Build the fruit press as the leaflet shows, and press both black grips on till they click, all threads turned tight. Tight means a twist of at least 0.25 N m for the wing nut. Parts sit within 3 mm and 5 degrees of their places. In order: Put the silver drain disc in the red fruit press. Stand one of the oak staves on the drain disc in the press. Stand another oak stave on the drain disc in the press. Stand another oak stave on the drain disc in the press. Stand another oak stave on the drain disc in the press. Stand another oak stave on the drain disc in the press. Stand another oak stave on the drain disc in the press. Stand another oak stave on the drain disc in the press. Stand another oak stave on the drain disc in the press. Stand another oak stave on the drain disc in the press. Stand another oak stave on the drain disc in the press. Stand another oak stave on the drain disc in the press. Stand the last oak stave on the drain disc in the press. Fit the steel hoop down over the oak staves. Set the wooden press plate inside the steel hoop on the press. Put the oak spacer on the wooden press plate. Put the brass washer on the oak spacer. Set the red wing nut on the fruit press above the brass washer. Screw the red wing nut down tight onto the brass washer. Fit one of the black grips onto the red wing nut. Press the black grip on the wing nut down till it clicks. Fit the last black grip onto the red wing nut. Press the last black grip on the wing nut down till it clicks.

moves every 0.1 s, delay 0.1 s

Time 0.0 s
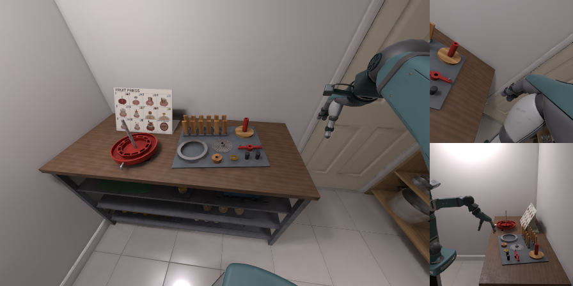C540 R591567352500600500538500593096t515488623i521606624m504606625e550535244 E521540

hold
Rm500498500
Ri498500500m500481499
Ri496500500m500456485
Ri495500500m501444462
Ri496500500m502457456
Rm502480467
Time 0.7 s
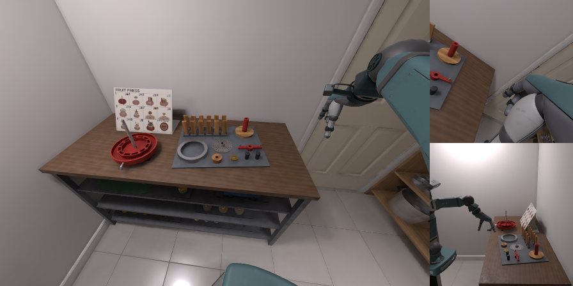C540 R591567352500600500538500593074t515488623i517605624m505549593e550535244 E521540

hold
Rm501498493
Rm500500495
R500498500
R500493500e500493500
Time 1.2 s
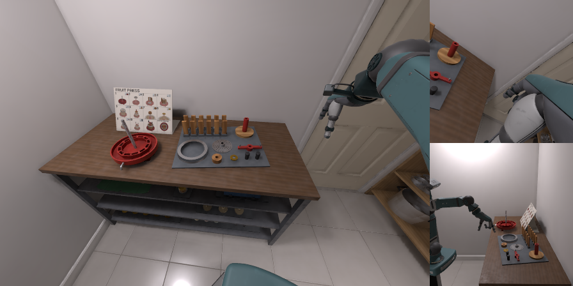C540 R591567352500600500538500593072t515488623i516605624m506543575e550535244 E521540

R500486500e500485500
R500480500e500480500
R500475500e500479501
R500475500e500479501
R500477500e500479501
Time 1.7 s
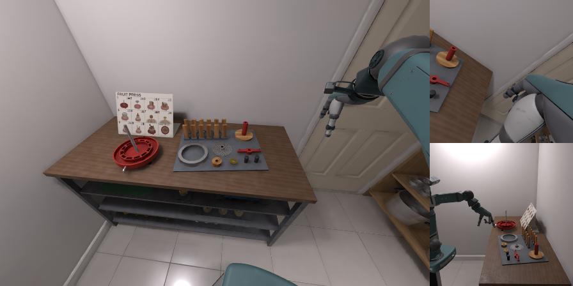C540 R591565352500600500538500593072t515488623i516605624m506544574e550536244 E521540

R500479500e500479500
R500480500e500479500
R500480500e500479500
R500479500e500479500
R500479500e500479500
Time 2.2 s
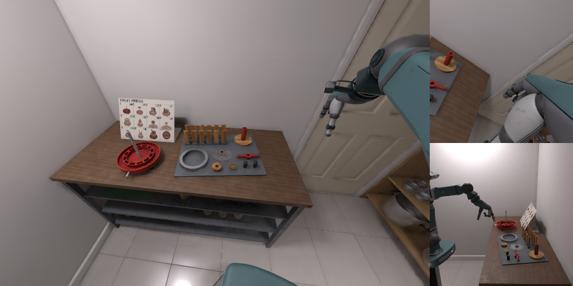C540 R591565352500600500538500593072t515488623i516605624m506544574e550536244 E521540

R500479500e500479500
R500480500e500479500
R500482500e500479499
R500487500e499480498
R500494500
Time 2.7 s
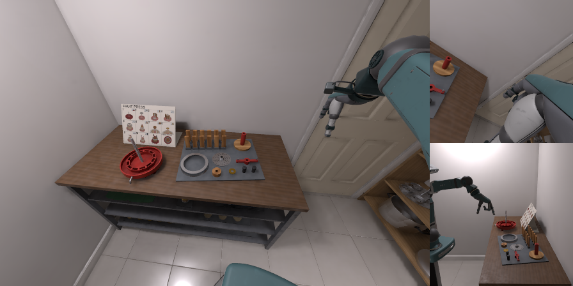C540 R591566352500600500538500593072t515488623i516605624m506544574e550536244 E521540

hold
hold
hold
hold
B500500501
B500500505
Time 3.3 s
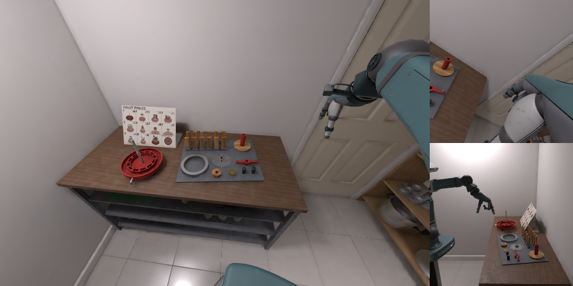C540 R591567352500600500538500593072t515488623i516605624m506544574e550535244 E521540

B500500511
B500500519
B500500526
B500500532
B500500538
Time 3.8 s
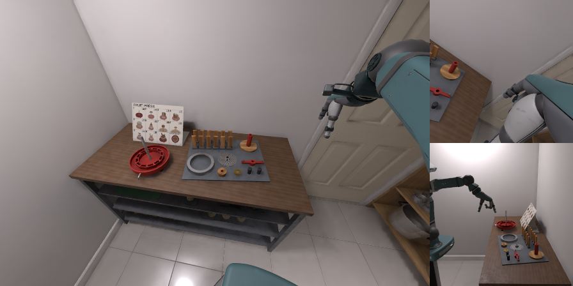C540 R590567352500600500538500593072t515488623i516605624m506544574e550535244 E521540

B500500544
R499499500 B500500549
B500500555
B500500560
B500500565
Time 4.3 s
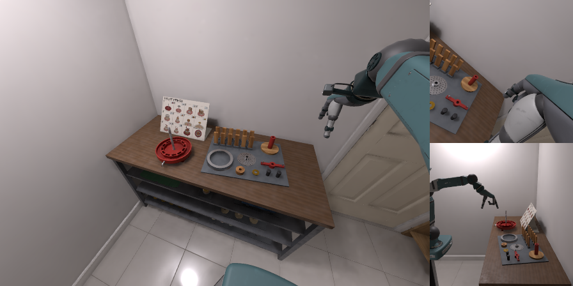C540 R590567352500600500538500593072t515488623i516605624m506544574e550535243 E521540

B500500568
B500500572
B500500576
R499500500 B500500579
B500500581
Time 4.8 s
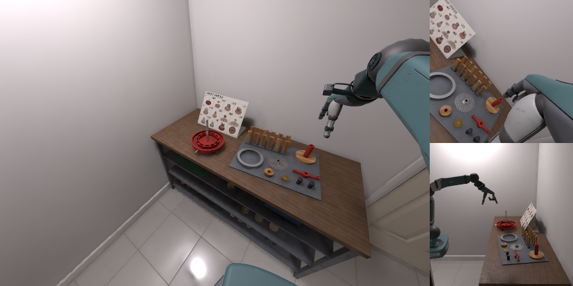C540 R590567352500600500538500593072t515488623i516605624m506544574e550535243 E521540

B500500583
B500500584
B500500584
B500500585
B500500584
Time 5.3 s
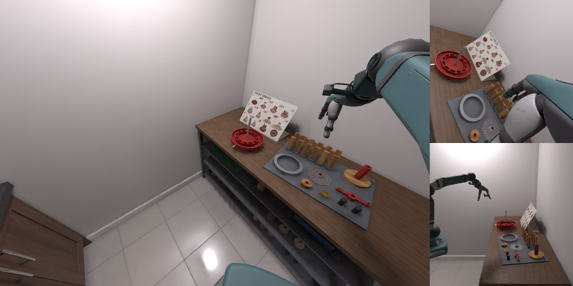C540 R590567352500600500538500593072t515488623i516605624m506544574e550535243 E521540

B500500584
B500500582
B500500580
B500500577
B500500574
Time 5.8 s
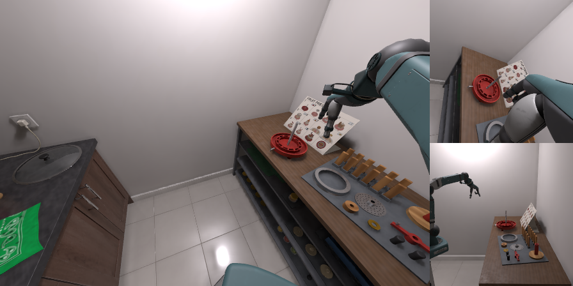C540 R590567352500600500538500593072t515488623i516605624m506544574e550535244 E521540

R500500500 B500500570
B500500566
B500500562
B500500557
R500500500 B500500551
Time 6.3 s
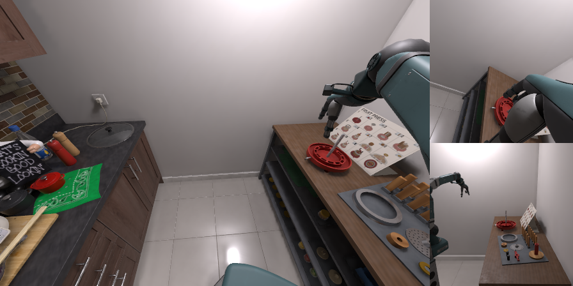C540 R590567352500600500538500593072t515488623i516605624m506544574e550535243 E521540

B500500546
B500500540
B500500534
R501500500 B500500527
B500500521
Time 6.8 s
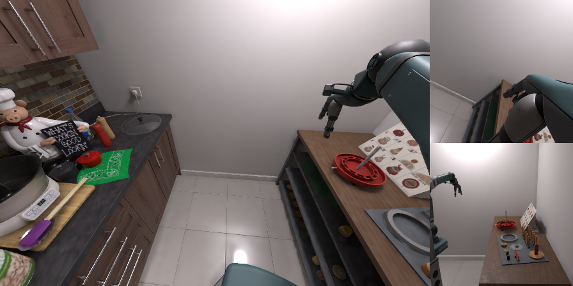C540 R590567352500600500538500593072t515488623i516605624m506544574e550535244 E521540

B500500514
B500500508
B502500502
B508500500
R501500500 B516500499
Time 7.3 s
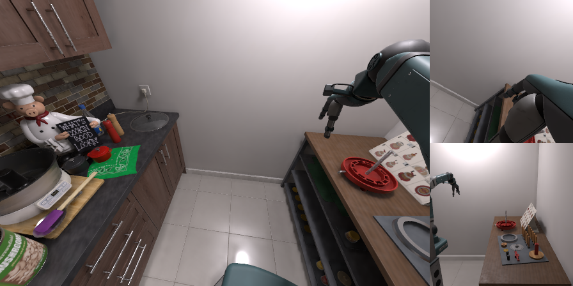C540 R591567352500600500538500593072t515488623i516605624m506544574e550535244 E521540

B525500499
B533500499
B541500500
B548500500
B554500500
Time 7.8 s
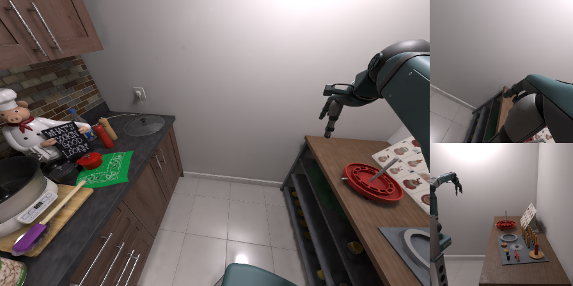C540 R591567352501600500538500593072t515488623i516605624m506544574e549535241 E521540

B559500500
B563500500
B567500500
B569500500
B570500500
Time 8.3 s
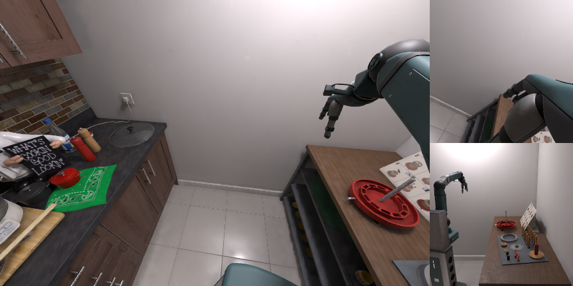C540 R591567352500600500538500593072t515488623i516605624m506544574e550535244 E521540

B570500500
B570500500
B567500500
B564500499
B560500499
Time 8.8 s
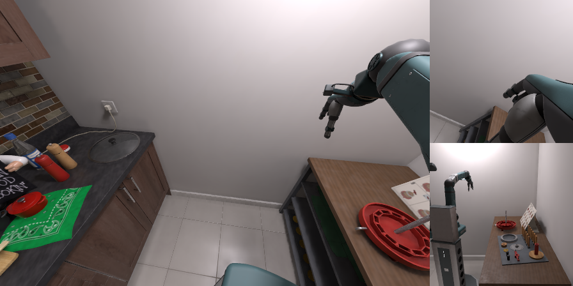C540 R591567352500600500538500593072t515488623i516605624m506544574e548535240 E521540

B555500500
B549500500
B542500500
B534500500
B526500500
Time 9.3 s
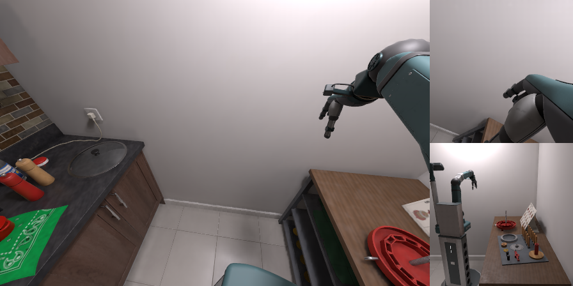C540 R591567352500600500538500593072t515488623i516605624m506544574e550535243 E521540

B518500500
B510500500
B503500498
B501500491
B502500480
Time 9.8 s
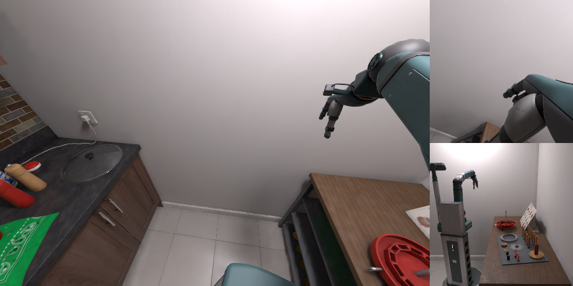C540 R591567352500600500538500593072t515488623i516605624m506544574e550535244 E521540

B504500468
B505500459
R501500500 B507500450
B508500442
B508499435
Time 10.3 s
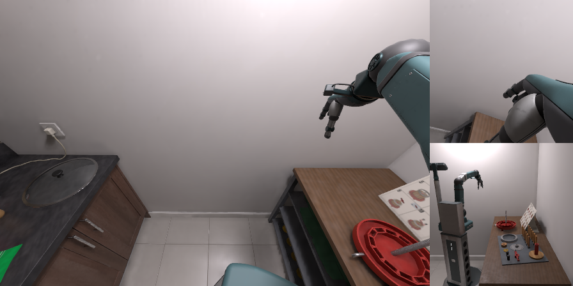C540 R591567352501600500538500593072t515488623i516605624m506544574e550535244 E522540

R501500500 B509499430
B510499426
B510499423
B510499421
B510499421
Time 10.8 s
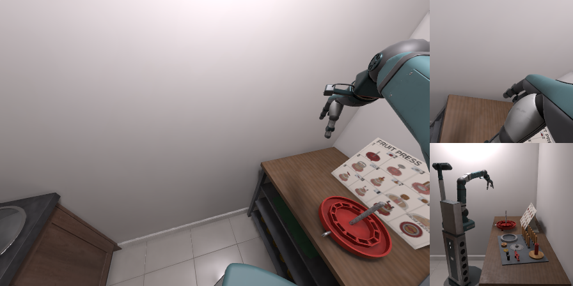C540 R591567352501600500538500592072t515488623i516605624m506544574e549535243 E521540

B510499422
B510499425
B510499429
B509499434
B507499441
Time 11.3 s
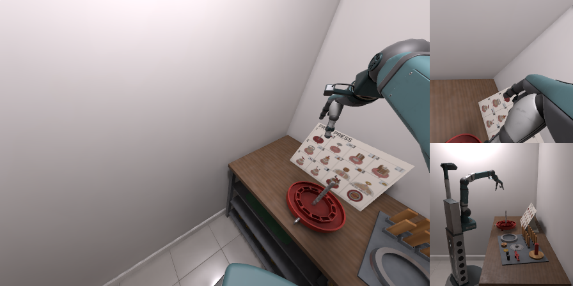C540 R591567352500600500538500593072t515488623i516605624m506544574e549535243 E521540

B506499449
B506500457
B505500466
R500500500 B503500476
B501500487
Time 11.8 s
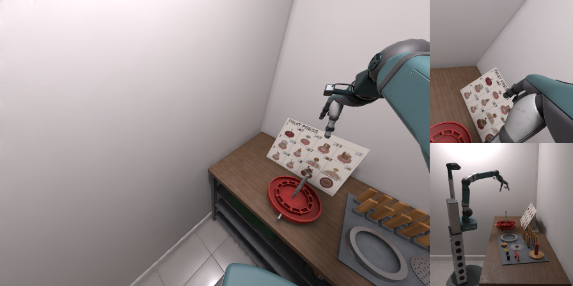C540 R591567352500600500538500593072t515488623i516605624m506544574e549535243 E521540

R499499499
R499500500
hold
hold
E499500
E486501
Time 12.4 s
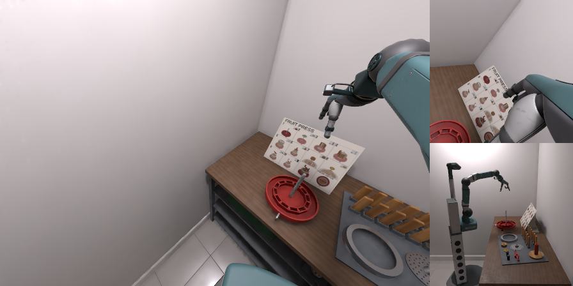C540 R591567352500600500538500593072t515488623i516605624m506544574e550535244 E521540

E460503
E427506
E395509
E370511
E356512
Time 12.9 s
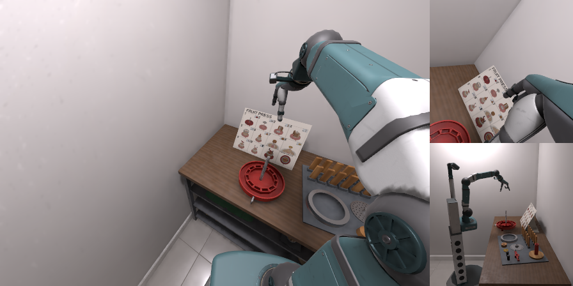C542 R546566375500600500506500600072t515488623i516605624m506544574e542534260 E503542

E355511
E366510
E389509
E421507
hold
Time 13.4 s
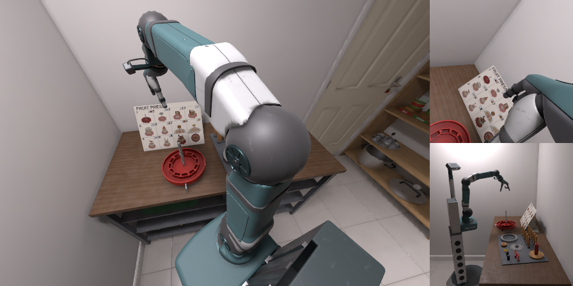C545 R438565372500600500439500579072t515488623i516605624m506544574e511533282 E462545

hold
hold
hold
hold
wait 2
R500491500t500509501i500486501
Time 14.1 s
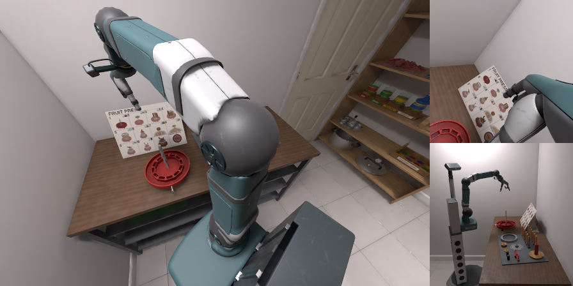C546 R423565365500600500431500573072t515488623i516605624m506544574e505533284 E456546

R503485501500501500500t500512501i500483501
R514497509499506501500t500514501i500485501
R526515517499511502500t500512500i500488500
R534526521499514503500t500513500i500494500
R537531523499515503500t500506500i500495500
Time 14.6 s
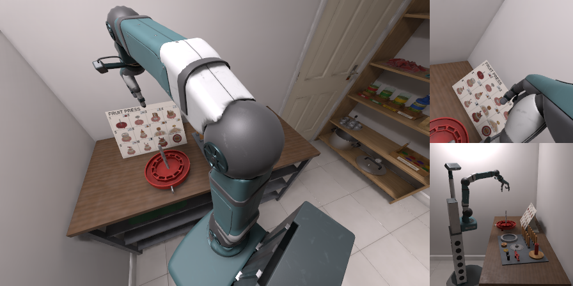C546 R431566370498600499440499580045t515504624i516585625m506544574e506533283 E456546

R538533524499515503500t500505500i500498500
R539534524499515503500t500503500i500496500
R540533524499515503500t501515499i501484499m500500498
R540533524500515503500t500504500i500495500m500500499
R539534525500515503500t499499500i499503500m500499500
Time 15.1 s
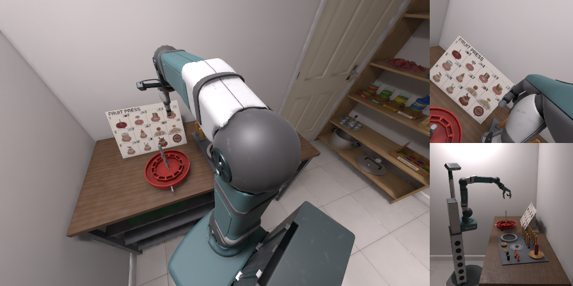C546 R452586383490600499467498595025t516518624i516572625m506544573e509533278 E456546

R540534524500516503500t499494500m500500501
R540533524500515503500m500500501
R540533523500515503500
R540534523500515503500i500501500
R540534523500515503500
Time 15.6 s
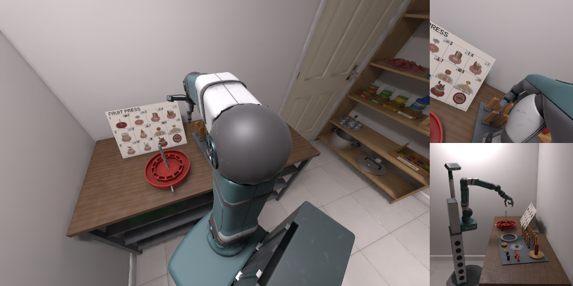C546 R470602394484599501493498600035t515512624i515581625m506544574e508533281 E456546

R540534524501514503500
R541534523501514503500
R541534522501514503500
R540534522501514503500
R540534523501514503500
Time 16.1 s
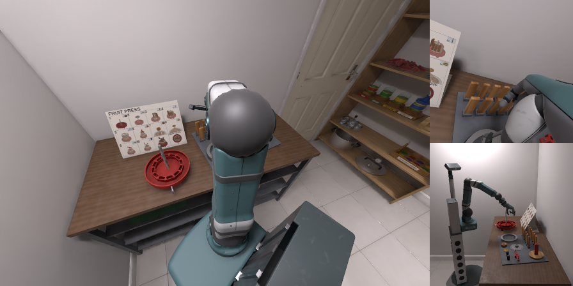C546 R490620406478597507519498598035t515512624i515581625m506544574e506533292 E456546

R540534523501513503500
R540534522501513503500
R540534521502513503500
R540534522502512503500
R540534522502512503500
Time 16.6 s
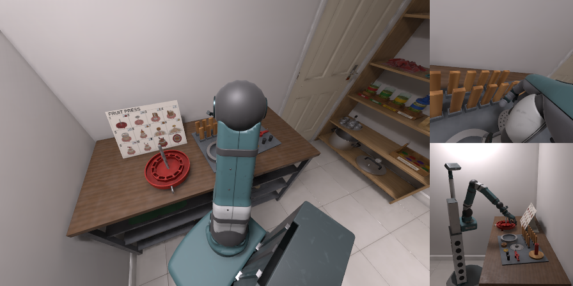C546 R510638418474596514542498591035t515512624i515581625m506544574e509537309 E456546

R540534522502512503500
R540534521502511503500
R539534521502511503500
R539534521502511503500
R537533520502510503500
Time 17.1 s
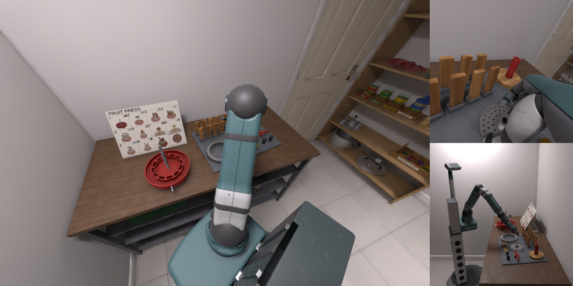C546 R530656429471593522560500580035t515512624i515581625m506544574e516547328 E456546

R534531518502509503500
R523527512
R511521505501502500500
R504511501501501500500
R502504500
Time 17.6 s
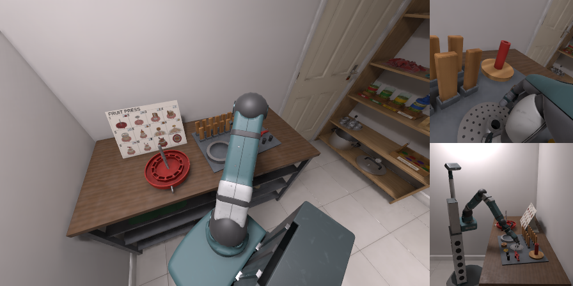C546 R541670436471592527568500573035t515512624i515581625m506544574e523558340 E456546

hold
hold
R500492500
R498485502
R491489510500498500500
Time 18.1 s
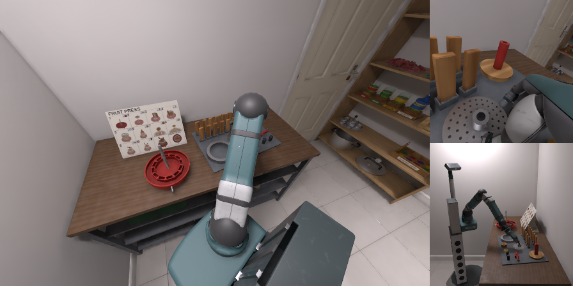C546 R542669436471592528569500573035t515512624i515581625m506544574e524559340 E456546

R485499518500496500500
R488509515
R494513506
R498510501500499500500
hold
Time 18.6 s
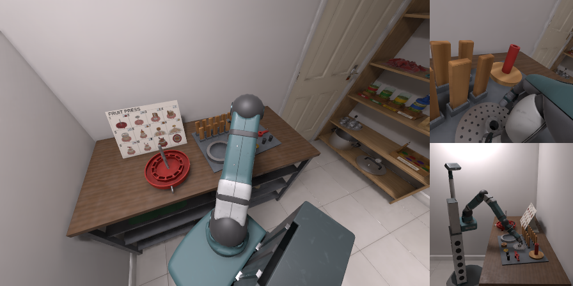C546 R537671442470592526566500575035t515512624i515581625m506544574e522561343 E456546

hold
hold
R500506499t500506500i500495500
R500512499
R500514499t500502500i500499500
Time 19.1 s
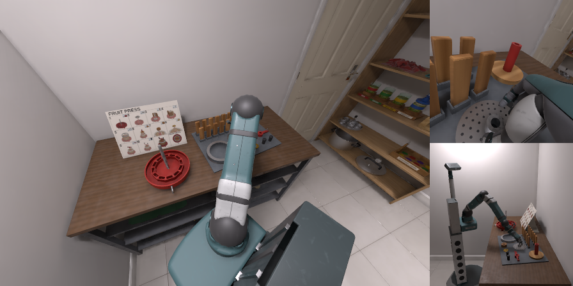C546 R537673442470592526565500576032t515514624i515579625m506544574e522562344 E456546

R500513499501501500500t501513498i501488498m500500498
R500508498t501500500i500499500m500499500
R500503499500500500500t501512498i501487498m500500499
Rt500495501i500504501m500500501
hold
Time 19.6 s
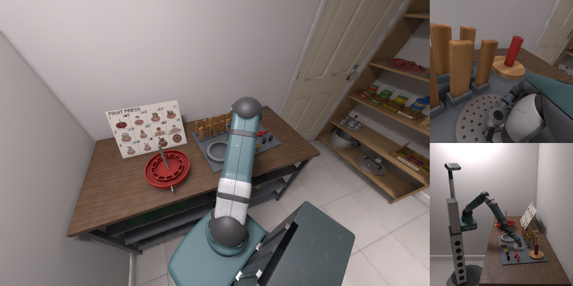C546 R537677441470592527566500575018t516523623i516570624m506543573e523565346 E456546

Ri499507501
Rt499504500i499497500
Ri500495500
Rt500506500
Rt500504500i500495500
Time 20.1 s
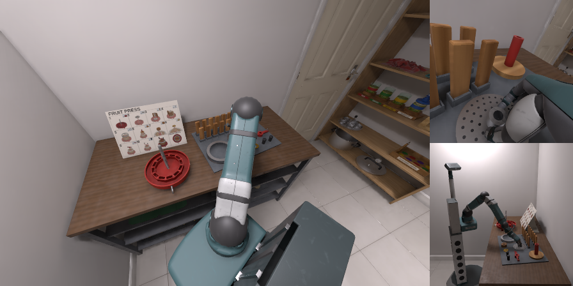C546 R537677441470592527566500575019t515523624i515571625m506543574e523565346 E456546

Rt500503500i500495500
Rt500503500i500495500
Rt500499500i500499500
Rt501507499i501491498m500500499
R500500500t501516496i502483495m500500497
Rt502522493i503478492
R500498500i503479493m500500497
R500491500t502522493i504478493m500500497
R499482499m500500497
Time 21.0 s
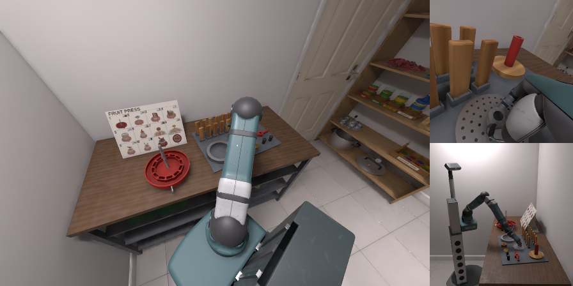C546 R537677441470592526566500575013t515527624i515567625m506544571e523565346 E456546

R489474493500499500500i503478493m500500497
R478470485500497500500m500500497
R467470477500495500500
R460473473500493500500m500500497
R457475472500493500500
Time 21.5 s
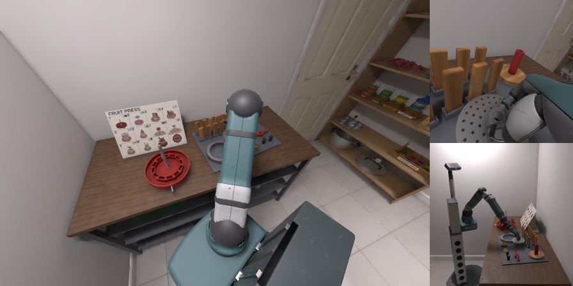C546 R526664434468592525562500579013t514527624i515567625m506544566e518555337 E456546

R456476472499492500500
R456476472499492500500m500501498
R456475472500492500500
R455475472500491501500
R454475472499491500500
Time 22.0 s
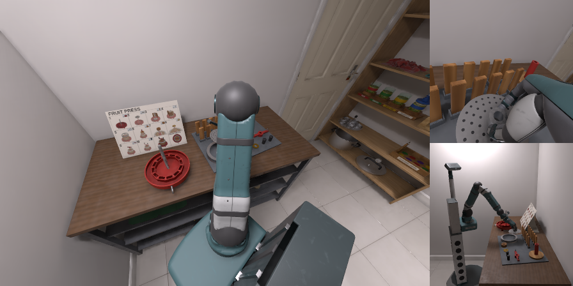C546 R504651418465592520549499587014t514527624i515567625m506545563e509543321 E456546

R455475472499490500500
R455476471500490500500
R454475471500490501500
R454475472500489501500
R454475472499489500500
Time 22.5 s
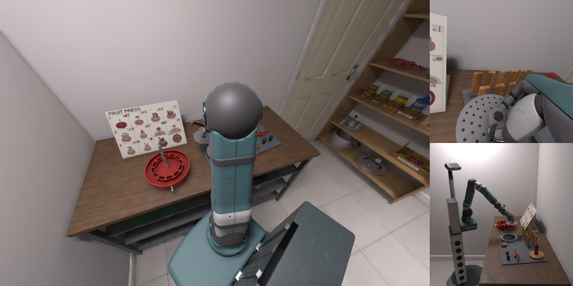C546 R478637401462592513531499595014t514527624i515567625m506545563e504535299 E456546

R454475472499488500500
R454475471500488500500
R454475471500488501500
R454475471500488501500
R454475471500487501500
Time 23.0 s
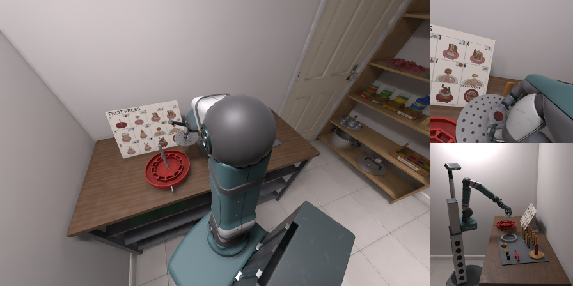C546 R458626388460592505512500599014t514527624i515567625m506545563e505533287 E456546

R454474471500487500500
R454476471499487500500t505522493
R456482473499488501500
R461490476500489501500
R474502484500493501500
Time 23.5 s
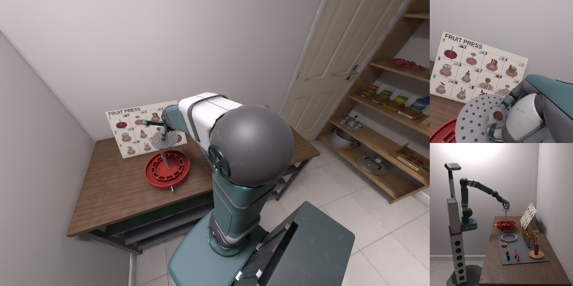C546 R436615373461592496489500599014t516527624i515567625m506545563e508533280 E456546

R487511492
R494509497
R497503498500499500500t502522493
hold
hold
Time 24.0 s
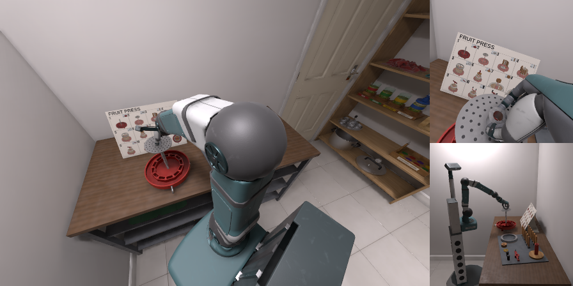C546 R431619370461592494484500599014t516527624i515567625m506545563e507533282 E456546

hold
R500500500501499499500
R500501499501497498500
R500502498502496498500
R500502499502496498500
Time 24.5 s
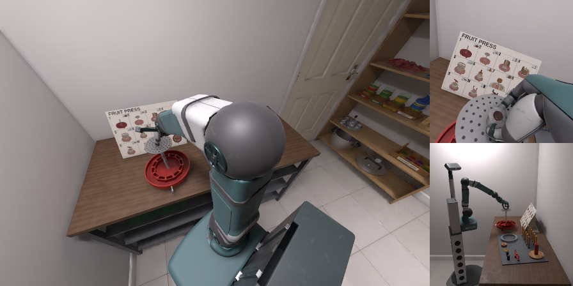C546 R430620370463593494481499598014t516527624i515567625m506545563e507533282 E456546

R500503499
R500504500
R500505500
R500505500
R500504500t501522493
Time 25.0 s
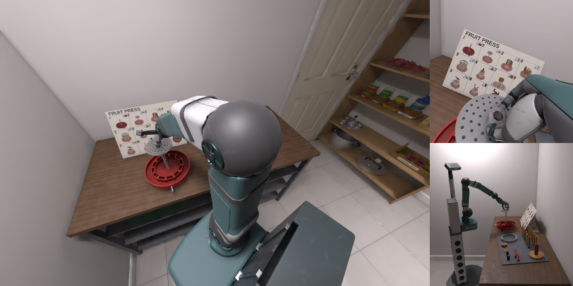C546 R430622369464593494479498598014t516527624i515567625m506545563e506533283 E456546

R500503500
hold
R501500499
hold
hold
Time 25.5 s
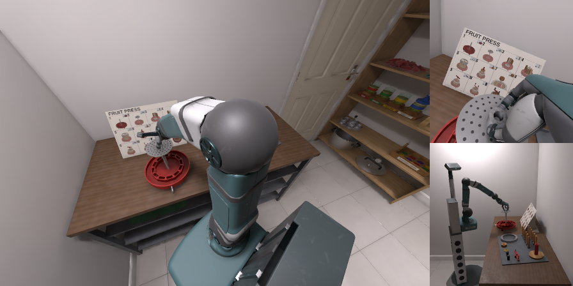C546 R430624369464593494479498598014t514527624i515567625m506545563e505533284 E456546

hold
R500506500
R500516500
R500527501
R501535501501499499500
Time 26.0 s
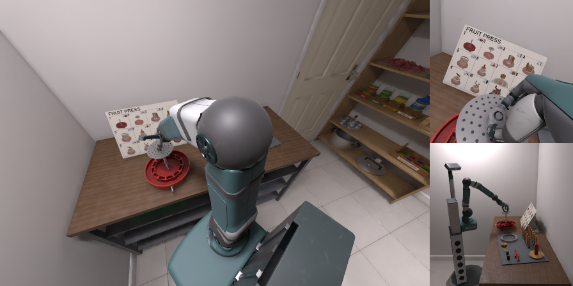C546 R430629369464593494479498598014t514527624i515567625m506545563e504533286 E456546

R501539500
R501539500500500500500
R501540500
R501540500
R500539500
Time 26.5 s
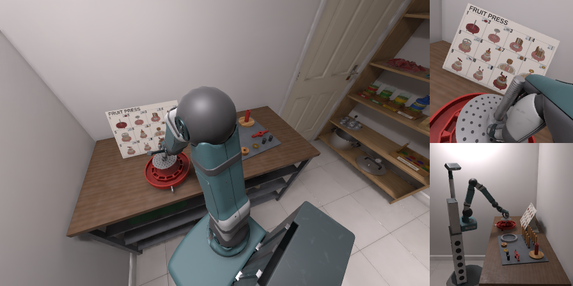C546 R430651369465593494478498598014t514527624i515567625m506545563e494536299 E456546

R500536500
R501529500
R501521500
R501514500
R501509500
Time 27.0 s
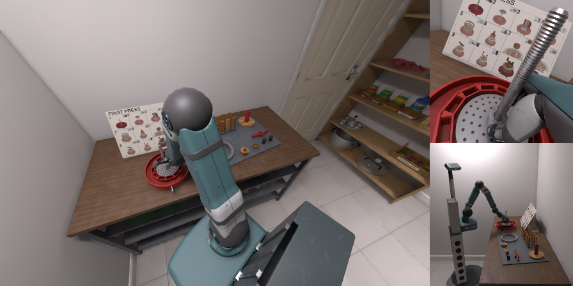C546 R430668369465593494478498598014t514527624i515567625m506545563e484542312 E456546

R501504500
hold
hold
Rt504521494
hold
hold
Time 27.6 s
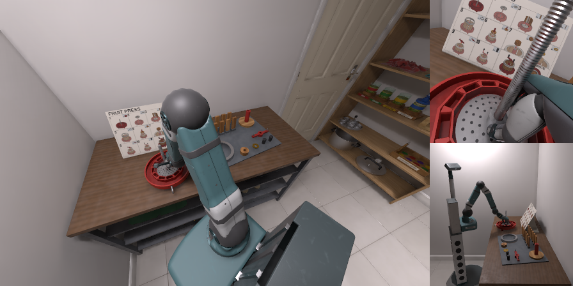C546 R430670369465593494478498598014t514527624i515567625m506545563e482543314 E456546

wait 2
R501500501t501511497i502489497
Rt499500500i500499500
Rt500498500i500502500
Rt500496500i500504500
Rt500491500i500510500m500499503
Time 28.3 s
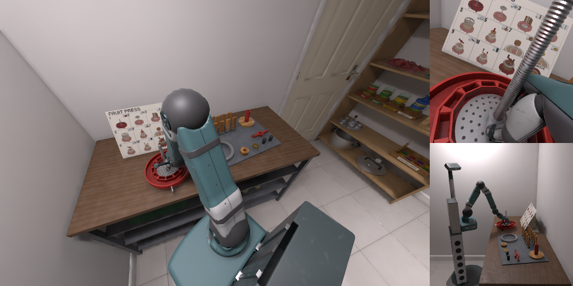C546 R431670370465593494478498598016t515525624i515569626m506545563e482543314 E456546

R500500500t500490500m500500506
Rt500493500i500506500m500500506
Rt500498500i500501500m500500506
Rm500500505
Rm500499505
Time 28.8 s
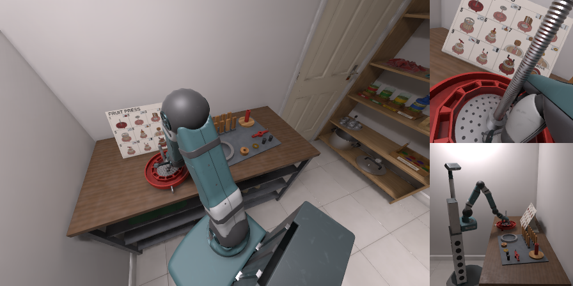C546 R431670370465593494478498598030t515516624i515578626m506544569e482543314 E456546

R500495500
R500486500
R508481506500503501500
R521480518500509503500
R532483528500514504500
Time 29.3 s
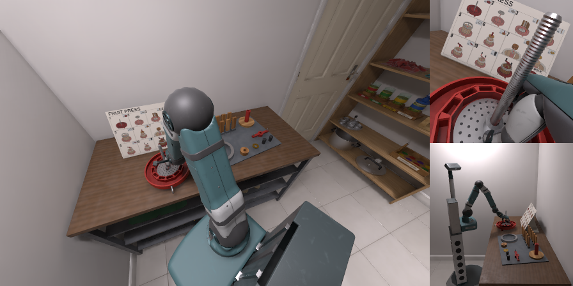C546 R432665371464593495480497598029t515516624i515577626m506543574e486541311 E456546

R538486533500516505500
R541488535501517505500
R542488536501517505500
R543487536501517505500
R543487536501517505500
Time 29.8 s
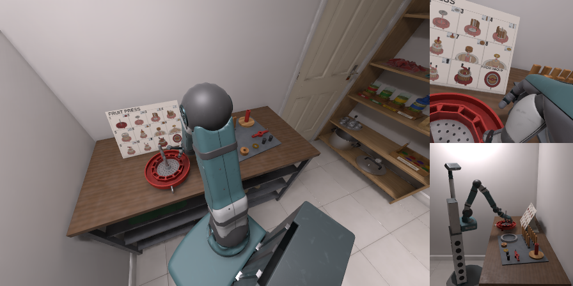C546 R450657388456589507509497600029t515516624i515577626m506543574e494539310 E456546

R543488536502516505500
R543488536502515505500
R543488537502515505500
R543488536502515505500
R543490536502514505500
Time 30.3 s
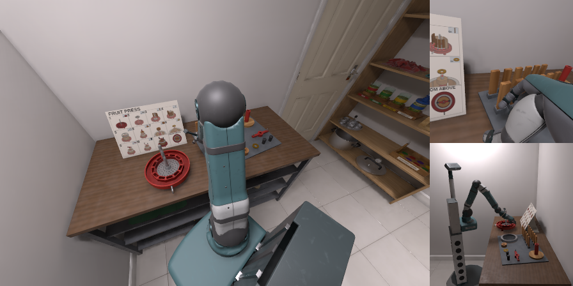C546 R472650407452584523538497592029t515516624i515577626m506543574e501539314 E456546

R544492536503514505500
R544493536503514505500
R543495536503513505500
R543496536504512505500
R543498537504512505500
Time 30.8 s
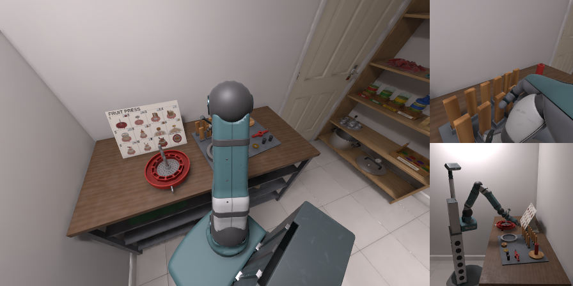C546 R496645429451577541562498578029t515516624i515577626m506543574e507544323 E456546

R543500536503511505500
R543501536503511505500
R543501536504511505500
R543501536504510504500
R542501535504509504500
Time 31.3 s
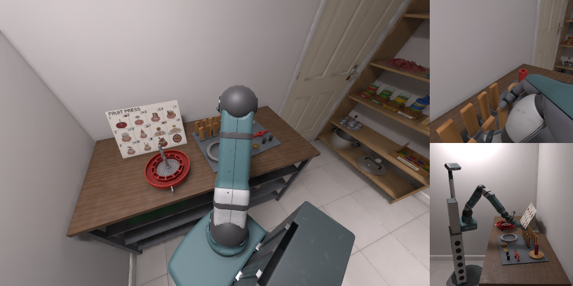C546 R516644447454571553576501565029t515516624i515577626m506543574e513550333 E456546

R540501534504509504500
R532504526504507504500
R519511514503504502500
R508512505
R504507502
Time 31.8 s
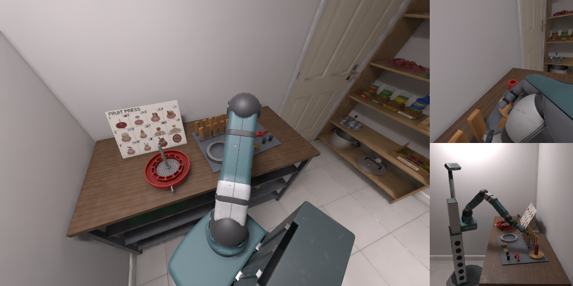C546 R533647462457564563584502555029t515516624i515577626m506543574e519560343 E456546

hold
hold
hold
hold
R500502498499500501500
R500505497499501501500
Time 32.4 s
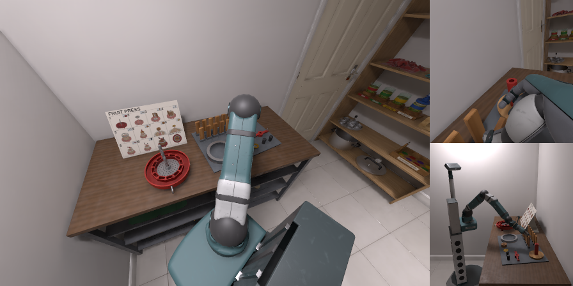C546 R534648463457564564584502554029t515516624i515577626m506543574e520562344 E456546

R500507498
R500509499
R500511500500500500500
R500512500
R500508500
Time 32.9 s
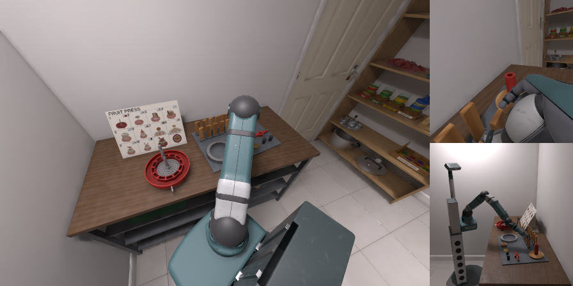C546 R534653462457564564584503554029t515516624i515577626m506543574e520563345 E456546

hold
hold
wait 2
R500500500t500505500i500494500
hold
Ri500494500
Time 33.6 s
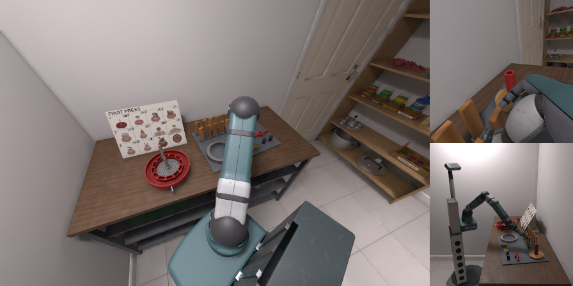C546 R534655462457564564584503554028t515517624i515576626m506543574e520564346 E456546

Rt500504500i500494500
Rt500504500i500494500
Rt500504500i500494500
Rt500504500i500493500
Rt500500499i500498500
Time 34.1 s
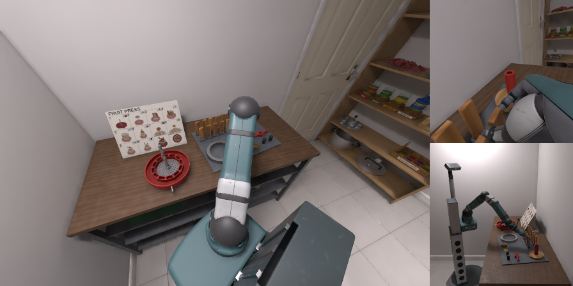C546 R534655462457564564584503554017t515523624i515567626m506543574e520564346 E456546

R500499500t500502500i501497499m500500499
R500493500m500500498
R500484501
R500472500m500500498
R499462500
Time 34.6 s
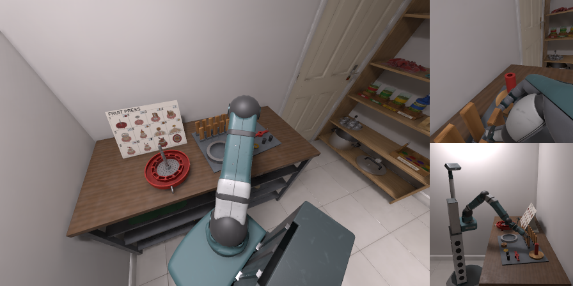C546 R534651462457564564584503554016t515523625i516566626m506543573e520563345 E456546

R498453499500499499500
R496449497500498498500
R489451491498495495500
R481458484497492492500
R474472479496489489500
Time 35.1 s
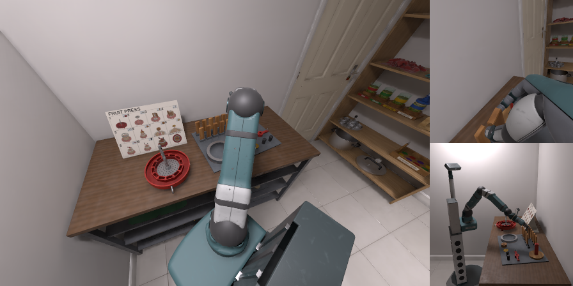C546 R531625459458568560582499558016t515523625i516566626m507543572e516549331 E456546

R470486477496487487500
R469494477496486487500
R468496477496486487500
R469496477497486487500
R469497477497485487500
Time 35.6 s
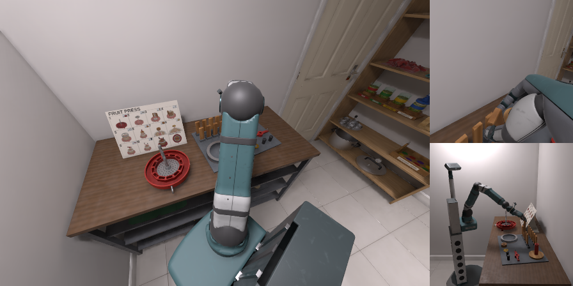C546 R517619447462580547566488574016t515523625i516566626m507543572e512543321 E456546

R469497477497485487500
R469497477497485488500
R469496477498485488500
R469496478498485488500
R469497478498485488500
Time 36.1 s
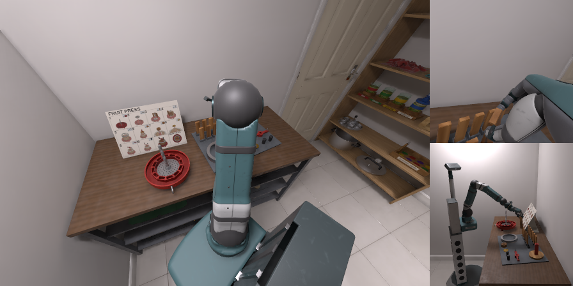C546 R502618434472590534539478590016t515523625i516566626m507543572e508538311 E456546

R470498477498485488500
R470497477499485488500
R470497478499484488500
R471497478499484489500
R471497478499484489500
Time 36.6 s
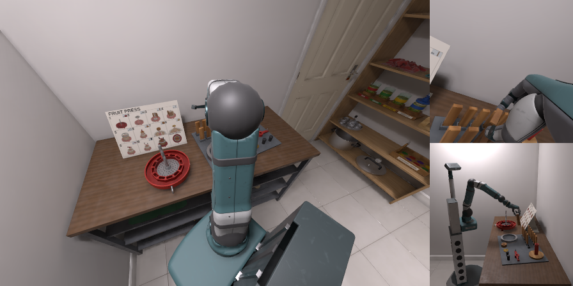C546 R487617422485596525506475597016t515523625i516566626m507543572e505535302 E456546

R471497478500484489500
R471498478500484490500
R472498478501484490500
R472498478501484490500
R472498478501484490500
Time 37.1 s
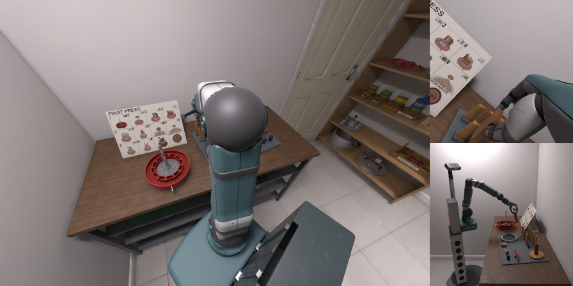C546 R473615410499597524472477593016t515523625i516566625m507543572e504534294 E456546

R472498478501483490500
R473498478501483490500
R473498478502483490500
R473498478502483491500
R474499477502484491500
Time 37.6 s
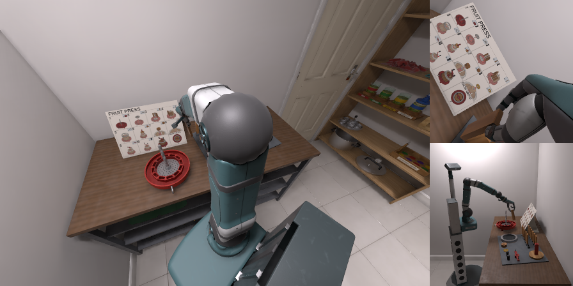C546 R459614399510595528440483579016t515523625i516566625m507543572e505533288 E456546

R474498477502483491500
R475498478503483491500
R477499481503485492500
R480499483502487494500
R485499487502490495500
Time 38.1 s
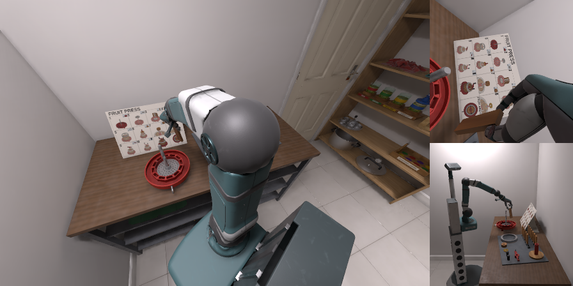C546 R446613387516591538416493554016t515523625i516566625m507543572e506533284 E456546

R489499490501493497500
hold
R497500498500499500500
hold
hold
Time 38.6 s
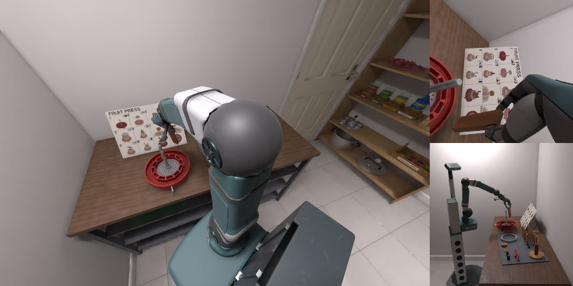C546 R442613384517590541411495546016t515523625i516566625m507543572e506533283 E456546

R500500501498502501500t501504499i500497499m500500499
R501501502496504502500t501506499i500496499m500500498
R501501502495505503500m500500497
R500501502495506503500t501506499i500494499m500500497
R500501502495506503500m500500497
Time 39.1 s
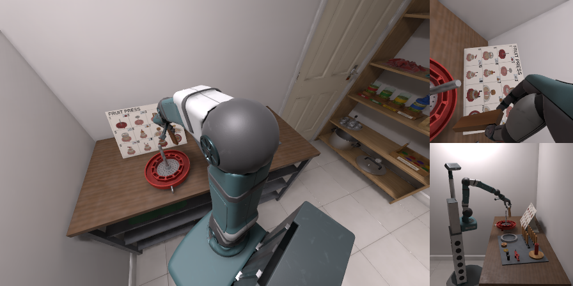C546 R442614384516592536414496551015t516524625i515566625m507543570e505533284 E456546

R501502502495506503500m500501498
R501502502495507503500
R501506502495507503500
R501521501497504502500
R500536501
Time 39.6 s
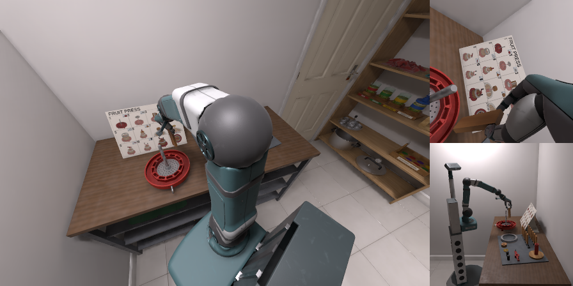C546 R442615384515596525421496561016t516524625i515565626m507544567e504533287 E456546

R500543500
R500543500500500500500
R500535500
R500524500
R500512499
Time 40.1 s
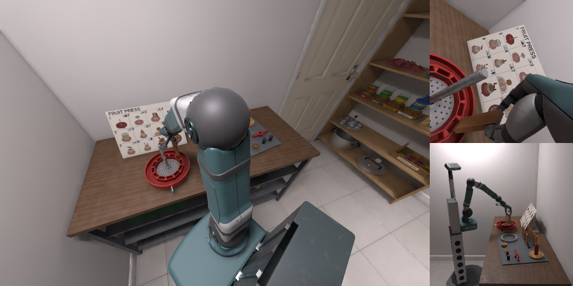C546 R442637385515596523422497562016t516524625i515565626m507544567e497535297 E456546

hold
hold
hold
hold
R498500499501498499500
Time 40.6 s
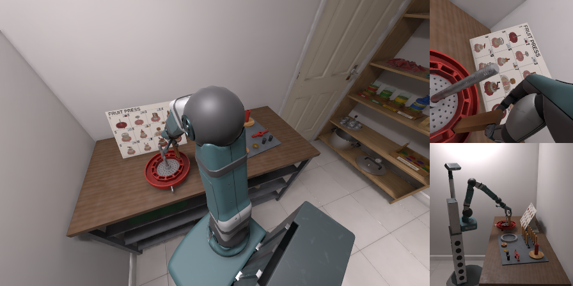C546 R442639384514596524422496562016t516524625i515565626m507544567e497535298 E456546

R495500497501495497500t499506499m500500499
R496502498501496498500
R498504499
R500506499
R500508500
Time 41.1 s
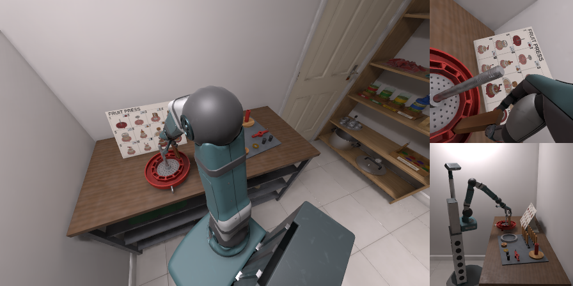C546 R441640384516595526419497559016t515524625i515565626m507544566e496535298 E456546

R502508502
R503507503500501500500
R502506502
R501506501
R500506500
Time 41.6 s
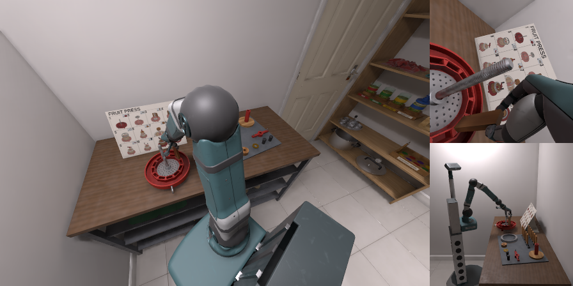C546 R442644384516595526420497559016t515524625i515565626m507544566e495536301 E456546

R500506500
hold
hold
hold
Rt500503499i500497499
Rt499500500i500499500
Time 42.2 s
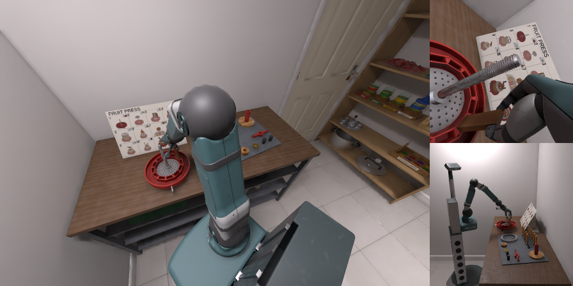C546 R442646384516595526420497559016t515524625i515565626m507544566e494536302 E456546

Rt500498500i500502500
Rt500496500i500504500
Rt500493500i500509500m500500502
Rt500496500m500498504
Rt500499500i500505500m500500506
Ri500501500m500500506
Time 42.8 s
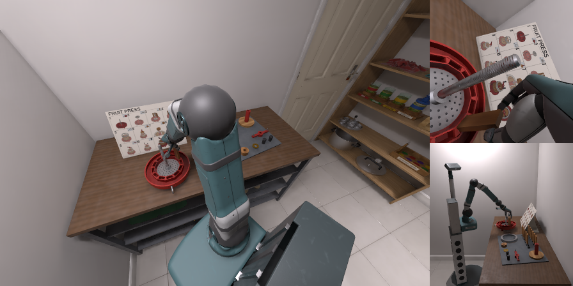C546 R442646384516595526420497559025t514518625i515573626m507544568e494536302 E456546

R500496500
R500488500
R506484506499504502500
R516487517498512505500
R523493527498518509500
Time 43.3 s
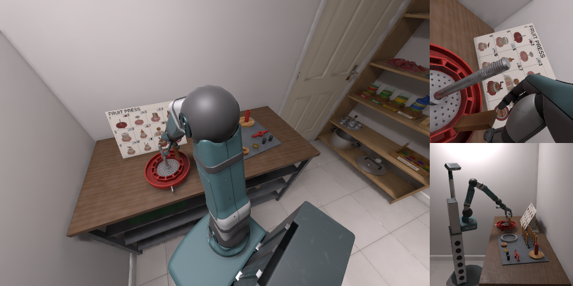C546 R443642385515596525421497561025t515519625i515574626m507544574e496535300 E456546

R528499532498521511500
R531500534498522512500
R532501534498523512500
R533502535499522512500
R534501535500522513500
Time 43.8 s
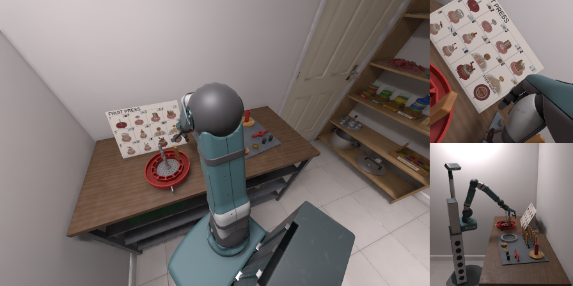C546 R456641401503599516452487587025t515519625i515574626m507544574e498537306 E456546

R535501535500522513500
R536502535500522513500
R536502536500522514500
R536502536501521514500
R537502536502521514500
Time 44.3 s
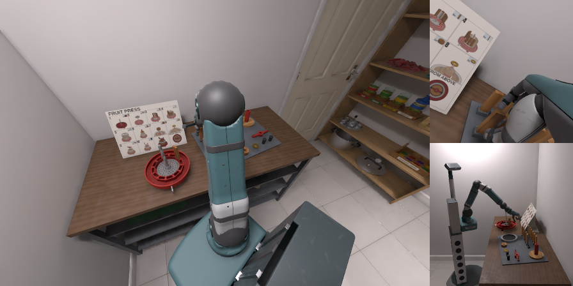C546 R473641420485597517495482598025t515519625i515574626m507544574e500540316 E456546

R537503536502521515500
R538503537503521515500
R538503537503520515500
R539503538504520516500
R539503538504519516500
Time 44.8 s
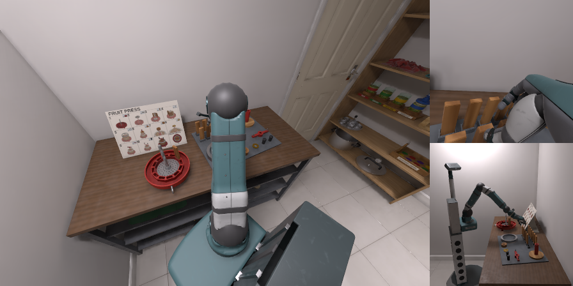C546 R494643442465588532541484590025t515519625i515574626m507544574e506548331 E456546

R539503538505519517500
R538503538505518517500
R538504538505518517500
R539504538506517517500
R538504536506516516500
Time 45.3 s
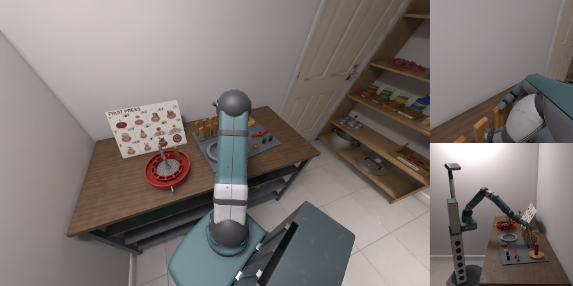C546 R511643461455574550570494572025t515519625i515574626m507544574e512557341 E456546

R535504535506515516500
R528507527505511512500
R516512515503506507500
R507512505
hold
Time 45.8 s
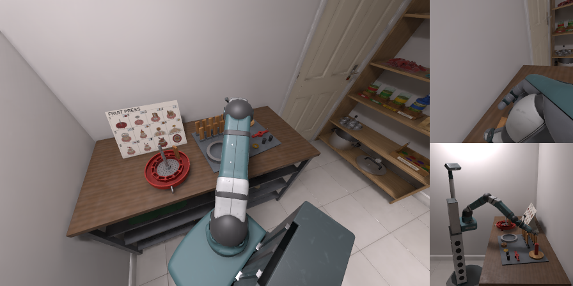C546 R526647477452558566584508554025t515519625i515574626m507544574e517570351 E456546

R501501500501500500500
hold
hold
R500507500
R500513500
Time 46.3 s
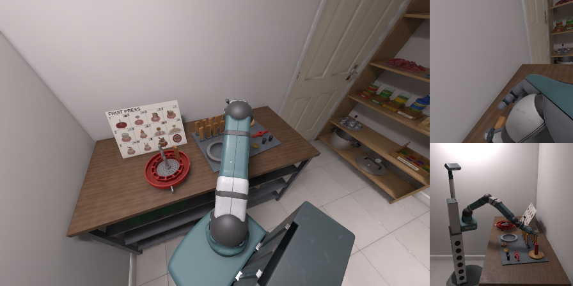C546 R527648478452557567584508554025t515519625i515574626m507544574e518572352 E456546

R500516500
R500514500
R500508500
hold
hold
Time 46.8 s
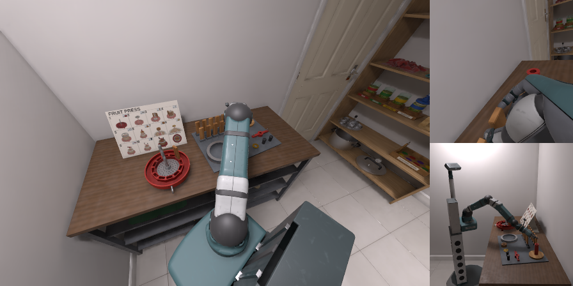C546 R527655478452557567584508554025t515519625i515574626m507544574e518575354 E456546

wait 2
Rt500506500i500494500
hold
Ri500493500
Rt500505500i500493500
Rt500505500i500493500
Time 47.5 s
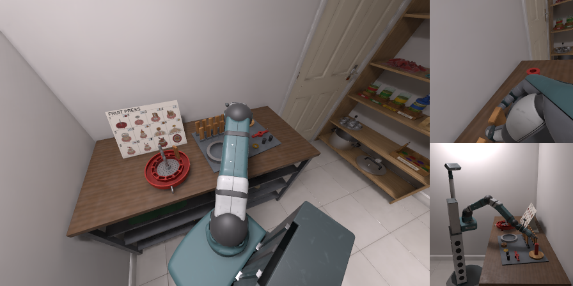C546 R527655478452557567584508554017t515524625i515569626m507544574e518575354 E456546

Rt501502499i501497499
R500499500m499500499
R500493500
R500483500m500500498
R500472500
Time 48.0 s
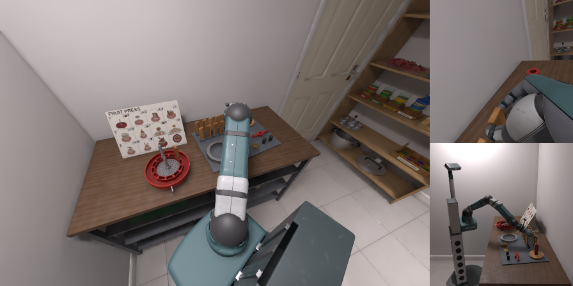C546 R527654478452557567584508554016t515524624i516567625m506544573e518574353 E456546

R500462500
R499454498499500500500
R497449495499499499500
R490450488498497496500
R483457479497494493500
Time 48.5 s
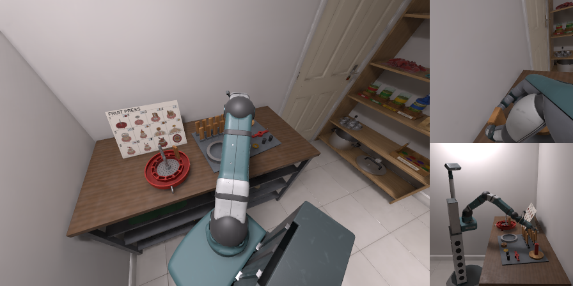C546 R526630476452558566584507554016t515524624i516567625m507544572e516561344 E456546

R476470469496491490500
R470482463495489488500
R467489460495487488500
R466492459495486487500
R465493459495485487500
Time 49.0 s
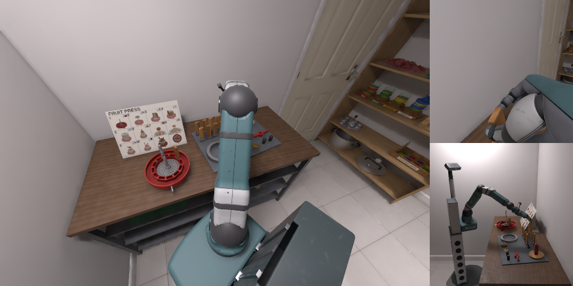C546 R514618460453570554574497567016t515524624i516567625m507544572e512548330 E456546

R465493460495485487500
R466494460495485488500
R466494461496485488500
R466495461496484488500
R467495462496484489500
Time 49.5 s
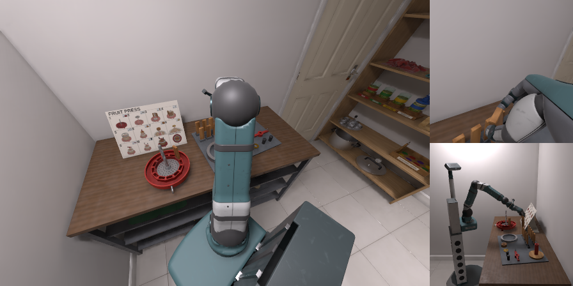C546 R497615437460584536551488585016t515524624i516567625m507544572e507539312 E456546

R467496463497484489500
R468497463497484489500
R468498464497483489500
R468498465498483489500
R469499465498483490500
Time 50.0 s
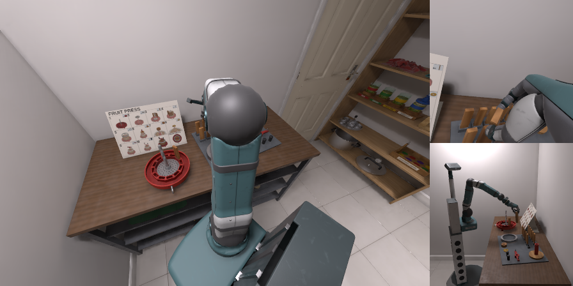C546 R481613416471593521521485597016t515524624i516567625m507544572e505534297 E456546

R469499465498483491500
R469500466499483491500
R470500466499482491500
R471500467499482491500
R471500467500482491500
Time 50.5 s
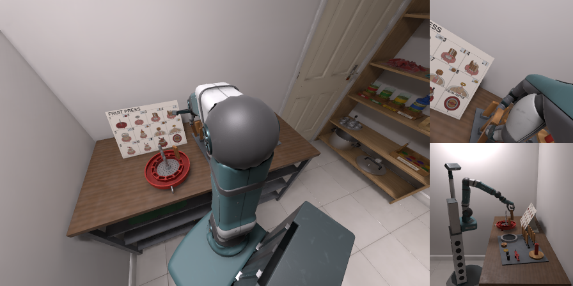C546 R466613398484598512487486598016t515524624i516567625m507544572e506533285 E456546

R471500468500482492500
R473500468500483492500
R475500471500484493500
R478500475500486494500
R483500482500489496500
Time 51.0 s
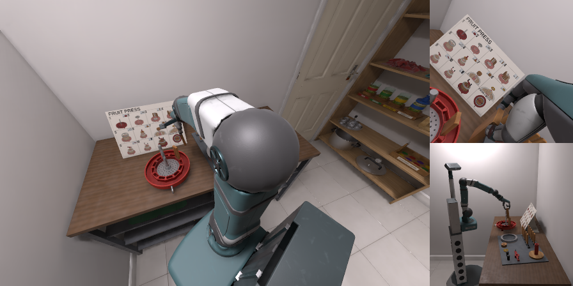C546 R454613381496599509455490589016t515524624i516567625m507544572e509533278 E456546

R488500487500493497500
R493500493
R497500498500499500500
hold
hold
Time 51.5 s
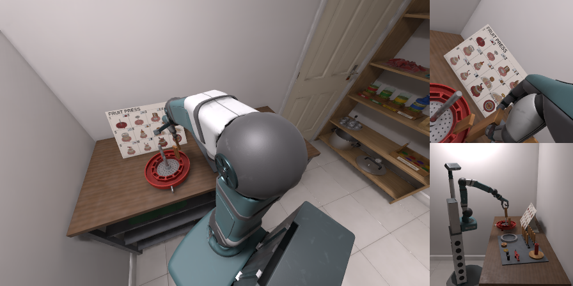C546 R449613375500600510444492583016t515524624i516567625m507544572e510533277 E456546

hold
hold
hold
R499500500
hold
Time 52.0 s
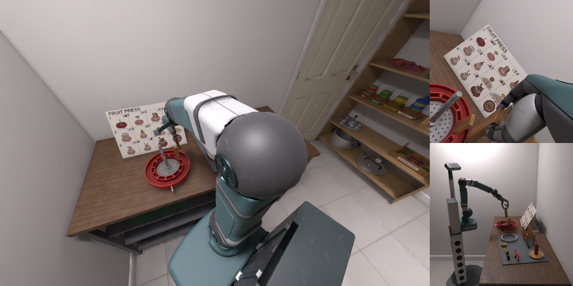C546 R448613375500600510444492583016t515524624i516567625m507544572e510533277 E456546

hold
hold
R501500500499502501500t500505499i500495499m500500499
R502501500498505503500t500506499m500500497
R503502500498506504500
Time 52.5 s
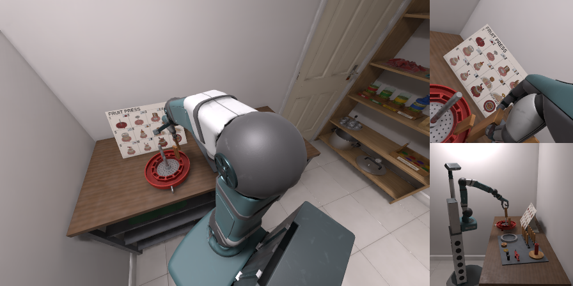C546 R448613375499600508446492584015t515525624i515566625m507544571e510533277 E456546

R503502500498507505500m500500497
R503502500497507505500m500500497
R503502500497507504500
R503503500498507505500
R503506499498507505500
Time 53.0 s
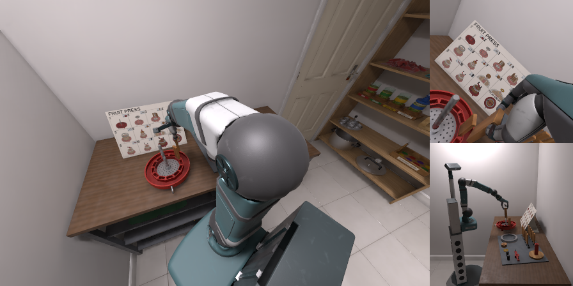C546 R450614375491599505458492590015t515525624i515566625m507544567e510533276 E456546

R502520499
R501536500499502501500
R500544501
R501544500
R501535500
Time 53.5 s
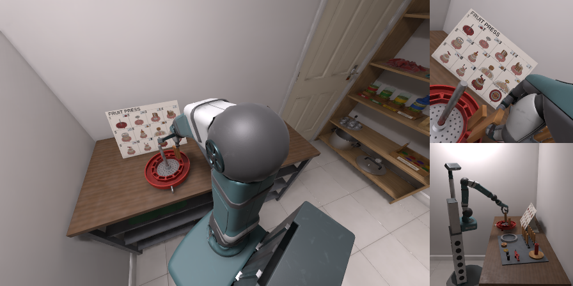C546 R450630375487599503464492593015t515525624i515566625m507544567e507533281 E456546

R500524500
R500512500
hold
hold
R500500500
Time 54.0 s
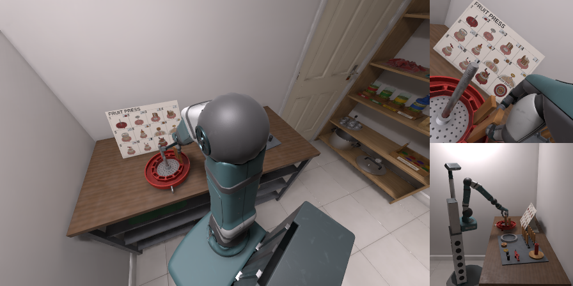C546 R450639375487599503464492593015t515525624i515566625m507544567e504533288 E456546

hold
R498501500500499499500
R496501500501498499500
R497502500
R499504500
R500506500500500500500
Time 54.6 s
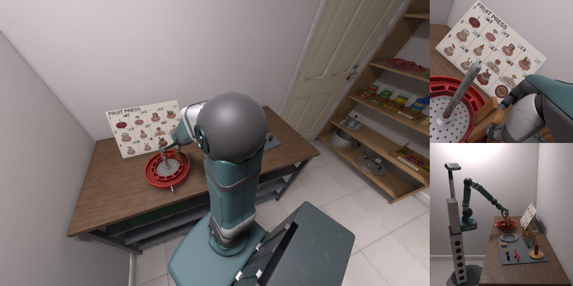C546 R449640375488599504462492592015t515525624i515566625m507544567e503533289 E456546

R500508500
R499507500
R499505500
R499505500
R500506500
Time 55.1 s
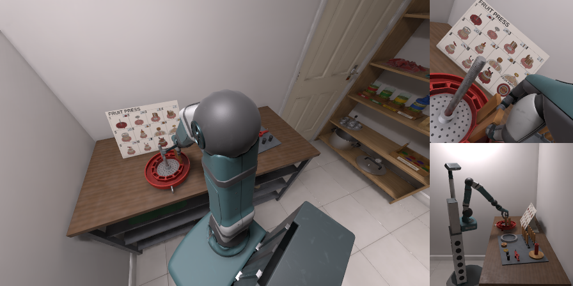C546 R449643375488599504462492592015t515525624i515566625m507544567e502534292 E456546

R500504500
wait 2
Rt500504499i500496499
Rt500501500i500499500
Rt500499500i500501500
Rt500497500i500503500
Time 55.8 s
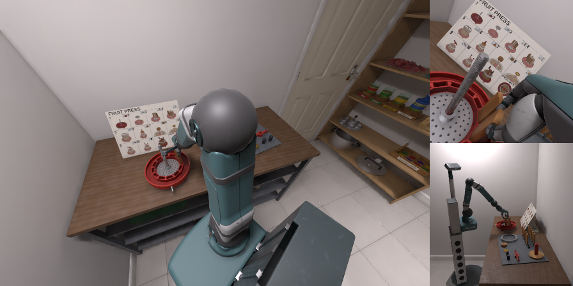C546 R449645375487599504462492592016t515525624i515567625m507544567e501534293 E456546

Rt500497500i500503500
hold
Rt500499500i500502500
hold
hold
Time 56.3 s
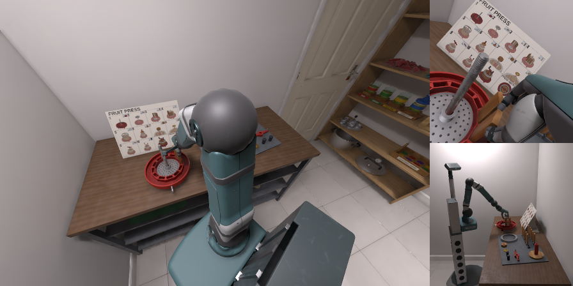C546 R449645375487599504462492592020t515522624i515570625m507544567e501534293 E456546

Ri500501500
hold
hold
hold
R500492500t501503500i501496500m499500508
R502485502t501511498i501488498m500500505
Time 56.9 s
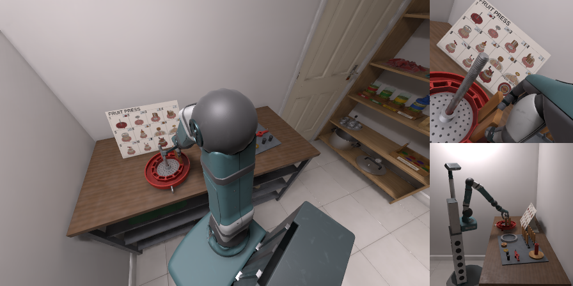C546 R449645375487599504462492592021t515522624i515572625m507544567e501534293 E456546

R511485513502501498500t501505499i501494499m500500506
R520491525503501496500t500499500i500502500
R526498535504502494500t499495501i499506501
R531502539504502494500
R533503540504502493500m500500501
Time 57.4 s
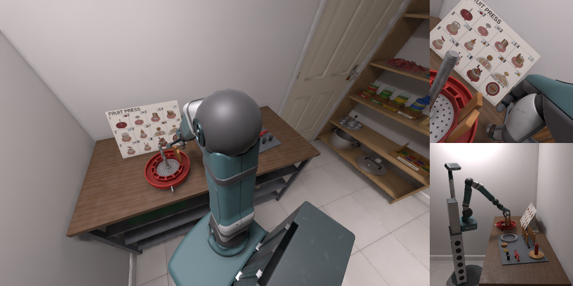C546 R456639384493599508463490592015t515526624i516568625m507544574e502534293 E456546

R534503541505502493500
R534503541505501493500
R533503540504501493500
R533503540504501493500
R534503541504500492500
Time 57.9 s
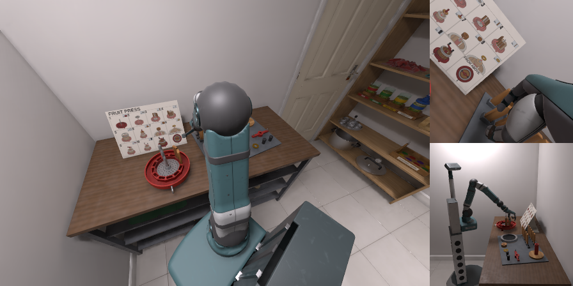C546 R475641408507599515464488593018t515524624i515569625m507544574e501538309 E456546

R534503541504499492500
R533503540503499492500
R533503540503499492500
R533503540503499492500
R533503540503498492500
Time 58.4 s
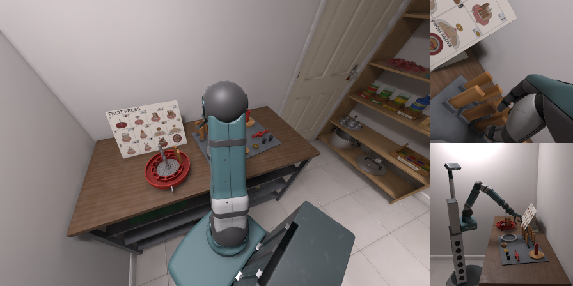C546 R493643430521596521461489591018t515524624i515569625m507544574e504544324 E456546

R532504539503498492500
R530504537503498492500
R527504534502498493500
R518509522501499495500
R508513509
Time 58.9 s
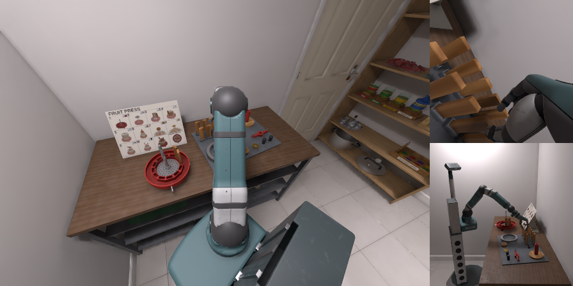C546 R508645449532592524457491590018t515524624i515569625m507544574e507552336 E456546

R502509502
R501503500501500500500
hold
hold
R499504499t500505500i500495500
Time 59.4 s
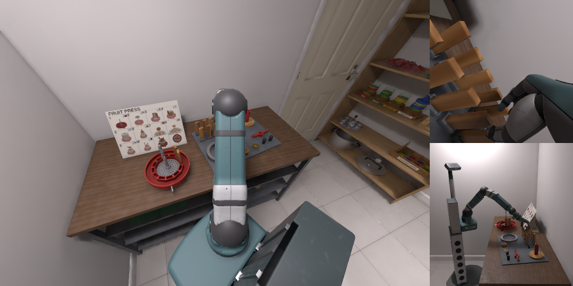C546 R510648451534591525456491590018t515524624i515569625m507544574e508555339 E456546

R499509499
R500512499i500495500
R500513500t500504500i500495500
R500509500i500495500
Rt500503500i501495500
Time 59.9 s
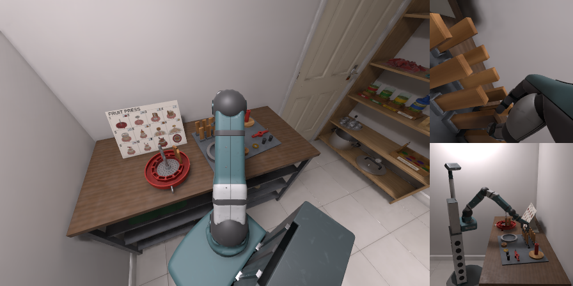C546 R510653451533591525456491589010t515529624i515564625m507544574e508556340 E456546

Rt500503500i501495500
Rt500503500i501495500
Rt500504500i500495500
Rt500501500i500498500
Ri500499499m500500499
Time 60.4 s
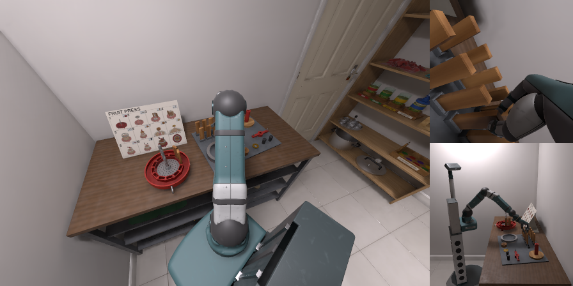C546 R510654451533591526456491589003t515533624i516557626m507544574e508557341 E456546

hold
Rm500500498
R500498500
R500492500
R500483500
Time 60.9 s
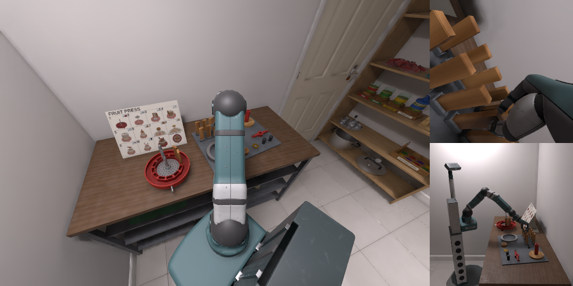C546 R510653451533591525456491589003t515532624i516557625m507544573e508556340 E456546

R500470500
R500460499
R498452498
R495448496500501502500
R485451489500502505500
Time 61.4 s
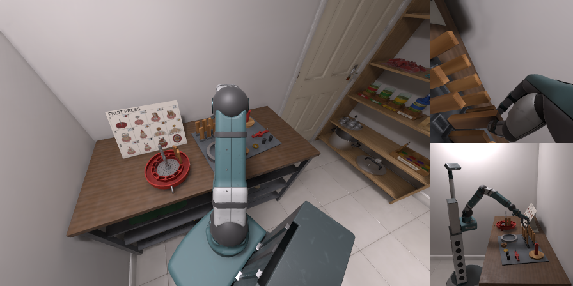C546 R510636451533591526456491589003t515532624i516557625m507544573e508551333 E456546

R475460481499503507500
R466475474498504510500
R460487470498504512500
R456494468498504513500
R456496467498504513500
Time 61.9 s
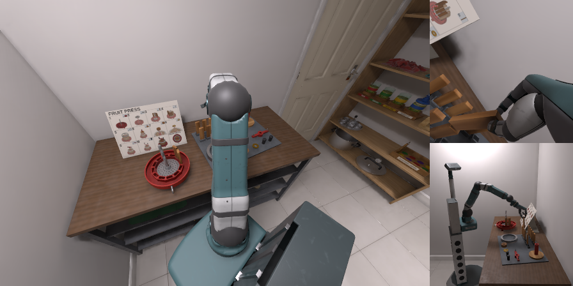C546 R495618440521595523463486592003t515532624i516557625m507544573e504542319 E456546

R456496467497504513500
R455496468496504513500
R455496468496503513500
R455496468495503512500
R455496467495503512500
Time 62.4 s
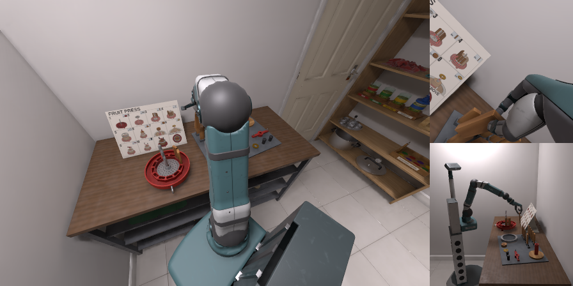C546 R471616422499598517474483595003t515532624i516557625m507544573e502537306 E456546

R454496467495502512500
R454496467495502512500
R455497468494502512500
R455497468493502511500
R455497468493501511500
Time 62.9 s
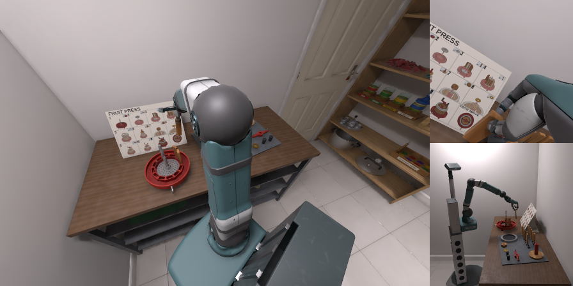C546 R446614404477597509482487597003t515532624i516557625m507544573e500535298 E456546

R458496470494501510500
R463497473494501509500
R472498479495501506500
R480499486496500504500
R489499493
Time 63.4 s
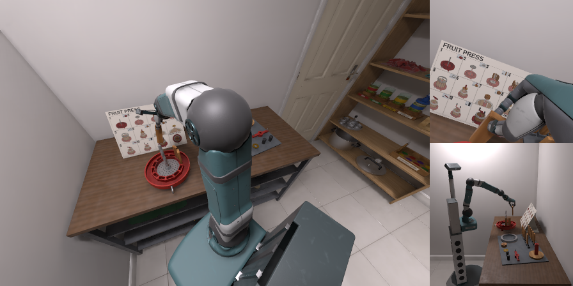C546 R426613390462592499486495599003t515532624i516557625m507544573e499534294 E456546

hold
R499500499500500501500
hold
hold
R499500499501498498500t500503499i500498499
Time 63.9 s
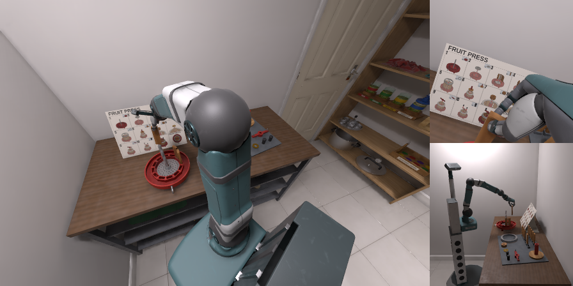C546 R423613388460592498486496599003t515532624i516557625m507544573e499534294 E456546

R499501498502495497500t500505499i500496499m500500498
R499502497503494496500m500500497
R499503497503494496500i501496499m500500497
R499504497504493496500t501505499i501495499m500500497
R498508497504493496500m500500497
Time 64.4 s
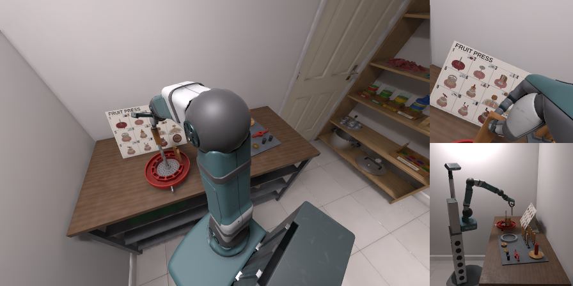C546 R423614387466594499477493597002t515533624i516557625m507544570e498534294 E456546

R499521498502496497500m500500497
R500536499
R500544500500499500500
R500543500
R500534500500500500500
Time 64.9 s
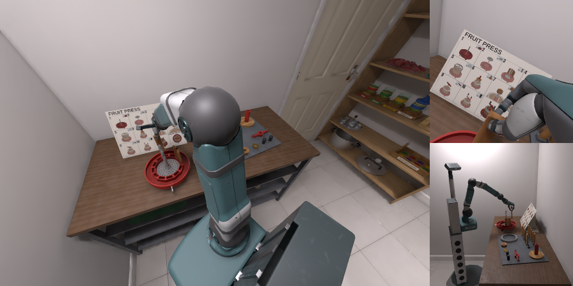C546 R423630386470595500471491595002t515533624i516557626m507544567e493536301 E456546

R500524500
R500513499
hold
hold
hold
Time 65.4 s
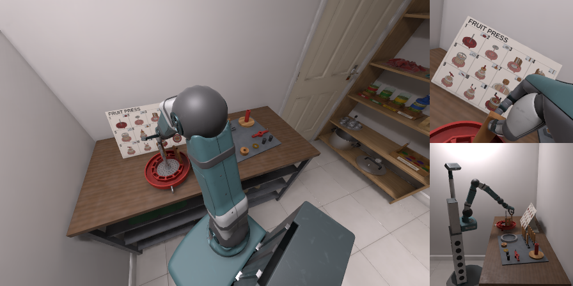C546 R423639386469595500471491595002t515533624i516557626m507544567e491537304 E456546

R501499504500500499500
R502499506501499498500
R502502505
R501504502
R500506500
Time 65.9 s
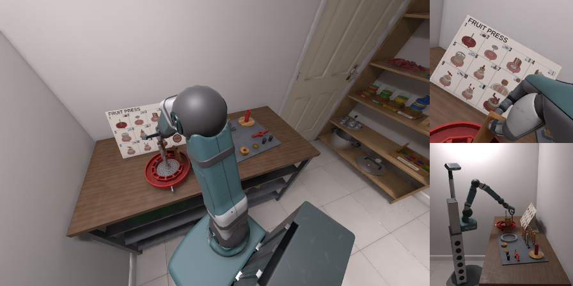C546 R423639387471596500470491595002t515533624i516557626m507544567e491538305 E456546

R500508500
R501511501
R501512502
R501510502
R501507501
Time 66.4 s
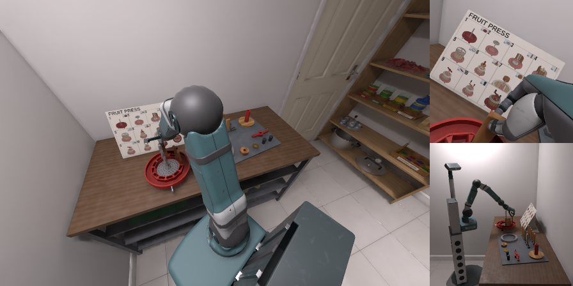C546 R423644388471596500470491595002t515533624i516557626m507544567e489539307 E456546

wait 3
Rt500503499i500498499
Rt500499500i500499500
Rt500498500i500502500
Rt500496500i500504500
Rt500490500i499513500m500500502
Rm500500505
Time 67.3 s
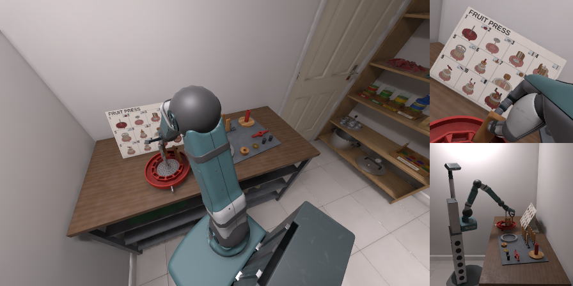C546 R424646388471596500470491595005t515531624i516558626m507544567e488539308 E456546

Rt500495500i499509500
Rm499500505
Rm499500502
Rm500500502
R500496500m500500502
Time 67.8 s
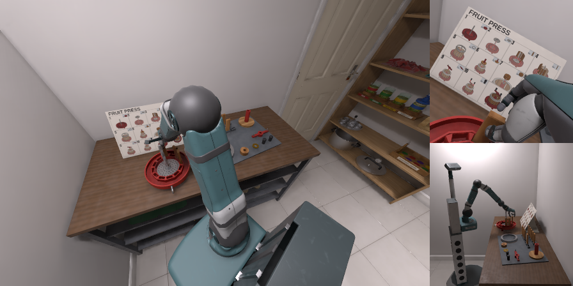C546 R424646388471596500470491595018t515524624i515570626m506544573e488539309 E456546

R500488500
R506484507501501499500
R518487518502501497500
R528494528504501494500
R534499535504501493500
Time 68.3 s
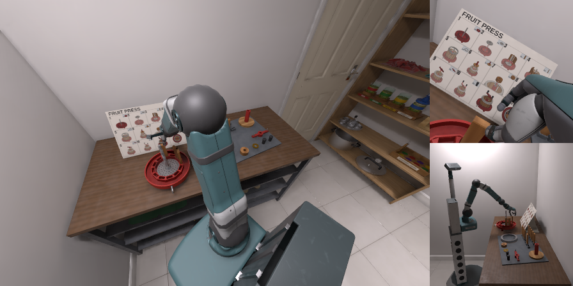C546 R429640393474597503471490595018t515524624i515570626m506543574e491538307 E456546

R536502537504501492500
R537502537505501492500
R538502537505500492500
R538502537504500492500
R538502538504500492500
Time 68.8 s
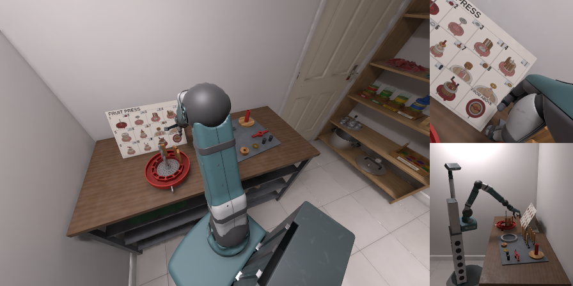C546 R448641413489599511470486594018t515524624i515570626m506544574e493541315 E456546

R538502538504500492500
R538502537503499491500
R537502537503499491500
R537503537503499492500
R538503537503499492500
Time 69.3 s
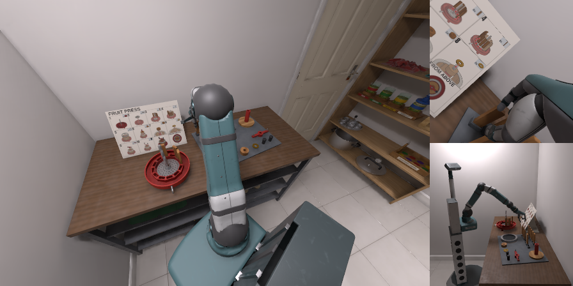C546 R468642433504599516467486593018t515524624i515570626m506544574e496546325 E456546

R538502537502498491500
R537502537502498491500
R537502537502498491500
R537502537502498491500
R536502536502497491500
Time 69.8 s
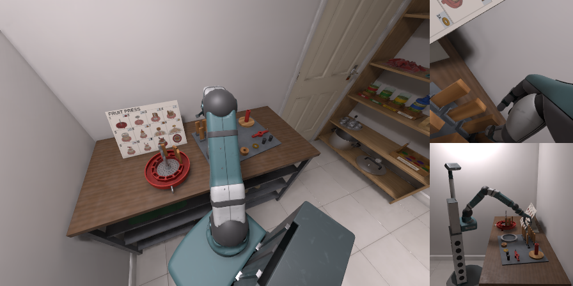C546 R488644453520596519461489592018t515524624i515570626m506544574e501555338 E456546

R534503534502497492500
R527506526501498494500
R515512514501499496500
R506512505
hold
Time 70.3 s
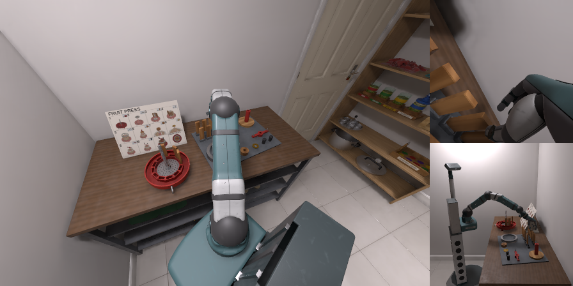C546 R502647467529593522457492590018t515524624i515570626m506544574e505566348 E456546

hold
hold
hold
R500505499t500505500i500494500
R500510499
R499514500t500505500i500494500
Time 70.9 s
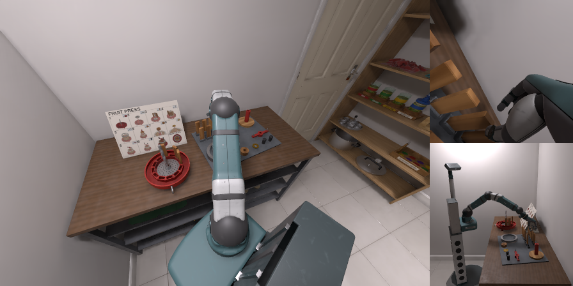C546 R502649467529593522457492590017t515525624i515570626m506544574e505567349 E456546

R499513500t500505500i500494500
R500509500t500504500i501494500
Rt500504500i501493500
Rt500504500i501493500
Rt500504500i501494500
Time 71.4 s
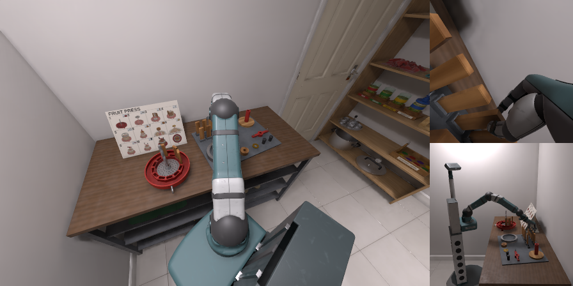C546 R502654467529593522457492590005t515532624i516560626m506544574e505569351 E456546

Rt500501499i500497499
Rt500501499m500500499
hold
Rm500500498
hold
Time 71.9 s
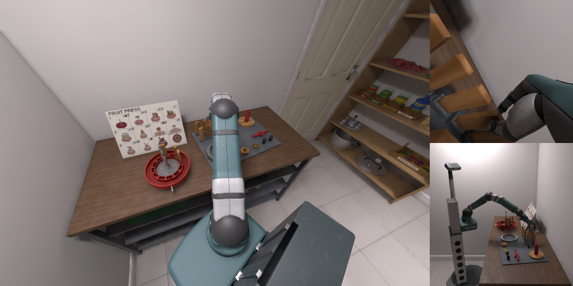C546 R502654467529593522457492590003t515532624i516557626m506544573e505569351 E456546

R500498500
R500492500
R500483500
R500471499
R499461499
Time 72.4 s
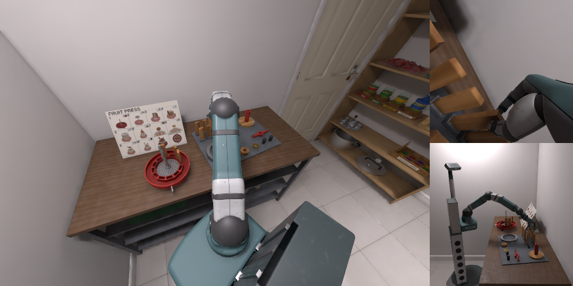C546 R502649467529593522457492590003t515532624i516557626m506544573e505567350 E456546

R499453499500500500500
R497449496500501501500
R490451488500504505500
R483458480500507510500
R477473473500509513500
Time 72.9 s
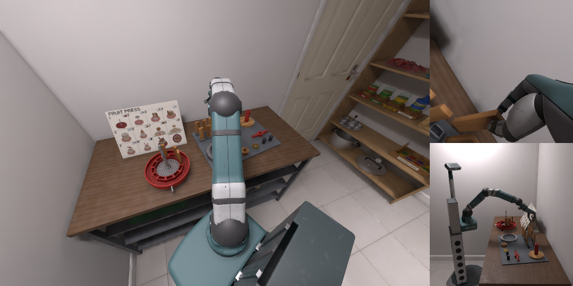C546 R499624463525594522461489591003t515532624i516557626m506544573e505558342 E456546

R474488468500510515500
R472495466500511516500
R471496466500511517500
R471496466499511517500
R470497465499510517500
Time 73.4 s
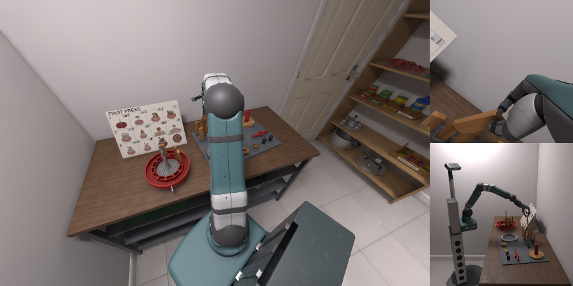C546 R484618446500598520484480597003t515532624i516557626m506544573e502546326 E456546

R470497465498509517500
R470497465498509517500
R470497465498509518500
R469498464497509518500
R469498464496508518500
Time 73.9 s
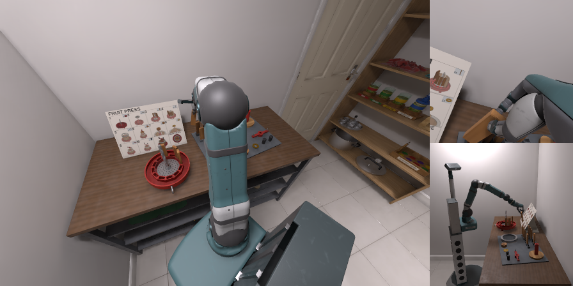C546 R465616425469593520510482598003t515532624i516557626m506544573e501537308 E456546

R469497464496508518500
R468497464496507518500
R468498464495506518500
R468498464494506518500
R468498464494506518500
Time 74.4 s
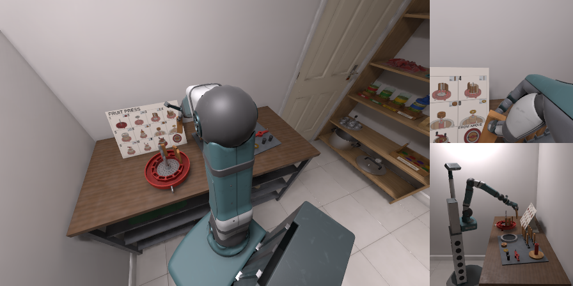C546 R449615407445581519526495596003t515532624i516557626m506544573e502534297 E456546

R470498466494505516500
R474499470494503514500
R480500478495502510500
R486499485497501507500
R492499492498501504500
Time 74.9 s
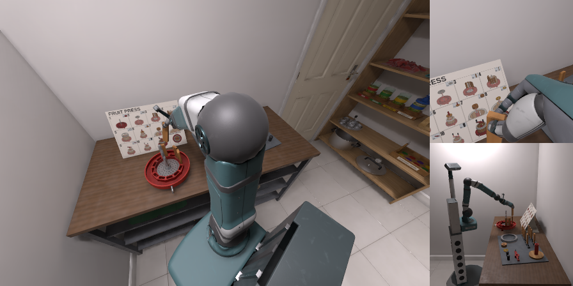C546 R436613392428567517532511594003t515532624i516557626m506544573e503533289 E456546

hold
hold
R499500500
Rt500504499i500497499
R499501500500498498500t501506499i501495499m500500498
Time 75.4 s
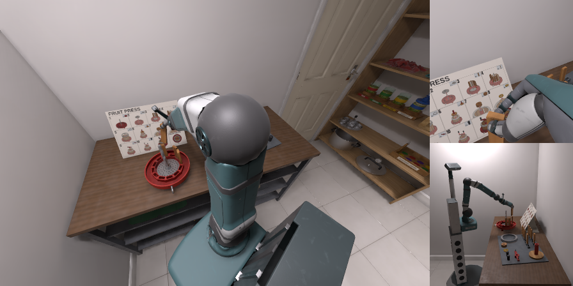C546 R435613391426565517533513594003t515532624i516557626m506544573e504533288 E456546

R499501501500496495500m500500497
R500502502500495493500m500500497
R500502501499495493500i501495498m500500497
R500502501499495493500m500500497
R499505501500495493500m500500497
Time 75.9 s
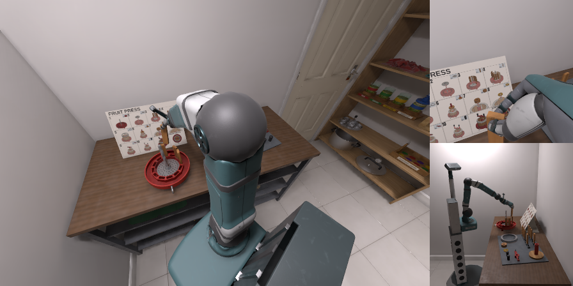C546 R434614391432573511527511596002t515533624i516556626m506544569e503533289 E456546

R500519501500496495500
R500534501499498497500
R500543501
R500545500
R500537499
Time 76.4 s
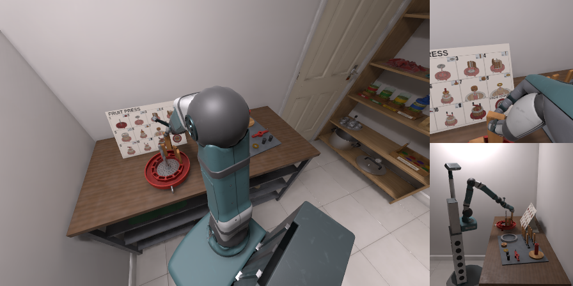C546 R434630391437577507523510597002t515533624i516556625m506544567e499535297 E456546

R500526500
R501514500
hold
hold
hold
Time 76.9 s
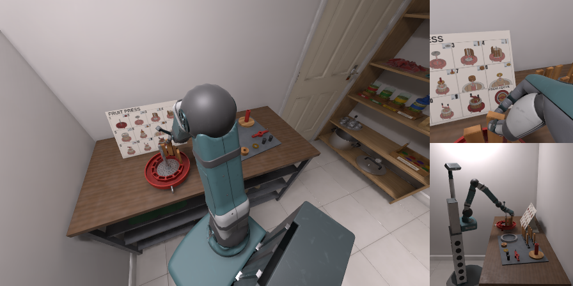C546 R434640391437577507523510597002t515533624i516556625m506544567e495537304 E456546

hold
hold
R501500499501499499500
R501500498502498499500
R501502498
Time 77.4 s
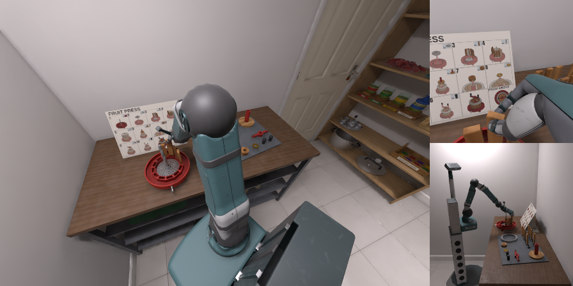C546 R435640391437578508522509597002t515533624i516556625m506544567e495537304 E456546

R500504499
R500507500
R500508499
R499507497
R497506494500499500500
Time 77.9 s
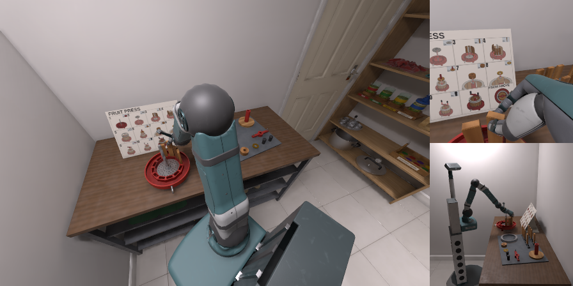C546 R435643390437578508522508597002t515533624i516556625m506544567e494537305 E456546

R497506495
R499506498
R500507500500500500500
R500507500
hold
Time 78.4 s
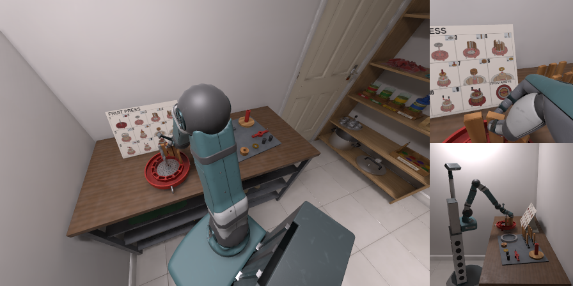C546 R434646389437578507521508598002t515533624i517556625m506544567e492538307 E456546

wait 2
Rt500503499i500498499
Rt500501500i500499500
R500500500t500498500i500502500
Rt500496500i500504500
Rt500489500i499513500m500500502
Ri499513500m500500505
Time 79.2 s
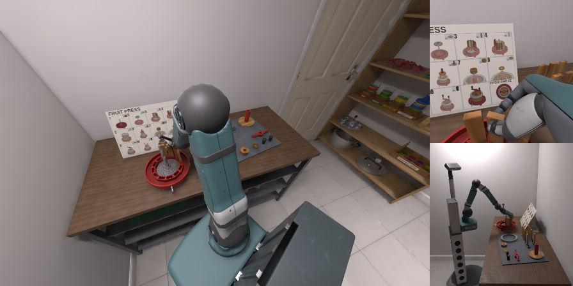C546 R434647389437578507521508598006t515530625i516559625m506544567e492538308 E456546

Rt500495500i499509500m500500505
Rm500500505
Rm500500502
Rm500500502
R500495500
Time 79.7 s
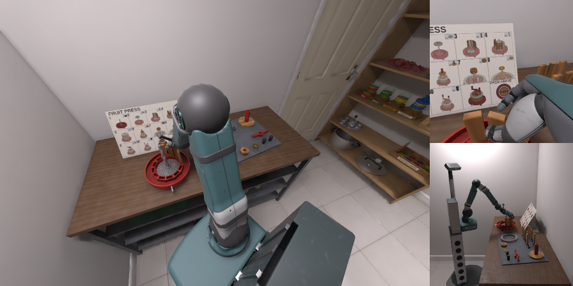C546 R434647389437578507521508598018t515523625i515570625m506544573e492538308 E456546

R500487500
R504476503501499498500m500500501
R510468509503498495500
R519472518505496491500
R529488527506495486500
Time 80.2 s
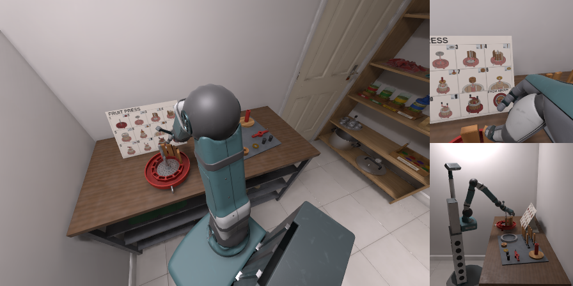C546 R437636392441580508519504598018t515524625i515570625m506543574e496536302 E456546

R536501534507493483500
R539506536507492482500
R539506536507492482500
R540506535506491481500
R540506535505491481500
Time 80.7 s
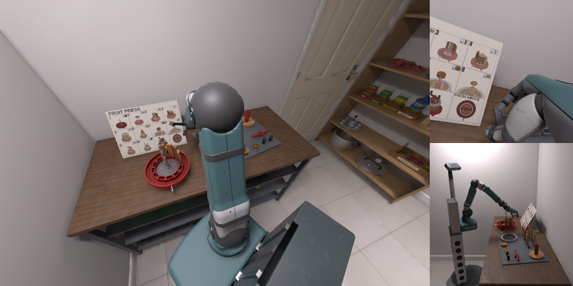C546 R457637410468594512504488599018t515524625i515570625m506543574e498537308 E456546

R540506536505491481500
R540507535504490481500
R540507535504489481500
R540507535503489481500
R539507535503489481500
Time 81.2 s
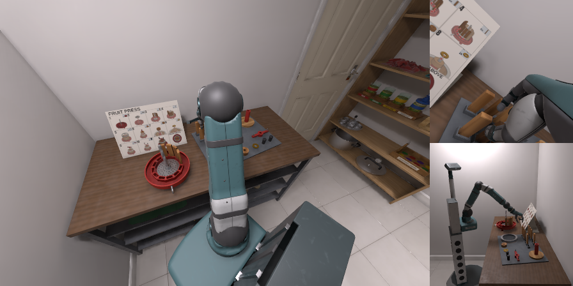C546 R481641431504599517477485596018t515524625i515570625m506543574e501544323 E456546

R538507534502488481500
R537507532502488482500
R529510525502491486500
R517514513501495493500
R507512505500498497500
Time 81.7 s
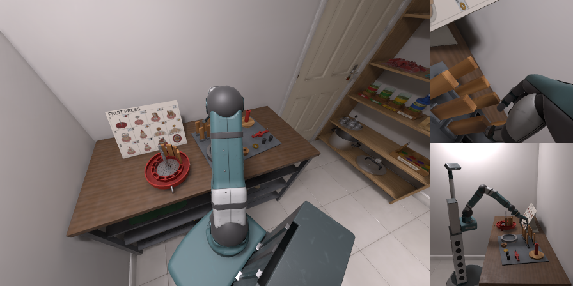C546 R497646445526594522458491590018t515524625i515570625m506543574e504550333 E456546

R502506501
hold
hold
hold
R500504499501500501500t500506500i500495500
R500509499
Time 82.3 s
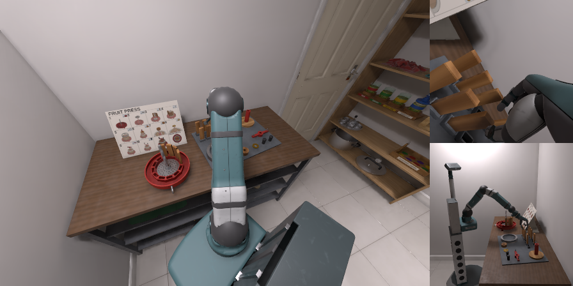C546 R498648445527594522457492590018t515524625i515570625m506543574e504552335 E456546

R500512500i500495500
R500513500500500500500t500505500i500495500
R500508500t500504500i500495500
Rt500504500i500495500
R500500500t500505500i501494500
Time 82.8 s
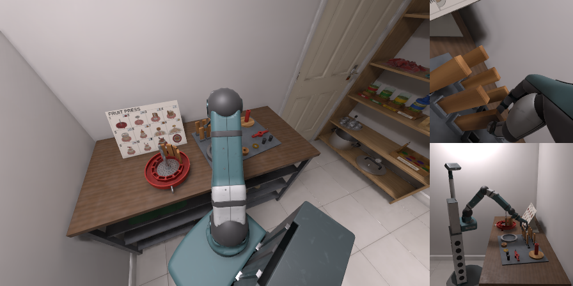C546 R498653445527594522457491590006t515532625i516562626m506544574e504554337 E456546

Rt500505500i501494500
Rt500505500i501494500
Rt500501499i500498499
Rm500500499
hold
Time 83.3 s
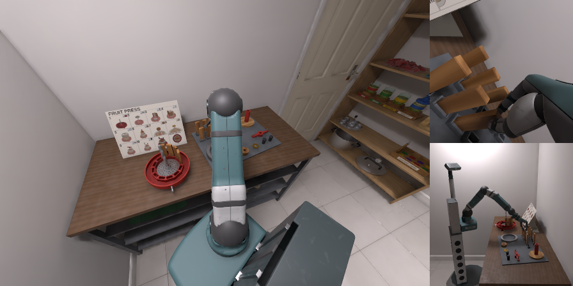C546 R498653445527594522457491590001t515534625i516558626m506544574e504554337 E456546

hold
R500499500
R500492500
R500484500
R500473500
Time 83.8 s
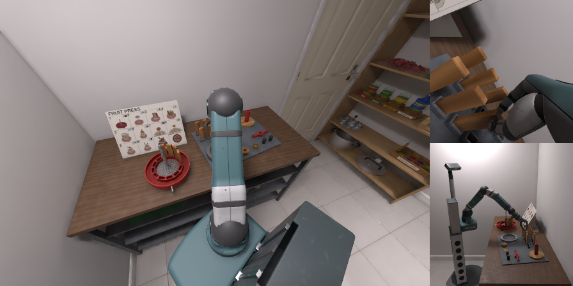C546 R498651445527594522457491590002t515534624i516558625m506544573e504553337 E456546

R500463500
R500455500
R499450499
R496448497500500501500
R491450492
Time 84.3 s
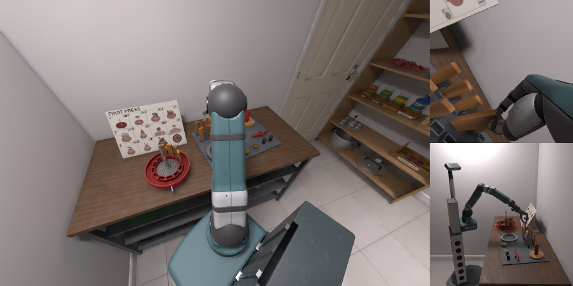C546 R498629445527594523457491590002t515534624i516558625m506544573e505547329 E456546

R481458485499499503500
R471470477498499504500
R464484472498498505500
R459494469498498505500
R458498468498497506500
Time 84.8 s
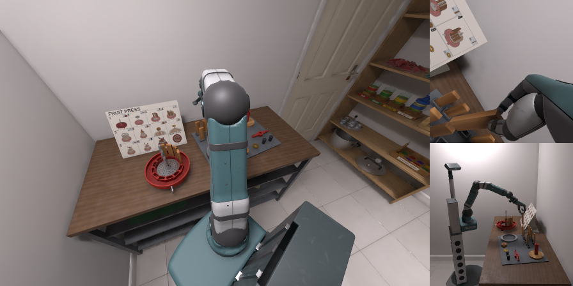C546 R484612434520596521456490589002t515534624i516558625m506544573e503540316 E456546

R457500468497497506500
R457500468497497506500
R457500468497497505500
R457500467497496505500
R457500467496496505500
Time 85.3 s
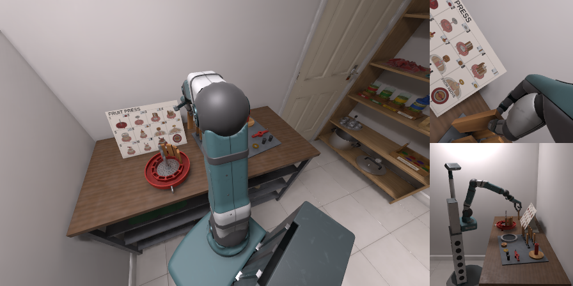C546 R459612415508598518451489586002t515534624i516558625m506544573e500536303 E456546

R456500468496496505500
R456500468496496505500
R457501467496496505500
R456500467496496505500
R456500467496495504500
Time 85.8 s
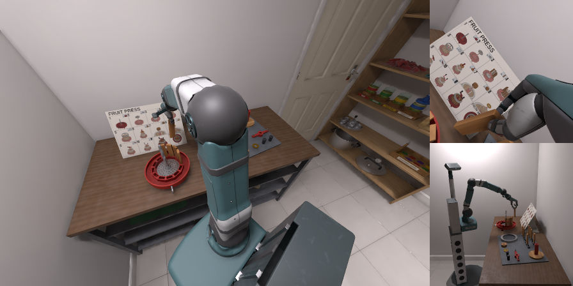C546 R439612399499599512446490584002t515534624i516558625m506544573e498535298 E456546

R457500468496495504500
R461500471496496504500
R466500474496497503500
R474500480497497502500
R482500487498498502500
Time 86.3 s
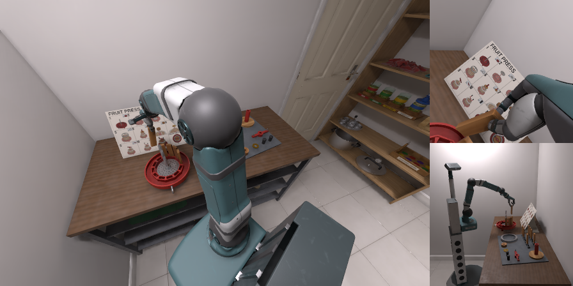C546 R419612384493600504440492580002t515534624i516558625m506544573e496535296 E456546

R490500493
hold
hold
hold
R500500499501498499500t501504499i500498499m500500499
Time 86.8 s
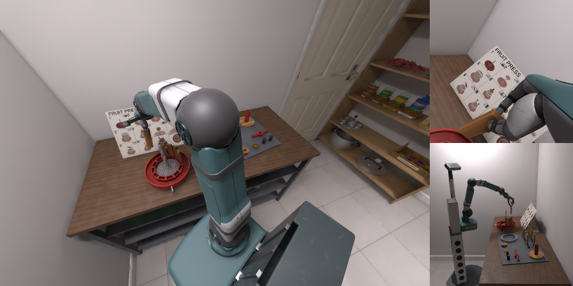C546 R415613382491600503440492579002t515534624i516558625m506544573e495535296 E456546

R500501499503495498500t501506499i500496499m500500497
R500501499504494497500
R501502499504494496500i501495499m500500497
R501503498504494496500m500500497
R501503498504493496500m500500497
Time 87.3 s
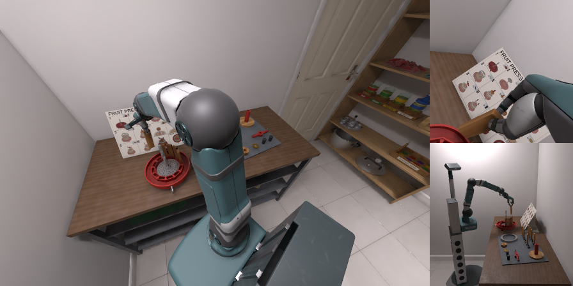C546 R415613381496600508432491573001t516535624i516558626m506544570e495535296 E456546

R500504498504493496500m500500497
R500508498504494497500
R500522499502496498500
R500537499
R500543500
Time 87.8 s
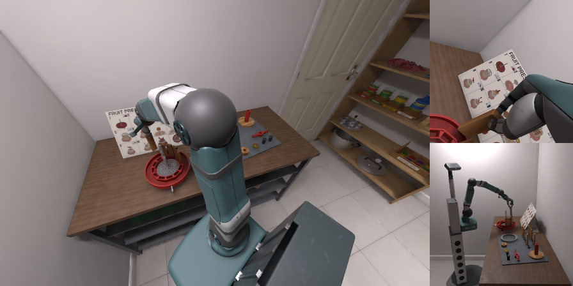C546 R416621381500599514425491565001t516535624i516558626m507544567e494535296 E456546

R500542500
R501533500
R500523500
R500511500
hold
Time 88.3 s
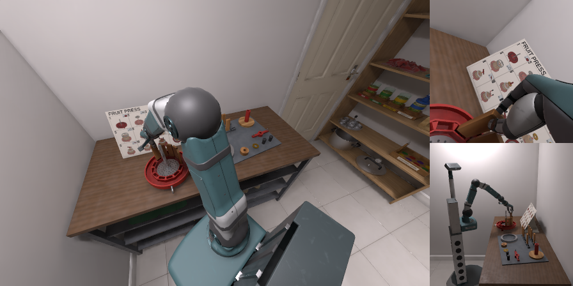C546 R416638381500599514425491565001t516535624i516558626m507544567e488538303 E456546

hold
R500500500
hold
R500500501
R500500502500499499500
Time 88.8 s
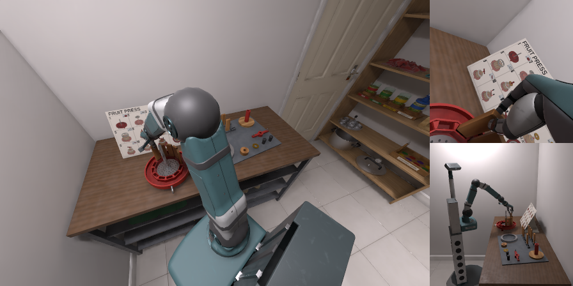C546 R416639381500599514425491565001t516535624i516558626m507544567e488538304 E456546

R500502502
R500504501
R500506500
R500508500
R499511500
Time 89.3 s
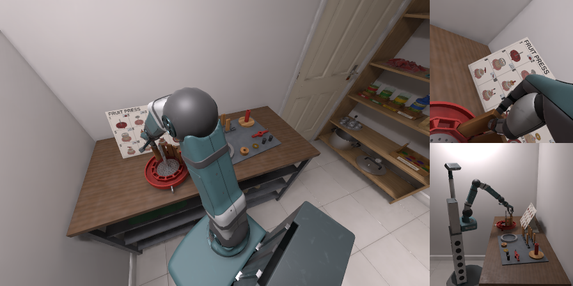C546 R416641381501599514424492565001t516535624i516558626m507544567e486539305 E456546

R498512501
R499510501
R500507500
hold
hold
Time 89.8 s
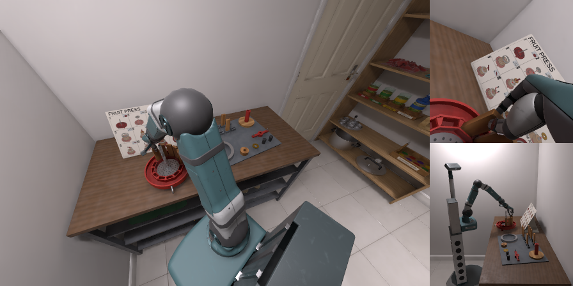C546 R415646381501599514424492565001t516535624i516558626m507544567e484540307 E456546

R500500500
hold
Rt500504499i500496499
Rt500501500i500499500
Rt500499500i500501500
Rt500497500i500503500
Rt500495500i500505500
Rt500488499i499512499m500500502
Rt500491500i499510500m500501504
Rt500494500i499506500
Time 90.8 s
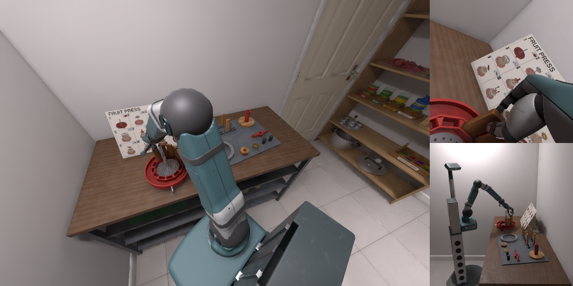C546 R415646381501599514424492565013t515527624i516566625m507544568e484540307 E456546

Rt500499500m500501503
Rm500500502
R500498500
R500491500m500500502
R501481502
R510472508501502499500m500500502
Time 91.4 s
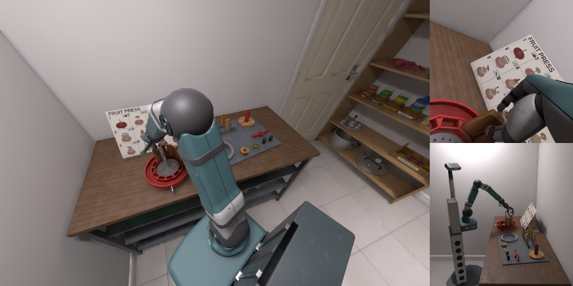C546 R415644381501599514424492565018t515524624i515570626m507544572e485540306 E456546

R520470516501504499500
R532483526501506499500m500499501
R540498533502508498500
R543506536502508498500
R544508536502508498500
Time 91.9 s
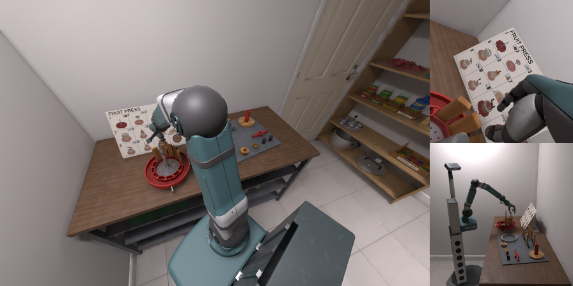C546 R430635394505599516431491572018t515524624i515570626m507544574e492538305 E456546

R545508536502509498500
R546507537502508498500
R546507537502508497500
R546508537502508497500
R545508537502508497500
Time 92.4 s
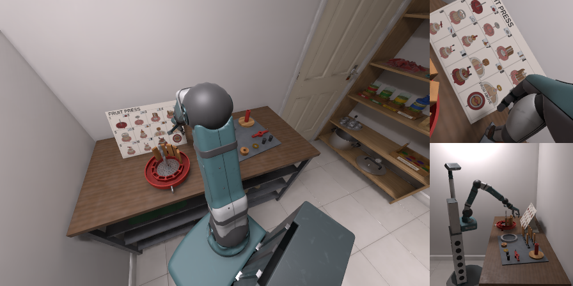C546 R453639413511598518443492581018t515524624i515570626m507544574e495541315 E456546

R545507536502507497500
R545507536502507497500
R545508536502507497500
R544508535502506497500
R540508531501505498500
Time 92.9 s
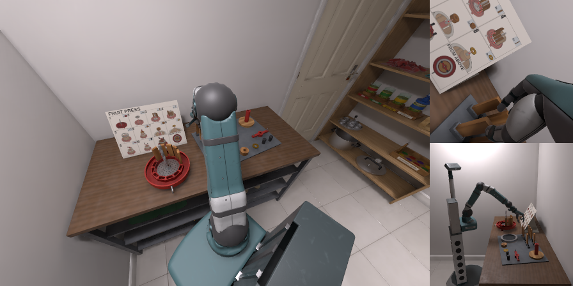C546 R475642430518597518452492588018t515524624i515570626m507544574e498545324 E456546

R527511520501504498500
R514514510
R505510503
hold
R501500500
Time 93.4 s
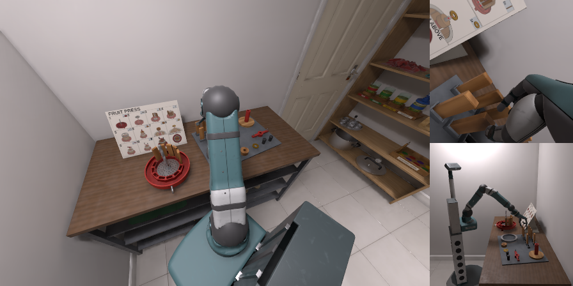C546 R487648439521596518457492590018t515524624i515570626m507544574e501550332 E456546

hold
hold
hold
R499504500t500504500i500494500
R499508500
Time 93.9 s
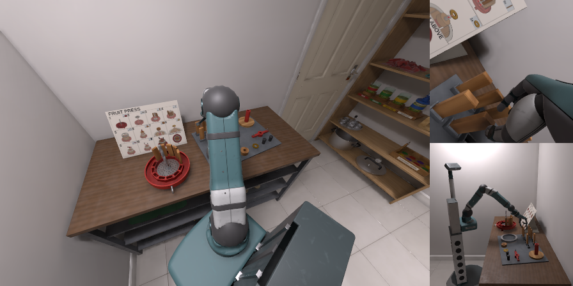C546 R487648440521596519457492590018t515524624i515570626m507544574e501550332 E456546

R500512500t500504500i500493500
R500513499t500504500i501493500
R500509499t500504500i501494500
Rt500504500i501493500
Rt500504500i501493500
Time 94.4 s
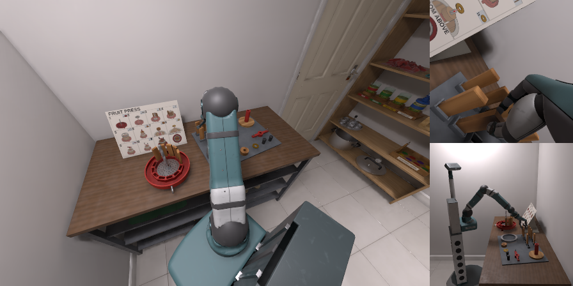C546 R487654439521596519457492590006t515530624i516559626m507544574e501552335 E456546

Rt500504500i501493499
Rt499500500i500497499
hold
Rt500501499m500500499
hold
hold
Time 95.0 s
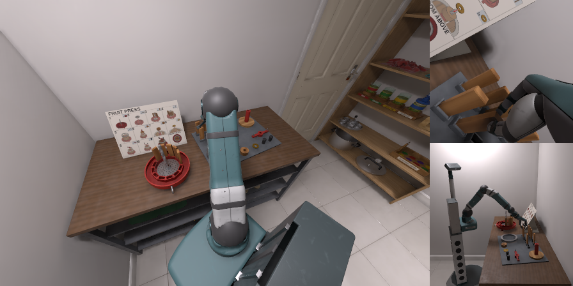C546 R487654439521596519457492590004t515531625i516555626m507544574e501552335 E456546

R500498500
R500492500m500500499
R500483500
R500470500
R500459500
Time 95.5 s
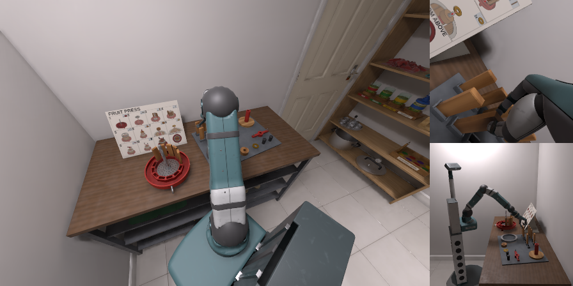C546 R487650439521596519457492590004t515531624i516555626m507544572e501551333 E456546

R500451500
R499446499
R494446494500498500500
R486450488501496499500
R475462478502491497500
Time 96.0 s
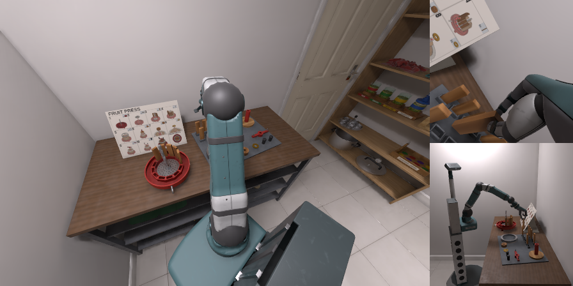C546 R486624438521596519456492589004t515531624i516555626m507544572e502543322 E456546

R466476469503488496500
R460489464504486496500
R458497462504485495500
R457501462504484495500
R456502461504484496500
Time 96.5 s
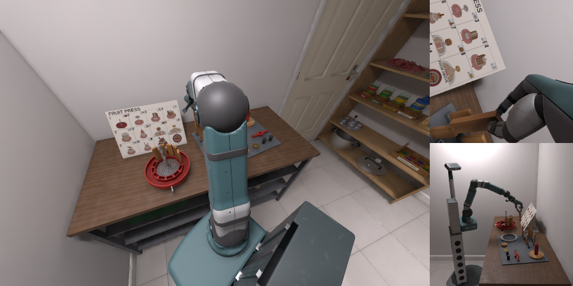C546 R468612423523593530437490577004t515531624i516555626m507544572e500537306 E456546

R456501461504484496500
R456501461504483496500
R456501460505483496500
R456501460505483497500
R456501460505483497500
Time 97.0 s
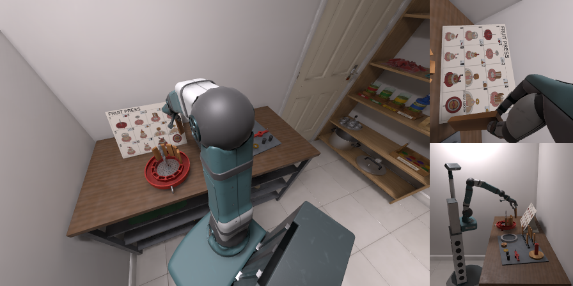C546 R446612403519587545416491553004t515531624i516555626m507544572e501534294 E456546

R456502460505482497500
R456502460506482497500
R457501461506483497500
R460501464505484498500
R464501468504486498500
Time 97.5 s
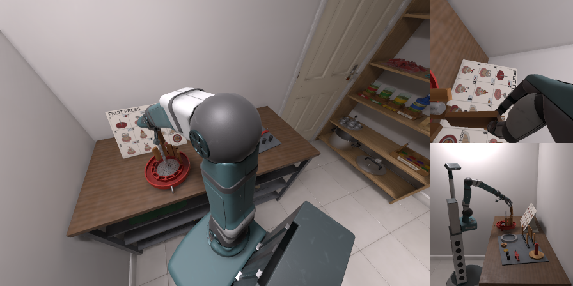C546 R423613383507581559403493522004t515531624i516555626m507544572e501533288 E456546

R472501475503489499500
R481500482503493500500
R490500490501496500500
R496500496
hold
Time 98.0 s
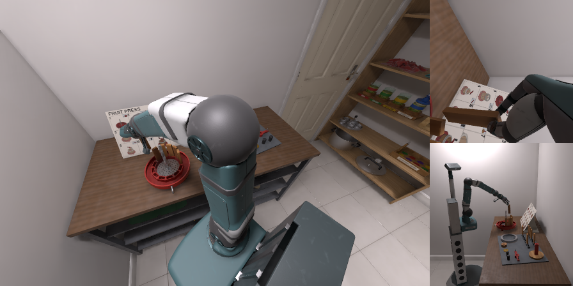C546 R411613372498577564400494504004t515531624i516555626m507544572e500533288 E456546

hold
R501501500499501502500t501504499i501498499
R503502500498503504500t501506499i501496499m500500498
R504503500497504504500i501495499m500500497
R504504500497505505500
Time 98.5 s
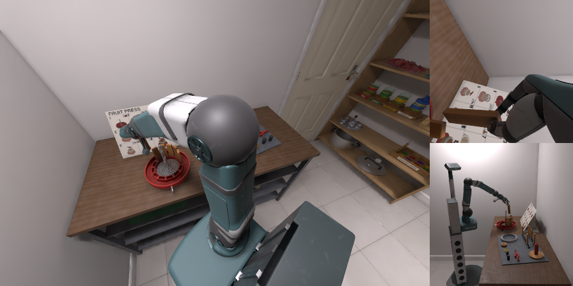C546 R411613371498578563401492507003t516532624i516555626m507544572e500533287 E456546

R504509500497505505500i500494498m500500497
R504514501497504504500m500500497
R503526501
R501537500
R500541500
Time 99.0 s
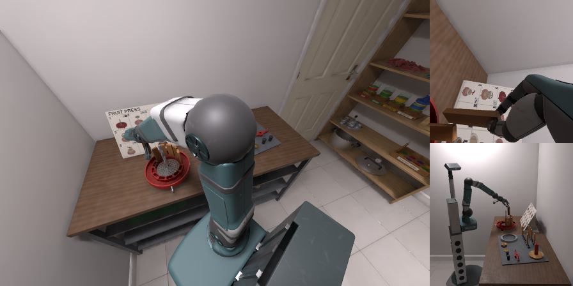C546 R412621371497581559402485514002t516532624i516555626m507544567e499533289 E456546

R500539500
R501530500
R500520500
R500510500
hold
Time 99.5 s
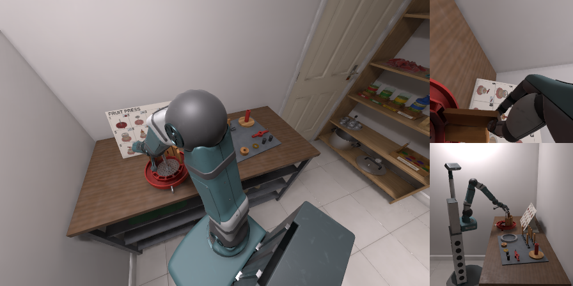C546 R412638371497581559402485514002t516532624i516555626m507544567e490536297 E456546

hold
hold
R500500500
hold
R499502500499500500500
R498504501498500499500
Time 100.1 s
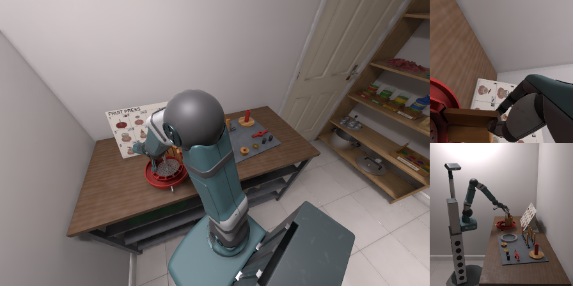C546 R412639371497581559402485514002t516532624i516555626m507544567e489536298 E456546

R498506501
R499508500
R497508500
R494506501500499500500
R495506501
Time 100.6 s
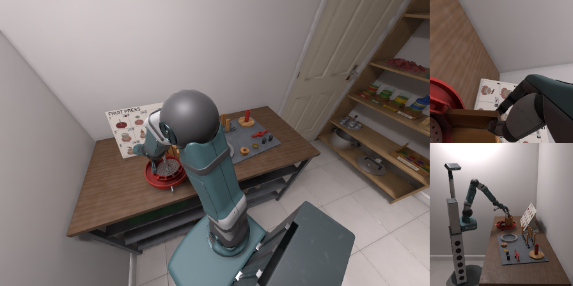C546 R411643372497582558402487515002t516532624i516555626m507544567e487537300 E456546

R498506501
R500506500
R500506500
hold
hold
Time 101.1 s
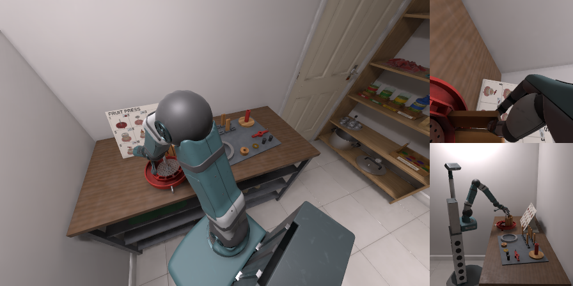C546 R410646372497582558402487514002t515532624i516555626m507544567e484539302 E456546

hold
R500501500t501504499i501497499
Rt500501500i500499500
Rt500499500i500501500
Rt500496500i499503500
Rt500495500i499505500
Rt500484500i499520499m500500502
Rt500489500i499517499m500500505
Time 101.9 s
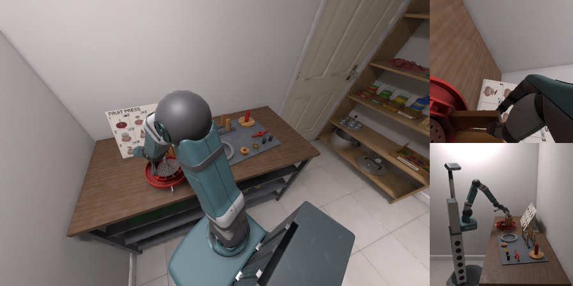C546 R410647372497582558402487514012t515526624i515562626m507544567e484539302 E456546

Rt500494500i500512500
Rm499500505
hold
R500498500
R500491500m500500501
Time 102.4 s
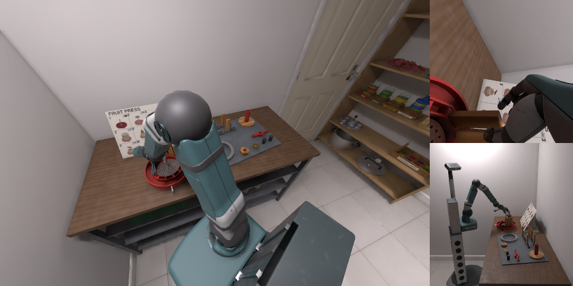C546 R410646372497582558402487514024t515519624i515574626m506543573e484539302 E456546

R500482502
R502471510498504502500
R504466520495509505500
R508477533493514508500
R513493541491518511500
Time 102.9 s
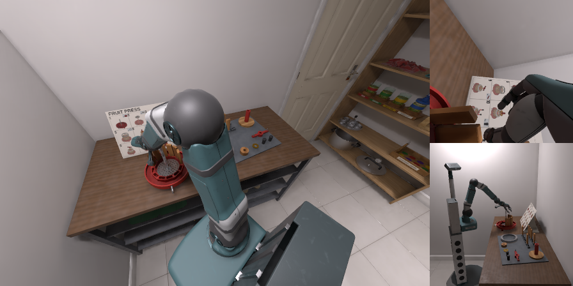C546 R411634378498584554404483524024t515520624i515574626m506543574e489536299 E456546

R520502542490520512500
R528503538491521513500
R535502533492521513500
R539503530492521513500
R541504528493521514500
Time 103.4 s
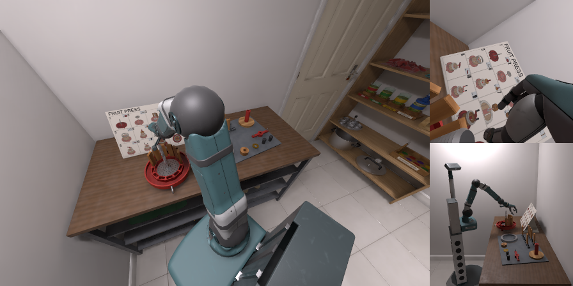C546 R424635397495592539426470561024t515520624i515574626m506543574e490538305 E456546

R543504528493521514500
R544504527494521514500
R544504527494521514500
R545504526494521514500
R545504526495521515500
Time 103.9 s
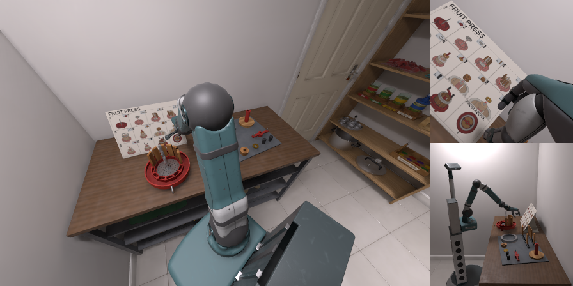C546 R446637411483594531466465587024t515520624i515574626m506543574e494539310 E456546

R545504526496521515500
R545504526497520515500
R546504526498520515500
R546505526498520516500
R547506526498520516500
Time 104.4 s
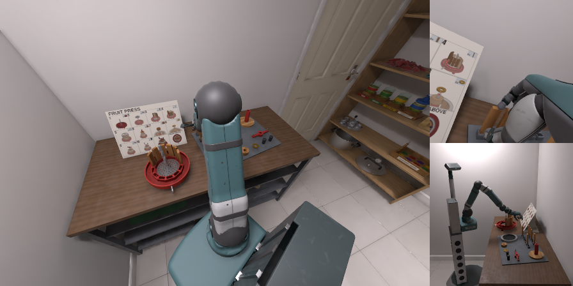C546 R469639424468589534511468594024t515520624i515574626m506543574e499541317 E456546

R547505526499520517500
R547505525499520517500
R547506525500519517500
R548506526501519517500
R548506526501519518500
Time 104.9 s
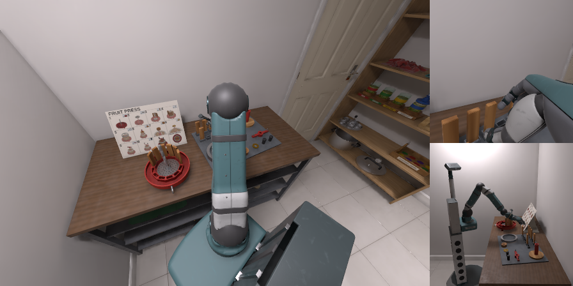C546 R493641439456576547553480582024t515520624i515574626m506543574e505546326 E456546

R549506526502519518500
R549506526502518518500
R547506525502517517500
R542507522503515516500
R528511514503510510500
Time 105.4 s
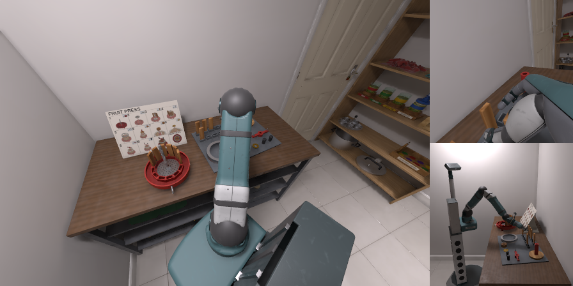C546 R519644454451557566582503557024t515520624i515574626m506543574e514555338 E456546

R514514506501505504500
R506510501500502501500
hold
hold
hold
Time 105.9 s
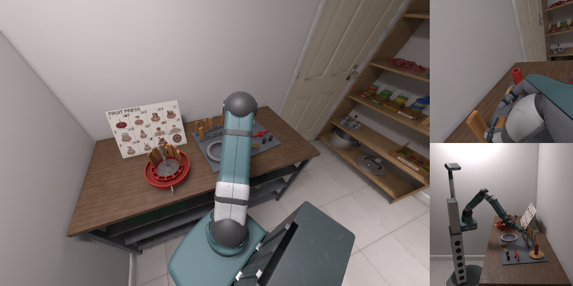C546 R523648456452554569584506554024t515520624i515574626m506543574e516558341 E456546

R500500500500500500500
hold
R500503500
R500509500
R500514500
R499515500
R499511500
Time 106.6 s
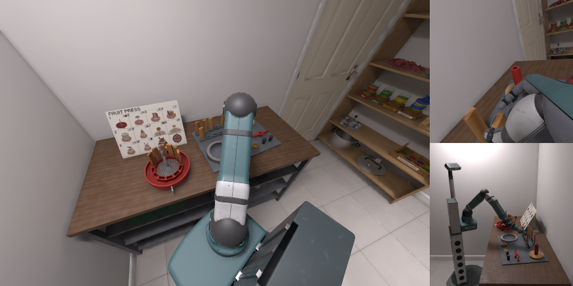C546 R523652456452554569584506554024t515520624i515574626m506543574e516560343 E456546

R500505500
hold
hold
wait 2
Rt500505500i500493500
hold
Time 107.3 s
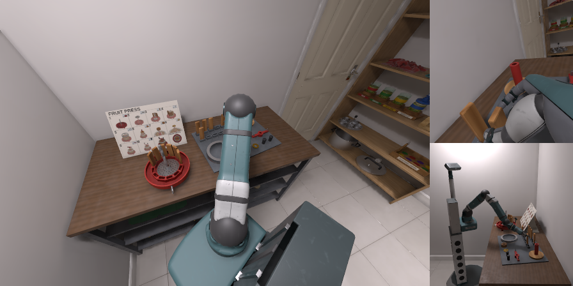C546 R523655456452554569584506554024t515520624i515574626m506543574e516562345 E456546

Rt500505500i500493499
Rt500505500i500493499
Rt500501500i500496500
Rt500501499i500497499m500500499
R500499500i500498499
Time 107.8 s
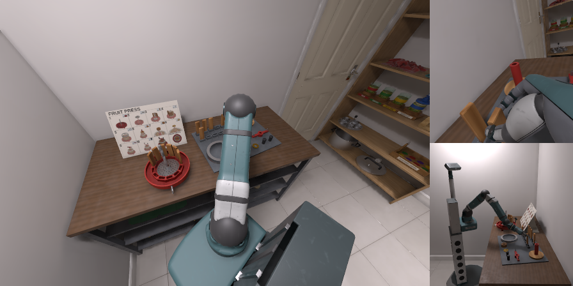C546 R523655456452554569584506554016t515524625i515567626m506543574e516562345 E456546

R500492500m500500498
R499483499t500502500
R497473496500499499500
R492465492499498498500
R481465483497494493500
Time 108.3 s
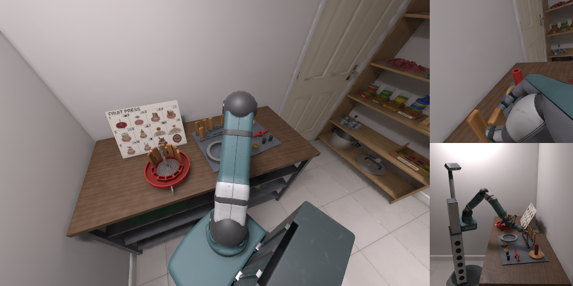C546 R522646455452555568584506554017t515523624i515566625m506543572e516558341 E456546

R471469474496489489500
R466471469495487487500
R465471468495486487500
R464472469495486487500
R463472469495485487500
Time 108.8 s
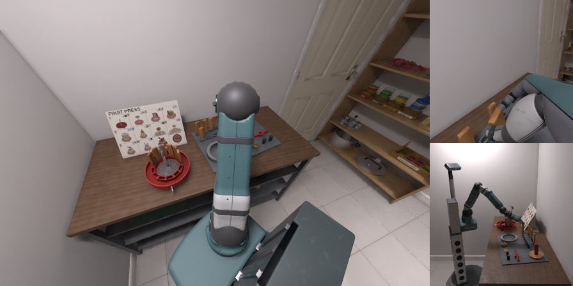C546 R505628438453571552569493572017t515523624i515566625m506543572e509541319 E456546

R463473469496485487500
R464473470496485488500
R465473470496484488500
R465474470497484488500
R465475471497484488500
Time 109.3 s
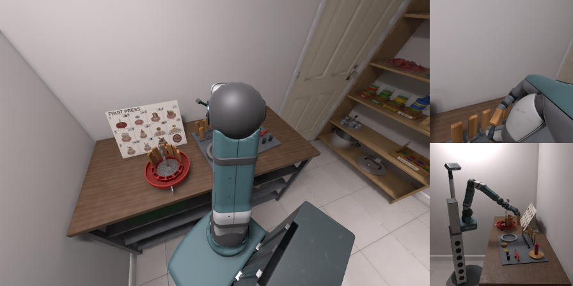C546 R487615421459584534543485589016t515524624i515566625m506543572e506535299 E456546

R465476472497483488500
R465478472498483489500
R466480471498483490500
R466483471499483490500
R466485472499482490500
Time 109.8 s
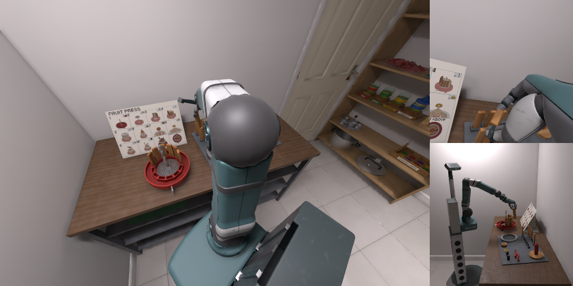C546 R472604407468592521514482597016t515524624i515566625m506543572e506533287 E456546

R466487471499482490500
R466489471499482490500
R466491471500482491500
R466492472500482492500
R467493472500482492500
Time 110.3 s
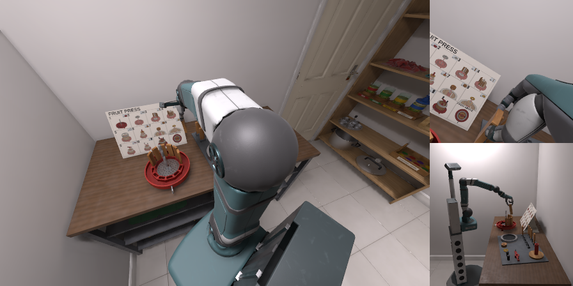C546 R456599391481597513479483596016t515524624i515566625m506543572e508533279 E456546

R467493472501482492500
R468494472501482492500
R468494471501482492500
R468494472501482492500
R469494472502482492500
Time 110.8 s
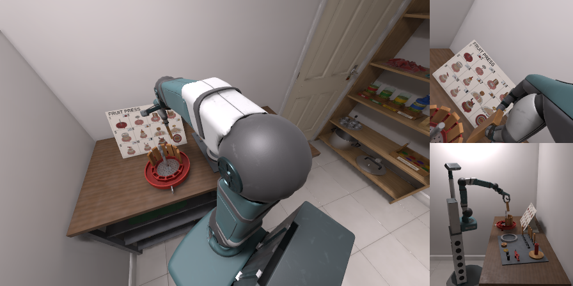C546 R441595377493599511446487583016t515524624i515566625m506543572e511533276 E456546

R469495472502481493500
R469494471502482493500
R469496471502482493500
R470501472503482493500
R472514473503483494500
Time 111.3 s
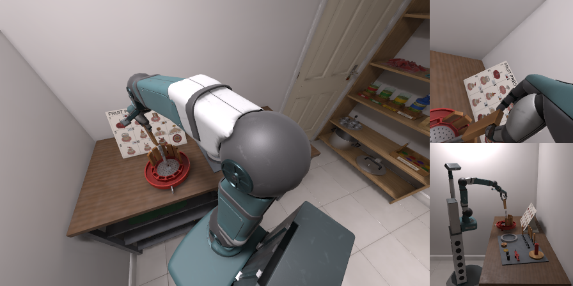C546 R426593362503599514420494559016t515524624i515566625m506543572e511533277 E456546

R475527476502485495500
R483536483501490497500
R491539491501495499500
R497531496
R499521498
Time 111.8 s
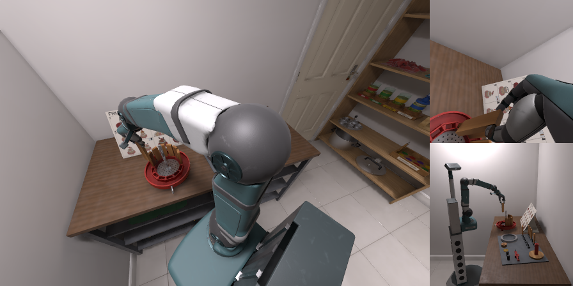C546 R417609354506598519410498543016t515524624i515566625m506543572e508533281 E456546

R499511499
hold
hold
hold
hold
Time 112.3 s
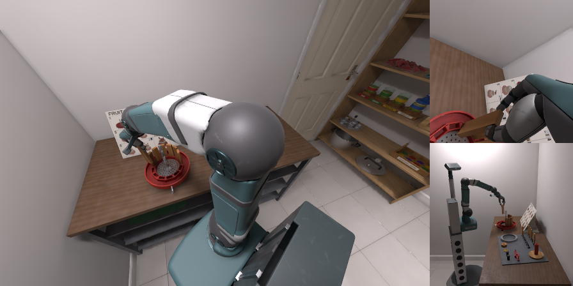C546 R417613354506598519410497543016t515524624i515566625m506543572e506533282 E456546

R501500501498502501500t501504499i500497500m500500499
R502501502497505502500t501506499i501496500m500500498
R503502503496507502500m500500497
R503502503496507502500t500506499i500494499m500500497
R503501503496507503500m500500497
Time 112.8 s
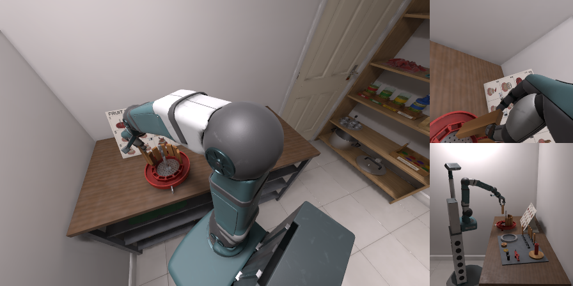C546 R418614355505599514413497550015t515525624i516567626m506544570e506533282 E456546

R503502503496508503500
R503502503496508503500m500501498
R503506503496507502500
R503519503497505502500
R502535502499503501500
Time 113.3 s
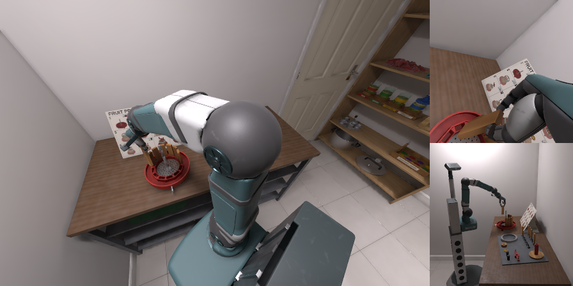C546 R419616356501600506421497561015t515525624i515566626m506544567e506533283 E456546

R501543501
R500544500
R500536500
R500525500
R501513500
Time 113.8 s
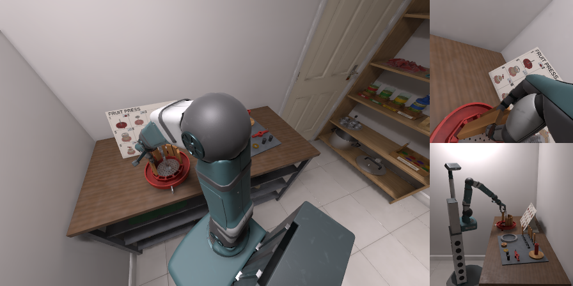C546 R419637356501600505422497562015t515525624i515566626m506545566e498534290 E456546

hold
hold
hold
hold
R497500499502498501500
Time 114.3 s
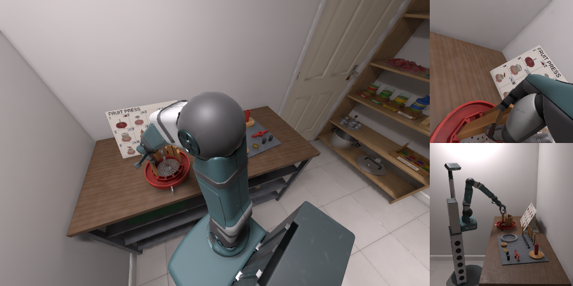C546 R420639356501600506422497562015t515525624i515566626m506545566e496534291 E456546

R495500498503497501500
R497502498502498501500
R499504499
R500506499
R499507499
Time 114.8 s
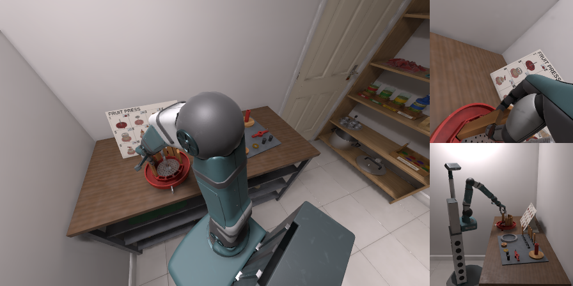C546 R418641355499600509420494560015t515525624i515566626m506545566e496534292 E456546

R498507498500499500500
R498507496
R499506496500499500500
R499506498
R500507500
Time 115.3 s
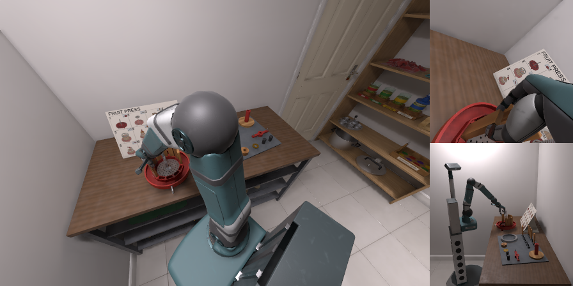C546 R417644354499600509419494559015t515525624i515566626m506545566e494535293 E456546

R500506500
R500503500
R500501500
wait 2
Rt500503499i501497499
Rt501500500i500500501
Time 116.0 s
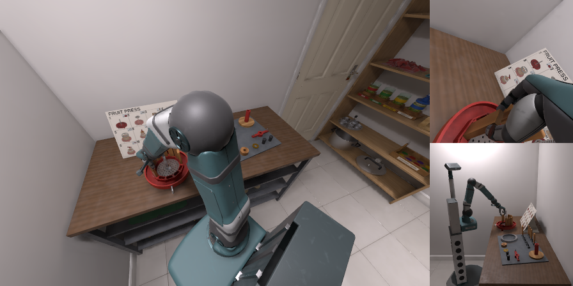C546 R417646354499600509419494559015t515525624i515566626m506545566e493535294 E456546

Rt500498500i500502500
Rt500496500i500504500
Rt500493500i500508499m500500502
Rm500498504
Rt500499500i500504499m500499504
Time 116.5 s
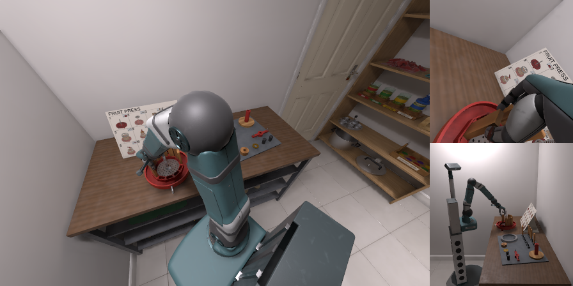C546 R417646354499600509419494559021t515521624i515570626m506545567e492535294 E456546

Ri500501500m500500505
R500495500i500499500m500500504
R500485500m500500503
R500472500m500500502
R501459500
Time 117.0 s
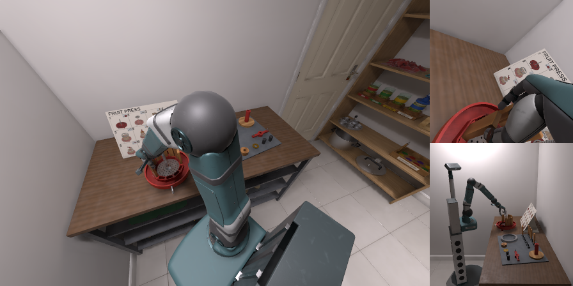C546 R417643354499600509419494559024t515520624i515574625m506543573e494534292 E456546

R505453506499504501500
R513454516498509503500
R522466527498515505500
R531484537497521508500
R536500543497524509500
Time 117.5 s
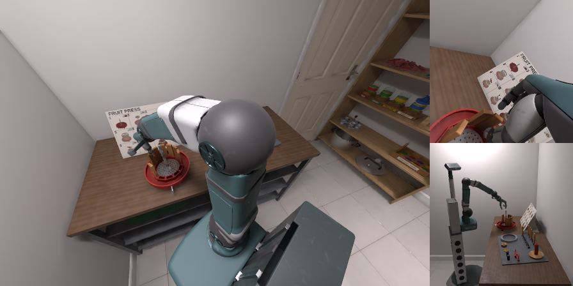C546 R424620362494600506431491572024t515520624i515574625m506543574e505533284 E456546

R538508546497525510500
R539510546498524510500
R540511545499524510500
R541511545499523510500
R540511545499523511500
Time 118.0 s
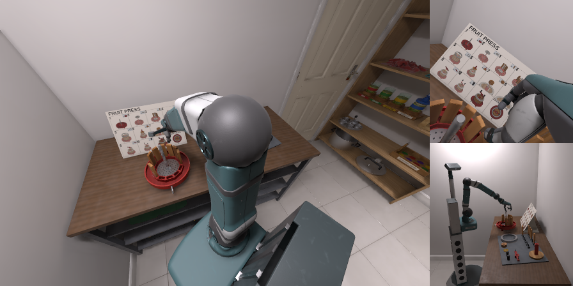C546 R441624383479598507467486593024t515520624i515574625m506543574e504533288 E456546

R540512545500522511500
R541512545500521511500
R541512544501521511500
R540512544501520511500
R540512543502519511500
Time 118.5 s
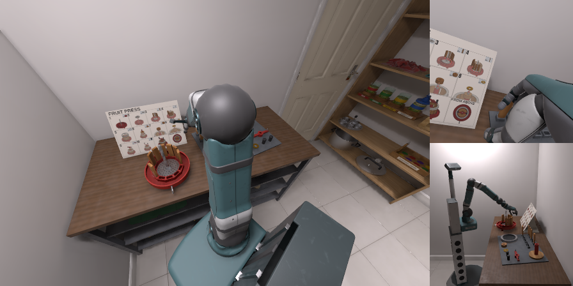C546 R460629407464592517510485598024t515520624i515574625m506543574e501535301 E456546

R540512543502519512500
R540512543503518512500
R540512543503517512500
R540512543503517512500
R539512543503516512500
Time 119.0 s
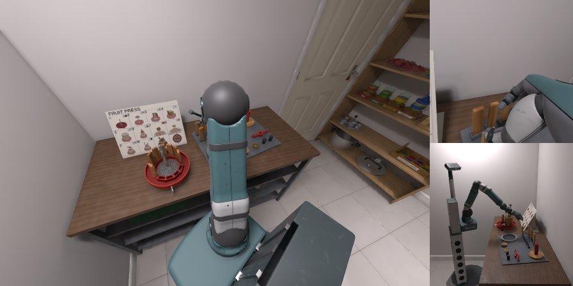C546 R479634430453581534545489589024t515520624i515574625m506543574e503541318 E456546

R539512542504515512500
R539513542504515512500
R539513542505514512500
R539513542505514512500
R538513541505513512500
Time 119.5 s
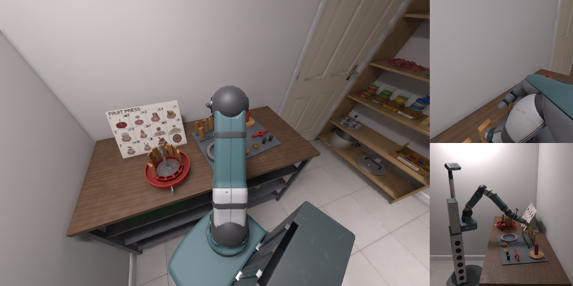C546 R499640453448568552569497572024t515520624i515574625m506543574e508552335 E456546

R536512540505512511500
R529514531504509509500
R517517517502505505500
R509515507502502502500
R504508502
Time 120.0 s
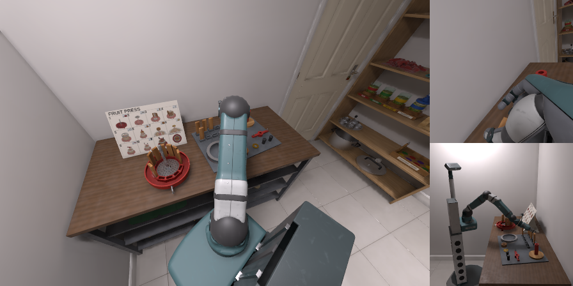C546 R514646471448555566581506559024t515520624i515574625m506543574e513565348 E456546

hold
R500500499500500500500
hold
R500500500
hold
R501500500
hold
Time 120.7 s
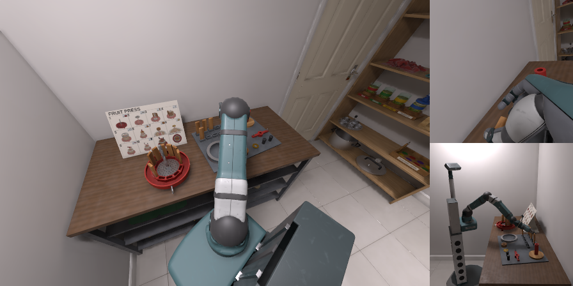C546 R515648472448554567581506558024t515520624i515574625m506543574e513567349 E456546

hold
hold
R500507500499500500500
R499513500
R499516500
R500515500
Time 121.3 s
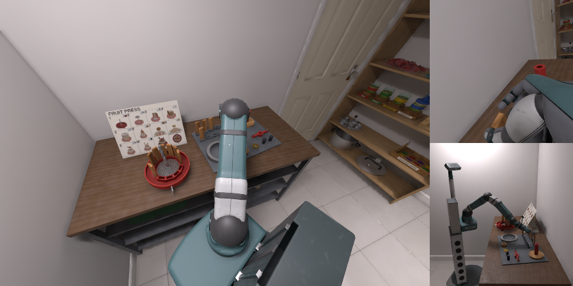C546 R515652472448554566581506558024t515520624i515574625m506543574e513568350 E456546

R500508500
hold
hold
Rt500504500i500495500
hold
Rt500504500i500495500
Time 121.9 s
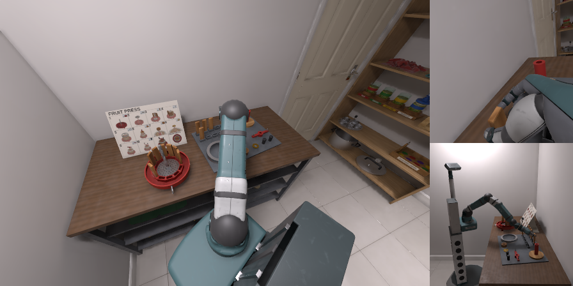C546 R515655472448554566581506558021t515521624i515572625m506543574e514570352 E456546

Rt500504500i500495500
Ri500495500
Rt500504500i500497500
Rt500501500m500500499
Rm500500498
R500499500
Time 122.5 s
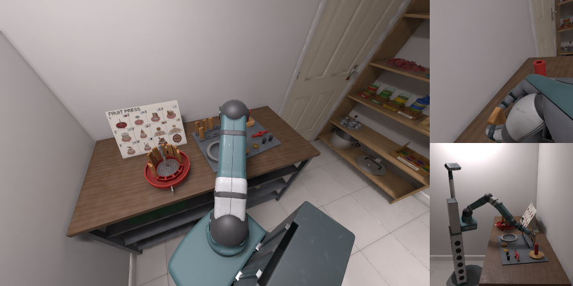C546 R515655472448554566581506558016t515525625i515568626m506543574e514570352 E456546

R500493500m500500498
R501484499500501501500
R500471499
R499460498500500499500
R496454492499498497500t500503499i500496499
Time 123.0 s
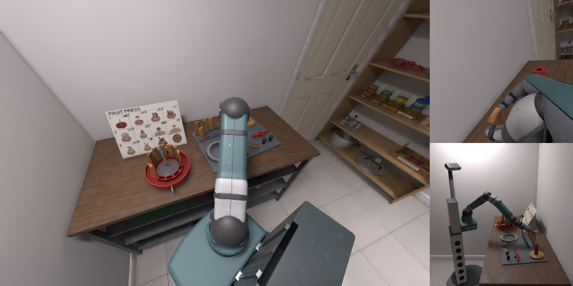C546 R515646471448554567581507558016t515524625i515568626m507544572e513567349 E456546

R492452485497496495500
R485458475495493492500
R479468465493490489500t500503500
R477479460493488487500
R476484459493487487500
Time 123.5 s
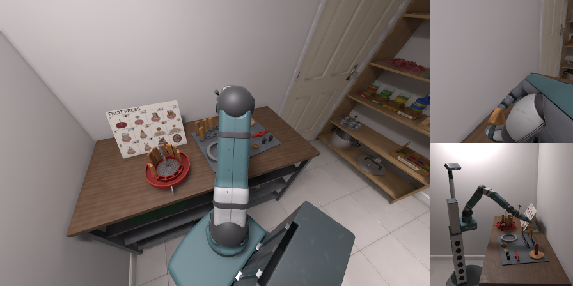C546 R507624456450568554573499568016t515524624i515567626m507543572e510548330 E456546

R475487459492487487500
R475488459492486487500
R474488460493485487500
R475488460493485487500
R475489461493485488500
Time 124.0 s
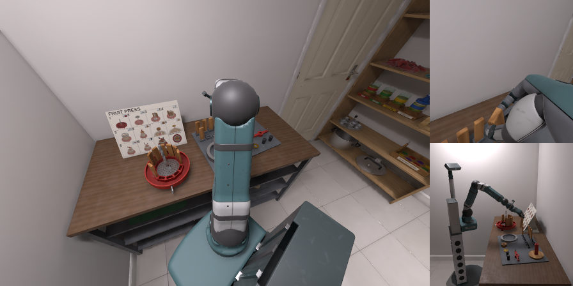C546 R496619435457583534555494583016t515524625i515567626m507543572e507540315 E456546

R475490461494485488500
R475491462494484489500
R476492463495484489500
R476494463495483489500
R476496463495483489500
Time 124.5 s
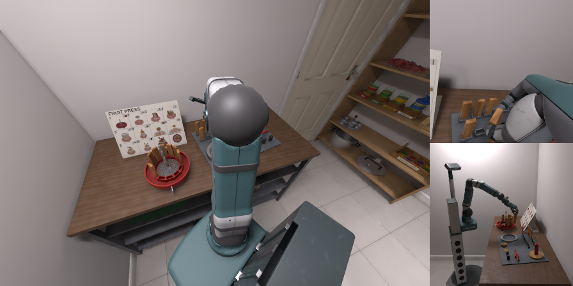C546 R484614414469594515527494596016t515524625i515567626m507543572e506534298 E456546

R476497464496483490500
R476498464497483490500
R477498465497482491500
R477498466497482491500
R477499466497482491500
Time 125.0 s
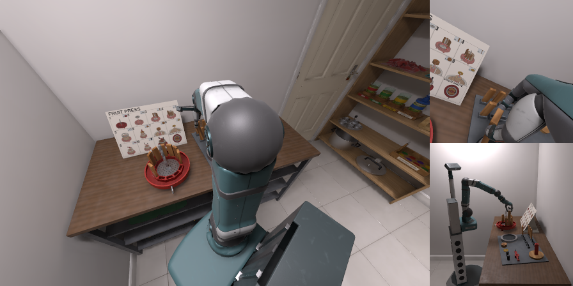C546 R474613394485599502494497600016t515524625i515567625m507543572e507533285 E456546

R478500466497482491500
R478500467498482492500
R478499468498482492500
R479499468498481492500
R479500469499481493500
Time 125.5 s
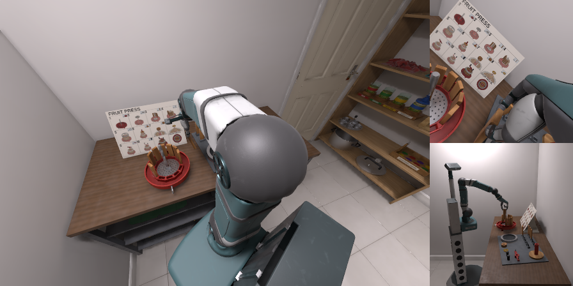C546 R463612375504600496458505591016t515525625i515567625m507543572e510533274 E456546

R479500470500482494500
R480500472500482494500
R479499475502481494500
R478500479504481495500
R478500482506482497500
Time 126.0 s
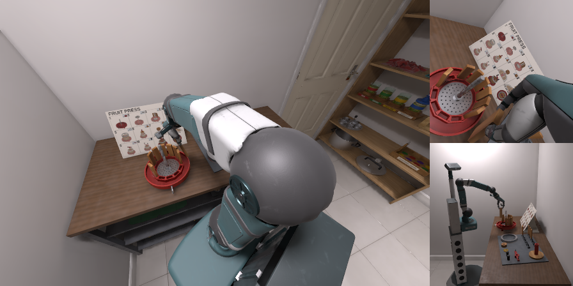C546 R454612362515599502433509573016t515525625i515567625m507543572e514534271 E456546

R478500486507482498500
R478500489508482498500
R478501490509483499500
R479501490510483499500
R479501491511483499500
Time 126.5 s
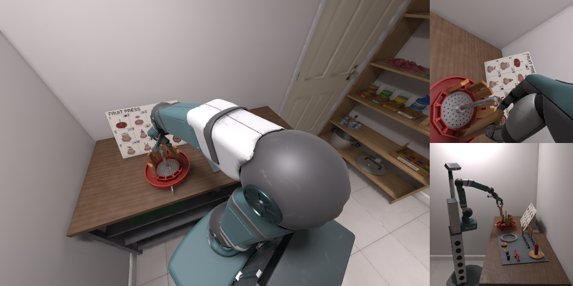C546 R443612357516596522413503548016t515525625i515567625m507543572e517534270 E456546

R479501491511484500500
R479501491511484500500
R479501491511484499500
R479502491512484499500
R480501492511486500500
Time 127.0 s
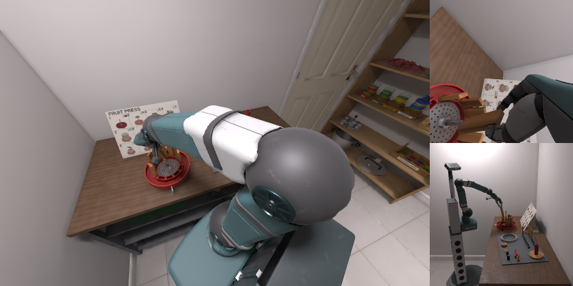C546 R432613354507589546402498520016t515525625i515567625m507543572e518534271 E456546

R483501492510488500500
R487501494507491500500
R491501496505494500500
hold
hold
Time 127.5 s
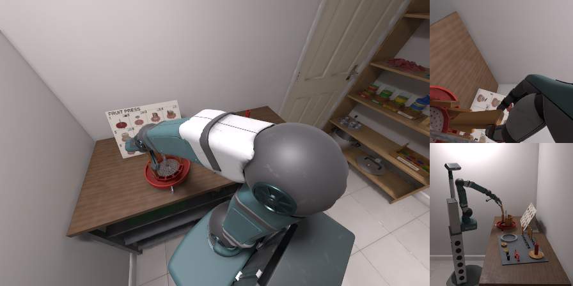C546 R425613351499581559400497502015t515525625i515567625m507543572e518534273 E456546

R500500499
hold
hold
hold
R501501498498501501500t501506499i501495499m500500499
R503502496496503502500t501507499m500500497
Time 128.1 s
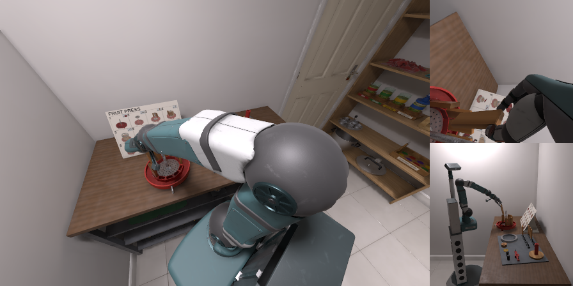C546 R425613351499581559400497502015t515525625i515567625m507543571e518534273 E456546

R505502494495504502500i501494499
R505502493494505502500m500500497
R505504493493505502500m500500498
R505509494493505501500
R504522496496503501500
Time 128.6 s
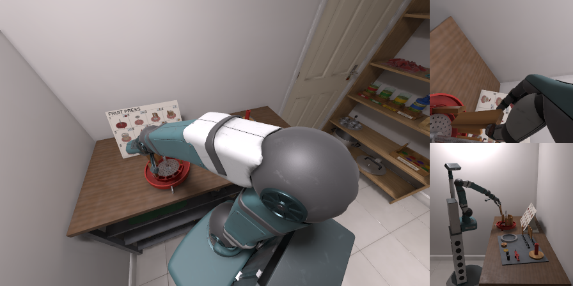C546 R427615347500586551401494510015t516525625i515566626m507544568e520534271 E456546

R502536499
R500543500
R499543500
R500534500500500500500
R500523500
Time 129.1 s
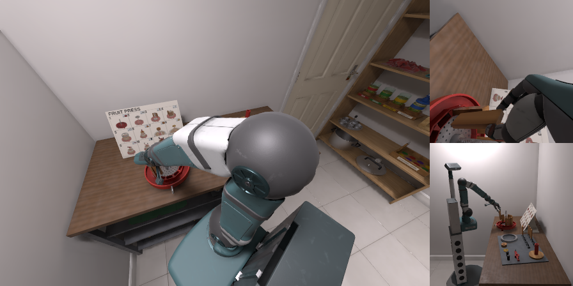C546 R428633346501588548401494513015t516525625i515566626m507544567e512533278 E456546

R501512499
hold
hold
hold
hold
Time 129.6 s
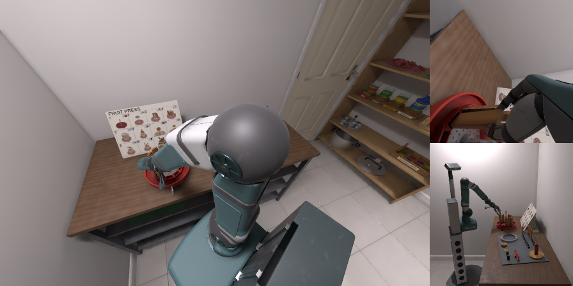C546 R428639346501588548401494513015t516525625i515566626m507544567e507533281 E456546

hold
R499499500
hold
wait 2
R499503500500499499500
R498506499
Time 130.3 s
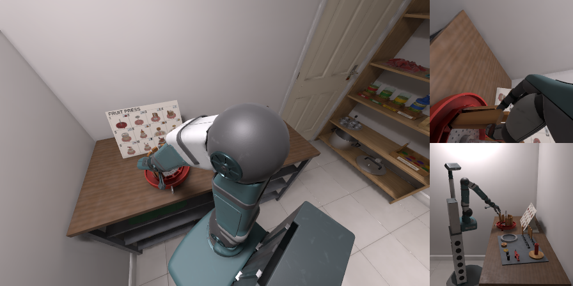C546 R428639346501588548401494513015t516525625i515566626m507544567e507533281 E456546

R498508500500499499500
R500508501
R501506506500501500500
R502504511500503500500
R501504509
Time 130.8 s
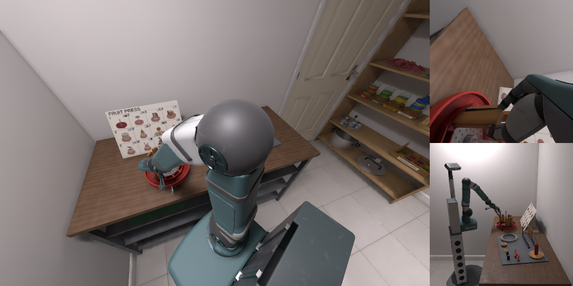C546 R427643348502588548401495513015t515525625i515566626m507544567e504533284 E456546

R501506503
hold
R501502500
hold
hold
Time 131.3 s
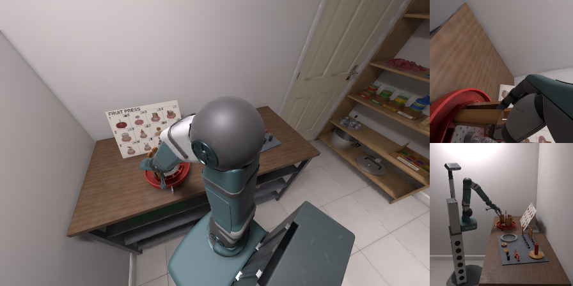C546 R428645349503588548401495514015t516525625i515566626m507544567e501533286 E456546

Rt500505499i501496499m500500499
Rt500502500i500499500
Rt500499500i500501500m500500501
Rt500497500i500503500m500500501
Rt500495500i500505500
hold
Rt500498500
hold
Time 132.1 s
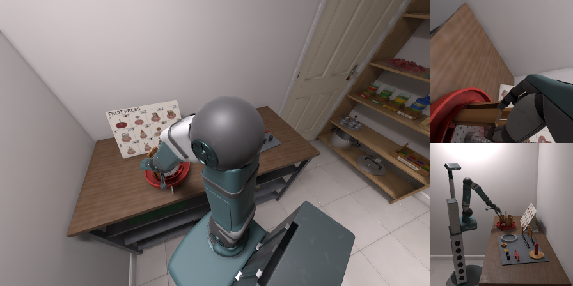C546 R428645349503588548401495514021t515521625i515571626m507544568e501533286 E456546

hold
hold
R500491500t500503500i500497500m499500506
R501481501
R509472504500503500500m500500506
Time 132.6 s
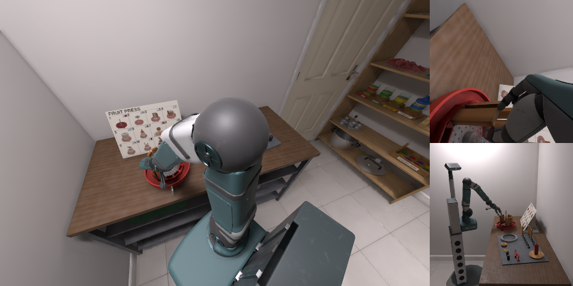C546 R428642349503588548401495514020t515522625i515571626m506543570e503533285 E456546

R518469510499506501500m500500502
R530479518498511501500m500500501
R539493526498515501500
R539502535498517501500
R535505542498517500500
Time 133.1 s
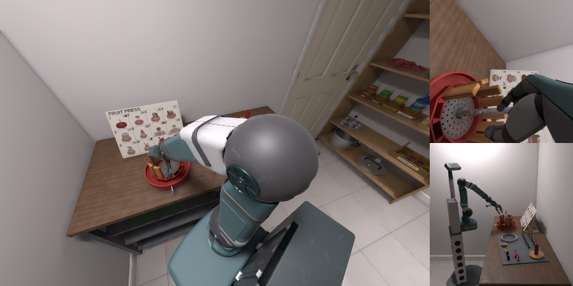C546 R442632358509589544406494532018t515523625i515570626m506543574e512533276 E456546

R531506547498516500500
R528506550499515501500
R526506551499514501500
R524506551499514501500
R523506552499513501500
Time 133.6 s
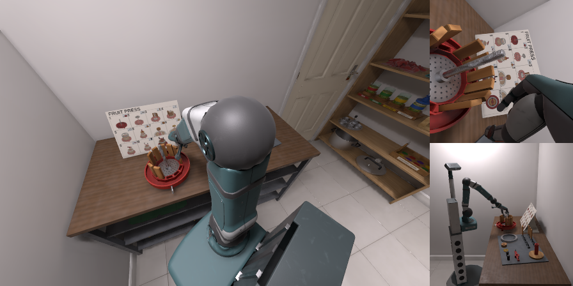C546 R456635382519591536418494558018t515524625i515570626m506543574e505533286 E456546

R523506552499512501500
R523506551499511501500
R523506551500511502500
R523506551500510502500
R523507551499509501500
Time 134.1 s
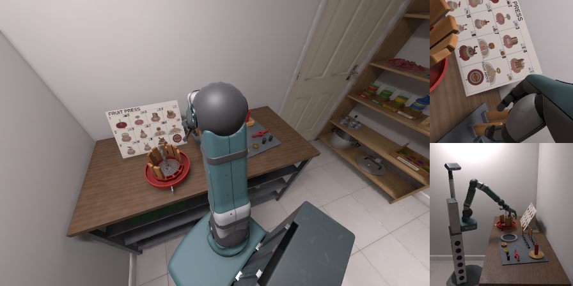C546 R468638409523593529433493574018t515524625i515570626m506543574e499536305 E456546

R523507551499509501500
R523506550500509502500
R522506550500508502500
R522506550500508502500
R522507551500507502500
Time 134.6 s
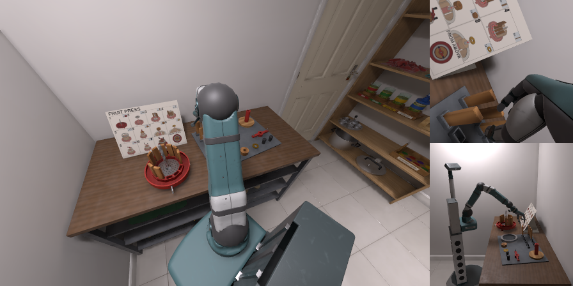C546 R479641435525594523446494584018t515524625i515570626m506543574e499545325 E456546

R522507550500507502500
R520506548500506502500
R519507543500505501500
R513512528500504501500
R506515513
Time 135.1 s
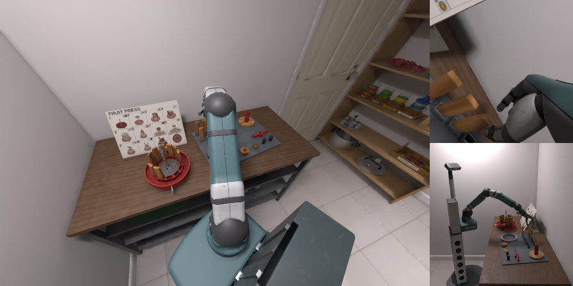C546 R490645459524595519456494590018t515524625i515570626m506543574e501559343 E456546

R501510504
hold
hold
hold
R501505499t500506500i500493500
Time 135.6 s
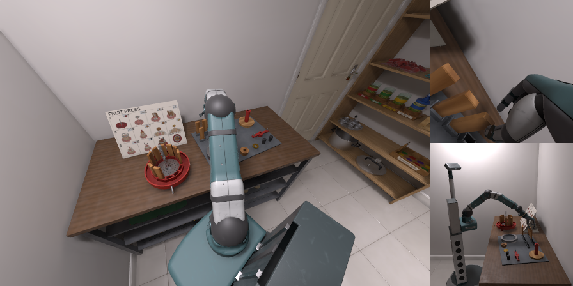C546 R490648461524595519457493590018t515524625i515570626m506543574e501563346 E456546

R501510499
R501513500t500506499i500492499
R500514500t500506499i501492499
R500509499t500505500i501493500
hold
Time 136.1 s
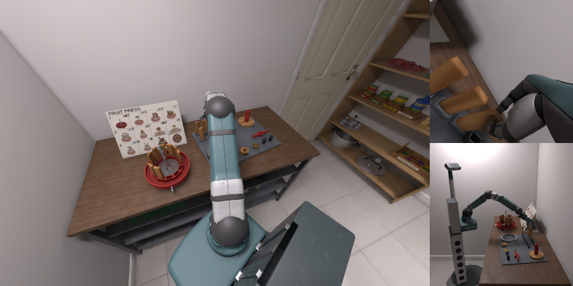C546 R491654461524595519457493590005t516531624i516560625m506543574e501565347 E456546

R500500500t499503500i500495500
Rt500500499i500498499
Rm500500499
hold
Rt500501500
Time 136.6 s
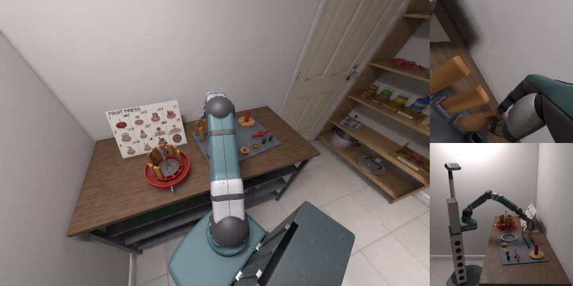C546 R491654461524595519457493590003t515532624i516557625m506543574e501565348 E456546

R500498500m500500499
R500492500
R500483500
R500471500
R500461499
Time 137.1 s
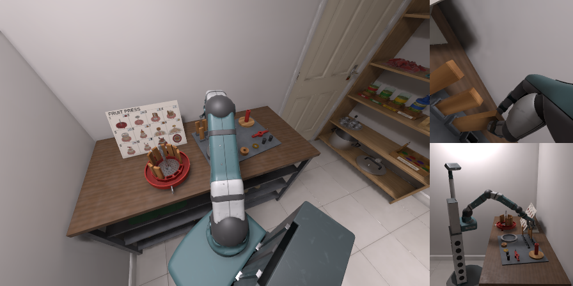C546 R491649461524595519457493590003t515532624i516557625m506543573e501564347 E456546

R500452499
R499447497
R496448490499501502500
R492453480498502503500
R487465467498503505500
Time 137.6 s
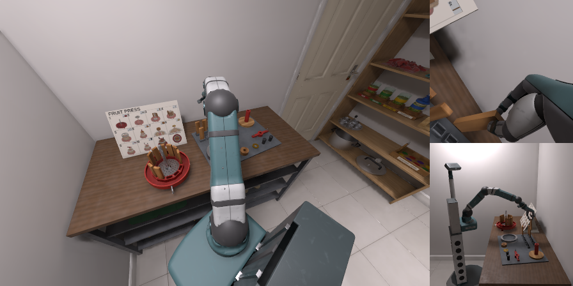C546 R489623457523596518458493591003t515532624i516557625m506543573e502555339 E456546

R484479457498504507500
R482490452497505508500
R481495450496505508500
R480497449496505508500
R480497449496504508500
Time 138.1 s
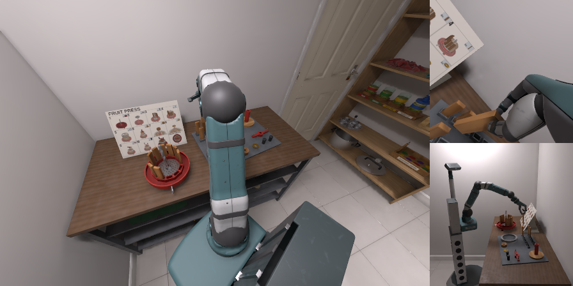C546 R480614433511599513467492594003t515532624i516557625m506543573e501542319 E456546

R480498449496504508500
R479498450495504507500
R479498450495503507500
R479498449495503507500
R479499449494503507500
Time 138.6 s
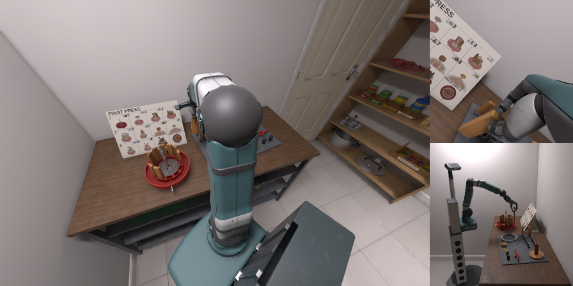C546 R469613406498600506474494596003t515532624i516557625m506543573e503534297 E456546

R479499449494502506500
R478499449494501506500
R478499449493501506500
R477499449493501506500
R475500451493501506500
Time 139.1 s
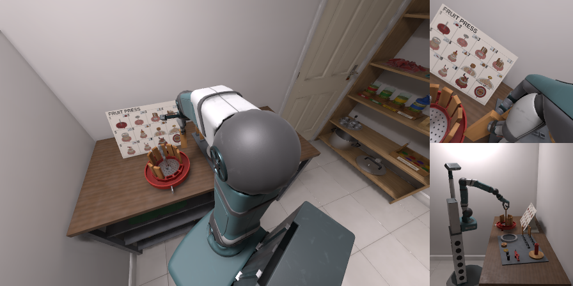C546 R458612378486599496478501597003t515532624i516557625m506543573e509533278 E456546

R470501454493502509500
R465502460494504511500
R465503470495506513500
R467503480495507513500
R473502488496506510500
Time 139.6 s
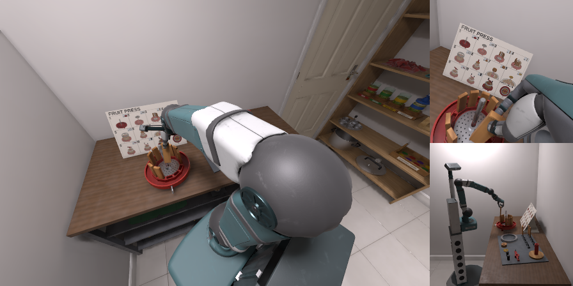C546 R442612358467594488484507598003t515532624i516557625m506543573e516534269 E456546

R481502492497504507500
R490501495
hold
hold
hold
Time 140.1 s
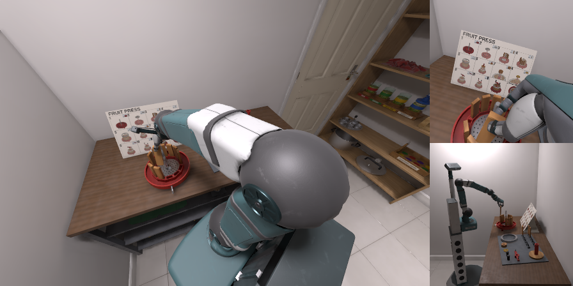C546 R435613355459590486488509599003t515532624i516557625m506543573e517534270 E456546

R500500499501498499500t500505499i500497499m500500498
R500501498502496498500t501506498i501496499m500500497
R500501497503494497500m500500497
R501501497504493497500i501496499m500500497
R501502497504493497500m500500497
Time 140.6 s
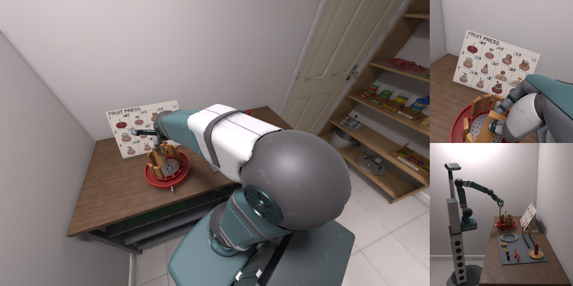C546 R435613354463592487482506598002t515533624i516557626m506544570e517534270 E456546

R501503497503494497500m500500497
R501505496503494496500
R501510496503494497500
R501523498502496498500
R500537500
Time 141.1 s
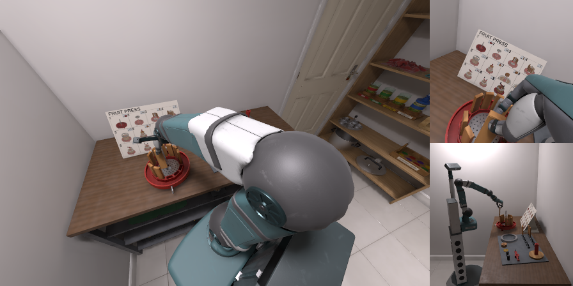C546 R436617353469595489471501596002t516533624i517557626m506544567e517534270 E456546

R500542500
R500540500
R501532500
R500522500
R500511500
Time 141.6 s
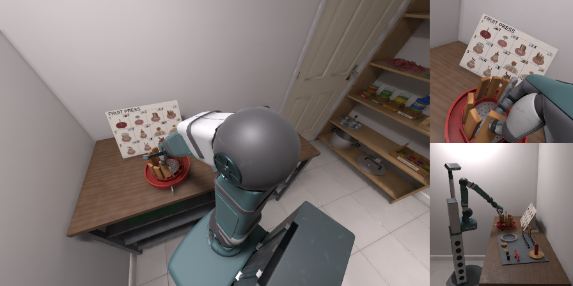C546 R436638352470595489470502595002t516533624i517557626m506544567e508533280 E456546

hold
hold
hold
R502500502501501501500
R504501504502501502500
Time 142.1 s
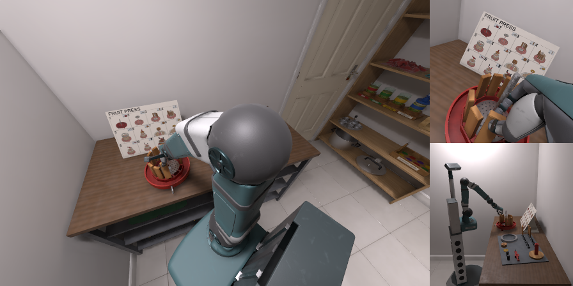C546 R436639353470595489470501595002t516533624i517557626m506544567e508533281 E456546

R503503503502501501500
R501505501
R500506500
R500508499
R501507496500499500500
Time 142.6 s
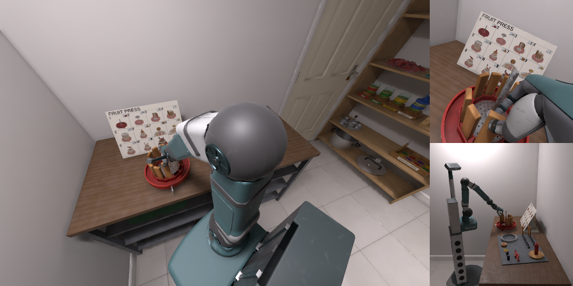C546 R437641354468594491471499596002t516533624i517557626m506544567e507533282 E456546

R501506494
R501506495
R500507498
R500506501
R500506501
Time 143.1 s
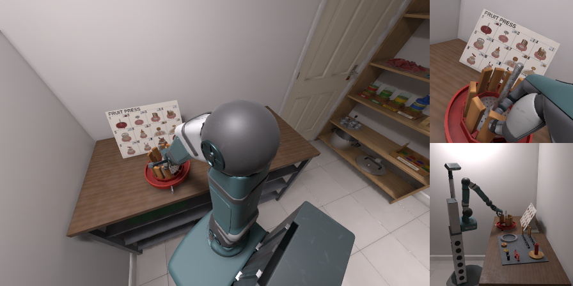C546 R437645352468594491470499596002t516533624i517557625m506544567e505533284 E456546

hold
hold
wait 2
Rt501503500i500496499
Rt500501500i500499500
Rt500499500i500501500
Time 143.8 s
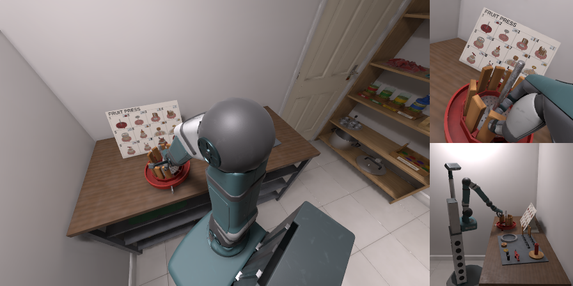C546 R437646352468594491471499596002t516533624i516557625m506544567e504533285 E456546

Rt500497500i500504500
Rt500495500i500505500
Rt500489500i499513500m500500502
Rt500493500i499511500m500499504
Rt499496500m500498504
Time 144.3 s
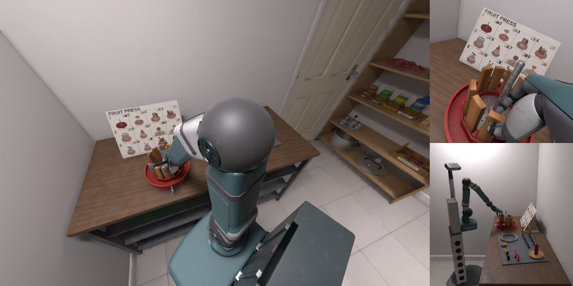C546 R437646352468594491471499596010t516528624i516562626m506544567e504533285 E456546

Ri499502500m500499504
hold
R500499500
R500492499m500501502
R498484498500499500500
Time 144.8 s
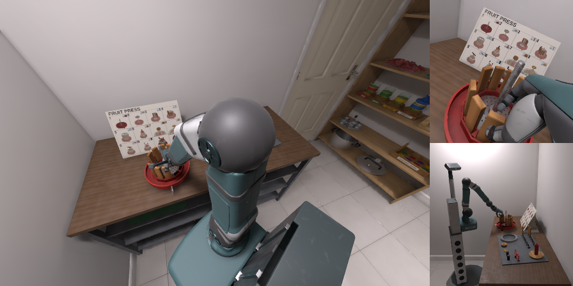C546 R437646352469594491471499596018t515524624i515570626m506542572e504533285 E456546

R487482493502492498500
R474484488504485496500m500501501
R463486484506480495500
R458488480507478494500
R456490478507477494500
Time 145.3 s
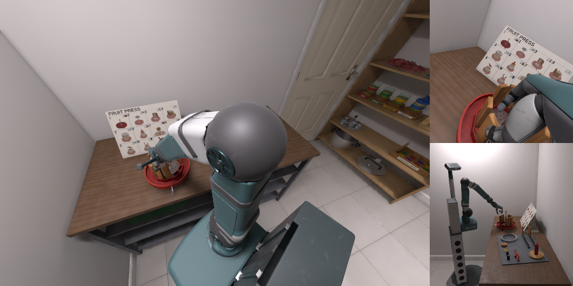C546 R426637347477597491449495586018t515524624i515570626m506543574e507533282 E456546

R455491477507477495500
R456491477508478496500
R459491478507480496500
R468493481505484497500
R477495486504489498500
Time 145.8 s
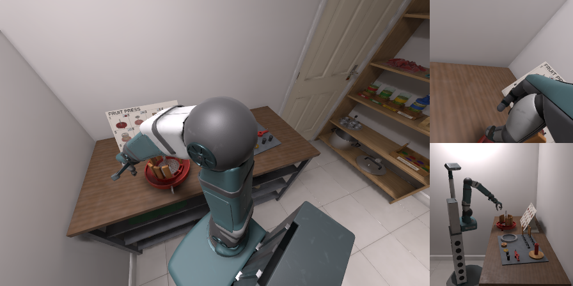C546 R404632336489599498419492558018t515524624i515570626m506543574e499533286 E456546

R488498492
hold
hold
hold
hold
B493500501
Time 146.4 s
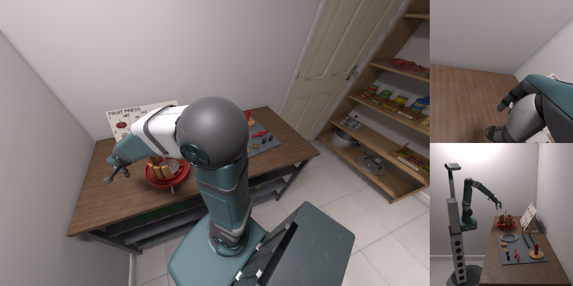C546 R400632334490600500415492553018t515524624i515570626m506543574e497534287 E456546

B481500503
R501498498 B468500505
B456500507
B447500508
B441499510
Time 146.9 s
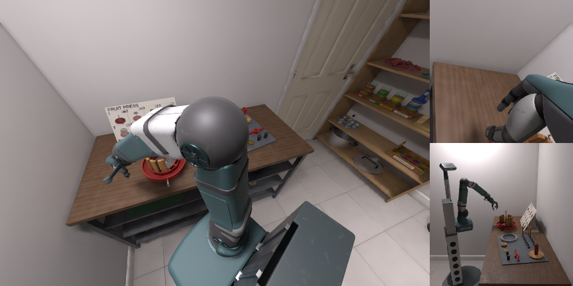C546 R400632334490600500415492553018t515524624i515570626m506543574e497534287 E456546

B438499510
B438499509
B441500507
B447500507
B456500507
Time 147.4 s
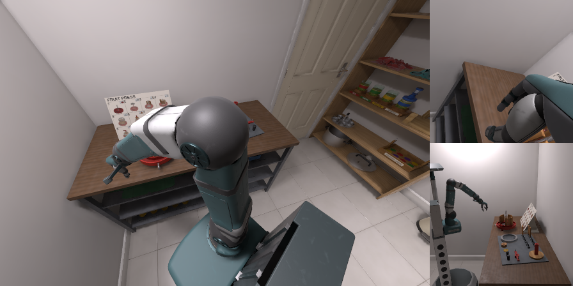C546 R400631334490599500415491553018t515524624i515570626m506543574e496534287 E456546

B467500507
B479500504
B492500500
B499500493
B501500482
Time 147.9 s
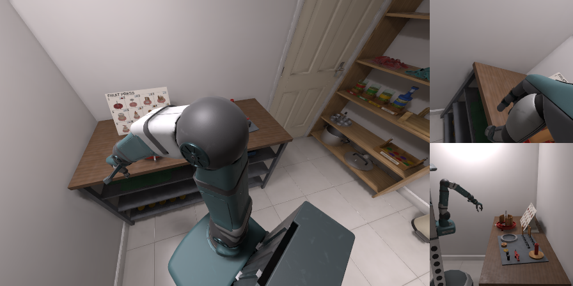C546 R400632334490599500415491553018t515524624i515570626m506543574e497534287 E456546

B501500470
R501499500 B500500458
B500500449
R501500501 B500500440
B500500434
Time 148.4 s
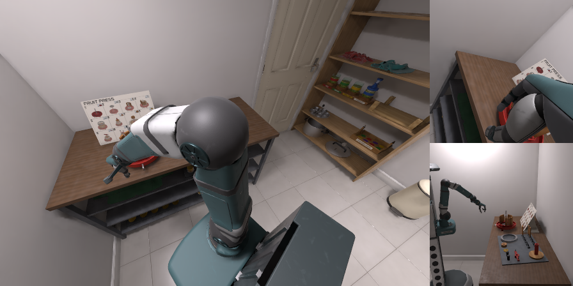C546 R400631334490600500415492553018t515524624i515570626m506543574e496534287 E456546

B500500428
B500500424
R500500501 B500500422
B500500422
B500500423
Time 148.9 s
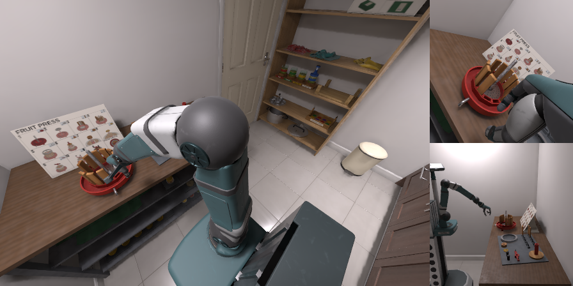C546 R400632334490600500415492553018t515524624i515570626m506543574e496534286 E456546

B500500427
B500500432
B500500439
B500500447
R500500500 B500500457
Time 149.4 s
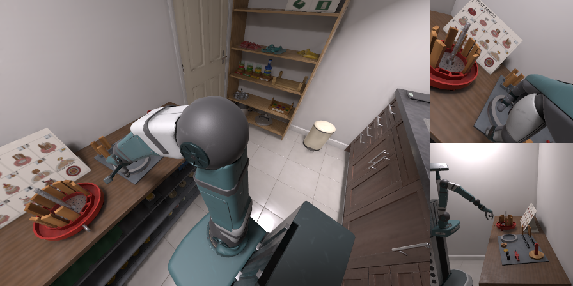C546 R400632334490600500415492553018t515524624i515570626m506543574e496534286 E456546

R500500499 B500500467
B500500478
B500500490
R500500499 B506500496
B517500495
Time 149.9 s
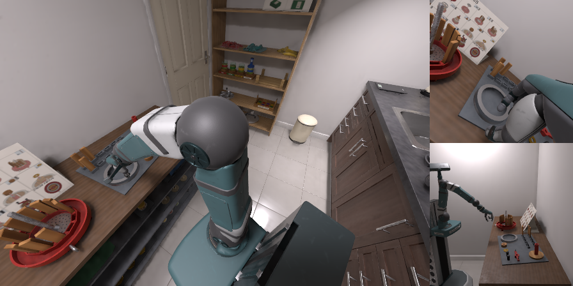C546 R400632334490600500415492553018t515524624i515570626m506543574e497534287 E456546

B530500488
B542499482
B551499478
R499500502 B558499477
B562498475
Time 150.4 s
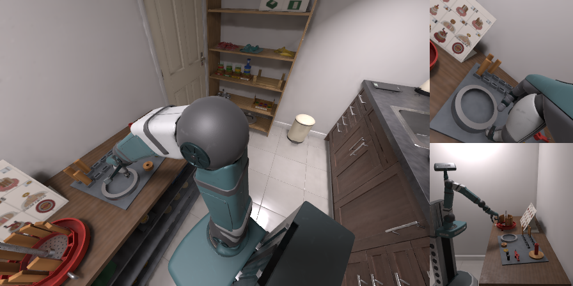C546 R400632334490599500415491553018t515524624i515570626m506543574e499533285 E456546

B562498474
B558499477
R501500499 B552499480
B543499482
B532499487
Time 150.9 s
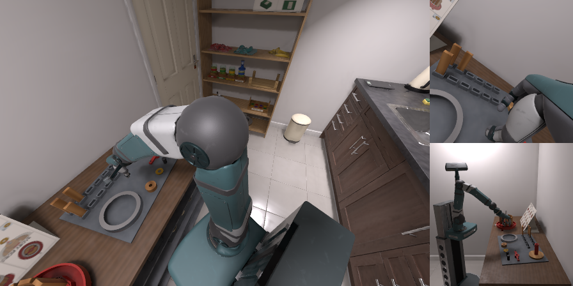C546 R400632334490600500415492553018t515524624i515570626m506543574e498534285 E456546

B518500493
hold
R502498498
R501499499
hold
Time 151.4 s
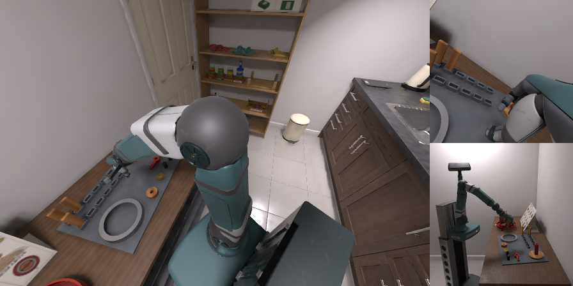C546 R400631334490600500415491553018t515524624i515570626m506543574e496534287 E456546

hold
hold
hold
E511501
E535503
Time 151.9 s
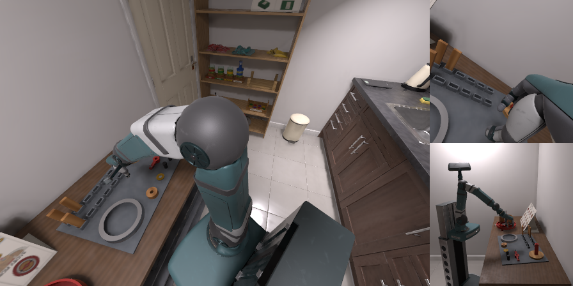C546 R400632334490600500415492553018t515524624i515570626m506543574e497534287 E456546

E567507
E600511
E626514
E643515
E649516
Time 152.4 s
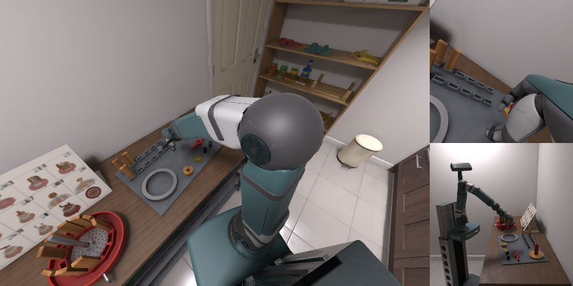C548 R455631366491600504447492584018t515524624i515570626m506543574e522533282 E482549

E643515
E626513
E600510
E566507
hold
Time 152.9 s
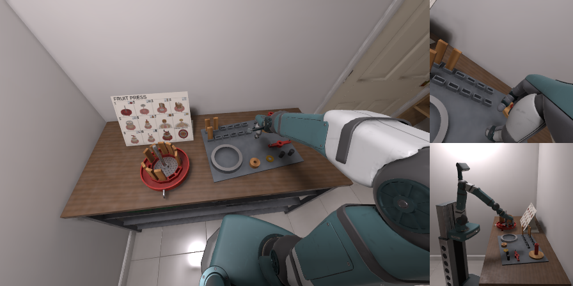C552 R552629363496600509513492599018t515524624i515570626m506543574e549531255 E521553

hold
hold
hold
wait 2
R500498500
R500491500
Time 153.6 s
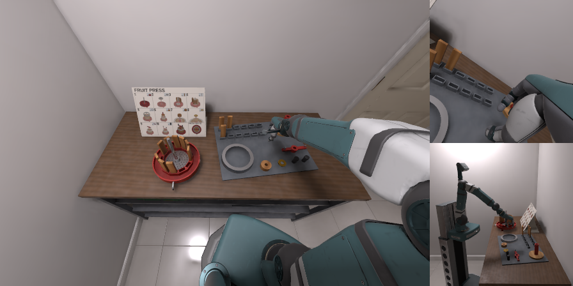C553 R562629358497600509521492597018t515524624i515570626m506543574e551531251 E526553

R498485503500499500500
R488490516500497500500
R477501530500494500500
R471510540500493500500
R468513542500493500500
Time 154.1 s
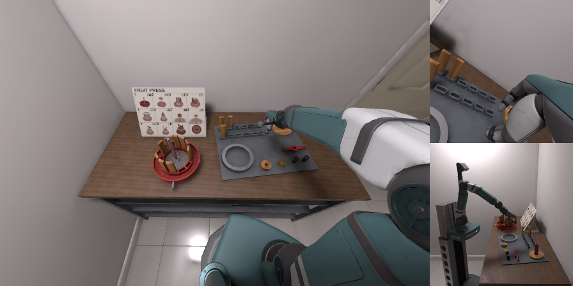C553 R554627369496600509513492599018t515524624i515570626m506543574e551533259 E526553

R467514542501493500500
R466515543501493500500
R466515543501494500500
R466515543501494500500
R466515542501494500500
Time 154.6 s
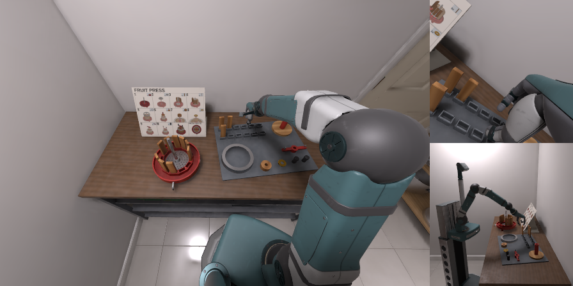C553 R539634390495600508502492600018t515524624i515570626m506543574e548539278 E526553

R466515542501495500500
R468515541501496501500
R471514537501496501500
R480516524
R491516511501499500500
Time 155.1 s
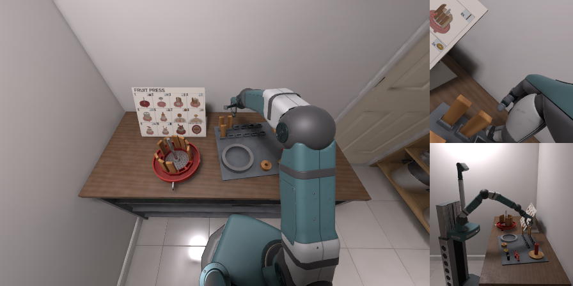C553 R523642411494600508494492599018t515524624i515570626m506543574e542554297 E526553

R497510504
hold
hold
hold
R500504499t500504501i500494500
R500509500
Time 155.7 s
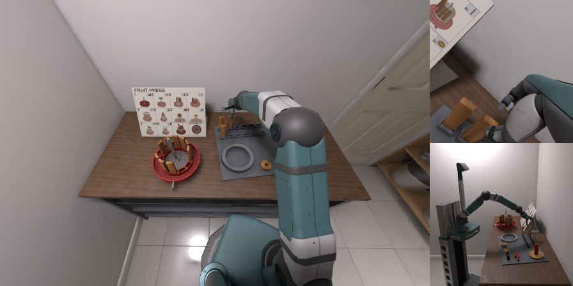C553 R521645413494599508493491599018t515524624i515570626m506543574e541558301 E526553

R500512500t500505500i500493500
R500512500t500506500i500493500
R500509499t500506500i501493500
Rt500505500i501493500
Rt500506500i501493500
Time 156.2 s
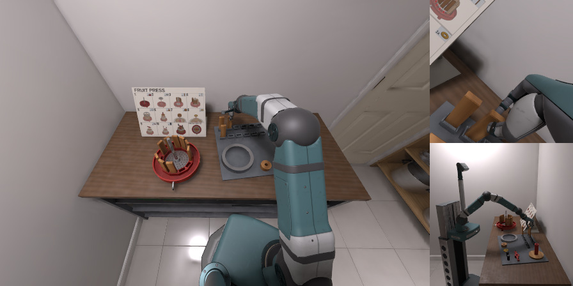C553 R521651413494599508493491599006t515531625i515560626m506544574e541560303 E526553

Rt500506500i501493500
Rt500502499i500497499
Ri500497498m500500499
Ri500498498
Ri500500499
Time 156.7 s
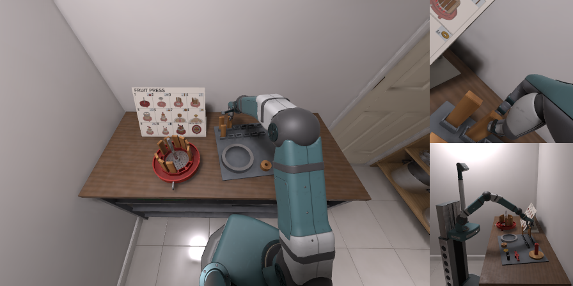C553 R521651413494599508493491599003t515531625i516555626m506544574e541559303 E526553

Ri500501499m500500499
R500499500
R500493500
R500484500
R500473500
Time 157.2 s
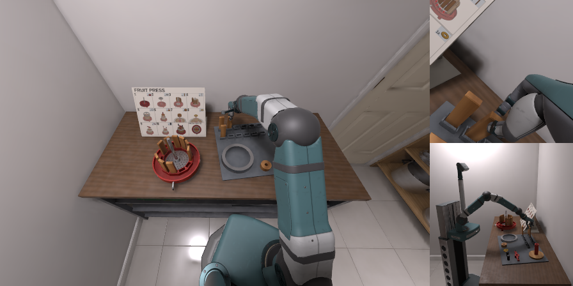C553 R521650413494599508493491599003t515530625i516554626m506544573e541559302 E526553

R500464500
R499456499
R497451496500499499500
R492451489500496498500
R485455481501493497500
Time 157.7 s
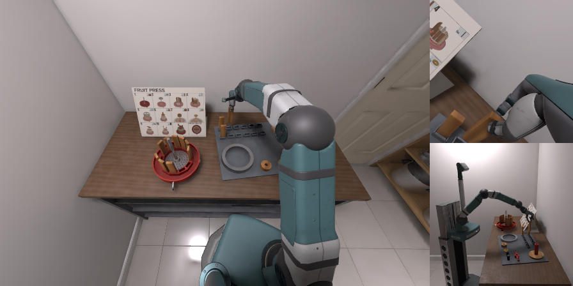C553 R521630412494599508492491599003t515530625i516554626m506544573e541553296 E526553

R478466472502490495500
R472477465502487494500
R468485461502485493500
R466489459503484493500
R466492459503484493500
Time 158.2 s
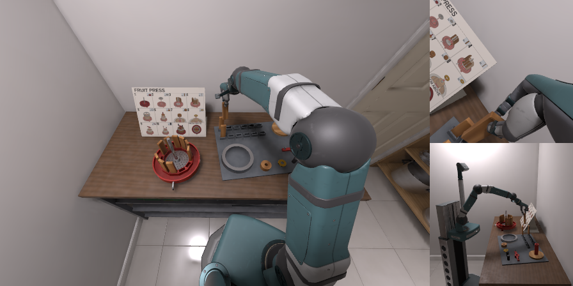C553 R509613397502599512471489595003t515530625i516554626m506544573e539542281 E526553

R466495458503484494500
R465497458503484494500
R465498457503483494500
R465499458504483494500
R465500458504482494500
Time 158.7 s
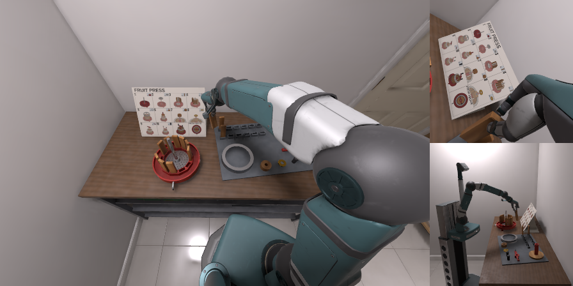C553 R491610375509597521443488581003t515530625i516554626m506544573e539535265 E526553

R466500458504482494500
R467500458504483494500
R467500459504483495500
R468500460505483495500
R471501464504484496500
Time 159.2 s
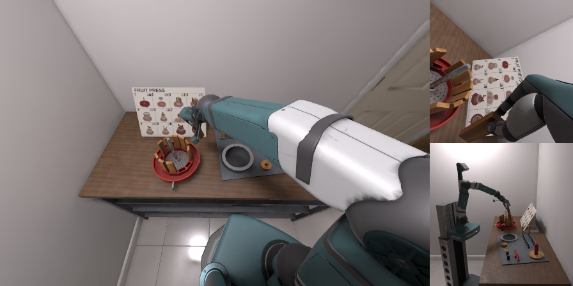C553 R474610353512594533418490557003t515530625i516554626m506544573e540532253 E526553

R475501469503487497500
R481500477502490498500
R487500484502493498500
R493500491
R497500496500499500500
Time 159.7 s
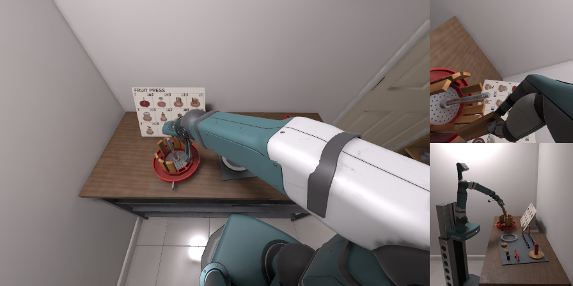C553 R463610340509591541407493537003t515530625i516554626m506544573e541531249 E526553

R499500499
hold
Rt501507499i500500499
R498500500498501500500t501509498i500498498m500500498
R497499500495503500500t502510498m500500497
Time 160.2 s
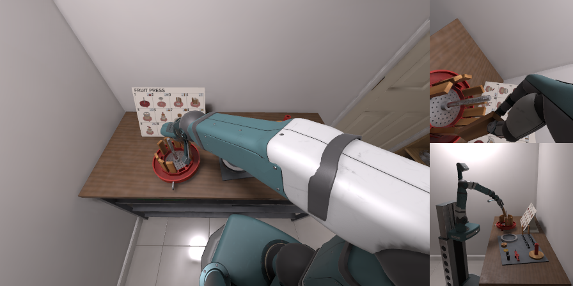C553 R462610339509591542407493536003t515530625i516554626m506544573e541531248 E526553

R496500501493504500500m500500497
R496500502493504500500t501507498m500500497
R495500502493504500500t500505498i501494498m500500497
R495500501493504499500m500500497
R495500501493505499500
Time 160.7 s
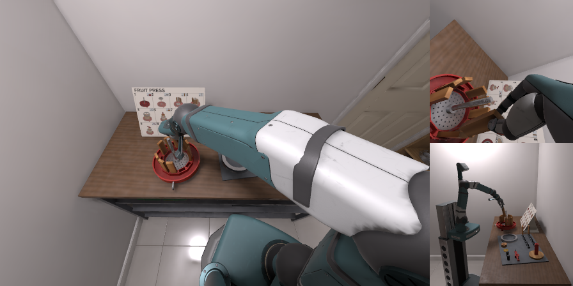C553 R460610339512595530410497543001t516534624i516557626m506544568e538532252 E526553

R495501501493505500500
R496501501493505500500
R496502501493505499500
R496505501493505499500
R496510502494504499500
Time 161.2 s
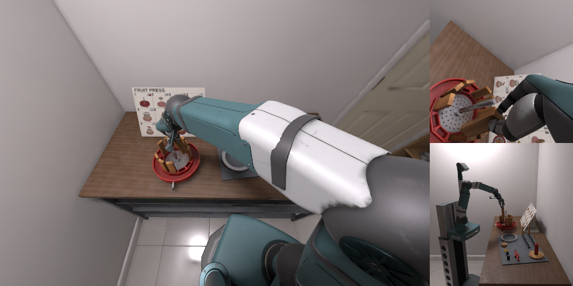C553 R457611339516598515415506552002t516533624i516556626m506544567e533534257 E526553

R497523501497503500500
R499537500499501500500
R500543500
R500542500
R500533500
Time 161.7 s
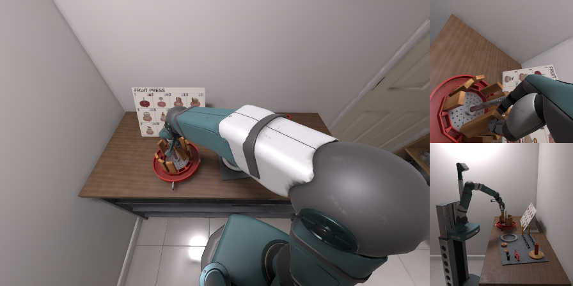C553 R457626339517598510416509554002t516533624i516556626m506544567e529536262 E526553

R501523499
R501511499
hold
R500500500
hold
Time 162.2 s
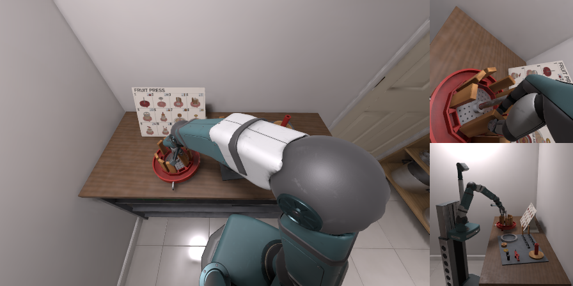C553 R457637339517598510416509554002t516533624i516556626m506544567e526538265 E526553

hold
R501501499500498499500
R502502498501496497500
R501503498
R500504499
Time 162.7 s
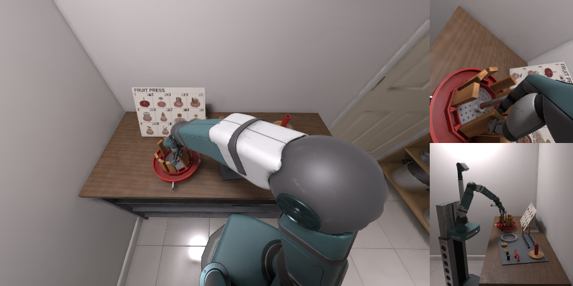C553 R457637338519598511415510551002t516533624i516556626m506544567e525538265 E526553

R500506500
R501508500
R506506501
R510503502500501500500
R512501502500502500500
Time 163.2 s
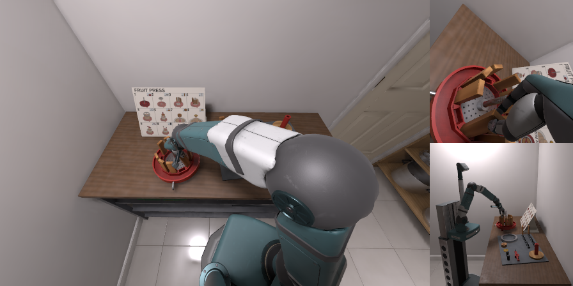C553 R458640339519598511415511551002t516533624i516556626m506544567e525538266 E526553

R511502502500502500500
R507504502
R503506501500501500500
R501507501
R501506500
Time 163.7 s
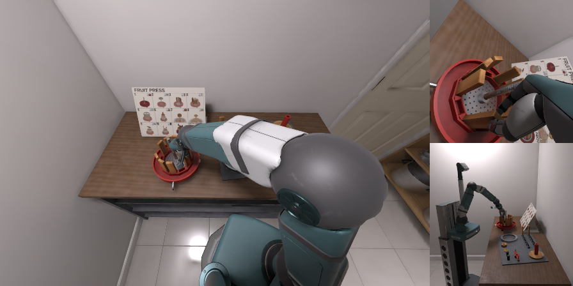C553 R462642339519598511416510554002t516533624i516556626m506544567e526538266 E526553

R501504500
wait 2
Rt500503499i501497499
Rt500501500i500500501
Rt500498500i500502500
Rt500496500i499504500
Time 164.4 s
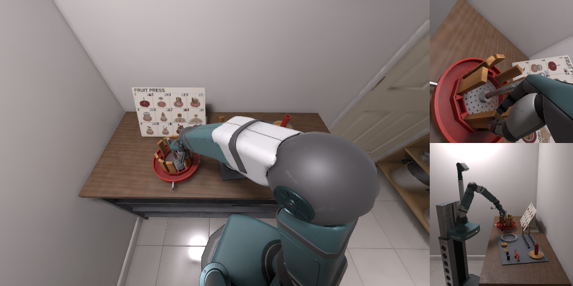C553 R462644339519598511416510554003t515533624i516557626m506544567e525538267 E526553

Rt500489500i499513499m500500502
Rt500489500i499514499m500499503
Rt500495500i500510499m500498504
Ri500503500m500499504
Rm500501505
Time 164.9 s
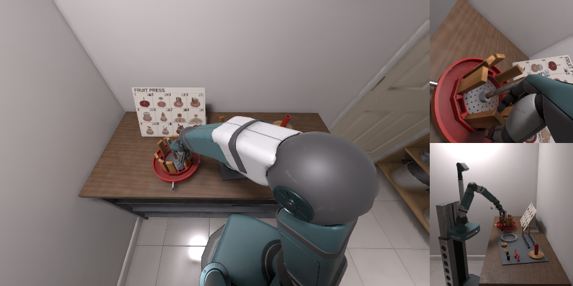C553 R462644339519598511416510554019t515522624i515570625m506543569e525538267 E526553

hold
R500495500m500501502
R500487500
R504477504500502501500
R510469511500506502500
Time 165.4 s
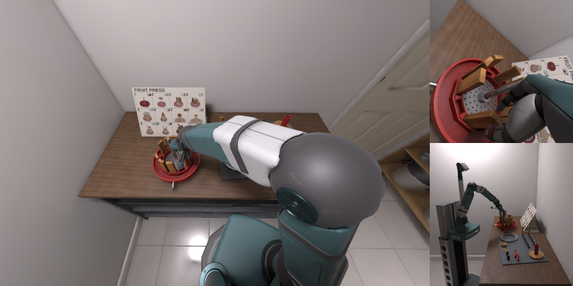C553 R462642339519598511416510554018t515523624i515570626m507543574e526538266 E526553

R519474521499511503500
R528490532499516505500
R534503539499520507500
R536507541499521507500
R537507541500520507500
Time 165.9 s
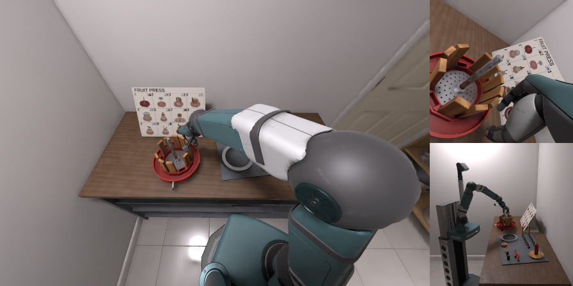C553 R475634354512599505434505575018t515523624i515570626m507543574e532537268 E526553

R538508541501520507500
R538508541501519508500
R538509540501519507500
R539509540501519507500
R539508541501518508500
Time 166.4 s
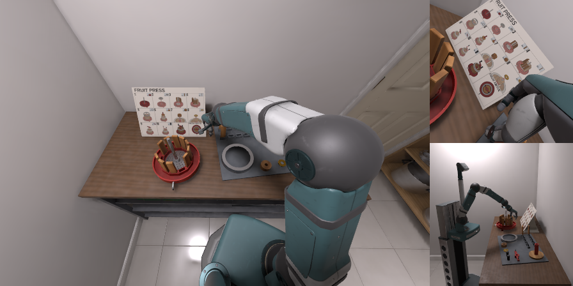C553 R494638375499600502464497593018t515523624i515570626m507543574e535541279 E526553

R537508539502517508500
R535508536502516507500
R528511528501512505500
R516515516501507503500
R507513506
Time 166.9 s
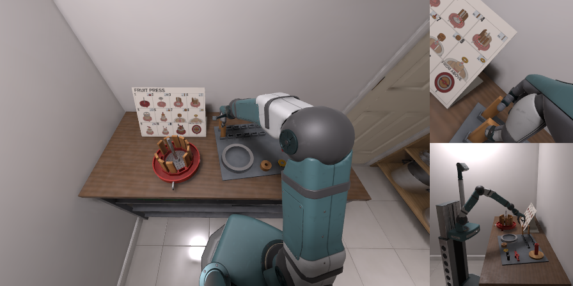C553 R509642392489599505491494599018t515523624i515570626m507543574e538546288 E526553

hold
R502501500
hold
hold
R500504499t500505500i500495500
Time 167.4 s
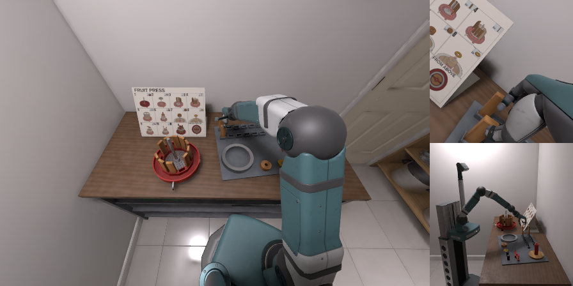C553 R511646394488599507493493599018t515523624i515570626m507543574e538548290 E526553

R501509499501500500500
R501512500i500495500
R500513500t500504500i500494500
R500508500t500504500i500495500
R500503500i500494500
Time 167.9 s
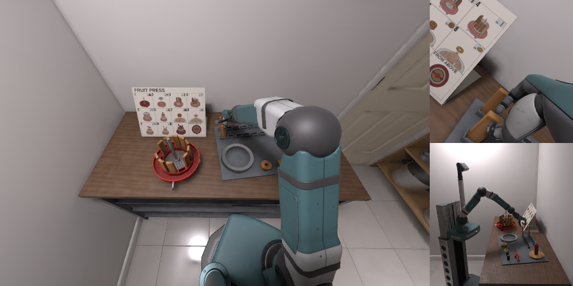C553 R511650394488599507493492599011t516528624i515565626m507543574e538549292 E526553

Rt499504500i500494500
Rt500504500i501494500
Rt500504500i501494500
Rt500501500i500497499
Ri500498499
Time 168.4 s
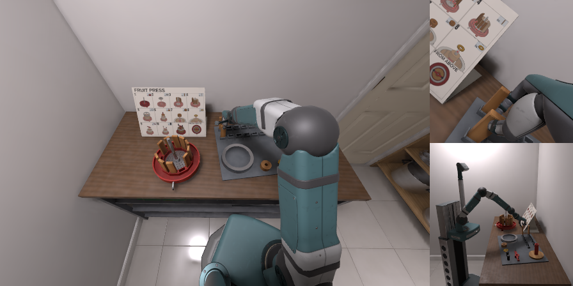C553 R511651394488599507493492599002t515533625i516557626m507543574e538550292 E526553

Rm500500499
hold
R500498500
R500491500
R500483499
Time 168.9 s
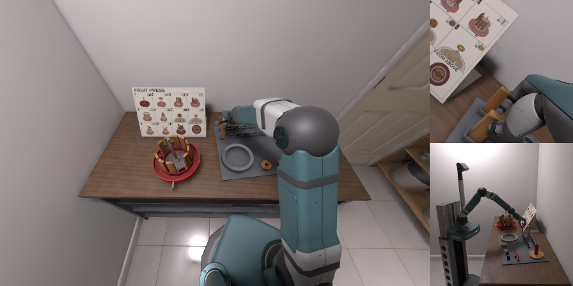C553 R511651394488599507493492599003t515532625i516557626m507543573e538550292 E526553

R497472496500500501500
R492463491
R483462480500499503500
R475465470500498504500
R471466466499498504500
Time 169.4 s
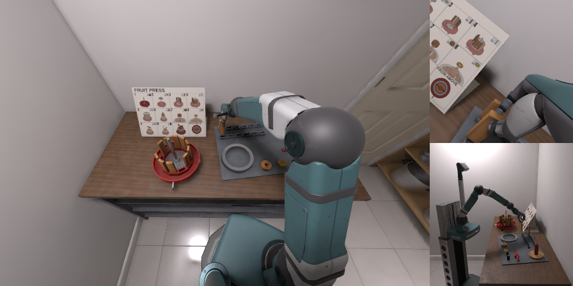C553 R507636389485599507493491599003t515532625i516557626m507543573e538543283 E526553

R469467466499497504500
R468469465499497504500
R467471463498497504500
R466475462498496504500
R464479461499495504500
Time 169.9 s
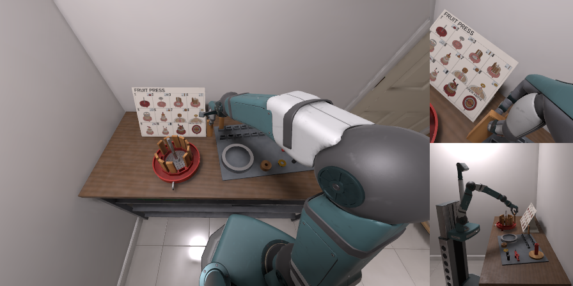C553 R491618371477597505488492599003t515532625i516557626m507543573e539535265 E526553

R463484459498495505500
R462488458498494505500
R461493458498493504500
R462497458498493504500
R464499461498494504500
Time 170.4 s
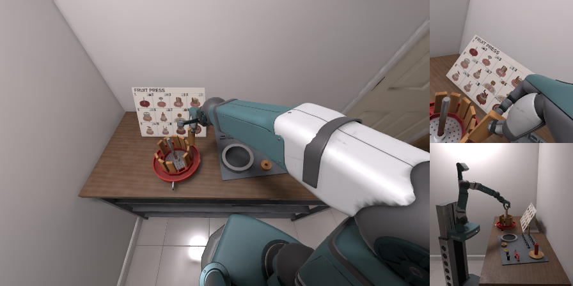C553 R471610349470595500479493597003t515532625i516557626m507543573e541532252 E526553

R468500465498494504500
R475501473498495503500
R482500481
R490499490499498501500
R496500496
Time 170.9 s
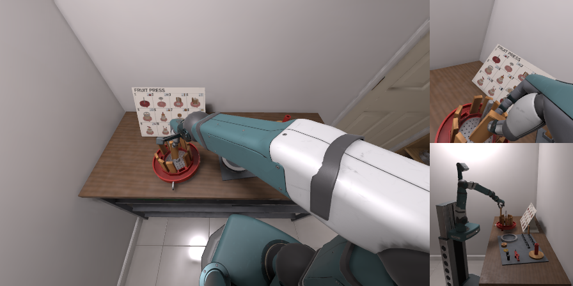C553 R457610333465593495470494595003t515532625i516557626m507543573e541531248 E526553

hold
hold
hold
hold
R500500499501498499500t501505498i501496498m500500498
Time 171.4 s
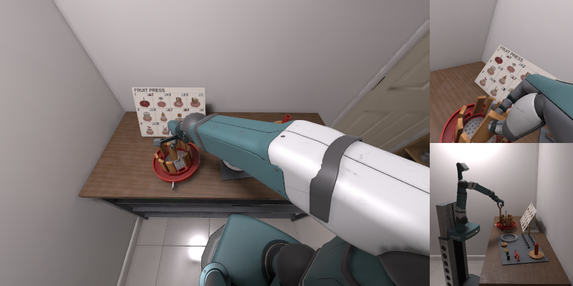C553 R456610332465593494469495595003t515532625i516557626m507543573e541531248 E526553

R500501498502496497500t501506498i501495498m500500497
R499501497503494496500t501507498i501494498m500500497
R499502497503493495500m500500497
R500503497503493495500m500500497
R500505497503493496500m500500497
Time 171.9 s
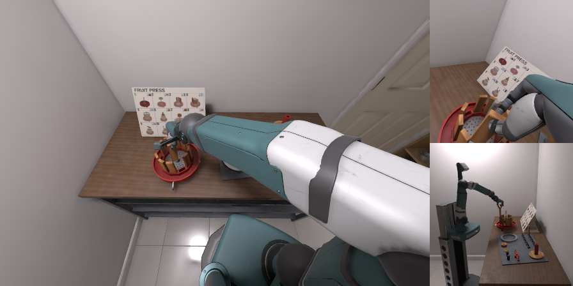C553 R456611331471595495462493592002t515533624i516556625m507544570e541531248 E526553

R500519498503495497500
R500535499501497498500
R500544500
R500544500
R500536499
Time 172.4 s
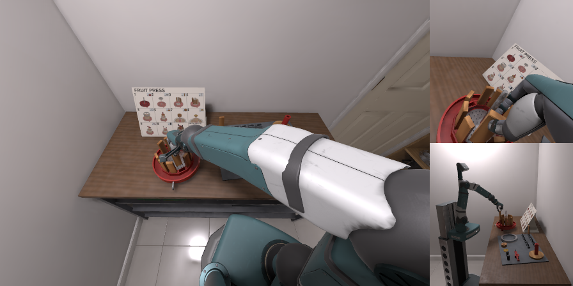C553 R456624330476597496454492589002t515533624i516556625m507544567e537532252 E526553

R500526500
R501513500
hold
hold
hold
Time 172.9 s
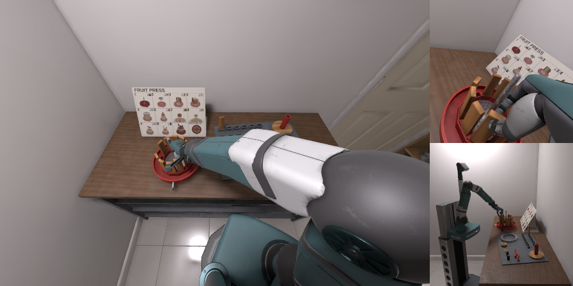C553 R456636330476597496454492589002t515533624i516556625m507544567e532534257 E526553

R500500503501499499500
R500501505
R500502504
R500504501500500499500
R500506500
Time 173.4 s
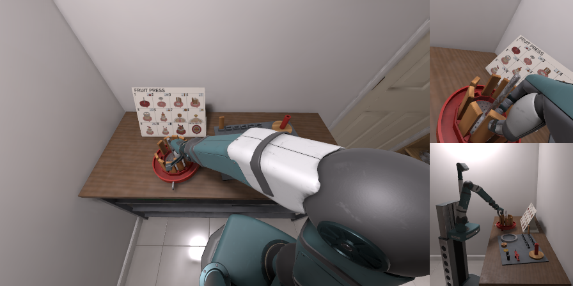C553 R456637332477597497454492588002t515533624i516556625m507544567e532534258 E526553

R500509500
R501511501
R501511501
R500509501
R500507501
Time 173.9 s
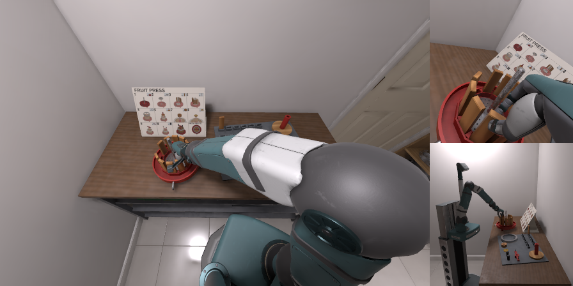C553 R456642332478597497453492588002t515533624i516556625m507544567e529535261 E526553

hold
R500501500
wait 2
Rt501504499i501496499
Rt500501500i500499500
Rt500499500i500501500
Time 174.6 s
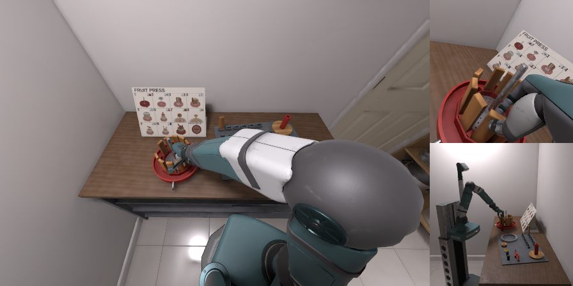C553 R456644332478597497453492588002t516533624i516557626m507544567e528536262 E526553

Rt500497500i500503500
Rt500495500i499505500
Rt500489500i499513500m500500502
Rt500493500i499511500m500500505
hold
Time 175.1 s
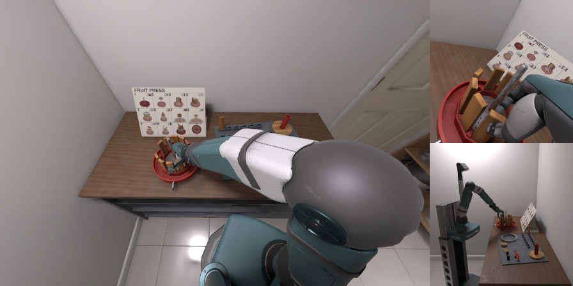C553 R456643332478597497453492588014t515526624i515565626m507544568e528536262 E526553

Rm500500505
Rm500500502
R500499500m499500502
R500491500
R501482501
R506473507500502500500m500500501
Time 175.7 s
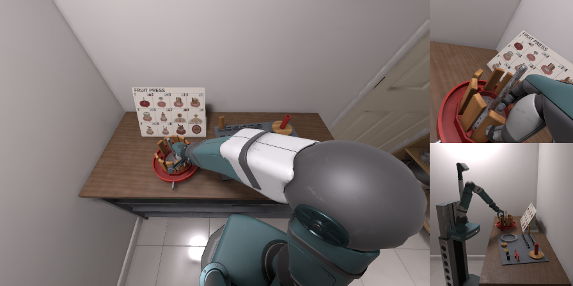C553 R456642332478597497453492588018t515523624i515570626m506543574e529536261 E526553

R512470516500504500500
R519480529501506499500
R526495538501507498500
R528504543501508498500
R530506544501509499500
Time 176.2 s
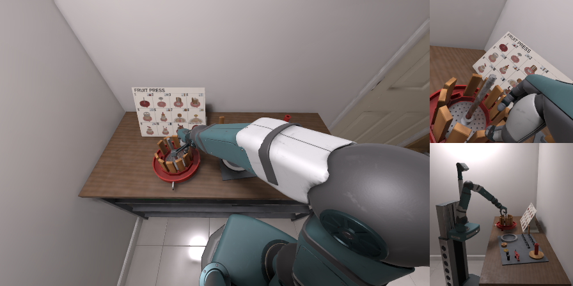C553 R464632344479598500461492592018t515523624i515570626m506543574e533534260 E526553

R531506544501509499500
R531506544501508498500
R530507545501507498500
R530507544501507498500
R531507544501507498500
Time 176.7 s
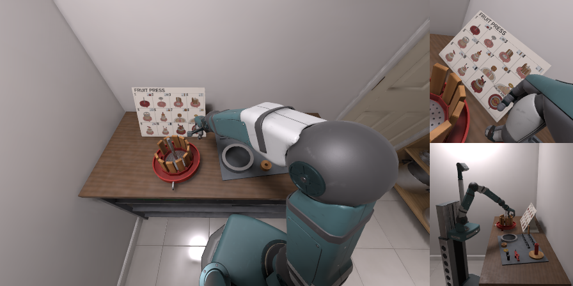C553 R479635367481598503475492596018t515523624i515570626m506543574e533539272 E526553

R531506544501507498500
R531506544501506498500
R531506543501506498500
R530506543501506499500
R530506543501505498500
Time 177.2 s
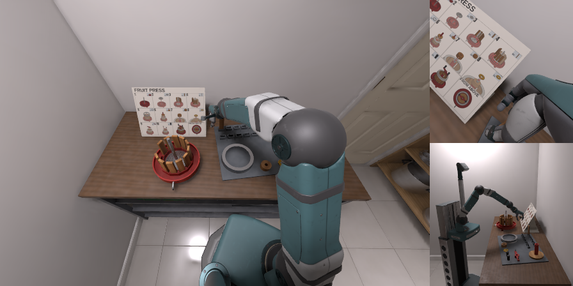C553 R495638391485599506486492599018t515523624i515570626m506543574e534546287 E526553

R529506542501504498500
R526507537500504499500
R517511523500503499500
R508514510
R504509503
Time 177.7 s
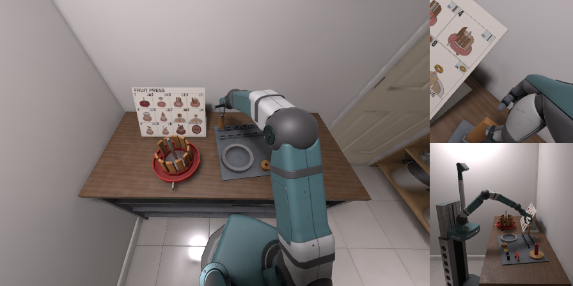C553 R508643410488599506493493600018t515524624i515570626m506543574e536557300 E526553

hold
hold
hold
R499505500501500500500t500505500i500494500
R499510500
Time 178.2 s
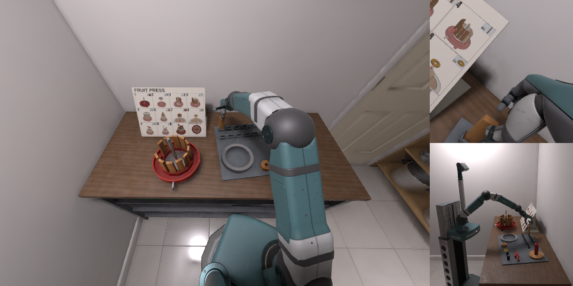C553 R509645411488599507493492600018t515524624i515570626m506543574e537558301 E526553

R499514500i500494500
R500514500t500504500i500494500
R500509500t500504500i501494500
Ri501493500
Rt500504500i501493500
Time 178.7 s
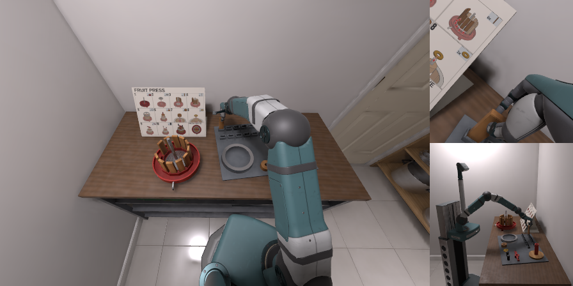C553 R509651411488599507493492599008t515530624i516562626m506543574e536560303 E526553

Rt499504500i500494500
Rt499504500i500493499
Rt500501500i500497499m500500499
hold
Rm500500498
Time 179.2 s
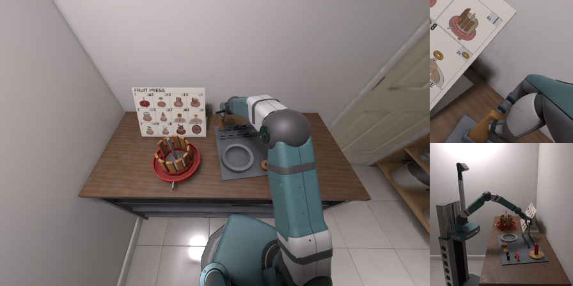C553 R509651411488599508493492599002t515532625i516556626m506543574e536560303 E526553

hold
R500498500
R500492500
R500484500
R499473499
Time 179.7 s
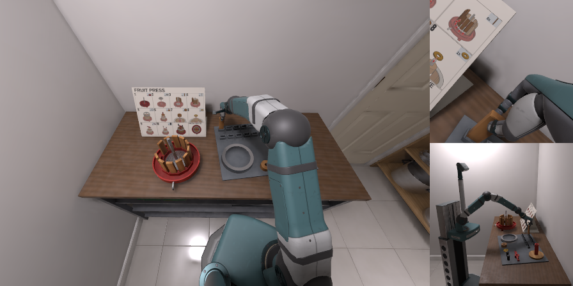C553 R509650411488599507493492599003t515532625i516556626m506543572e536560302 E526553

R496464498501498499500
R487460493502494497500
R477462487503490495500
R469471483504486493500
R465481481505484492500
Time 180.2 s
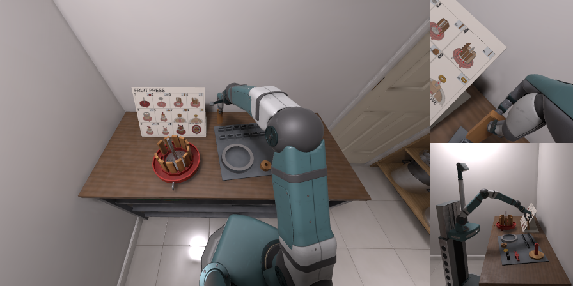C553 R503632409491599510485489598003t515532625i516556626m506543572e535553295 E526553

R463486481506484492500
R463487480506484492500
R463487480507484492500
R463487480507484493500
R462487480507484493500
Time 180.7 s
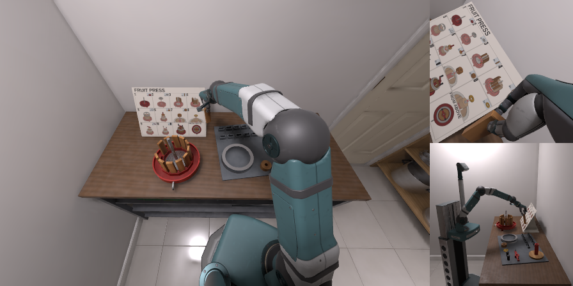C553 R485623399502598520454483587003t515532625i516556626m506543572e531547287 E526553

R462487480507484493500
R463487479507484492500
R463487479507484493500
R463487479508484493500
R463488479508484493500
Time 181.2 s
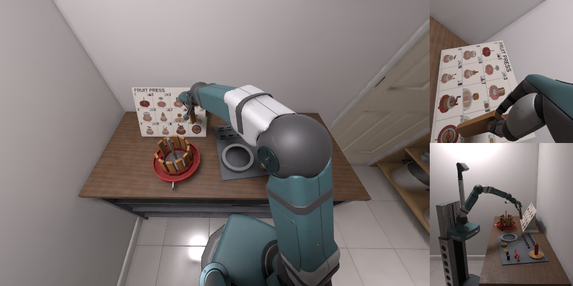C553 R465616389507594535428481566003t515532625i516556626m506543572e526545281 E526553

R463487479509484493500
R463486479509484494500
R464487478509485494500
R464488477509485494500
R466489476510485494500
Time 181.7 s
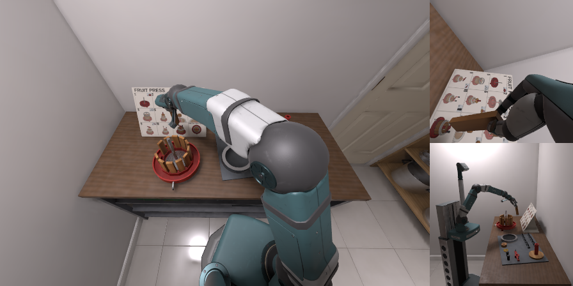C553 R446609379507585552409483539003t515531625i516556626m506543572e522543275 E526553

R468490474510485494500
R472491470510485494500
R476493466511485494500
R483496461511485494500
R488500458511486495500
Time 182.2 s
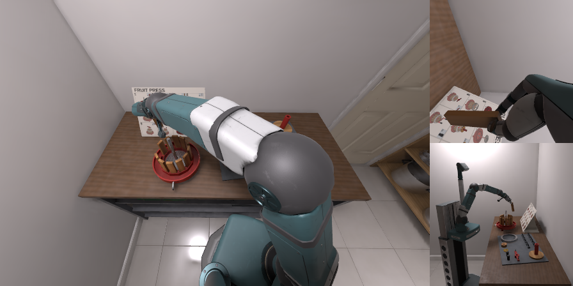C553 R430603365499573569401490509003t515531625i516556626m506543572e519541269 E526553

R493508461509488496500
R495515469507490496500
R497518482504494498500
R498517493
R499510497500499500500
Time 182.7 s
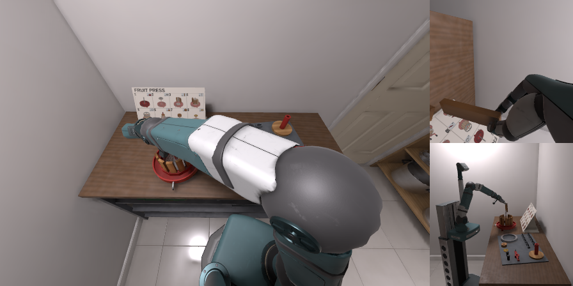C553 R425608348490561578401498489003t515531625i516556626m506543572e522538261 E526553

R500503499
hold
hold
R501501500498502501500t500504499
R503502500496503503500t501506498i501495498m500500498
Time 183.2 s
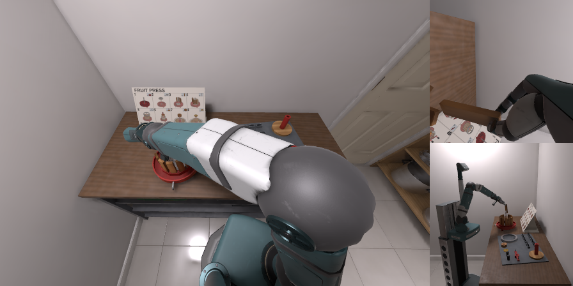C553 R425610347490562578401498488003t515531625i516556626m506543572e521538262 E526553

R504503501495504504500m500500497
R504506501494505504500t500507498i501493498m500500497
R503520501495504503500m500500497
R502535500m500500497
R501544500
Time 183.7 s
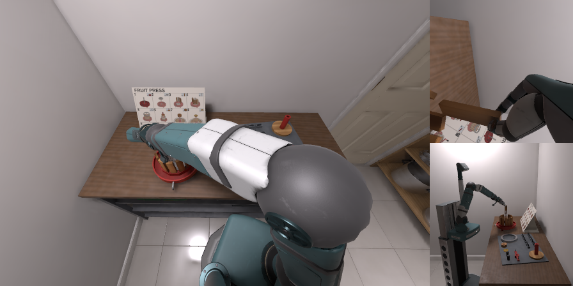C553 R427615347491567573400491496002t515533624i516555626m506544569e520539263 E526553

R501545500
R501536500
R500525500
R500512500
R500504499
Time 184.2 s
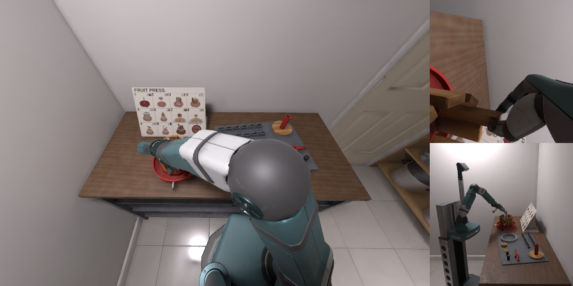C553 R427636347491568573400491496002t515533624i516555626m506544567e513544269 E526553

hold
hold
R497500499499500499500
R494501498498499498500
R495503498
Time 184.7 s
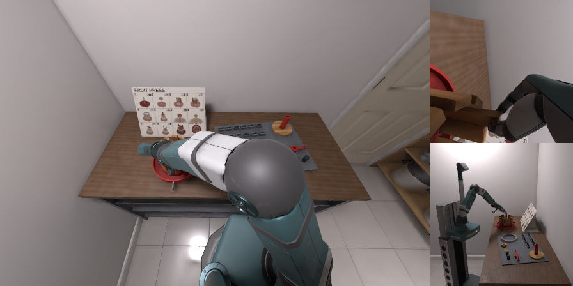C553 R426637347491568573400492496002t515533624i516555626m506544567e513545269 E526553

R498504499
R500506500
R500508500
R500510500
R500511501
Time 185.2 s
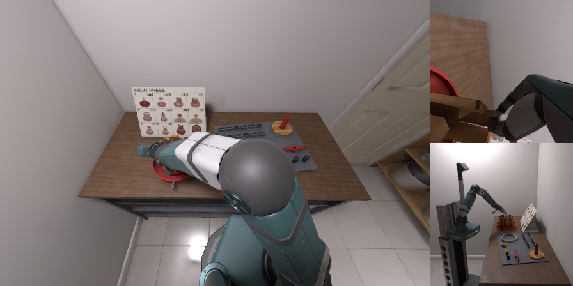C553 R425640347492569572400493495002t515533624i516555626m506544567e511546270 E526553

R501510501
R501507501
R500504500
R500501500
hold
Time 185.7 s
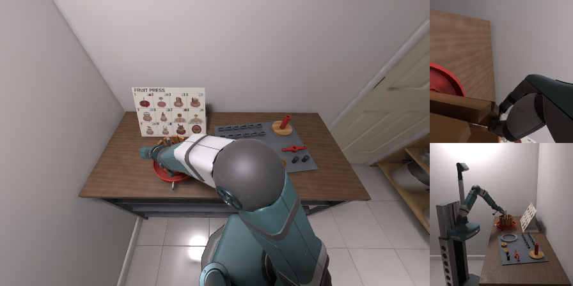C553 R425644347492569572400493495002t515533624i516555626m506544567e509548272 E526553

hold
Rt501503499i501497499
Rt501500500i500499500
Rt500498500i500502500
Rt500496500i499504500
Rt500490500i499514499m500500502
Rt500489500i499515499m500499503
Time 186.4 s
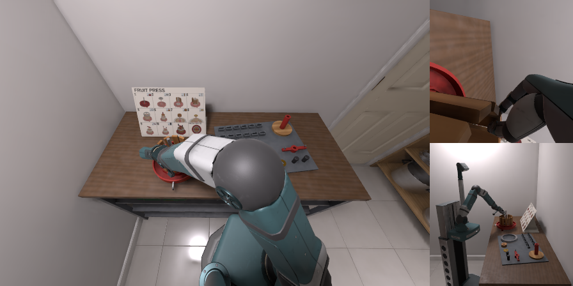C553 R425644347492569572400493495005t515530624i516557626m506544567e509548272 E526553

Rt500495500i499511500m500499504
Ri500504500m500499503
Rt500502500m500500502
Rm500500502
R500497500
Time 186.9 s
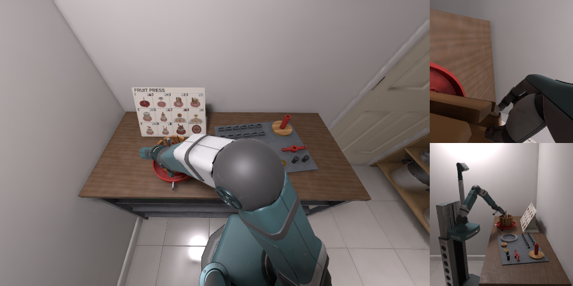C553 R425644347492569572400493495018t515523624i515570625m506542571e509548272 E526553

R500491500m500501502
R500485500
R501479499
R501478500
R500482500m500500501
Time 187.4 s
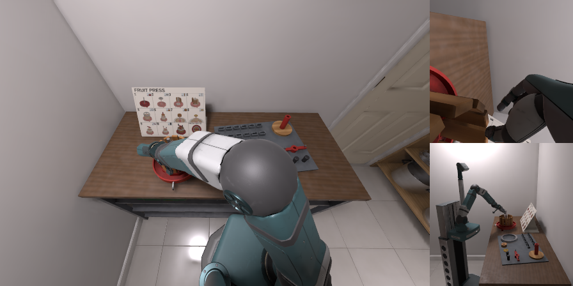C553 R425637347492569572400493495018t515523624i515570625m506543574e511546270 E526553

R500489500
R500495500
hold
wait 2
Rt500497501i500505501m500500504
Rt500486502i502516502m499504521
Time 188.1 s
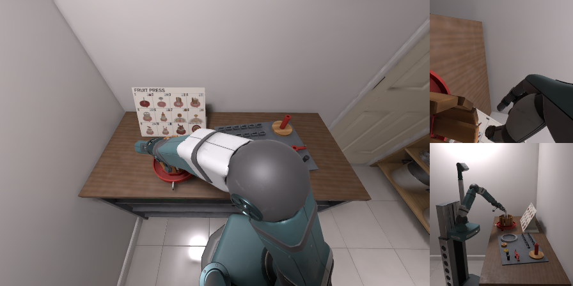C553 R425633347492569572400493495018t515523624i515570625m506543574e513544268 E526553

Rt500473501i505527501m498525543
Rt501469498i505529498m497549546
Rt501477496i507520496m501558529
Rm502539509
Rm503522500
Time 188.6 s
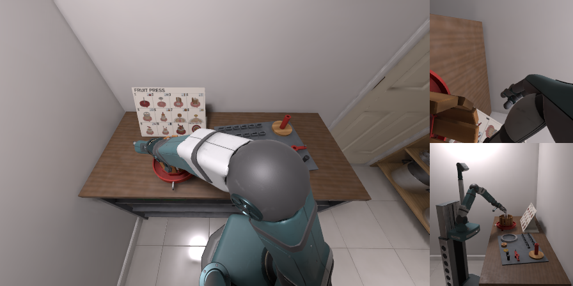C553 R425633347492569572400493495092t516491624i522603625m505593626e513544268 E526553

hold
hold
Rm500501500
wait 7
R500490500t500504501i500501500m500498500
R503483498499500500500t500518502i500491500m500488500
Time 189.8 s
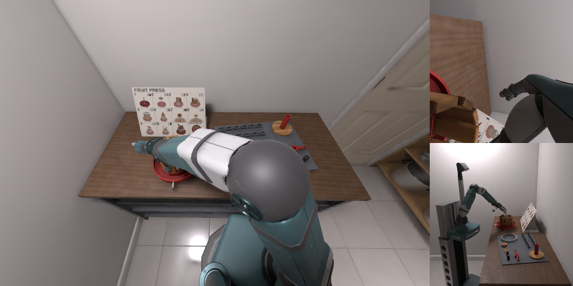C553 R425633347492569572400493495096t516488623i524602626m507606625e514543268 E526553

R517486490496503500500
R532494482493505501500t500515501i500491499m500488500
R542501476491507502500t500511500i500492499m500488500
R546505474490508503500t499512500i500490500m500488500
R547506475490509502500t499506500i500488500m500488500
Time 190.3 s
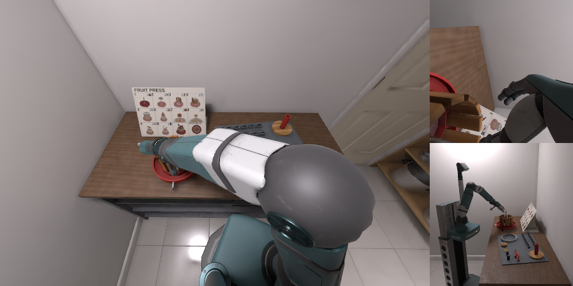C553 R439629338496576565401491504065t516509625i523589625m507589625e526536259 E526553

R547506476490510502500t500504500i500495500m500495500
R548507478489511502500t500502500i500495500m500495500
R550507481489513502500t500504500
R552507486489515503500t501520496i499489499m500490498
R554507491489517503500t501507499i500496500m500495499
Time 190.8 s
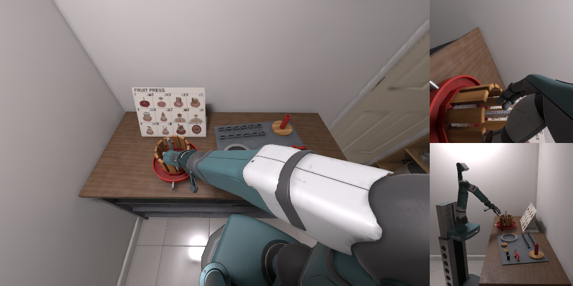C553 R465633325503587549404488526047t515517625i523578626m506579625e542531247 E526553

R554507498488520503500t500497500i501500500m500499500
R554507504488522503500m500503501
R554507508489523504500m500503501
R553506511490524504500
R552506513490525504500
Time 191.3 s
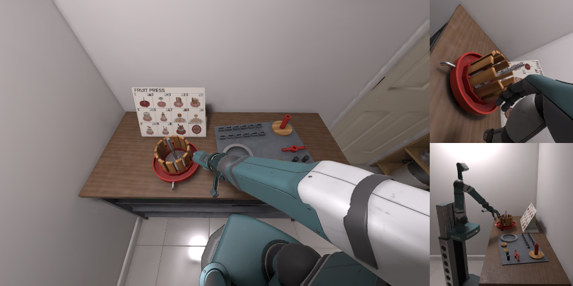C553 R490636324509595530420490559044t515518624i524577625m507577625e549530240 E526553

R550506514490525505500
R549506515491525505500
R548506516492525505500
R548507517492525505500
R546512517493524505500
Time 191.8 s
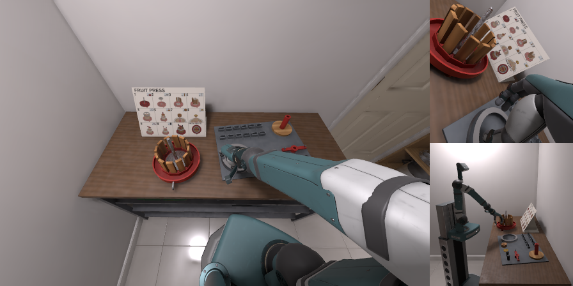C553 R515640329508599508455496589045t515517624i524577625m507577625e549530238 E526553

R539526516495520504500
R531540513496515503500
R520548508497509502500
R511548504499504501500
R505538502
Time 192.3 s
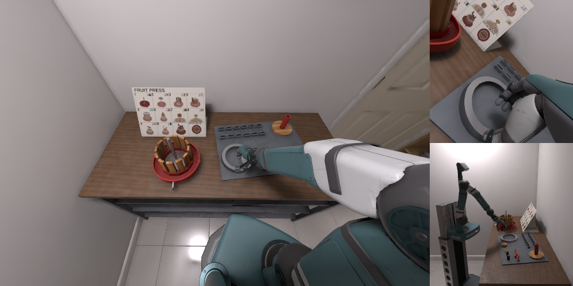C553 R531656335501600496485504599045t515517624i524577625m507577625e547532256 E526553

R502525501
R502513500501500500500
hold
hold
hold
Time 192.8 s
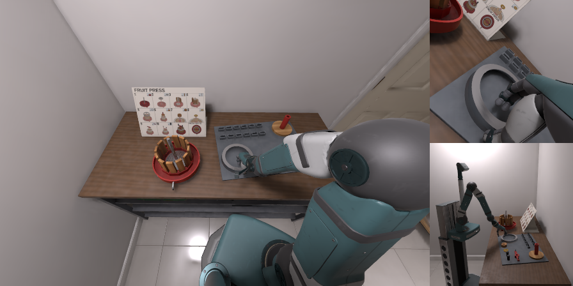C553 R533668336501600497487503599045t515517624i524577625m507577625e545536269 E526553

R500507499t500506500i499497500m500498500
R500514499499500500500t502523495i499489498m500489497
R500516499t500507499i499497499m500497499
R501515499t502523494i499488498m499488497
R501509499t499491502i501502501m500502501
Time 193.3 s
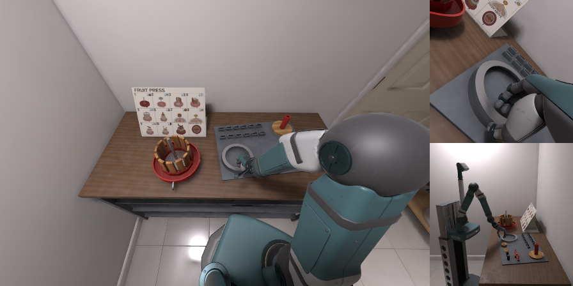C553 R533673335501600496487504599025t516530622i523570624m507571624e544539276 E526553

Ri501502501
R500500500t499484503m500505502
Rt500493501m500502501
Rt500504500i500496500m500496500
Rt500506500m500496500
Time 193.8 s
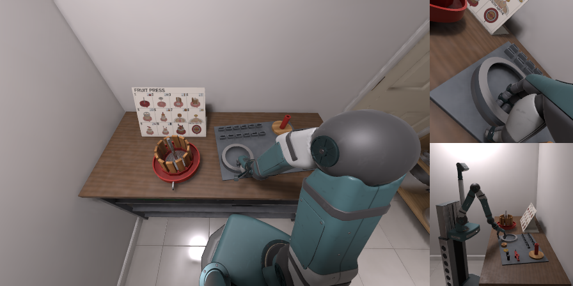C553 R533675335501600496487504599035t515522624i524571625m506572625e544539277 E526553

Rm500496500
Rt500504500i500496500m500496500
Rt500503500i500496500m500496500
Rt500503500i500496500m500496500
Rt500503500i500496500m500496500
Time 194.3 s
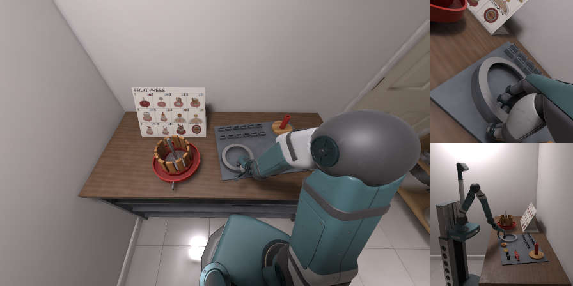C553 R533675335501600496487504599022t515529624i524565625m506566625e544539277 E526553

Rt500503500i500496500m500496500
Rt500503500i500496500m500496500
Rt500504500i499500500m500496500
Rt500504500i500501500m500496500
Rt500504500m500496500
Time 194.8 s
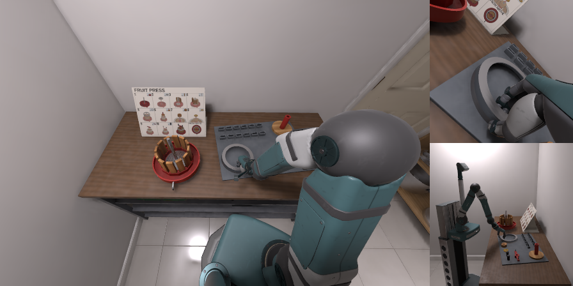C553 R533675335501600496487504599013t516533624i524561626m506560625e544539277 E526553

Rt500504500m500495500
Rt499504500m500501500
Rt501511496i499493498m500495497
Rt503524490i498487496m499489494
R500498500t505532483i497482493m499483491
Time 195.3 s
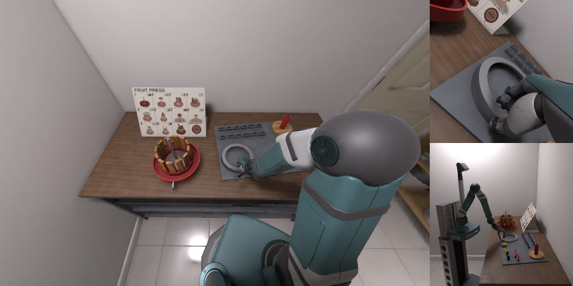C553 R533675335501600496487504599006t515538624i524561625m506557625e544539277 E526553

R500492500t504530484m499486492
R500485500i497482493m498486493
R498476500i497483494
R495466500i497484494
R487459499502497501500
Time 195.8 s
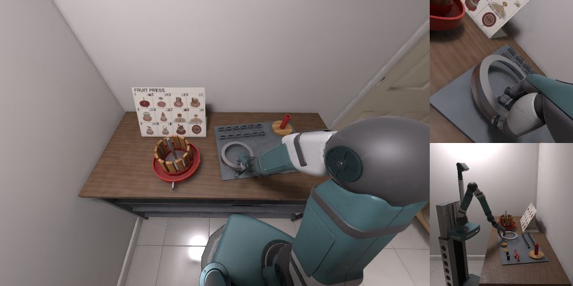C553 R532668335501600495487505599001t515541623i524559625m504554624e545536271 E526553

R478456498502494500500
R472454499501492500500
R469452499501491500500
R468451499501491500500
R467452499501491501500
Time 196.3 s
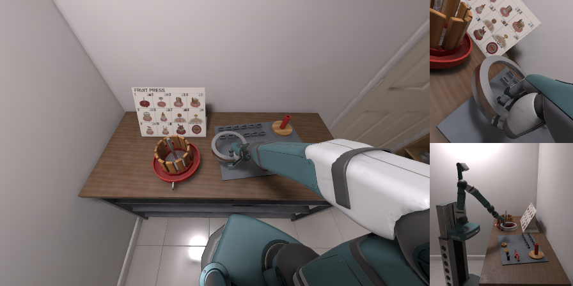C553 R518641334501600496472504596000t515541623i524559625m503554624e548530245 E526553

R466453499501492501500
R464454499501491501500
R459458499501490501500
R454464499501489501500
R449475499501489501500
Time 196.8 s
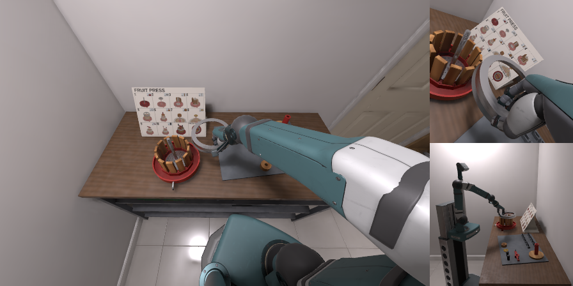C553 R501620334502600496458504591000t515541623i524559625m503554624e549530238 E526553

R445485499501488501500
R442496499501488501500
R442505498501489501500
R445512498501490501500
R451516498501492501500
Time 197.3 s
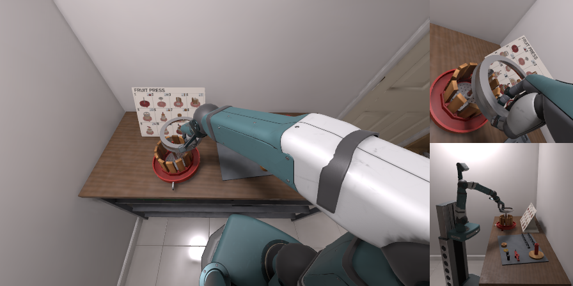C553 R472617334503600496439505579000t515541623i524558624m503554624e543531248 E526553

R469524498501495502500
R486529499
R496526499
R499517500
R500509499i496484493m502486492
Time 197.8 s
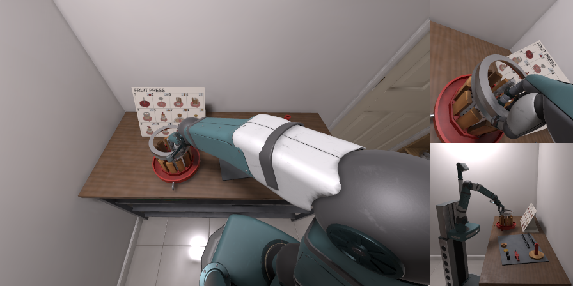C553 R461629334503600496435505576000t514541623i524558624m503554624e533534257 E526553

hold
hold
hold
R499500500
R499502500501499500500
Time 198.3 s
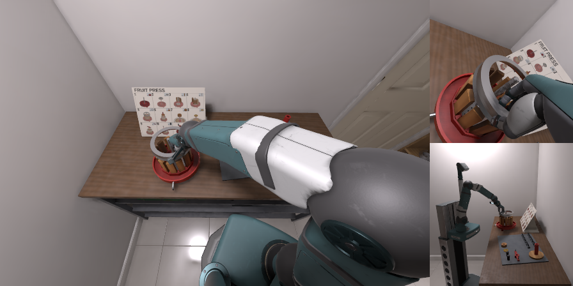C553 R461631334503600496435504576000t515541623i522558624m504553624e532534258 E526553

R499503500500498499500t504528486
R499503500
R499503500500499499500
R499503500500499499500
R499503500500499499500
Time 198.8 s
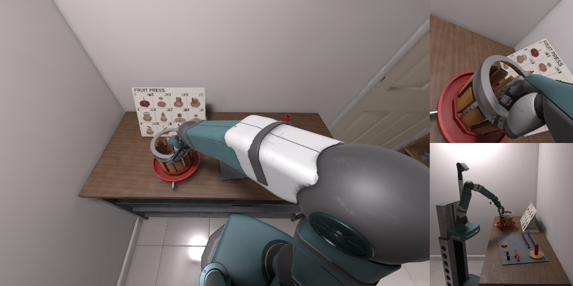C553 R461634334506600495433508574000t515541623i522558624m504554624e530535260 E526553

R499503500500499499500
hold
hold
hold
Rt503528486
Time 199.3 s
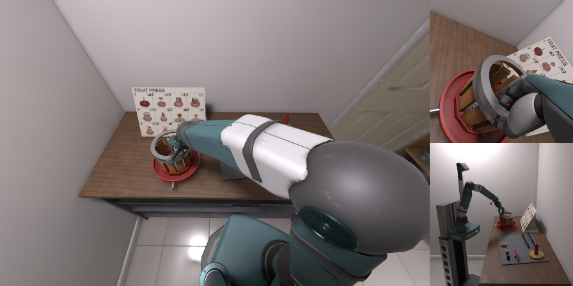C553 R460635334508600494432510573000t515541623i522558624m504554624e530535261 E526553

hold
R500502498
R500506497501499501500
R500507498
R500506500501500501500
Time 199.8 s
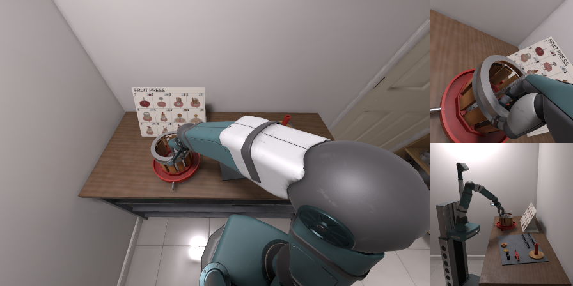C553 R460637333508600494432509573000t514541623i522558624m504554624e529536261 E526553

R500503500
hold
R501499499
hold
R500500500500500500500t502522490i499488496m501489494
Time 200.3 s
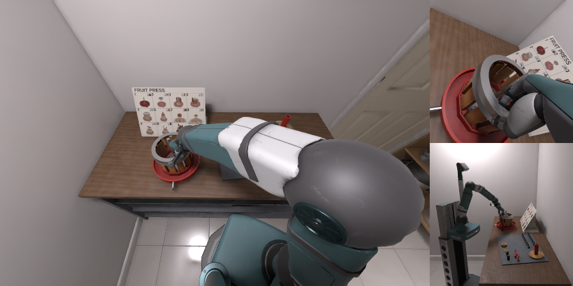C553 R461639333507600494432509573000t514541623i522558624m504554624e529536262 E526553

Rt500508498i500496499m501496499
Rt500499500i500501500m500501500
Rt500497500i500503500m500503500
Rt501496499i499505500m499505500
Rt502481500i500518500m500520500
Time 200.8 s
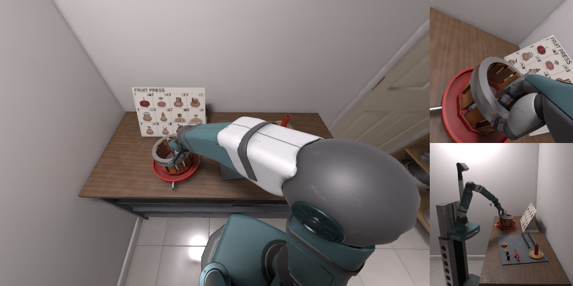C553 R460639333508600494432510573006t513537623i522561625m504556624e528536262 E526553

Rt502478501i501523500m500524500
Rt501484501i502516500m501523499
Ri501502501m503510500
Ri501495501m503499501
Rm502494501
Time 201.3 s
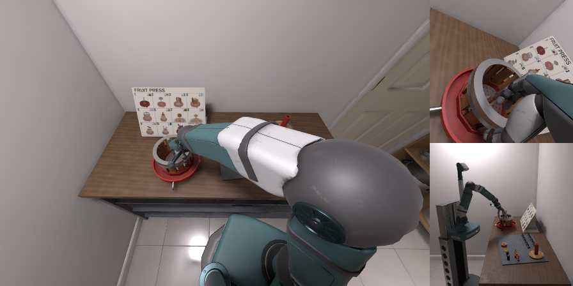C553 R460639333507600494432509573048t515517624i523579626m506582625e528536262 E526553

hold
hold
R501492500
R502485503500501500500
R507487516500504500500
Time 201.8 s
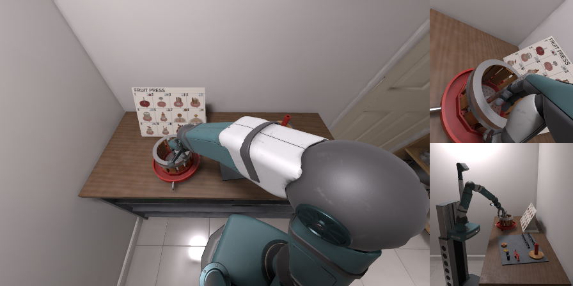C553 R461637333508600494432509573044t515517624i524576626m506577625e529536262 E526553

R511494531500506500500
R504499540500506500500
R491502541
R477503534
R470505524500498500500
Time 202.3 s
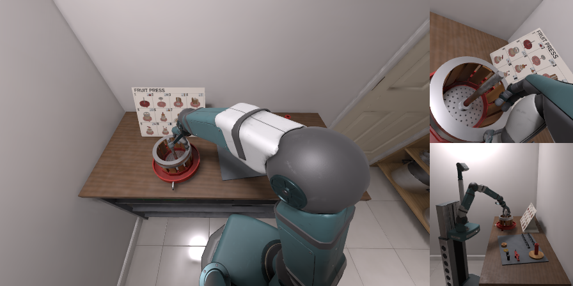C553 R460635351507600493438510578044t515517624i524576626m506576625e526539269 E526553

R478511512
R491515504
R499511504
R502504506
R502500506501501500500
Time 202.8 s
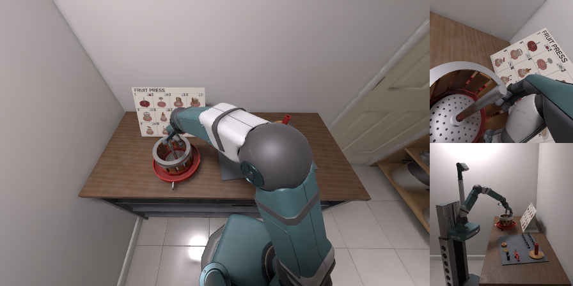C553 R452640356507599493437510577044t515517624i524576626m506576625e519546278 E526553

R502500505
R501500503
hold
R500499499m500502501
R500498498500500500500
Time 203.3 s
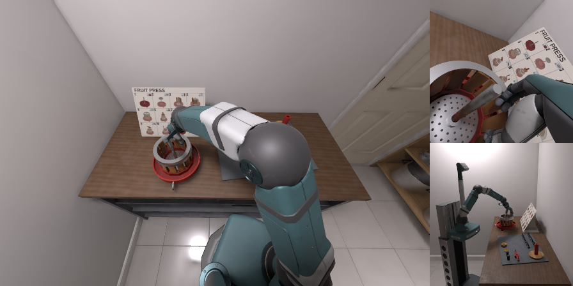C553 R453640358507600494437509577044t515517624i524576626m506575625e519546278 E526553

R500498498
hold
Rm500501500
hold
R500498500t500494500i500506499m500506499
R500490500m500508499
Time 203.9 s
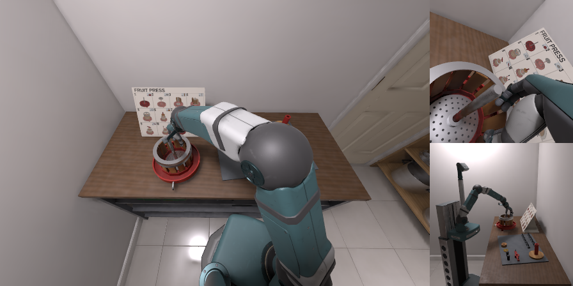C553 R453639357507600494437509577044t515517624i524576626m506577626e519546278 E526553

R504483502500501500500i500505500m500506500
R520485507500504500500
R536493513501507500500m500499500
R547498517501508500500
R552502518501509500500m500499500
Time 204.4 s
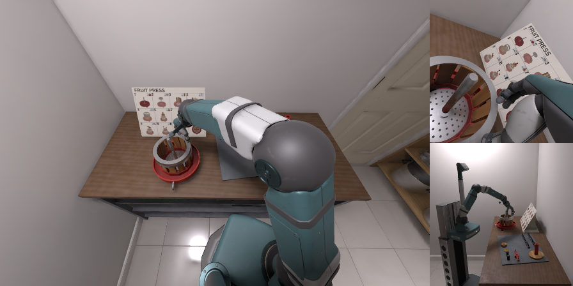C553 R463634361506600494443508581056t515512624i524582626m507583625e523543276 E526553

R553503519501510500500
R554503520501510500500
R554502520501510500500
R554503519502510500500
R555503519502510500500
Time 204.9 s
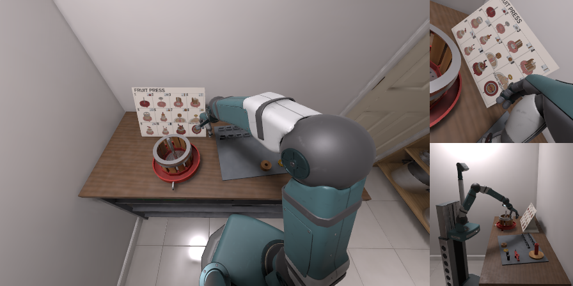C553 R491635371505600495459506591056t515511624i524582626m507583625e533540276 E526553

R555502520501510500500
R555503520501510500500
R554503519501510500500
R554503519501510500500
R555503519502510499500
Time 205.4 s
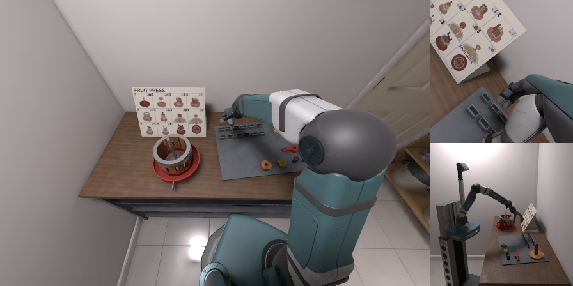C553 R519637381504600496478504597056t515511624i524582626m507583625e541540279 E526553

R555503519502510499500
R554502519501510499500
R554503519501509499500
R555503519502509499500
R555503518502509499500
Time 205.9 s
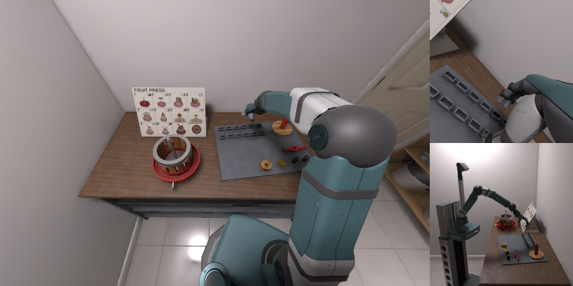C553 R548638391504600498495502600056t515511624i524582626m507583625e549543285 E526553

R554503518502509499500
R553503519501508499500
R553503519501508499500
R554503518502508499500
R554503518502507499500
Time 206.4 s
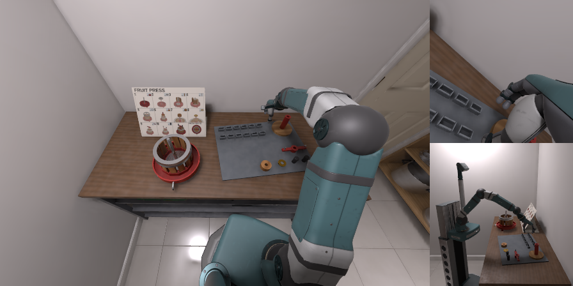C553 R579640403505600500513500599056t515511624i524582626m507583625e560552294 E526553

R553503519501507499500
R553503519501507499500
R551503518502506499500
R546503516502505499500
R531509510501504499500
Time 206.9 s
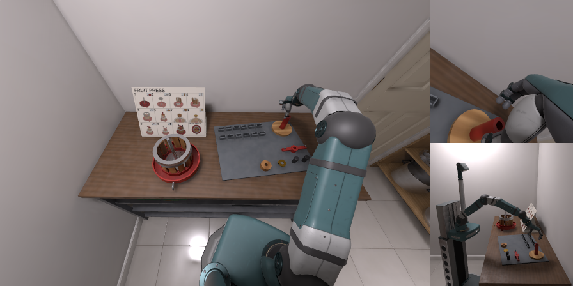C553 R604642412506600500524498597056t515511624i524582626m507583625e569561302 E526553

R516514504
R505510501
hold
hold
R500507499t500505500i500495500m500495500
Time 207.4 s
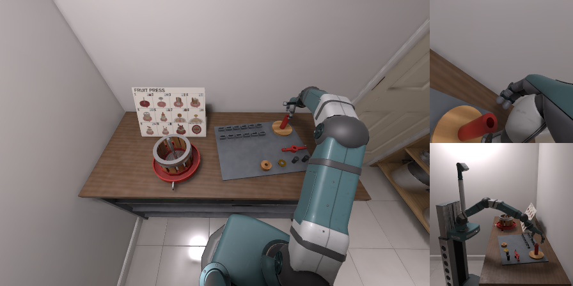C553 R610646414507600501526497596056t515511624i524582626m507583625e573567305 E526553

R500515499
R501519499501500500500m500495500
R501518499t501512499i499495499m500495499
R500510499t500501500i500499500m500499500
hold
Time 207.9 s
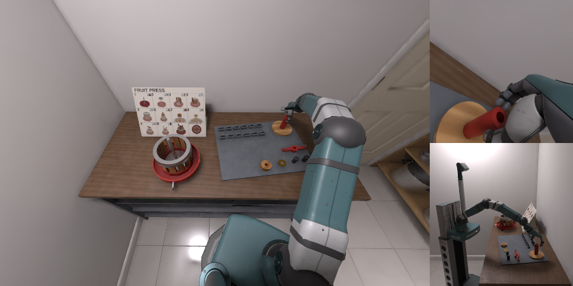C553 R610653413507600502527496596041t515520624i523576625m506576625e574569306 E526553

hold
hold
Rt500504500i500494500m500495500
hold
Ri500494500m500495500
Rt500503500i500494500m500495500
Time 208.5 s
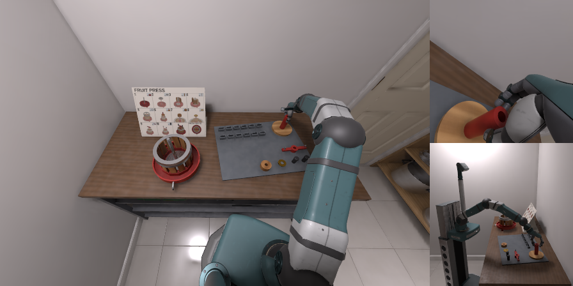C553 R610653413507600502527496596038t515520624i524573626m507573625e574569306 E526553

Rt500503500i500494500m500495500
Rt500503500i500494500m500495500
Rt500504500i500494500m500495500
Rt500499500i500499499m500498500
R500501499t501511498i499493498m500495498
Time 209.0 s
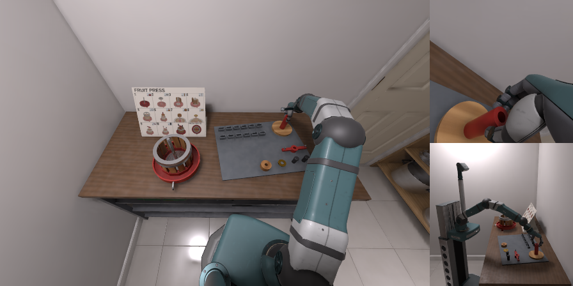C553 R610653413507600502527496596029t515522624i524565626m506567626e574569306 E526553

Rt502523494i498488496m499490496
Rt503532489i497483495m499486494
Rt502524493i498487496m499489496
R500497500t502521494i498489496m500491496
R501491500
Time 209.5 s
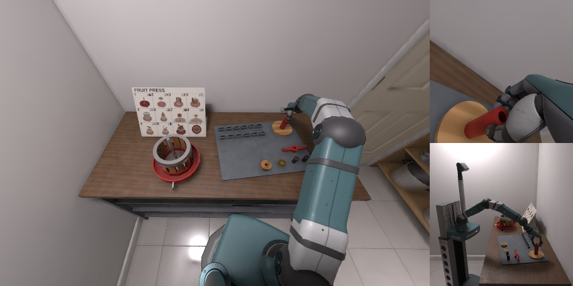C553 R610654413507600502527496596025t515525624i524564626m506566625e574569306 E526553

R498483499500499500500t503522493i498488496m500490496
R492474497t503525492i498487496m500488495
R482471493500497500500t503528490i498485495m500487494
R469473488500496500500t503530489i497484495m500486494
R460476484500495500500
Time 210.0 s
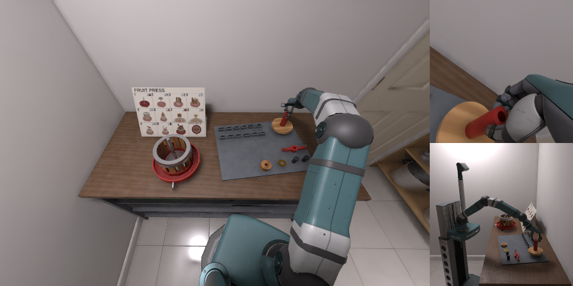C553 R602643410507600502523497597025t515525624i525564625m506566625e569561301 E526553

R456476481500494500500
R454476481499493500500
R453476482499493500500
R453477482500493500500
R453476481500493500500
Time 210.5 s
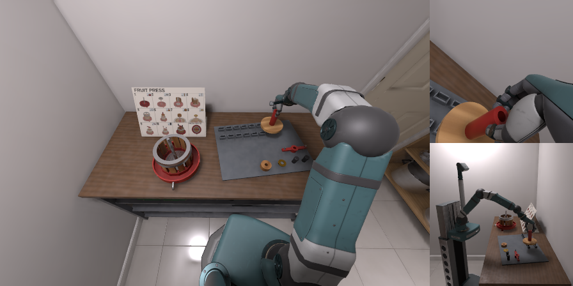C553 R581632402507600503512496599025t515525624i524565626m506566625e561549292 E526553

R452476481499492500500
R452476482499492500500
R453476482499492501500
R453476482500492501500
R452476481500491500500
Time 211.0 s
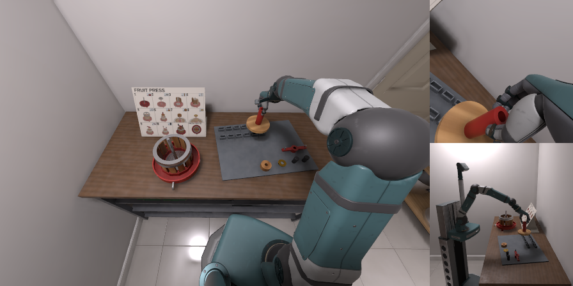C553 R556621392507600503497497600025t515525624i524565626m506566625e552540279 E526553

R452476481500491500500
R452476482499491500500
R452476481499491500500
R452477481500491501500
R453476481500491501500
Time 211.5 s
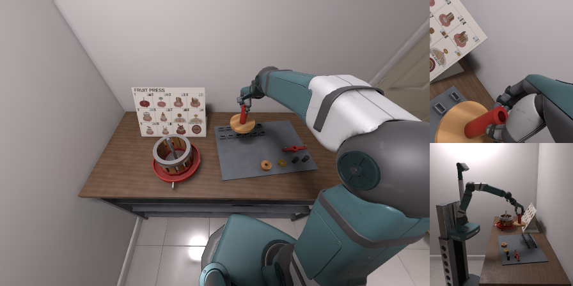C553 R528608381506600505479497598025t515525624i524565626m506566625e546534266 E526553

R452477481500490500500
R451479481500490500500
R450482481500490500500
R450484480500489500500
R449486480500489500500
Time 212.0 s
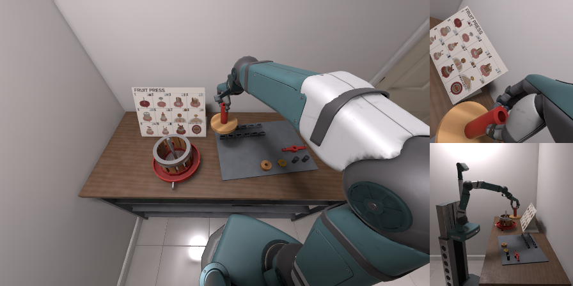C553 R505599372505600506462497592025t515525624i524565626m506566625e543533260 E526553

R448489479500489501500
R448493479500489501500
R448495479499489500500
R448496479499489500500
R448498479500490501500
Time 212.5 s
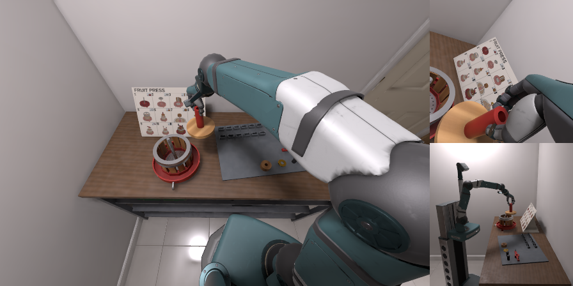C553 R478595361505600506444497583025t515525624i524565626m506566625e539533259 E526553

R449498479500490501500
R452498479500490501500
R457498482500491500500
R464498485500493500500
R472498488500495501500
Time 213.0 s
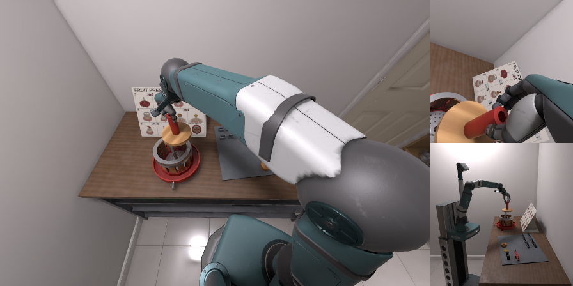C553 R452595351503600507429497571025t515525624i524565626m506566625e530536262 E526553

R480498490500497501500
R488498493500498500500
hold
R499498499
hold
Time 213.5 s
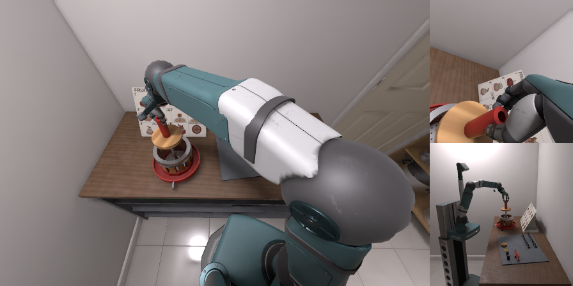C553 R446595349503600507427497568025t515525624i524565626m506566625e528536263 E526553

hold
hold
hold
R500500499500501501500
R499502499499503502500
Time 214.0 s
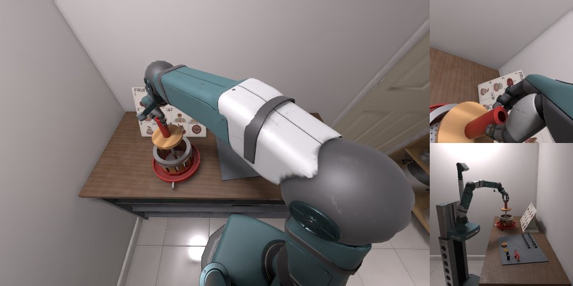C553 R446595349502600507427497568025t515525624i524565626m506566625e528536263 E526553

R500503499
R500503499500501501500
R501503499
R501504500
R501504500
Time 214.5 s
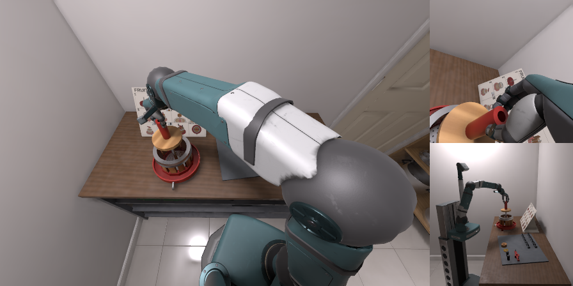C553 R445599348500600506429496570025t515525624i524565626m506566625e528536262 E526553

R500503500
R500501499
R501499499
hold
hold
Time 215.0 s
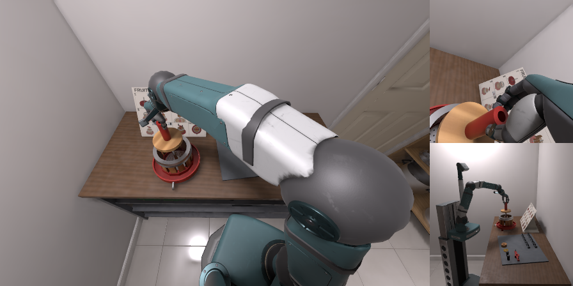C553 R445600348500600506429496570025t515525624i524565626m506566625e528536263 E526553

hold
hold
hold
hold
hold
R501506499
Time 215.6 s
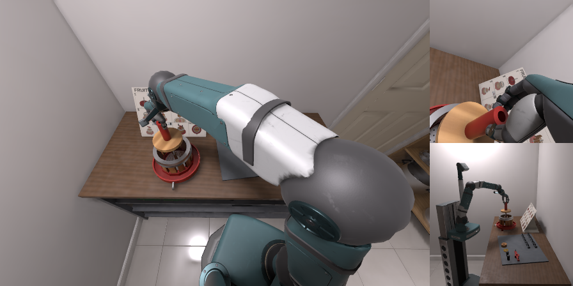C553 R445600348500600506429496570025t515525624i524565626m506566625e528536263 E526553

R501517499
R500528499
R500536500
R501541500t502529490i497484494
R501542499
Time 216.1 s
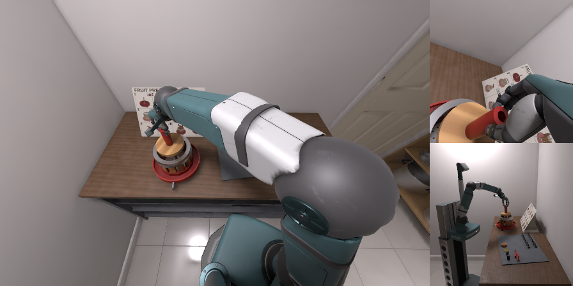C553 R445612348500600506429496570025t515525624i524565626m506566625e526537264 E526553

R500541499
R500539499
R501533500499500499500
R500524500
R500516499500500500500
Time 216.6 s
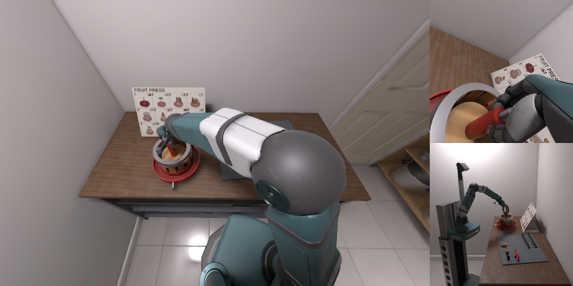C553 R445634348501600505429497570025t515525624i524564625m506566625e521541270 E526553

R501509499
hold
hold
hold
R500499500t501515496i499492498m500493497
Rt500500499i500499500m500499500
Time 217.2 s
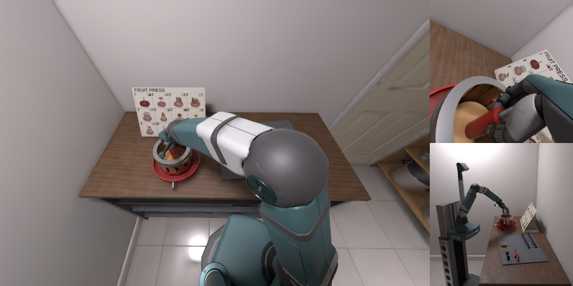C553 R446640348501600505429497570025t514525624i524564625m506566625e519543272 E526553

Rt500498500i500502500m500502500
Rt500496500i500504500m500504500
Rt501492500i500512500m500511500
R501500499t501479499i500524499m500523499
Rt501478500i500525500m500523500
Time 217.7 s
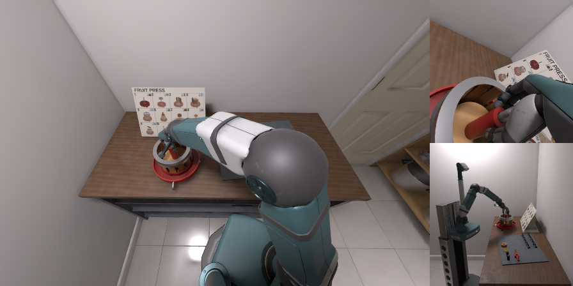C553 R445639348501600505429497570040t515518624i524572626m506573625e519543272 E526553

Rt500485500i500517500
hold
hold
R500495500
R500486500
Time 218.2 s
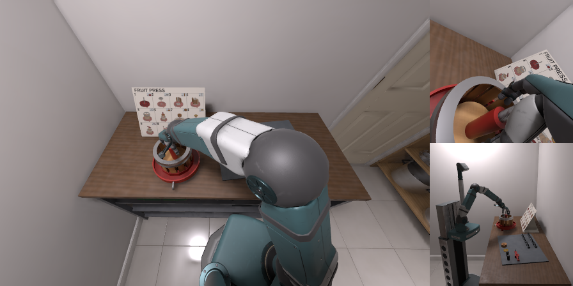C553 R446639348501600505429497570079t515500624i524594626m506593625e519543272 E526553

R508477502500501500500
R521472505500504500500
R534481508500507500500
R545499511499509500500
R551512513499510500500
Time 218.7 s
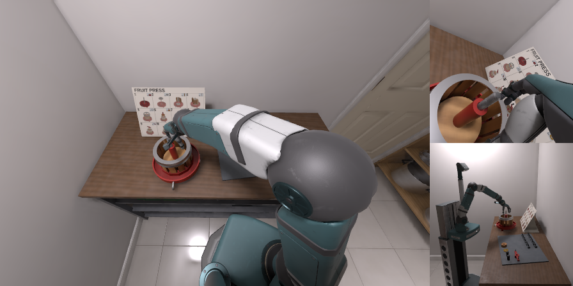C553 R456629351501600505434497575079t515500624i524594626m506593625e526539268 E526553

R554516514499511500500
R555516514500511500500
R555516515500511500500
R555516514499512500500
R556517511499512500500
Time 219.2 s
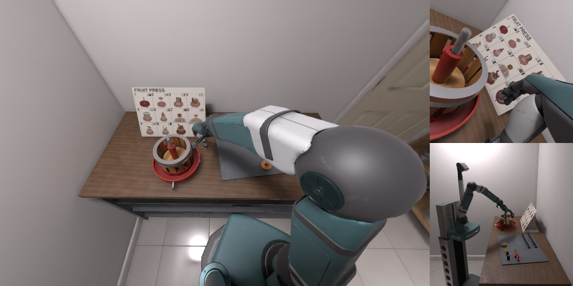C553 R484638357501600504451497587079t515500624i524594626m506593625e534536267 E526553

R557517507500512500500
R557516503500512500500
R557517500499512500500
R556517496499512500500
R556516492499512500500
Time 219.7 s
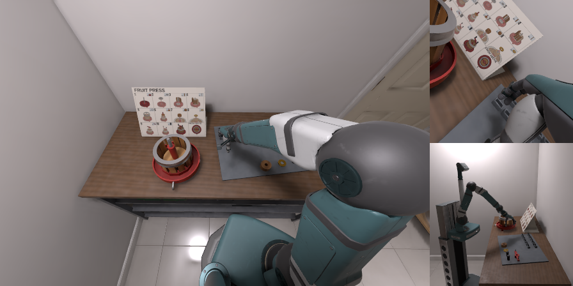C553 R513647359501600502473498596079t515500624i524594626m506593625e541536268 E526553

R556516488500512500500
R555516486500512500500
R555517484499513500500
R555517483499514500500
R555516483499514500500
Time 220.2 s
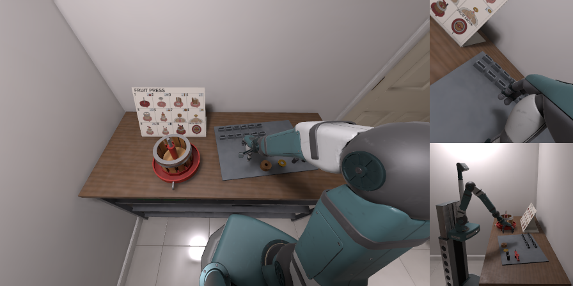C553 R542656351500600501496499600079t515500624i524594626m506593625e548535267 E526553

R554516484500514500500
R553516484500514500500
R542516487499511500500
R525517492499506499500
R512515497500502499500
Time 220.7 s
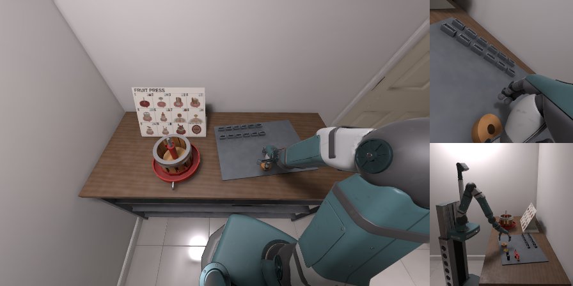C553 R565665344499600500520500598079t515500624i524594626m506593625e555536270 E526553

hold
hold
hold
R501500500
hold
hold
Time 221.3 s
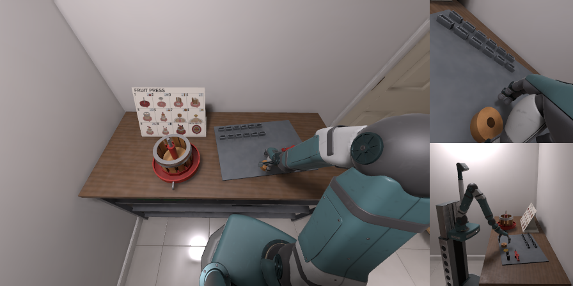C553 R567668343500600500520500598079t515500624i524594626m506593625e556538273 E526553

R500500501
hold
hold
hold
R501507499t500506500i500497499m500495500
R501514499
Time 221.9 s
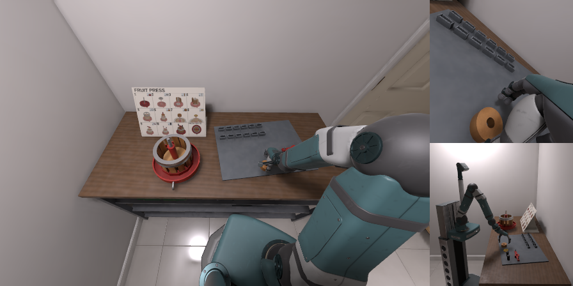C553 R567668343500600501520499598079t515500624i524593626m506593625e556538273 E526553

R500517499500501500500i500496500m500495500
R500515499t500505500m500498500
R500509499t500501500i500497500
R500503500500500500500
R500500500
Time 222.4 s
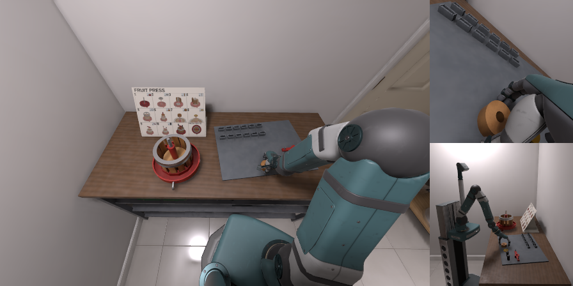C553 R567675343500600500521500598066t515507624i524588625m506588625e558541280 E526553

hold
Rt500506500i500494500m500495500
hold
Ri500494500m500495500
Rt500505500i500495500m500495500
Rt500504500i500495500m500495500
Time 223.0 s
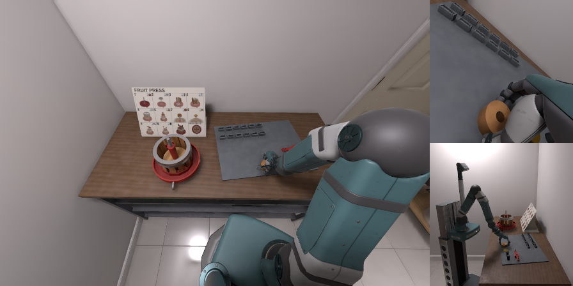C553 R567675343500600500521500598056t515512624i524581625m506583625e558541280 E526553

Rt500504500i500495500m500495500
Rt500499500i499500500m500495500
Rt500501500i499500500m500499500
Rt501507500i499497500m500498499
Rt501515499i500494500m500496499
R500499500t501518498i500492499m500493498
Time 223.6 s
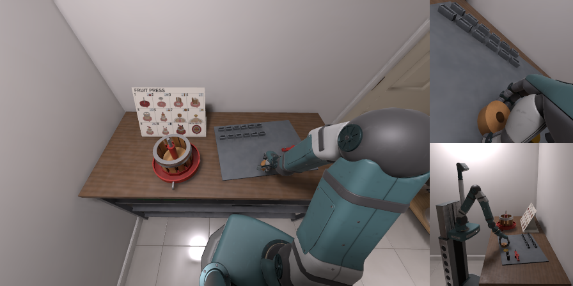C553 R567675343500600500521500598051t515513624i523579625m506579625e558541280 E526553

R500493500t501516498
R499484500499499500500t501516497i499490498m500491498
R490476500499497500500i499491499
R480471501500495500500
R468469501500492500500
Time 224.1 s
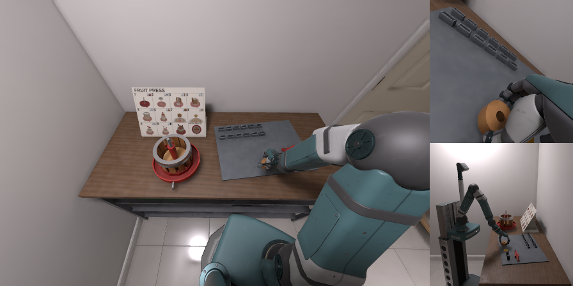C553 R566669343500600500519500598048t515515624i524577625m506578625e556538274 E526553

R459470501500489500500
R455471502500488500500
R454471503500488500500
R454470502500488501500
R453470502500488501500
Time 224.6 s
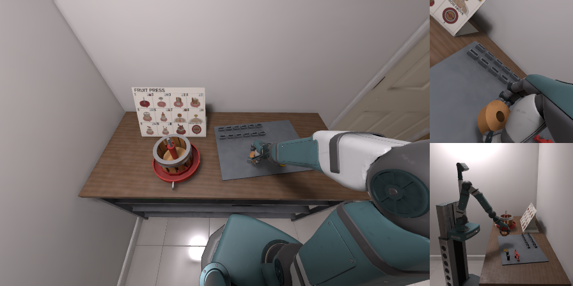C553 R546653344501600500500500600048t515515624i524577625m506578625e549532258 E526553

R452471502500488501500
R452471502499488500500
R452472502499488500500
R450473502500489501500
R449476502500489501500
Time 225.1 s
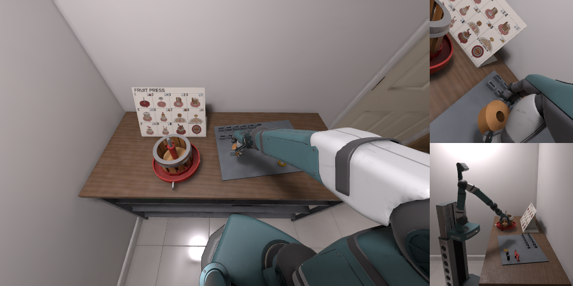C553 R522637345501600499477501597048t515515624i524577625m506578625e547531249 E526553

R448479502500488501500
R447481502500488501500
R446483501500489501500
R445486501500489501500
R445489502500490501500
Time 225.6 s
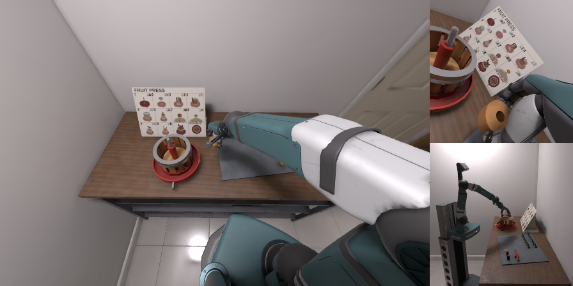C553 R496625346501600500458500591048t515515624i524577625m506578625e544531251 E526553

R445490502500490501500
R445491501500490500500
R445491501500491501500
R446491501500492501500
R450492501500493501500
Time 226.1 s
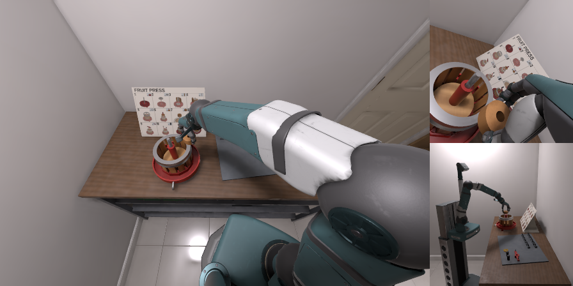C553 R467620348501600500442501581048t515515624i524577625m506578625e534534260 E526553

R455493501500494501500
R466494500500495501500
R477496499500497500500
R489498499
R496500499501499501500
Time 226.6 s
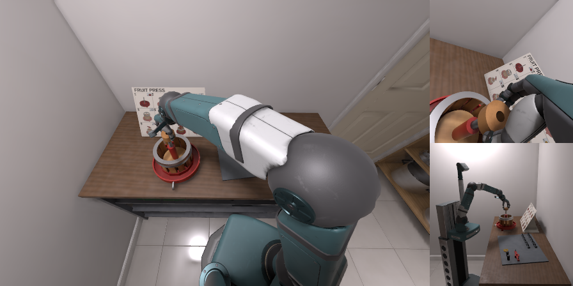C553 R446616349501600499434501575048t515515624i524577625m506578625e524539267 E526553

hold
hold
hold
hold
R501501500
R501503500499501500500
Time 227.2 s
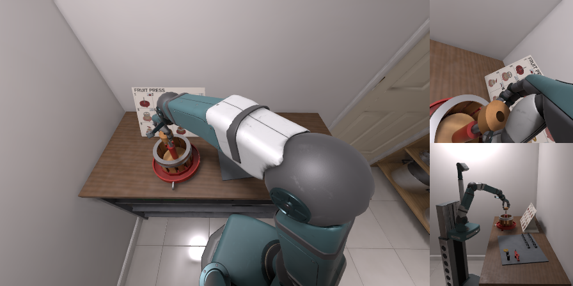C553 R446616349500600500433500574048t515515624i524577625m506578625e525539266 E526553

R500505500
R500506500500501501500
R501505499
R501505499
R500505500
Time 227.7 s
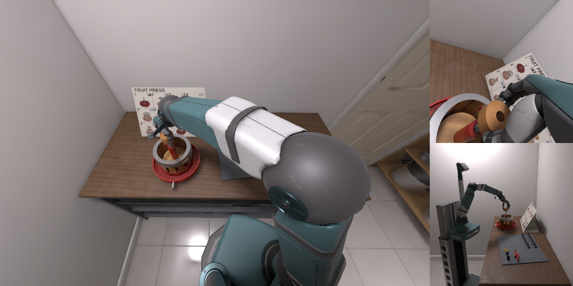C553 R446619349499600500434500575048t515515624i524577625m506578625e524539267 E526553

R500506500
R500506500
R500504500
R500502500
hold
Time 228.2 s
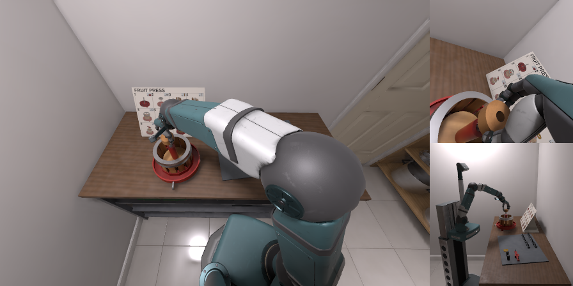C553 R446622349499600500434500575048t515515624i524577625m506578625e524539268 E526553

hold
R501508500
R500516499
R500520500
R500519500
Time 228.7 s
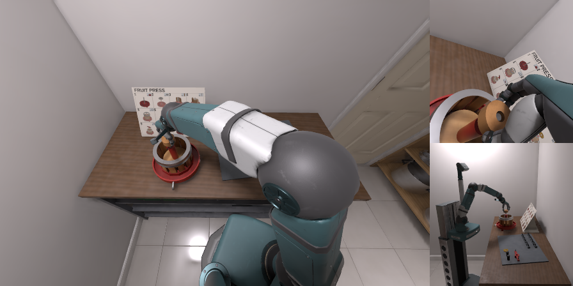C553 R446625348499600499434500575048t515515624i524577625m506578625e523540268 E526553

R500515499
R500510499
R500505500
hold
hold
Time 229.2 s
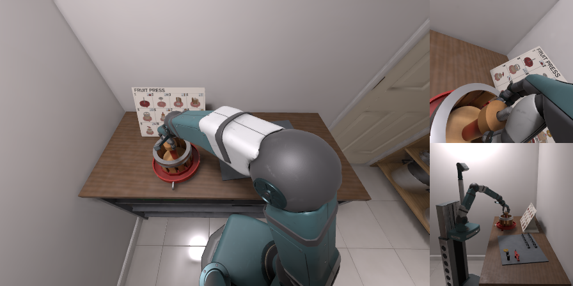C553 R446633348499600499434500575048t515515624i524577625m506578625e521541270 E526553

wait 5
Rt501508499i499495499m500496499
Rt501500500i500499500m500499500
Rt500498500i500502500m500502500
Rt500496500i500505500m500505500
Rt500491500i500512500m500511500
Rt500491500m500510500
Rt500494500i500507500m500506500
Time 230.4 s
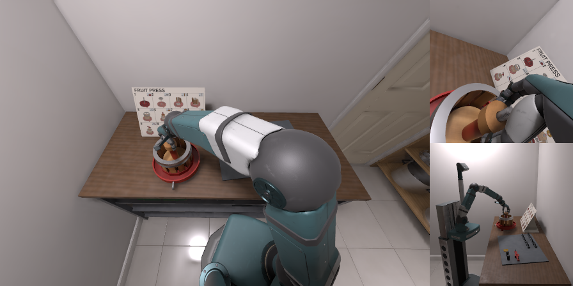C553 R446632348499600500434500575058t515510624i524583625m506583625e521541270 E526553

hold
hold
hold
R500495500
R500486500
R507477499
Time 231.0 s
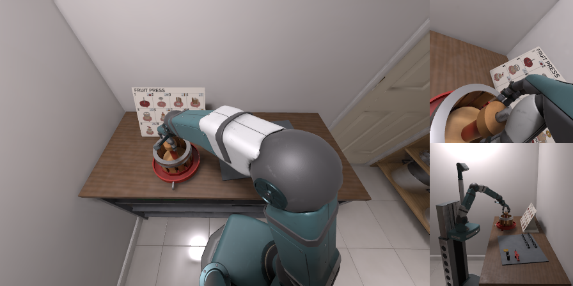C553 R446631348499600500434500575070t515504624i524590625m506589625e521541270 E526553

R520473499500502500500
R535481500500505500500
R546499500500507500500
R552513500500508499500
R554517501500509499500
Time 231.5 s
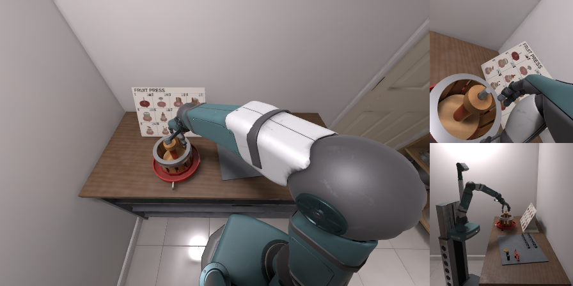C553 R462624348499600500441499580070t515504624i524590625m506589625e530536263 E526553

R554517501500509499500
R555517501500510499500
R555518501500510499500
R555518501500511499500
R555517501500511499500
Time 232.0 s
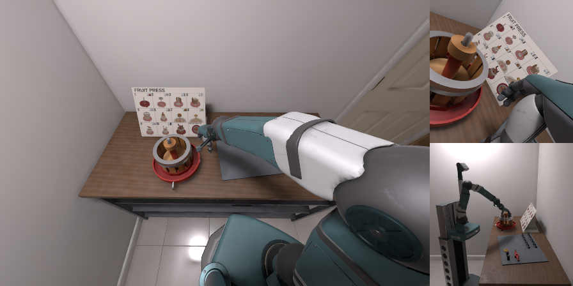C553 R490634348499600500456499590070t515504624i524590625m506589625e539533258 E526553

R556517501500512499500
R556517501500512499500
R556518501500513499500
R556517501500513499500
R556517502500513499500
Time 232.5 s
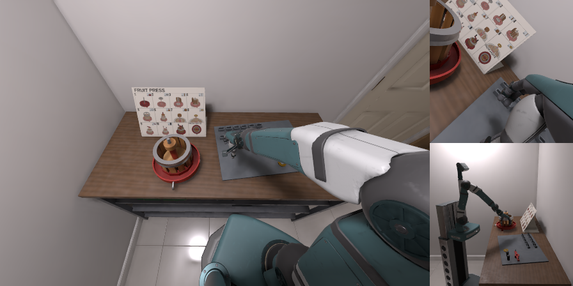C553 R522644347499600500480500598070t515504624i524590625m506589625e545532256 E526553

R556517502500513499500
R557518501500514499500
R557518500500514499500
R557517501500514499500
R557517501500514499500
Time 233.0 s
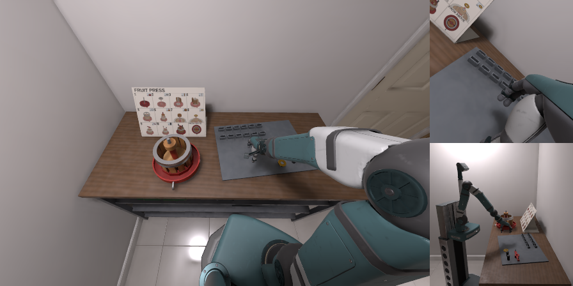C553 R547652347499600500503500600070t515504624i524590625m506589625e549533260 E526553

R557518500500514499500
R557518500500514499500
R558518500500513499500
R557517500500513499500
R554516500500512499500
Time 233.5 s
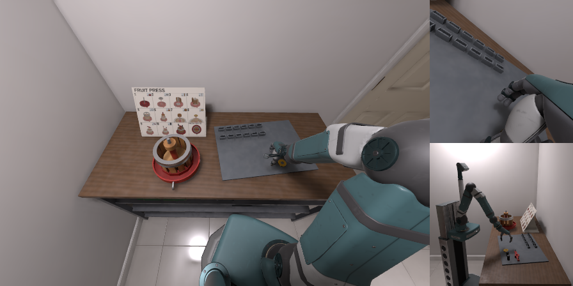C553 R576662347500600500528500596070t515504624i524590625m506589625e557536270 E526553

R543517500500509499500
R526518500500505499500
R512515500
R505507499500501500500
hold
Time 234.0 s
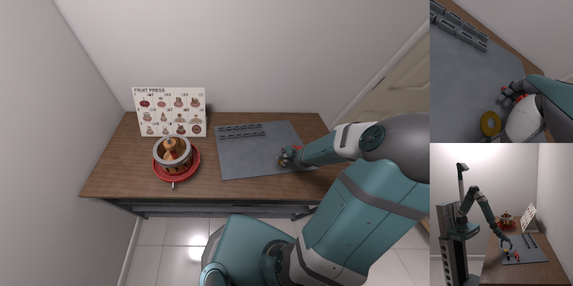C553 R591670347500600500539500592070t515504624i524590625m506589625e566542278 E526553

hold
hold
R501505500t500507500i500495500m500495500
R501511500
R501513500i500495500m500495500
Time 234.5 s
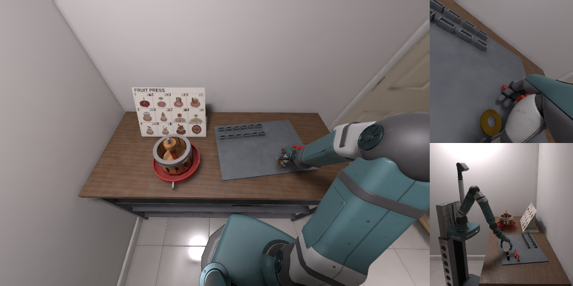C553 R591672347500600500539500592066t515507624i524587625m506587625e566542279 E526553

R501511500t500501500i500499500m500499500
R501507499t500511500i499495500m500495500
Rt500501500i500497500m500498500
Rt500512499i500493500m500494499
R500500500500500500500t500496500i501500500m500501500
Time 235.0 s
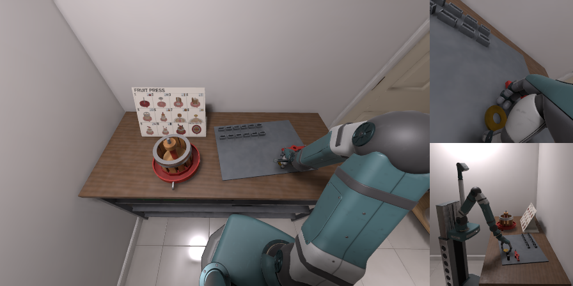C553 R592676347500600500539500592051t515515624i524581625m506581625e568544283 E526553

Rt500503500i500495500m500495500
Rt500502501i500495500m500496501
Rt500504500m500495500
Rt500504500i500495500m500495500
Rt500505500i500495500m500495500
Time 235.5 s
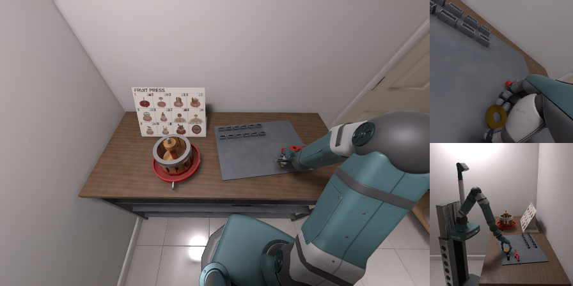C553 R592676347500600500539500592042t515519625i524575625m506576625e568545283 E526553

Rt500499500i500498500m500495500
Rt500502500m500499500
Rt500509498i499496499m500497499
Rt501516497i499494499m500495498
Rt501517496i499493498m500494497
R500498499t501517496i499491498m500492497
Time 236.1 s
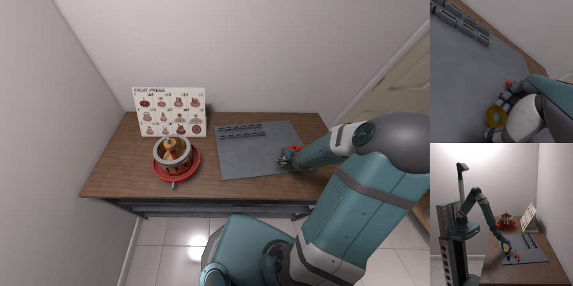C553 R592676347500600500539500592038t515520624i524573625m506573625e568545283 E526553

R500491499t501516497
R498483499
R487475500501498500500
R474470501500494500500
R462469501500491500500
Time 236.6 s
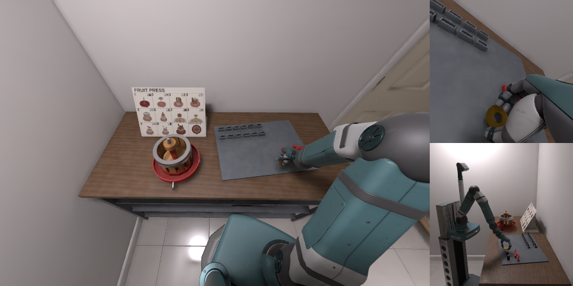C553 R589669347500600500538500593036t515521624i524572625m507573625e565541277 E526553

R453471500500489500500
R450472500500488500500
R449473501500487500500
R448472502500487501500
R447472501499487501500
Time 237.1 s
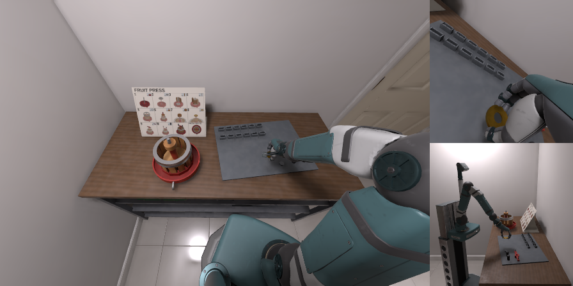C553 R566653347501600501518499598036t515521624i524572625m507573625e554533262 E526553

R447472501499487501500
R447472501500487501500
R447472501500487501500
R447472501500487501500
R446472501500487501500
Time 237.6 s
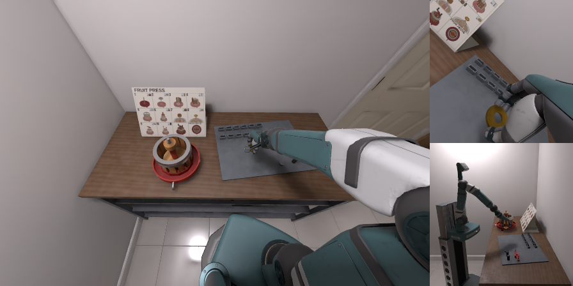C553 R540638347500600500494500600036t515521624i524572625m507573625e549531250 E526553

R446473500500487501500
R445475500500487501500
R444478500500487501500
R442482500500487501500
R441486500500487500500
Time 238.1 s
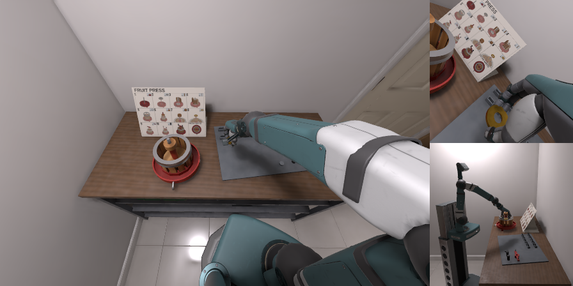C553 R509624348500600500468500595036t515521624i524572625m507573625e546531248 E526553

R441490500500488500500
R440493500500489501500
R439496500500489501500
R439499500500489501500
R439500499500490501500
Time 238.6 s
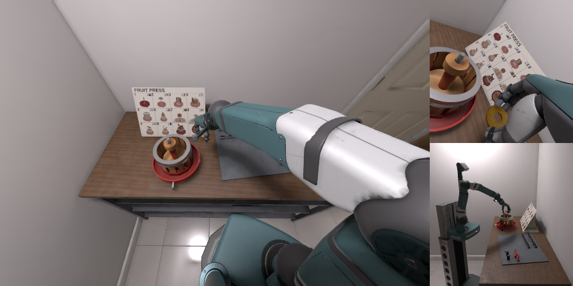C553 R482619349500600500450500587036t515521624i524572625m507573625e540532255 E526553

R440500499500490501500
R444501499500491500500
R450501500500493501500
R461501499500495501500
R473500499501496501500
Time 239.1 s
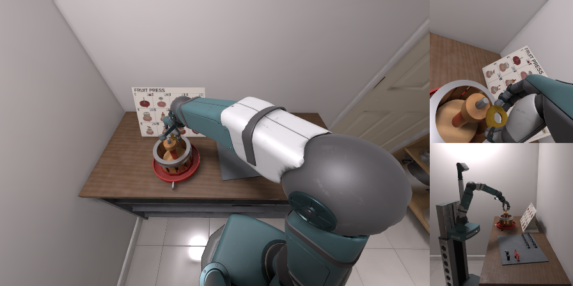C553 R453619349500600500436501577036t515521624i524572625m507573625e528537265 E526553

R486500499
hold
hold
hold
hold
R500503499499500500500t502516497m499492499
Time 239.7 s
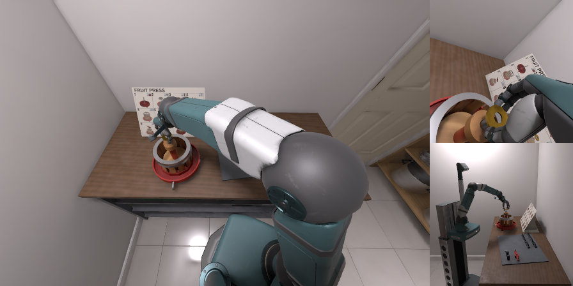C553 R446620349500600500433499574036t515521624i524572625m507573625e524539267 E526553

R500505499499501500500
R500506499499501500500
R500505499
R500505499
R500506500
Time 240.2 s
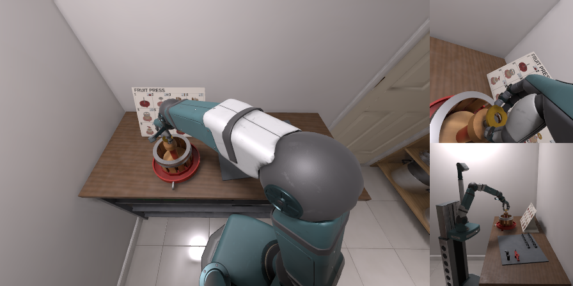C553 R445622348500600499434500575036t516521624i524572625m506573626e523539268 E526553

R500506500
R501506500
R501505500
R500502500
hold
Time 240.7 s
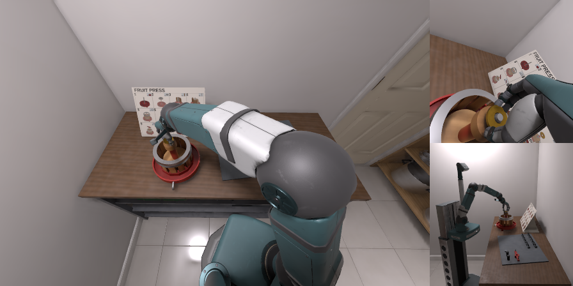C553 R446625348500600499434501575036t516521624i524572625m506573626e523540268 E526553

hold
R500500500
R500503500
R501506500
R501507500
R500506500
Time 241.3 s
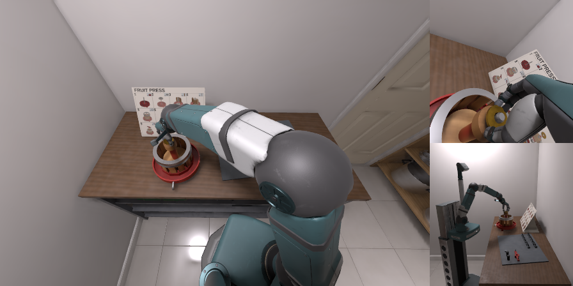C553 R446627348500600499434500575036t516521624i524572625m506573626e522540269 E526553

R500504499
hold
hold
R500500500500500500500
Rt500516497m501492498
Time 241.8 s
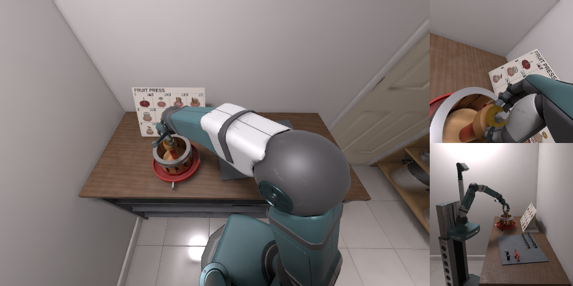C553 R445628348499600500434500575036t516521624i524572625m506573625e522540269 E526553

hold
hold
Rt500514497i500494499m500493498
Rt500506499i500498500m500497499
Rt500499500i500501500m500501500
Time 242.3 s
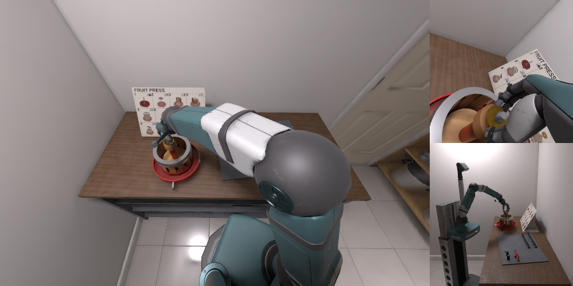C553 R446628348499600500434500575036t515521625i524572625m507573626e522540269 E526553

Rt501497500i499503500m500503500
Rt501496500i500505500m500505500
Rt500489500i500511500m500511500
Rt500491500i500509500m500512500
Rt500494500i500506500m500507500
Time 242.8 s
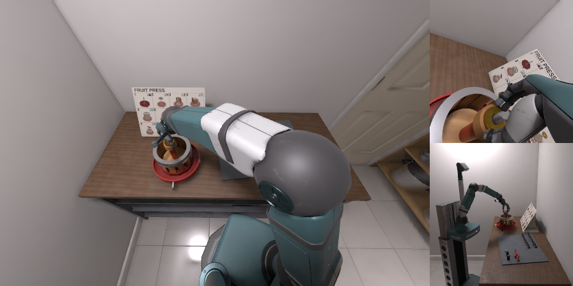C553 R446628348499600500434500575047t515516625i524577625m507578625e522540269 E526553

Rm500501500
Rm500498500
hold
R500496500
R500492499
R500485499
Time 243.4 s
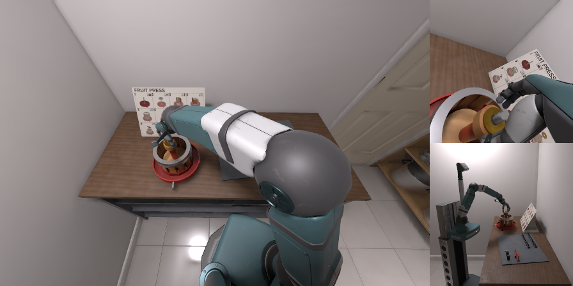C553 R445627348499600499434500575059t515510625i524583625m507584625e522540269 E526553

R500478500
R501479500
R501484500
R500490500
hold
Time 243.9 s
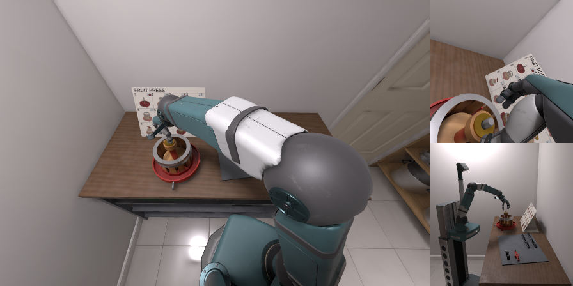C553 R446617348499600500434500575059t515510625i524583625m507584625e524539266 E526553

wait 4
Rt500499500i500502501m500497499
Rt499493500i497509501m499483492
Rt500485500i494517500m498467475
Rt500481499i493519498m499465458
Rt500484498i494513497m502477459
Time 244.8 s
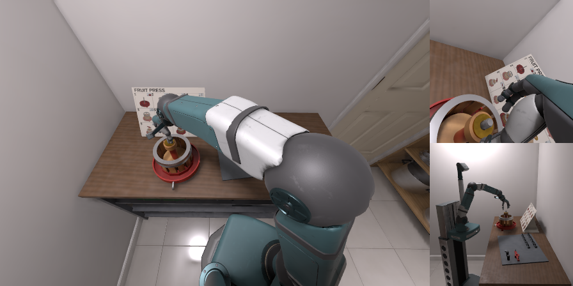C553 R446617348499600500434500575061t515504625i521593627m504566617e524539266 E526553

hold
Rm500499490
Rm500500496
Rt500503501i499496501
R500493500t500511502i499488501
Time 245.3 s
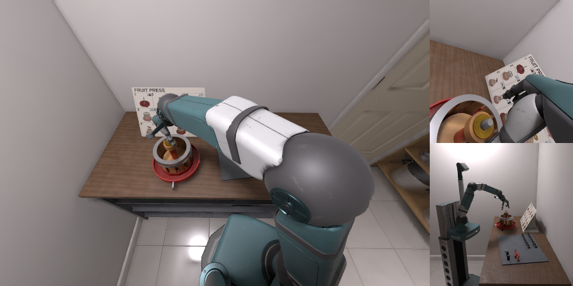C553 R446617348499600500434500575071t515488623i515603625m506544576e524539266 E526553

R502484500t500511501i500489500
R516488502500502499500t500513500i500492499
R534500504501503499500t500510499i500494499
R547509506502504499500t500505500
R552514507502505498500t500502500i500499500
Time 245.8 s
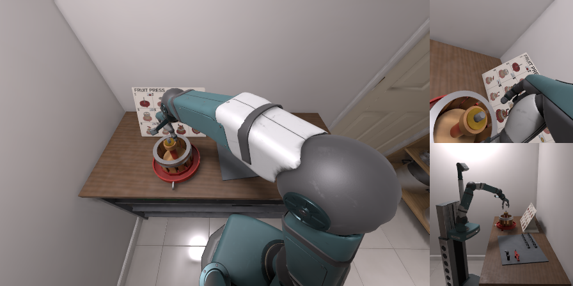C553 R453614349500600500436500577048t515503624i515589625m506544574e529536264 E526553

R553516507502506498500t501508500i501492500m500500499
R553517508502506498500t500502500i500499500m500499500
R554516508502506497500t500509500i500491500m500500499
R554516508502506497500t500499500i500503500m500500501
R554517508502507497500t500499500
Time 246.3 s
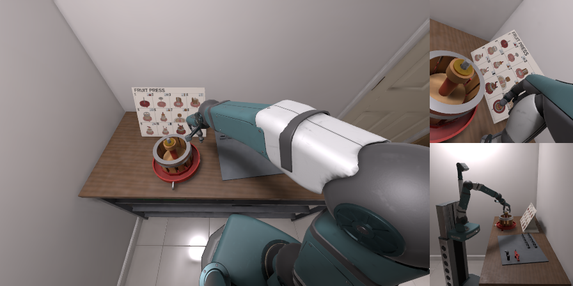C553 R480622352503600504444498583039t515509624i515583625m506543574e538533259 E526553

R555517508502508497500
R555516508502508497500
R555516508502508497500
R555516508501508497500
R555516508501508497500
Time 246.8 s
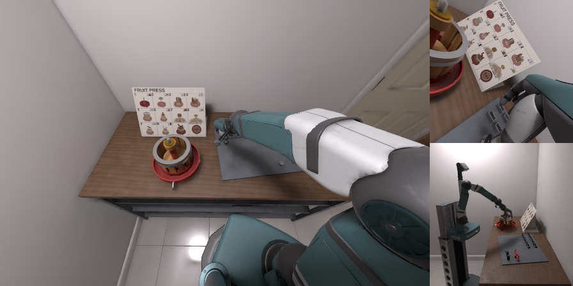C553 R509631356509599507456497590041t515509624i515585625m506544575e543532257 E526553

R555517508501508497500
R555517509501508497500
R555516509501509497500
R555516508501509497500
R555517508501508496500
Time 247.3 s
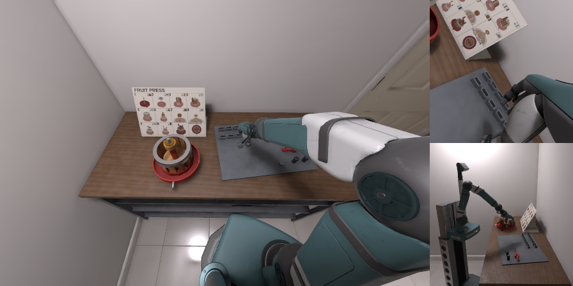C553 R540641360515599507473498596041t515509624i515585625m506544575e548533263 E526553

R556517508501508496500
R555517508501508496500
R555517508501508496500
R555516508501508496500
R555516508500508496500
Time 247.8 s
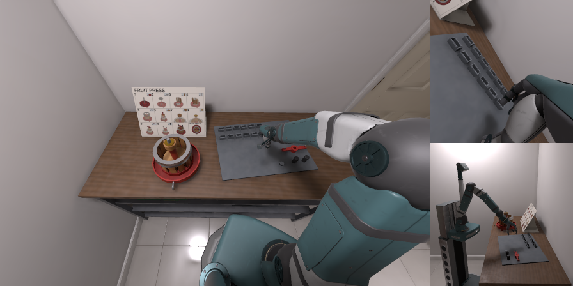C553 R565649364521598505486498599041t515509624i515585625m506544575e553536270 E526553

R555517508500507496500
R555517509500507496500
R555517509500506496500
R555517508500506496500
R553516507500506497500
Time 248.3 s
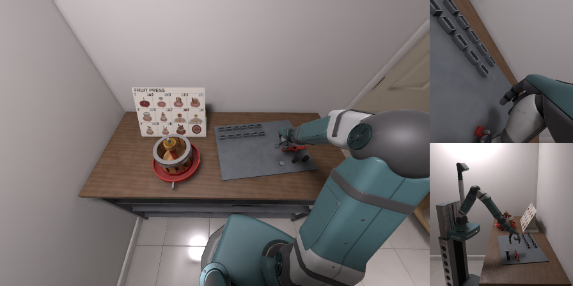C553 R594658368528596502499498600041t515509624i515585625m506544575e564543281 E526553

R549515507500505497500
R535516505500503497500
R519518502
R507512501
R502504500
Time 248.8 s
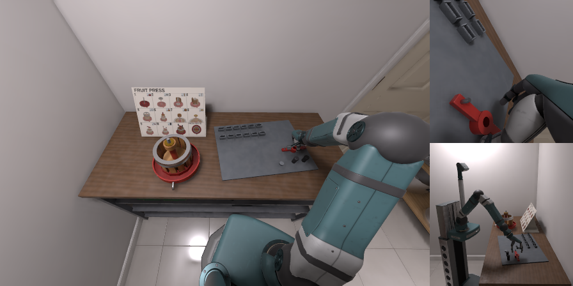C553 R615668371532595499506499600041t515509624i515585625m506544575e574552290 E526553

hold
R500500500
hold
hold
R500506500t500505500i500495500
R501513500
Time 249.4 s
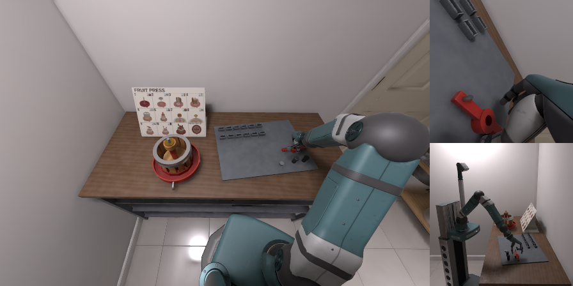C553 R615669371532595499506499600041t515509624i515585625m506544575e574552290 E526553

R501516500i500495500
R501514499t500504500i500496500
R500508499501500499500t500503500i500495500m500500499
Rt501519497i502480497m500500497
R500500500500500500500t500505500i500494500m500500499
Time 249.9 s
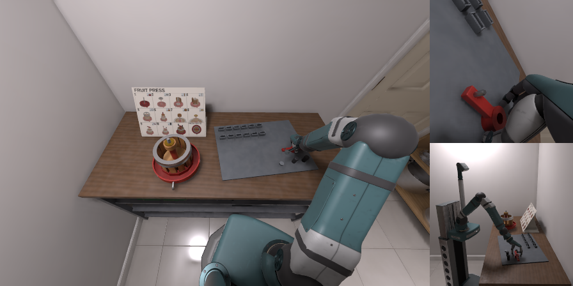C553 R615675371533594500506498600030t515515624i515577625m506544574e576555293 E526553

R500500500t500498500i500504500m500500501
Rt500494501i499508501
Ri499507500m500500501
Rt500505500i500496500
Ri500495500
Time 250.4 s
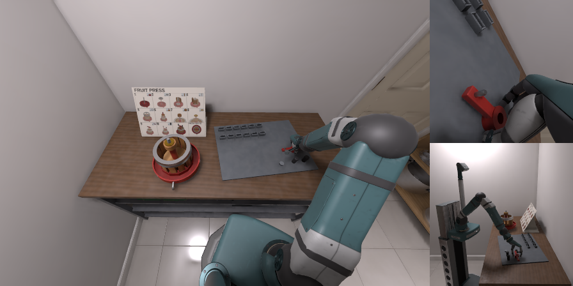C553 R615675371533594500506498600030t515516625i515578625m506544574e576555293 E526553

Rt500507500
Rt500501500i500495500
Rt500499500i500495500
Ri500495500
Rt500504499i500498499m500500499
Rt500506499i500498499m500500498
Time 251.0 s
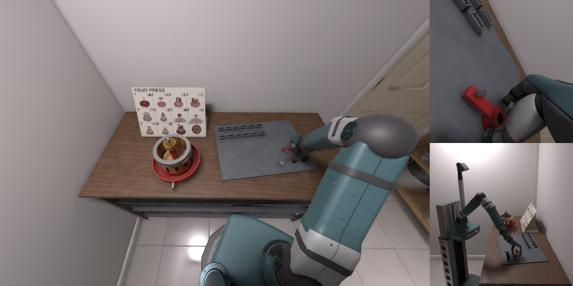C553 R615675371533594500506498600023t515519625i515571626m506544574e576555293 E526553

R500500500500501501500t500506499i500497499m500500497
R501499500500503503500m500500497
R501498500501507506500m500500497
R501498501501510508500
R502499501502512510500
R502499500502513510500
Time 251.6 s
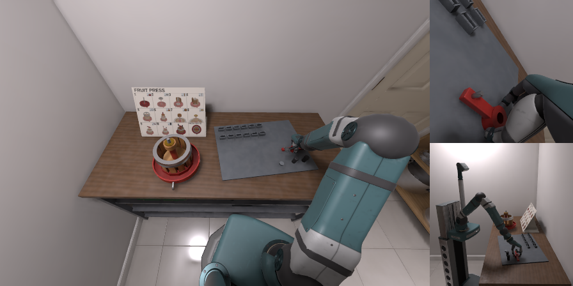C553 R615675371525597498515498599022t515521624i515571625m506544570e576555293 E526553

R502499499502513510500
R503499499503513509500
R503499499503513509500
R502499499504513509500
R502500499504514509500
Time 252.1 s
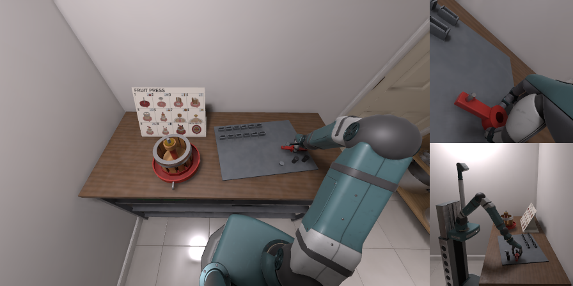C553 R616675371506600499539498592021t515521624i515571625m506544570e578556293 E526553

R502500499505514509500
R501500499505513508500
R501500498505513508500
R502500498506513508500
R502500498507513507500
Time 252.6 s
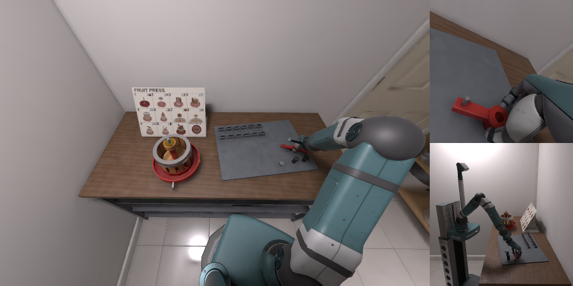C553 R616675371491599508562499579021t514521624i515571625m506544570e578555292 E526553

R502500498506511507500
R501500498505509505500
R501500499503506503500
Rt502504500
hold
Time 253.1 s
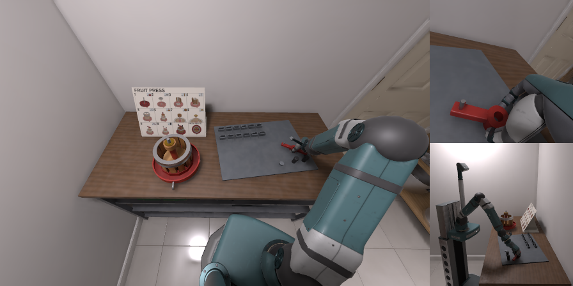C553 R616675371483596521575499566021t514521624i515571625m506544570e579555292 E526553

R500500500500500500500
hold
Rt502509498i501491498
Rt502518496i502483496m500500498
R500496499t503527492i504474492m500500497
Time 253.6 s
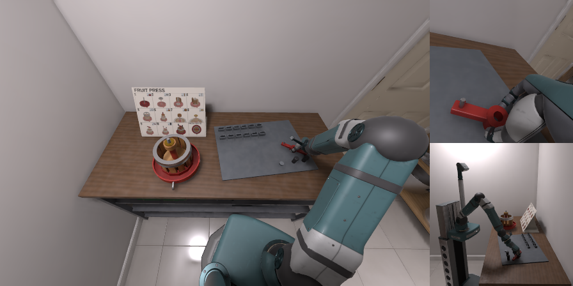C553 R616675371483596521576499566021t515521624i515571625m506544570e579555292 E526553

R500488499m500500497
R494480499500499500500m500500497
R481475498500497500500m500500497
R467474496500495500500
R455478494500493500500
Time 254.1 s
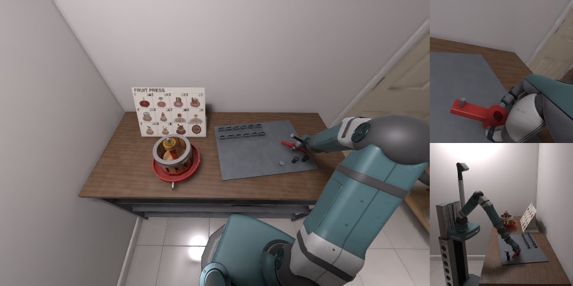C553 R612668370483596520574499567019t516523624i517570625m506544565e575551288 E526553

R448482493500491500500m500501498
R446483494500490500500
R446482495500490500500
R445483494500490501500
R445483494500489501500
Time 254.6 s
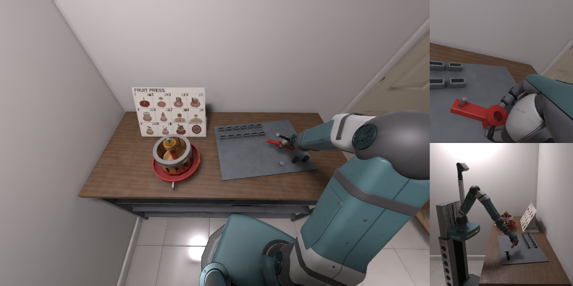C553 R583657366479596517561499579020t516523624i517570625m506545563e561540277 E526553

R445483494500488500500
R445483494500488500500
R444483494500488501500
R443483494499488501500
R444483494499488501500
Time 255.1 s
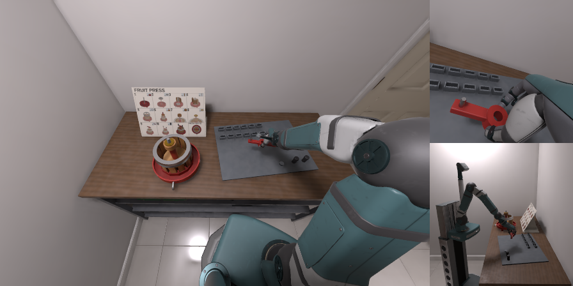C553 R558650363477596513544498590020t516523624i517570625m506545563e553536269 E526553

R444482494500487501500
R444482494500487500500
R443482494500487501500
R443483494500487501500
R443482494500487501500
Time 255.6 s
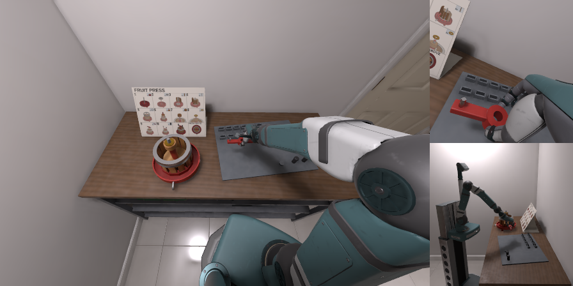C553 R526640359474596506520499598020t516523624i517570625m506545563e546533260 E526553

R443482493500487501500
R443482493500488501500
R444483493500488501500
R444483493500488501500
R443482493500488500500
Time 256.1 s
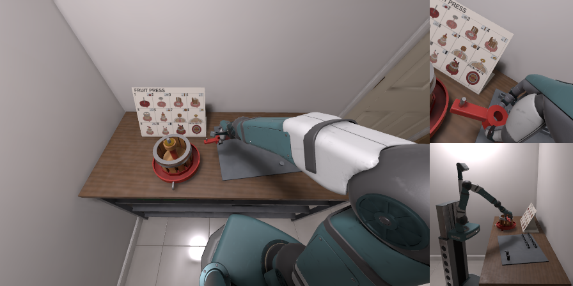C553 R501632356473596501500499600020t516523624i517570625m506545563e543533258 E526553

R443482493500488500500t504526492
R443483493500489501500
R444482492500490501500
R444482492500490501500
R446483492500491501500
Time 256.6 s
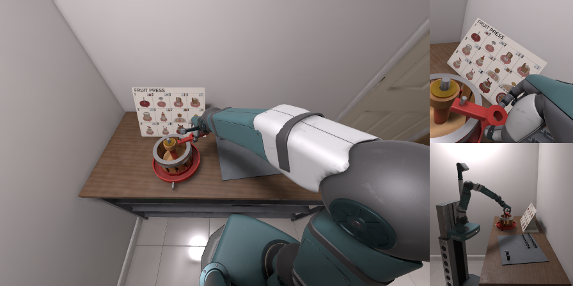C553 R472624352474596495479500598020t517523624i517570625m506545563e536534260 E526553

R450485493500491501500
R458486494500493501500
R469489495500495501500
R481493496500497501500
R491496497
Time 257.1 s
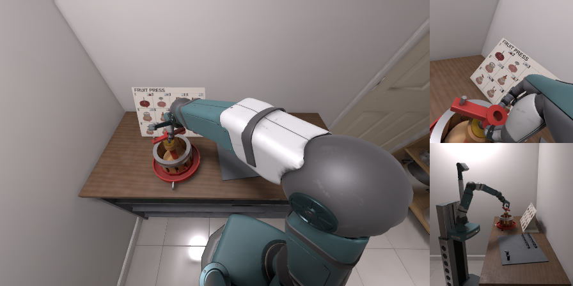C553 R448617349475596491465500594020t517523624i517570625m506545563e528537264 E526553

hold
hold
hold
R501500500500499500500
R501502501501498499500
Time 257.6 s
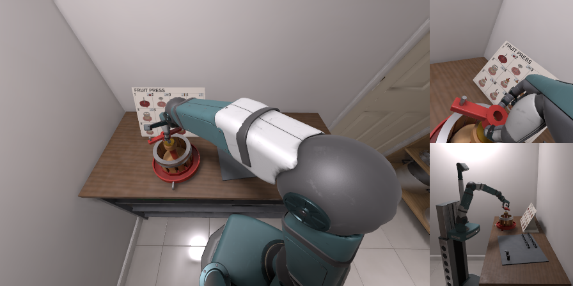C553 R446616349474596491464499593020t517523624i517570625m506545563e527537264 E526553

R502503501501498498500
R502504501500498498500
R501504500500498499500
R500504500
R501504500500500500500
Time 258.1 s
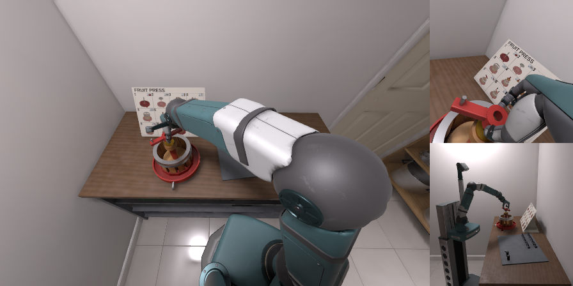C553 R446618349477597491461500592020t517523624i517570625m506545563e527538265 E526553

R501504499500500500500
R501504499
R500504500
R500502500
hold
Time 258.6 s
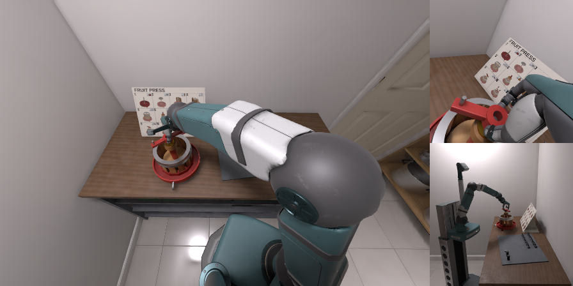C553 R446621349478597491461499592020t517523624i517570625m506545563e526538266 E526553

R500500500
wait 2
R500501500t501516496i501484496
Rt500503500i500497500
Rt500498500i500502500
Rt500496500i500504500
Rt500492500i500508500m500500502
Rt499489500i500511500m500499506
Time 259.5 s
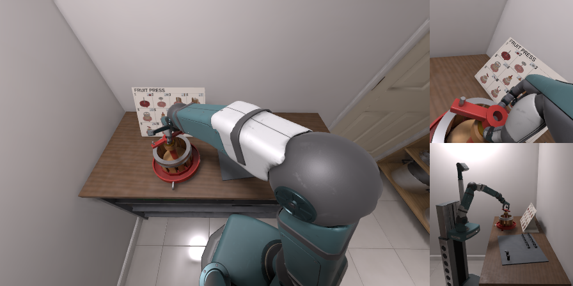C553 R446622349478597491461499592025t517519624i516573625m506545563e526538266 E526553

Rt499493500i499507500m500498507
Rt499497500m500499507
Rm500500506
Rt499501500
R500497500
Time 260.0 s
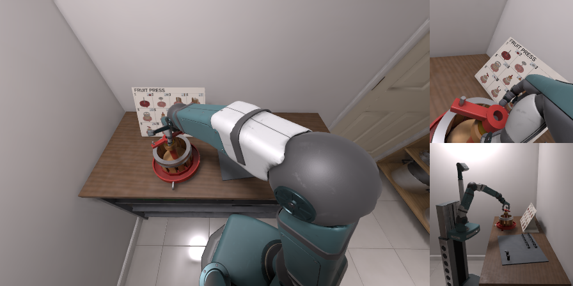C553 R446622349478597491461499592036t516511625i515581625m506543571e526538266 E526553

R500492500m500500501
R500485500m500500501
R501478500
R501475499
R500478500
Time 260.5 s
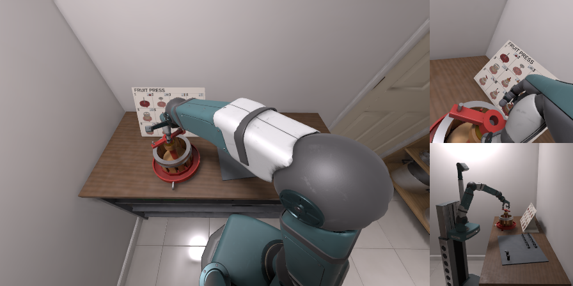C553 R446616349478597491461499592035t515512625i515581625m506543574e527537265 E526553

R500486500
R500493500
hold
hold
hold
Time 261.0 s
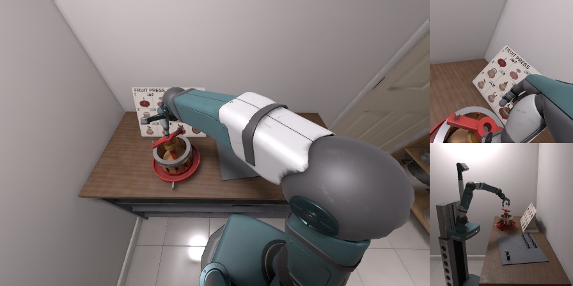C553 R446609349478597491461499592035t515512625i515581625m506543574e528536263 E526553

Rt502501500i500502500
Rt524514500i501512499m499500511
Rt548537489i504534493m498520541
Rt552559472i507554477m497570549
R500500500t529570456i508543479m499603520
Rt493563456i508526482m500588492
Rt487537472
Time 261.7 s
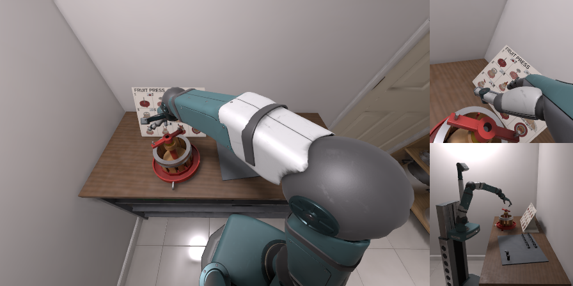C553 R446609349478597491461499592037t574576593i523634606m504623623e528536264 E526553

Rt493514488i502502499m500512491
Rt499498502i495484514m500486509
Rt495482512i491452526m499440517
Rt482467514i492424523m501405490
Rt470456505i497425509m502415458
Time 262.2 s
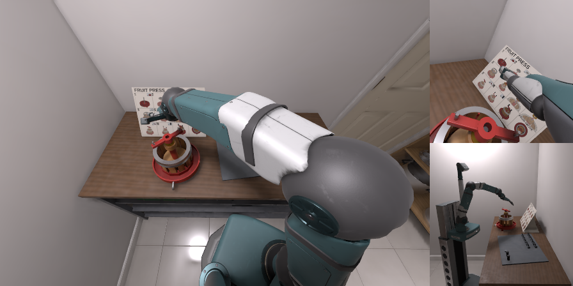C553 R446609349478597491461499592014t560596580i521623616m504628620e528536264 E526553

Rt468459496i499452499m501453452
Rt478473494i500481496m500488474
Rt489487496m501498493
Rt494496496i500496499m501500496
R500500501500499499500t497499497i500499500
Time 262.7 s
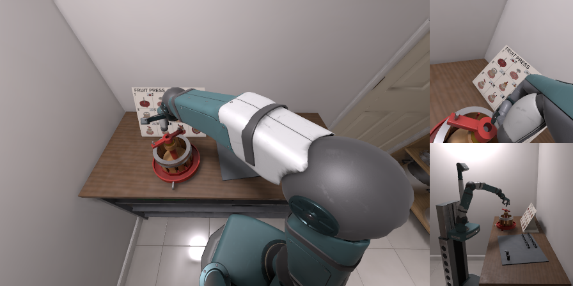C553 R446609349478597491461499592000t525546584i517550625m506544579e528536263 E526553

R500499504502497497500t497499497i500499500m500500497
R499500510503493495500
R498505517505488491500
R497512522507485488500t500500499
R497518522507485489500
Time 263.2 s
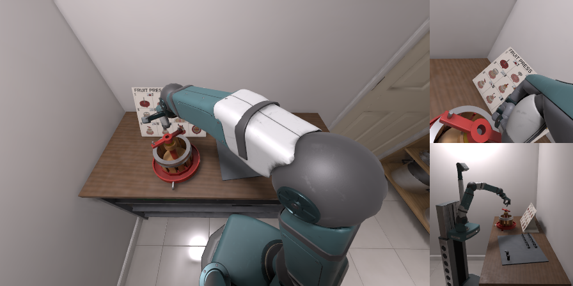C553 R446610353487599494452499587000t521544581i517548625m506544575e526538267 E526553

R499521516505488491500
R500522508503493495500
R504518502501498499500
R512509497500501500500
R518502493500502501500
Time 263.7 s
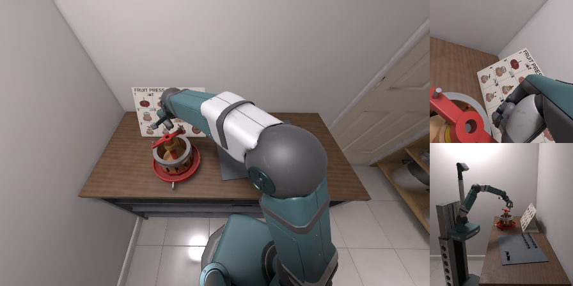C553 R447621360501600500437500577000t521544580i517548625m506544575e521543274 E526553

R519499490500502501500
R516499488
R513500486
R511500486
R506500491i500498499
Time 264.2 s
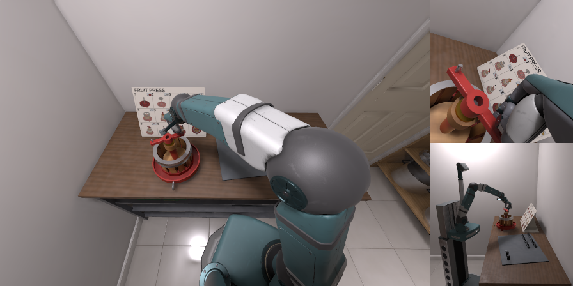C553 R455621354500600500439500579000t521544580i517550625m506544575e527538267 E526553

Ri500498499
Ri500497499
hold
R500499495500499500500
R499499482500497500500i500499500
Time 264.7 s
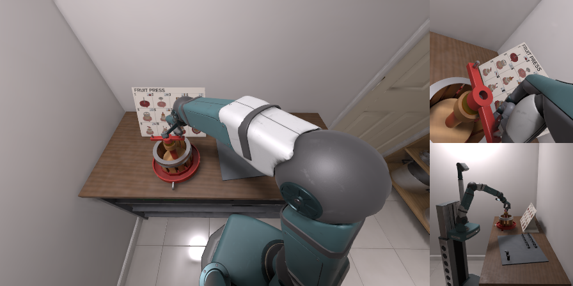C553 R456621353500600500439500579000t521544580i517548625m506544575e528538267 E526553

R495499471500496500500
R487499469500494500500
R479500476500494500500
R471501485499494500500
R468501494499495500500
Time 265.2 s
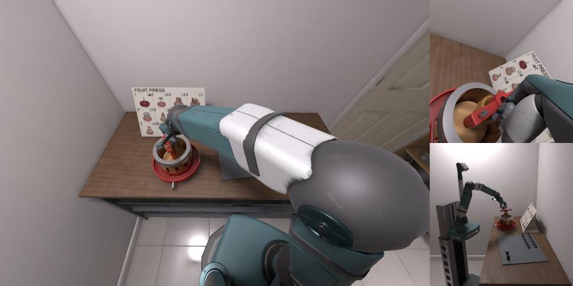C553 R451621341500600501432500574000t521544580i517546624m506544575e529536261 E526553

R468501505500497500500
R472500515
R480500523
R489500529500502500500i500502501
R501500531500504500500i499503501
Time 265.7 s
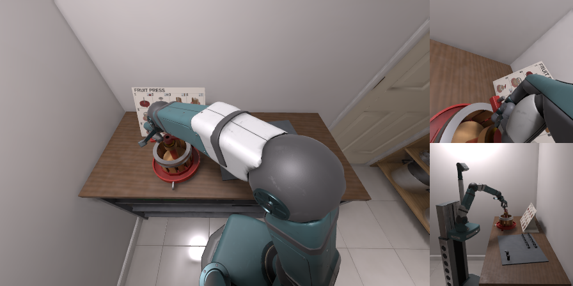C553 R437621346500600500429500570000t521544580i518545624m506544575e519541269 E526553

R512500529500505501500i499504501
R521500523501506501500i499504501
R528500516501505500500
R532500506500505500500i500501501
R532500496500504500500
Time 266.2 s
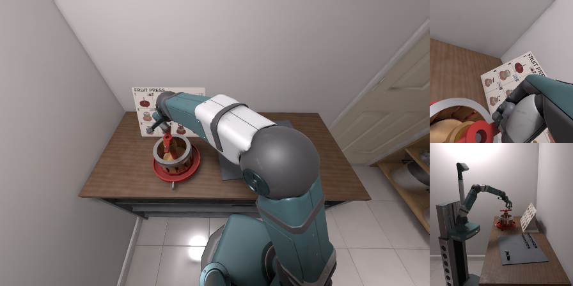C553 R443622359500600500435500576000t521544580i517549625m506544575e520544274 E526553

R528500485i500497499
R522500476i500499500
R512500471500498500500
R501500469500496500500i500501500
R490501471499495499500
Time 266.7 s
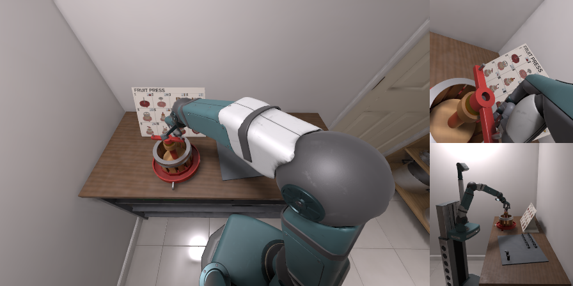C553 R456622350500600501437499578000t521544580i517550625m506544575e528537265 E526553

R480501476499494499500
R472500484500494500500i500502501
R468500493500495500500
R468501503500496500500i500501501
R471501513i500498499
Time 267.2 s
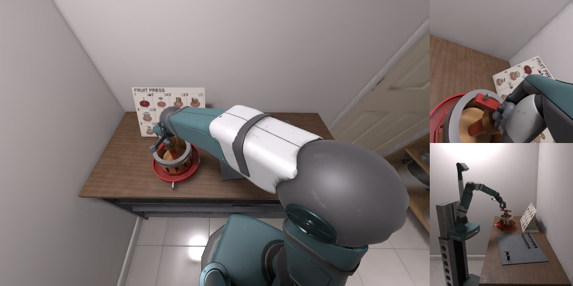C553 R445622340500600500430500571000t521544580i517550625m506544575e525537263 E526553

R478500522500501500500i500497499
R488500528500502500500i500497499
R499500531500504500500
R510500530500505501500
R520500525501506501500i500501500
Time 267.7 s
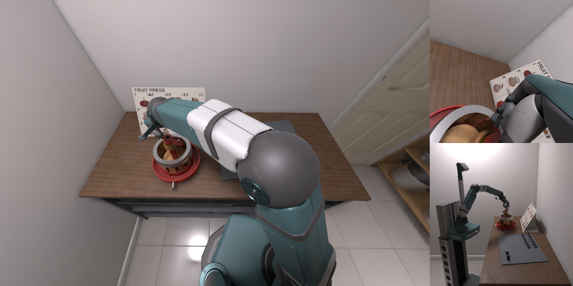C553 R436622352501600500431501572000t521544580i518545623m506544575e517544273 E526553

R527500517501505500500i499502501
R532500507500505500500
R532500497500504500500i500501500
R529500486500502500500i500501500
R523500477
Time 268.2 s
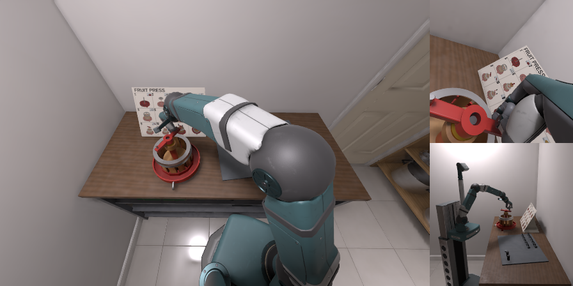C553 R451622357500600500438500579000t521544580i517547624m506544575e525540270 E526553

R514500472500498500500
R503500469500496500500
R491500470499495500500i500498499
R481500475499494500500i500497499
R473500483499494500500i500496499
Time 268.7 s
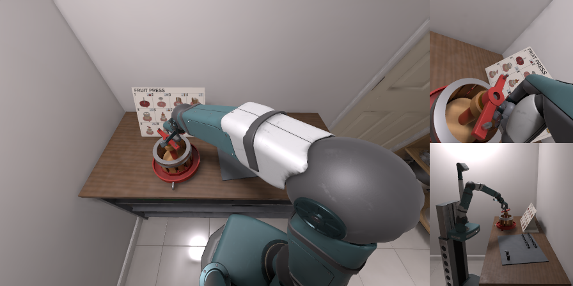C553 R454622344500600500435500576000t521544580i517549625m506544575e529536262 E526553

R469501492500494500500i500497499
R468501502500496500500i501496498
R471500512500498500500i501496498
R477500521500500500500
R486501527500502500500i500499500
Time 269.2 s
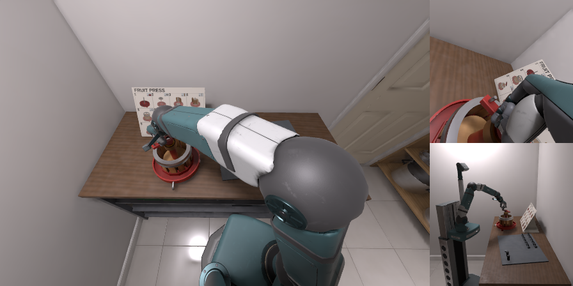C553 R439623342501600500429500570000t521544580i519541621m506544575e522540266 E526553

R497500531500504501500
R508500530500505501500
R519500526501505500500
R527500518501505500500i500502501
R531500508500505500500i499502501
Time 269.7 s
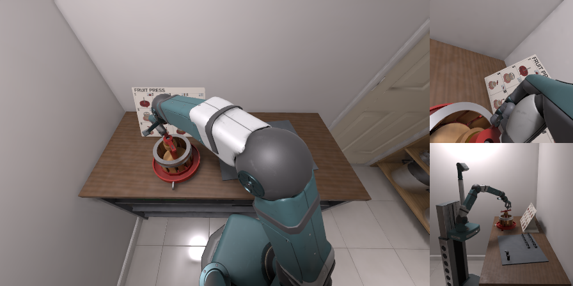C553 R440623357500600500433500575000t521544580i519540621m506544575e518545275 E526553

R532500498500504500500i499502501
R530500488500503500500
R524500479500501500500i500500499
R514500472500499500500i500501500
R504500469500496500500i499502500
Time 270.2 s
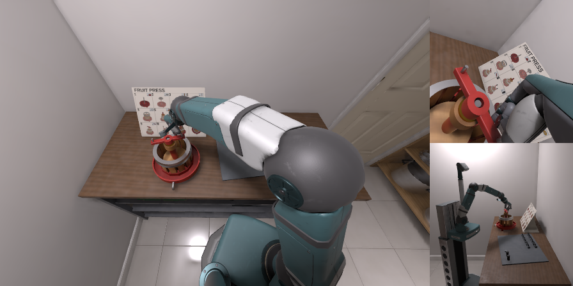C553 R454623354500600500438500579000t521544580i518544623m506544575e526539268 E526553

R493500470500495499500
R483500474499494499500i499501500
R474501481499494500500i500497499
R469501490500494500500i499501500
R468500501500496500500i501496498
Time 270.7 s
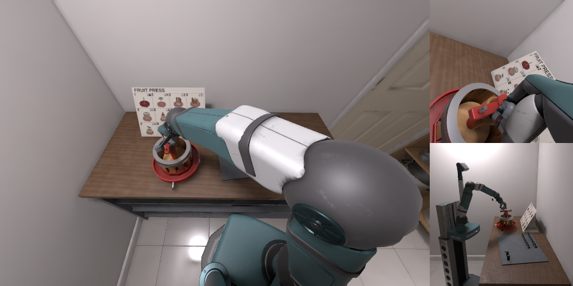C553 R449623340500600500432500573000t521544580i518546623m506544575e527536262 E526553

R470500511500498500500i500499499
R476501520i500499500
R484501527500502500500i500500501
R496500531500504501500i500499500
R507500531500505501500i501496498
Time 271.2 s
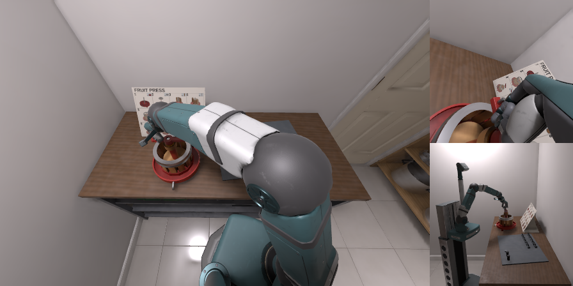C553 R436623348501600500429501571000t521544580i518542622m506544575e518543271 E526553

R517500528501505500500
R525500522501506500500
R532500514500506500500
R531500506500505500500i500499500
R519500502
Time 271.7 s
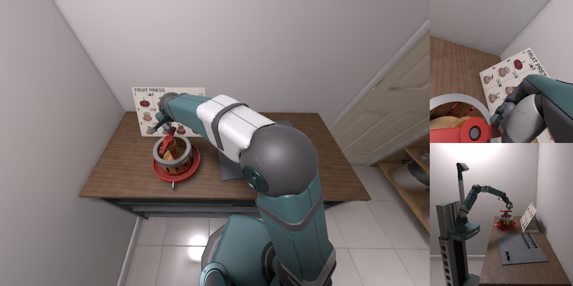C553 R446624360500600500437501578000t521544580i519538620m506544575e520544275 E526553

Ri499504502
Ri499505503
Ri498507503
Ri499506503
hold
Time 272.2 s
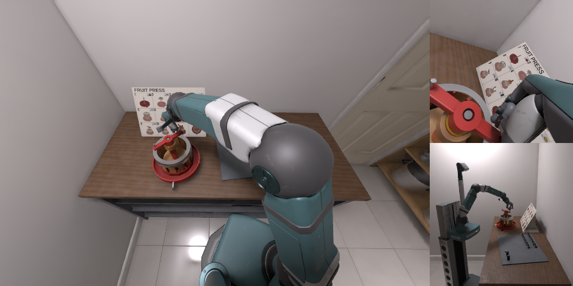C553 R450624361500600500439500579000t521544580i518543623m506544575e522543274 E526553

R502501499
R504501498500501501500i500501500
R505501497
R505500497
R505500497i500499500
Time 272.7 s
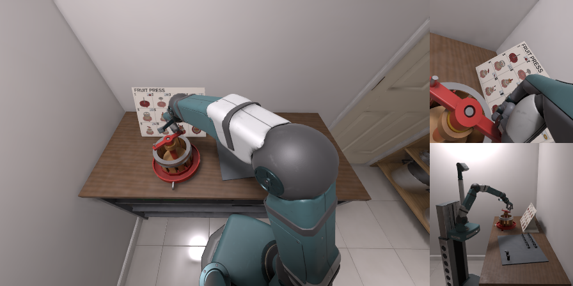C553 R451624360500600500439500580000t521544580i518547624m506544575e523542273 E526553

R505500497500500500500i500498500
R505500497i499500500
R505500497
R505500496
R505500496i500498499
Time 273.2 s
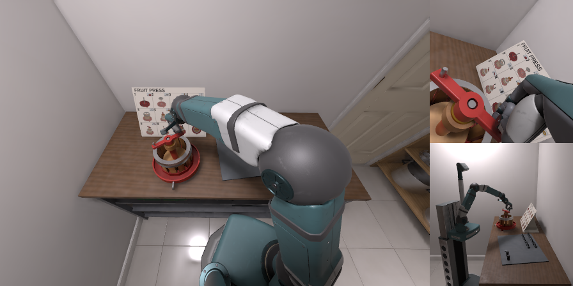C553 R454624358500600500440500580000t521544580i517548625m506544575e524541272 E526553

R504500496i500498499
R504500496
R504499495i500498500
R504499495
R503500495
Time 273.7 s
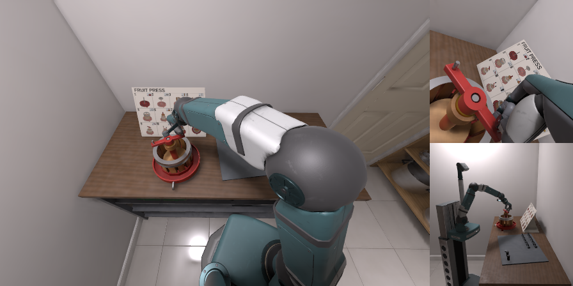C553 R456624356500600500440500580000t521544580i517549625m506544575e526539270 E526553

R503500495i500497499
R503500494
R503500494
R503500494
R502500493i501496499
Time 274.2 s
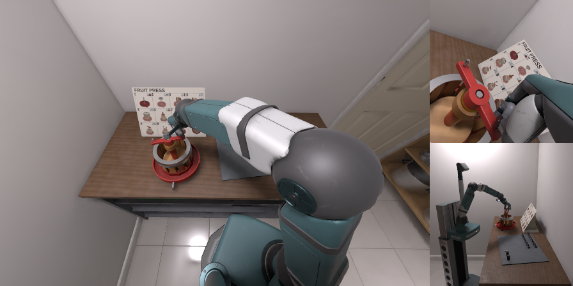C553 R457624354500600500440500580000t521544580i517552626m506544575e527538268 E526553

hold
R501501497i501494498
Ri501492497
Ri501491497
Ri502490497
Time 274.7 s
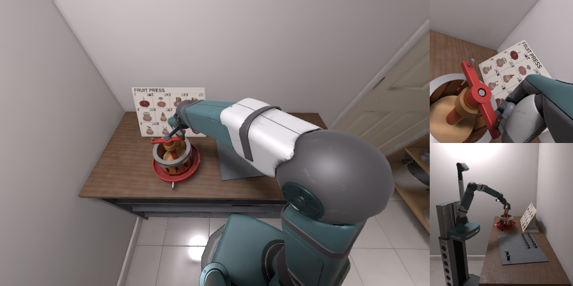C553 R458624352500600500440499580000t521544580i516554626m506544575e528538266 E526553

R501500496i502489497
R501500494
Ri502488496
R500501496500499499500i502487495
Ri502486495
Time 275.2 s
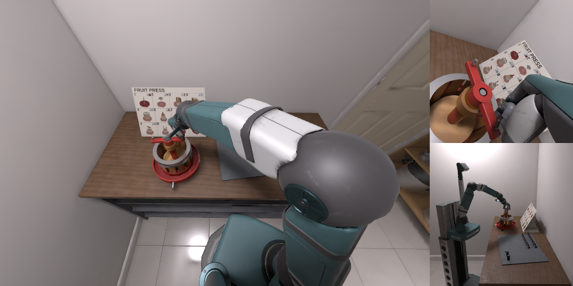C553 R458624352499600500440499580000t521544580i517553626m506544575e528537266 E526553

Ri502487495
R501500496i502487495
R501500495i502489495
R501500494i502487495
R501500494
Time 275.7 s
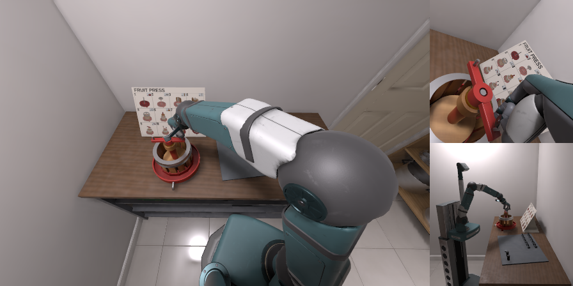C553 R458624352500600500439500579000t521544580i517549625m506544575e528537266 E526553

R501500495i502487495
Ri503484494
hold
hold
R499500502500500500500
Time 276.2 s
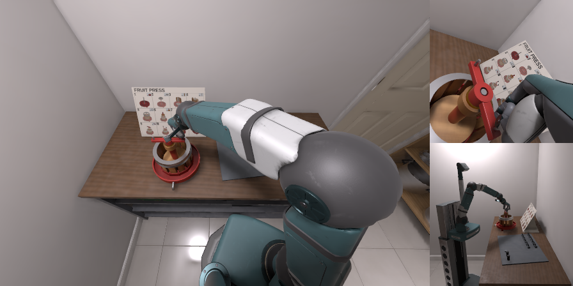C553 R458624351500600500439500579000t521544580i517550625m506544575e529537265 E526553

R498499507i503484493
R498494505
R499488502i502489495
R500481499i501493497
R501477499i500502501
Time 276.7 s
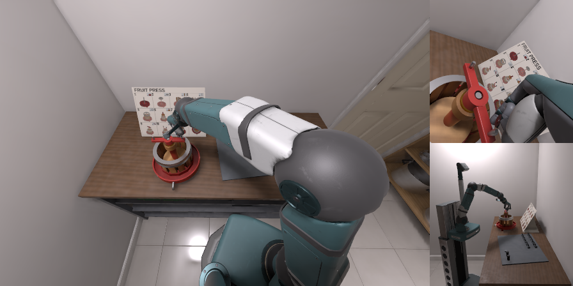C553 R457622354500600500439500579000t521544580i519538620m506544575e528538267 E526553

R500479500i499503501
R500485500i498506502
R500492500
Ri499505502
hold
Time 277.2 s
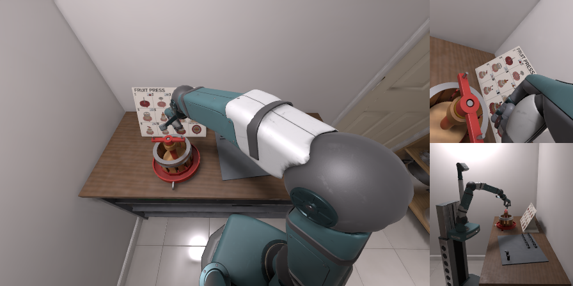C553 R457613354500600501439500579000t521543580i518545623m506544575e530537265 E526553

Ri500502501
Ri500502500
Rt500500508i499509503
Rt498492529i497528505
Rt496468543i498546502
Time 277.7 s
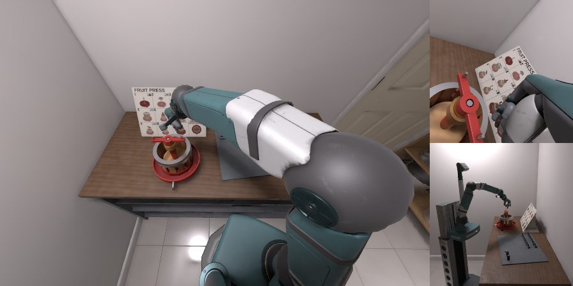C553 R457613354500600501439500579000t521544581i517549625m506544575e530537265 E526553

Rt495449535i499548497
Rt496453517i500534495
Rt498469501
hold
hold
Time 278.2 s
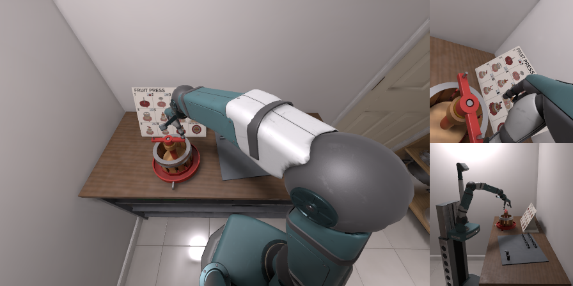C553 R457613354500600501439500579066t515493625i515605624m506544575e529537265 E526553

R500491500t500508501i500495502
R504484500500501500500t500511501i500488501
R519490500500504500500t500514501
R536501500500506500500t500511500i500488500
R547509500500508500500t500511500i500488500
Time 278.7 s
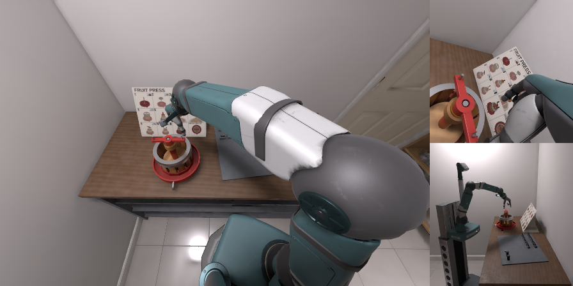C553 R461609354500600500441500581055t515499625i515594625m506544575e532535263 E526553

R552514500500509500500t500511499i500487500
R553516501500509500500t500512500i500488500
R553517501500510499500t500514499i501487499m500500498
R554517501500510499500t500502500i500496500m500500499
R554516501500511499500t500499500i500498500
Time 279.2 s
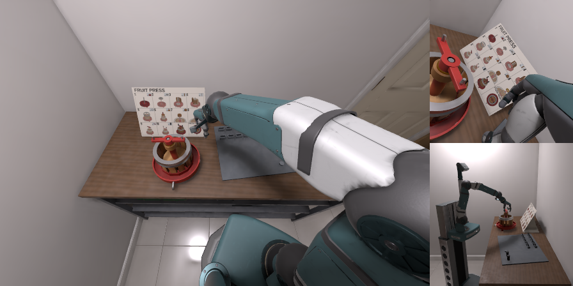C553 R487616353499600501455499589029t515516624i515577625m506544574e541532255 E526553

R554515501500511500500t500498500i500503500m500500501
R555516501500512499500
R555516501500512499500i500501500
R555516501500512499500
R555516501500512499500
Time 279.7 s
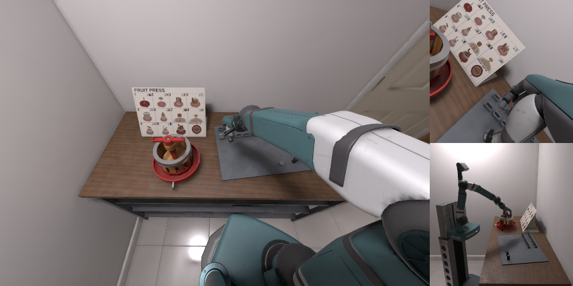C553 R518626353499600501477499597028t515517624i516576625m506544574e547531250 E526553

R555516501500513499500
R555516501500513500500
R556517501500513499500
R556517501500513499500
R556516501500513499500
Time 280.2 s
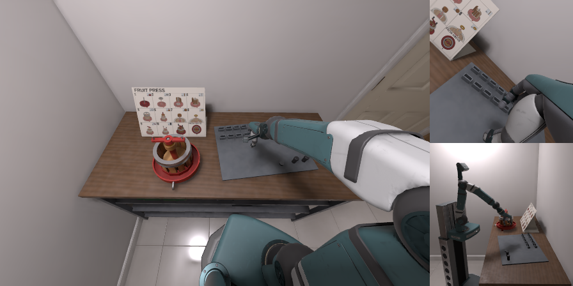C553 R543634353499600501499499600028t515517624i515576625m506544574e549531251 E526553

R556516500499513499500
R556516500500513500500
R556516500500513500500
R556516500500512499500
R556516500500512499500
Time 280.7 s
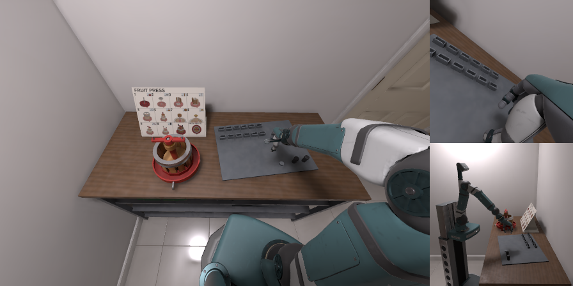C553 R571643353499600500523500597028t515517624i515576625m506544574e554533259 E526553

R556517500500512499500
R556517500500512499500
R556516499500511500500
R555516499500511499500
R555516499500510499500
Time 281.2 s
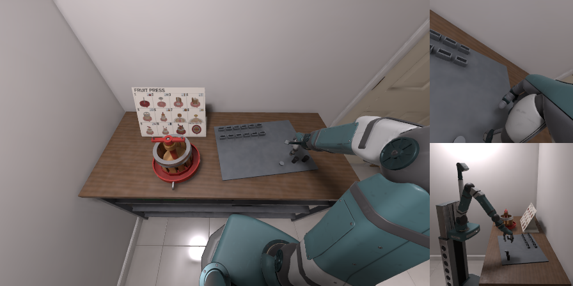C553 R599652353499600500544500590028t515517624i515576625m506544574e563537269 E526553

R553516500500510499500
R548516500500509499500
R532517499
R516516499500502499500
R506510499
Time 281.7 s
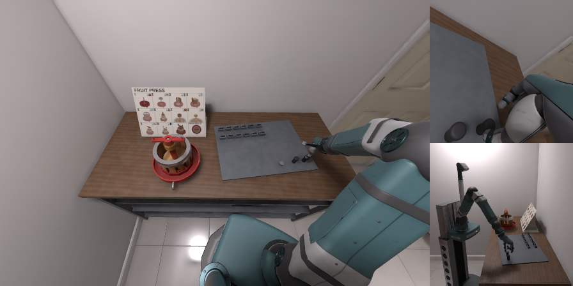C553 R623661353499600500557500582028t515517624i515576625m506544574e575544277 E526553

hold
hold
hold
R501511500t500505500i500496500
R501522500
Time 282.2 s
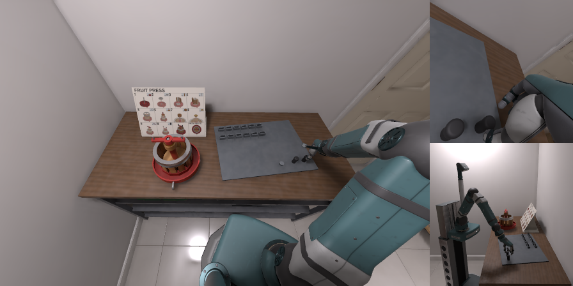C553 R625663352500600500558500582028t515517624i515576625m506544574e578546279 E526553

R501527500i500496500
R500524499t500504500i500496500
R500515499t501518496i502482496m500500498
Rt500506499i500493499m500500499
Rt501518495i502482495m500500497
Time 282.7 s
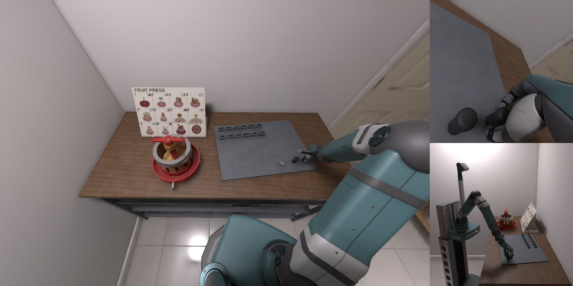C553 R625675352500600500558500582009t516530623i516564624m506544573e581551284 E526553

Rt499491502i498509502m500500501
Rt499490502i498510502
Rt500494502i499505502
Rt500505499i500494499m500500499
Rt501513497i502487497m500500497
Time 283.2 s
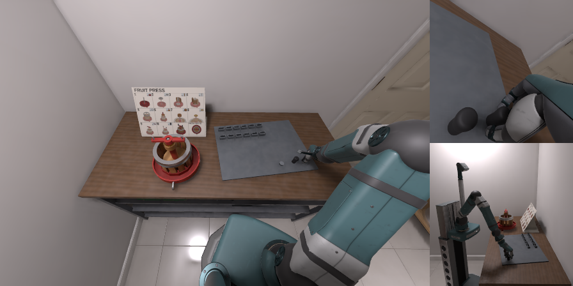C553 R625675352500600500558500582019t515523625i515571626m506544574e581551284 E526553

Rt500507500i500494500m500500501
Rt500499501i500500501
Rt500499500i500499500m500500502
Rt501505498i501494497m500500498
Rt501510497i501491497m500500497
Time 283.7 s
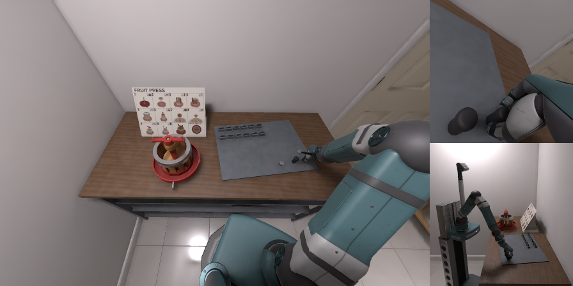C553 R625674352500600500558500582010t515529624i516564626m506544574e581551284 E526553

R500498500m500500497
R500491500i501492498m500500497
R499482499m500500497
R495471499t500509498i501491498m500500497
R488464500500499501500m500500497
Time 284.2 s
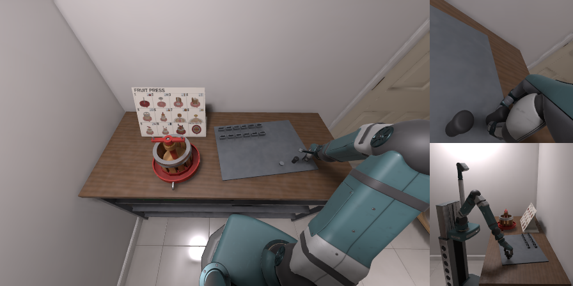C553 R625671352500600500558500582008t515530623i516562625m506544570e580548282 E526553

R475464500500496500500
R462470499500493500500t501510498i501490497m500500497
R453476499500491500500
R449480500500490500500m500500497
R448482500499490501500
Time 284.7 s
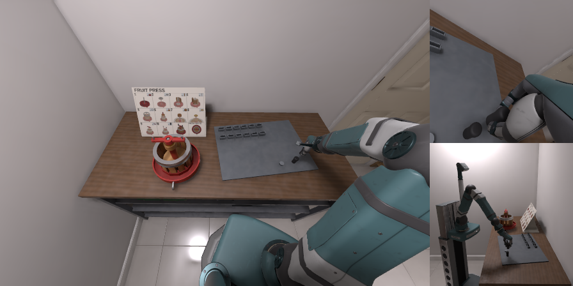C553 R610654352500600501550499587007t515531624i515562625m507544566e568538271 E526553

R447482500499489501500
R447482500500489500500m500501499
R446482500500488501500
R446482500500488501500
R446482500500488501500
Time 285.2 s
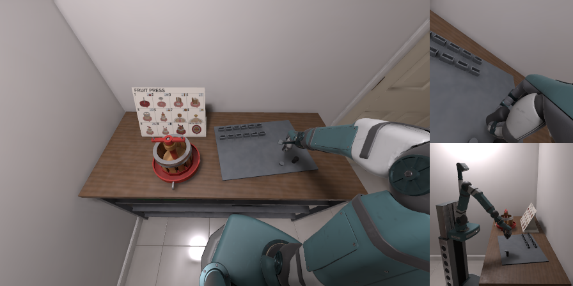C553 R580643351500600500529500596008t515531624i515562625m507545563e554532257 E526553

R446482500500487501500
R445482501500487501500
R445482501500487501500
R445482500500487501500
R445482500500487501500
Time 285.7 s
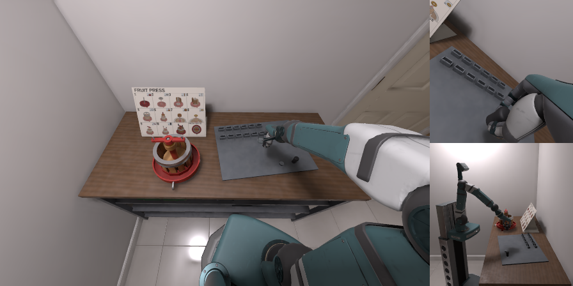C553 R555634351500600500508500600008t515531624i515562625m507545563e550531249 E526553

R445482500499487501500
R445482499499487500500
R445481499500487500500
R444481499500487501500
R444482499500488501500
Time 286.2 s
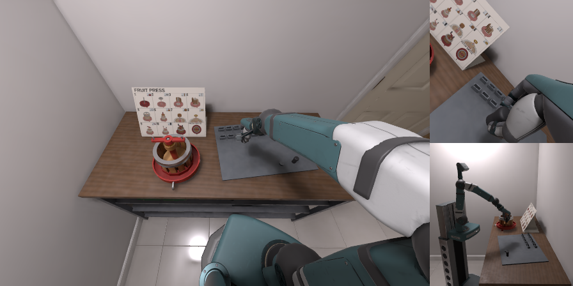C553 R528624350500600500484500599008t515531624i515562625m507545563e548530245 E526553

R444483499500488501500
R445484499500488501500
R444486498500488500500
R443488498500488501500
R442490499500489501500
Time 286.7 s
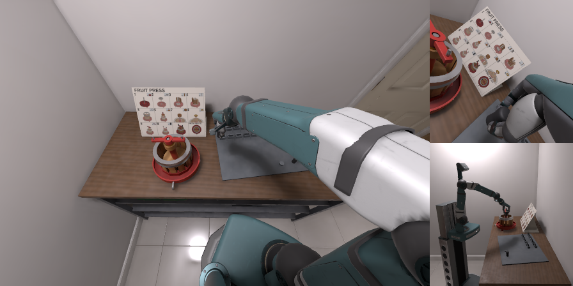C553 R500615350500600500462500592008t515531624i515562625m507545563e545531249 E526553

R442492498500489501500
R442495498500489501500
R443497498500490501500
R443498498500491501500
R443500498500491501500
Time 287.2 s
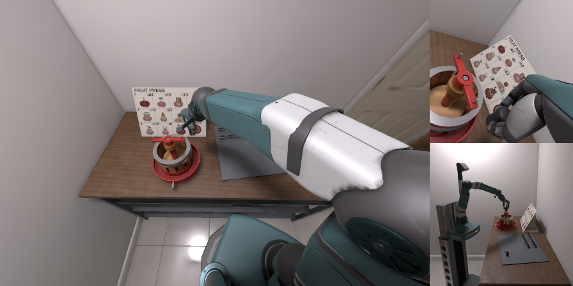C553 R470611350500600500444500583008t515531624i515562625m507545563e537533258 E526553

R442501498500491501500
R443501498500492501500
R448501498500493501500
R454500498500494500500
R465500498501495500500
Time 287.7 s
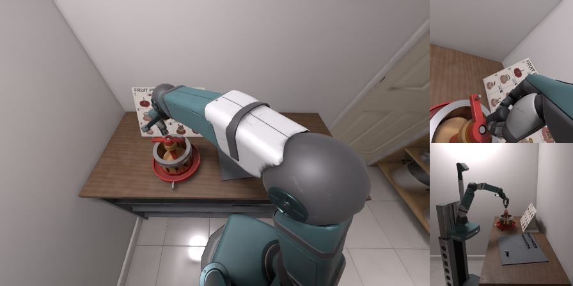C553 R441611349500600499432501574008t515531624i515562625m507545563e523540267 E526553

R476500498501497501500
R488500499
R496500499
hold
hold
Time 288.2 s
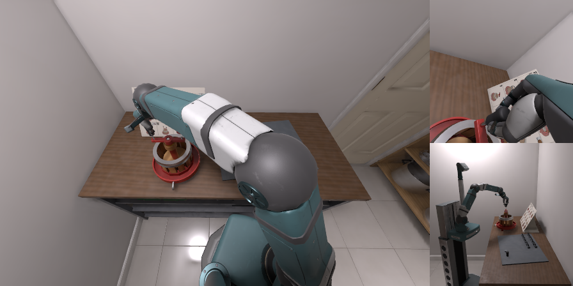C553 R430611349500600500429500570008t515531624i515562625m507545563e516543271 E526553

R500502499501499500500
R500504498502498500500
R500506498502497500500
R500506498502498500500
R500507499
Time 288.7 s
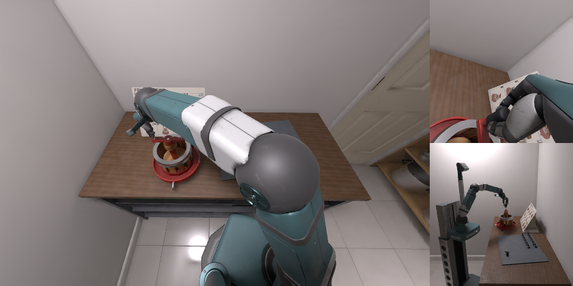C553 R430613348500600503426498568008t515531624i515562625m507545563e517543270 E526553

R500508499501499500500
R500510500
R500511500500500500500
R500507500
hold
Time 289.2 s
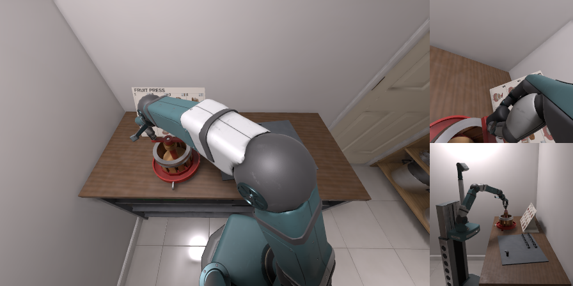C553 R430618348500600503426497567008t515531624i515562625m507545563e516543271 E526553

hold
R500501500t501508498i501492498
Rt500503499i500497499
Rt500499500i500501500
Rt500497500i500503500
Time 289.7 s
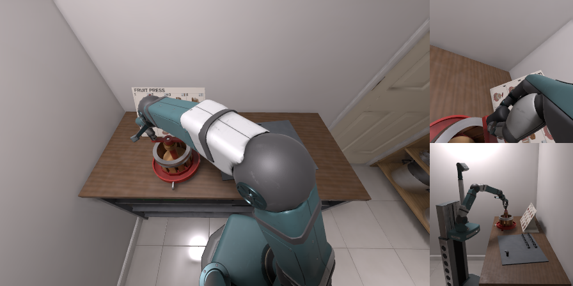C553 R430618348500600503426497567009t515530624i515562625m507545563e516544271 E526553

Rt500495500i500505500
Rt501491500i500509500m500498503
Rt501493500i500507500m500499507
Rm500499509
Rt500499500
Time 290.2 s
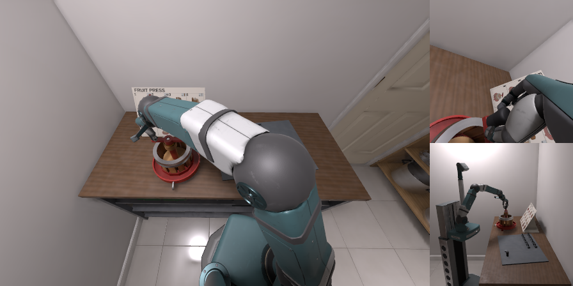C553 R430618348500600503426497567021t515522624i515571625m507543568e516544271 E526553

Rm500500505
R501498500
R501490500
R501482499
R505478495501501503500
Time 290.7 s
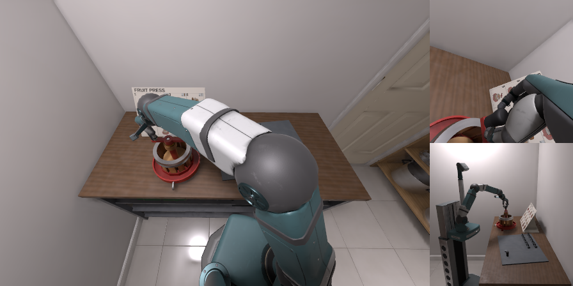C553 R430616348500600503426497567022t515521624i515572625m507543574e516543270 E526553

R510480492503502505500
R513490490503502505500
R511503491503502505500
R506510495
R502511498
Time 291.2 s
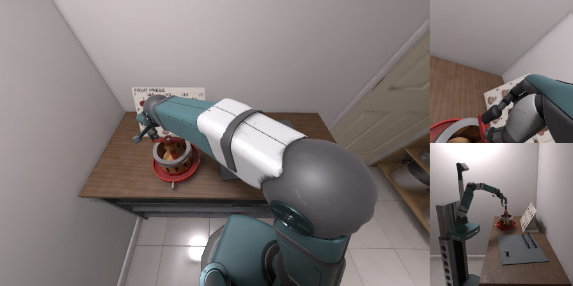C553 R434611344491599509429488569022t515521624i515573625m507543574e523538264 E526553

R501515499
R500518500
R501521501
R500523501i501497501
R500523501i501496501
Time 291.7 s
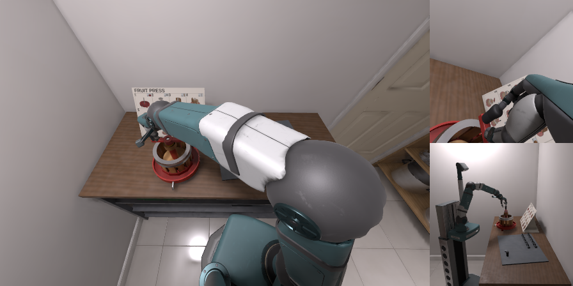C553 R434612345488599511429483569023t515521624i515574624m507543574e523538264 E526553

hold
hold
R500510501498500497500i501495502
R500500501499500499500
R496498505497500497500
R492500508495500494500i501497500
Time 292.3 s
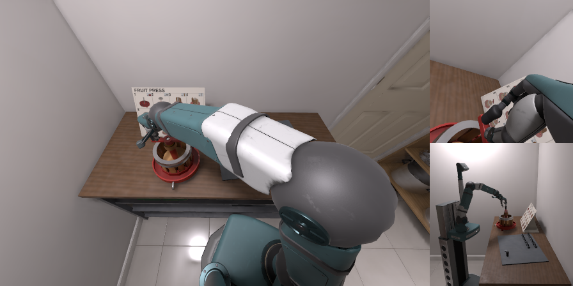C553 R434611344486598513430481569021t515521624i515572626m507543574e525537262 E526553

R489507511494500493500
R488514511494500493500i500501499
R493518507
R497516503i499502499
R501508500500500500500i499503500
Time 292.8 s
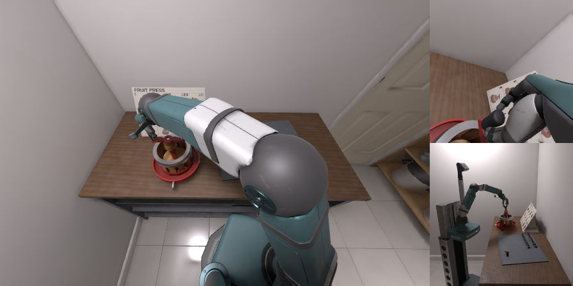C553 R430616348496600504428495569020t515521624i516569626m507543574e518542269 E526553

hold
hold
hold
Rt500505500i500495500
hold
Ri500494500
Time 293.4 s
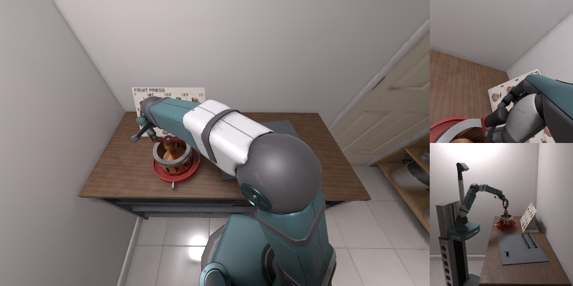C553 R430618349496600504428495570021t515522624i515571626m507543574e517543270 E526553

Rt500504500i500494500
Rt500503500i500494500
Rt500503500i501494500
Rt500504500
Ri500499499
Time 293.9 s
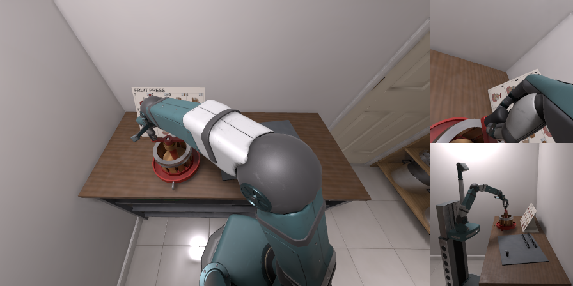C553 R430618349496600504428495570010t515528624i516563626m507543574e517543270 E526553

Rt500502500i500495499
Rm500500498
Rm500500497
R500499500t500501499
R500497499
R500496499
R501495500
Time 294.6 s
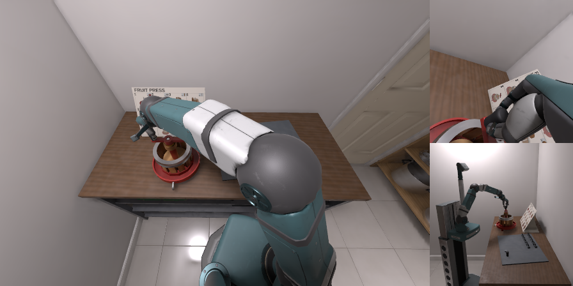C553 R430617348496600503428495569010t515528624i515562626m507543571e517543270 E526553

R501495500
hold
hold
hold
R500492499t500507499i501492498m500500499
R501486499t501511498i502488496m500500497
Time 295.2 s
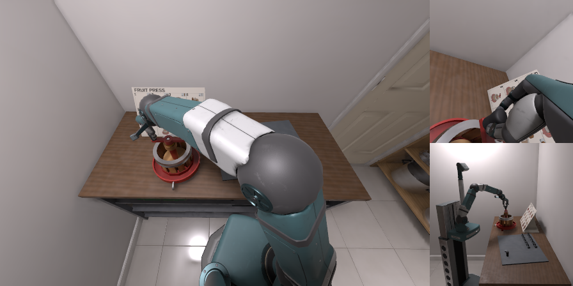C553 R430616349496600503428495570011t515527624i515563626m507543571e517543270 E526553

R501483499t501513497i502486495
R501483499t501514496i503484495m500500497
Rm500500497
R500498500t500504499i501496499m500500497
Rt500502500i500498500m500500497
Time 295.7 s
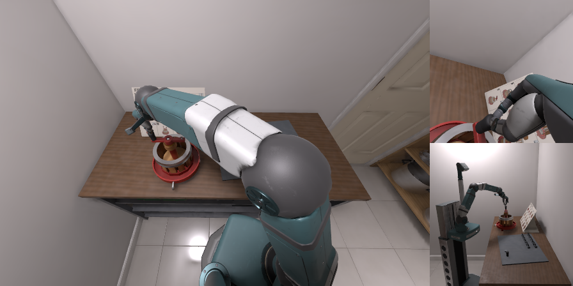C553 R430609349496600504428494569000t516538622i517550622m507544568e518542269 E526553

Rt499496503i499504503m499500508
Rt499498502
Rt499500502i499501502
R500500500t500504500i500497500
R500497500t500493500i499507500
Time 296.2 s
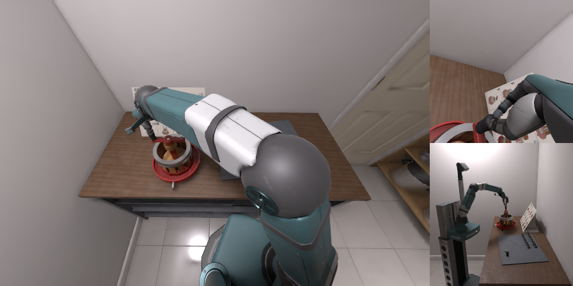C553 R430610349496600504428495569000t515536624i516553626m506543574e518542269 E526553

R501489500t500481500i499524500
R506485500500501500500
R523492500500503500500
R540503500500505500500
R549511500500506500500t500498500
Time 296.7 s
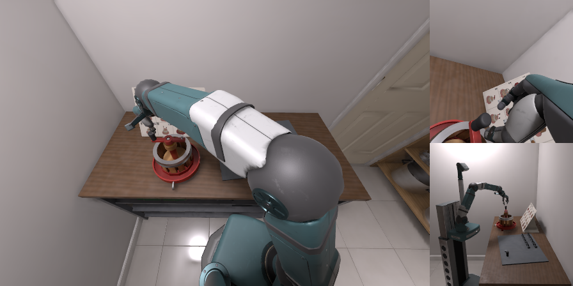C553 R434606349496600504430495571025t515519624i516575626m506544574e521540267 E526553

R551514501499507499500
R552516502499508499500
R553517502500508499500
R554516502500509499500
R554516502499509499500
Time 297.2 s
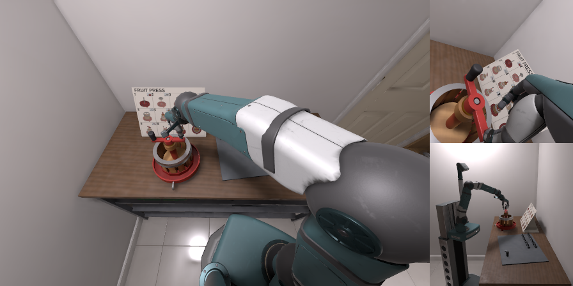C553 R461613348497600504440495580028t515517624i515577626m506544574e534534259 E526553

R554516502499510499500
R554516503500510499500
R554516503500510499500
R554516502499511499500
R554516502499511499500
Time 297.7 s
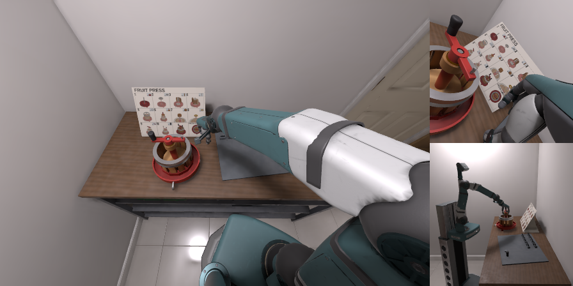C553 R489622349498600503455496589028t515517624i515577626m506544574e542531252 E526553

R555516502500512499500
R555516502500512499500
R555516503500512499500
R555516503499513499500
R555516502499513499500
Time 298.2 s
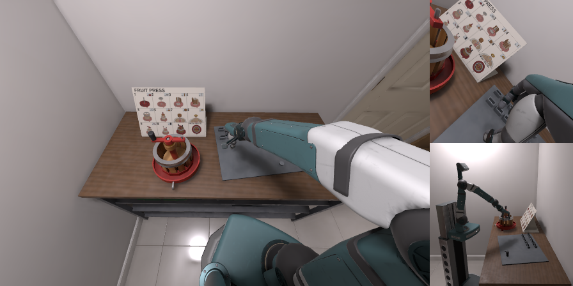C553 R517631349499600503476497597028t515517624i515577626m506544574e547531249 E526553

R556516502500513499500
R556516502500513499500
R556517502499514499500
R556517502499514500500
R557516502500514499500
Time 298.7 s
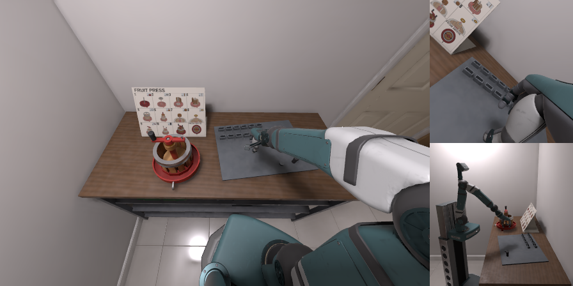C553 R545640350499600502501498600028t515517624i515577626m506544574e549531252 E526553

R557516502500513499500
R556516502500513499500
R556516502500513499500
R556516501499513499500
R557516501499512499500
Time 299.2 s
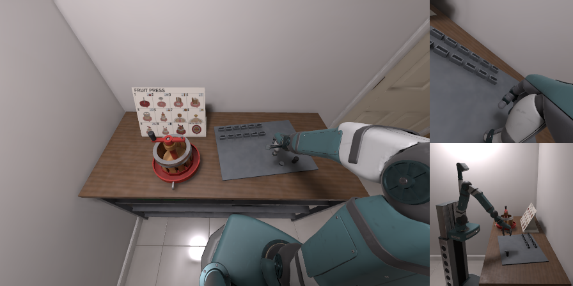C553 R577649350500600501528499596028t515517624i515577626m506544574e557534263 E526553

R557517501500512499500
R555516501500512500500
R553515501500511500500
R546516500500508499500
R530517500500505499500
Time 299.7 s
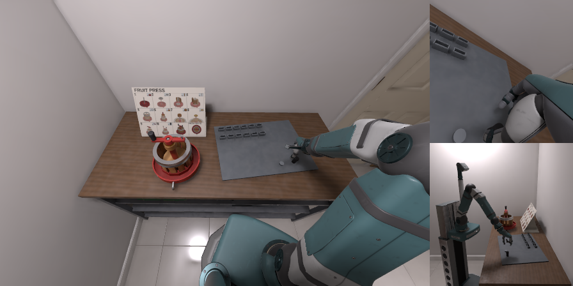C553 R604658351499600500547500588028t515517624i515577626m506544574e568540273 E526553

R515516500
R506509500
hold
R501500499500500500500
hold
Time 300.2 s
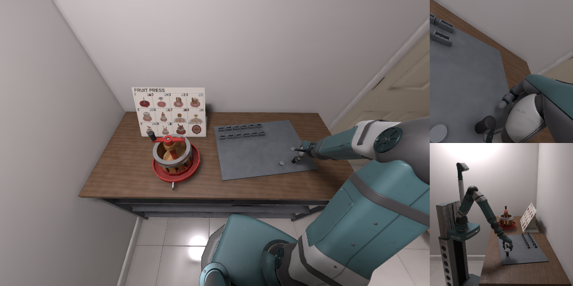C553 R610663351500600500550500587028t515517624i515577626m506544574e571542276 E526553

R500503500t501503500i500497500
R500513500t502519496i502481496m500500498
R500522500t500504500i500495500m501500500
R501525499t501522494i502478494m500500498
R501522499t499494501i498506501m500500501
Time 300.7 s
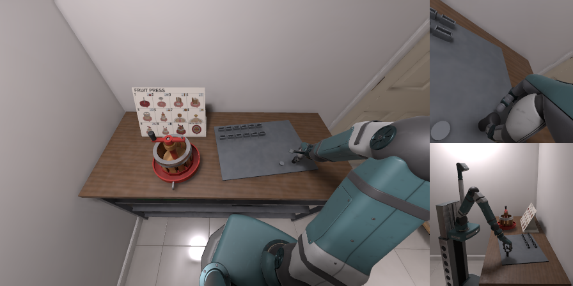C553 R610668351500600500550500586011t516528623i517565624m506544573e573544279 E526553

R500513499
Rt499491502i498509502
Rt500495501i500504501
Rt500499500
Rt500501500
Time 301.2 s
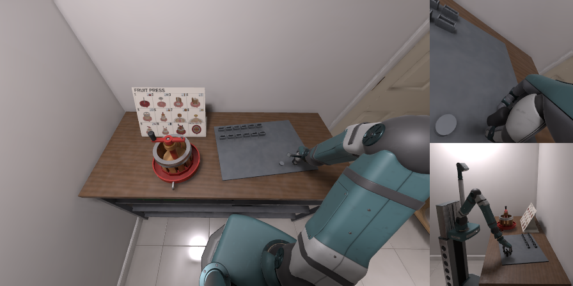C553 R610674350500600500550500586020t515522624i515571626m506544574e575547283 E526553

Rt500506500i500494500
Rt500505501
Rt500504500i500494500
Rt500504500i500494500
Rt500505500i500494500
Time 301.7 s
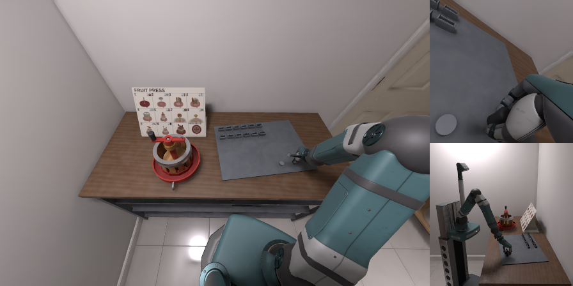C553 R610674350500600500550500586013t515527625i515566626m506544574e575547283 E526553

Ri500494500
Rt500501500i500497499
Rt500504498i501493498m500500499
Rt501509497i502490496m500500497
Rt501513496i502488496
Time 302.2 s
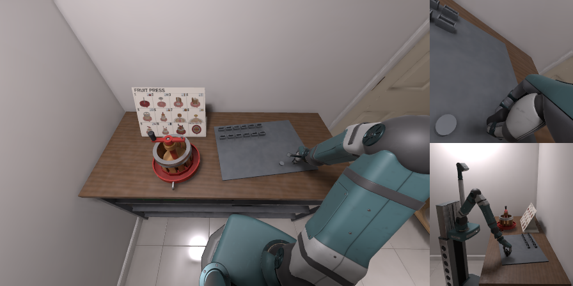C553 R610674350500600500550500586009t515529624i516561626m506544574e575547283 E526553

R500497500m500500497
R500490500m500500497
R497482500m500500497
R486477500500498501500m500500497
R473476500500495500500
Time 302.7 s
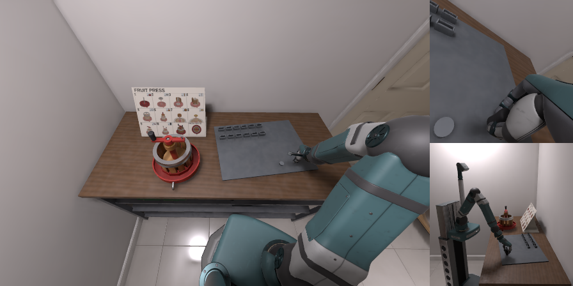C553 R609670350500600500550500586007t515530624i516560625m506544570e573545280 E526553

R461478499500492500500m500500497
R453480500500490500500
R449481500500489500500
R448481500499489501500m500500497
R447481500499488501500
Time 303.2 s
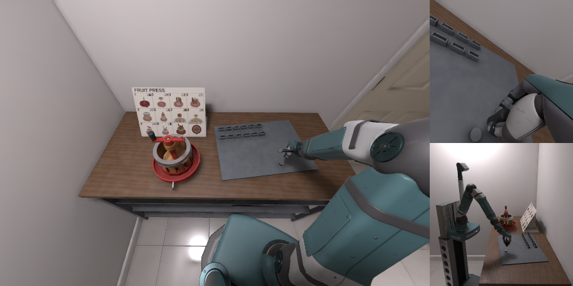C553 R589659350500600500537499593007t515530624i516560625m506544566e562537270 E526553

R447482500500488500500
R447482500500488500500m500501498
R447482500500487501500
R446482500500487501500
R446481500500487501500
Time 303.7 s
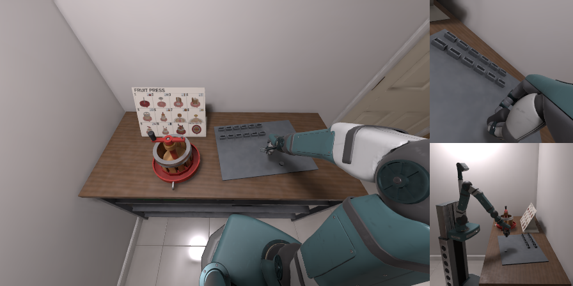C553 R562649350500600500515500599007t515530624i516560625m506545563e552533260 E526553

R446481500500487501500
R446481500500487501500
R446482500499487501500
R446481500500487501500
R445481499500487501500
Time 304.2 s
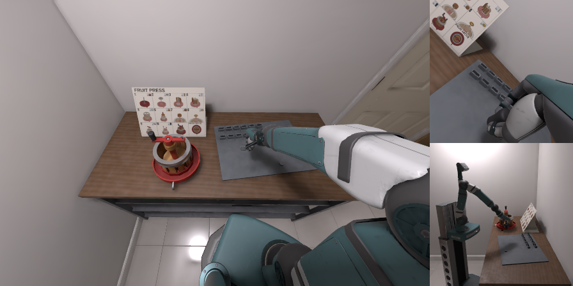C553 R535639350500600500491500600008t515530624i516560625m506545562e548531252 E526553

R445481499500487501500
R446481499500488501500
R446481499500488501500
R446481499500488500500
R446482499500489500500
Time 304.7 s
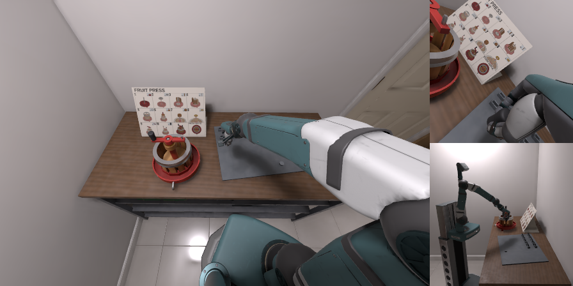C553 R508628349500600500468500595008t515530624i516560625m506545562e545531251 E526553

R446482499499489501500
R446481498500490501500
R446481498500490501500
R448482498500491501500
R452484498500492501500
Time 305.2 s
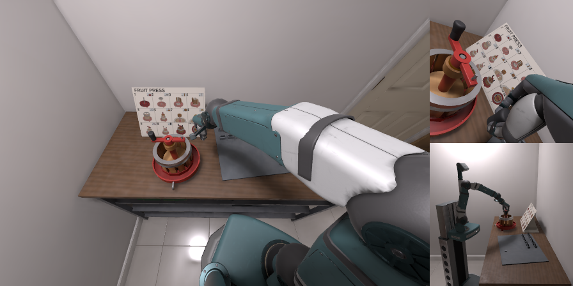C553 R478617349500600500448500585008t515530624i516560625m506545562e538533257 E526553

R459486498500493500500
R469489498500495500500
R480493499500497501500
R490496499
hold
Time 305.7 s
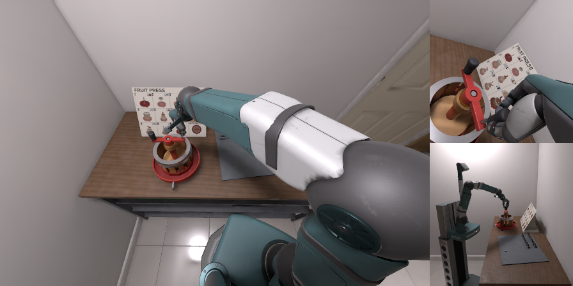C553 R462611349500600499440501580008t515530624i516560625m506545562e533534260 E526553

hold
hold
R500503499501498500500
R499505498503497500500
R499506498503497500500
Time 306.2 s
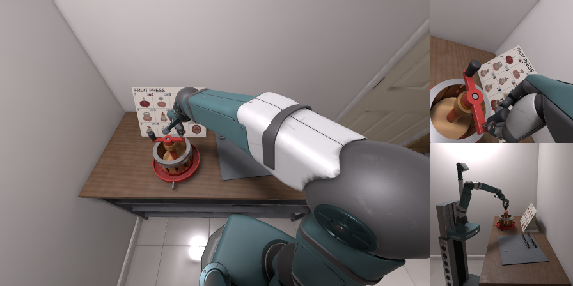C553 R461612349500600501439499579008t515530624i516560625m506545562e533534260 E526553

R499506498503498500500
R499507499
R500508499
R500510500500500500500
R500511500
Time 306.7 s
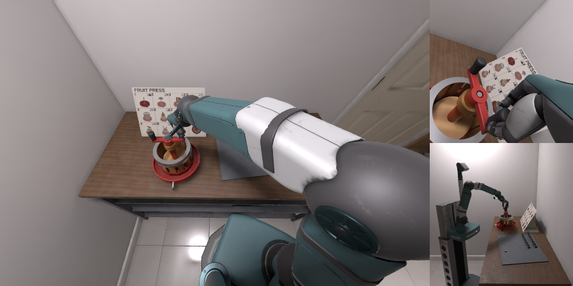C553 R460617348500600504437497577008t515530624i516560625m506545562e533535261 E526553

R500507500
hold
hold
Rt501509498i501492498
Rt500503499i500497499
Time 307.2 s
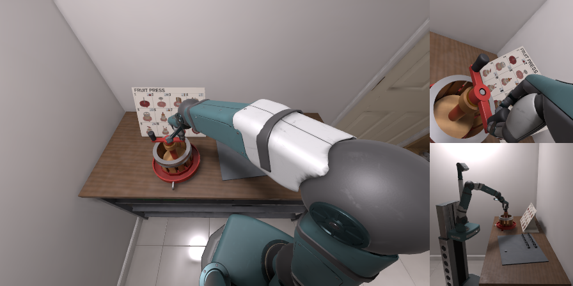C553 R460618348500600504437497577008t515530624i516560625m506545562e532535261 E526553

Rt500499500i500501500
Rt500497500i500503500
Rt500495500i500505500
Rt500490500i500511500m500499505
Rt500494500m500499504
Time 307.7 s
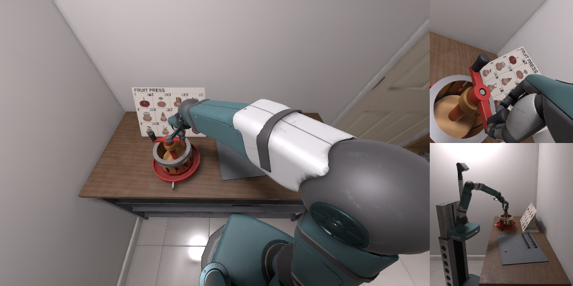C553 R460618348500600504437497577014t515526624i516565625m506545562e532535261 E526553

Ri499506500m500499508
Rm500499507
Rm500500506
R500499500m500500502
R500490500m500500502
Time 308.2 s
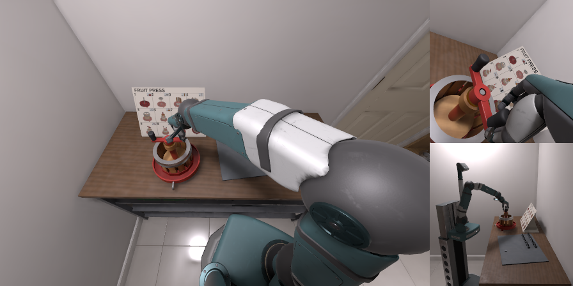C553 R460618348500600504437497577022t515521624i515573625m506543572e532535261 E526553

R501481499
R506477495502501502500
R510479491503502504500
R512490489503502505500
R511503490503502504500
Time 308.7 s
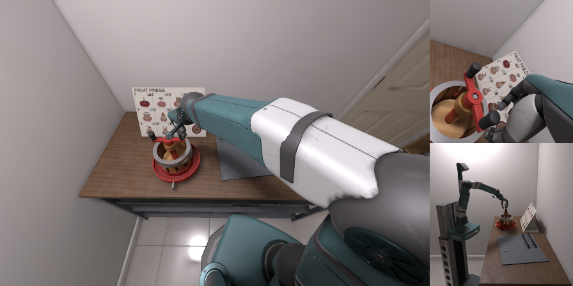C553 R463609346496600507438492578022t515521624i515573625m506543574e536533256 E526553

R506510494502501503500
R502512498
R501514499
R501517500i501498500
R501520501i501496500
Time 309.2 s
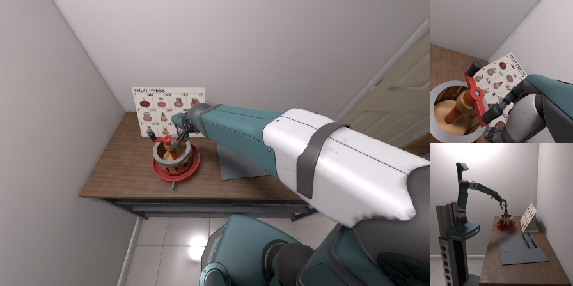C553 R464611344491599512440485579023t515521624i514575625m506543574e539532252 E526553

R501522501
R500522501
Ri501496501
R500522501i502496501
hold
R500520500495500496500
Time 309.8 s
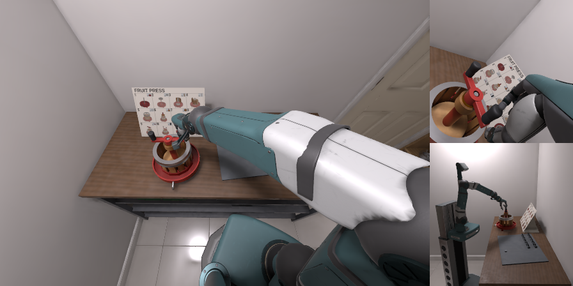C553 R464612345489598514441482578022t515521624i515573625m506543574e539532253 E526553

R500510500497500497500
R500499500499500499500i502496501
R496497505497500497500
R493498509494500495500
R490506512493500494500i499501500
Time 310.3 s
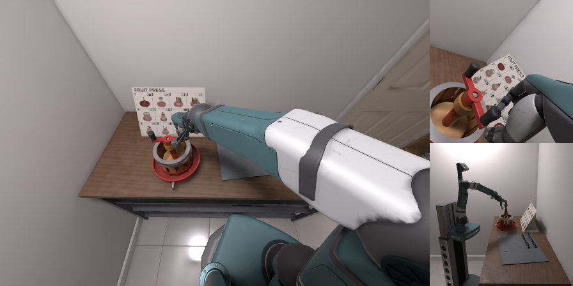C553 R464610345491599512440485579020t515521624i517570626m506543574e540532252 E526553

R490513513493500494500i498502500
R494516508i498503500
R498515503499500499500
R501509499
hold
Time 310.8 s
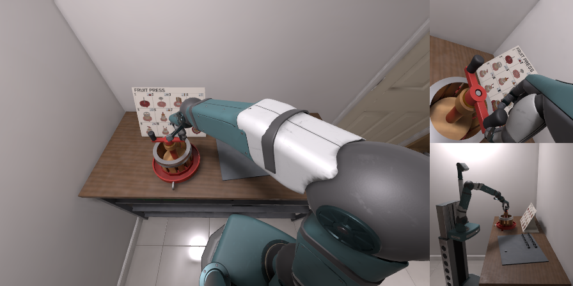C553 R461617349497600504440495580022t515521624i515572626m506543574e533534260 E526553

hold
hold
Rt500504500i500493499
hold
Rt500504500i500494500
Rt500504500i500496500
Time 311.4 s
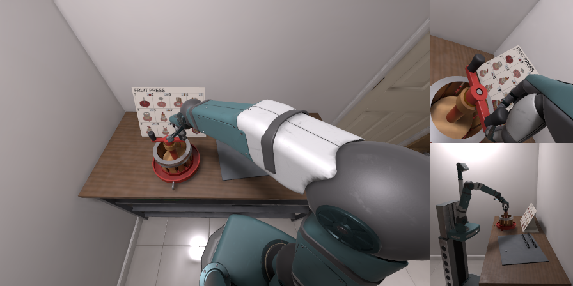C553 R461617349497600504440495580015t515525624i515567625m506543574e533534260 E526553

R500500500i500496500
Rt500503500i501495500
Rt500504500i501495500
Ri500501500
Rt500499500i500498499
Rt500501500i500496499m500500499
R500499500i500495499m500500498
R500498500
R500496499m500500498
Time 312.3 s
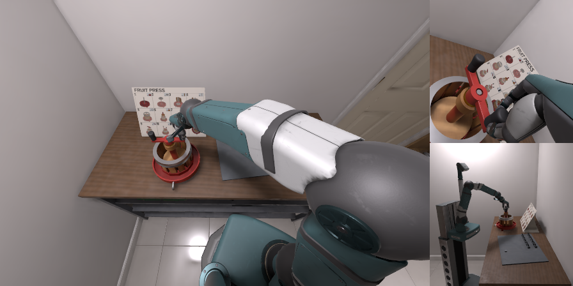C553 R461617349497600504440495580010t515528624i515563626m507543573e533534260 E526553

R501495499m500500498
R501495500t500502499
hold
hold
hold
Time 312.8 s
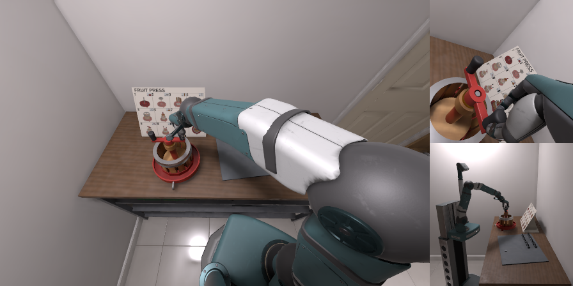C553 R461616349497600504440495580012t515527624i515564626m507543570e533534260 E526553

Rt500502500i500497500
Rt500501500i500499500
Rt500499500i500501500
Rt500497500i500503500
Rt500494500i500505500
Rt500484500i500519499m500500502
Rt500485500i500519499
Ri500514499m500500502
Rm500500502
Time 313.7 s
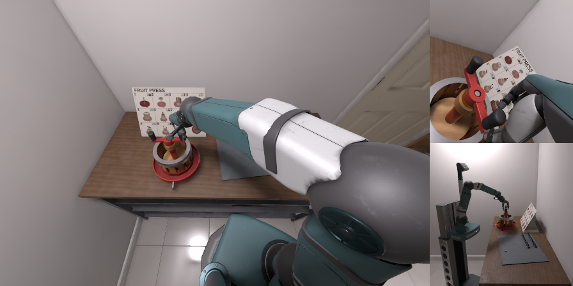C553 R461616349497600504440495580035t515513625i515582625m507543572e533534260 E526553

hold
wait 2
R500499499
R500493499
R501485499
R503475495499500500500
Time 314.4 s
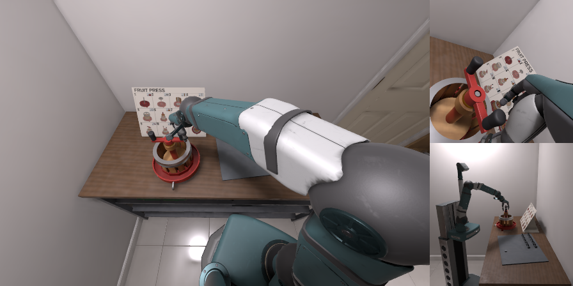C553 R461615349497600504440495580039t515510624i515584625m507543574e534534259 E526553

R506468489499500499500m500500501
R511464482499499499500
R514463477498499498500
R514466476
R512470479498499499500
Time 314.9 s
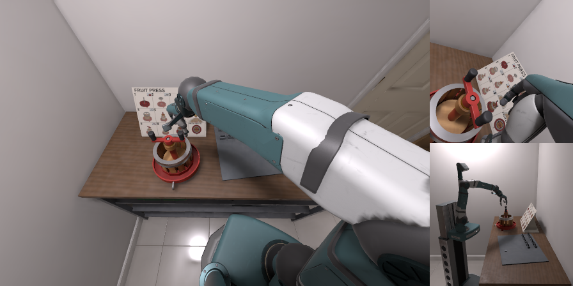C553 R466596340499600502439497579039t515509624i515584625m507543574e542531248 E526553

R509477484498499498500
R506484489
R503492495
hold
R500500500
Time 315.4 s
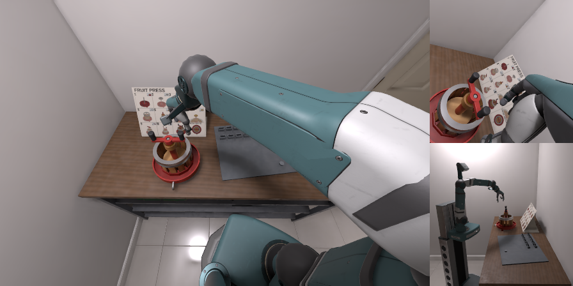C553 R470587334500600500438500578039t515509624i515584625m507543574e546530244 E526553

hold
hold
hold
hold
hold
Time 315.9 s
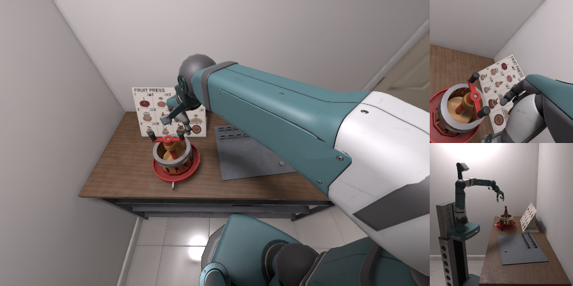C553 R470587334500600500438500578039t515509624i515584625m507543574e545530244 E526553

hold
hold
hold
hold
hold
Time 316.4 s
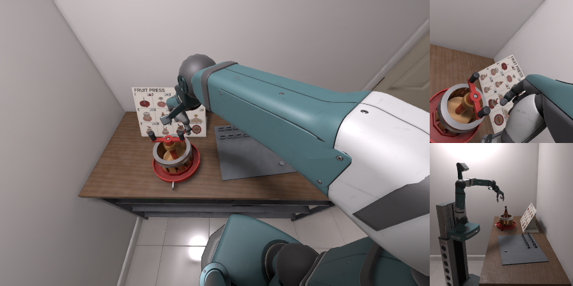C553 R470587334500600500438500578039t515509624i515584625m507543574e546530244 E526553

done
